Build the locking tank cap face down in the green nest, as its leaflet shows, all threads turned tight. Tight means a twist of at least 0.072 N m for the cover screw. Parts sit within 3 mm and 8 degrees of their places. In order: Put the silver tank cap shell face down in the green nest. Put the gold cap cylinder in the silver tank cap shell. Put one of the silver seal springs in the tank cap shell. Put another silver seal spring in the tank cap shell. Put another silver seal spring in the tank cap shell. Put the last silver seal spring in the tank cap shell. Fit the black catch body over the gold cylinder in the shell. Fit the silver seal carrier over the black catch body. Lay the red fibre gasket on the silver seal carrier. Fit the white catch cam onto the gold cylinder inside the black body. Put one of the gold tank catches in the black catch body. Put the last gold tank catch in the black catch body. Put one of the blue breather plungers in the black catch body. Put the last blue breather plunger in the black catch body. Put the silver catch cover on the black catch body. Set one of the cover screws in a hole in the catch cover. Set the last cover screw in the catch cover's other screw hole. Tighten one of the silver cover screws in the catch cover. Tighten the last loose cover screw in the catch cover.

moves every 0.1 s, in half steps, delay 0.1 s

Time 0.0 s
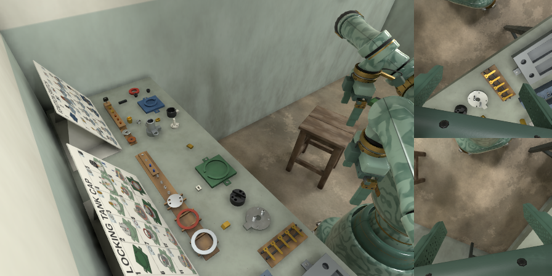C545 R612633412499600500478500403110e625588483 L592637347500600500477500403110e590601277

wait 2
B502498502
B504497505
R499500502 L499500502 B505495507
L500500500 B507494509
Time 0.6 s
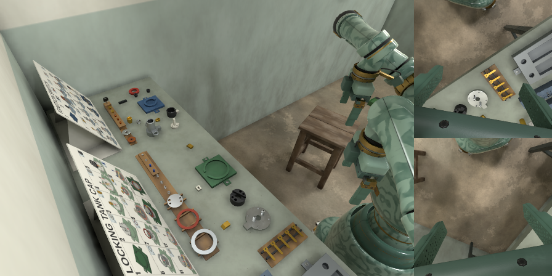C545 R611633413500600500479500402110e622588484 L591637347500600500478500402110e590601277

B509492512
B511490514
B512489516
B514488518
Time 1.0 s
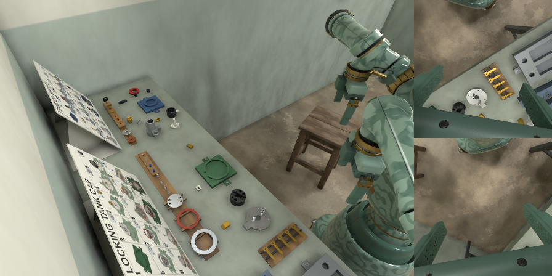C545 R606633415500600500483500402110e615588486 L589637348500600500482500402110e591601278

B516486520
B518485523
B519484524
B520483525
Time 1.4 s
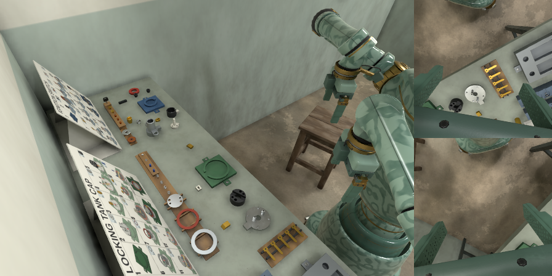C545 R597633417500600500489500401110e602588489 L585637349500600500489500401110e591601280

B521482527
B522481529
B524479531
B525479532
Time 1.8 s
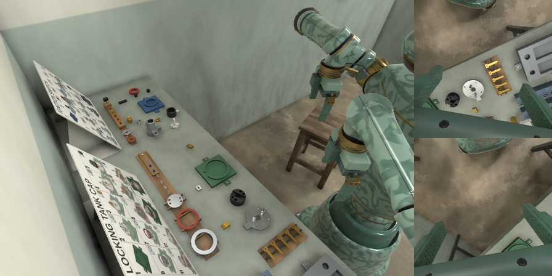C545 R586633419499600500498500400110e585588491 L580637350500600500497500400110e592601282

B526478532
B526477533
B527477535
B528477536
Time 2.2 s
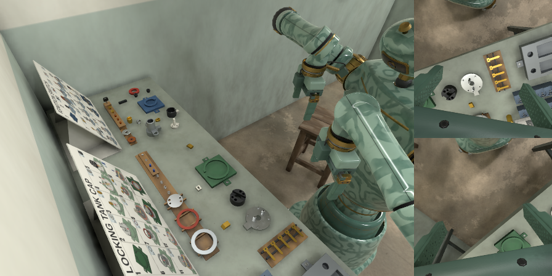C545 R574633420499600500508500400110e565588491 L574637351500600500507500400110e593601284

B528476536
B528476536
B529476536
B528476535
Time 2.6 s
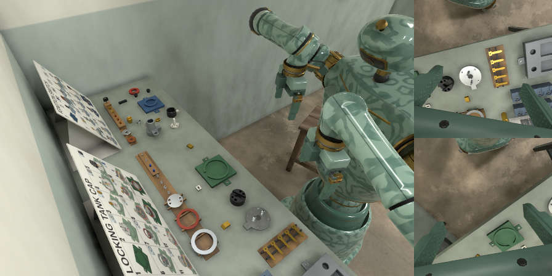C545 R560633420499600500518500402110e543588490 L567637351500600500518500402110e593601287

B528476536
B529476537
B528477535
B527476535
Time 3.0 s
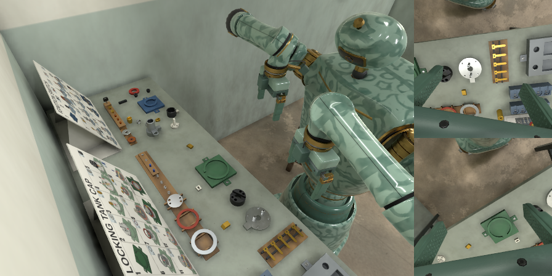C545 R546633418499600500529500404110e522588486 L560637351500600500528500404110e593601289

B526477534
B526478533
B525479532
B525479531
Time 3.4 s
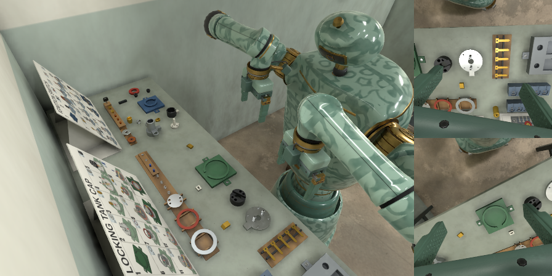C545 R533633415499600500538500407110e503588480 L554637350500600500537500407110e593601292

B524480530
B522481528
B521482527
B519483525
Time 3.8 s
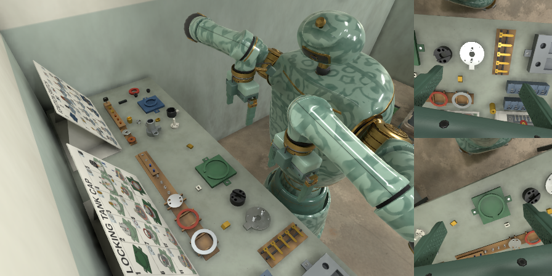C545 R522633411500600500546500411110e486588474 L549637348500600500545500411110e593601294

B518484523
B517485522
B515487520
B513488517
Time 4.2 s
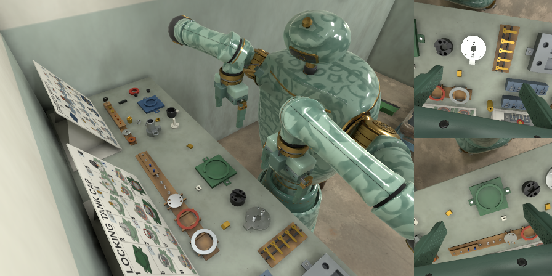C545 R515633408500600500551500414110e475588468 L545637347500600500551500414110e593601296

B512490515
B510491513
B508493510
B507494508
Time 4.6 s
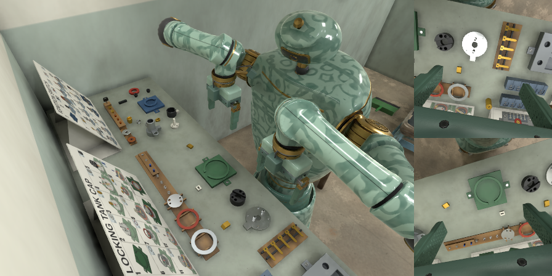C545 R510633406500600500555500416110e468588464 L543637346500600500554500416110e593601297

B505496506
B503497504
hold
hold
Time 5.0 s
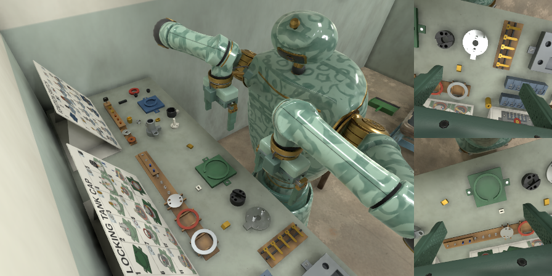C545 R508633405500600500556500417110e465588463 L542637346500600500555500417110e592601297

hold
hold
R502498501 L502498501
R502488501e504486505 L502488501e505486503
R504472502e512468508 L504472502e510468507
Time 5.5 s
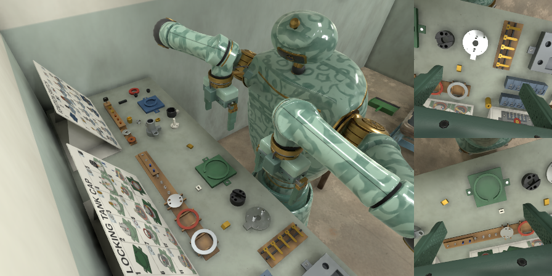C545 R508632405500600500556500417110e466587463 L542636345500600500555500417110e593600297

R504456505499500502500e514456512 L504456502499500502500e512454511
R504446505e518448514 L504446502e514444512
R502448501e516448513 L502448501e513446514
R500454500e515452510 L502454501e511450510
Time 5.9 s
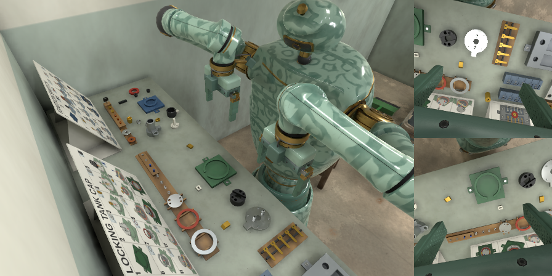C545 R509621406499600499556500417110e469577466 L543626346499600499555500417110e596589300

R500458500e513454509 L500458500e511452510
R500456500e513454509 L500456500e511450510
R500458500e513454509 L500458500e511450510
R500462500e512456508 L500460500e509454509
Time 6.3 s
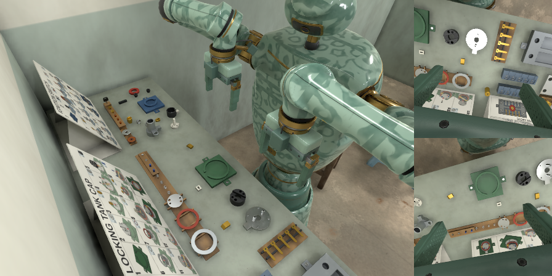C545 R509612406499600500556500417110e472567468 L543616346499600500555500417110e598579302

R498468499e510460507 L498468499e507458508
R498482499e504474505 L498482499e504472505
R498494499501500498500e501490503 L500496500e504488502
hold
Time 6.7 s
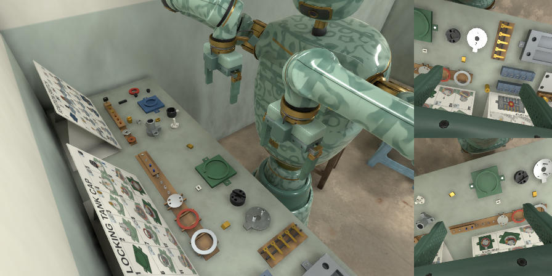C545 R509608405499600500556500417110e474561469 L543612346499600500555500417110e599573303

L500500500500500500500
R502498501 L500496500
L502496501500500500460
R495494509 L501512503500496500460
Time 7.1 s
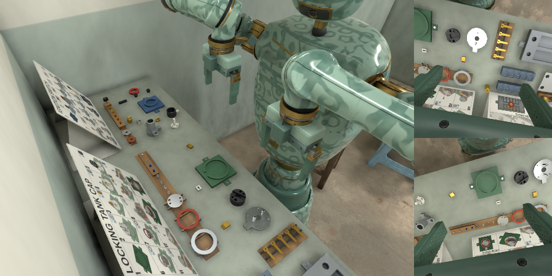C545 R509608405500600500556500417110e474561469 L543612346500600500555500417110e599573303

R485488517500502500500 L501536503500490500460
R468504531500514500500 L503562504500474500481
R454532546500528500500 L504580506500454500500
R447552554500540500500 L504588506500440500500
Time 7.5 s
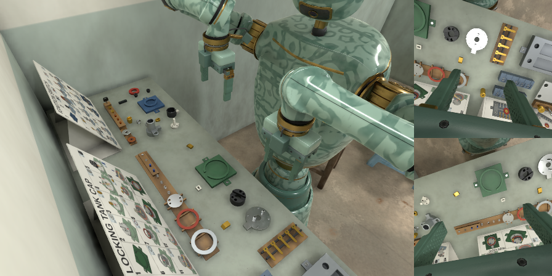C545 R502610411500600500547500412110e472564477 L543625346500600500570500429062e598580301

R447558554500548500500 L502586505500432500500
R449556550500552500500 L504580505500428500500
R450554549502554501500 L504578505500426500500
R453552548502556501500 L504576505500426500500
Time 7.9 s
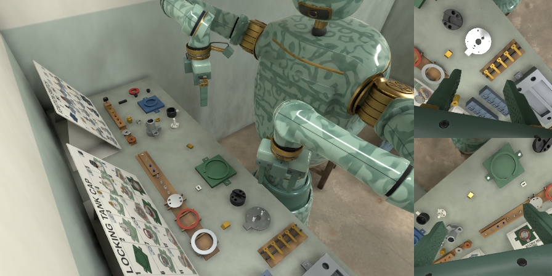C545 R491622422500600500511500401110e469574492 L543642347500600500597500474062e597591299

R454554546501558503500 L504578506498426499500
R453554548499560502500 L504580505498426499500
R453552548500558500500 L504580505499428502500
R453552548502558501500 L504584505499432502500
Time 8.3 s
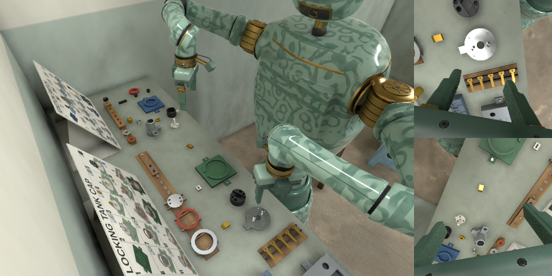C545 R480634432500600499468499405110e471583505 L543660348501600500596499528062e597603299

R453554548502558501500 L504588505499436502500
R450554549500556500500 L503580504499452502500
R449556550500552500500 L503562504499474502500
R448558552501548503500 L503538504500488500500
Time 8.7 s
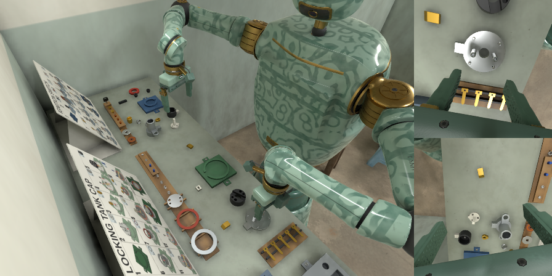C545 R469646442500600499432500426110e475590515 L544676349500600500581500559062e597614301

R449558550501542503500 L501514503
R457550545500530500500 L502502501
R466538534500514500500
R480522521
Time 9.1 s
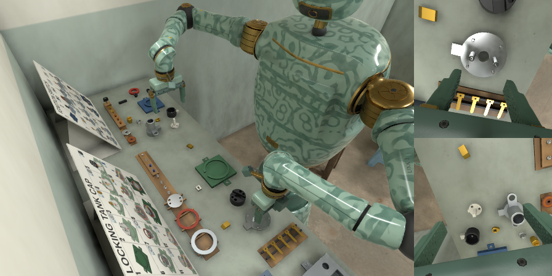C545 R460657452500600499418500443110e479595522 L544678349500600500579500561062e597615301

R492508507501502503500
hold
R503498499500500500500
hold
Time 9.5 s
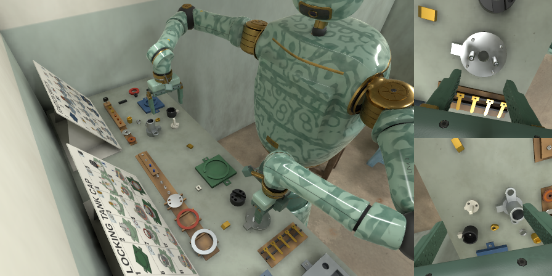C545 R459658453500600500417500444110e479596522 L544678349500600500580500561062e597615301

hold
hold
L491506509499502502500
L482514518499504502500
L481520519
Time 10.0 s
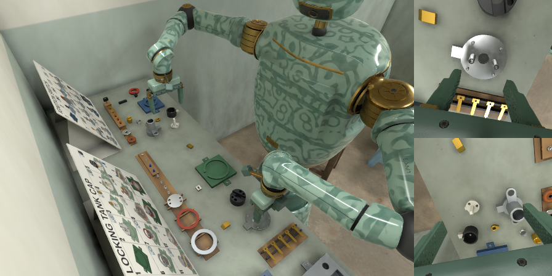C545 R459658452500600500417499444110e479596522 L542680351500600500580500560062e595616302

L484522514500502500500
L492522507
L499520502
L502520501
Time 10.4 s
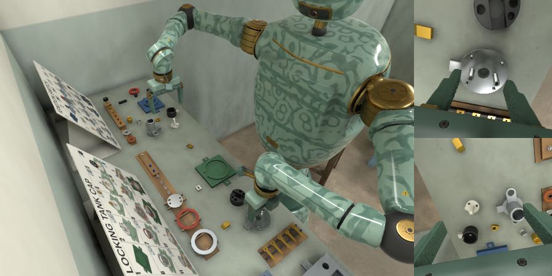C545 R459658452500600500417500444110e479596522 L540684353500600500581500559062e592619303

L502518501
L500512500
hold
hold
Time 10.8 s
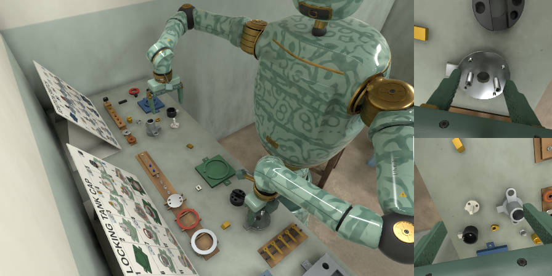C545 R459658452500600500417500444110e479596522 L540687353500600500581500559062e592621304

L502498501500500500460
L502498501500500500460
L500498500500500500460
L500500500499500502490
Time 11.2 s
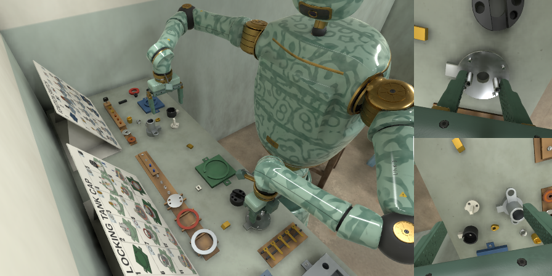C545 R459658452500600500417500444110e479596522 L540687353500600500581500559046e592620304

L500500500499500502490
L502500501500500500490
hold
hold
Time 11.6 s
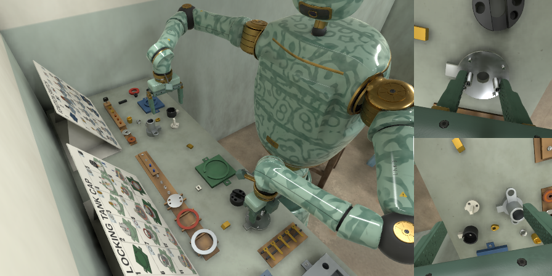C545 R459658452500600500417500444110e479596522 L540687353500600500581500559047e592620304

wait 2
L500474500
L495446504
L482418522
L468408544
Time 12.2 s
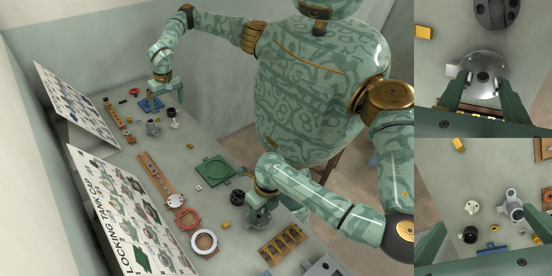C545 R459658452500600500417500444110e479596522 L539680353499600500581501559047e589616303

L450430571
L436464593e388502552
L427486602500498500500
L428496605
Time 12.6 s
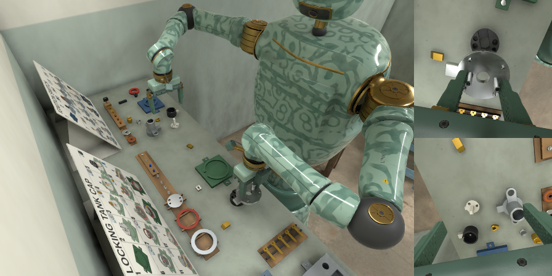C545 R459658452500600500417500444110e479596522 L528668370500600500581500559047e567614313

L428498605
L430504601499500502500
L433520596
L441538584e450530584
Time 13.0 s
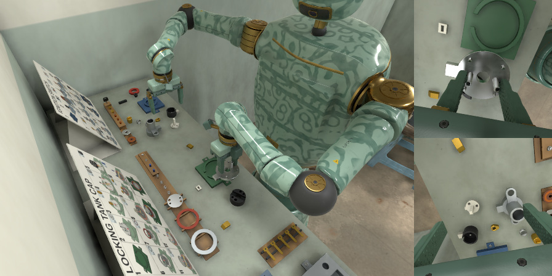C545 R459658452500600500417500444110e479596522 L513668391501600499580499560047e548615332

L462548552
L485546520500500504500
L499530502
L501512498
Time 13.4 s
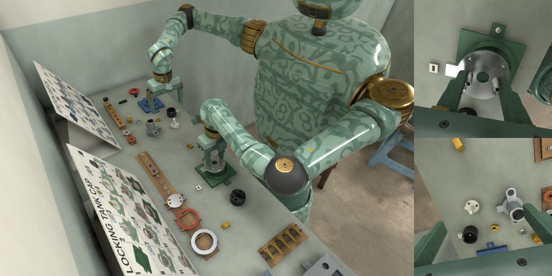C545 R459658452500600500417500444110e479596522 L506678401500600499580500560047e545621340

hold
hold
L509508505503502499500
L513518509
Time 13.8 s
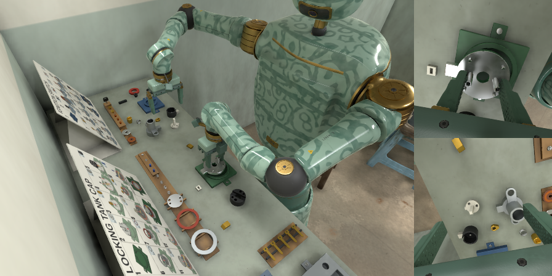C545 R459658453500600500417500444110e479596522 L506679401500600500580500560047e545622340

L512518508502502501500
L505514503
L503514499
L501512498
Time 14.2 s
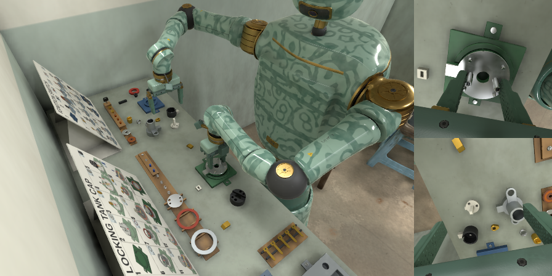C545 R459658453500600500417500444110e479596522 L508683402500600501581500559047e546625340

L500506500
hold
hold
L502500501500500500510
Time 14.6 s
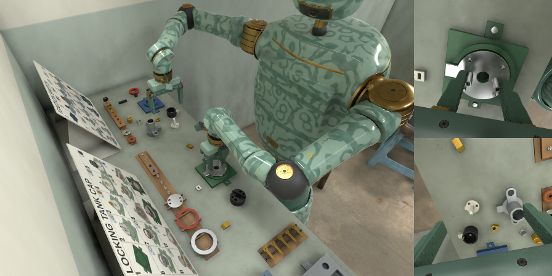C545 R459658453500600500417500444110e479596522 L508684402500600501581499559047e546625340

L502500501500500500507
hold
L500500500
hold
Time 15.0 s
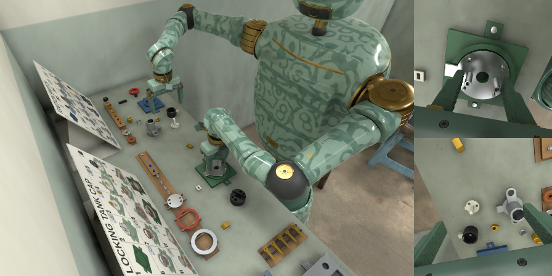C545 R459658452500600500417500444110e479596522 L508684402500600501581499559054e546625340

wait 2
R482504509500500500460 L500480500
R460510517500500500460 L502460496
R433520529500500500460 L512444481
R412526536500500500460 L526438459
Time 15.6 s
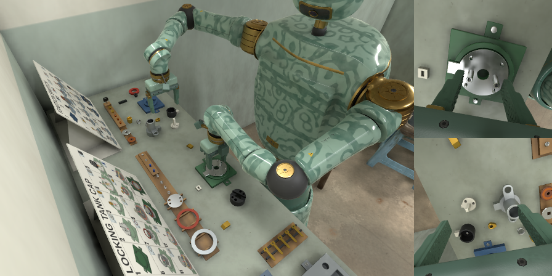C545 R453660455500600500417500444070e479596523 L508679401500600501581500559054e546621337

R401528539499502502460 L540444431
R398528540 L555458407
R397528543501502503500 L563466395501502498500
R399530543 L564470393
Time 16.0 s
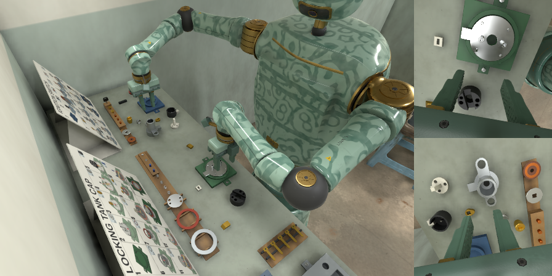C545 R432666463501600499417500445030e476598519 L517668386499600501581500558054e557614320

R404536538 L563472395
R415542535e474512450 L562472393
R445542523 L564472393499502497500
R475534510 L564472393
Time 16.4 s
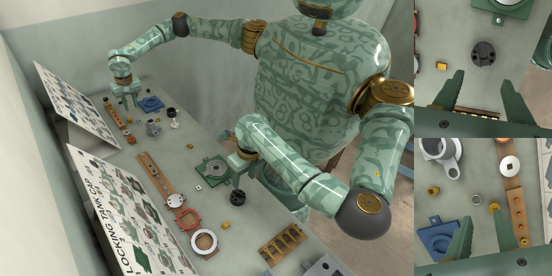C545 R413674471501600500416500445030e471601509 L530662363499600501582501557054e580607305

R494522504 L563472395
L559474402
L547480423
L532486447
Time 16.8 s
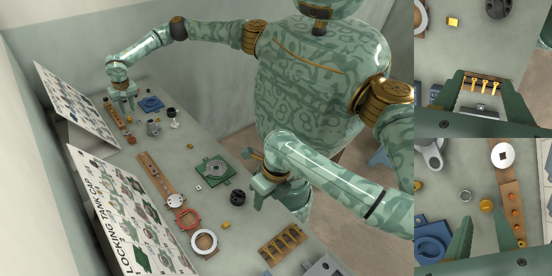C545 R411678471500600500416500445030e471602508 L543657342499600500582501557054e603601298

L516494472
L507498490
hold
hold
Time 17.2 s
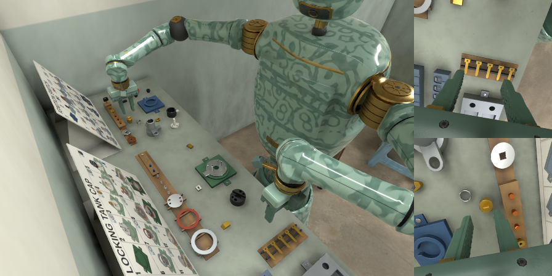C545 R411678471500600500416499445030e471602508 L546656337500600500582500557054e607600298

hold
hold
R496516494500502500500
R495534488
R497536492
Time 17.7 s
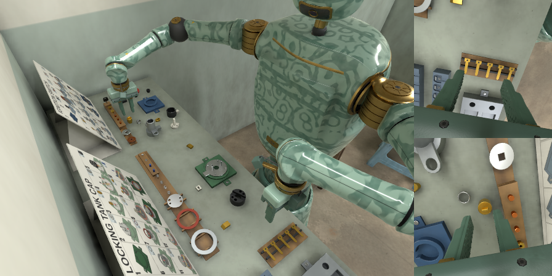C545 R411682470500600500416500446030e470604506 L546656337500600500582500557054e607600298

R499528497
R500526500
R500526500
R500518500
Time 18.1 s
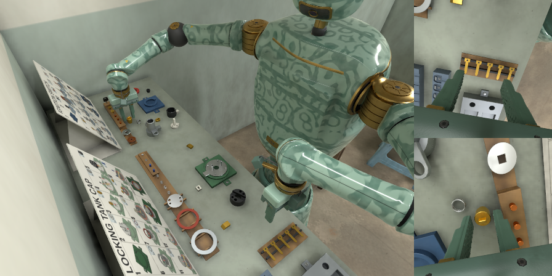C545 R410688470500600500416500446030e470607504 L546656337500600500582500557054e607600298

hold
hold
R502498501500500500470
hold
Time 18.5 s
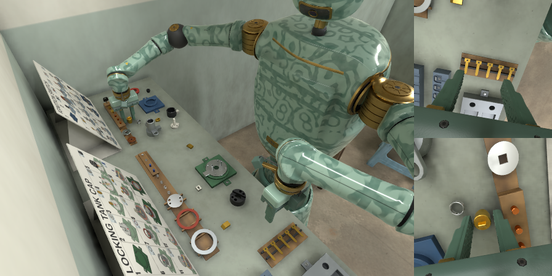C545 R410689470500600500416500446021e470608503 L546656337500600500582500557054e607600298

hold
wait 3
R502476501
R505450498500502500500
R518424487500510500500
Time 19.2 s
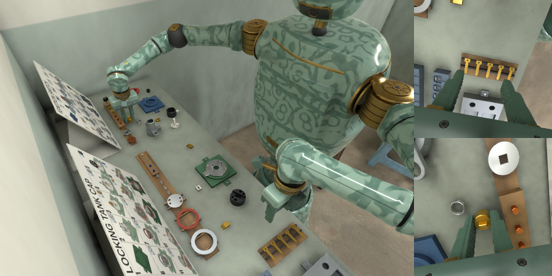C545 R410686470500600500416499446021e470605505 L546656337500600500582500557054e607600298

R533412474500518500500
R557428460501526498500
R575454446501532498500
R584478438501536498500
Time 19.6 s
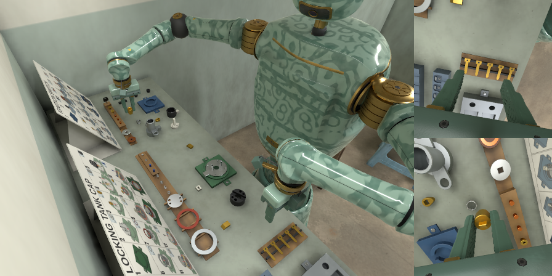C545 R419671464499600500409499459021e473599512 L546656337500600500582500557054e607600298

R588488435498540499500
R589494436498542499500
R588496438501542498500
R587498437501544498500
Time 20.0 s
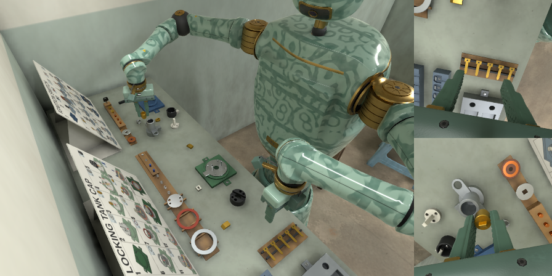C545 R438668450499600500401499487021e473599512 L546656337500600500582500557054e607600298

R586498438498546499500
R586496438498546499500
R585496440501544498500e483502462
R585496440501544498500
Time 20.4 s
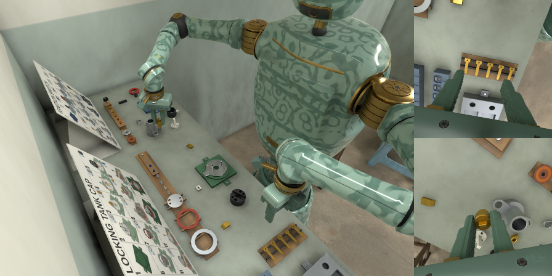C545 R456668437499600500402499521021e470600506 L546656337500600500582500557054e607600298

R584496438500546500500 L500500500
R584496438498544499500
R584496438498542499500
R588496439500542500500
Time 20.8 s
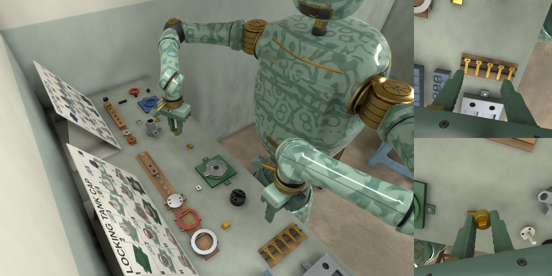C545 R474667424499600500414500551021e466603494 L546656337500600500582500557054e607600298

R588496438500540500500
R589496436500536500500
R589498436500532500500
R587504437498526499500
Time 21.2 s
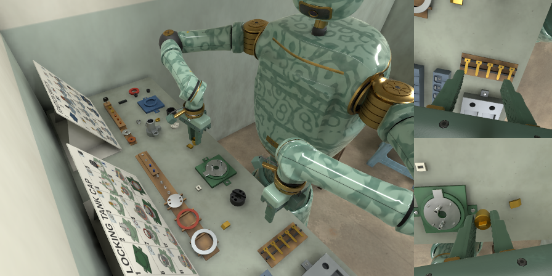C545 R493667411499600500432499573021e465608475 L546656337500600500582500557054e607600298

R579514442498520499500
R553528462500512500500
R526534484
R506524496
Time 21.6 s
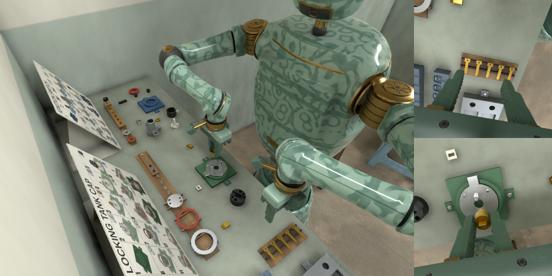C545 R507671401499600501441499581021e468614461 L546656337500600500582500557054e607600298

R502508501
hold
hold
R503512499
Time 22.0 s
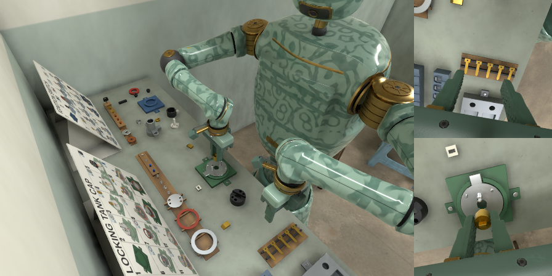C545 R507673400499600500441500581021e468615461 L546656337500600500582500557054e607600298

R503524499
R503522499
R502516501
R502518501
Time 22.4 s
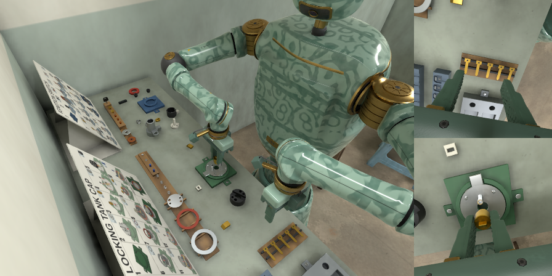C545 R508677400499600500441500581021e468617461 L546656337500600500582500557054e607600298

R499524502
R500526500
R502526501
R502524501
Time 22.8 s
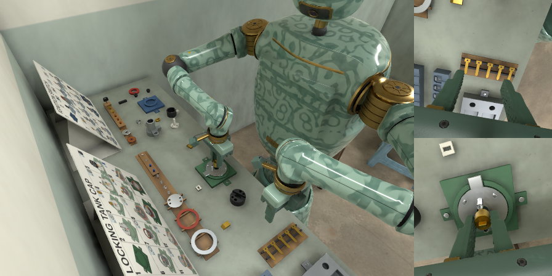C545 R508683400499600500441500581021e469620461 L546656337500600500582500557054e607600298

R500520500
R500510500
hold
R501500503
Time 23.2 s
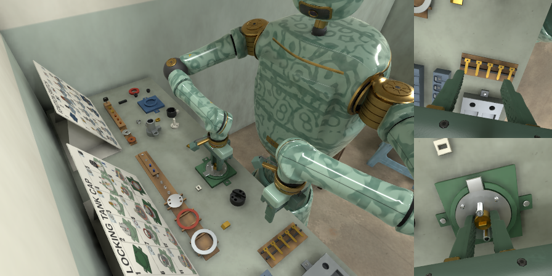C545 R508686400499600500441500581021e470622461 L546656337500600500582500557054e607600298

hold
R501500503501500498510
R500500500501500498508
R500500500500500500500
hold
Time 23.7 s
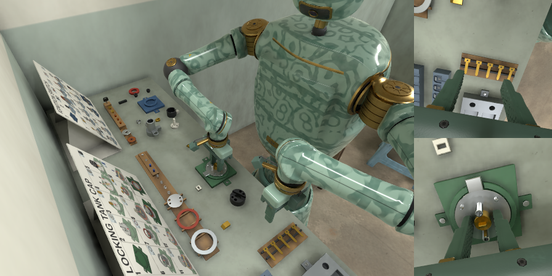C545 R508686400500600500441500581029e470622462 L546656337500600500582500557054e607600298

hold
hold
R500482500
R500462500
R493450496500496500500
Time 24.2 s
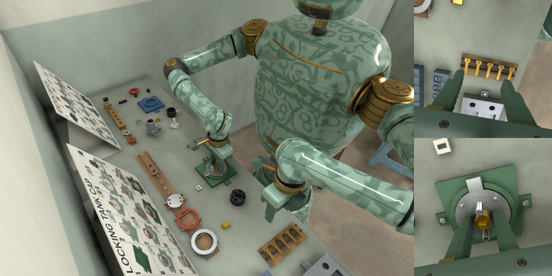C545 R508684400500600500441500581029e469620462 L546656337500600500582500557054e607600298

R483448489500490500487
R463458476500470500500
R442474464500450500500
R432486461500436500500
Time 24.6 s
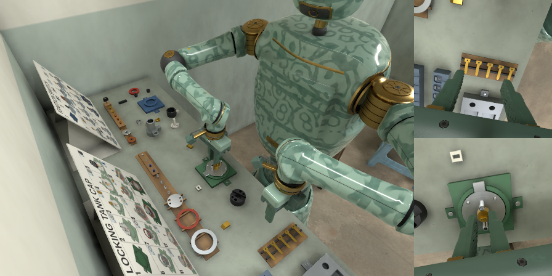C545 R502674397500600500429500571016e467612460 L546656337500600500582500557054e607600298

R432494461498430499500
R436498463498426499500
R439498462500426500500
R440500464499426502500
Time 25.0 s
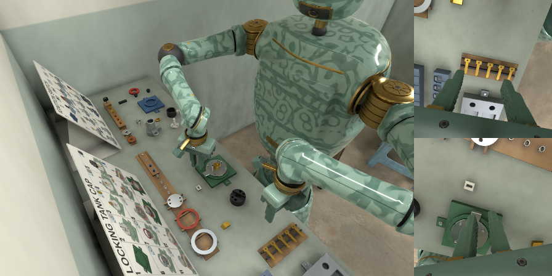C545 R488673388500600500403500526016e467605456 L546656337500600500582500557054e607600298

R440500464497426501500
R438504463497426501500
R438512463498428499500
R443532466497434501500
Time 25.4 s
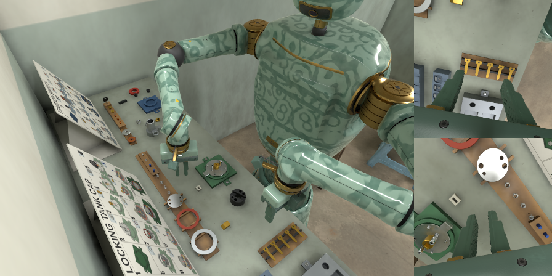C545 R475674380500600500404500473016e469603450 L546656337500600500582500557054e607600298

R452550471499444502500
R471554483499464502500
R489548495
R500528500499496502500
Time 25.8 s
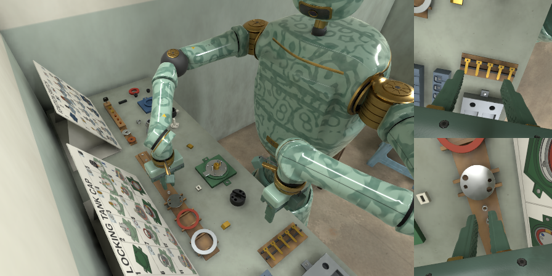C545 R466684375500600500419500442016e472608444 L546656337500600500582500557054e607600298

hold
R502500501
hold
R499502502
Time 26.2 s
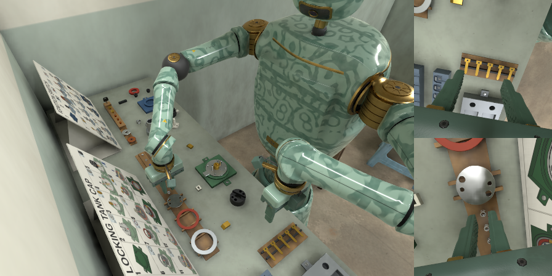C545 R466686375500600500419499441016e472609444 L546656337500600500582500557054e607600298

R500512500
R502522501
R502524501
R500518500
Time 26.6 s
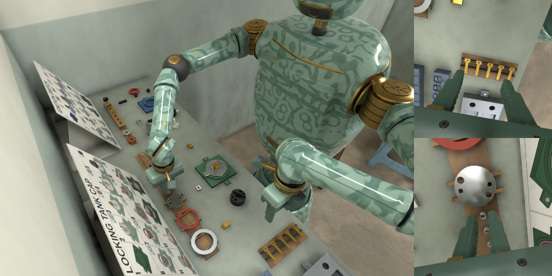C545 R466690375500600500419500441016e473611443 L546656337500600500582500557054e607600298

R500510500
hold
hold
R502498501500500500484
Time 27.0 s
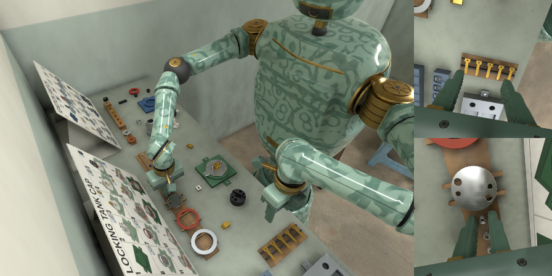C545 R466691375500600500419499441016e473612443 L546656337500600500582500557054e607600298

hold
hold
hold
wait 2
R502480501
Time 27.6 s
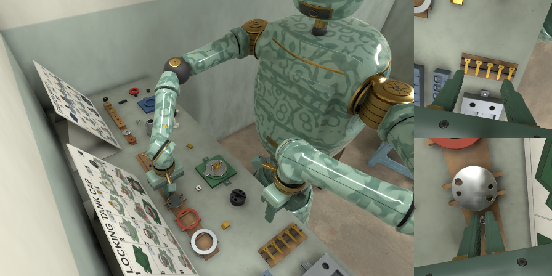C545 R466691375500600500419500441008e473612443 L546656337500600500582500557054e607600298

R504458505
R520436517
R542428533
R564444551
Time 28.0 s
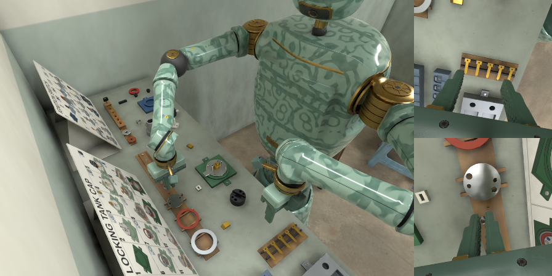C545 R470680378499600499419499441008e470604449 L546656337500600500582500557054e607600298

R582468565
R589486571
R593494573
R589506568
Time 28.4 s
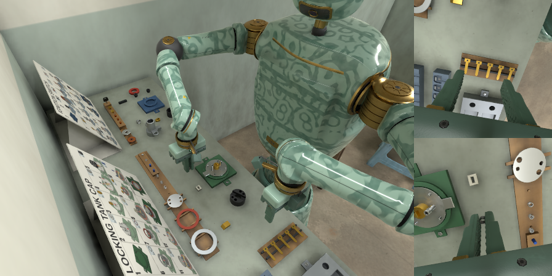C545 R488675392499600499419498441008e466601459 L546656337500600500582500557054e607600298

R580516564e495522527
R552530543e499530515
R524534519
R509524505501500498500
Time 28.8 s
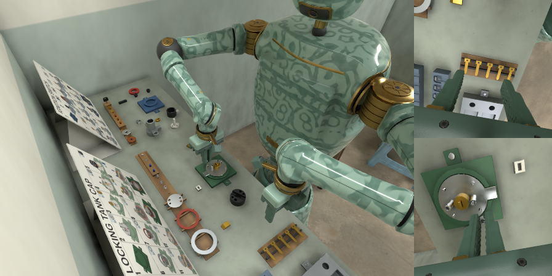C545 R499681401500600500419499441008e466605463 L546656337500600500582500557054e607600298

hold
hold
hold
R499510502
R498518504
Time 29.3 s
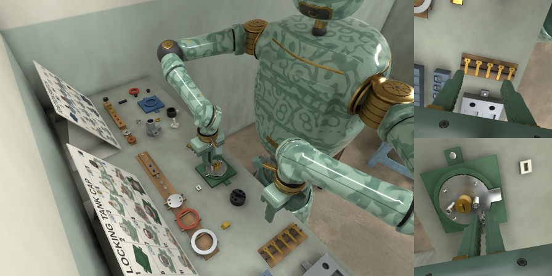C545 R499682401500600500419500441008e466607463 L546656337500600500582500557054e607600298

R501518503
R501514503
R500512500
R500512500
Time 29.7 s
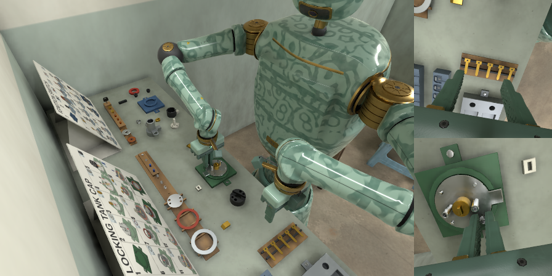C545 R499686402500600500419500441008e466609463 L546656337500600500582500557054e607600298

hold
hold
hold
hold
R500500500500500500510
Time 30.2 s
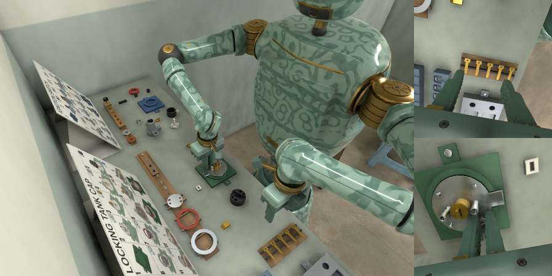C545 R499687402500600500419500441008e466609463 L546656337500600500582500557054e607600298

R500500500500500500508
hold
hold
hold
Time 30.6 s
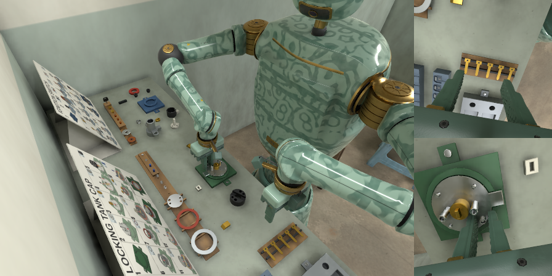C545 R499687402500600500419500441016e466609463 L546656337500600500582500557054e607600298

hold
R502482501
R502464501
R500454500
R491452495
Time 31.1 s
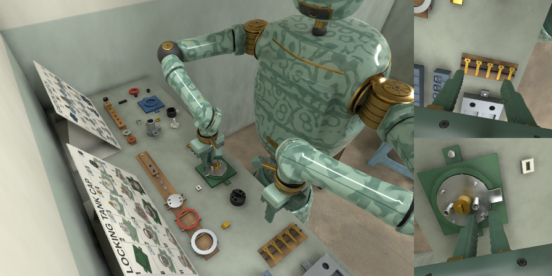C545 R499681402500600499419500441016e466606463 L546656337500600500582500557054e607600298

R465454480
R433462463
R413478451
R404492446499500502500
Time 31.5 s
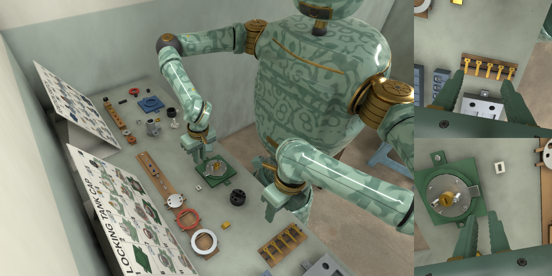C545 R487674395500600500419500441016e466600462 L546656337500600500582500557054e607600298

R400502444
R402510445
R414534453
R432556462
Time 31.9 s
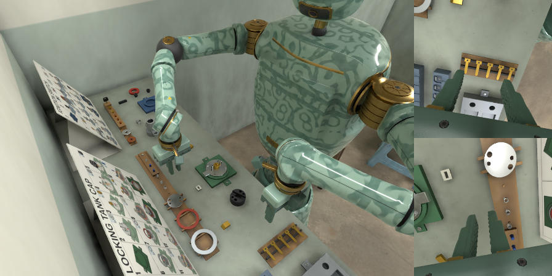C545 R467676383500600500419500441016e468602454 L546656337500600500582500557054e607600298

R461560480498500504500
R486546493
R498526499
R502510501
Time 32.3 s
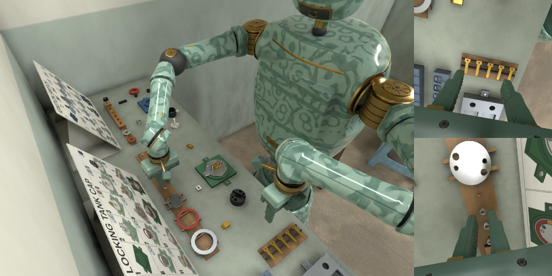C545 R462686380499600499419499441016e470608449 L546656337500600500582500557054e607600298

hold
hold
R500512500
R500522500
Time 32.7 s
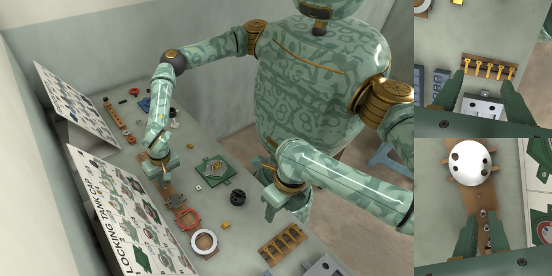C545 R462687380499600499419498441016e470609449 L546656337500600500582500557054e607600298

R500524500
R500518500
hold
R502502501
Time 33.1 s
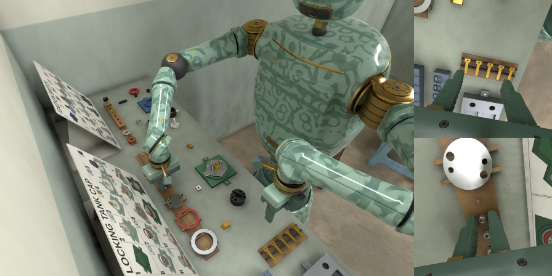C545 R462691380499600499419498441016e471611449 L546656337500600500582500557054e607600298

R502500501500500500484
hold
hold
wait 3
R502480501
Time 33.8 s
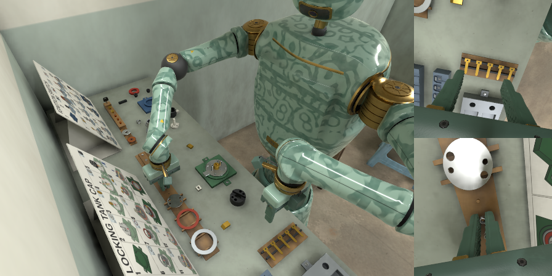C545 R462691380499600499419498441008e471611449 L546656337500600500582500557054e607600298

R505458503
R522436514
R546430528
R570446543
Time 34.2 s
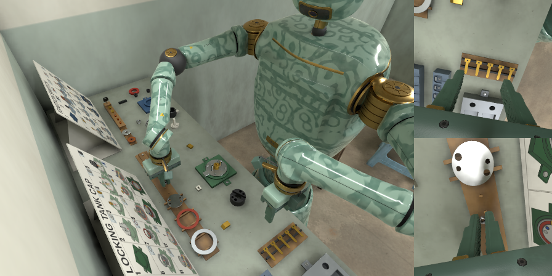C545 R465682382498600499419498441008e468604454 L546656337500600500582500557054e607600298

R590470553
R599486560
R599494560
R602496559
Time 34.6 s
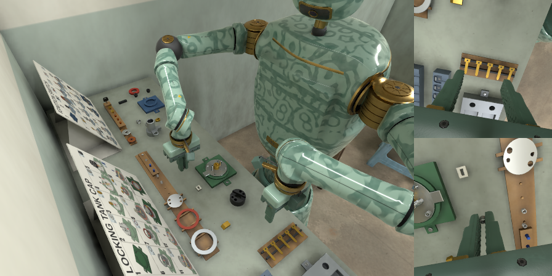C545 R483676393498600498419497441008e466601462 L546656337500600500582500557054e607600298

R600498558
R596508558
R586518551
R557528534
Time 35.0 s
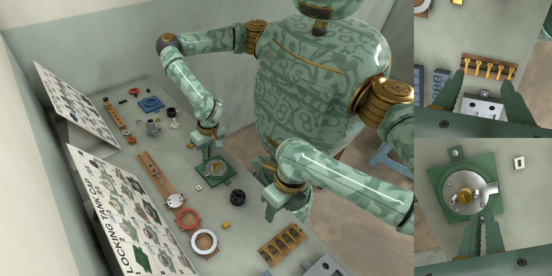C545 R503677405498600498419498441008e465603464 L546656337500600500582500557054e607600298

R526534516
R507524504
hold
hold
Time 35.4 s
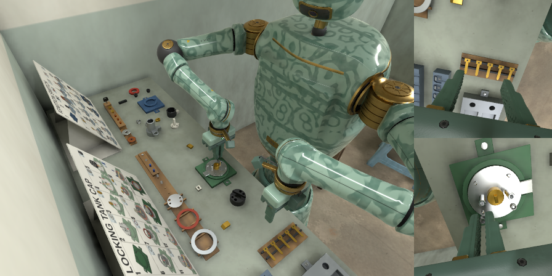C545 R509682408499600499419498441008e466606463 L546656337500600500582500557054e607600298

hold
R502508501
R502516501
R502518501
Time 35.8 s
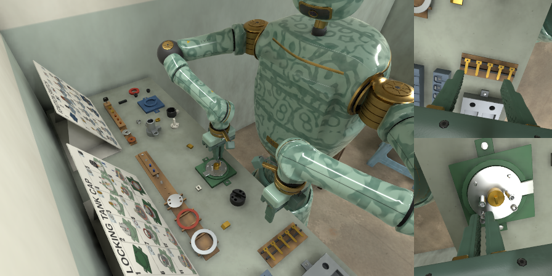C545 R509684408499600499419498441008e466607463 L546656337500600500582500557054e607600298

R500514500
R500512500
R500510500
R500506500
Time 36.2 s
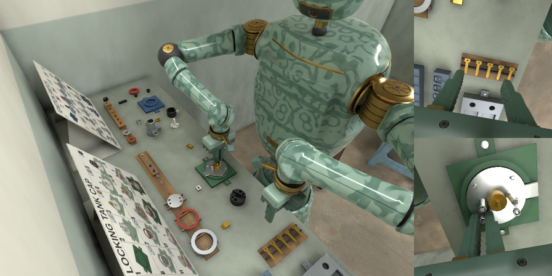C545 R509687408499600499419498441008e466609463 L546656337500600500582500557054e607600298

hold
R501500503
hold
hold
hold
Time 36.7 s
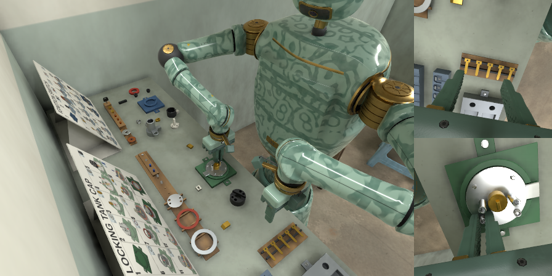C545 R509687408499600499419498441008e466609463 L546656337500600500582500557054e607600298

R500500500500500500510
R500500500500500500508
hold
hold
hold
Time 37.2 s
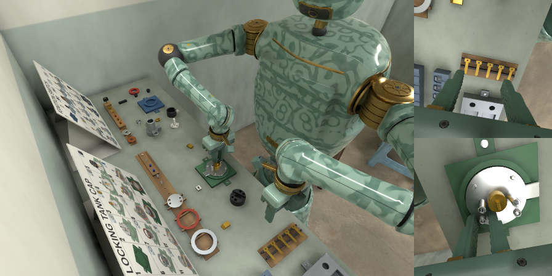C545 R509687408499600499419498441016e466609463 L546656337500600500582500557054e607600298

hold
R502482501
R502464501
R498452499
R491450495
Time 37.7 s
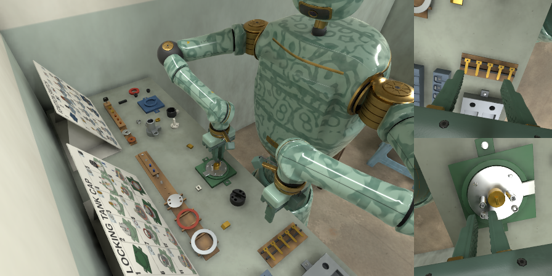C545 R509681408499600499419498441016e466606464 L546656337500600500582500557054e607600298

R462456483
R430464471
R406478460
R398492454
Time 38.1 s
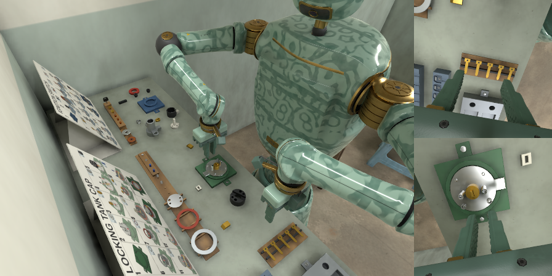C545 R496674403499600499419499441016e465599466 L546656337500600500582500557054e607600298

R396498453
R394500452
R393502454
R397510456500500500500
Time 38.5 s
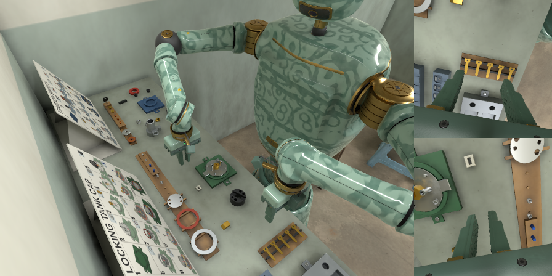C545 R473673393499600499419499441016e466599462 L546656337500600500582500557054e607600298

R410534460
R431556469
R459560483
R485548494
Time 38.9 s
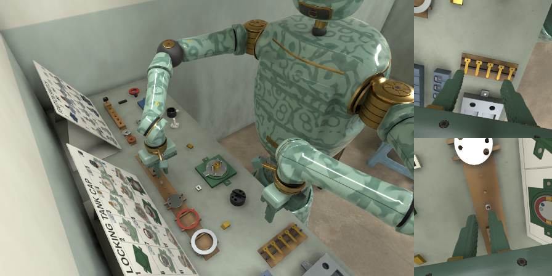C545 R458683386500600500419500441016e468605455 L546656337500600500582500557054e607600298

R497528501
hold
hold
hold
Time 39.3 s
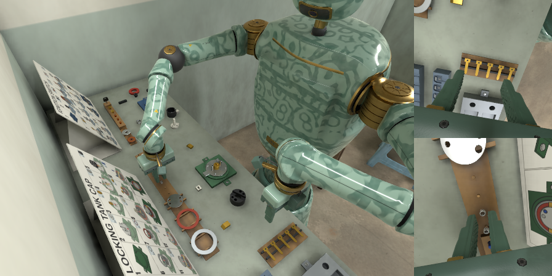C545 R458686386499600499419499441016e468607454 L546656337500600500582500557054e607600298

hold
R503510499
R504522497
R503524499
R500516500
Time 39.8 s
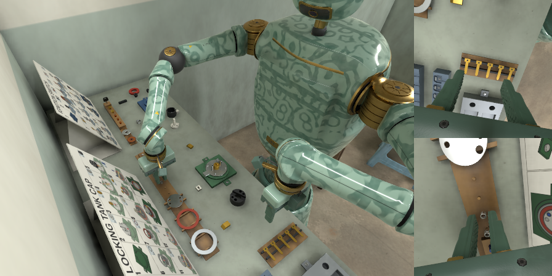C545 R458689385500600500419499441016e469609453 L546656337500600500582500557054e607600298

R500508500
hold
hold
R502500501498500499484
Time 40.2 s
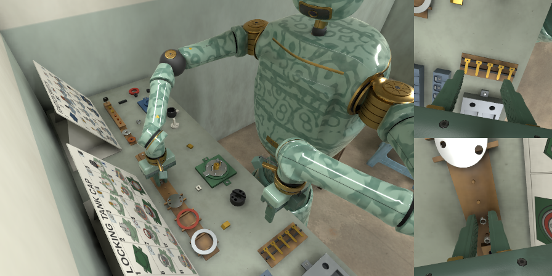C545 R458691385499600499419499441016e469610453 L546656337500600500582500557054e607600298

hold
R499500502500500500500
hold
hold
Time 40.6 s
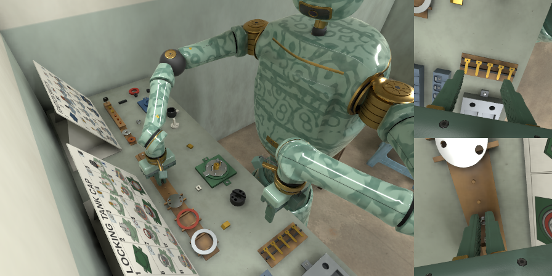C545 R458691385500600499419499441008e469610453 L546656337500600500582500557054e607600298

hold
R502478501
R508454502
R532434508
R561430513
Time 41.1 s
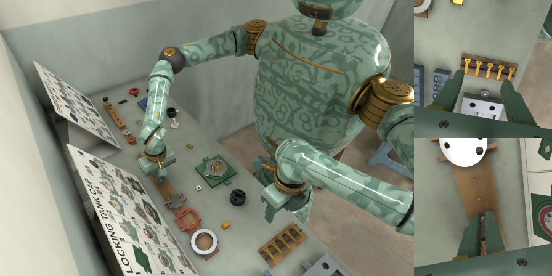C545 R459685386499600499419499441008e467605456 L546656337500600500582500557054e607600298

R588450521e491474527
R608474526
R619490527
R619494527
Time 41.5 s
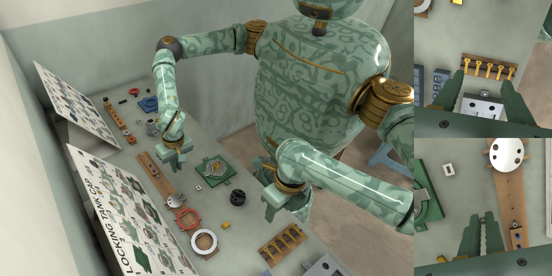C545 R479676390499600499419498441008e466601460 L546656337500600500582500557054e607600298

R619496527
R619498527
R615506526
R604516525
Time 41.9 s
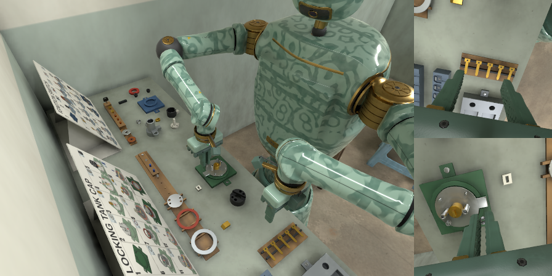C545 R504675396499600498419498441008e467603456 L546656337500600500582500557054e607600298

R568530517
R532536508
R510524503
R504508502
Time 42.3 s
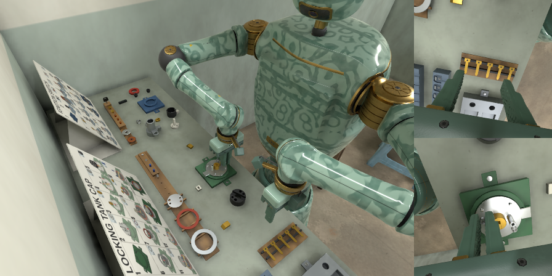C545 R516682399500600499419499441008e469608452 L546656337500600500582500557054e607600298

hold
hold
R500508500
R499518497
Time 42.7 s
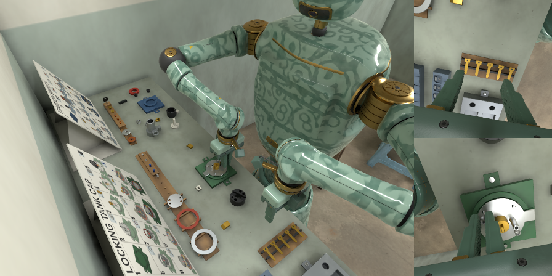C545 R516682399500600499419499441008e469608452 L546656337500600500582500557054e607600298

R501518498
R501512498
R500512500
R500512500
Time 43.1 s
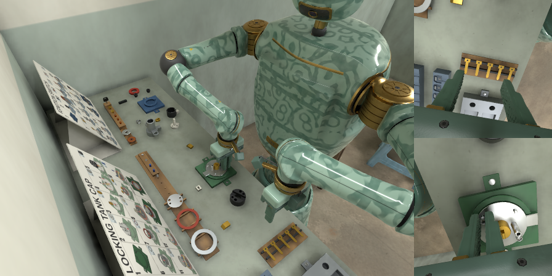C545 R516686399500600499419499441008e470610451 L546656337500600500582500557054e607600298

R500508500
hold
hold
R499502502500500500510
R499502502500500500508
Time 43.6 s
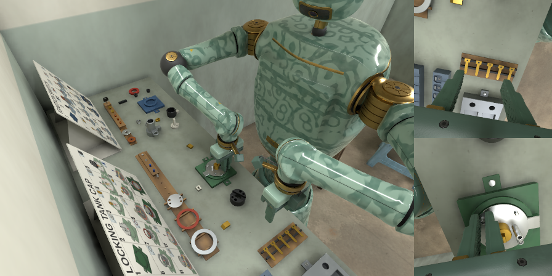C545 R516687399500600499419499441008e470611451 L546656337500600500582500557054e607600298

hold
R502500501
hold
hold
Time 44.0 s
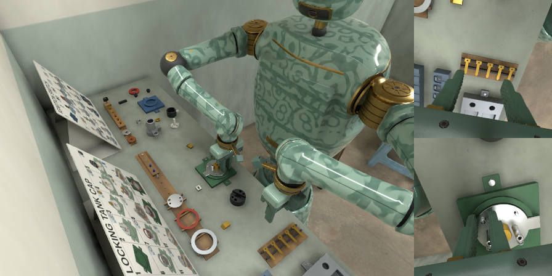C545 R516687399500600499419499441016e470611451 L546656337500600500582500557054e607600298

hold
R500480500
R500462500
R496450500
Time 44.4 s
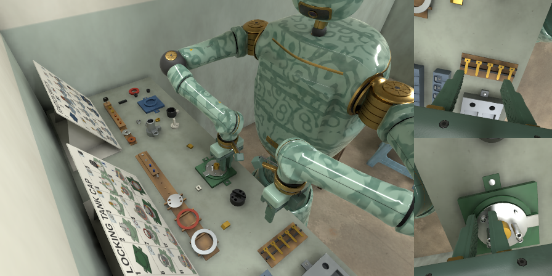C545 R516683399500600499419499441016e469609451 L546656337500600500582500557054e607600298

R485448499
R451454495
R412466491500502500500
R388482490
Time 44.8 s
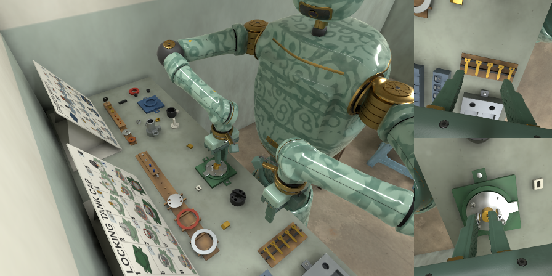C545 R506674397500600499419499442016e467601457 L546656337500600500582500557054e607600298

R380494488500502500500
R379500487
R379500487501502503500
R376502488501504503500
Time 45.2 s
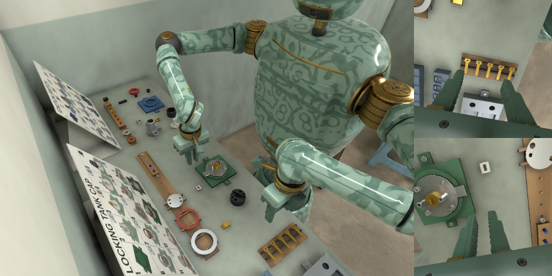C545 R480673394500600499418499443016e465599463 L546656337500600500582500557054e607600298

R380508488
R393530490499502502500
R412552491
R447560493
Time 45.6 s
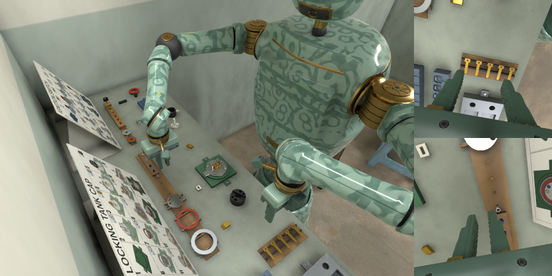C545 R457679392500600500417500444016e466602461 L546656337500600500582500557054e607600298

R481550497
R500528500
R502510501
hold
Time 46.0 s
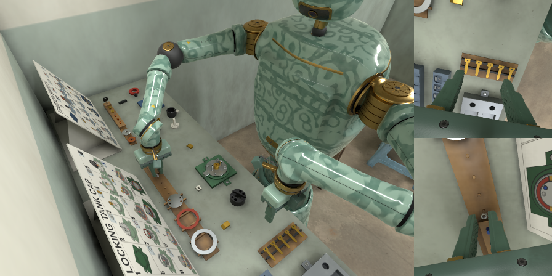C545 R454686392499600499417499444016e467606460 L546656337500600500582500557054e607600298

hold
R503512499
R503522499
R500524500
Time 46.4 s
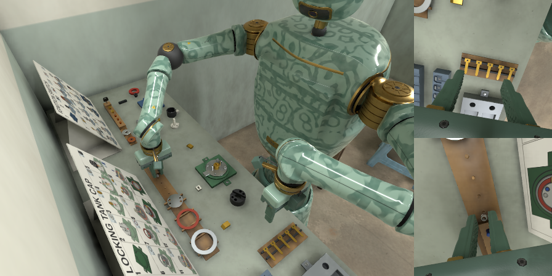C545 R454689391499600499417499444016e467608459 L546656337500600500582500557054e607600298

R500518500
hold
R502502501
hold
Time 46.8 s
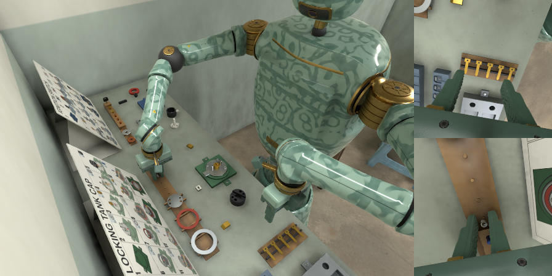C545 R454691391499600499417499444016e467609458 L546656337500600500582500557054e607600298

R500500500500500500484
hold
hold
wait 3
R504474502
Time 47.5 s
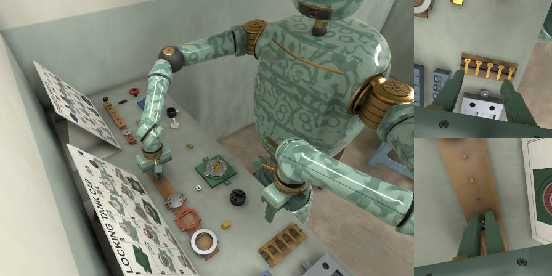C545 R454691391499600499417499444008e467609458 L546656337500600500582500557054e607600298

R511448501
R540430500
R575430498
R605452498501498498500
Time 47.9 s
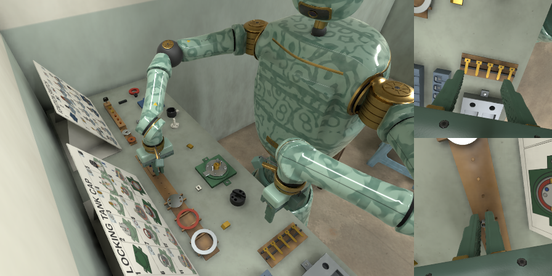C545 R460680391498600499417498444008e466601461 L546656337500600500582500557054e607600298

R623478498501496498500
R631492500e505506482
R633496499501498498500
R631504500501498498500
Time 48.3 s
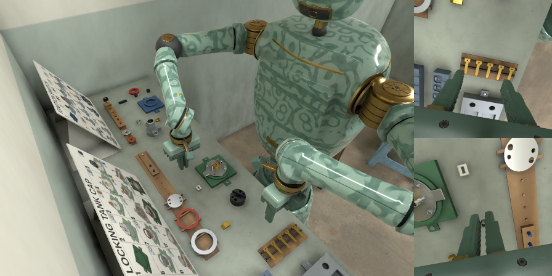C545 R485675391498600499418498443008e467601458 L546656337500600500582500557054e607600298

R620512499
R581526499500498500500
R540536500
R512526502
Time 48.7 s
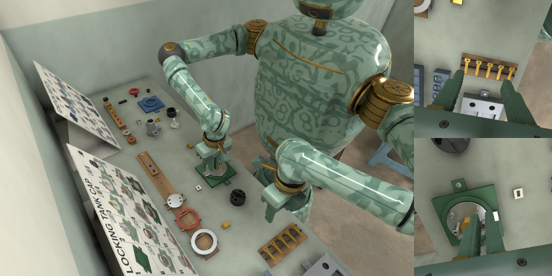C545 R506679391498600499419498442008e469606450 L546656337500600500582500557054e607600298

hold
R500500500
hold
R500502500
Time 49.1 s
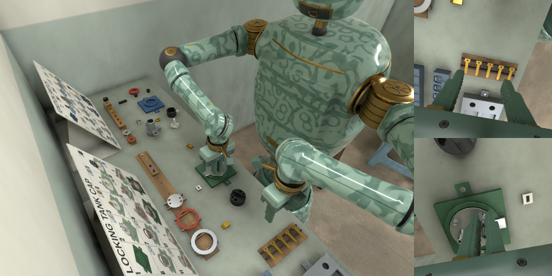C545 R507682391499600499419498442008e470606450 L546656337500600500582500557054e607600298

R502510501
R503516499
R503516499
R500514500
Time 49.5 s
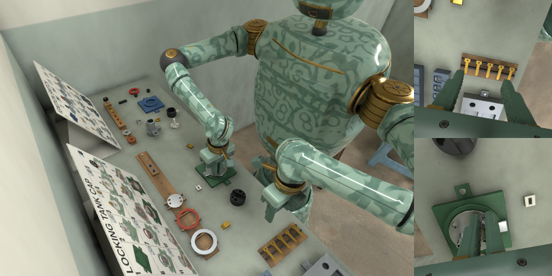C545 R507685391499600499419498442008e470608450 L546656337500600500582500557054e607600298

R499512502
R499512502
R502508501
hold
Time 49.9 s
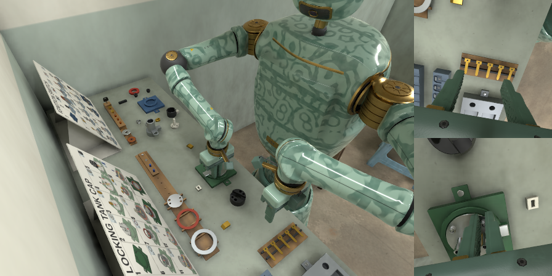C545 R507687391498600499419498442008e470610450 L546656337500600500582500557054e607600298

hold
hold
R502502501500500500510
R502502501500500500508
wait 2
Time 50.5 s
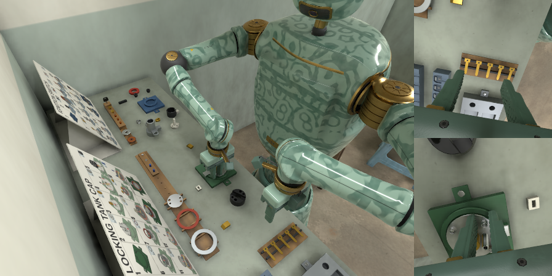C545 R507687391498600499419498442016e470610449 L546656337500600500582500557054e607600298

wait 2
R500480500
R500462500
R498450504
R495446511
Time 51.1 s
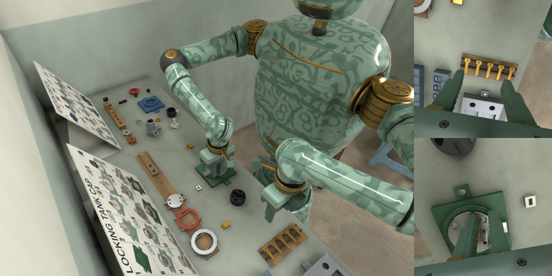C545 R507682391498600499419498442016e469606450 L546656337500600500582500557054e607600298

R478446538501498498500
R459450571501496498500 L498500504500500500511
R446458591500496500500 L487508520
R440468599500494500500 L475518544
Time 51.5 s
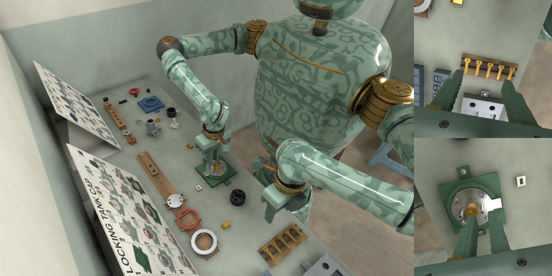C545 R501671401499600499420498440016e465597466 L545656338500600500582500557065e605601298

R439476601503492499500 L461532568e419534512
R438476603503492499500 L447544585
R439476601503490499500 L442548596
R438476603501490498500 L443550597
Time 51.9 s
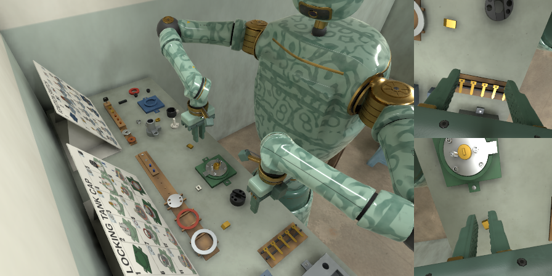C545 R488666422499600499423499436016e466592493 L536664353500600500582500557065e584609303

R440476604500490500500 L449562586501502503500
R439476601502490501500 L456574572
R440476599503490499500 L475568544
R439476601503490499500 L491554518
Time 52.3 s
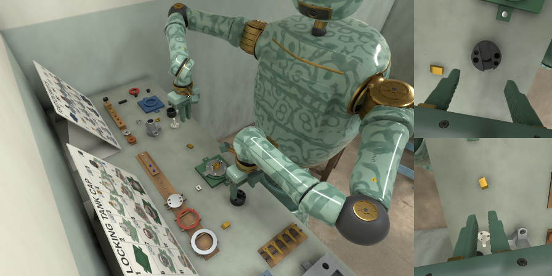C545 R474660444500600499429499430016e477592519 L526677370500600501583499556065e569619312

R439476601502492501500 L500530504
R438476603502492501500
R438476603503492499500
R438478603504492500500
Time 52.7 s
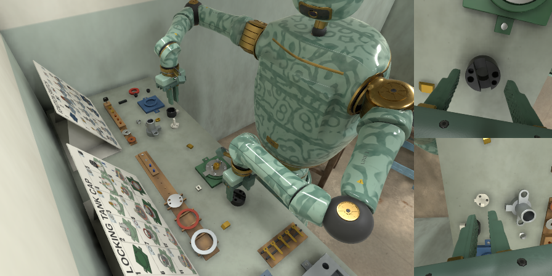C545 R461655465500600498433499426016e490596535 L525683371500600501582500557065e570621313

R439478601504494502500
R443478594502494501500
R454482575
R469490552
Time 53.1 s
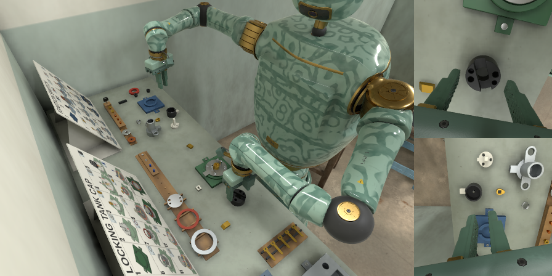C545 R449650485500600499437499423016e497599541 L525683371499600501582500557065e570621313

R484494528
hold
hold
hold
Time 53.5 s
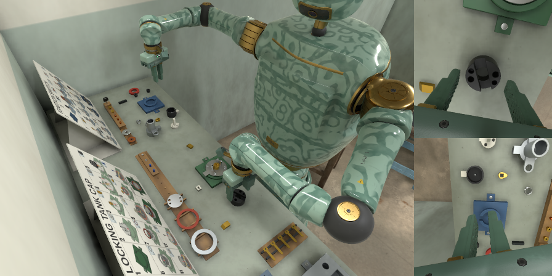C545 R446649490500600499437500422016e498600541 L525683371499600501582500557065e570621313

L500508500
L500518500498500499500
L502520501
L502518501
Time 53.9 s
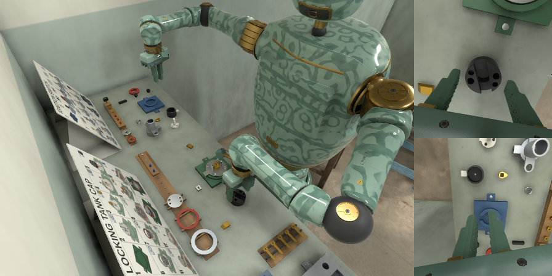C545 R446649490500600500437500422016e498600541 L525685371500600501582500557065e569622314

L502518501
L500518500
L500510500
hold
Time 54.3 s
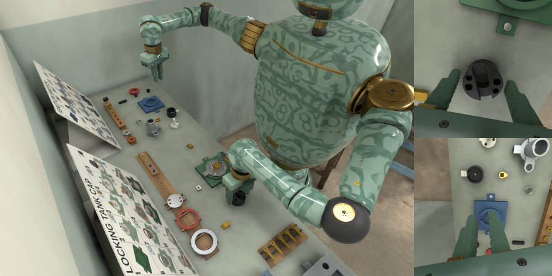C545 R446649490500600500437500422016e498600541 L525689371500600501582500557065e570624314

hold
L501498498500500500460
L500498500500500500460
L500500500500500500460
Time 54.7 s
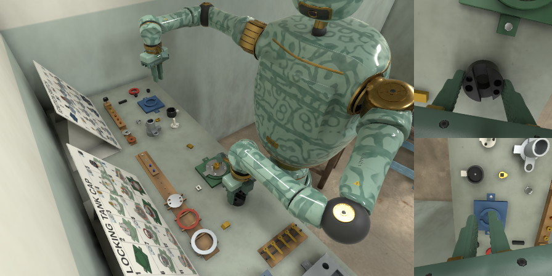C545 R446649490500600500437500422016e498600541 L525689371500600501582500557053e570624314

L502500501500500500490
L502500501500500500490
L500500500500500500490
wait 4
L502478501
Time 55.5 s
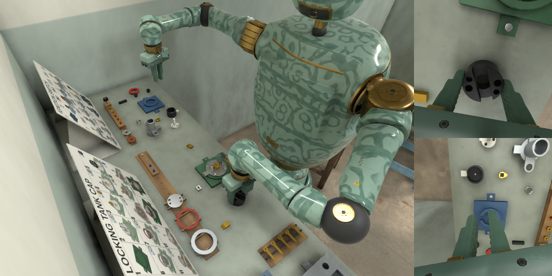C545 R446649490500600500437500422016e498600541 L525689371500600501582500557052e570624314

L498456504500504500500
L491430513500512500500
L485418528500520500500
L473428552500526500500e448462527
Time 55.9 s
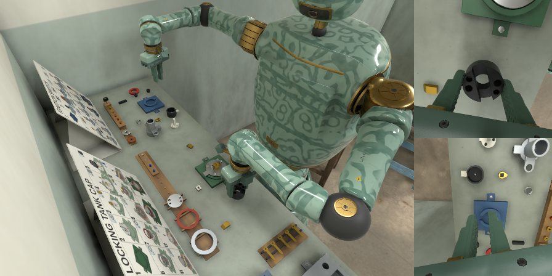C545 R446649490500600500437500423016e498600541 L523676374500600500587500550052e565616314

L462446570500530500500
L453470582500532500500
L451488587502530501500
L452504588502526501500
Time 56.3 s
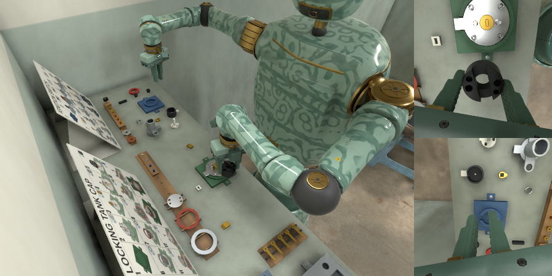C545 R446649490500600500437500423016e498599541 L514669390500600501596499529052e550612327

L457516579501522503500
L473528552
L489532521501504503500
L498522504
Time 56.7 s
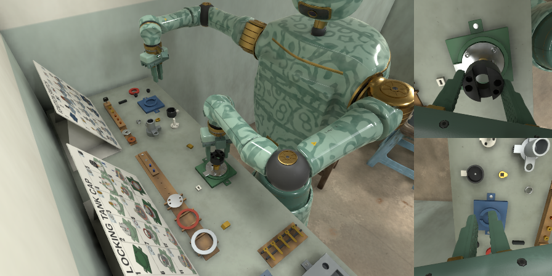C545 R446649490500600500437500422016e498599541 L508674402500600501598500519052e543614338

hold
hold
L502500501
L502502501
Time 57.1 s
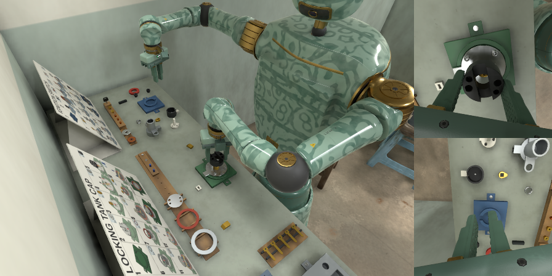C545 R446649490500600500437500423016e498599541 L508675402499600501598500519052e543615338

L500508500499500497500
L500514500
L502516501e503516504
L502516501
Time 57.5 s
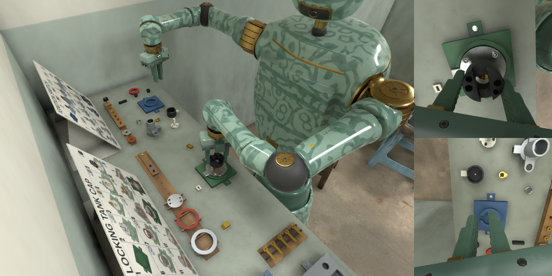C545 R446649490500600500437500423016e498599541 L508677402501600501598499519052e543616339

L503520499
L500524500
L500524500
L503518499
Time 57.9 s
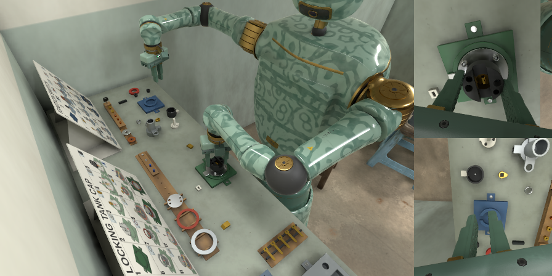C545 R446649490500600500437500423016e498599541 L508682402501600501598499519052e544619340

L503510499
hold
hold
L500502500500500500510
L500502500500500500508
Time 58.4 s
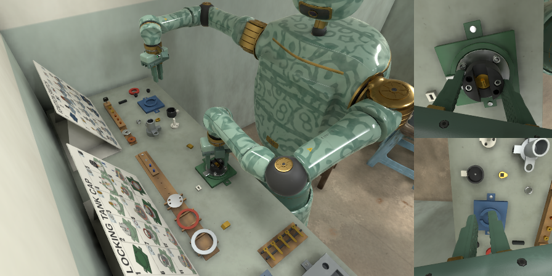C545 R446649490500600500437500422016e498599541 L508683402500600501598499519052e544620340

hold
hold
hold
hold
L502480501
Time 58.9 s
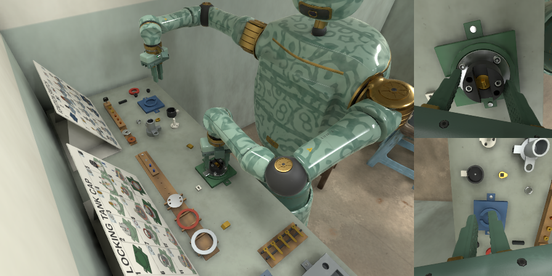C545 R446649490500600500437500422016e498599541 L508684402500600501598499519060e544620340

L500460496
L495450470500502500500
L490450441500506500526
L486464409500510500500
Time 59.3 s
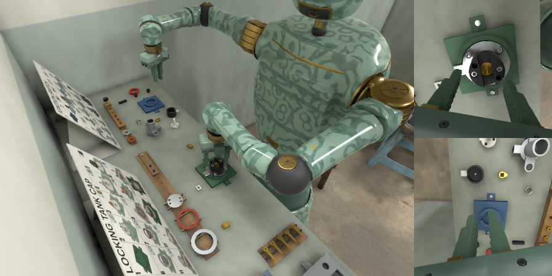C545 R446649490500600500437500423016e498599541 L507675396500600501599500517060e545614334

L483484388500514500500e542478436
L484496379501518498500e548486437
L484498379501518498500e546484445
L482498378498520499500e544480453
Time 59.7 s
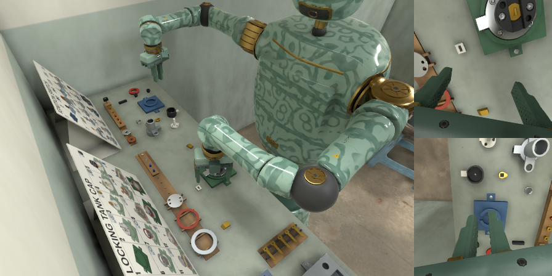C545 R446649490500600500437500423016e498600541 L503673371500600502600499505086e555609321

L482498378497520501500
L482500378499520502500
L484506379500518500500
L485526389500516500500
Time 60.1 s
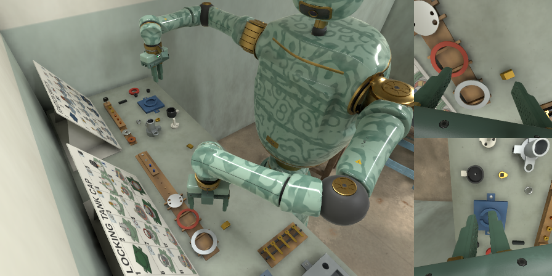C545 R446649490500600500437500422016e498599541 L499673346500600501599500490086e563606314

L489548409498512499500
L494556445497508501500
L498550481
L501530498
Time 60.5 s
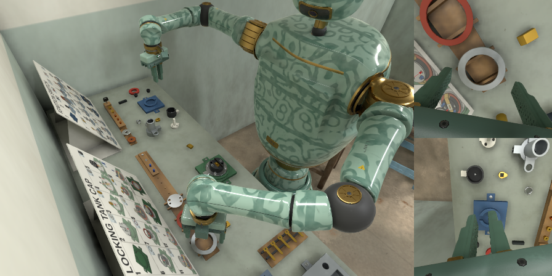C545 R446649490500600500437500422016e498599541 L497684333500600501599500484086e565611313

hold
hold
hold
L498508504
L496518507
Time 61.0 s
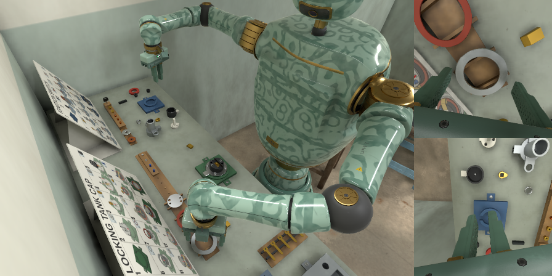C545 R446649490500600500437500422016e498599541 L497685333500600501599500484086e565612314

L496520507
L498514504
L500506500
hold
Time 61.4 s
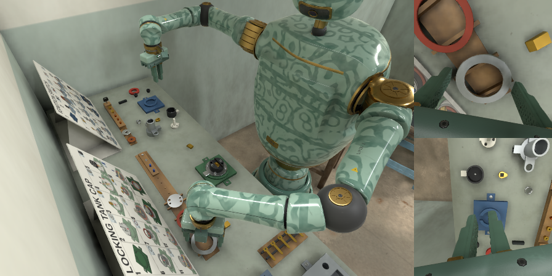C545 R446649490500600500437500422016e498599541 L497689334500600501599500484086e564614315

hold
L502500501500500500460
L502500501500500500460
L500500500500500500460
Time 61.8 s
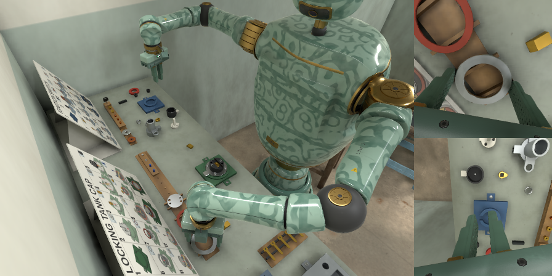C545 R446649490500600500437500422016e498599541 L497689334500600501599500484077e564614315

L500498500502500501490
L500498500502500501490
L503500499500500500490
hold
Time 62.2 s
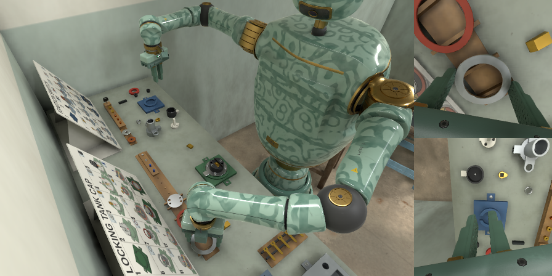C545 R446649490500600500437500422016e498599541 L497689334500600501599500484077e564614315

hold
L500498500
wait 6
L501476503
L502454510
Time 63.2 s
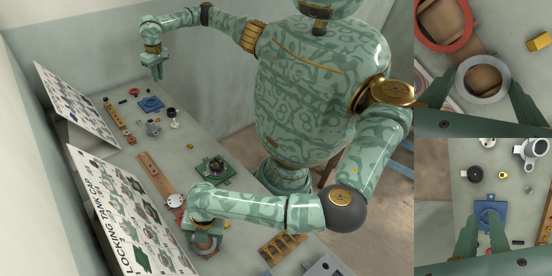C545 R446649490500600500437500422016e498599541 L497688334500600501599500484077e564613315

L507438535
L512436565
L514452591
L517474608e477498518
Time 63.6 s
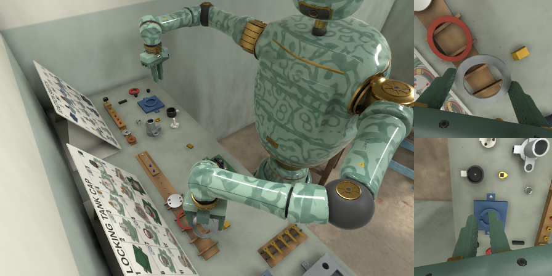C545 R446649490500600500437500423016e498599541 L499675346500600501599501484077e563606314

L518488613
L519490616
L519490616
L520490614
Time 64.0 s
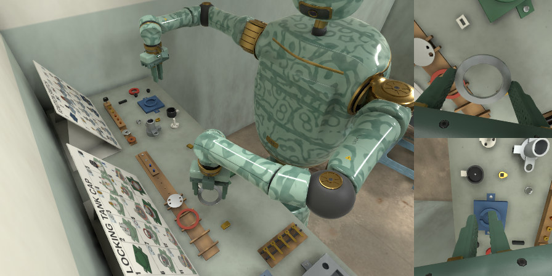C545 R446649490500600500437500422016e498599541 L503673370500600500599500484077e555607321

L519492616
L518494613
L518502608
L519512598e465526559
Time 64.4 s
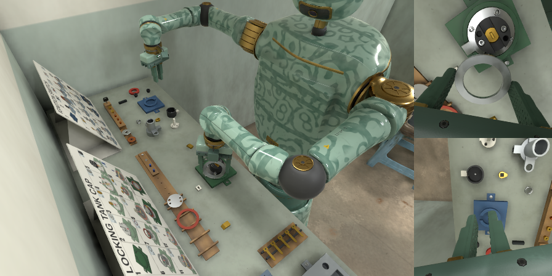C545 R446649490500600500437500422016e498599541 L507672394500600501599500484077e545609333

L513524563
L506532528
L502522505
hold
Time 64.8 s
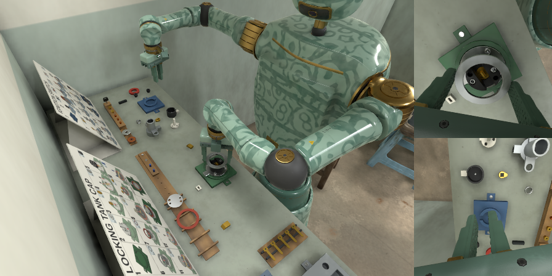C545 R446649490500600500437500422016e498599541 L508677402501600501599500484077e543614339

hold
hold
L500508500
L501518498
L501520498
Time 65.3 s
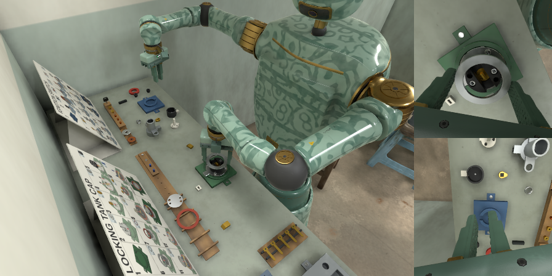C545 R446649490500600500437500423016e498599541 L508679402500600501599500484077e543615339

L500520500
L502522501
L502522501
L502512501
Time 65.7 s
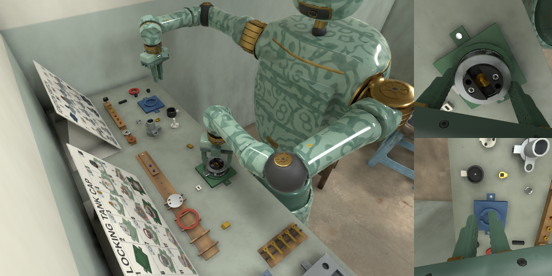C545 R446649490500600500437500423016e498599541 L508683402500600501599500484077e543618340

hold
hold
hold
L500500500500500500510
L500500500500500500508
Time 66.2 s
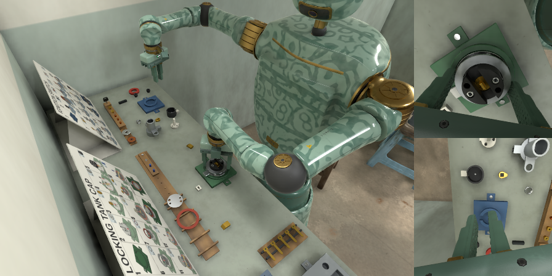C545 R446649490500600500437500423016e498599541 L508684403500600501599500484077e543618340

hold
hold
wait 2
L501482498
L500462496
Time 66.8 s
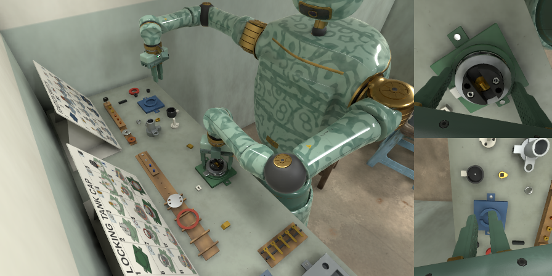C545 R446649490500600500437500422016e498599541 L508683402500600501599500484085e543617340

L490448479
L479446458500500500495
L464460425
L453480399e529482452
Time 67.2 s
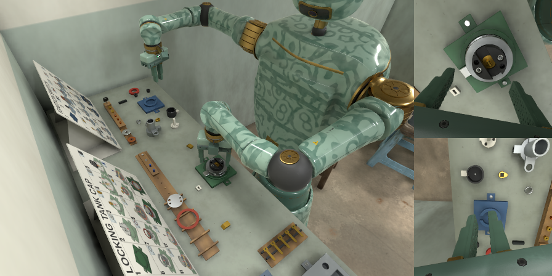C545 R446649490500600500437500422016e498599541 L504673393500600501599500484080e545609334

L449494386
L448498383
L447498385
L450504387499498502500
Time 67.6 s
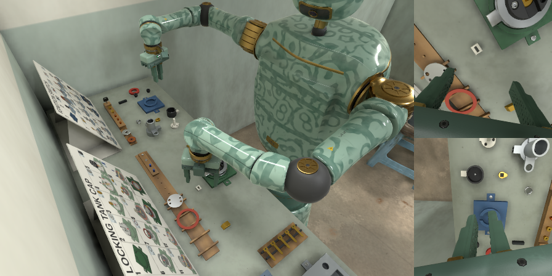C545 R446649490500600500437500423016e498599541 L492673369501600502599500484080e550607326

L455528396
L463550414
L477558448
L491550482
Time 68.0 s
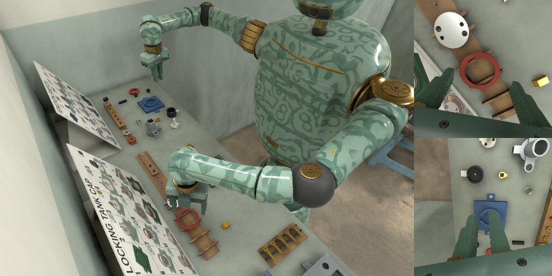C545 R446649490500600500437500422016e498599541 L484681351500600502599500484080e551611326

L498530499
hold
L502502501
hold
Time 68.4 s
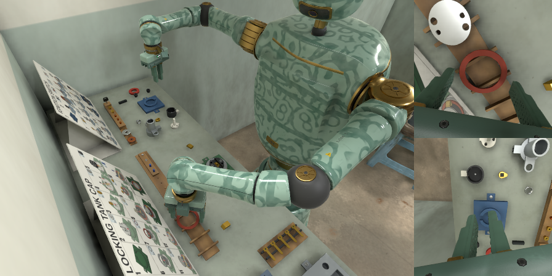C545 R446649490500600500437500422016e498599541 L484685351500600502599500484080e551613327

hold
hold
L500508504
L500516509
L500518509
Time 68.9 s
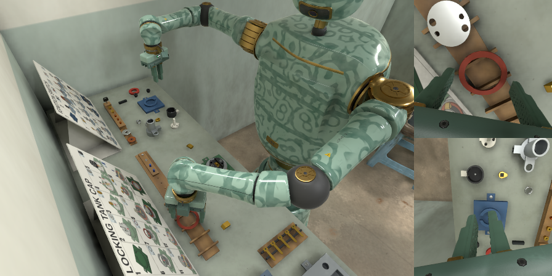C545 R446649490500600500437500422016e498599541 L484687352500600502599500485080e550614328

L500512504
L500506500
hold
hold
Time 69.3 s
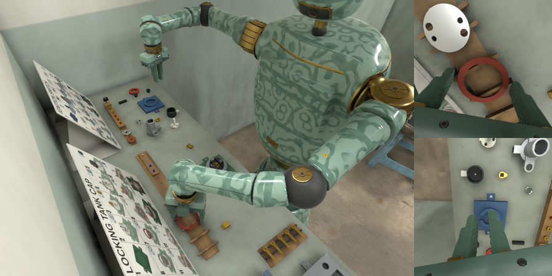C545 R446649490500600500437500422016e498599541 L484689352500600502599500485080e550615329

L502500501500502500460
L502500501500502500460
L501498498500500500460
L501498498500498500490
L500500500500500500490
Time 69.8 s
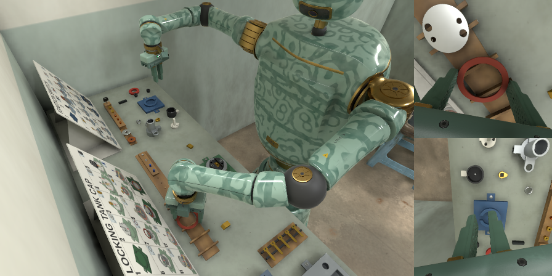C545 R446649490500600500437500422016e498599541 L484689352500600502599500484071e550615329

L502500501500500500490
hold
hold
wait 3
L503472504
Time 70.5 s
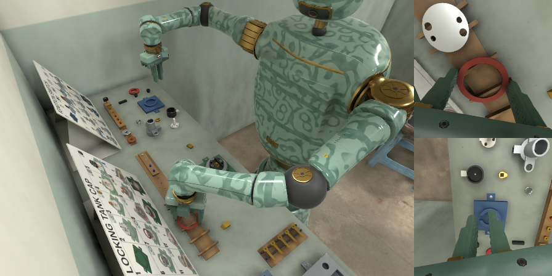C545 R446649490500600500437500422016e498599541 L484689352500600502599500484071e550615329

L506446514
L520432544e503468486
L536436579e502474492
L549454602
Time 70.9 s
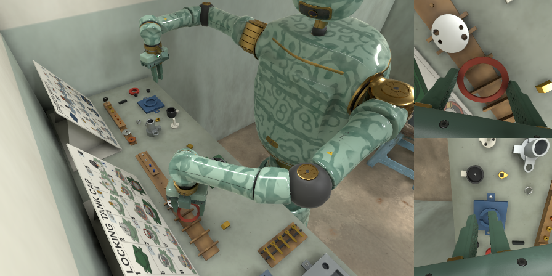C545 R446649490500600500437500423016e498599541 L487678359499600501599501484071e551609326

L555474616
L559488621
L559490621
L558496618
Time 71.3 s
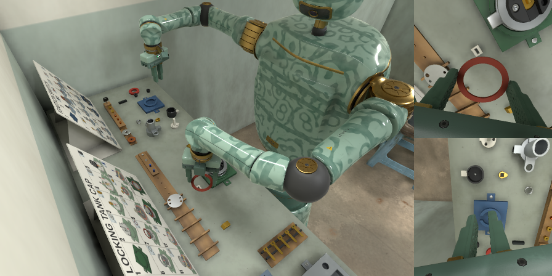C545 R446649490500600500437500423016e498599541 L498673382499600501599501484071e547608331

L555506612e473524549
L538522576
L518534539
L507526513
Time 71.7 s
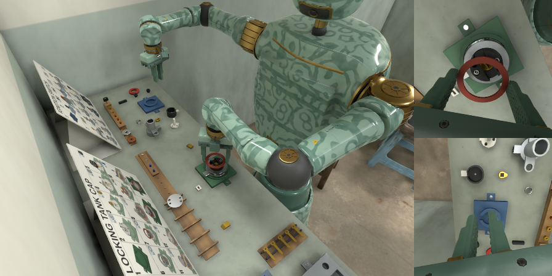C545 R446649490500600500437500422016e498599541 L508675401500600501599500484071e543613339

hold
hold
hold
L501506498
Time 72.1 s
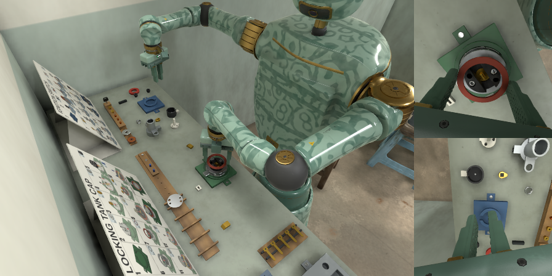C545 R446649490500600500437500422016e498599541 L508678402500600501599500484071e543614339

L501514498
L500518500
L500516500
L500518500
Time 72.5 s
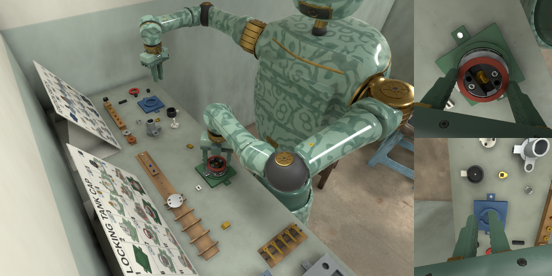C545 R446649490500600500437500423016e498599541 L508681402500600501599500484071e543616339

L500518500
L502510501
hold
hold
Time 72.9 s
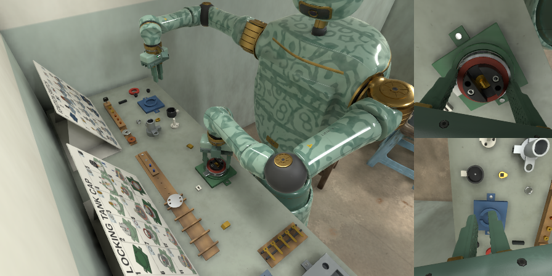C545 R446649490500600500437500423016e498599541 L508683402500600501599500484071e543617340

hold
L500500500500500500510
L500500500500500500508
hold
hold
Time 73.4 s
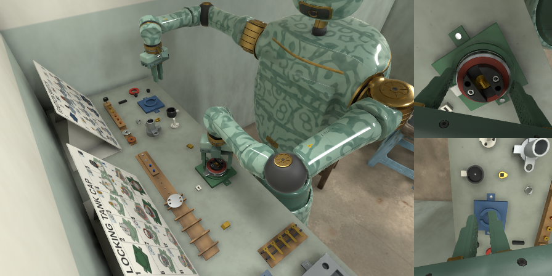C545 R446649490500600500437500422016e498599541 L508683402500600501599500484079e543617340

hold
hold
L501484498
L499466497500502500500
L489452486500512500500
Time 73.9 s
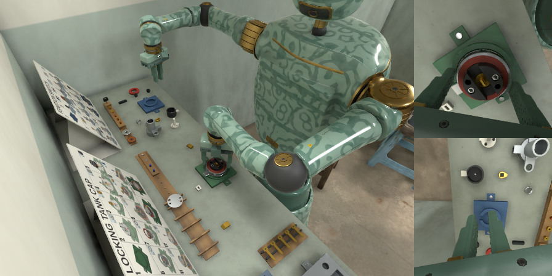C545 R446649490500600500437500422016e498599541 L508680402500600501599500484079e543615339

L479452471500524500460
L465464455500542500460
L455482443500554500460
L452498439500560500486
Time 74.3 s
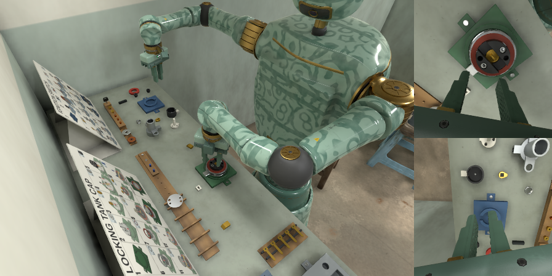C545 R446649490500600500437500422016e498599541 L501673393500600501590501456031e544607335

L454512440500562500500e505494489
L461532449500560500500
L473552461500550500500
L484552478499532502500
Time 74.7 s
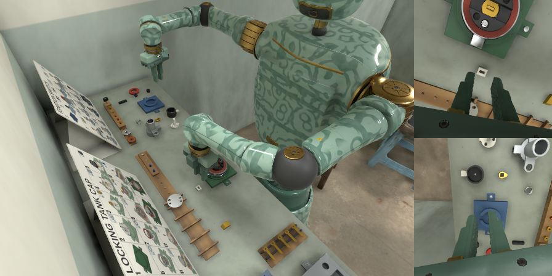C545 R446649490500600500437500422016e498599541 L493679383500600502564501423025e544608334

L496544491499514502500
L501524498
L502508501
hold
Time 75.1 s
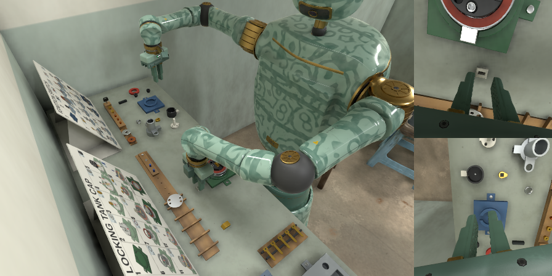C545 R446649490500600500437500423016e498599541 L492685382500600502559501420025e545611335

hold
L501512503
L502524505
L502524505500502500500
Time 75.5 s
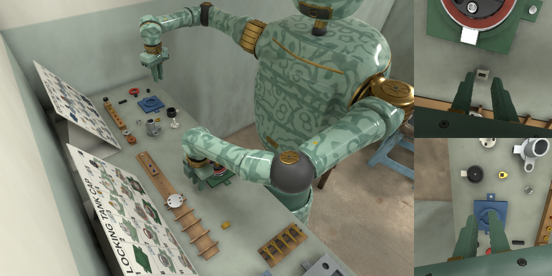C545 R446649490500600500437500423016e498599541 L492688382500600502560501420025e544612336

L501516503
L500508500
hold
hold
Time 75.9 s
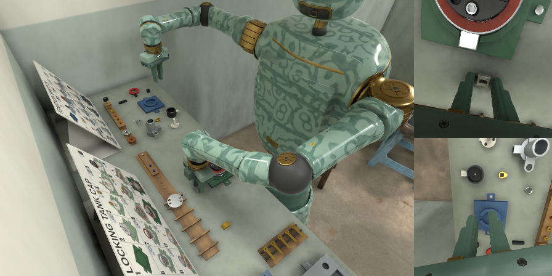C545 R446649490500600500437500422016e498599541 L492691383500600502559501419025e544614337

L502500501500500500475
hold
hold
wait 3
L500480500
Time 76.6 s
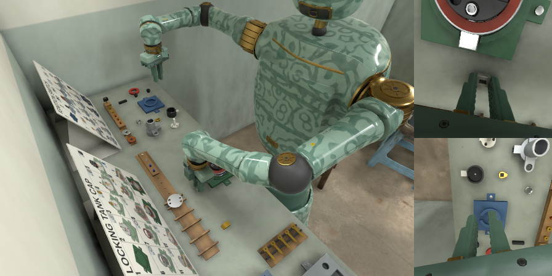C545 R446649490500600500437500422016e498599541 L492691383500600502559501419017e544614337

L502456501
L508430511
L518416525
L539426547
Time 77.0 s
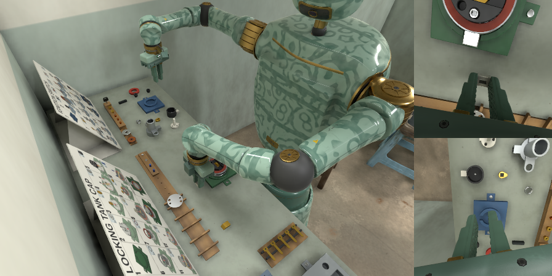C545 R446649490500600500437500422016e498599541 L493680384499600501559502419017e544605334

L556450567e495480506
L563482575
L560506571
L541522548501502498500
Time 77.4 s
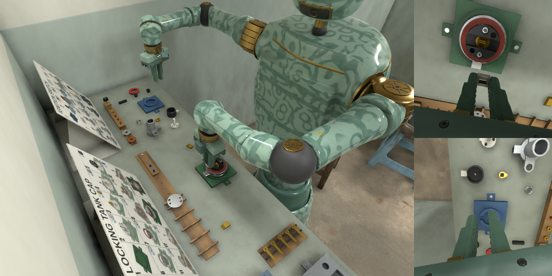C545 R446649490500600500437500423016e498599541 L504672397499600501559501419017e542604337

L519528523
L506520505
L502508501
hold
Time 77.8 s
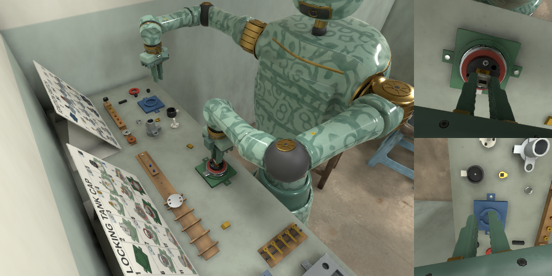C545 R446649490500600500437500422016e498599541 L508676402500600501558501419017e542607339

hold
L502508501500498500500
L502516501
L502516501
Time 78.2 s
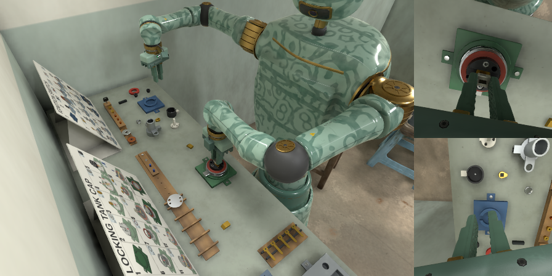C545 R446649490500600500437500422016e498599541 L508678402500600501559501419017e542608339

L502514501
hold
hold
L500500500
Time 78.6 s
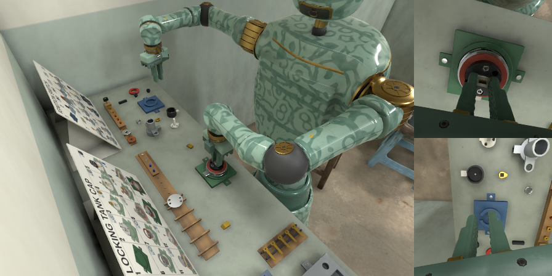C545 R446649490500600500437500423016e498599541 L508680402500600501559501419017e542609339

hold
L500500500500500500510
L500498500500500500508
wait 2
L502500501
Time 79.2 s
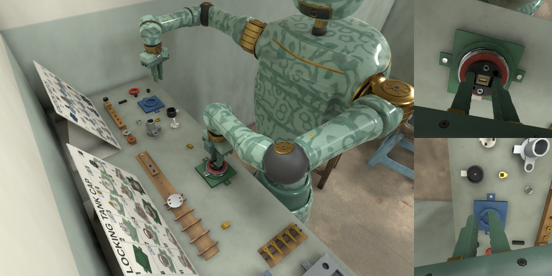C545 R446649490500600500437500422016e498599541 L508680403500600501559501419025e542609339

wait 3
L502480492
L502462479500500500497
L503462445
L505472412e542480432
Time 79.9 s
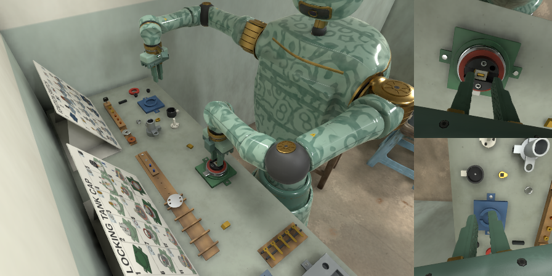C545 R446649490500600500437500422016e498599541 L508675399500600501559501419022e544605335

L507484391
L509496387
L508498385
L508500385
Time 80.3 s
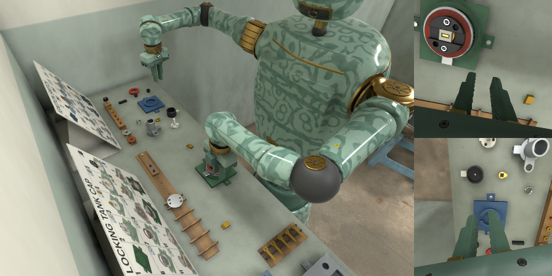C545 R446649490500600500437500422016e498599541 L510673377500600502559501419022e556601319

L508502385
L508510389
L508532405
L506554427
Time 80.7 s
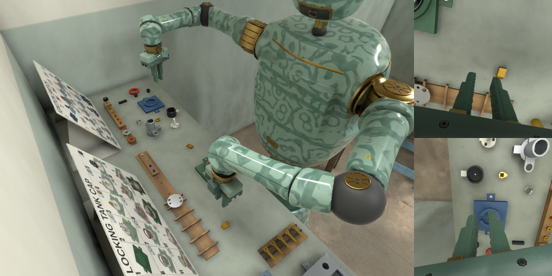C545 R446649490500600500437500422016e498599541 L511674353500600502559502419022e568601310

L504558457
L501546485
L501526498
hold
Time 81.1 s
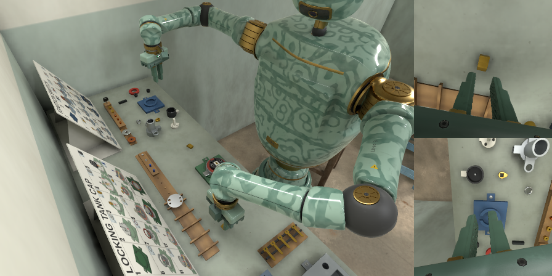C545 R446649490500600500437500423016e498599541 L511685345500600502559501419022e570606309

hold
hold
L500514504
L498528508500498500500
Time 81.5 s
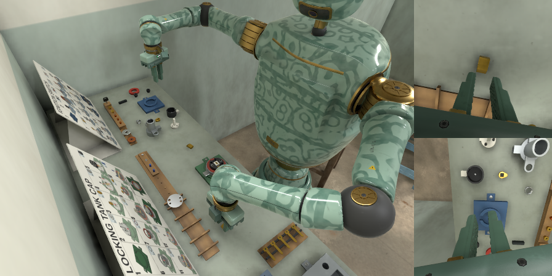C545 R446649490500600500437500422016e498599541 L511687345500600501559501419022e570607310

L499528506
L499520502
L502512501
hold
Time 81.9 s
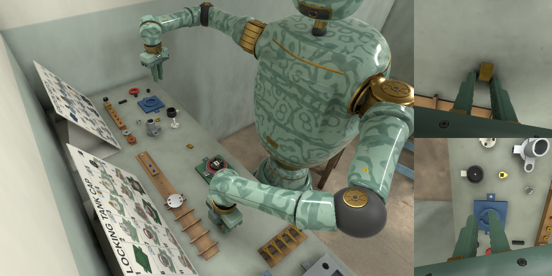C545 R446649490500600500437500422016e498599541 L511692346500600501560501420022e569610311

hold
hold
L500498500500500500478
hold
hold
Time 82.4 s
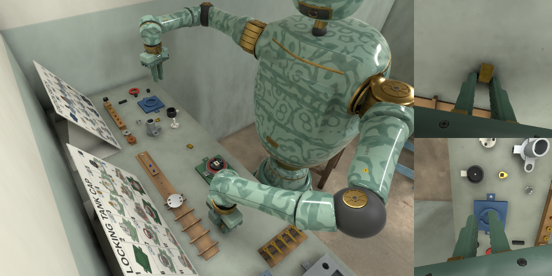C545 R446649490500600500437500422016e498599541 L511692346500600501560501420015e569610311

hold
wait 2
L500476500500496500500
L500450504500490500500e509480491
L501428516500470500500
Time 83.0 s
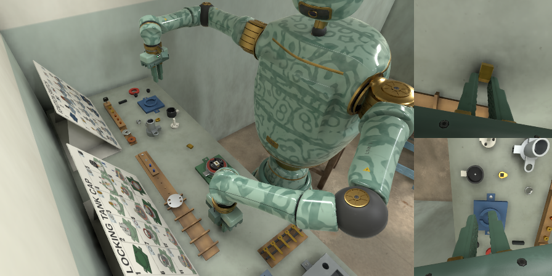C545 R446649490500600500437500422016e498599541 L511687346500600501562501422015e569608310

L502422530500450500500
L503434551500436500500
L504452567500430500500
L504474576501428498500
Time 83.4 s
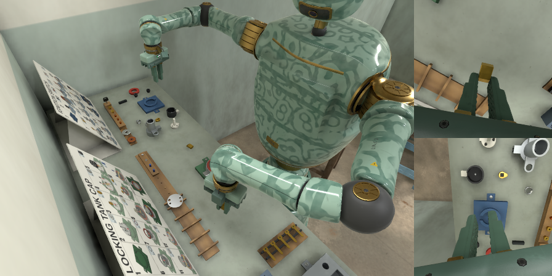C545 R446649490500600500437500423016e498599541 L512673356499600501590501455015e567603311

L503488578501426498500
L504496579500426500500
L503496581499426502500
L505498581502428501500
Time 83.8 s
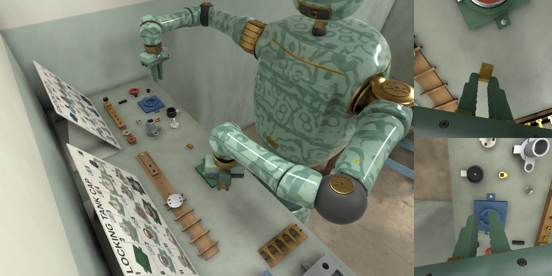C545 R446649490500600500437500422016e498599541 L512671373500600500600500509015e559608317

L505500586502430501500e464538544
L505504590500434500500e459542553
L504512588500444500500
L503528560499466502500
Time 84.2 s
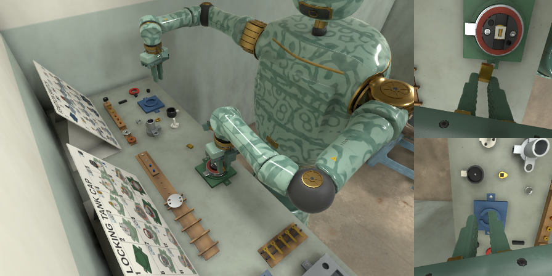C545 R446649490500600500437500423016e498600541 L513672391500600501585499553015e550616328

L502536530
L502526510502498501500
hold
hold
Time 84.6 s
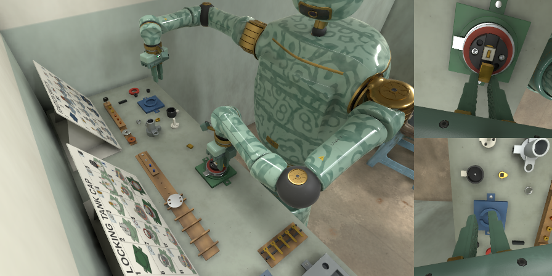C545 R446649490500600500437500422016e498600541 L513677395500600501581500559015e549620331

hold
L503506499500498500500
L503512499
L500514500
L500512500
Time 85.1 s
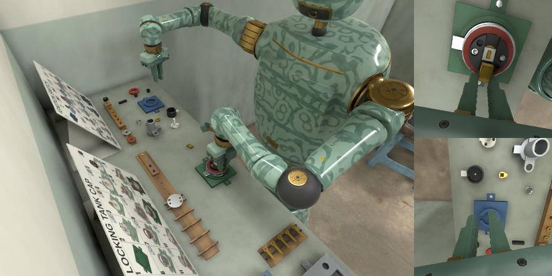C545 R446649490500600500437500423016e498600541 L513679395500600501580500559015e550621332

L500512500
L503514499
L502510501
hold
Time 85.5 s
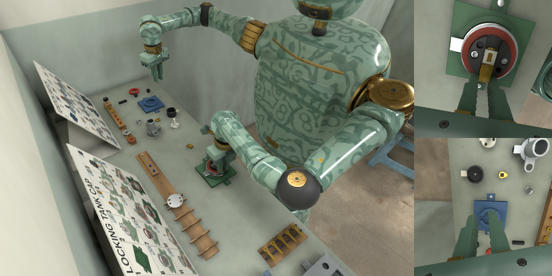C545 R446649490500600500437500423016e498599541 L513682395500600501580499559015e550622332

hold
L500502500500500500510
L500502500500500500508
hold
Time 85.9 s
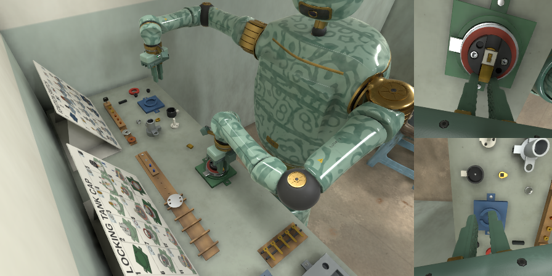C545 R446649490500600500437500422016e498600541 L513682395500600501580499559023e550622332

hold
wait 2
R513508480500500500507 L503478499
R527518456 L505456494
R541528429 L519442467
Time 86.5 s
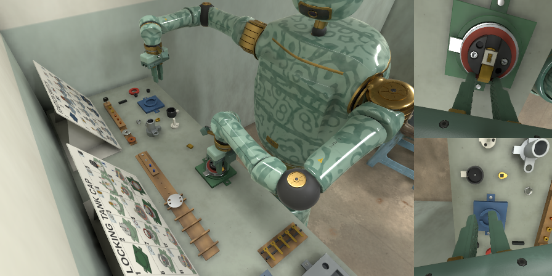C545 R447651487500600500437500423023e496599540 L513679395499600501581500559023e550620331

R553538410 L535440437
R561542399 L549448410e564468423
R562542397499500502500e446478452 L557460399
R562542397e439474439 L561466394499498497500
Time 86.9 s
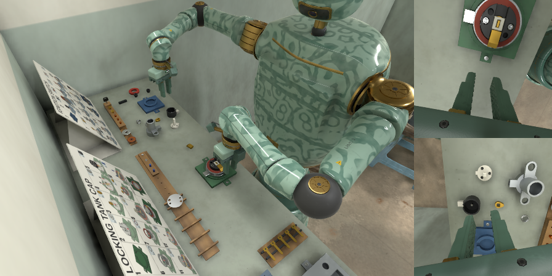C545 R458659468500600501437500422023e487596532 L521668380499600501581500559023e562613316

R560542396 L562468393
R559544398 L562470393
R558548401497500501500 L561468394
R551564414 L560468396
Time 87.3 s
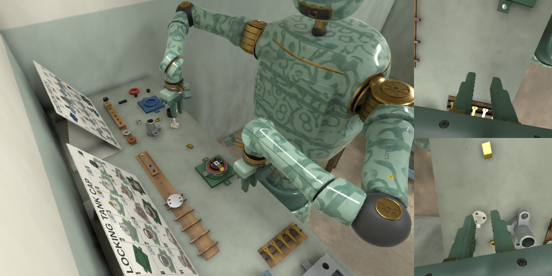C545 R471669446499600501437500423023e473593513 L534662358499600500580501560023e586606302

R542580432 L558470401
R525574461 L545476422
R508556484 L530484446
R501530498 L516492472
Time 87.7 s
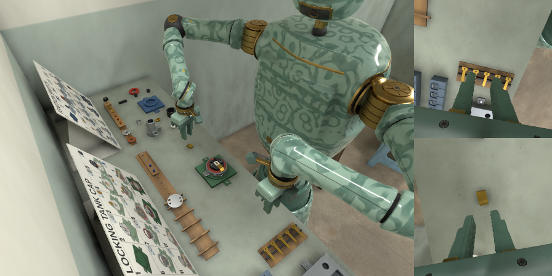C545 R479684434499600500437500423023e468600500 L544656339499600500580501560023e606601298

R500510500
hold
hold
R497514501
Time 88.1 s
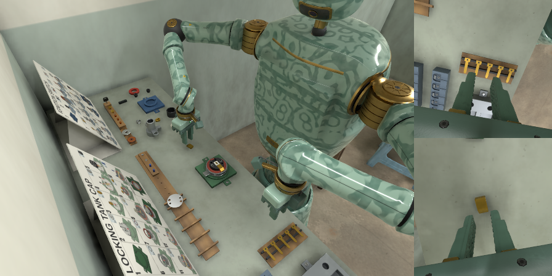C545 R478686434499600499437499422023e468601500 L546656337500600500580500560023e607600298

R495528502
R497530501
R500522500
R500512500
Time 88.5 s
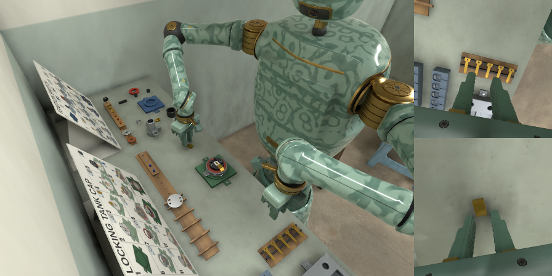C545 R478692434499600499437499422023e468604498 L546656337500600500580500560023e607600298

hold
hold
R502498501500500500477
hold
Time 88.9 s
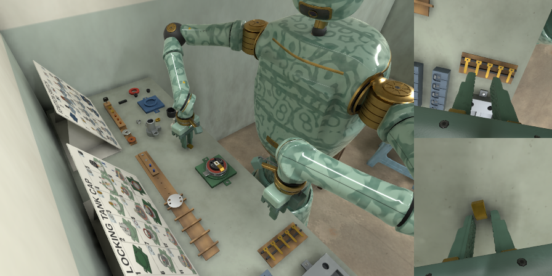C545 R478693434499600499437499422023e468604498 L546656337500600500580500560023e607600298

hold
hold
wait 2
R500480500
R502456496500502500500
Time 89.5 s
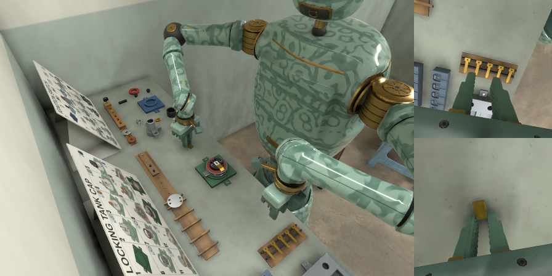C545 R478691434499600499437499422015e468604499 L546656337500600500580500560023e607600298

R511430488500508500500
R523418478500512500500e496458491
R540428458500516500500
R556448439500518500500
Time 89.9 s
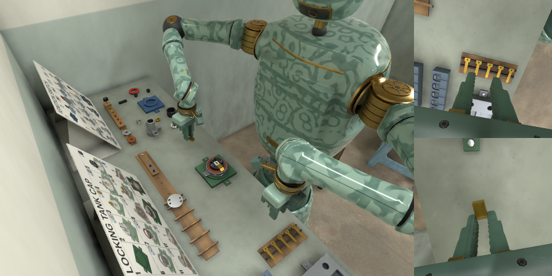C545 R482676429498600499431498428015e467597496 L546656337500600500580500560023e607600298

R567470427501520498500
R571488424501520498500
R568504425500516500500
R562516433497512501500
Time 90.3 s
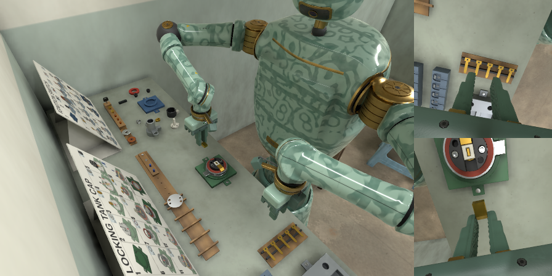C545 R497673413499600500421499438015e464598475 L546656337500600500580500560023e607600298

R540526458
R518532482498502499500
R504522497
hold
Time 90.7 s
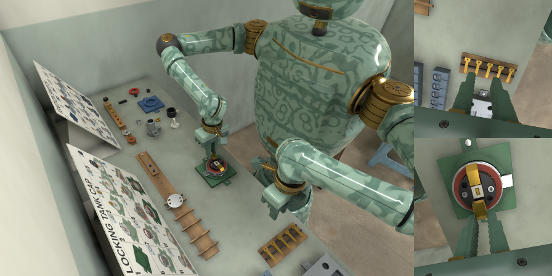C545 R502678408499600499419499441015e465603466 L546656337500600500580500560023e607600298

hold
R500500500
hold
R499506502
R499512502
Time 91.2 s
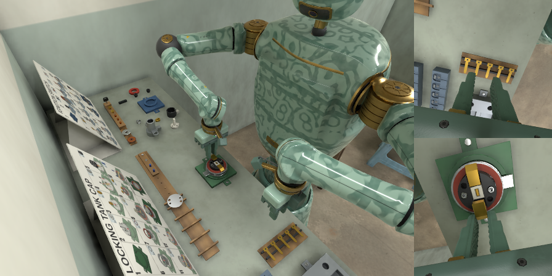C545 R502679408499600499420499441015e465603467 L546656337500600500580500560023e607600298

R497514501
R499514502
R499514502
R500514500
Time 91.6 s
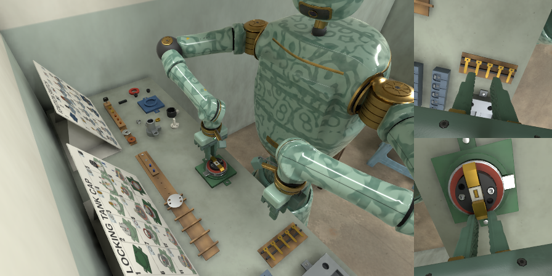C545 R502682408499600499419499441015e465605467 L546656337500600500580500560023e607600298

R502510501
hold
hold
R502502501500500500510
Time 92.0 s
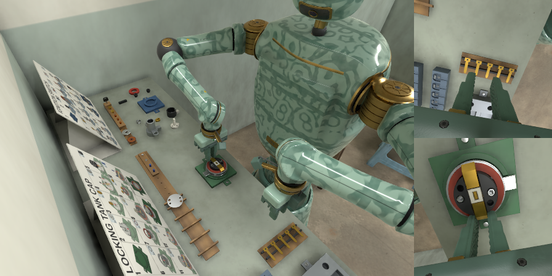C545 R502683408499600499419498441015e465606467 L546656337500600500580500560023e607600298

R502502501500500500508
R500500500
R500498500
hold
hold
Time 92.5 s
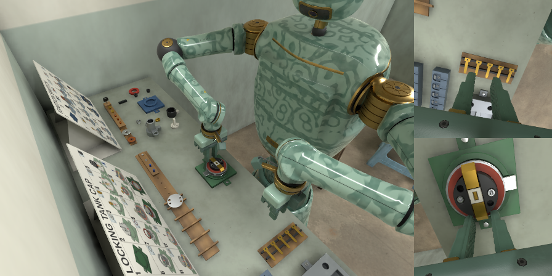C545 R502683408499600499419498441023e465606467 L546656337500600500580500560023e607600298

R500482500
R496466500500500500492
R475456496
R448458491
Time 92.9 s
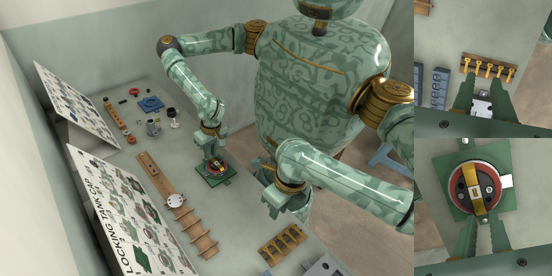C545 R500678407499600499419498441015e465602468 L546656337500600500580500560023e607600298

R419470483
R398486479
R389496479
R388498478
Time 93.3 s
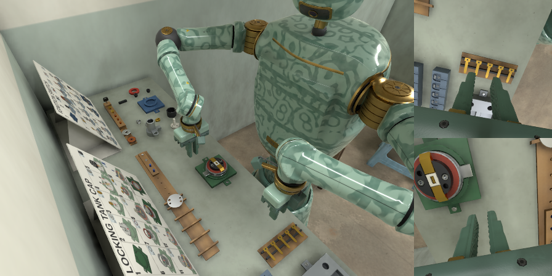C545 R480673403499600499419499441015e464598472 L546656337500600500580500560023e607600298

R388502478
R389506479499502502500
R399524482
R418540485
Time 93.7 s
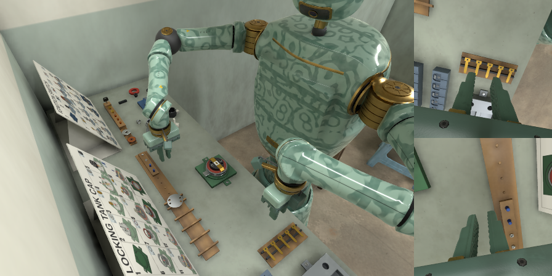C545 R457675398500600499419499441015e465599468 L546656337500600500580500560023e607600298

R449548490
R479544496
R498526499
hold
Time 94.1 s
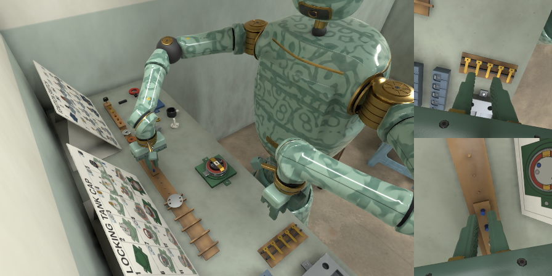C545 R450684397499600499419499441015e465605464 L546656337500600500580500560023e607600298

hold
hold
R501510503
R499520502
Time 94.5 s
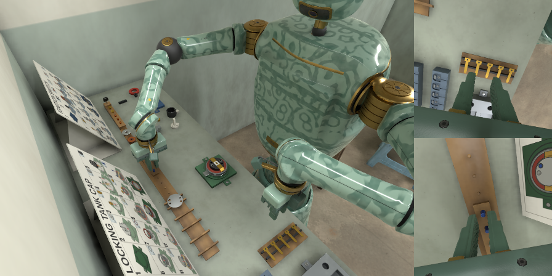C545 R450685397499600499419498441015e466605465 L546656337500600500580500560023e607600298

R500522500
R500518500
R502510501
hold
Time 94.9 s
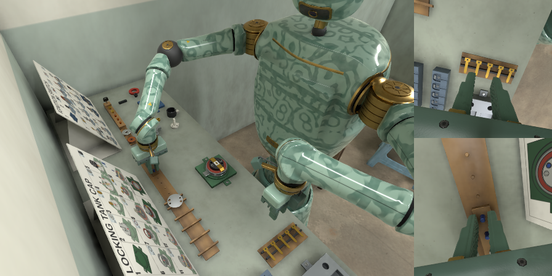C545 R450689397499600499419498441015e466607464 L546656337500600500580500560023e607600298

hold
R500498500500500500485
hold
hold
R502500501
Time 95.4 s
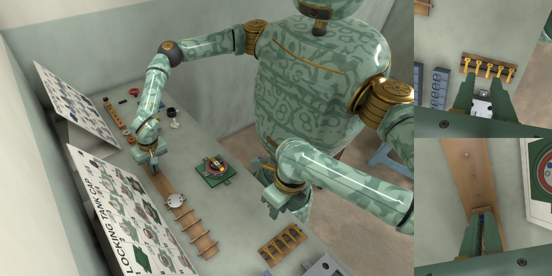C545 R450689397499600499419498441006e466607464 L546656337500600500580500560023e607600298

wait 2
R502478501
R506456501
R530434502
R560426502
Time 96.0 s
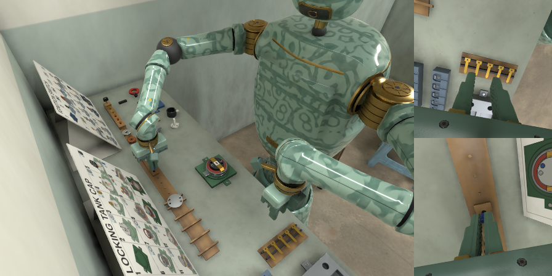C545 R452681397498600499419498442006e465602466 L546656337500600500580500560023e607600298

R593442503
R616466506
R628480505
R630486506
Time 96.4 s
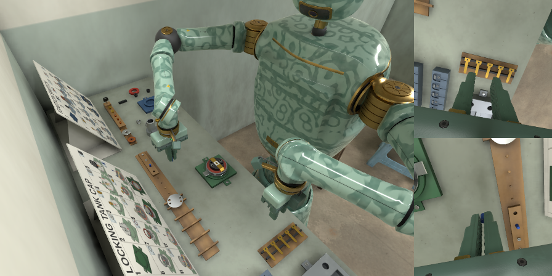C545 R475672398498600499419498442006e465597468 L546656337500600500580500560023e607600298

R628488505
R628488505
R628496505
R616506506
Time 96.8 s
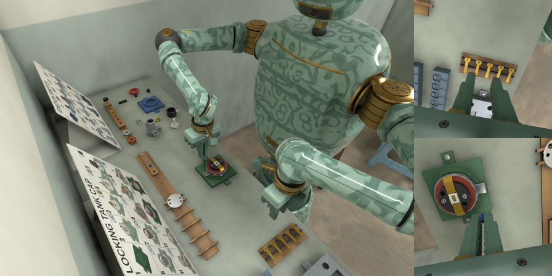C545 R501670400498600499419498442006e466597461 L546656337500600500580500560023e607600298

R581522504
R539534502
R513526500
hold
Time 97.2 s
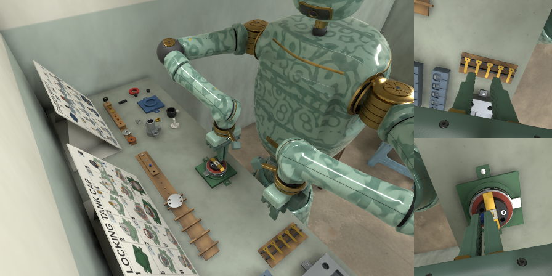C545 R512675400499600499419498442006e468602454 L546656337500600500580500560023e607600298

R502500501
hold
hold
R500506500
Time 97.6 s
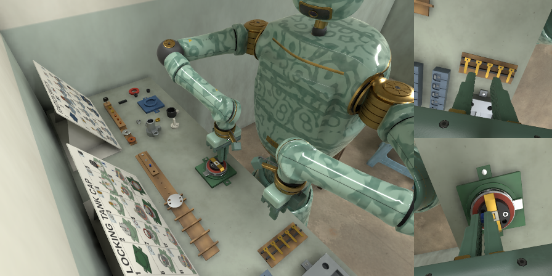C545 R512675400499600499419498442006e468602454 L546656337500600500580500560023e607600298

R502514501
R502516501
R500514500
R500514500
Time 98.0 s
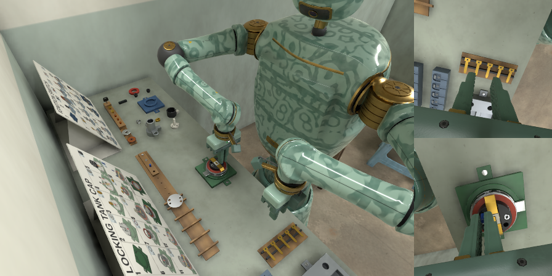C545 R513679400499600499419498442006e468604454 L546656337500600500580500560023e607600298

R502514501
R502508501
hold
R499502502
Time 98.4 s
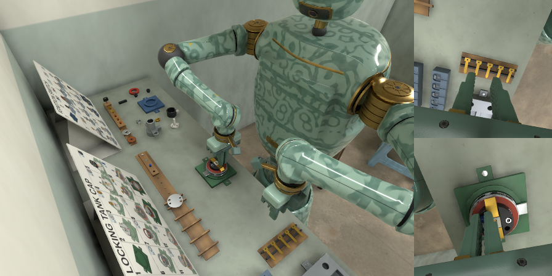C545 R513680400499600499419498441006e468605454 L546656337500600500580500560023e607600298

hold
R499502502500500500510
R500502500500500500508
hold
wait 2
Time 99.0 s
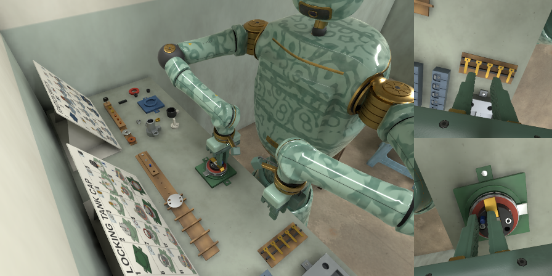C545 R513681400499600499419498441014e468606454 L546656337500600500580500560023e607600298

hold
R499480502
R495464502
R467462503
R435468505
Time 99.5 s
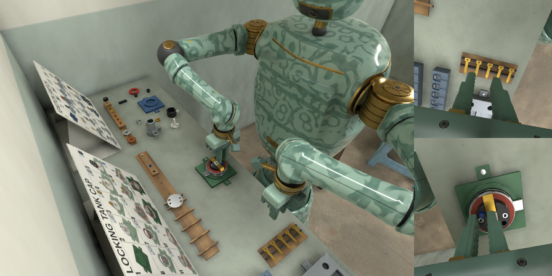C545 R510675400499600499419498441014e467602456 L546656337500600500580500560023e607600298

R408480504
R393492506
R386500507
R385502506
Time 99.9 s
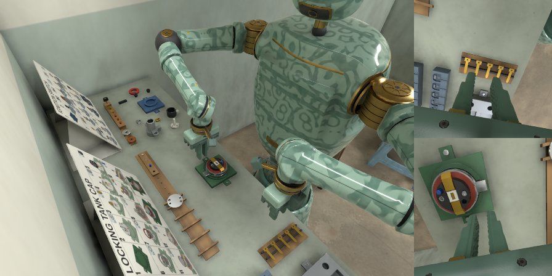C545 R488673401499600499419499441014e465598468 L546656337500600500580500560023e607600298

R384502508
R385502508
R386502507
R389506506
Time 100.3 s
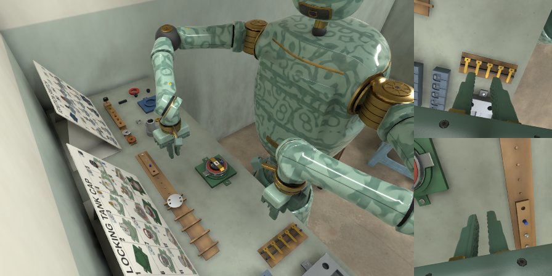C545 R463673402499600499419499441014e464597473 L546656337500600500580500560023e607600298

R401524505
R417542504
R449548503
R481542502
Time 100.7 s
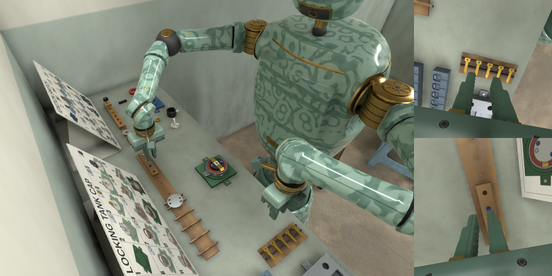C545 R446681403500600499419499441014e465602470 L546656337500600500580500560023e607600298

R500526500
hold
hold
hold
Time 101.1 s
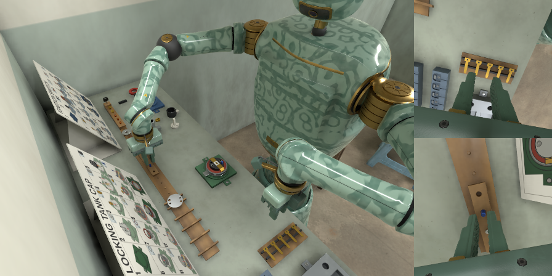C545 R445684403499600499419499441014e465604470 L546656337500600500580500560023e607600298

R500510500
R499520502
R499524502
R500518500
R501508498500500500500
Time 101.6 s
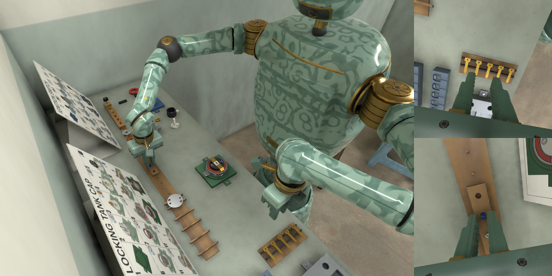C545 R445688403499600499419499441014e465606469 L546656337500600500580500560023e607600298

hold
R502500501
R502500501500500500486
hold
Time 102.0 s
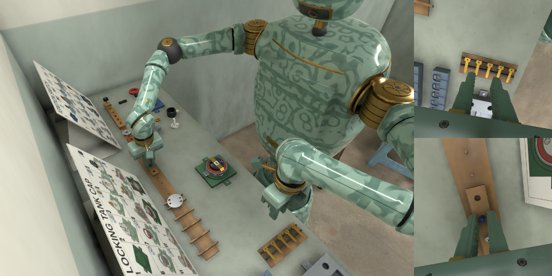C545 R445689403499600499419499441014e465606468 L546656337500600500580500560023e607600298

hold
hold
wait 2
R500480500
R504458500
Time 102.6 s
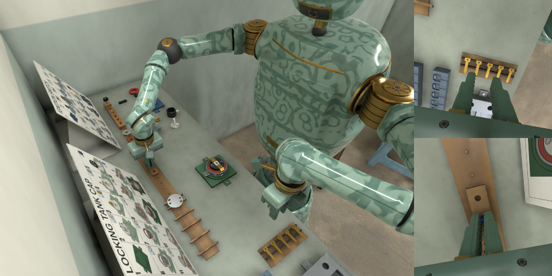C545 R445688403499600499419499441006e465606469 L546656337500600500580500560023e607600298

R525436499
R550426499
R581440497
R606462496
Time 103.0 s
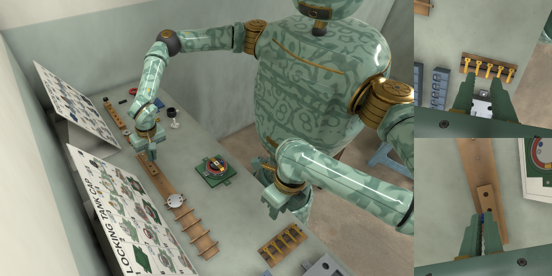C545 R452675403498600499419498441006e464598473 L546656337500600500580500560023e607600298

R620478494
R623484493
R624486494
R622488495
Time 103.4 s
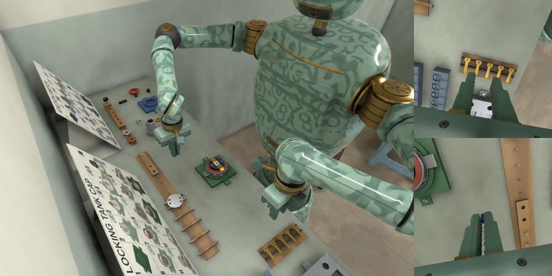C545 R477671402498600499419498441006e464595470 L546656337500600500580500560023e607600298

R619496496
R608508495
R572524496
R534532500
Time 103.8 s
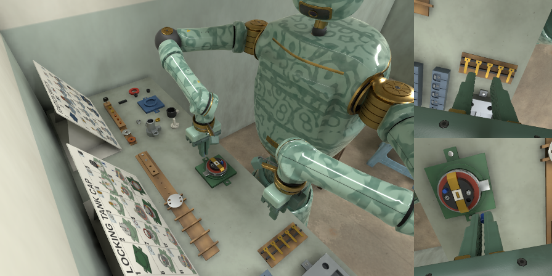C545 R500671401498600499419498441006e466598461 L546656337500600500580500560023e607600298

R511524501
hold
hold
hold
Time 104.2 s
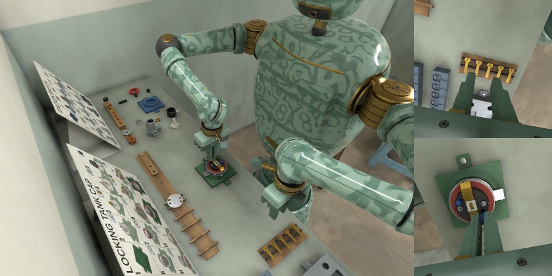C545 R503675401499600499419499442006e466600461 L546656337500600500580500560023e607600298

R502508501
R500516500
R500518500
R500514500
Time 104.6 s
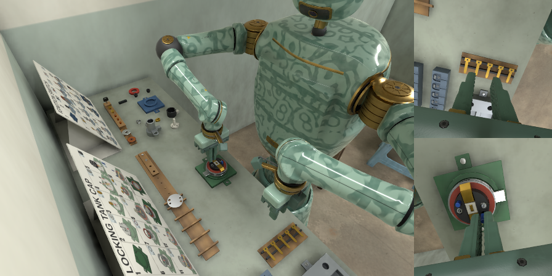C545 R503678401499600499419499442006e466602460 L546656337500600500580500560023e607600298

R502514501
R502514501
R500510500
hold
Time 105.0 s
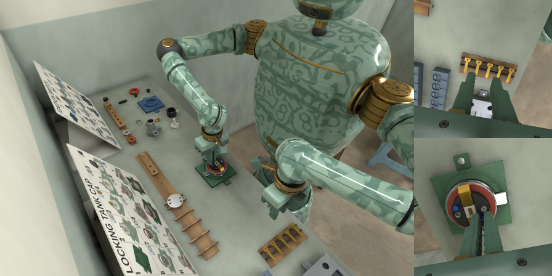C545 R503681401499600499419499441006e466604460 L546656337500600500580500560023e607600298

R500500500
hold
R500500500500500500510
R500500500500500500508
hold
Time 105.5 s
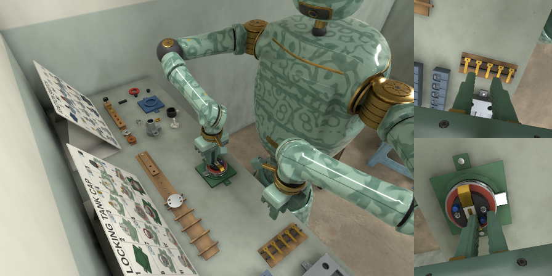C545 R503681401499600499419499441015e466604460 L546656337500600500580500560023e607600298

hold
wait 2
R500480500
R496462495500500500540
R474460471500500500540
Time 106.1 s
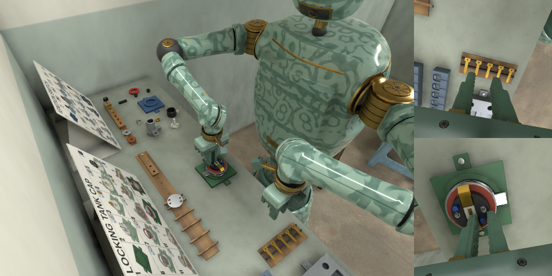C545 R502678400499600499419499441014e466601460 L546656337500600500580500560023e607600298

R451470443500500500540
R430484421500500500518
R422496411
R419502409
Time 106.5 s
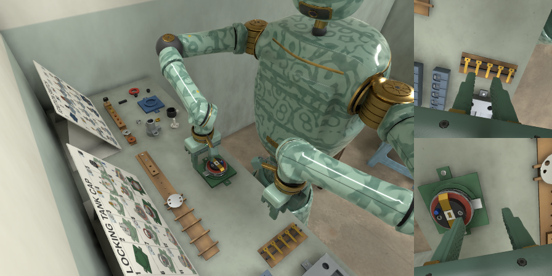C545 R491673387499600500419499441054e468599452 L546656337500600500580500560023e607600298

R422510411
R429532419
R442554434
R464560461
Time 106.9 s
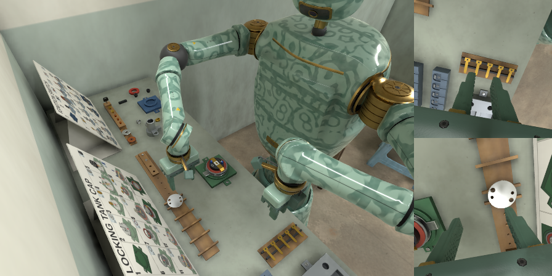C545 R476677369500600500419500441061e475604438 L546656337500600500580500560023e607600298

R485550486
R496530498
hold
hold
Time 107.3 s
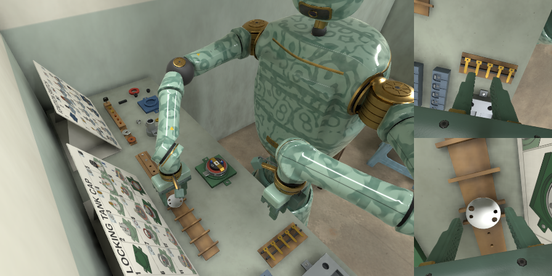C545 R472686366500600499419499441061e477609435 L546656337500600500580500560023e607600298

hold
R502508501
R502516501
R500518500
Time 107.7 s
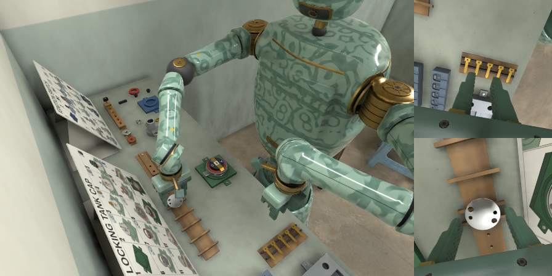C545 R473687366499600499419499441061e477610435 L546656337500600500580500560023e607600298

R500512500
R502506501
hold
hold
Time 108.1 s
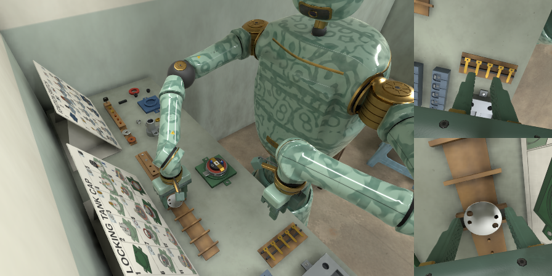C545 R472689366499600499419499441061e478611435 L546656337500600500580500560023e607600298

R500500500500500500460
R500500500500500500460
R500498500500500500460
R500500500500500500490
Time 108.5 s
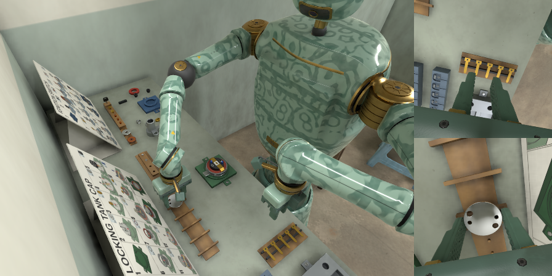C545 R472690366499600499419499441052e478611435 L546656337500600500580500560023e607600298

R500498500499500502490
R502498501499500502490
hold
hold
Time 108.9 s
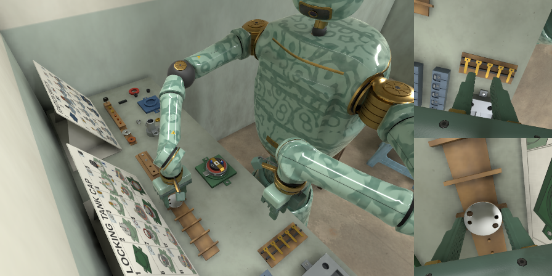C545 R473689366499600499419498441052e478611435 L546656337500600500580500560023e607600298

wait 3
R503476504
R509450509
R528434528
R552432552
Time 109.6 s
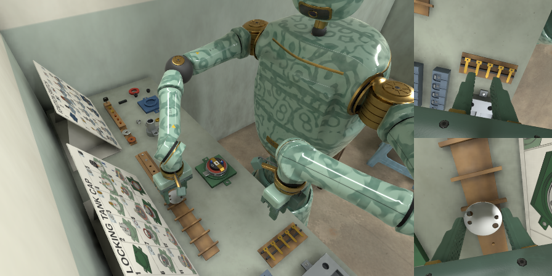C545 R475681368498600499419498441052e474605439 L546656337500600500580500560023e607600298

R572446571501498498500
R584466582
R588478586
R588482586e483494550
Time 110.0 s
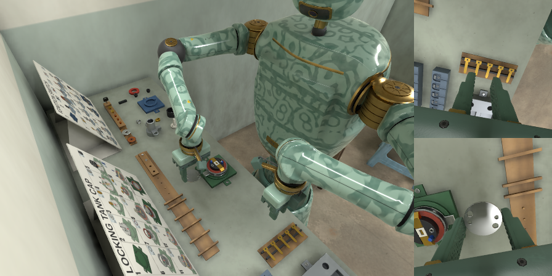C545 R491673384498600498420497441052e469598451 L546656337500600500580500560023e607600298

R587490585503498499500
R581502578
R556520553
R529532526
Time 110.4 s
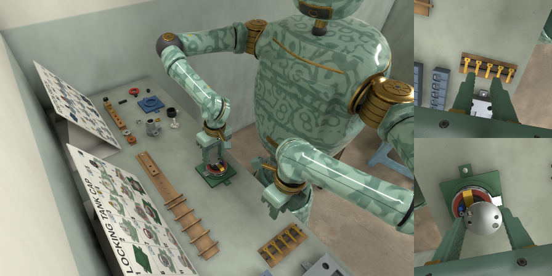C545 R507673399498600499420498440052e467599457 L546656337500600500580500560023e607600298

R509524509501500498500
hold
hold
hold
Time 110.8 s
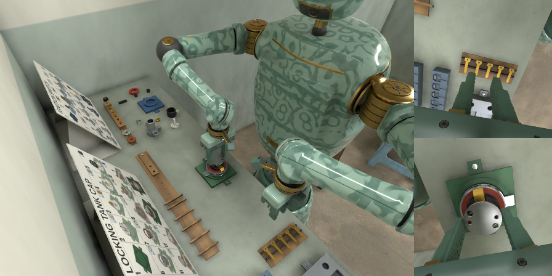C545 R508676401499600499420499440052e467601457 L546656337500600500580500560023e607600298

R500508500
R500514500
R500514500
R500512500
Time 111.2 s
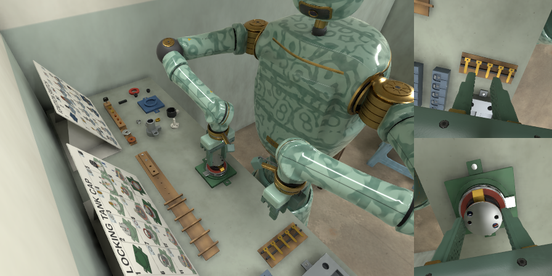C545 R508678400499600499420499440052e467602457 L546656337500600500580500560023e607600298

R502512501
R502512501
R500508500
hold
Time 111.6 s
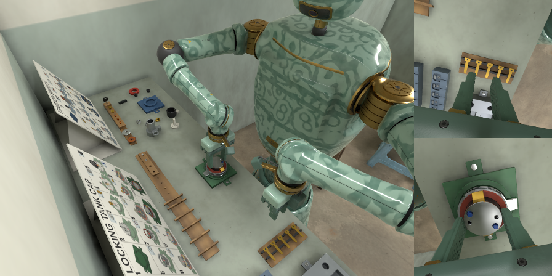C545 R508681400499600499420499440052e467604457 L546656337500600500580500560023e607600298

hold
R500500500500502500510
R500500500500502500508
R502500501500500500500
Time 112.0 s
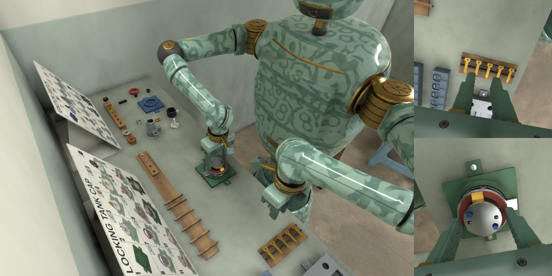C545 R508681400499600499419499441060e467604457 L546656337500600500580500560023e607600298

R502500501
hold
hold
R500482500
R496466500500500500460
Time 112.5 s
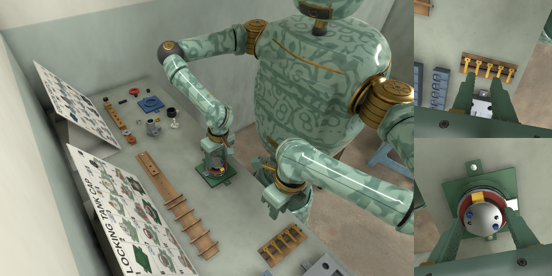C545 R508680400499600499420499440060e467603457 L546656337500600500580500560023e607600298

R470458505500500500460
R441464510500500500460
R410478512500500500488
R393492515
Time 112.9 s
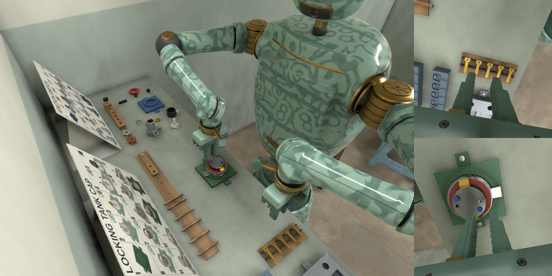C545 R496673402499600499420499440015e465597465 L546656337500600500580500560023e607600298

R385498517500502500500
R384500516
R384502516
R386502516
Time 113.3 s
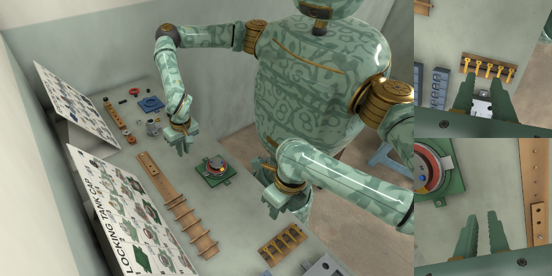C545 R471673405500600499419499441015e464596475 L546656337500600500580500560023e607600298

R386504516
R388510517
R400530516499502502500
R418548512
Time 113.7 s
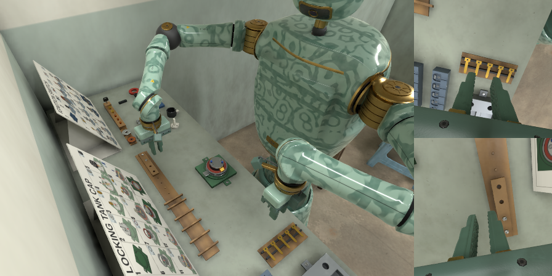C545 R448676408500600499419499441015e464598476 L546656337500600500580500560023e607600298

R452554507
R481546502501500503500
R498526499
R503508499
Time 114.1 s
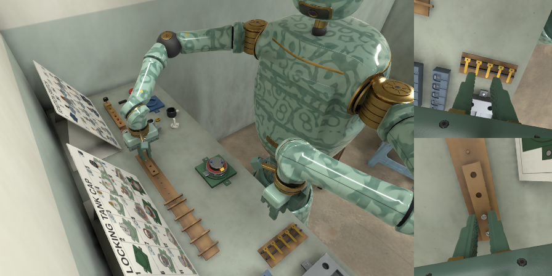C545 R441685409499600499419499442015e465603473 L546656337500600500580500560023e607600298

hold
hold
R501508498
R501516498
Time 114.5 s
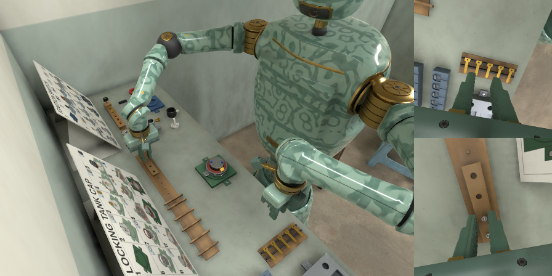C545 R441686409499600499419499442015e465604473 L546656337500600500580500560023e607600298

R500518500
R502514501
R502508501
hold
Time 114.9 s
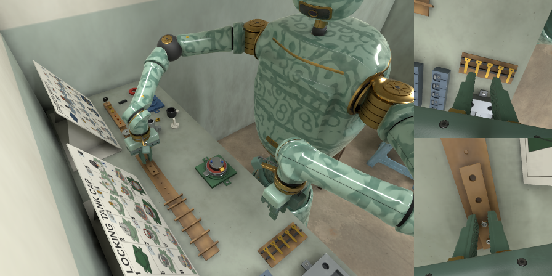C545 R441689409499600499419499442015e465606472 L546656337500600500580500560023e607600298

hold
R500498500500500500484
hold
hold
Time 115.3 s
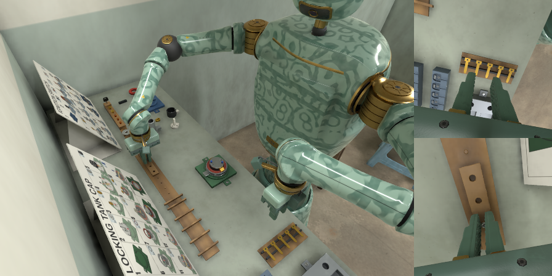C545 R441689409499600499419499442008e465606472 L546656337500600500580500560023e607600298

hold
hold
hold
R502480501
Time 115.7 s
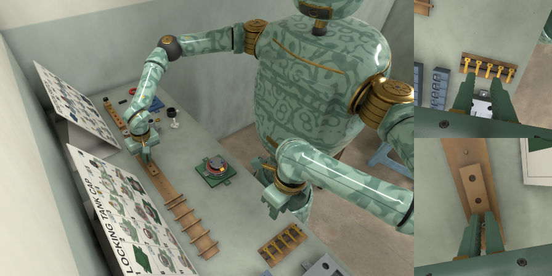C545 R441689409499600499419499442008e465606472 L546656337500600500580500560023e607600298

R504458500500498500500
R524436497500492500500
R549428492500484500500
R577440486500474500500
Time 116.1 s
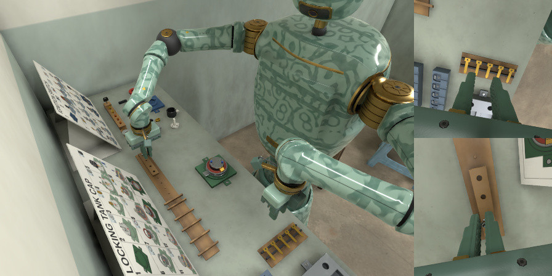C545 R446677408498600499422498437008e464599475 L546656337500600500580500560023e607600298

R600462482501466498500
R607478481501462498500
R609484480501458498500
R608486482501458498500
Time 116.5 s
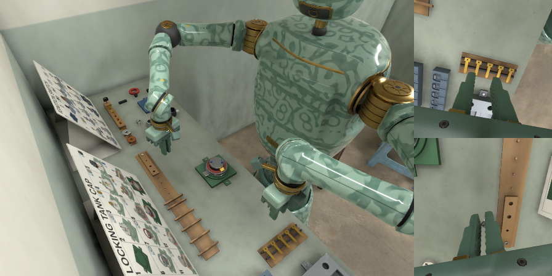C545 R468671404498600499442498418008e464594474 L546656337500600500580500560023e607600298

R608488482501458498500
R611488481501460498500
R609488480500462500500
R609494480500468500500
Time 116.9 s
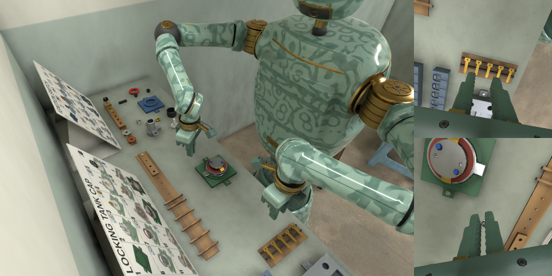C545 R490669400498600499469498405008e465591465 L546656337500600500580500560023e607600298

R602504481501474498500
R569522488501484498500
R533532497
R511526501 L499498502
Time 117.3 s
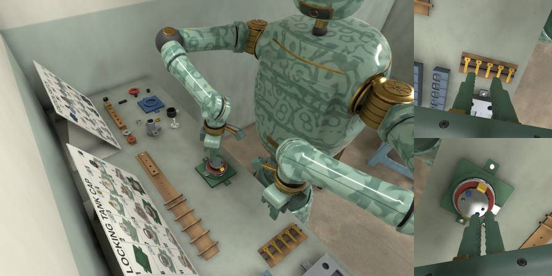C545 R506673397499600499481499402008e468594455 L546656337500600500580500560023e607600298

hold
hold
hold
R500508500
R500518500
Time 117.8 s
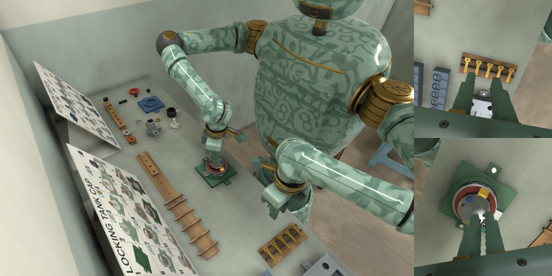C545 R506674397499600499481499402008e468595454 L546656337500600500580500560023e607600298

R501518498
R501514498
R500512500
R499512502
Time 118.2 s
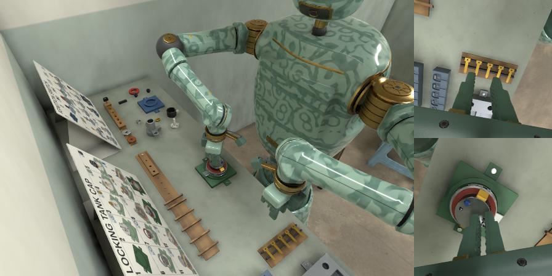C545 R506678397499600499481499402008e468598454 L546656337500600500580500560023e607600298

hold
R502502501
hold
hold
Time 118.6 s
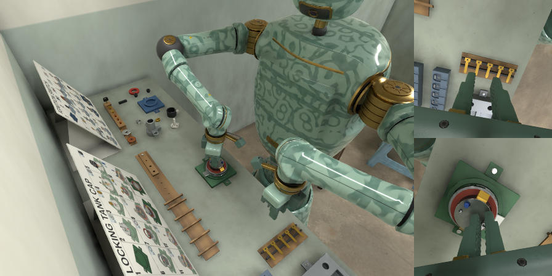C545 R506679397499600499481499402008e468598454 L546656337500600500580500560023e607600298

R499502497500548500500
R498502495500594500500
R496502494498614499500
R494502495498616499500
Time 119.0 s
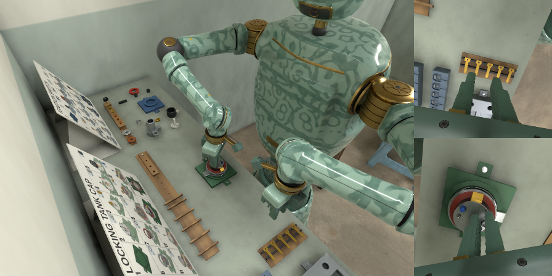C545 R505679396498600500441499419008e468603455 L546656337500600500580500560023e607600298

R493502496498618499500
R493502496498618499500
R492502498498618499500
R493502501500616500500
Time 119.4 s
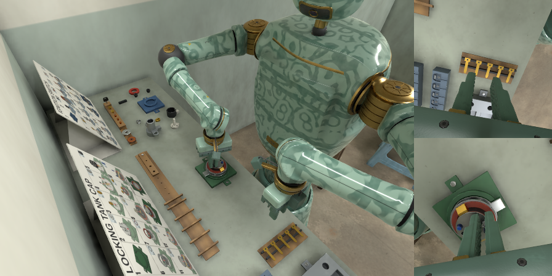C545 R504679395499600499400499492008e468610457 L546656337500600500580500560023e607600298

R494502504500616500500
R494502504500610500500
R496502503500570500500
R499502502
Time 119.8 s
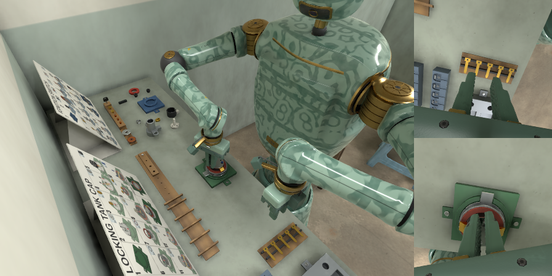C545 R502679396499600499424500565008e468616460 L546656337500600500580500560023e607600298

hold
hold
R500502500500500500510
R500502500500500500508
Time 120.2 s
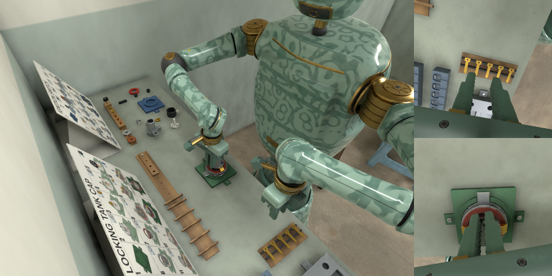C545 R502679396499600500427500569017e468616460 L546656337500600500580500560023e607600298

hold
hold
hold
hold
hold
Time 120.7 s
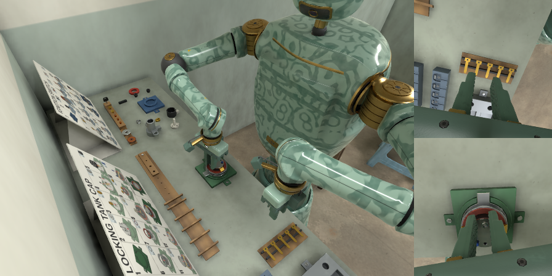C545 R502679396499600500427500569016e469616460 L546656337500600500580500560023e607600298

hold
hold
R498480504
R488464505500498500500
R461464514500484500500
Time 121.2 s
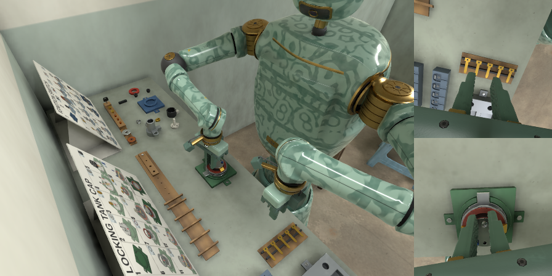C545 R502677396499600499427500568016e468614461 L546656337500600500580500560023e607600298

R432474523500470500500
R418488528500456500500
R416496528500446500500
R418500528500440500500
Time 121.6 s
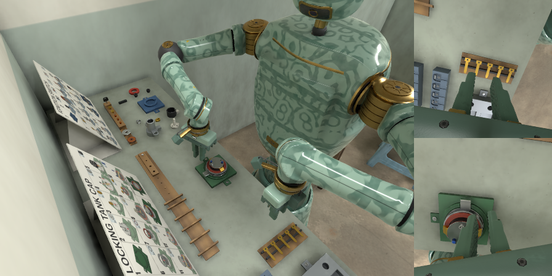C545 R487672401499600499412500548016e465607471 L546656337500600500580500560023e607600298

R421500527500438500500
R424502526500436500500
R426500525500434500500
R426500525499432502500
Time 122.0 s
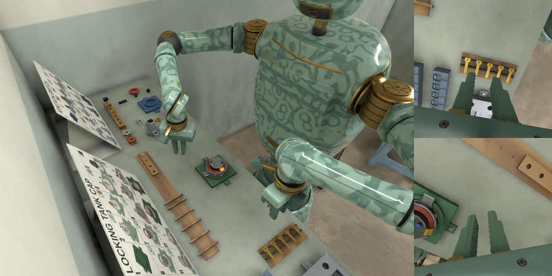C545 R470673406500600499400500504016e464602478 L546656337500600500580500560023e607600298

R426500525499434502500
R424500526500436500500
R423502528502434501500
R420504529501436503500
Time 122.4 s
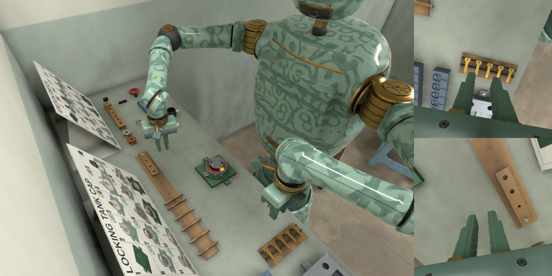C545 R454673411500600499410500457016e464599482 L546656337500600500580500560023e607600298

R419510526499440502500
R426528525499448502500
R437546522499458502500
R461552514499474502500
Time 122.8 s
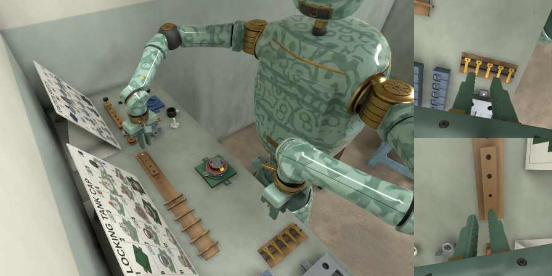C545 R438677417499600499435499424016e464601481 L546656337500600500580500560023e607600298

R486546506
R499526502
R503508499
hold
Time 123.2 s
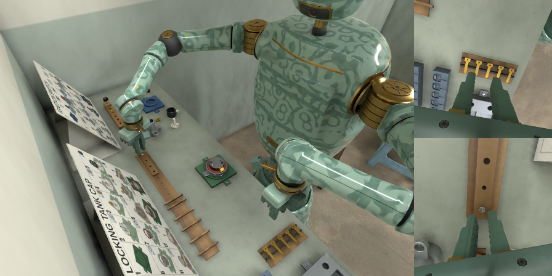C545 R434685418499600499441498419016e465605480 L546656337500600500580500560023e607600298

hold
R500508500
R499518502
R499518502
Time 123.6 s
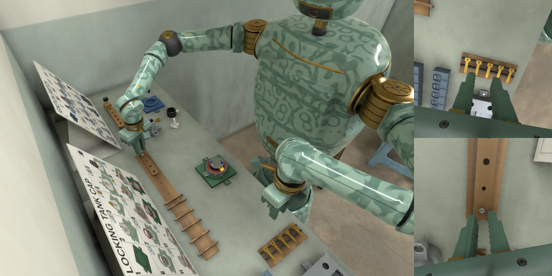C545 R434686418499600499441498419016e465606480 L546656337500600500580500560023e607600298

R500514500
hold
R500502500
R500500500500500500484
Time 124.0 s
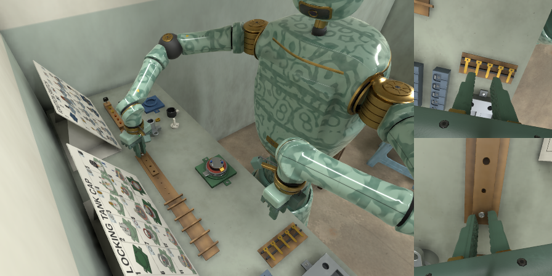C545 R434689418499600499441498419016e465607479 L546656337500600500580500560023e607600298

hold
hold
R502498501
hold
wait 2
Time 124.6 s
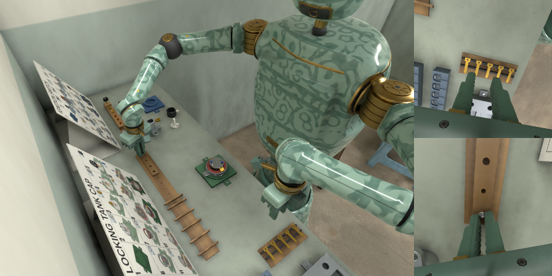C545 R434689418499600499441498419008e465607479 L546656337500600500580500560023e607600298

R500482500
R504460500
R521438498500496500500
R544430493501492498500
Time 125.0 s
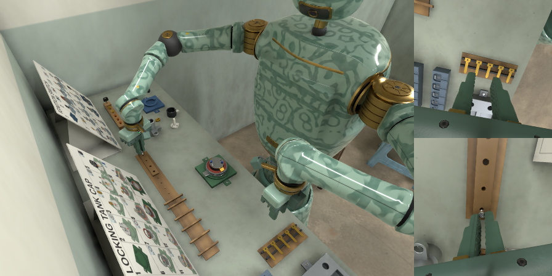C545 R436682418498600498442498419008e465603481 L546656337500600500580500560023e607600298

R573442486501488498500
R596460480501486498500
R610476478503482499500
R610486478501480498500
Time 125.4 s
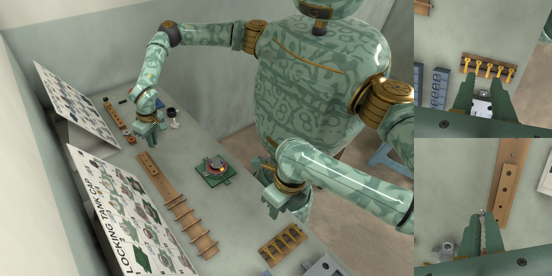C545 R454672414498600499451498413008e465597484 L546656337500600500580500560023e607600298

R610490478501478498500
R612488479501478498500
R612488479500478500500
R613488477500478500500
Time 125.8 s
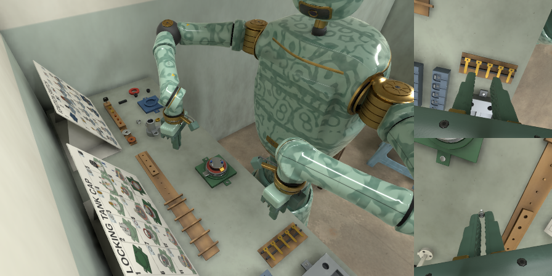C545 R477670410498600499465499406008e464596479 L546656337500600500580500560023e607600298

R613488477501480498500
R613490477501482498500
R608500479499486497500
R600510482499488497500
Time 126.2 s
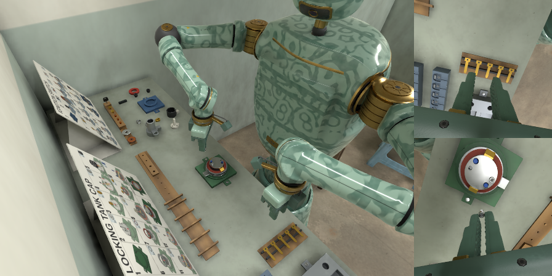C545 R501668405498600499478499403008e465596466 L546656337500600500580500560023e607600298

R565524488
R530532495500498500500
R507524499
hold
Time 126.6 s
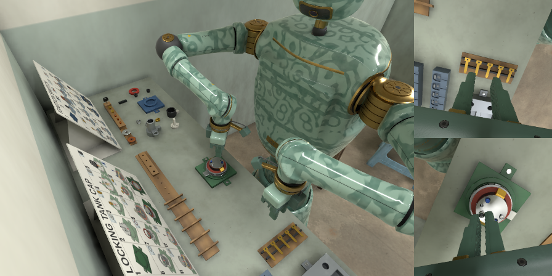C545 R509674403499600499480499402008e466600459 L546656337500600500580500560023e607600298

hold
R502498501
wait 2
R500510500
R501520503
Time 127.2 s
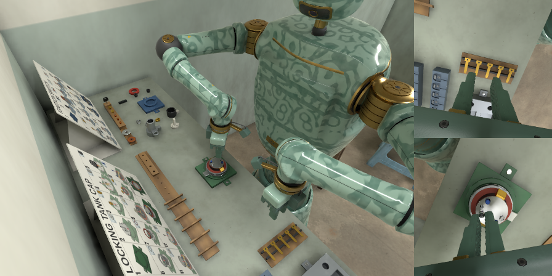C545 R509674403499600499480499402008e466600459 L546656337500600500580500560023e607600298

R501520503
R500514500
R500514500
R500512500
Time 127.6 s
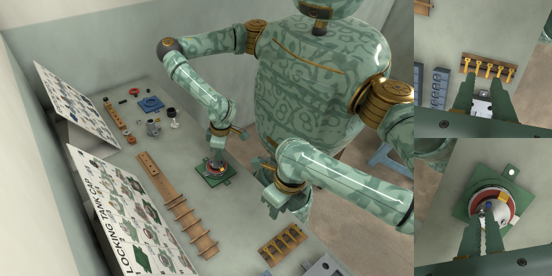C545 R509678403499600499480499402008e467603458 L546656337500600500580500560023e607600298

R500508500
hold
hold
R503500504500546500500
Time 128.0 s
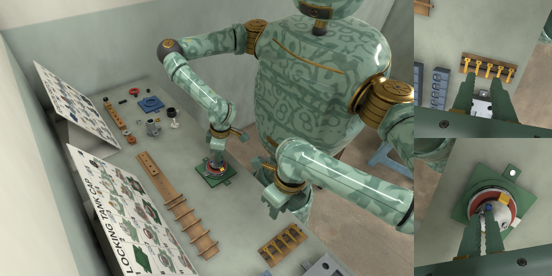C545 R509679403499600499480499402008e467603458 L546656337500600500580500560023e607600298

R504500506500594500500
R505502507498614499500
R505502507498616499500e503550520
R506502505501616498500e505550516
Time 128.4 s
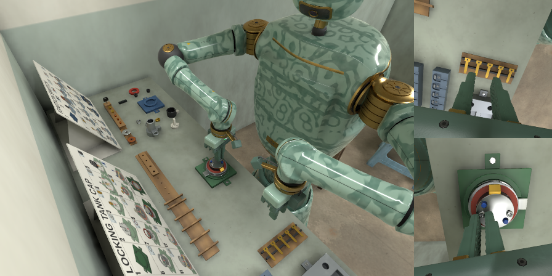C545 R510679405499600499418498442008e467611462 L546656337500600500580500560023e607600298

R507502504501616498500e508548511
R508502502500616500500e512544508
R509502500500614500500e512544506
R508502497500614500500e513546505
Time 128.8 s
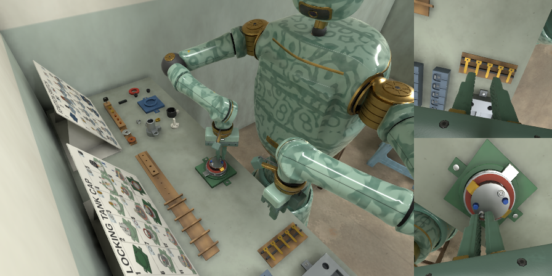C545 R512679405499600499403499524008e469621464 L546655337500600500580500560023e607600298

R508502497500606500500e509528500
R505502498500570500500
hold
hold
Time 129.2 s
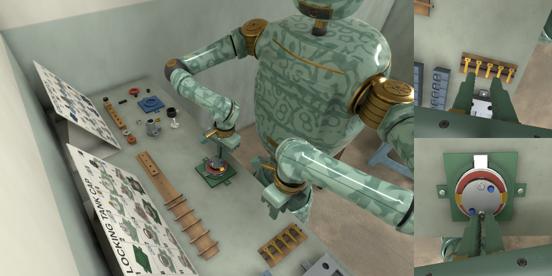C545 R513679404499600499427500569008e470624464 L546656337500600500580500560023e607600298

hold
R498500504501452498510
R495500504501404498508
R492500503500382500500
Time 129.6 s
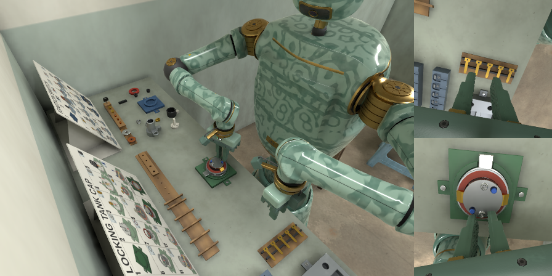C545 R512680405499600499409500541017e469621464 L546656337500600500580500560023e607600298

R493498501500380500500
R493498501500384500500
R494498499500384500500
R493498496500384500500
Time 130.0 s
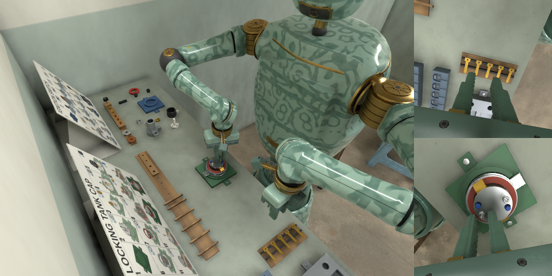C545 R510680405499600499410499456016e467611461 L546656337500600500580500560023e607600298

R494498495500382500500
R496498494501382498500
R498498495501400498484
R500498500500480500500
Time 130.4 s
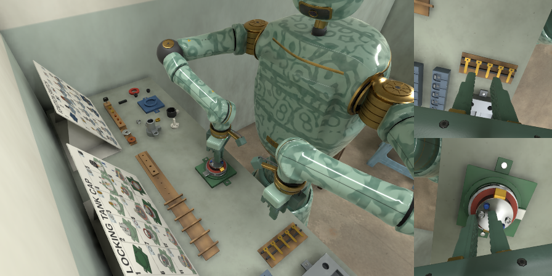C545 R509679404499600500471500404014e467602458 L546656337500600500580500560023e607600298

R502498505500566500500
R505498507500610500500
R506498505500618500500
R506498505500616500500
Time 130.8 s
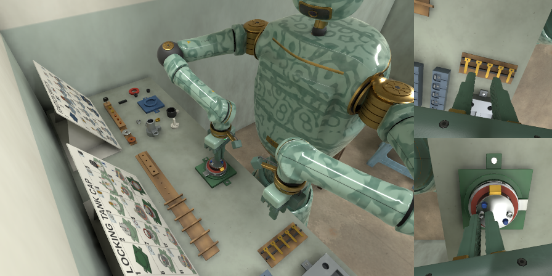C545 R510679405499600500420499440008e467608461 L546656337500600500580500560023e607600298

R507498504500618500500
R508500502500618500500e507550513
R509500500500616500500e511550510
R507500499500616500500e512548506
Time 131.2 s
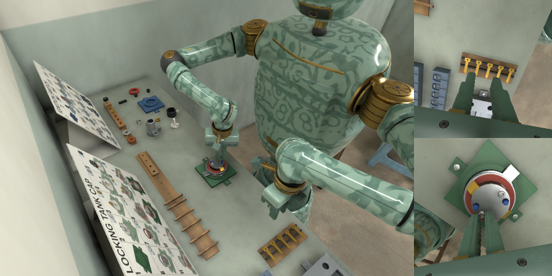C545 R512679405500600499403500523008e468618463 L546656337500600500580500560023e607600298

R507500499500600500510
R502498501500522500508
R496500503500434500500
R495500502500390500500
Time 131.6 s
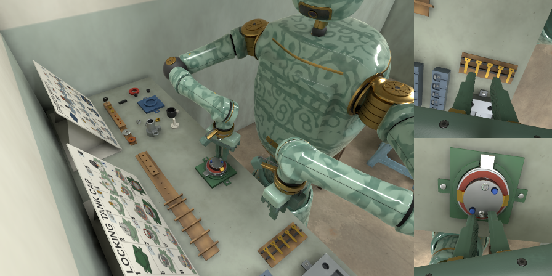C545 R512679405500600499408500540016e469620463 L546656337500600500580500560023e607600298

R493498501500384500500
R493498501500382500500
R494498499500382500500
R495498497500382500500
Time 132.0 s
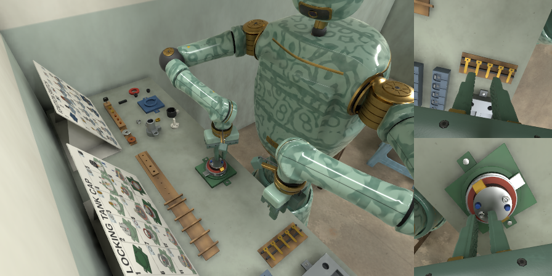C545 R510679405499600500410499456016e467610461 L546656337500600500580500560023e607600298

R496498495500384500500
R496498494500384500500
R496498494500400500484
R498500499500478500500
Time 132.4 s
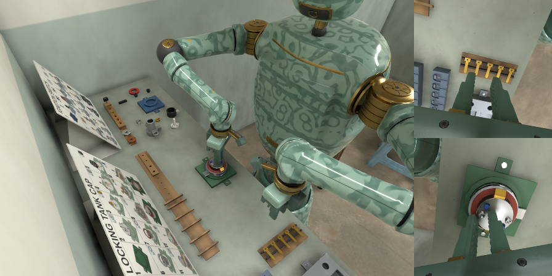C545 R509679404499600499471499404012e467602458 L546656337500600500580500560023e607600298

R502500505501566498500
R504500506501610498500
R505500507500618500500e502548519
R506500505499618502500e504550518
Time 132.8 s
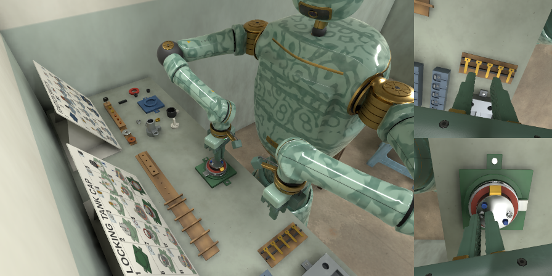C545 R510679405500600500420499440008e467608461 L546656337500600500580500560023e607600298

R507500504500618500500
R508500502500616500500
R509500500500616500500
R510500498500618500500
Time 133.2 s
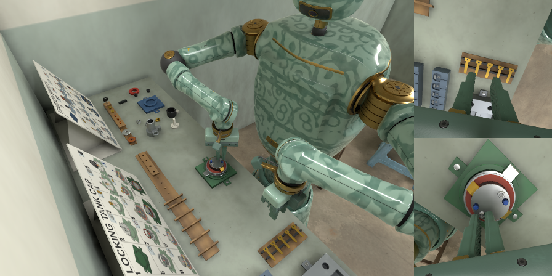C545 R512679405499600499402499522008e468618463 L546656337500600500580500560023e607600298

R507500499500602500510
R502500501500520500508
R496500503500434500500
R495500502500392500500
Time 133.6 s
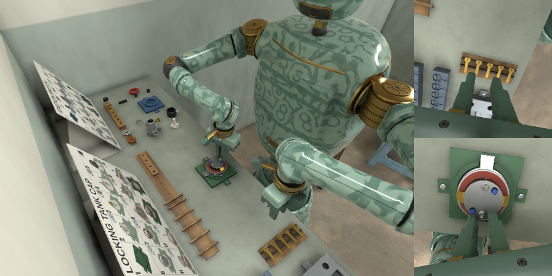C545 R512680405499600499409499540016e469620463 L546656337500600500580500560023e607600298

R493498501500382500500
R493498501500384500500
R494498499501382498500
R495498497501382498500
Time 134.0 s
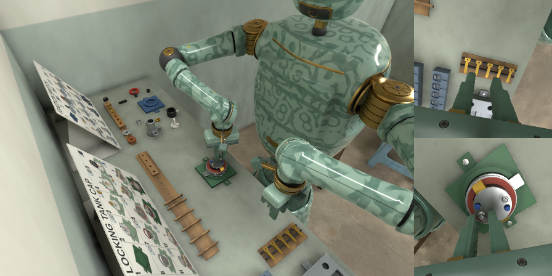C545 R510680405499600500410499456016e467610461 L546656337500600500580500560023e607600298

R494498495500384500500
R496498494500384500500e498464486
R496498494500392500500
R497498496500430500500
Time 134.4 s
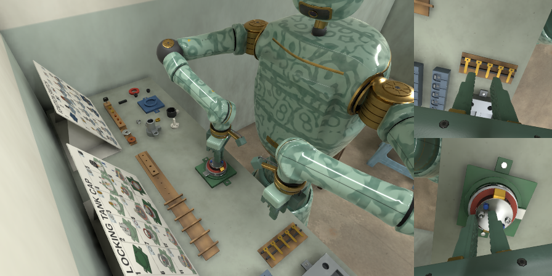C545 R509679404499600500473499404016e467602458 L546656337500600500580500560023e607600298

hold
R502500501
hold
R502500501500508500484
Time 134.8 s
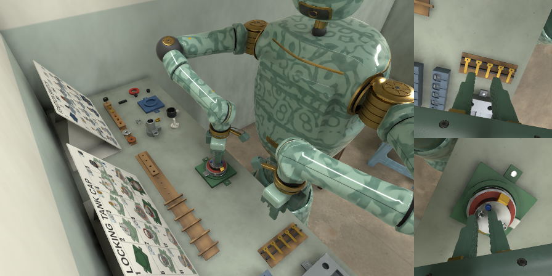C545 R509679403499600500484499401016e467601457 L546656337500600500580500560023e607600298

R503500504498548499500
R503500508499592497500
R504498509501614498500
R507498508502618501500
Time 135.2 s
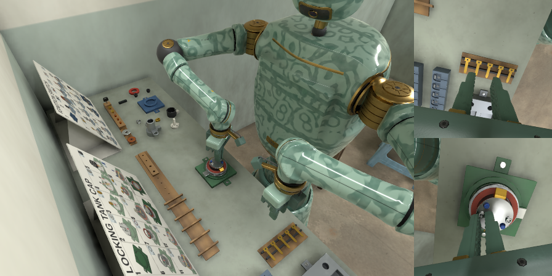C545 R510680404500600499434499425008e466606460 L546656337500600500580500560023e607600298

R508500506502618501500
R509500505500618500500
R510500503500616500500
R509500500500616500500e511550510
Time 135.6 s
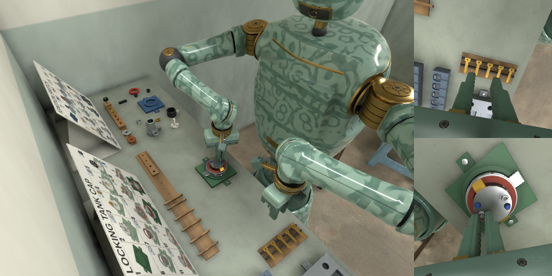C545 R511680405499600499400499502008e467615463 L546656337500600500580500560023e607600298

R510500498500616500500
R508500497501602498510
R504500500501522498508
R496500503500434500500
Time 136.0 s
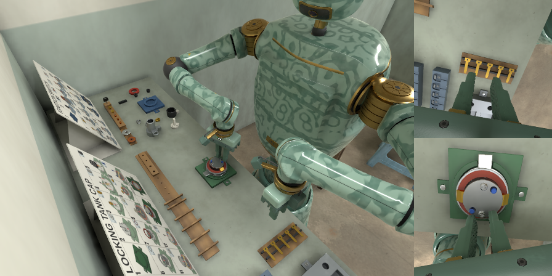C545 R513680405500600499418500557016e469622464 L546656337500600500580500560023e607600298

R492498503499390502500
R492498503498382499500
R493500501500382500500
R492500498500384500500
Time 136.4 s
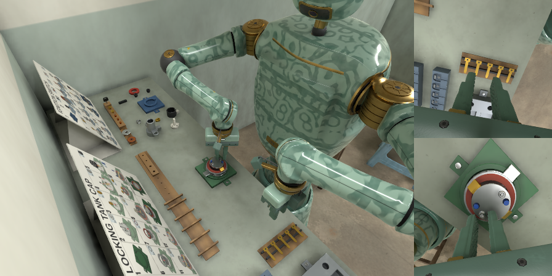C545 R511680405500600499403499477016e467612462 L546656337500600500580500560023e607600298

R494498495500384500500
R496498494498384499500
R496498494500384500500
R496498494500400500484
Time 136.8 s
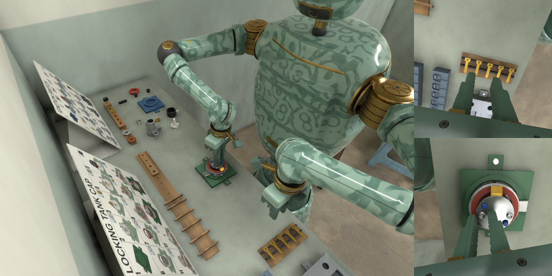C545 R510680404500600499455499411016e467603459 L546656337500600500580500560023e607600298

R500498500500480500500
R502500505500566500500
R505500507500608500500e499544520
R506500505500616500500
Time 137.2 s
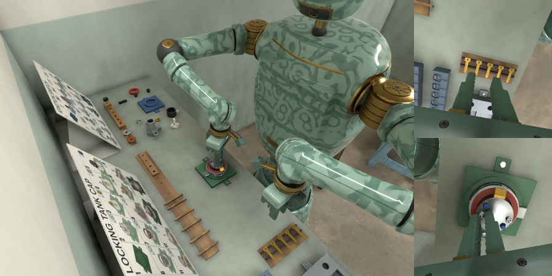C545 R510680404499600499435499424008e467606460 L546656337500600500580500560023e607600298

R508500506501618498500
R509500505501618498500
R510500503500618500500
R509500500500618500500
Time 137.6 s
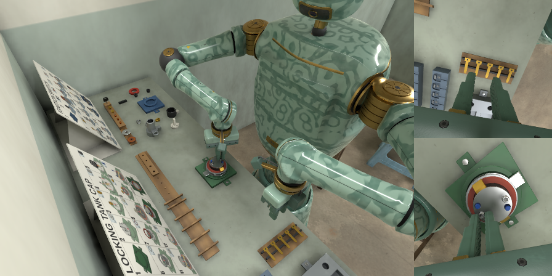C545 R511680405500600499400500501008e468615463 L546656337500600500580500560023e607600298

R510500498500616500500
R508500497501600498510
R503500499501522498508
R496500503500434500500
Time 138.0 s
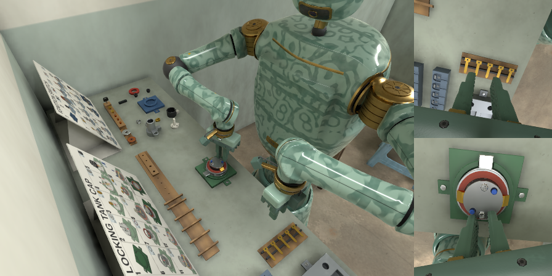C545 R513680405500600499417501556017e469622464 L546656337500600500580500560023e607600298

R494498504499390502500
R494498504500384500500
R493498501500384500500
R492500498500382500500e495464493
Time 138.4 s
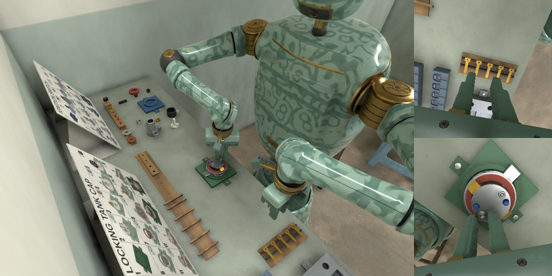C545 R511680405500600499403499477016e467612462 L546656337500600500580500560023e607600298

R493500496500382500500
R496498495500384500500
R496498494498384499500
R496498494498400499484
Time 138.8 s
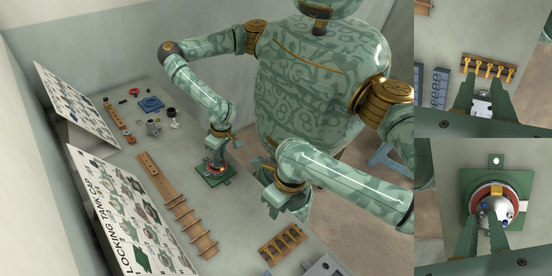C545 R510680404500600499454499411016e467604459 L546656337500600500580500560023e607600298

R500498500500478500500
R503498504500566500500
R505498507501610498500
R505498507501618498500
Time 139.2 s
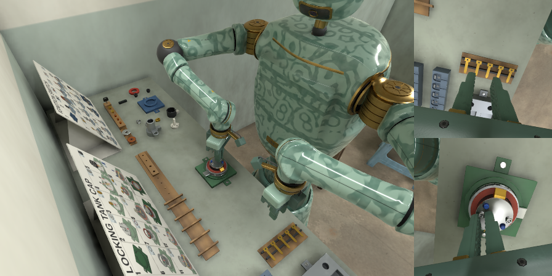C545 R510680404500600499435499424008e467606460 L546656337500600500580500560023e607600298

R508498506502618501500
R510498503502616501500
R511498501500616500500
R509500500500618500500
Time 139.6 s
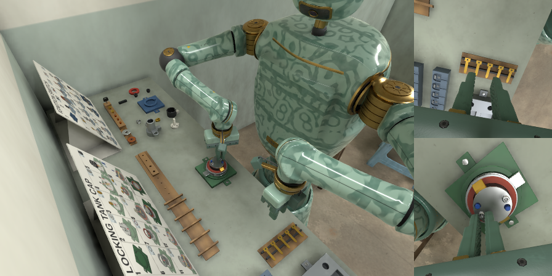C545 R512680405500600499400500502008e468615463 L546656337500600500580500560023e607600298

R507500499500616500500
R505498498500602500510
R502498501500520500508
R498500504500434500500e494482499
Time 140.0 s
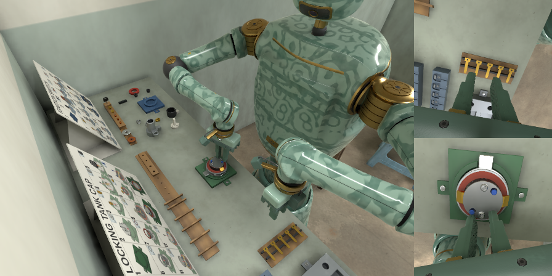C545 R513680405500600499418500557016e469621464 L546656337500600500580500560023e607600298

R494500504500390500500
R493500501500382500500
R491498500500382500500
R494498499500384500500
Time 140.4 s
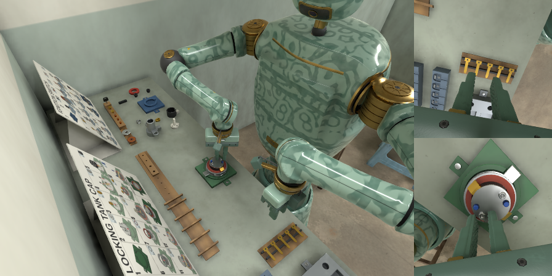C545 R511680405499600499403499477016e467613462 L546656337500600500580500560023e607600298

R495498497500382500500
R496498495500382500500
R496498494500382500500
R496498494498392499500
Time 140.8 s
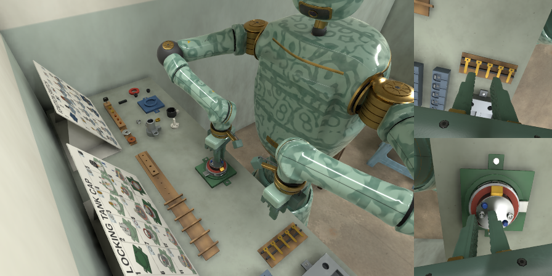C545 R510680404499600499455499411016e467603459 L546656337500600500580500560023e607600298

R497498496500432500500
R498500499500474500500
hold
hold
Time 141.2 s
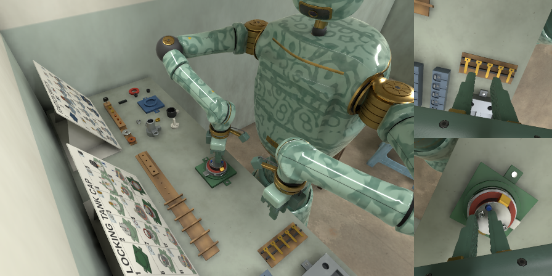C545 R509680404500600499484499401016e467600457 L546656337500600500580500560023e607600298

R503498504500550500484
R504498506500596500500
R505500507500614500500
R506500505500618500500
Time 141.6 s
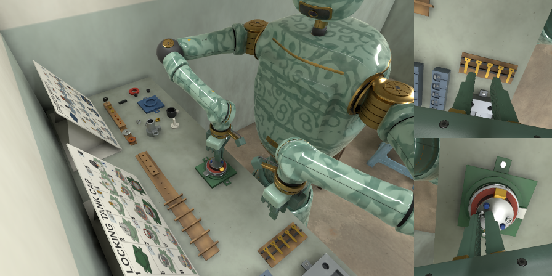C545 R510680404499600499435499424008e466605460 L546656337500600500580500560023e607600298

R509500505501618498500
R509500505501616498500e506548514
R510500503500616500500e508550511
R509500500500616500500
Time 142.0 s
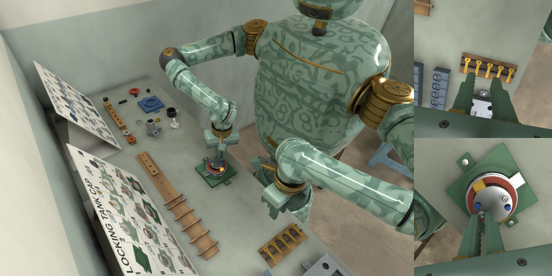C545 R511680405500600499400500501008e468615463 L546656337500600500580500560023e607600298

R508500497500618500500
R506500496500602500510
R502500501500520500508
R498500504500434500500
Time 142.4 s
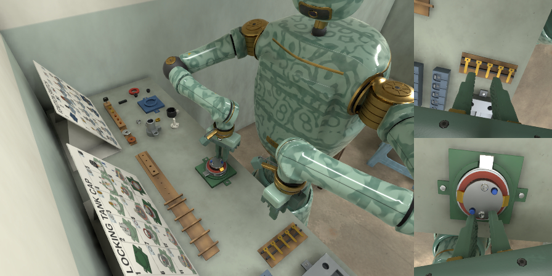C545 R512680405500600499417500556016e469622464 L546656337500600500580500560023e607600298

R494498504500390500500
R493498501500384500500
R494498499500382500500
R494498499500384500500
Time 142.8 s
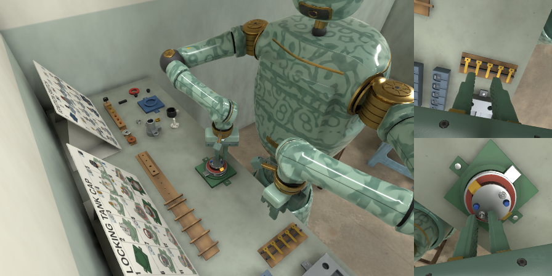C545 R511680405499600499403499477016e467612462 L546656337500600500580500560023e607600298

R493498496500384500500
R494498495500384500500
R496498494500382500500
R497498496500398500484
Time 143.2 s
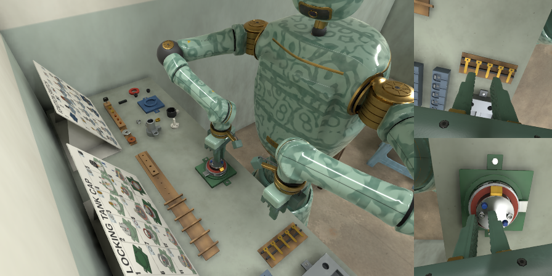C545 R510680404499600499455499411016e467603458 L546656337500600500580500560023e607600298

R500498500500480500500
R502500505500566500500e499530515
R505500507501608498500
R505500507501618498500
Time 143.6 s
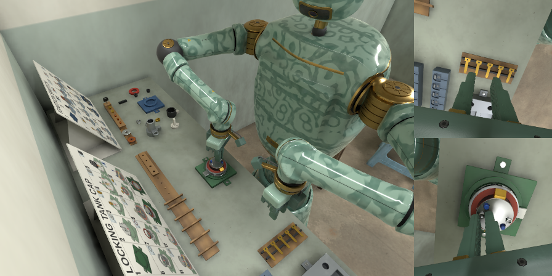C545 R510680404500600499434499425008e467606460 L546656337500600500580500560023e607600298

R506500505500618500500
R509500505500618500500
R510500503500618500500
R509500500500616500500
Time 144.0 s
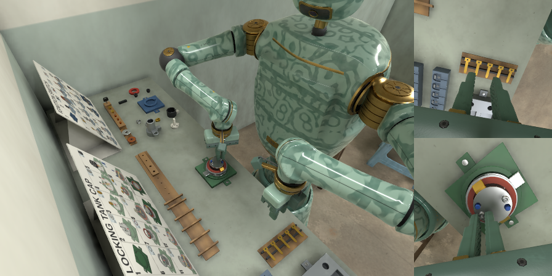C545 R511680405500600499400500502008e468615463 L546656337500600500580500560023e607600298

R509500500503616499500
R507500499501600498510
R502500501500520500508
R498500504500436500500
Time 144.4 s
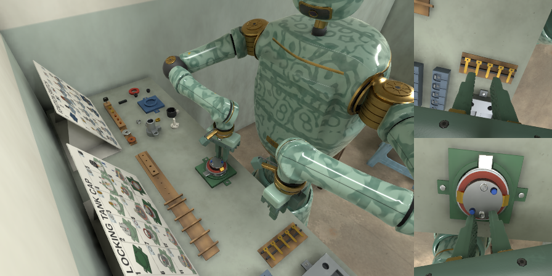C545 R512680405500600499417500556016e469621464 L546656337500600500580500560023e607600298

R495498502500392500500
R493498501500382500500
R494498499500382500500
R494498499500382500500e495466493
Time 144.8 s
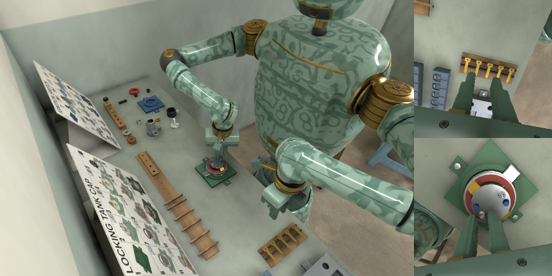C545 R511680405499600499403499477016e467612461 L546656337500600500580500560023e607600298

R493498496500382500500
R494500495500384500500
R496498494500384500500
R498498495501400498484
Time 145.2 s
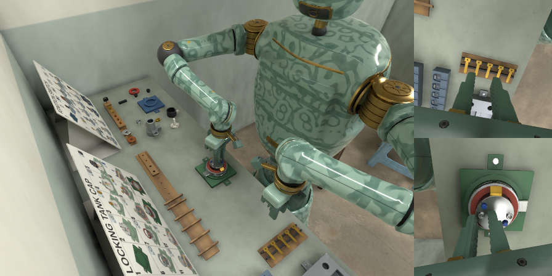C545 R510680404499600499454499411016e467604459 L546656337500600500580500560023e607600298

R500498500501478498500
R502500505500566500500
R503500508500610500500
R505500507500618500500
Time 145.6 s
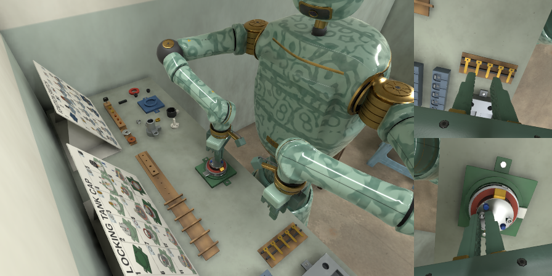C545 R510680404500600500434500425008e467606460 L546656337500600500580500560023e607600298

R506500505500618500500
R509500505500616500500
R510500503500618500500
R509500500500618500500
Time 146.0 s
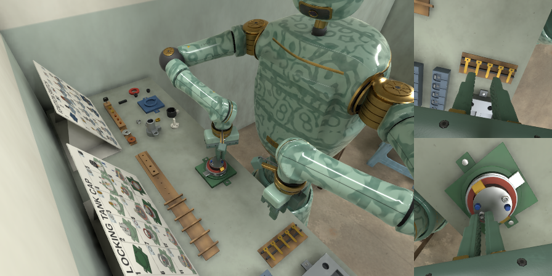C545 R511680405499600499400499502008e468615463 L546656337500600500580500560023e607600298

R509500500501616498500
R508500497501600498510
R504500500500520500508
R498500504500434500500
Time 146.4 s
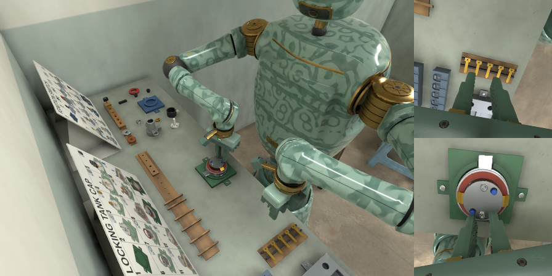C545 R513680405500600499417500556016e469621463 L546656337500600500580500560023e607600298

R494498504500390500500
R493498501500382500500
R492498498500384500500
R492498498500384500500
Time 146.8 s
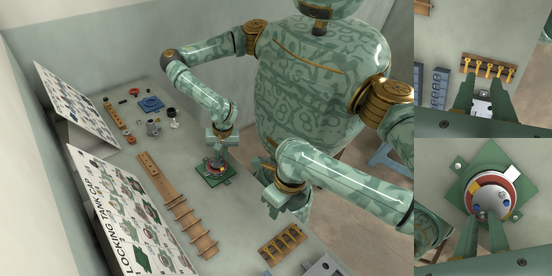C545 R511680405499600499403499478016e467611461 L546656337500600500580500560023e607600298

R495498497500382500500e496464491
R496498495500384500500
R496500495500384500500
R496500494500392500500
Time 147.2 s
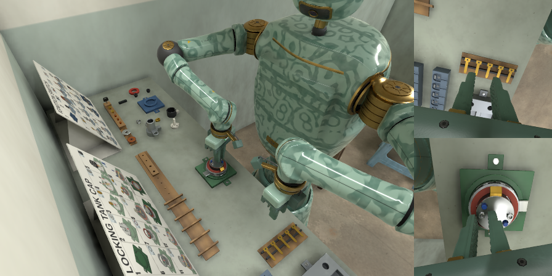C545 R510680404499600499454499411016e467603459 L546656337500600500580500560023e607600298

R497498496501432498500
R500498500501474498500
hold
hold
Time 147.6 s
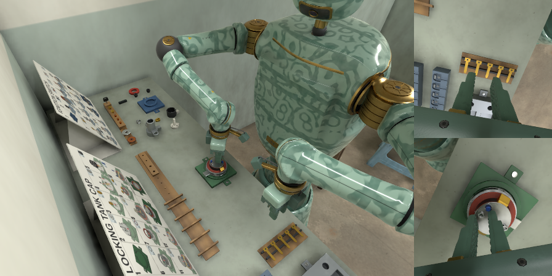C545 R509680404500600500484500401016e467600457 L546656337500600500580500560023e607600298

R501498503499548502484
R503498504499596502500
R504500506498614499500
R506500505498614499500
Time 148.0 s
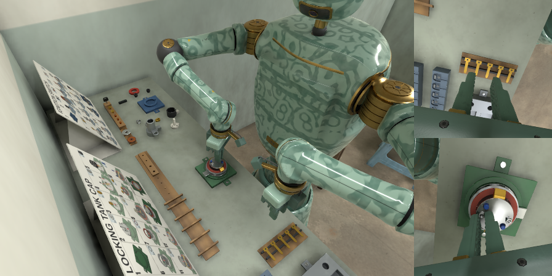C545 R510680404499600499435499424008e467605460 L546656337500600500580500560023e607600298

R506500505500616500500
R507500504500616500500
R508500502500614500500
R509500500501614498500
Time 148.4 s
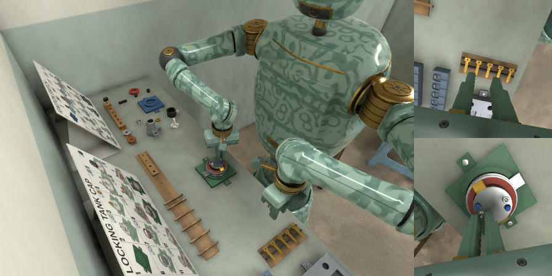C545 R511680405499600499400499499008e467614462 L546656337500600500580500560023e607600298

R507500499501614498500
R507500499500598500510
R503500499500522500508
R497500501500436500500
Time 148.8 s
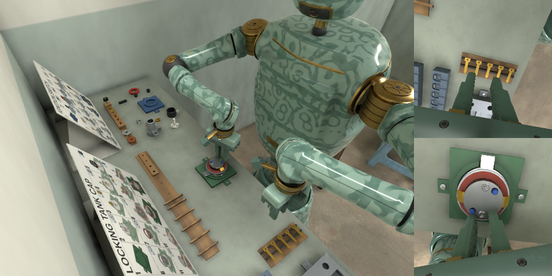C545 R512680405499600499415500553016e469620463 L546656337500600500580500560023e607600298

R494500504500392500500e490466497
R495498502500384500500
R493498501500384500500
R492498498500384500500
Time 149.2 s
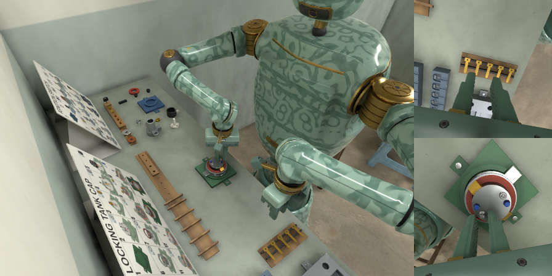C545 R511680405499600499403499475016e467612462 L546656337500600500580500560023e607600298

R495500497500386500500
R496498495500386500500
R496498494500386500500
R496498494500402500484
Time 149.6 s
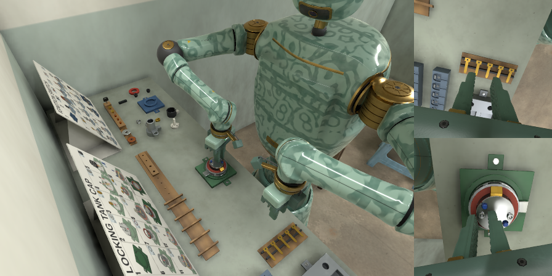C545 R510680404499600499455499411016e467603458 L546656337500600500580500560023e607600298

R500498500500480500500
R502500505500566500500
R503498508498610499500
R505500507498618499500
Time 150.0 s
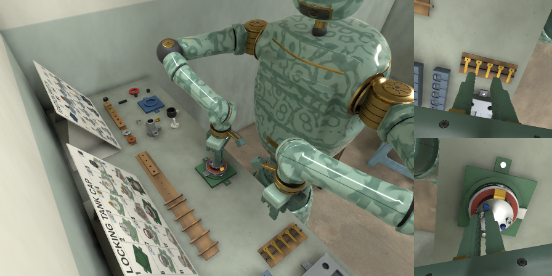C545 R510680404499600499434499425008e466605460 L546656337500600500580500560023e607600298

R506500505500618500500
R507500504501616498500
R508500502501618498500
R509500500500616500500
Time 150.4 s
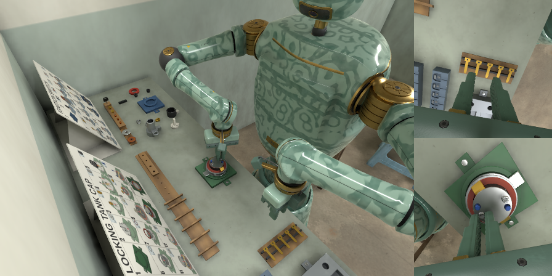C545 R511680405500600499400500502008e467614462 L546656337500600500580500560023e607600298

R509500500500616500500
R507500499500600500510
R503500499500520500508e503514504
R497500501500434500500
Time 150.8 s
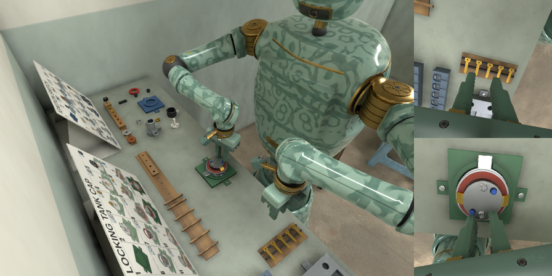C545 R512680405499600499418500557016e469621463 L546656337500600500580500560023e607600298

R494498504500390500500
R492498503500382500500
R493498501500384500500
R494498499500384500500
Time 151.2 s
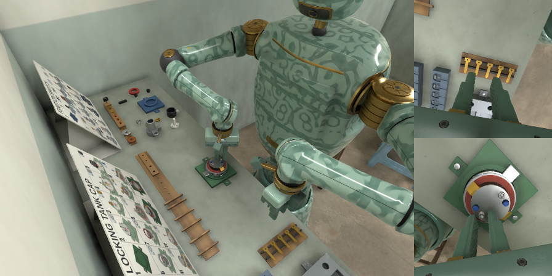C545 R511680405499600499403499477016e467612462 L546656337500600500580500560023e607600298

R495498497500384500500
R494498495500382500500
R496498494500384500500
R498498495500398500484
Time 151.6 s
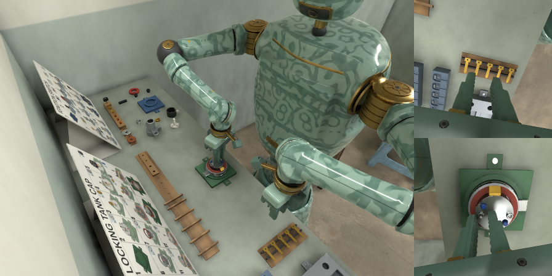C545 R510680404499600499454499411016e467603459 L546656337500600500580500560023e607600298

R501498498500478500500
R503500504500566500500
R503500508500610500500
R505500507501618498500
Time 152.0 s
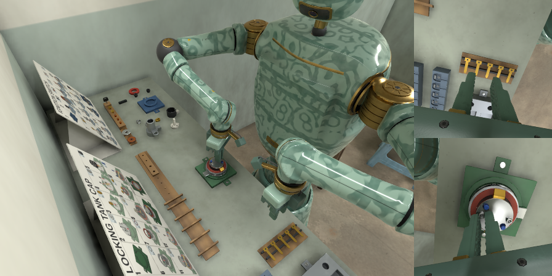C545 R510680404499600499434499425008e467605459 L546656337500600500580500560023e607600298

R506500505501618498500
R507500504500616500500e506550514
R508500502500618500500
R509500500500618500500
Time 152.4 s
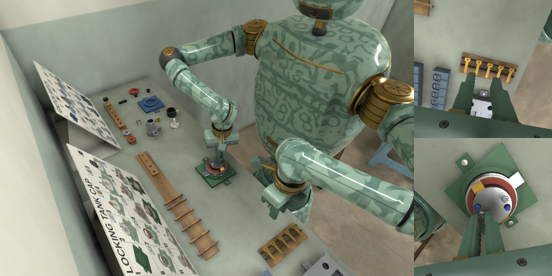C545 R511680405499600499400499502008e468615463 L546656337500600500580500560023e607600298

R509500500500616500500
R507500499500600500510
R503500499500520500508
R498500504500434500500
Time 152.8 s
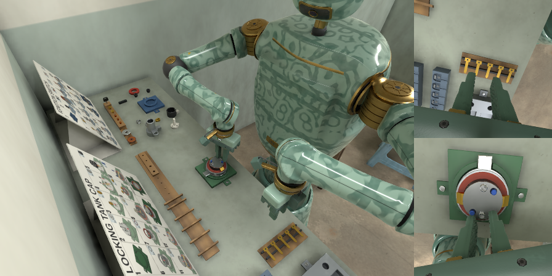C545 R512680405499600499418500557016e469621463 L546656337500600500580500560023e607600298

R494498504500390500500
R493498501500384500500
R494498499500384500500
R494498499500382500500
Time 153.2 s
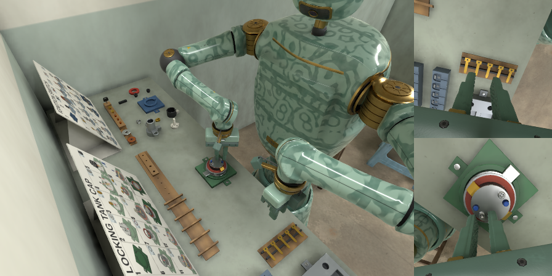C545 R511680405499600499403499478016e467611462 L546656337500600500580500560023e607600298

R493498496500382500500
R494498495500382500500
R496498494500384500500
R498498495500392500500
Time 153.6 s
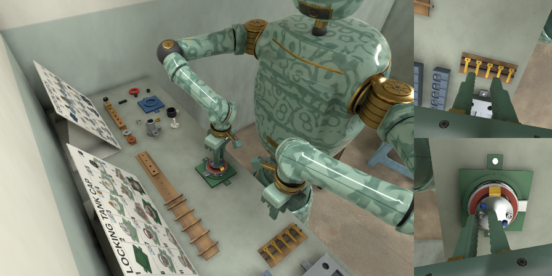C545 R510680404499600499454498411016e467602458 L546656337500600500580500560023e607600298

R499498497500432500500
R498498499500476500500
hold
R500500500
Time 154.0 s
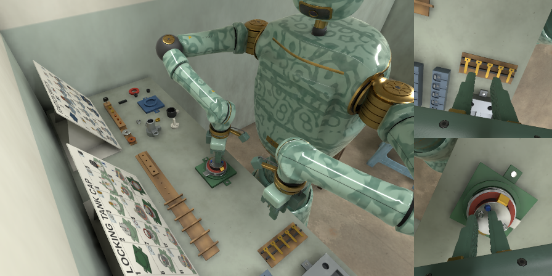C545 R509680403499600499484499401016e467599457 L546656337500600500580500560023e607600298

R502500501500508500484
R503500504500548500500
R503500508503592499500
R504500509501614498500
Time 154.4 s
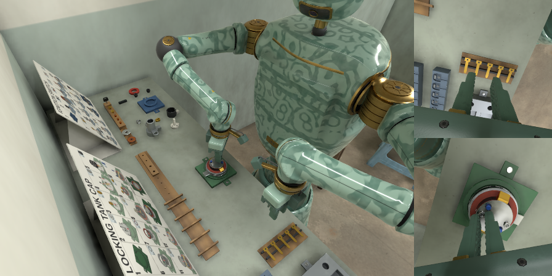C545 R510680404499600499451499413008e467602458 L546656337500600500580500560023e607600298

R507500508500616500500e502550519
R509500505500614500500
R509500505500616500500
R508500502500616500500
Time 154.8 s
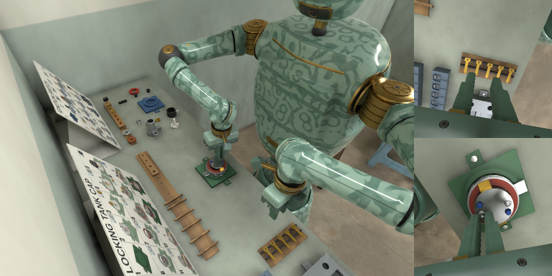C545 R511680405499600499402499480008e467612462 L546656337500600500580500560023e607600298

R509500500500616500500
R508500497500616500500
R508500497500602500510
R503500499501520498508
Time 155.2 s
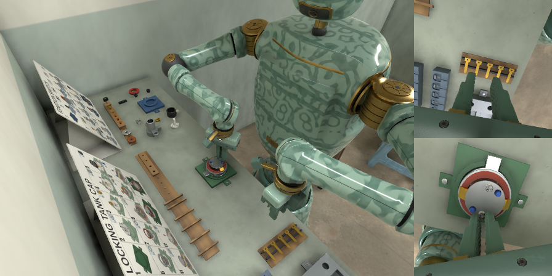C545 R512680405499600499419500558008e469621463 L546656337500600500580500560023e607600298

R496500503501434498500
R494500504500392500500
R493498501498382499500
R494498499498382499500
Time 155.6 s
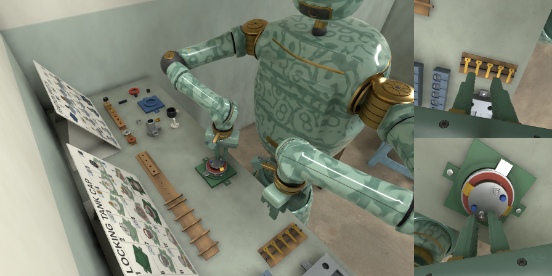C545 R511680405500600500400500498016e467614462 L546656337500600500580500560023e607600298

R492500498500382500500
R495498497500384500500
R496498495500384500500
R496498495500384500500
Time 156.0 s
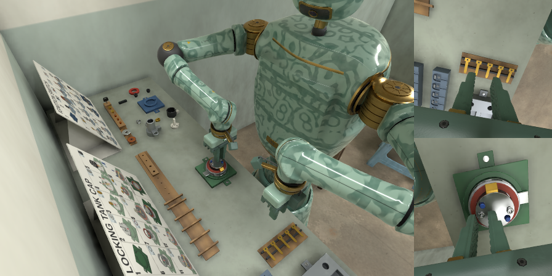C545 R510680404499600499437499422016e467604459 L546656337500600500580500560023e607600298

R496498494500400500484
R501498498500480500500
R502500505501566498500
R504500509501608498500
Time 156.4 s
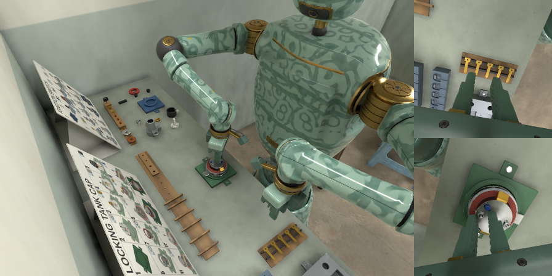C545 R510680404500600500452500412016e467602458 L546656337500600500580500560023e607600298

R505500507500616500500
R509500505499618502500e503548515
R507500504499616502500e506552514
R508500502500616500500e508550511
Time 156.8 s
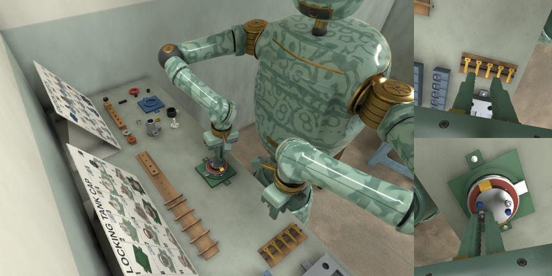C545 R511680405499600499402499480008e467612462 L546656337500600500580500560023e607600298

R509500500500616500500e508544506
R508500497500616500500
R508500497500602500510
R503500499500522500508
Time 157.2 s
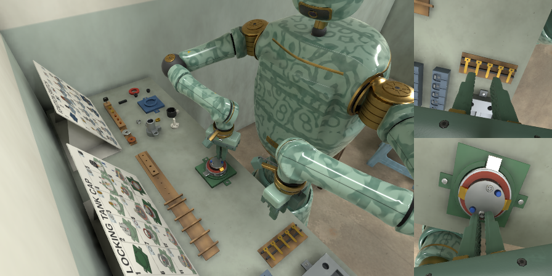C545 R512680405499600499419500558012e469621463 L546656337500600500580500560023e607600298

R496500503500434500500
R494500504500390500500
R492498503501382498500
R493498501501384498500
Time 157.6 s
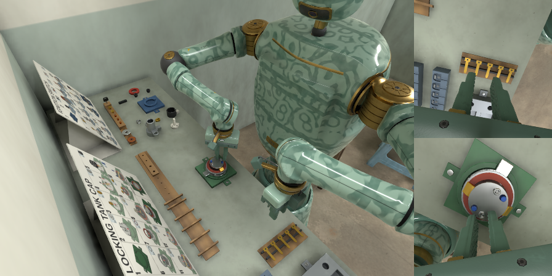C545 R511680405499600500400499498016e467614462 L546656337500600500580500560023e607600298

R494498499500384500500
R495498497500382500500
R496498495498382499500
R496498494499382497500
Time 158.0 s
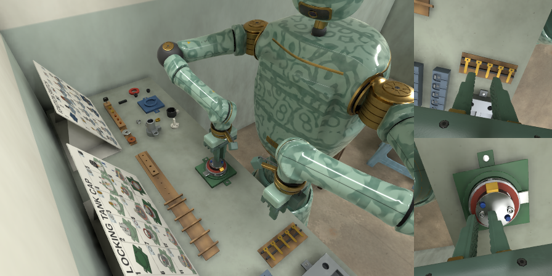C545 R510680405499600499437499422016e466604459 L546656337500600500580500560023e607600298

R496500494500400500484
R499500497500480500500
R503500504500566500500
R505500507500610500500
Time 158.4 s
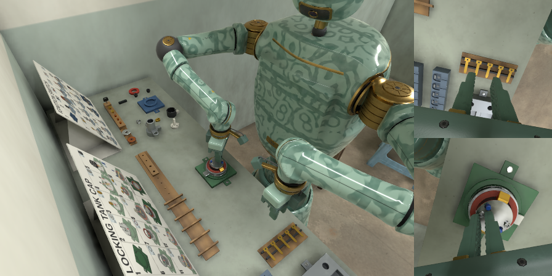C545 R510680404500600499452499412008e467602458 L546656337500600500580500560023e607600298

R505500507500618500500
R508500506500618500500
R509500505500618500500
R508500502500616500500
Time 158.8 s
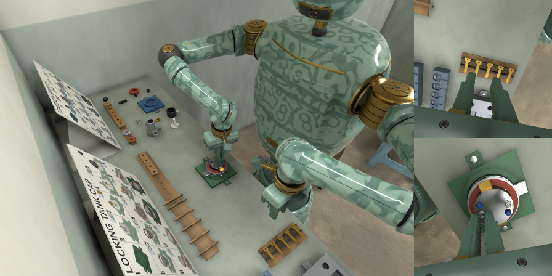C545 R511680405499600499402499480008e467611461 L546656337500600500580500560023e607600298

R509500500501616498500e511550510
R507500499501616498500e513552509
R507500499500602500510
R502500501500520500508
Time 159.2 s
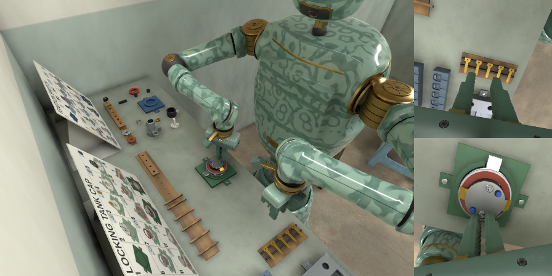C545 R512680405500600499419500558009e469621463 L546656337500600500580500560023e607600298

R496500503500434500500
R495498502500392500500
R493498501500384500500
R493500501500382500500
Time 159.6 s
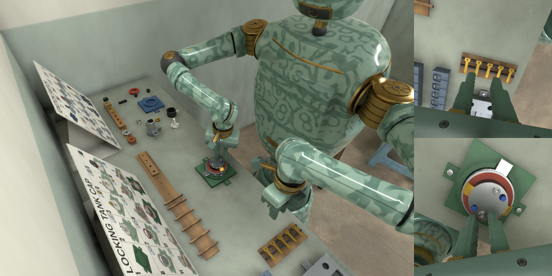C545 R511680405499600500400499499016e467613462 L546656337500600500580500560023e607600298

R494500499500382500500
R495498497500382500500
R494498495501384498500
R496498494501382498500
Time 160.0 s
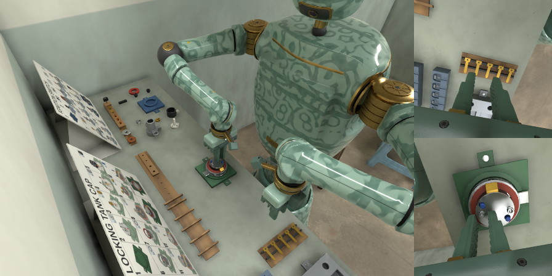C545 R510680405499600500437499423016e467604459 L546656337500600500580500560023e607600298

R498498495498392499500
R497498496498432499500
R498498499500474500500
R500500500
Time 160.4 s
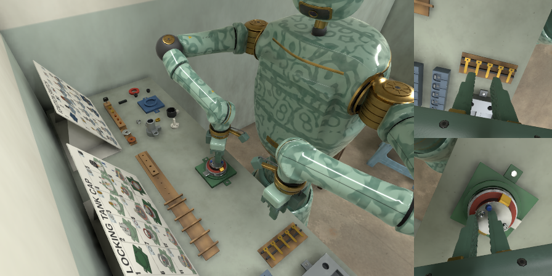C545 R509680404500600499484499401016e467599457 L546656337500600500580500560023e607600298

hold
R502500501500510500484
R503498504500550500500
R504498506500592500500
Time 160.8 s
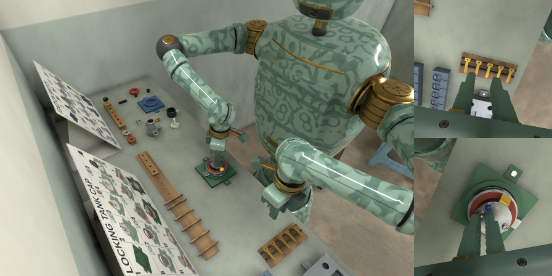C545 R509680404499600499470499405008e467600457 L546656337500600500580500560023e607600298

R505498507500612500500
R507498508500618500500
R508498506500618500500
R509500505500618500500
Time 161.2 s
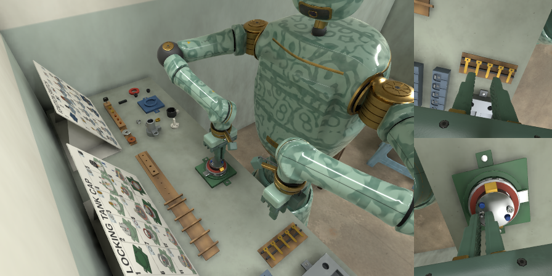C545 R511680405499600499409499459008e467609461 L546656337500600500580500560023e607600298

R510500503500618500500
R511498501500618500500e508552511
R510498498501616498500
R508500497501602498510
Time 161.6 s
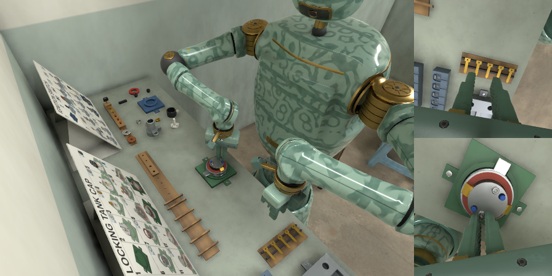C545 R512680405499600499410500544008e468619463 L546656337500600500580500560023e607600298

R503500499500524500508
R497500501500442500500
R495498502500402500500
R493498501500394500500
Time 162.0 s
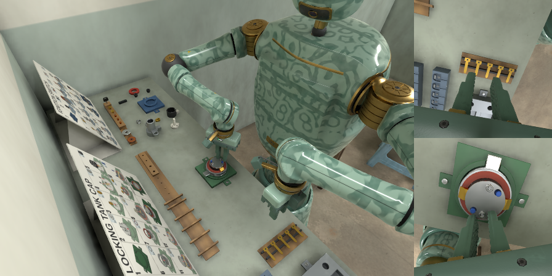C545 R512680405499600500403499526016e468617462 L546656337500600500580500560023e607600298

R494498499500394500500
R494498499500394500500
R495498497498394499500
R497500496499396497500
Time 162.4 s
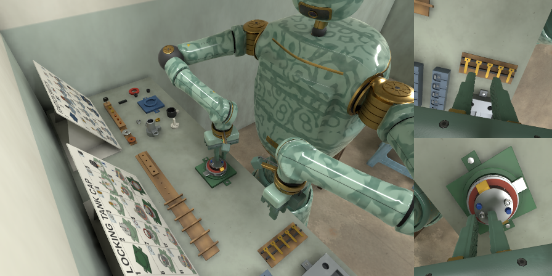C545 R511680405499600499413499450016e467608460 L546656337500600500580500560023e607600298

R497500496500394500500
R497498496500410500484
R501498498500486500500
R504498502500568500500
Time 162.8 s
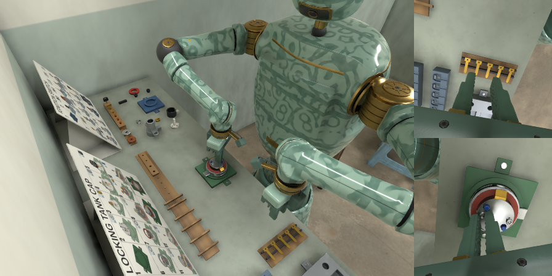C545 R510680404500600499449499414008e467603458 L546656337500600500580500560023e607600298

R504498505500610500500
R506498505500620500500
R507498504500620500500
R506498501500618500500
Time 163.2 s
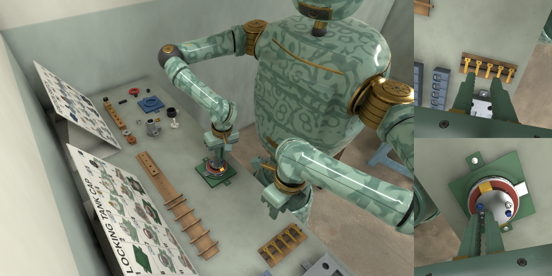C545 R511680405499600499402499481008e467611461 L546656337500600500580500560023e607600298

R506498501500618500500
R506500501500602500510
R503500499500526500508
R498498499500444500500e497486496
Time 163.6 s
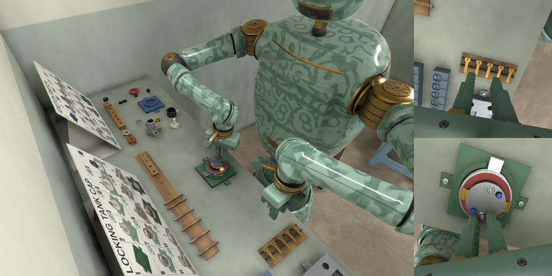C545 R512680405499600499408500540018e468617462 L546656337500600500580500560023e607600298

R496498500500404500500
R497500501500396500500
R496500500500396500500
R496498498500396500500
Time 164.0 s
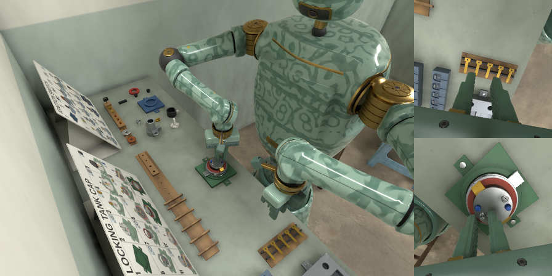C545 R511680404499600499405499468016e467610460 L546656337500600500580500560023e607600298

R496498498500396500500
R498498499500412500484
R500498500501488498500
R504498502501570498500
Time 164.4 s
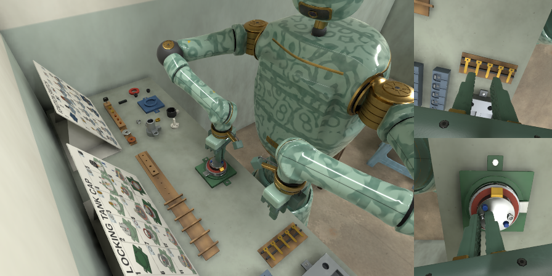C545 R511680404499600500432499426008e467605458 L546656337500600500580500560023e607600298

R505498503500612500500
R505498503499620502500
R505498503500622500500
R506500501500604500510
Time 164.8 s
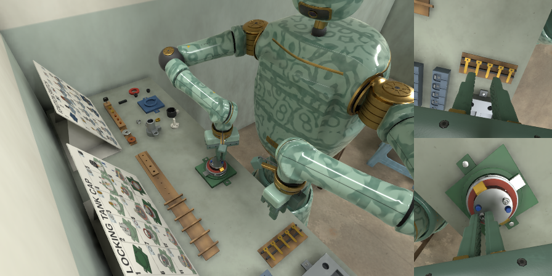C545 R511680404500600499400500503008e467614461 L546656337500600500580500560023e607600298

R502500501500520500508
R497500501500432500500
R496498500500388500500
R496498498500380500500
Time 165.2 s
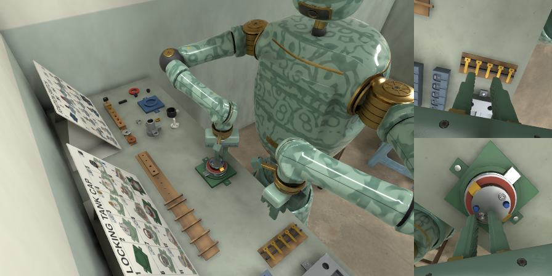C545 R511680404500600500403500477016e467611460 L546656337500600500580500560023e607600298

R496498498500380500500
R496498498500398500484
R500498500498478499500
R504500502500566500500
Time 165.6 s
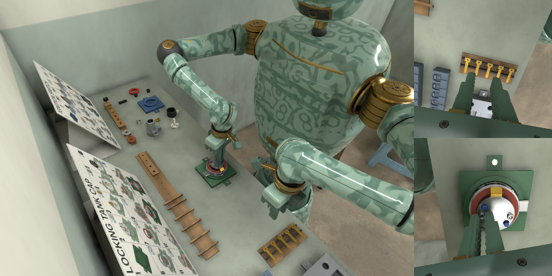C545 R511680404500600499432499427008e467604458 L546656337500600500580500560023e607600298

R504500505500612500500
R505500503500620500500
R506500501500622500500e506550514
R504500500500612500510
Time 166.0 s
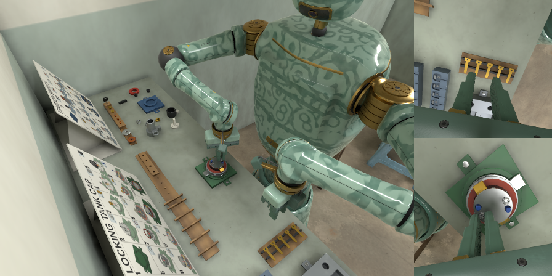C545 R512680404499600499400499502008e467613461 L546656337500600500580500560023e607600298

R504500502500570500508
R502500501500526500500
hold
hold
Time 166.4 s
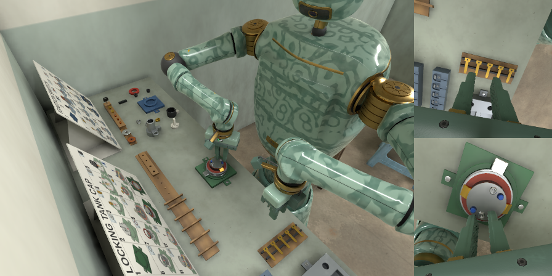C545 R512680404500600499406500534016e468617462 L546656337500600500580500560023e607600298

hold
R497500501500450500500
R497500501500402500500
R496498500500380500500
R496498498500378500500
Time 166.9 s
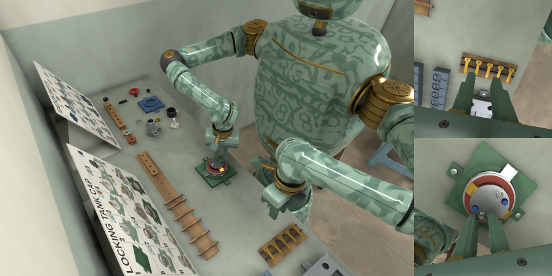C545 R511680404499600499401499488016e467611460 L546656337500600500580500560023e607600298

R495498497500380500500
R496498498500396500484
R500498500500478500500
R504498502500566500500
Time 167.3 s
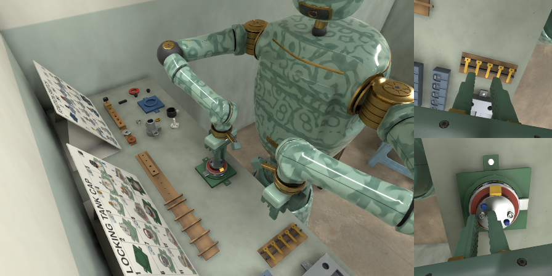C545 R510680404499600499437499423008e467604458 L546656337500600500580500560023e607600298

R505498503500612500500
R505500503500620500500
R506500501500622500500
R504500500500614500510
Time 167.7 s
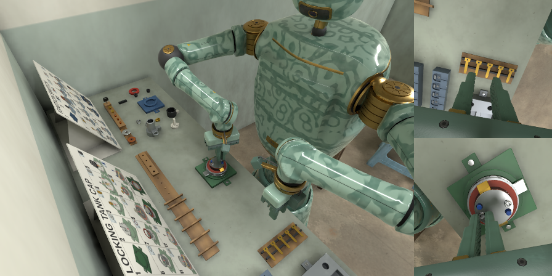C545 R511680404499600500400499490008e467613461 L546656337500600500580500560023e607600298

R502500501500572500508
R502500501
hold
hold
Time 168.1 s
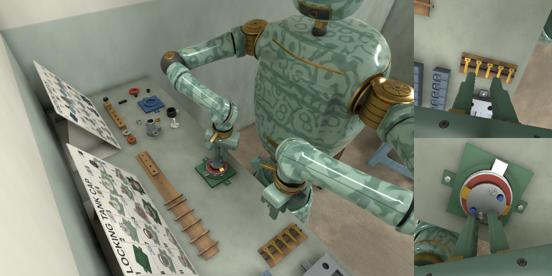C545 R512680404500600500406500533016e468616462 L546656337500600500580500560023e607600298

hold
hold
hold
R500484500500498500500
R498470499500490500500
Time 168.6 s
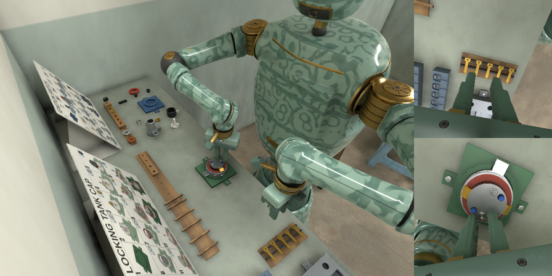C545 R512679404500600500405500532016e468615461 L546656337500600500580500560023e607600298

R494476495500466500500e497480496
R492490489500438500500
R490498488500420500500
R492502489500412500500
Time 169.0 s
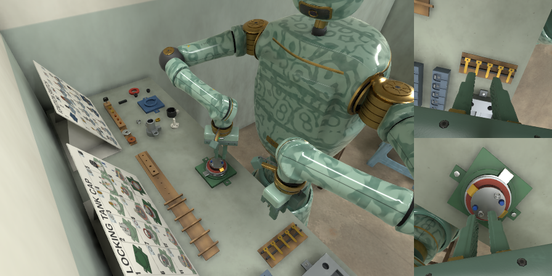C545 R510676402499600500400499493016e467610460 L546656337500600500580500560023e607600298

R491502491500412500500
R491500491500412500500
R491500491500410500500
R491502491500410500500
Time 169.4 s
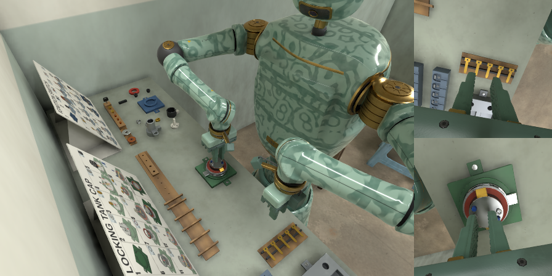C545 R508676400499600500426499433016e467603457 L546656337500600500580500560023e607600298

R490502488500412500500
R490500488498418499500
R491500491498438499500
R492502494500458500500
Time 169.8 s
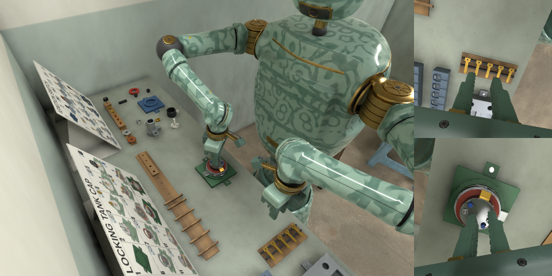C545 R506677398499600499474499403016e467598455 L546656337500600500580500560023e607600298

R496500495500480500500
R499500497500494500500
hold
hold
hold
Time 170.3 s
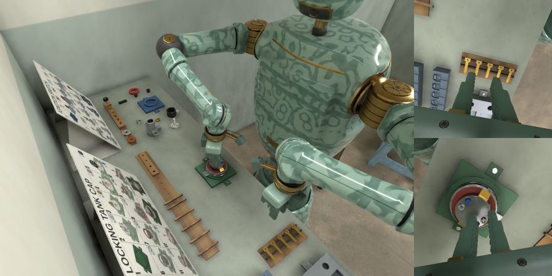C545 R506677397499600499484499401016e468598454 L546656337500600500580500560023e607600298

hold
R501504503
R501508503
R501510503
R500508500
R500504500
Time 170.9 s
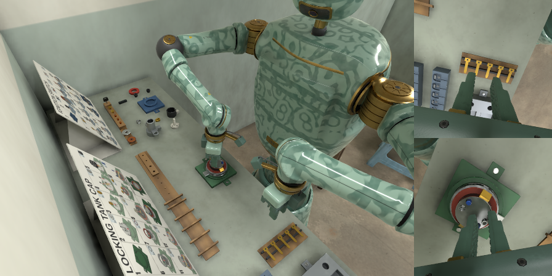C545 R506679397499600499484499401016e468599454 L546656337500600500580500560023e607600298

hold
hold
R499500497500548500484
R498500495500596500500
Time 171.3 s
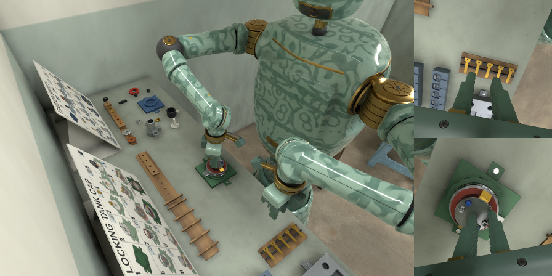C545 R506679397499600499480499402016e468600454 L546656337500600500580500560023e607600298

R496500494500616500500
R496500495500616500500
R493500496500618500500
R492500498500616500500e501542516
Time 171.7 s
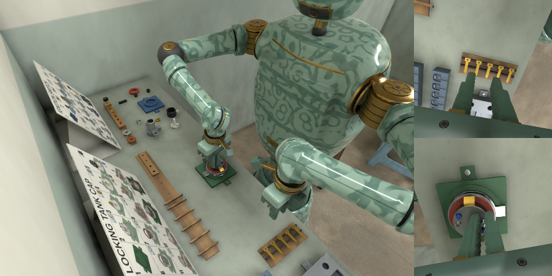C545 R505679396499600500413499450008e468607456 L546656337500600500580500560023e607600298

R493500501499616502500
R493500501499616502500
R494500504500616500500
R494500504500600500510
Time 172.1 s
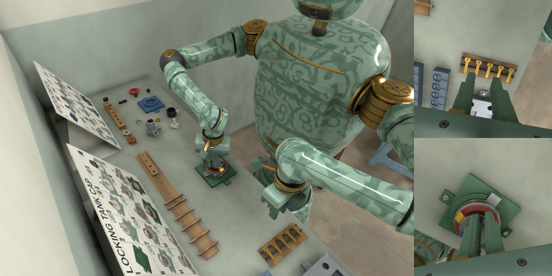C545 R503679396499600500406499533008e468615460 L546656337500600500580500560023e607600298

R499500502500520500508
R505500498500434500500
R508498497500392500500
R508498497500382500500
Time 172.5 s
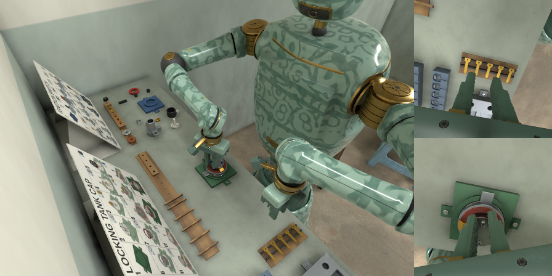C545 R503679396499600499405499530016e468613458 L546656337500600500580500560023e607600298

R509498500500382500500
R508498502500384500500
R507498504500384500500
R508500506500384500500
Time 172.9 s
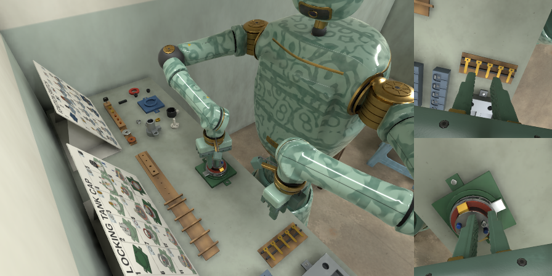C545 R505679396499600500415499447016e468605455 L546656337500600500580500560023e607600298

R505500507500382500500
R504498506500398500484
R501498503501480498500
R499500497501566498500e500530509
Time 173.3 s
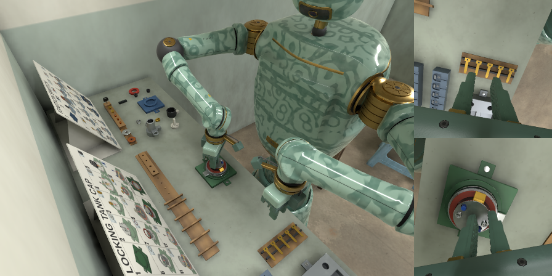C545 R506679397499600499473499404008e468600454 L546656337500600500580500560023e607600298

R496500495500610500500
R494500495500618500500
R493500496500618500500
R494500499499616502500
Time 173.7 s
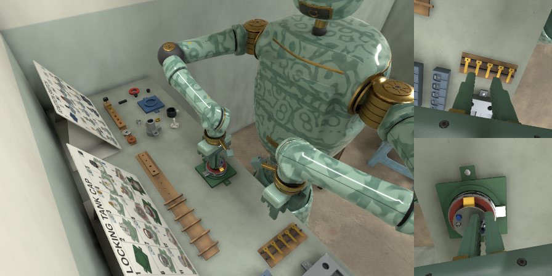C545 R505679396500600500414500450008e468608456 L546656337500600500580500560023e607600298

R493500501499618502500
R493500501500618500500
R494500504500616500500
R495500504499600502510
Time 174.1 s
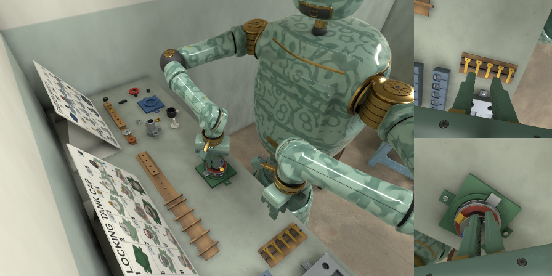C545 R503679396500600500406500533008e468615459 L546656337500600500580500560023e607600298

R499500502500522500508
R505500498500434500500
R508498497500390500500
R508498497500384500500
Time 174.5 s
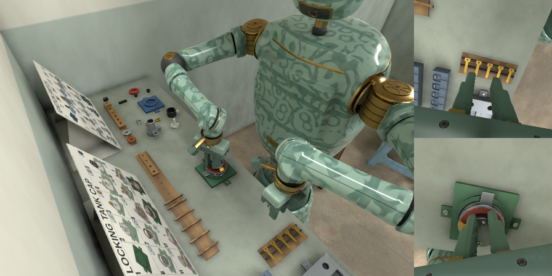C545 R503679396499600499405499530016e468613458 L546656337500600500580500560023e607600298

R506498501500384500500
R507498504500382500500
R509498505500384500500
R509498505500384500500
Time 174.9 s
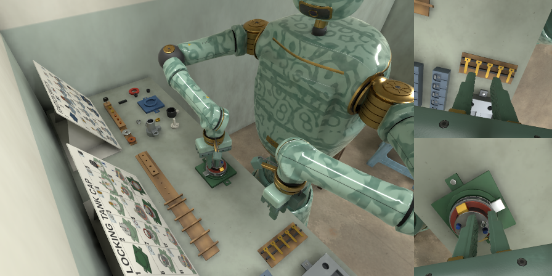C545 R505679396499600500415499447016e468605455 L546656337500600500580500560023e607600298

R505498507500384500500e498472495
R504500506500400500484
R501500503501478498500
R497498496501564498500
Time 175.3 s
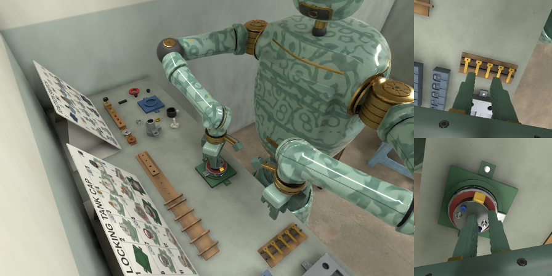C545 R506680397499600499473499404008e468601454 L546656337500600500580500560023e607600298

R496498494500608500500
R494498495500618500500
R493498496500618500500
R494498499499618502500
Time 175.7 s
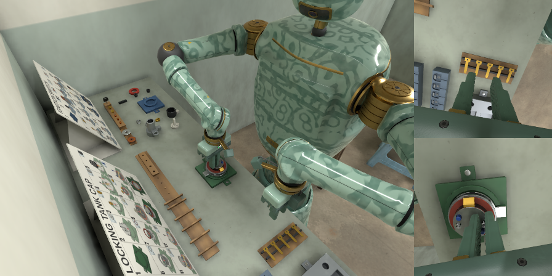C545 R505679396500600500413500450008e468608456 L546656337500600500580500560023e607600298

R493498501499616502500
R493500501500616500500
R494500504500616500500
R495500504500602500510
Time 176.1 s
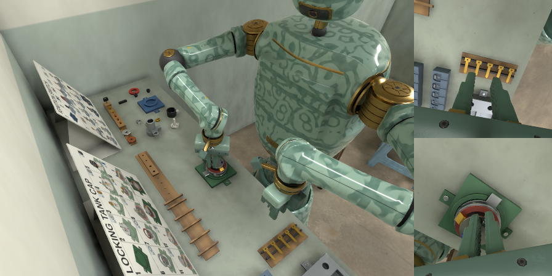C545 R503679396500600499406500533008e468615459 L546656337500600500580500560023e607600298

R499498502500522500508
R505498498500434500500
R508500497500390500500
R509500500500382500500
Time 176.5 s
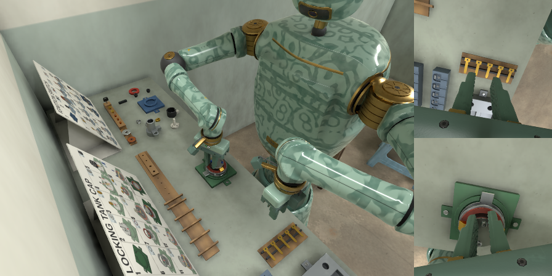C545 R503679396500600499405500531016e468613459 L546656337500600500580500560023e607600298

R508498502500382500500e497468487
R508498502500384500500e499470488
R507498504500382500500
R506498505500384500500
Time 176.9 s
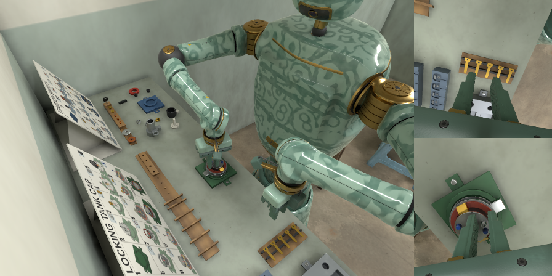C545 R505680396499600499415499447016e468605456 L546655337500600500580500560023e607600298

R507498508500382500500
R505498507500392500500
R503498504500430500500
hold
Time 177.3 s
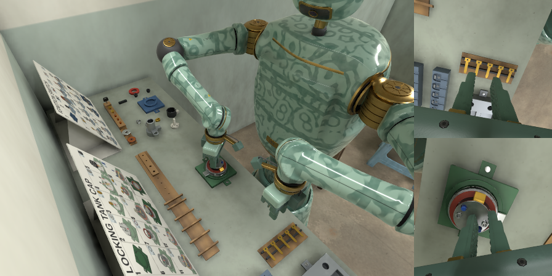C545 R506679397499600499479499402016e468599454 L546656337500600500580500560023e607600298

hold
hold
R498500499500548500484
R497500496500596500500
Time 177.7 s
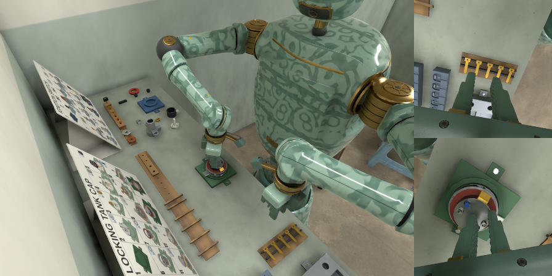C545 R506679397499600499481499402016e468600454 L546656337500600500580500560023e607600298

R496500494500618500500
R496500495500618500500
R493500496500618500500
R492500498500618500500
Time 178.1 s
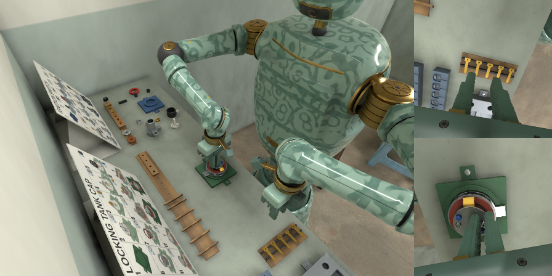C545 R505679396499600500414499450008e468607456 L546656337500600500580500560023e607600298

R493500501500618500500
R493500501500616500500
R494500504500616500500e504544518
R494500504499602502510
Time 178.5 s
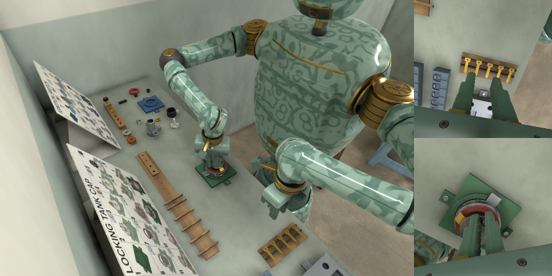C545 R503679396500600500406500534008e468615460 L546656337500600500580500560023e607600298

R499500502499520502508
R505500498500434500500
R508500497500390500500
R507500499500382500500
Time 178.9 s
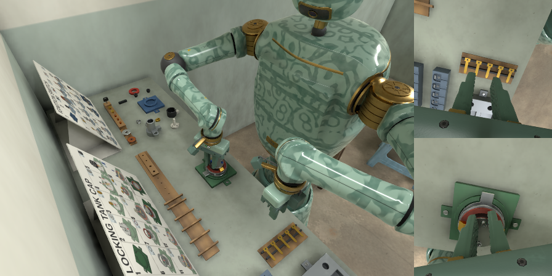C545 R503680396500600499405500531016e468613459 L546656337500600500580500560023e607600298

R508498502500384500500
R510498503500384500500
R509498505500382500500
R507498504500382500500
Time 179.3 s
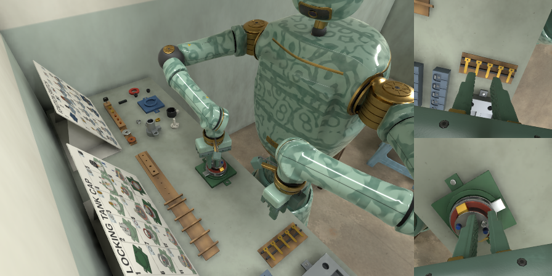C545 R505680396499600499415499447016e467605456 L546656337500600500580500560023e607600298

R505498507500384500500
R504500506500398500484
R501500503500478500500
R499500497501566498500
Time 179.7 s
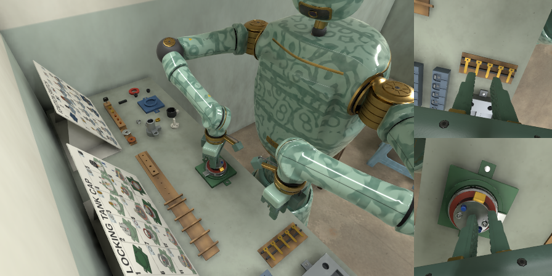C545 R505680397499600499474499404008e468600454 L546656337500600500580500560023e607600298

R496500494501610498500
R494500495500618500500
R493500496499620502500
R492500498499618502500e502544517
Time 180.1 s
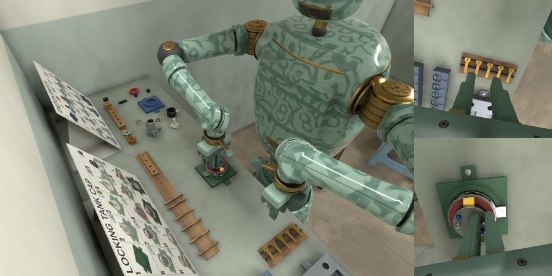C545 R505680396500600500414500450008e468607456 L546656337500600500580500560023e607600298

R493500501500618500500e502544517
R493500501500618500500
R494500504500616500500
R494500504500602500510
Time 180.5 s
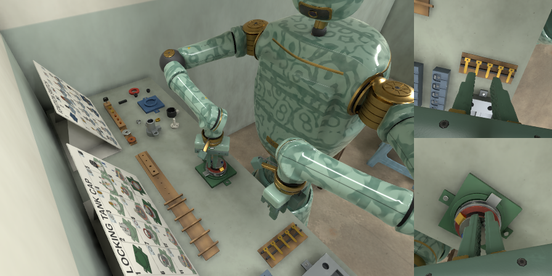C545 R503680396500600500406500534008e468615460 L546656337500600500580500560023e607600298

R499500502500520500508
R504500500500434500500
R508498497499390502500
R510498498500384500500
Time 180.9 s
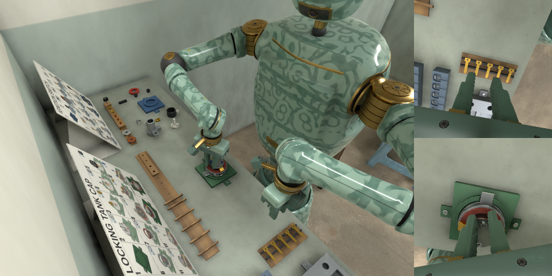C545 R503680396500600499405500531016e468613459 L546656337500600500580500560023e607600298

R509498500500382500500
R508498502500384500500
R507498504500382500500
R508498506500384500500
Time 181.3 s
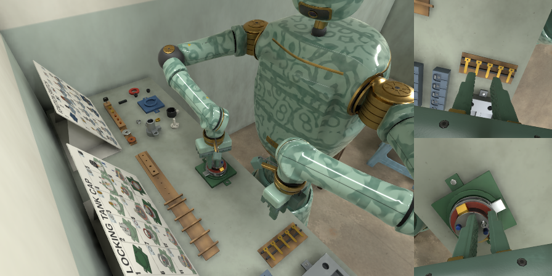C545 R505680396499600500415499448016e468605455 L546656337500600500580500560023e607600298

R505498507500382500500
R504498506500400500484
R501500503500478500500
R499500497501566498500
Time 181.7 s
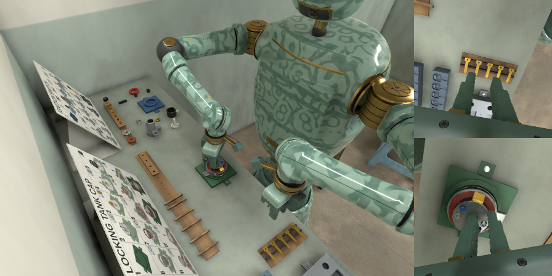C545 R505680397499600499473499404008e468600454 L546656337500600500580500560023e607600298

R496500495501610498500
R494500495500618500500e500544513
R493500496500620500500
R494500499500618500500
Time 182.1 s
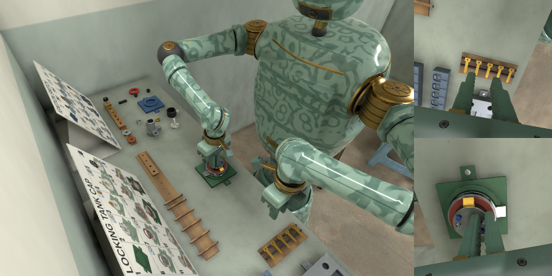C545 R505680396500600500413500450008e467608457 L546656337500600500580500560023e607600298

R493500501499616502500
R493500501499616502500
R494500504500616500500
R494500504500600500510
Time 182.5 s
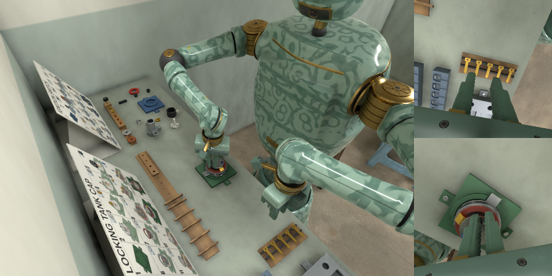C545 R503680396499600499406500534008e468615460 L546656337500600500580500560023e607600298

R499500502500522500508
R504500500500436500500
R508500497500390500500
R508498497500382500500
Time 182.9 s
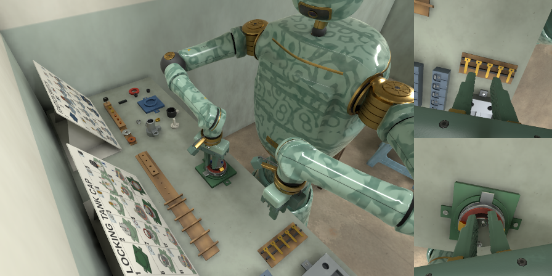C545 R503680396500600499405500531016e468613459 L546656337500600500580500560023e607600298

R509498500500384500500
R509498505500384500500
R509498505500382500500
R506498505500384500500
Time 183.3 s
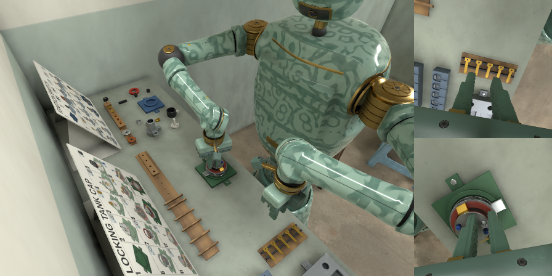C545 R505680396499600499415499447016e467605455 L546656337500600500580500560023e607600298

R505498507500384500500
R504498506500390500500
R503500504500432500500
R501500503500474500500
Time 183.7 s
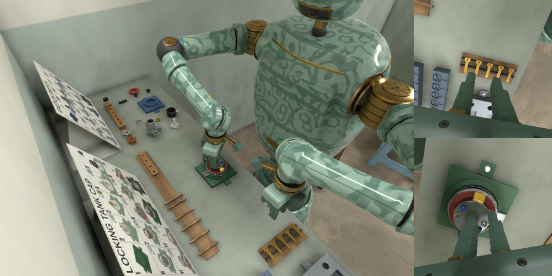C545 R505680397499600499479499402016e468598454 L546656337500600500580500560023e607600298

hold
hold
R499498497501548498484
R498498495501596498500
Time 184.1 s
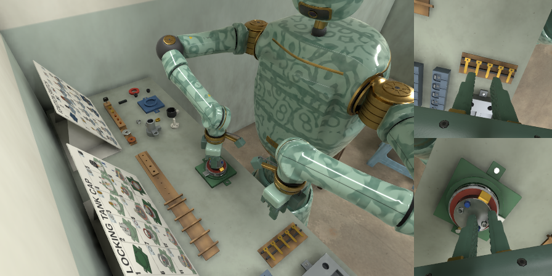C545 R505680397499600499480499402016e468599454 L546656337500600500580500560023e607600298

R496500494500614500500e499540511
R496500495500614500500
R495500497500614500500
R494500499500614500500
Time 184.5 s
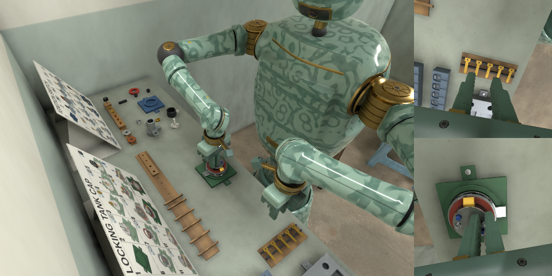C545 R505680396500600500415500448008e467607456 L546656337500600500580500560023e607600298

R494500499500616500500
R493500501502614501500
R494500504502616501500
R495500504501600503510
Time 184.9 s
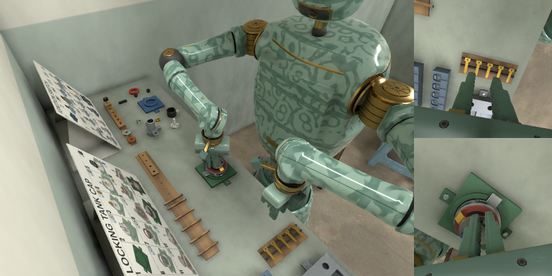C545 R503680396500600500405500531008e468614459 L546656337500600500580500560023e607600298

R499500502499520502508
R504500497500434500500
R508498497500392500500
R510498498500384500500
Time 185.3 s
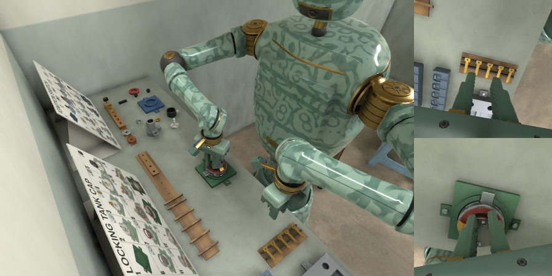C545 R503680396500600500404500527016e468612458 L546656337500600500580500560023e607600298

R509498500498386499500e498472490
R508498502498386499500
R507498504500384500500
R506498505500384500500
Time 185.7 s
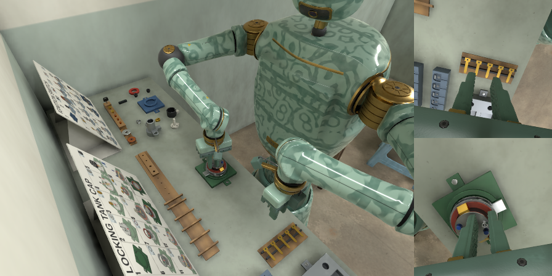C545 R505680396499600499416499446016e468605455 L546656337500600500580500560023e607600298

R505498507500386500500
R504500506500402500484
R501500503500480500500
R499498497501566498500
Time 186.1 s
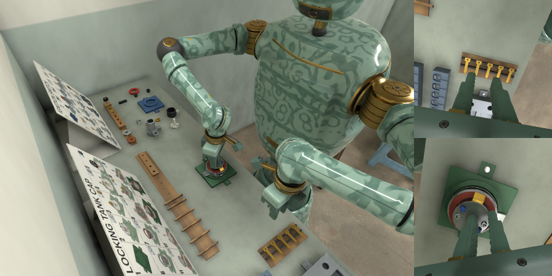C545 R506680397499600499473499404008e468600454 L546656337500600500580500560023e607600298

R496498494501610498500
R494498495500618500500
R493498496499616502500
R494500499500616500500
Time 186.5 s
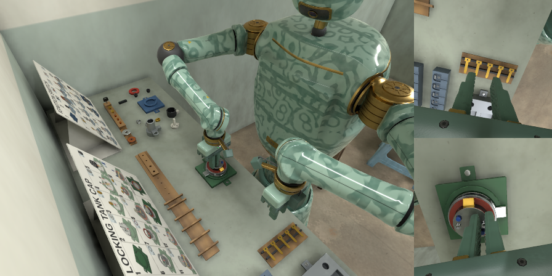C545 R505680396500600499413500450008e467607456 L546656337500600500580500560023e607600298

R493500501500618500500
R493500501502618501500
R494500504502618501500e506542514
R495500504502600501510
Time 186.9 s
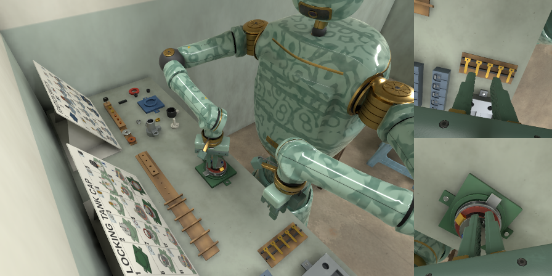C545 R503680396500600500406500534008e468615459 L546656337500600500580500560023e607600298

R499500502500522500508
R505500498500434500500
R508498497500390500500
R510498498500382500500
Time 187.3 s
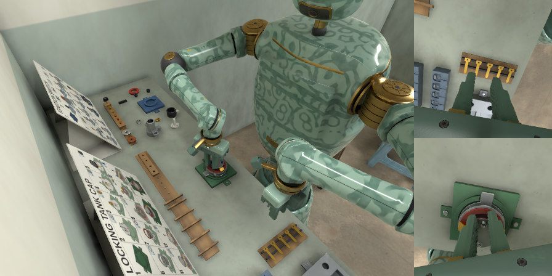C545 R503680396500600500405500531016e468613458 L546656337500600500580500560023e607600298

R508498502498382499500
R507498504498382499500
R507498504500384500500
R507498504500384500500
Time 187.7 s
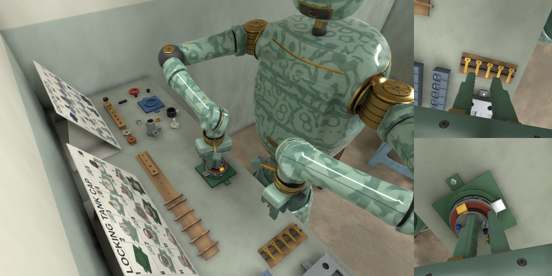C545 R505680396499600500415499447016e468605455 L546656337500600500580500560023e607600298

R506498505500384500500
R505498507500400500484
R501498503501480498500
R497500496501564498500
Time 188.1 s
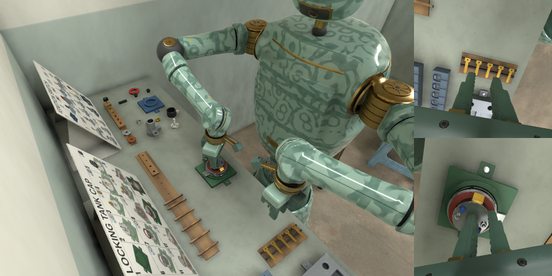C545 R506680397499600500473499404008e468600454 L546656337500600500580500560023e607600298

R496500494500610500500
R496500495500618500500
R495500497500618500500
R492500498500618500500e501542516
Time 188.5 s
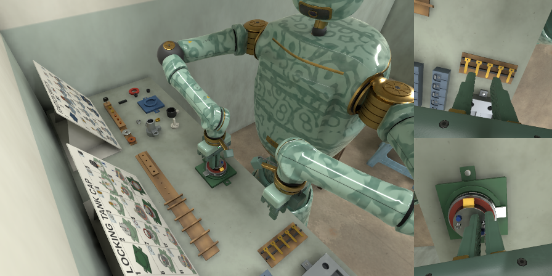C545 R505680396500600500413500450008e468606456 L546656337500600500580500560023e607600298

R491500500499618502500e502542517
R492500503501616503500e503540515
R494500504502616501500
R495500504500602500510
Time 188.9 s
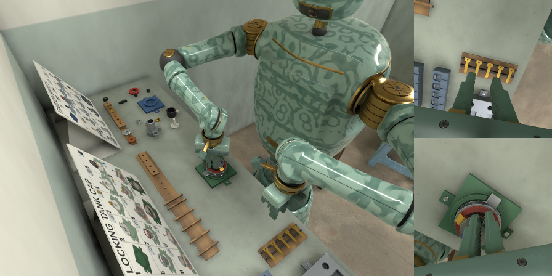C545 R503680396500600500406500533008e468615459 L546656337500600500580500560023e607600298

R499500502500522500508
R504500500500434500500
R508498497500390500500
R510498498500382500500
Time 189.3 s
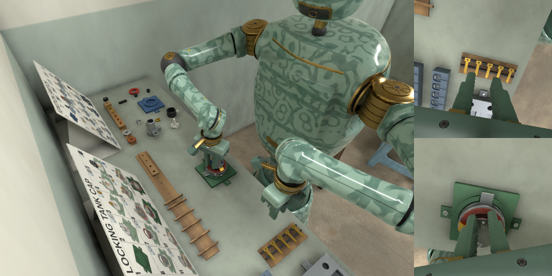C545 R503680396500600500405500532016e468613459 L546656337500600500580500560023e607600298

R509498500500382500500
R508498502500384500500
R509498505498382499500
R508498506499384497500
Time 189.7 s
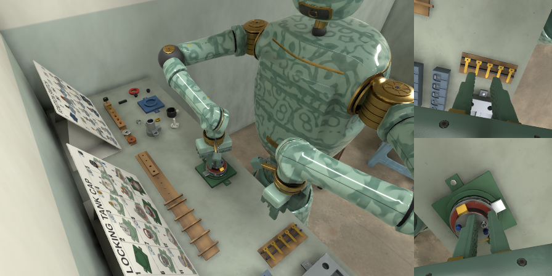C545 R505680396499600500415499448016e468605455 L546656337500600500580500560023e607600298

R505498507500382500500
R504500506500390500500
R502500505500432500500
R501498503
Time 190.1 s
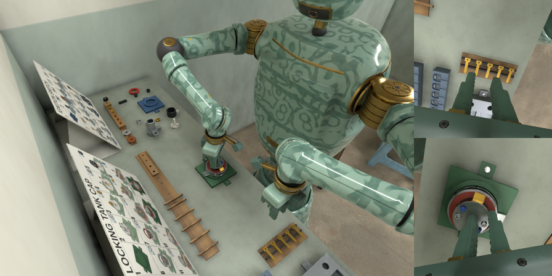C545 R506680397500600500479499402016e468599454 L546656337500600500580500560023e607600298

hold
hold
R499500497500548500484
R498500495500596500500
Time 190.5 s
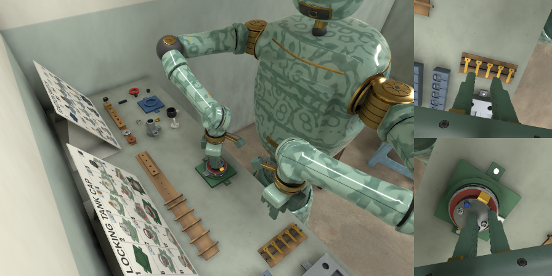C545 R506680397500600499479499402016e468599454 L546656337500600500580500560023e607600298

R496500494500614500500
R494500495500618500500
R493500496500616500500
R492500498500616500500
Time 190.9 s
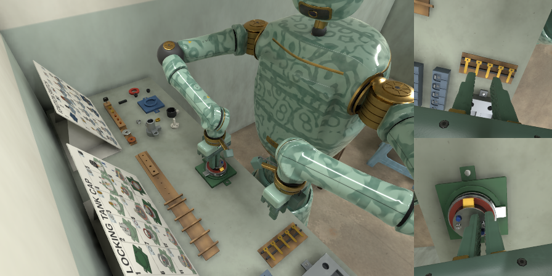C545 R505680396500600500413500450008e468607456 L546656337500600500580500560023e607600298

R492500498500618500500
R493500501501618503500e503542515
R494500504501616503500
R495500504500602500510
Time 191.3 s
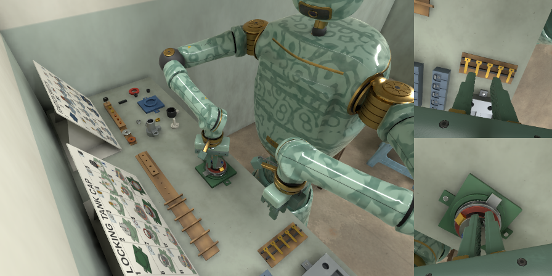C545 R503680396499600500406499533008e468615459 L546656337500600500580500560023e607600298

R499500502500522500508
R505500498500434500500
R508498497500390500500
R510498498500382500500
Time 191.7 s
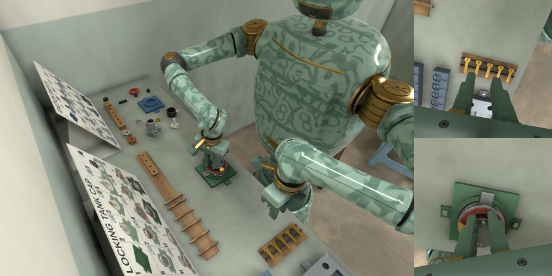C545 R503680396499600500405500531016e468613458 L546656337500600500580500560023e607600298

R508498502500382500500
R507500504500384500500
R509498505501382498500
R508498506501382498500
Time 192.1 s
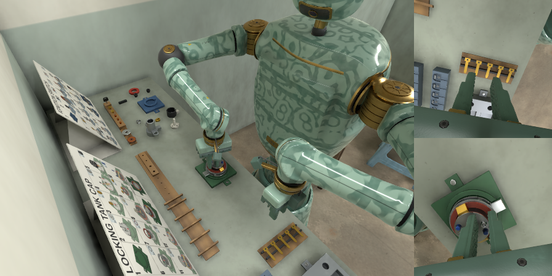C545 R505680396499600500415499447016e468605455 L546656337500600500580500560023e607600298

R505498507498384499500
R504498506498400499484
R502498501500480500500
R500500496502566501500
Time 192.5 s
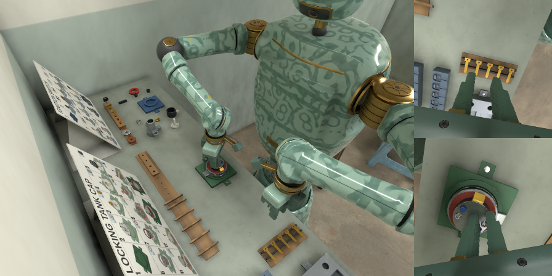C545 R505680397499600499473499404008e468599454 L546656337500600500580500560023e607600298

R496500494500610500500
R494500495500618500500
R493500496500618500500
R492500498500616500500
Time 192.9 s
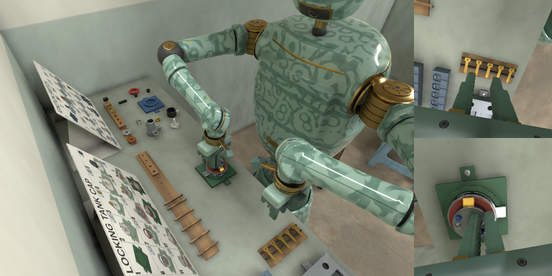C545 R505680396500600500414500450008e468606456 L546656337500600500580500560023e607600298

R493500501499618502500
R493500501499618502500e502542517
R494500504500616500500
R494500504500600500510
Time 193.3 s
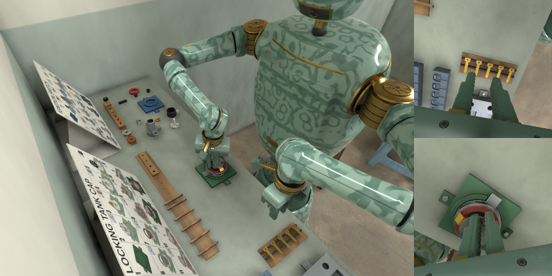C545 R503680396499600500406500533008e468615459 L546656337500600500580500560023e607600298

R499500502500520500508
R505500498500434500500
R508498497500390500500
R510498498500384500500
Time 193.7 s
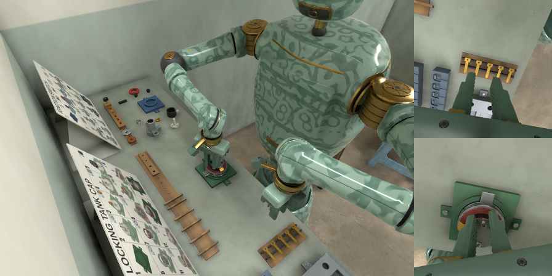C545 R503680396500600500405500531018e468612458 L546656337500600500580500560023e607600298

R509500500500382500500
R507500504500384500500
R506498505500384500500
R508498506500382500500
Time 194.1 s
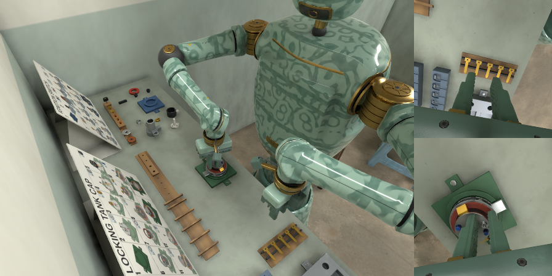C545 R505680396499600500415499447016e468604455 L546656337500600500580500560023e607600298

R506498505501382498500
R504498506501398498484
R501498503500480500500
R499498497500566500500
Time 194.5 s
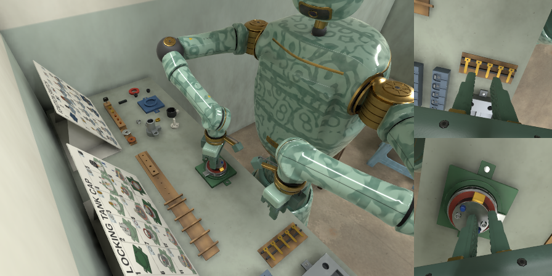C545 R505680397499600500474500404008e468599453 L546656337500600500580500560023e607600298

R496498494500610500500
R494498495500618500500
R493498496499618502500e501542516
R494498499499616502500
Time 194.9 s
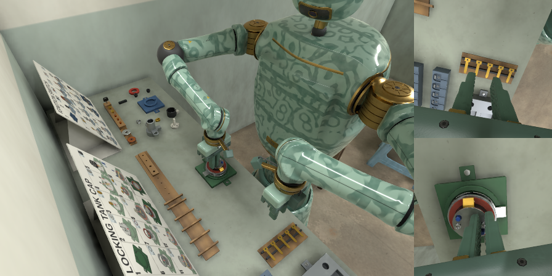C545 R505680396500600500413500450008e468607456 L546656337500600500580500560023e607600298

R494500499499616502500
R493500501500616500500
R494498504500618500500
R495498504500600500510
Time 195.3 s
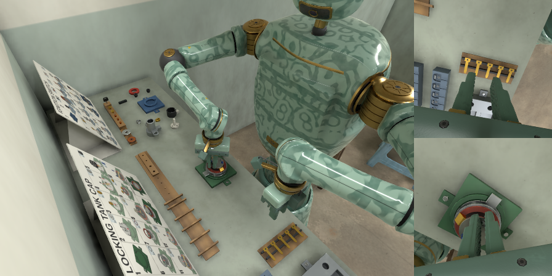C545 R503680396500600500406500534008e468615459 L546656337500600500580500560023e607600298

R499500502500520500508
R505500498500434500500
R508500497500390500500
R510498498500382500500
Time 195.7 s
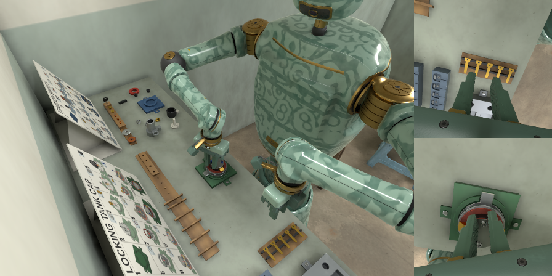C545 R503680396500600500405500530016e468612458 L546656337500600500580500560023e607600298

R508498502500384500500
R508498502500382500500
R507498504500382500500
R506498505498382499500
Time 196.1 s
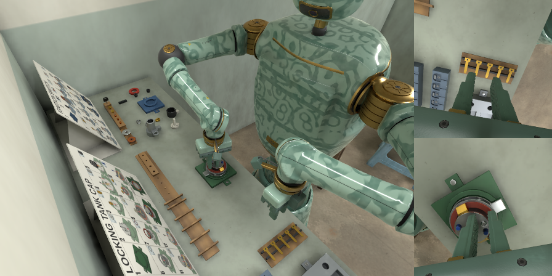C545 R505680396499600500415499447016e468604455 L546656337500600500580500560023e607600298

R505498507499384497500
R505498507501390498500
R503498504500430500500
R502500501500474500500
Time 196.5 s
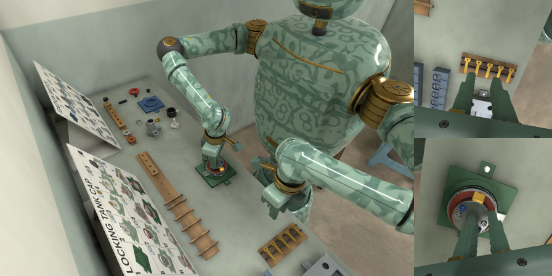C545 R506680397499600500479500402016e468598453 L546656337500600500580500560023e607600298

hold
hold
R498498499500550500484
R497498496500596500500
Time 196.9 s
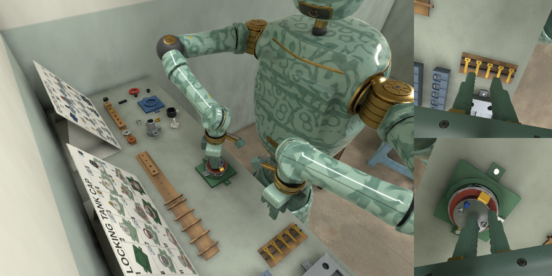C545 R506680397500600500480500402016e468599454 L546656337500600500580500560023e607600298

R496500495500616500500
R496500495499616502500
R493500496499616502500e500542513
R492500498500618500500
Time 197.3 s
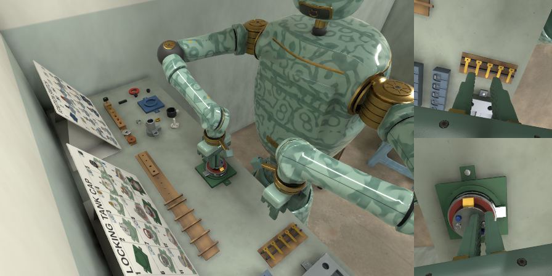C545 R505680396499600499413499450008e468607456 L546656337500600500580500560023e607600298

R491500500500618500500
R493500501500618500500
R492500503499616502500
R494500504500600500510
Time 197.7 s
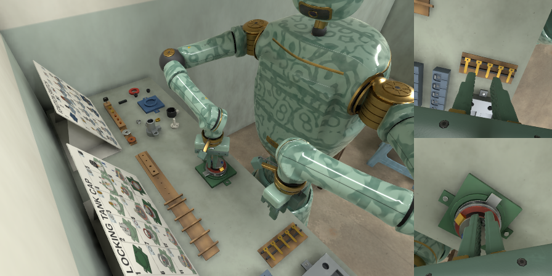C545 R503680396500600499406500534008e468614459 L546656337500600500580500560023e607600298

R499500502500522500508
R504500500500434500500
R508498497500390500500
R510498498500382500500
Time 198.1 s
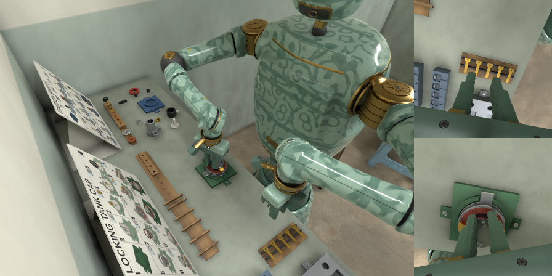C545 R503680396500600499405500531016e468612458 L546656337500600500580500560023e607600298

R509498500500382500500
R509498505500382500500
R509498505500382500500
R507498504500384500500
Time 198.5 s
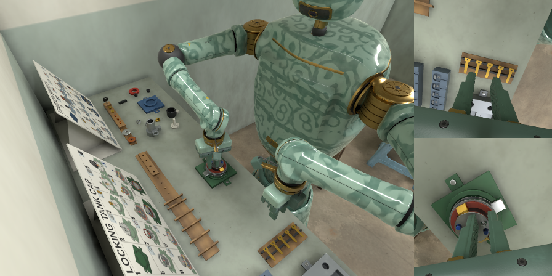C545 R505680396499600500415499447016e468604455 L546656337500600500580500560023e607600298

R505498507500384500500
R503500508500398500484
R501500503500480500500
R499500497501566498500
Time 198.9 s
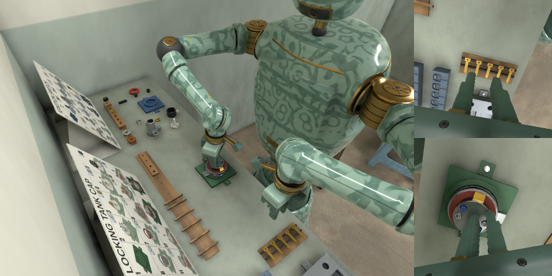C545 R505680397499600499473499404008e468599454 L546656337500600500580500560023e607600298

R496500494501610498500
R496500495500618500500
R495500497499618502500
R494500499499618502500e501542516
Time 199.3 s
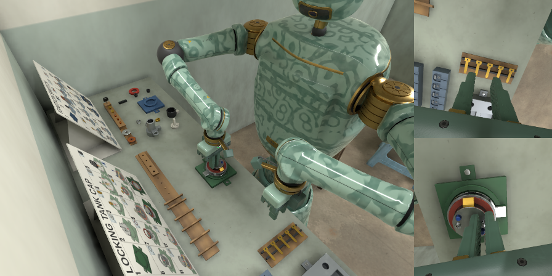C545 R505680396499600500414499450008e468606456 L546656337500600500580500560023e607600298

R493500501500618500500
R493500501500618500500
R492500503500616500500
R494500504500600500510
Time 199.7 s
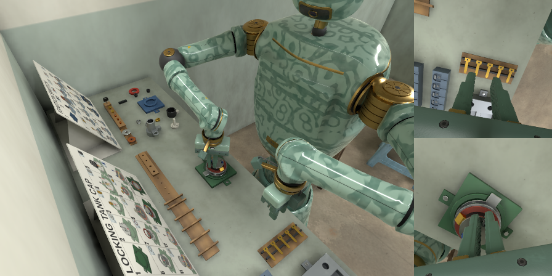C545 R503680396500600500406500534008e468614459 L546656337500600500580500560023e607600298

R499500502500520500508
R503500499499434502500
R507500499499392502500
R507500499502380501500
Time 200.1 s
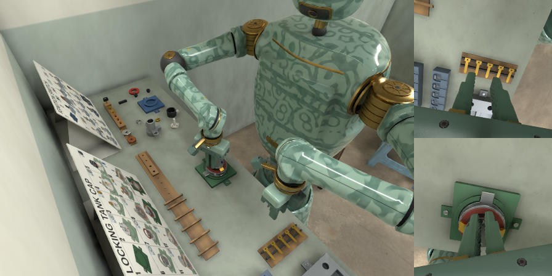C545 R503680396499600499405500532015e468612459 L546656337500600500580500560023e607600298

R509498500502380501500
R508498502500384500500
R509498505501384498500
R508498506501384498500
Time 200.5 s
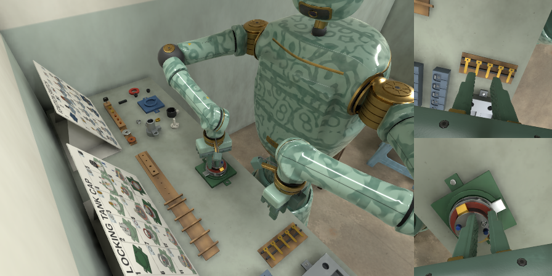C545 R505680396499600500415499447016e468604455 L546656337500600500580500560023e607600298

R505498507500384500500
R504498506500398500484
R502498501500478500500
R499500497500566500500
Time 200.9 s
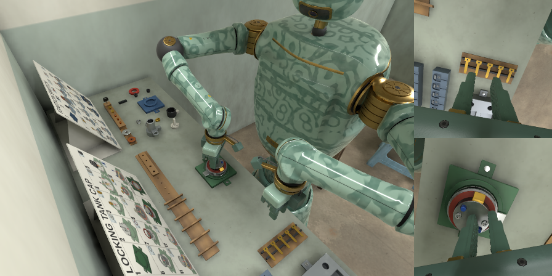C545 R505680397499600500473499404008e468599453 L546656337500600500580500560023e607600298

R496500495500610500500
R496500495498618499500
R493500496498618499500e500544518
R492500498500618500500
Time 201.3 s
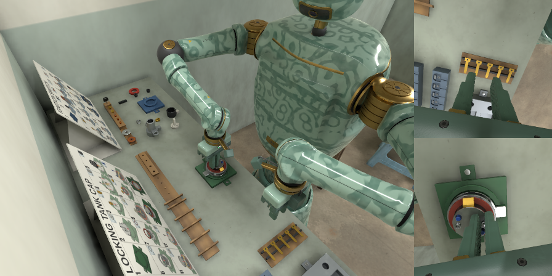C545 R505680396499600499413499450008e468606456 L546656337500600500580500560023e607600298

R493500501500616500500
R493500501500616500500
R494500504500618500500
R494500504502602501510
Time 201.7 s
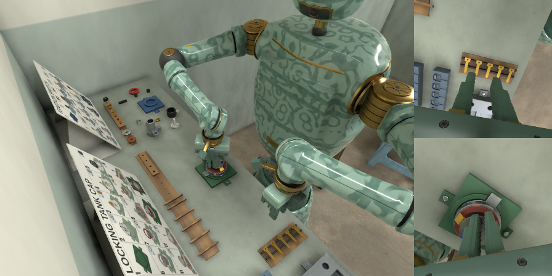C545 R503680396500600499406500533008e468614459 L546656337500600500580500560023e607600298

R498500504502526501508
R504500500499442502500
R508498497497402501500
R507498499500394500500
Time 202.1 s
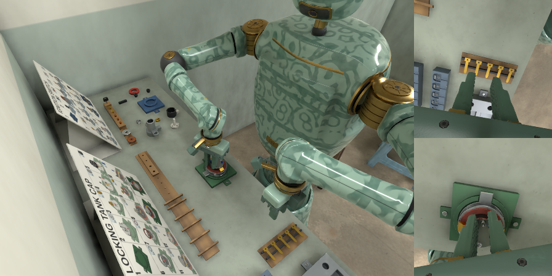C545 R503680396499600499406499535016e468612459 L546656337500600500580500560023e607600298

R508498502500394500500
R507500504500394500500
R507500504501394498500
R505498503501396498500
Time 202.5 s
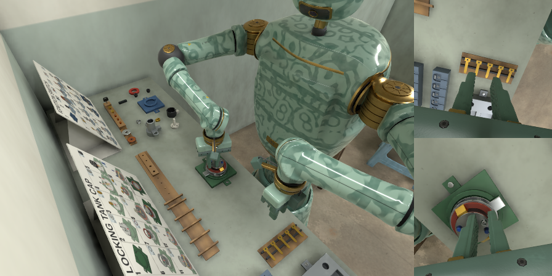C545 R504680396499600499409499459016e467605456 L546656337500600500580500560023e607600298

R504498505500394500500
R504498506500402500500
R503498504500440500500
R499498502500478500500
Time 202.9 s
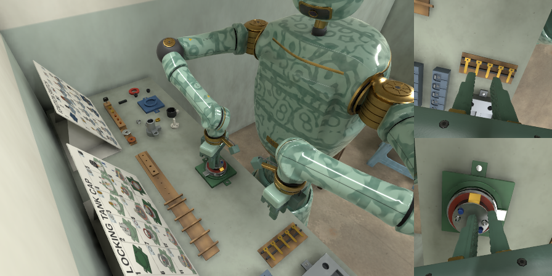C545 R505680397499600500459499409016e468599454 L546656337500600500580500560023e607600298

R500500500500496500500
R500500500
hold
R500498500500508500484
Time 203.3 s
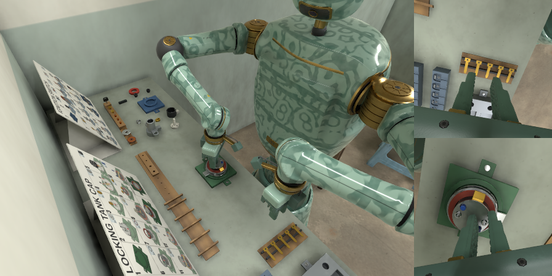C545 R505680397499600500464499407016e468599454 L546656337500600500580500560023e607600298

R498498499500550500500
R497500496500592500500
R495500497500614500500
R495500497500618500500e499542515
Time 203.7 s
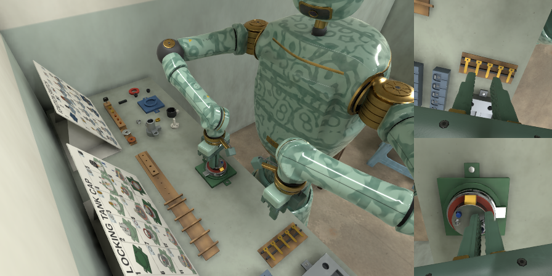C545 R504680396500600500420500440007e467604456 L546656337500600500580500560023e607600298

R496500500500618500500
R496500500499618502500
R495500502499618502500
R496500503500602500510
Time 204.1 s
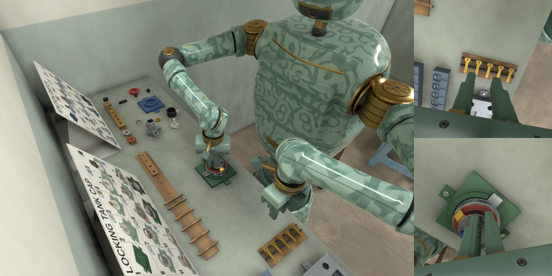C545 R503680396499600499403499524007e468612459 L546656337500600500580500560023e607600298

R499500502500526500508
R504500502500444500500
R505498498500404500500
R507498499500396500500
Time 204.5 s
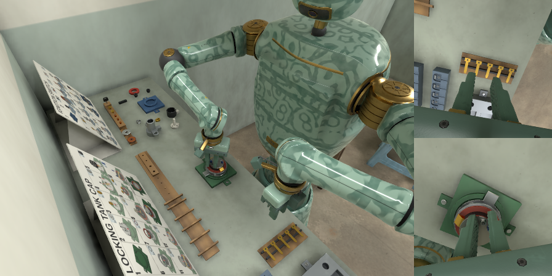C545 R503680396499600499400499506015e467610458 L546656337500600500580500560023e607600298

R505498503500396500500
R504498505500396500500
R505498503500396500500
R505500503500410500484
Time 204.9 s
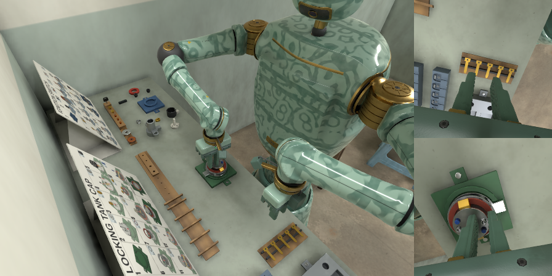C545 R504680397499600499425499434015e467603456 L546656337500600500580500560023e607600298

R502500501500488500500
R498498499500572500500
R494498499500612500500
R494500499500620500500
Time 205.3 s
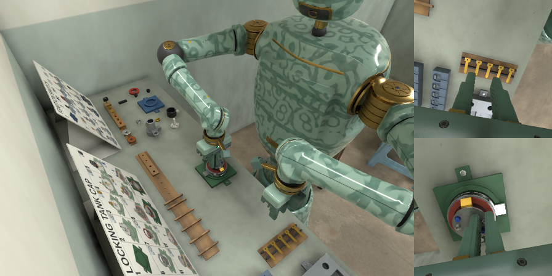C545 R504680396499600499409499459008e467606456 L546656337500600500580500560023e607600298

R496500500500620500500
R496500503500604500510
R499500502500522500508
R504500500500434500500
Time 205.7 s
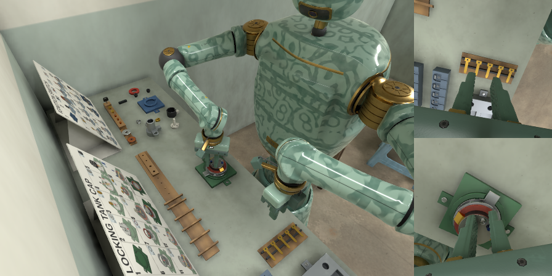C545 R503680397500600499402500518016e467611459 L546656337500600500580500560023e607600298

R507498499500388500500
R506498501500380500500
R504498505500380500500e500470491
R503498504500396500484
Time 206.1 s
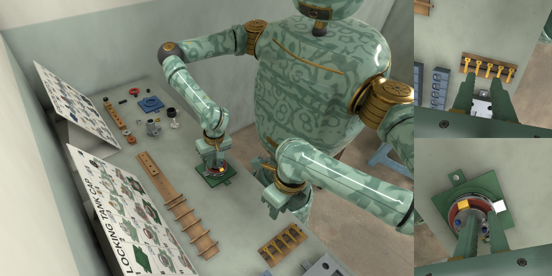C545 R504680397499600500422499438016e467604456 L546656337500600500580500560023e607600298

R502500501500478500500
R499500497498566499500
R496500498498612499500
R494500499500622500500
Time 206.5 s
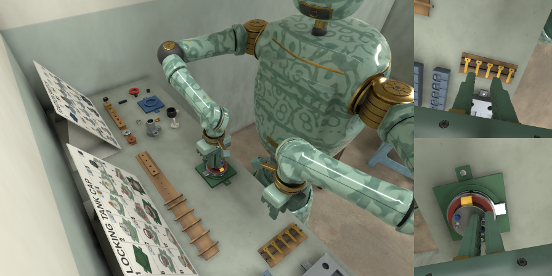C545 R504680397500600499409499458008e467606457 L546656337500600500580500560023e607600298

R496500500500622500500
R496500500500612500510
R497500501500572500508
hold
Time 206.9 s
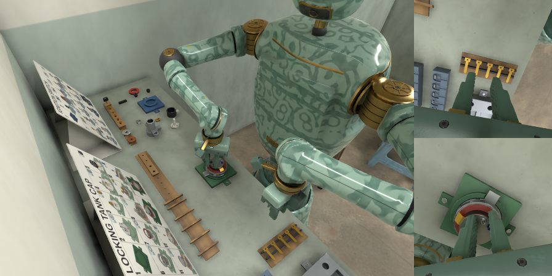C545 R503680396500600499405500532016e468613459 L546656337500600500580500560023e607600298

hold
hold
hold
R500498500500500500500
hold
hold
R502500501
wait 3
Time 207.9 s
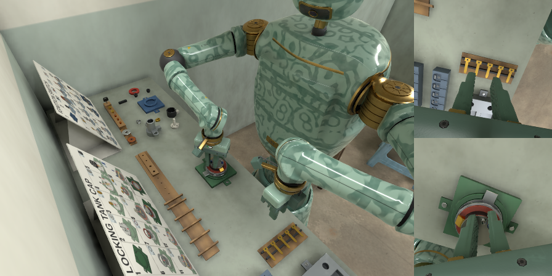C545 R503680396500600499406500534016e468613459 L546656337500600500580500560023e607600298

hold
R504500500500450500500
R506500501501402503500
R506498501501382503500
R506498501500380500500
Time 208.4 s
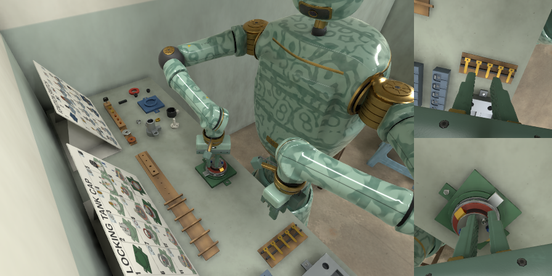C545 R504680396498600500403498477016e468607457 L546656337500600500580500560023e607600298

R505498503501380498500
R504498505500396500484
R502498501500480500500
R498498499500568500500
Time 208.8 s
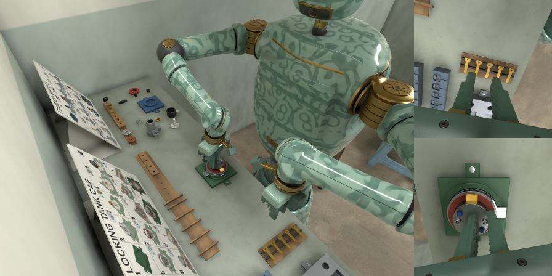C545 R505680397498600499433498426008e468602455 L546656337500600500580500560023e607600298

R496500498501612498500
R496500500500622500500
R496500500500622500500
R497500501500612500510
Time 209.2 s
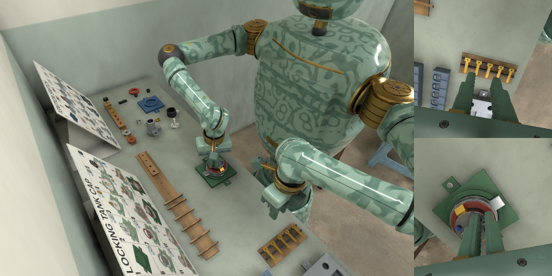C545 R504680396499600500400499501008e468609457 L546656337500600500580500560023e607600298

R499500502500572500508
R499500502499528502500
hold
hold
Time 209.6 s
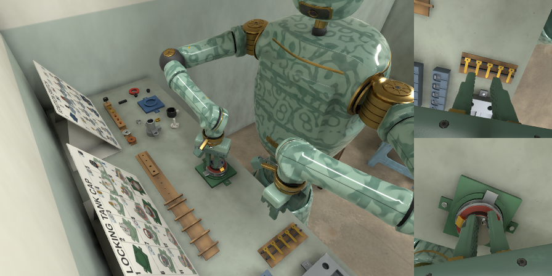C545 R503680396498600500406499533016e468612458 L546656337500600500580500560023e607600298

hold
hold
hold
R500498500
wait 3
R503498499500452500500
R504498500501404498500e497478492
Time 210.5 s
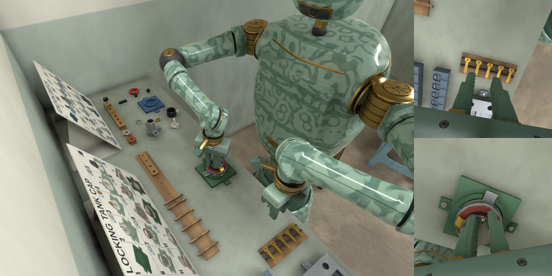C545 R503680396498600499402499520016e468611458 L546656337500600500580500560023e607600298

R506498501500384500500
R506500501500382500500
R505498503500382500500
R504498502501390498484
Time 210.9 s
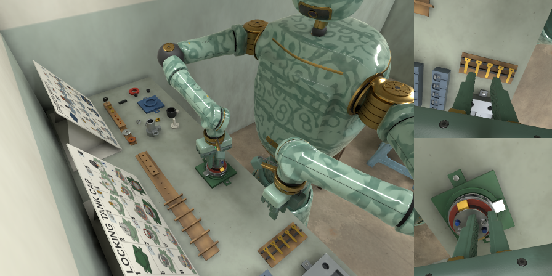C545 R505680397499600499421498438016e467604455 L546656337500600500580500560023e607600298

R504500502501432498500
R502500501500474500500
hold
R500500500500508500500
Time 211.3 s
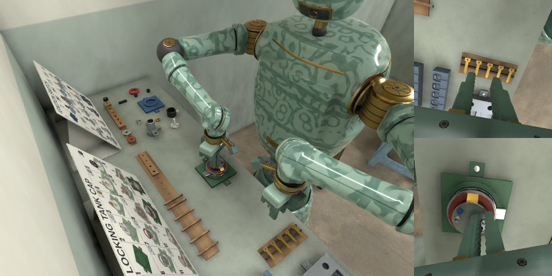C545 R505680397499600499444499417008e468601454 L546656337500600500580500560023e607600298

R498500499500550500500
R496500498500594500500
R496500500500614500500
R496500500499618502500
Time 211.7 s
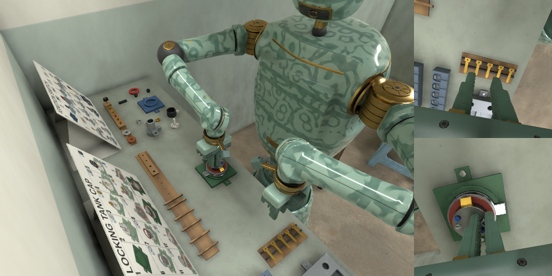C545 R504680396499600500409499459008e467606456 L546656337500600500580500560023e607600298

R496500500499620502500
R497500501500610500510
R498500504500568500508
R499500502500526500500
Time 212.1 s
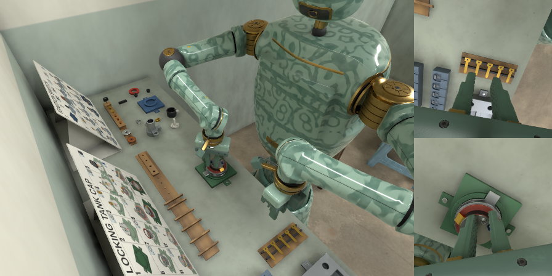C545 R503680397499600500405499531015e468612459 L546656337500600500580500560023e607600298

hold
hold
hold
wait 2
R504500500499456502500
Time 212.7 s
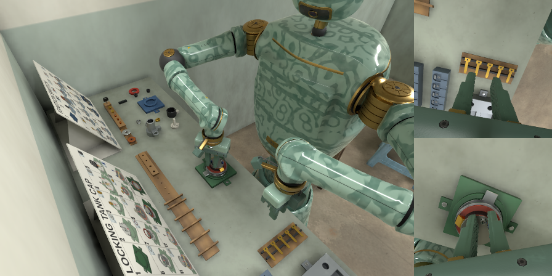C545 R503680396499600500406499533015e468612459 L546656337500600500580500560023e607600298

R506500501499410502500
R504500502500390500500
R504500502500390500500
R504500502500390500500
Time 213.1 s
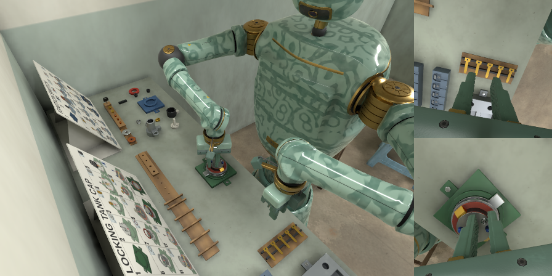C545 R504680396499600499404498471015e467606456 L546656337500600500580500560023e607600298

R503498504500406500484
R501498503500478500500
R500500500500556500500
R498500499501596498500
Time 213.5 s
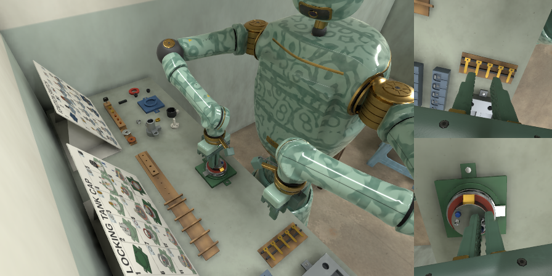C545 R504680397498600498422498437008e467604456 L546656337500600500580500560023e607600298

R497500501501606498500
R497500501500606500500
R497500501500592500510
R500500500500520500508
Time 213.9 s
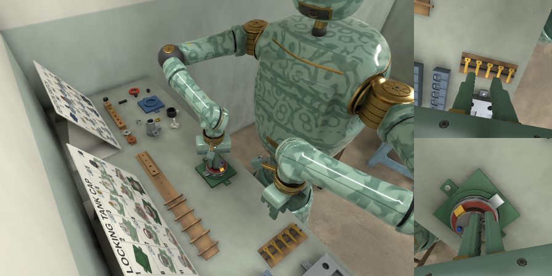C545 R504680397499600499400499507008e467610458 L546656337500600500580500560023e607600298

R503500499500446500500
R505498498499408502500
R504498500500398500500
R506500501500398500500
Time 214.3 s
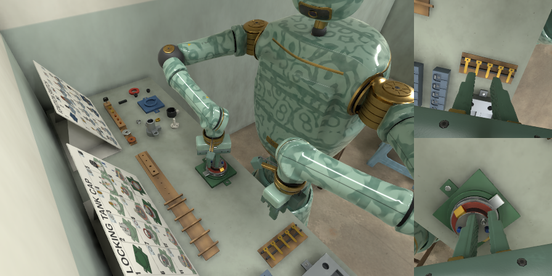C545 R504680396498600499405498470016e467605456 L546656337500600500580500560023e607600298

R505500503500400500500
R505498503500400500500
R503498504502416501484
R502498501500492500500e500502500
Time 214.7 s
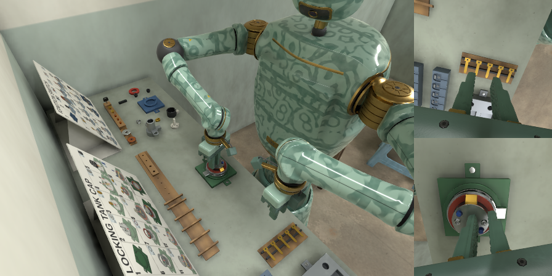C545 R505680397499600499449498414016e468599454 L546656337500600500580500560023e607600298

R499500497500572500500e499532511
R497500496498612499500
R496500495498622499500
R494500499498622499500
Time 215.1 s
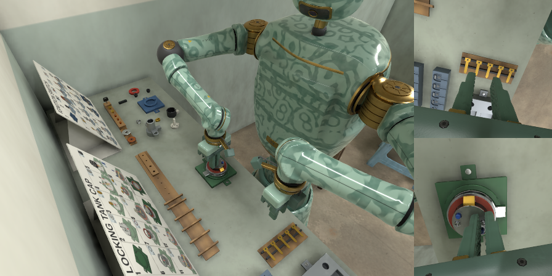C545 R505680396499600499414498448008e468606456 L546656337500600500580500560023e607600298

R494500499500622500500
R495500502500620500500
R495500502500614500510
R496500503500572500508
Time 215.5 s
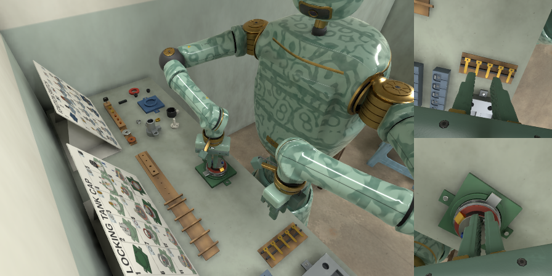C545 R503680396499600499406499534008e468614459 L546656337500600500580500560023e607600298

hold
hold
hold
hold
R502482501
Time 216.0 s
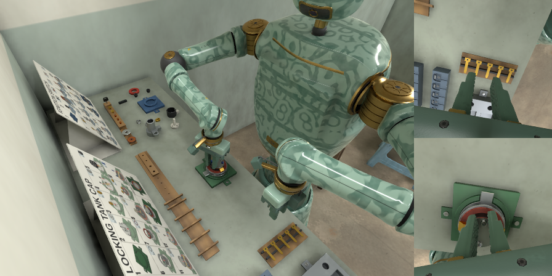C545 R503680396499600499415499553016e468615459 L546656337500600500580500560023e607600298

R504460502500500500540
R506434505500500500540
R509414509500500500540
R511402510500500500534
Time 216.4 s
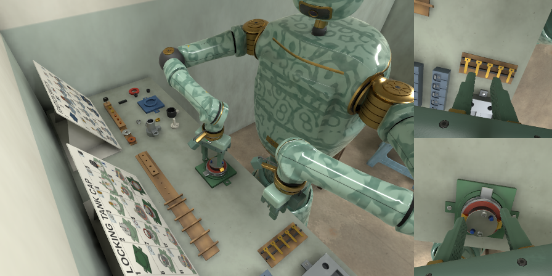C545 R504670397499600499415499553070e467607460 L546656337500600500580500560023e607600298

R511400510
R509420509
R506446505
R504472502
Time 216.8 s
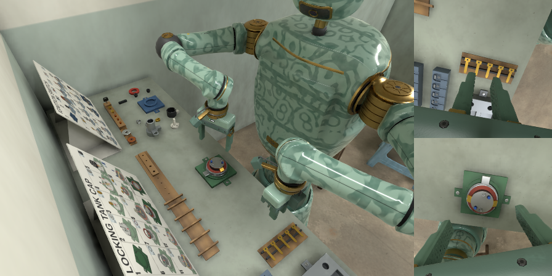C545 R506651399498600499415499553090e466597460 L546656337500600500580500560023e607600298

hold
hold
R501500503
hold
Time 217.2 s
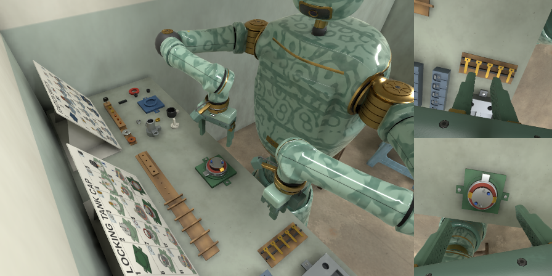C545 R506649399499600499415499553090e466596460 L546656337500600500580500560023e607600298

hold
hold
hold
hold
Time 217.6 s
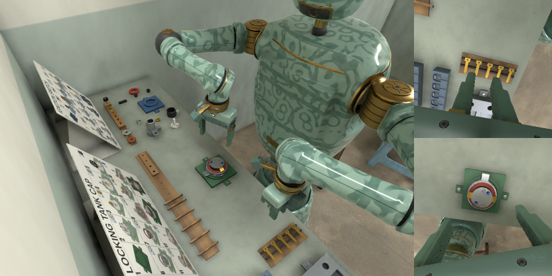C545 R506649399499600499415499553090e466597460 L546656337500600500580500560023e607600298

hold
hold
hold
hold
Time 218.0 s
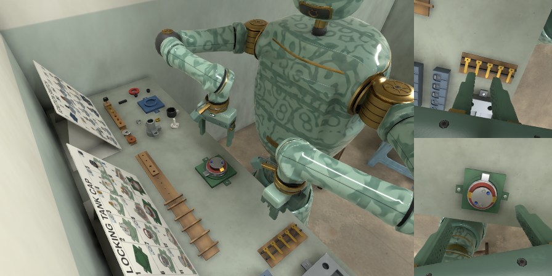C545 R506649399499600499415499553090e466597460 L546656337500600500580500560023e607600298

done
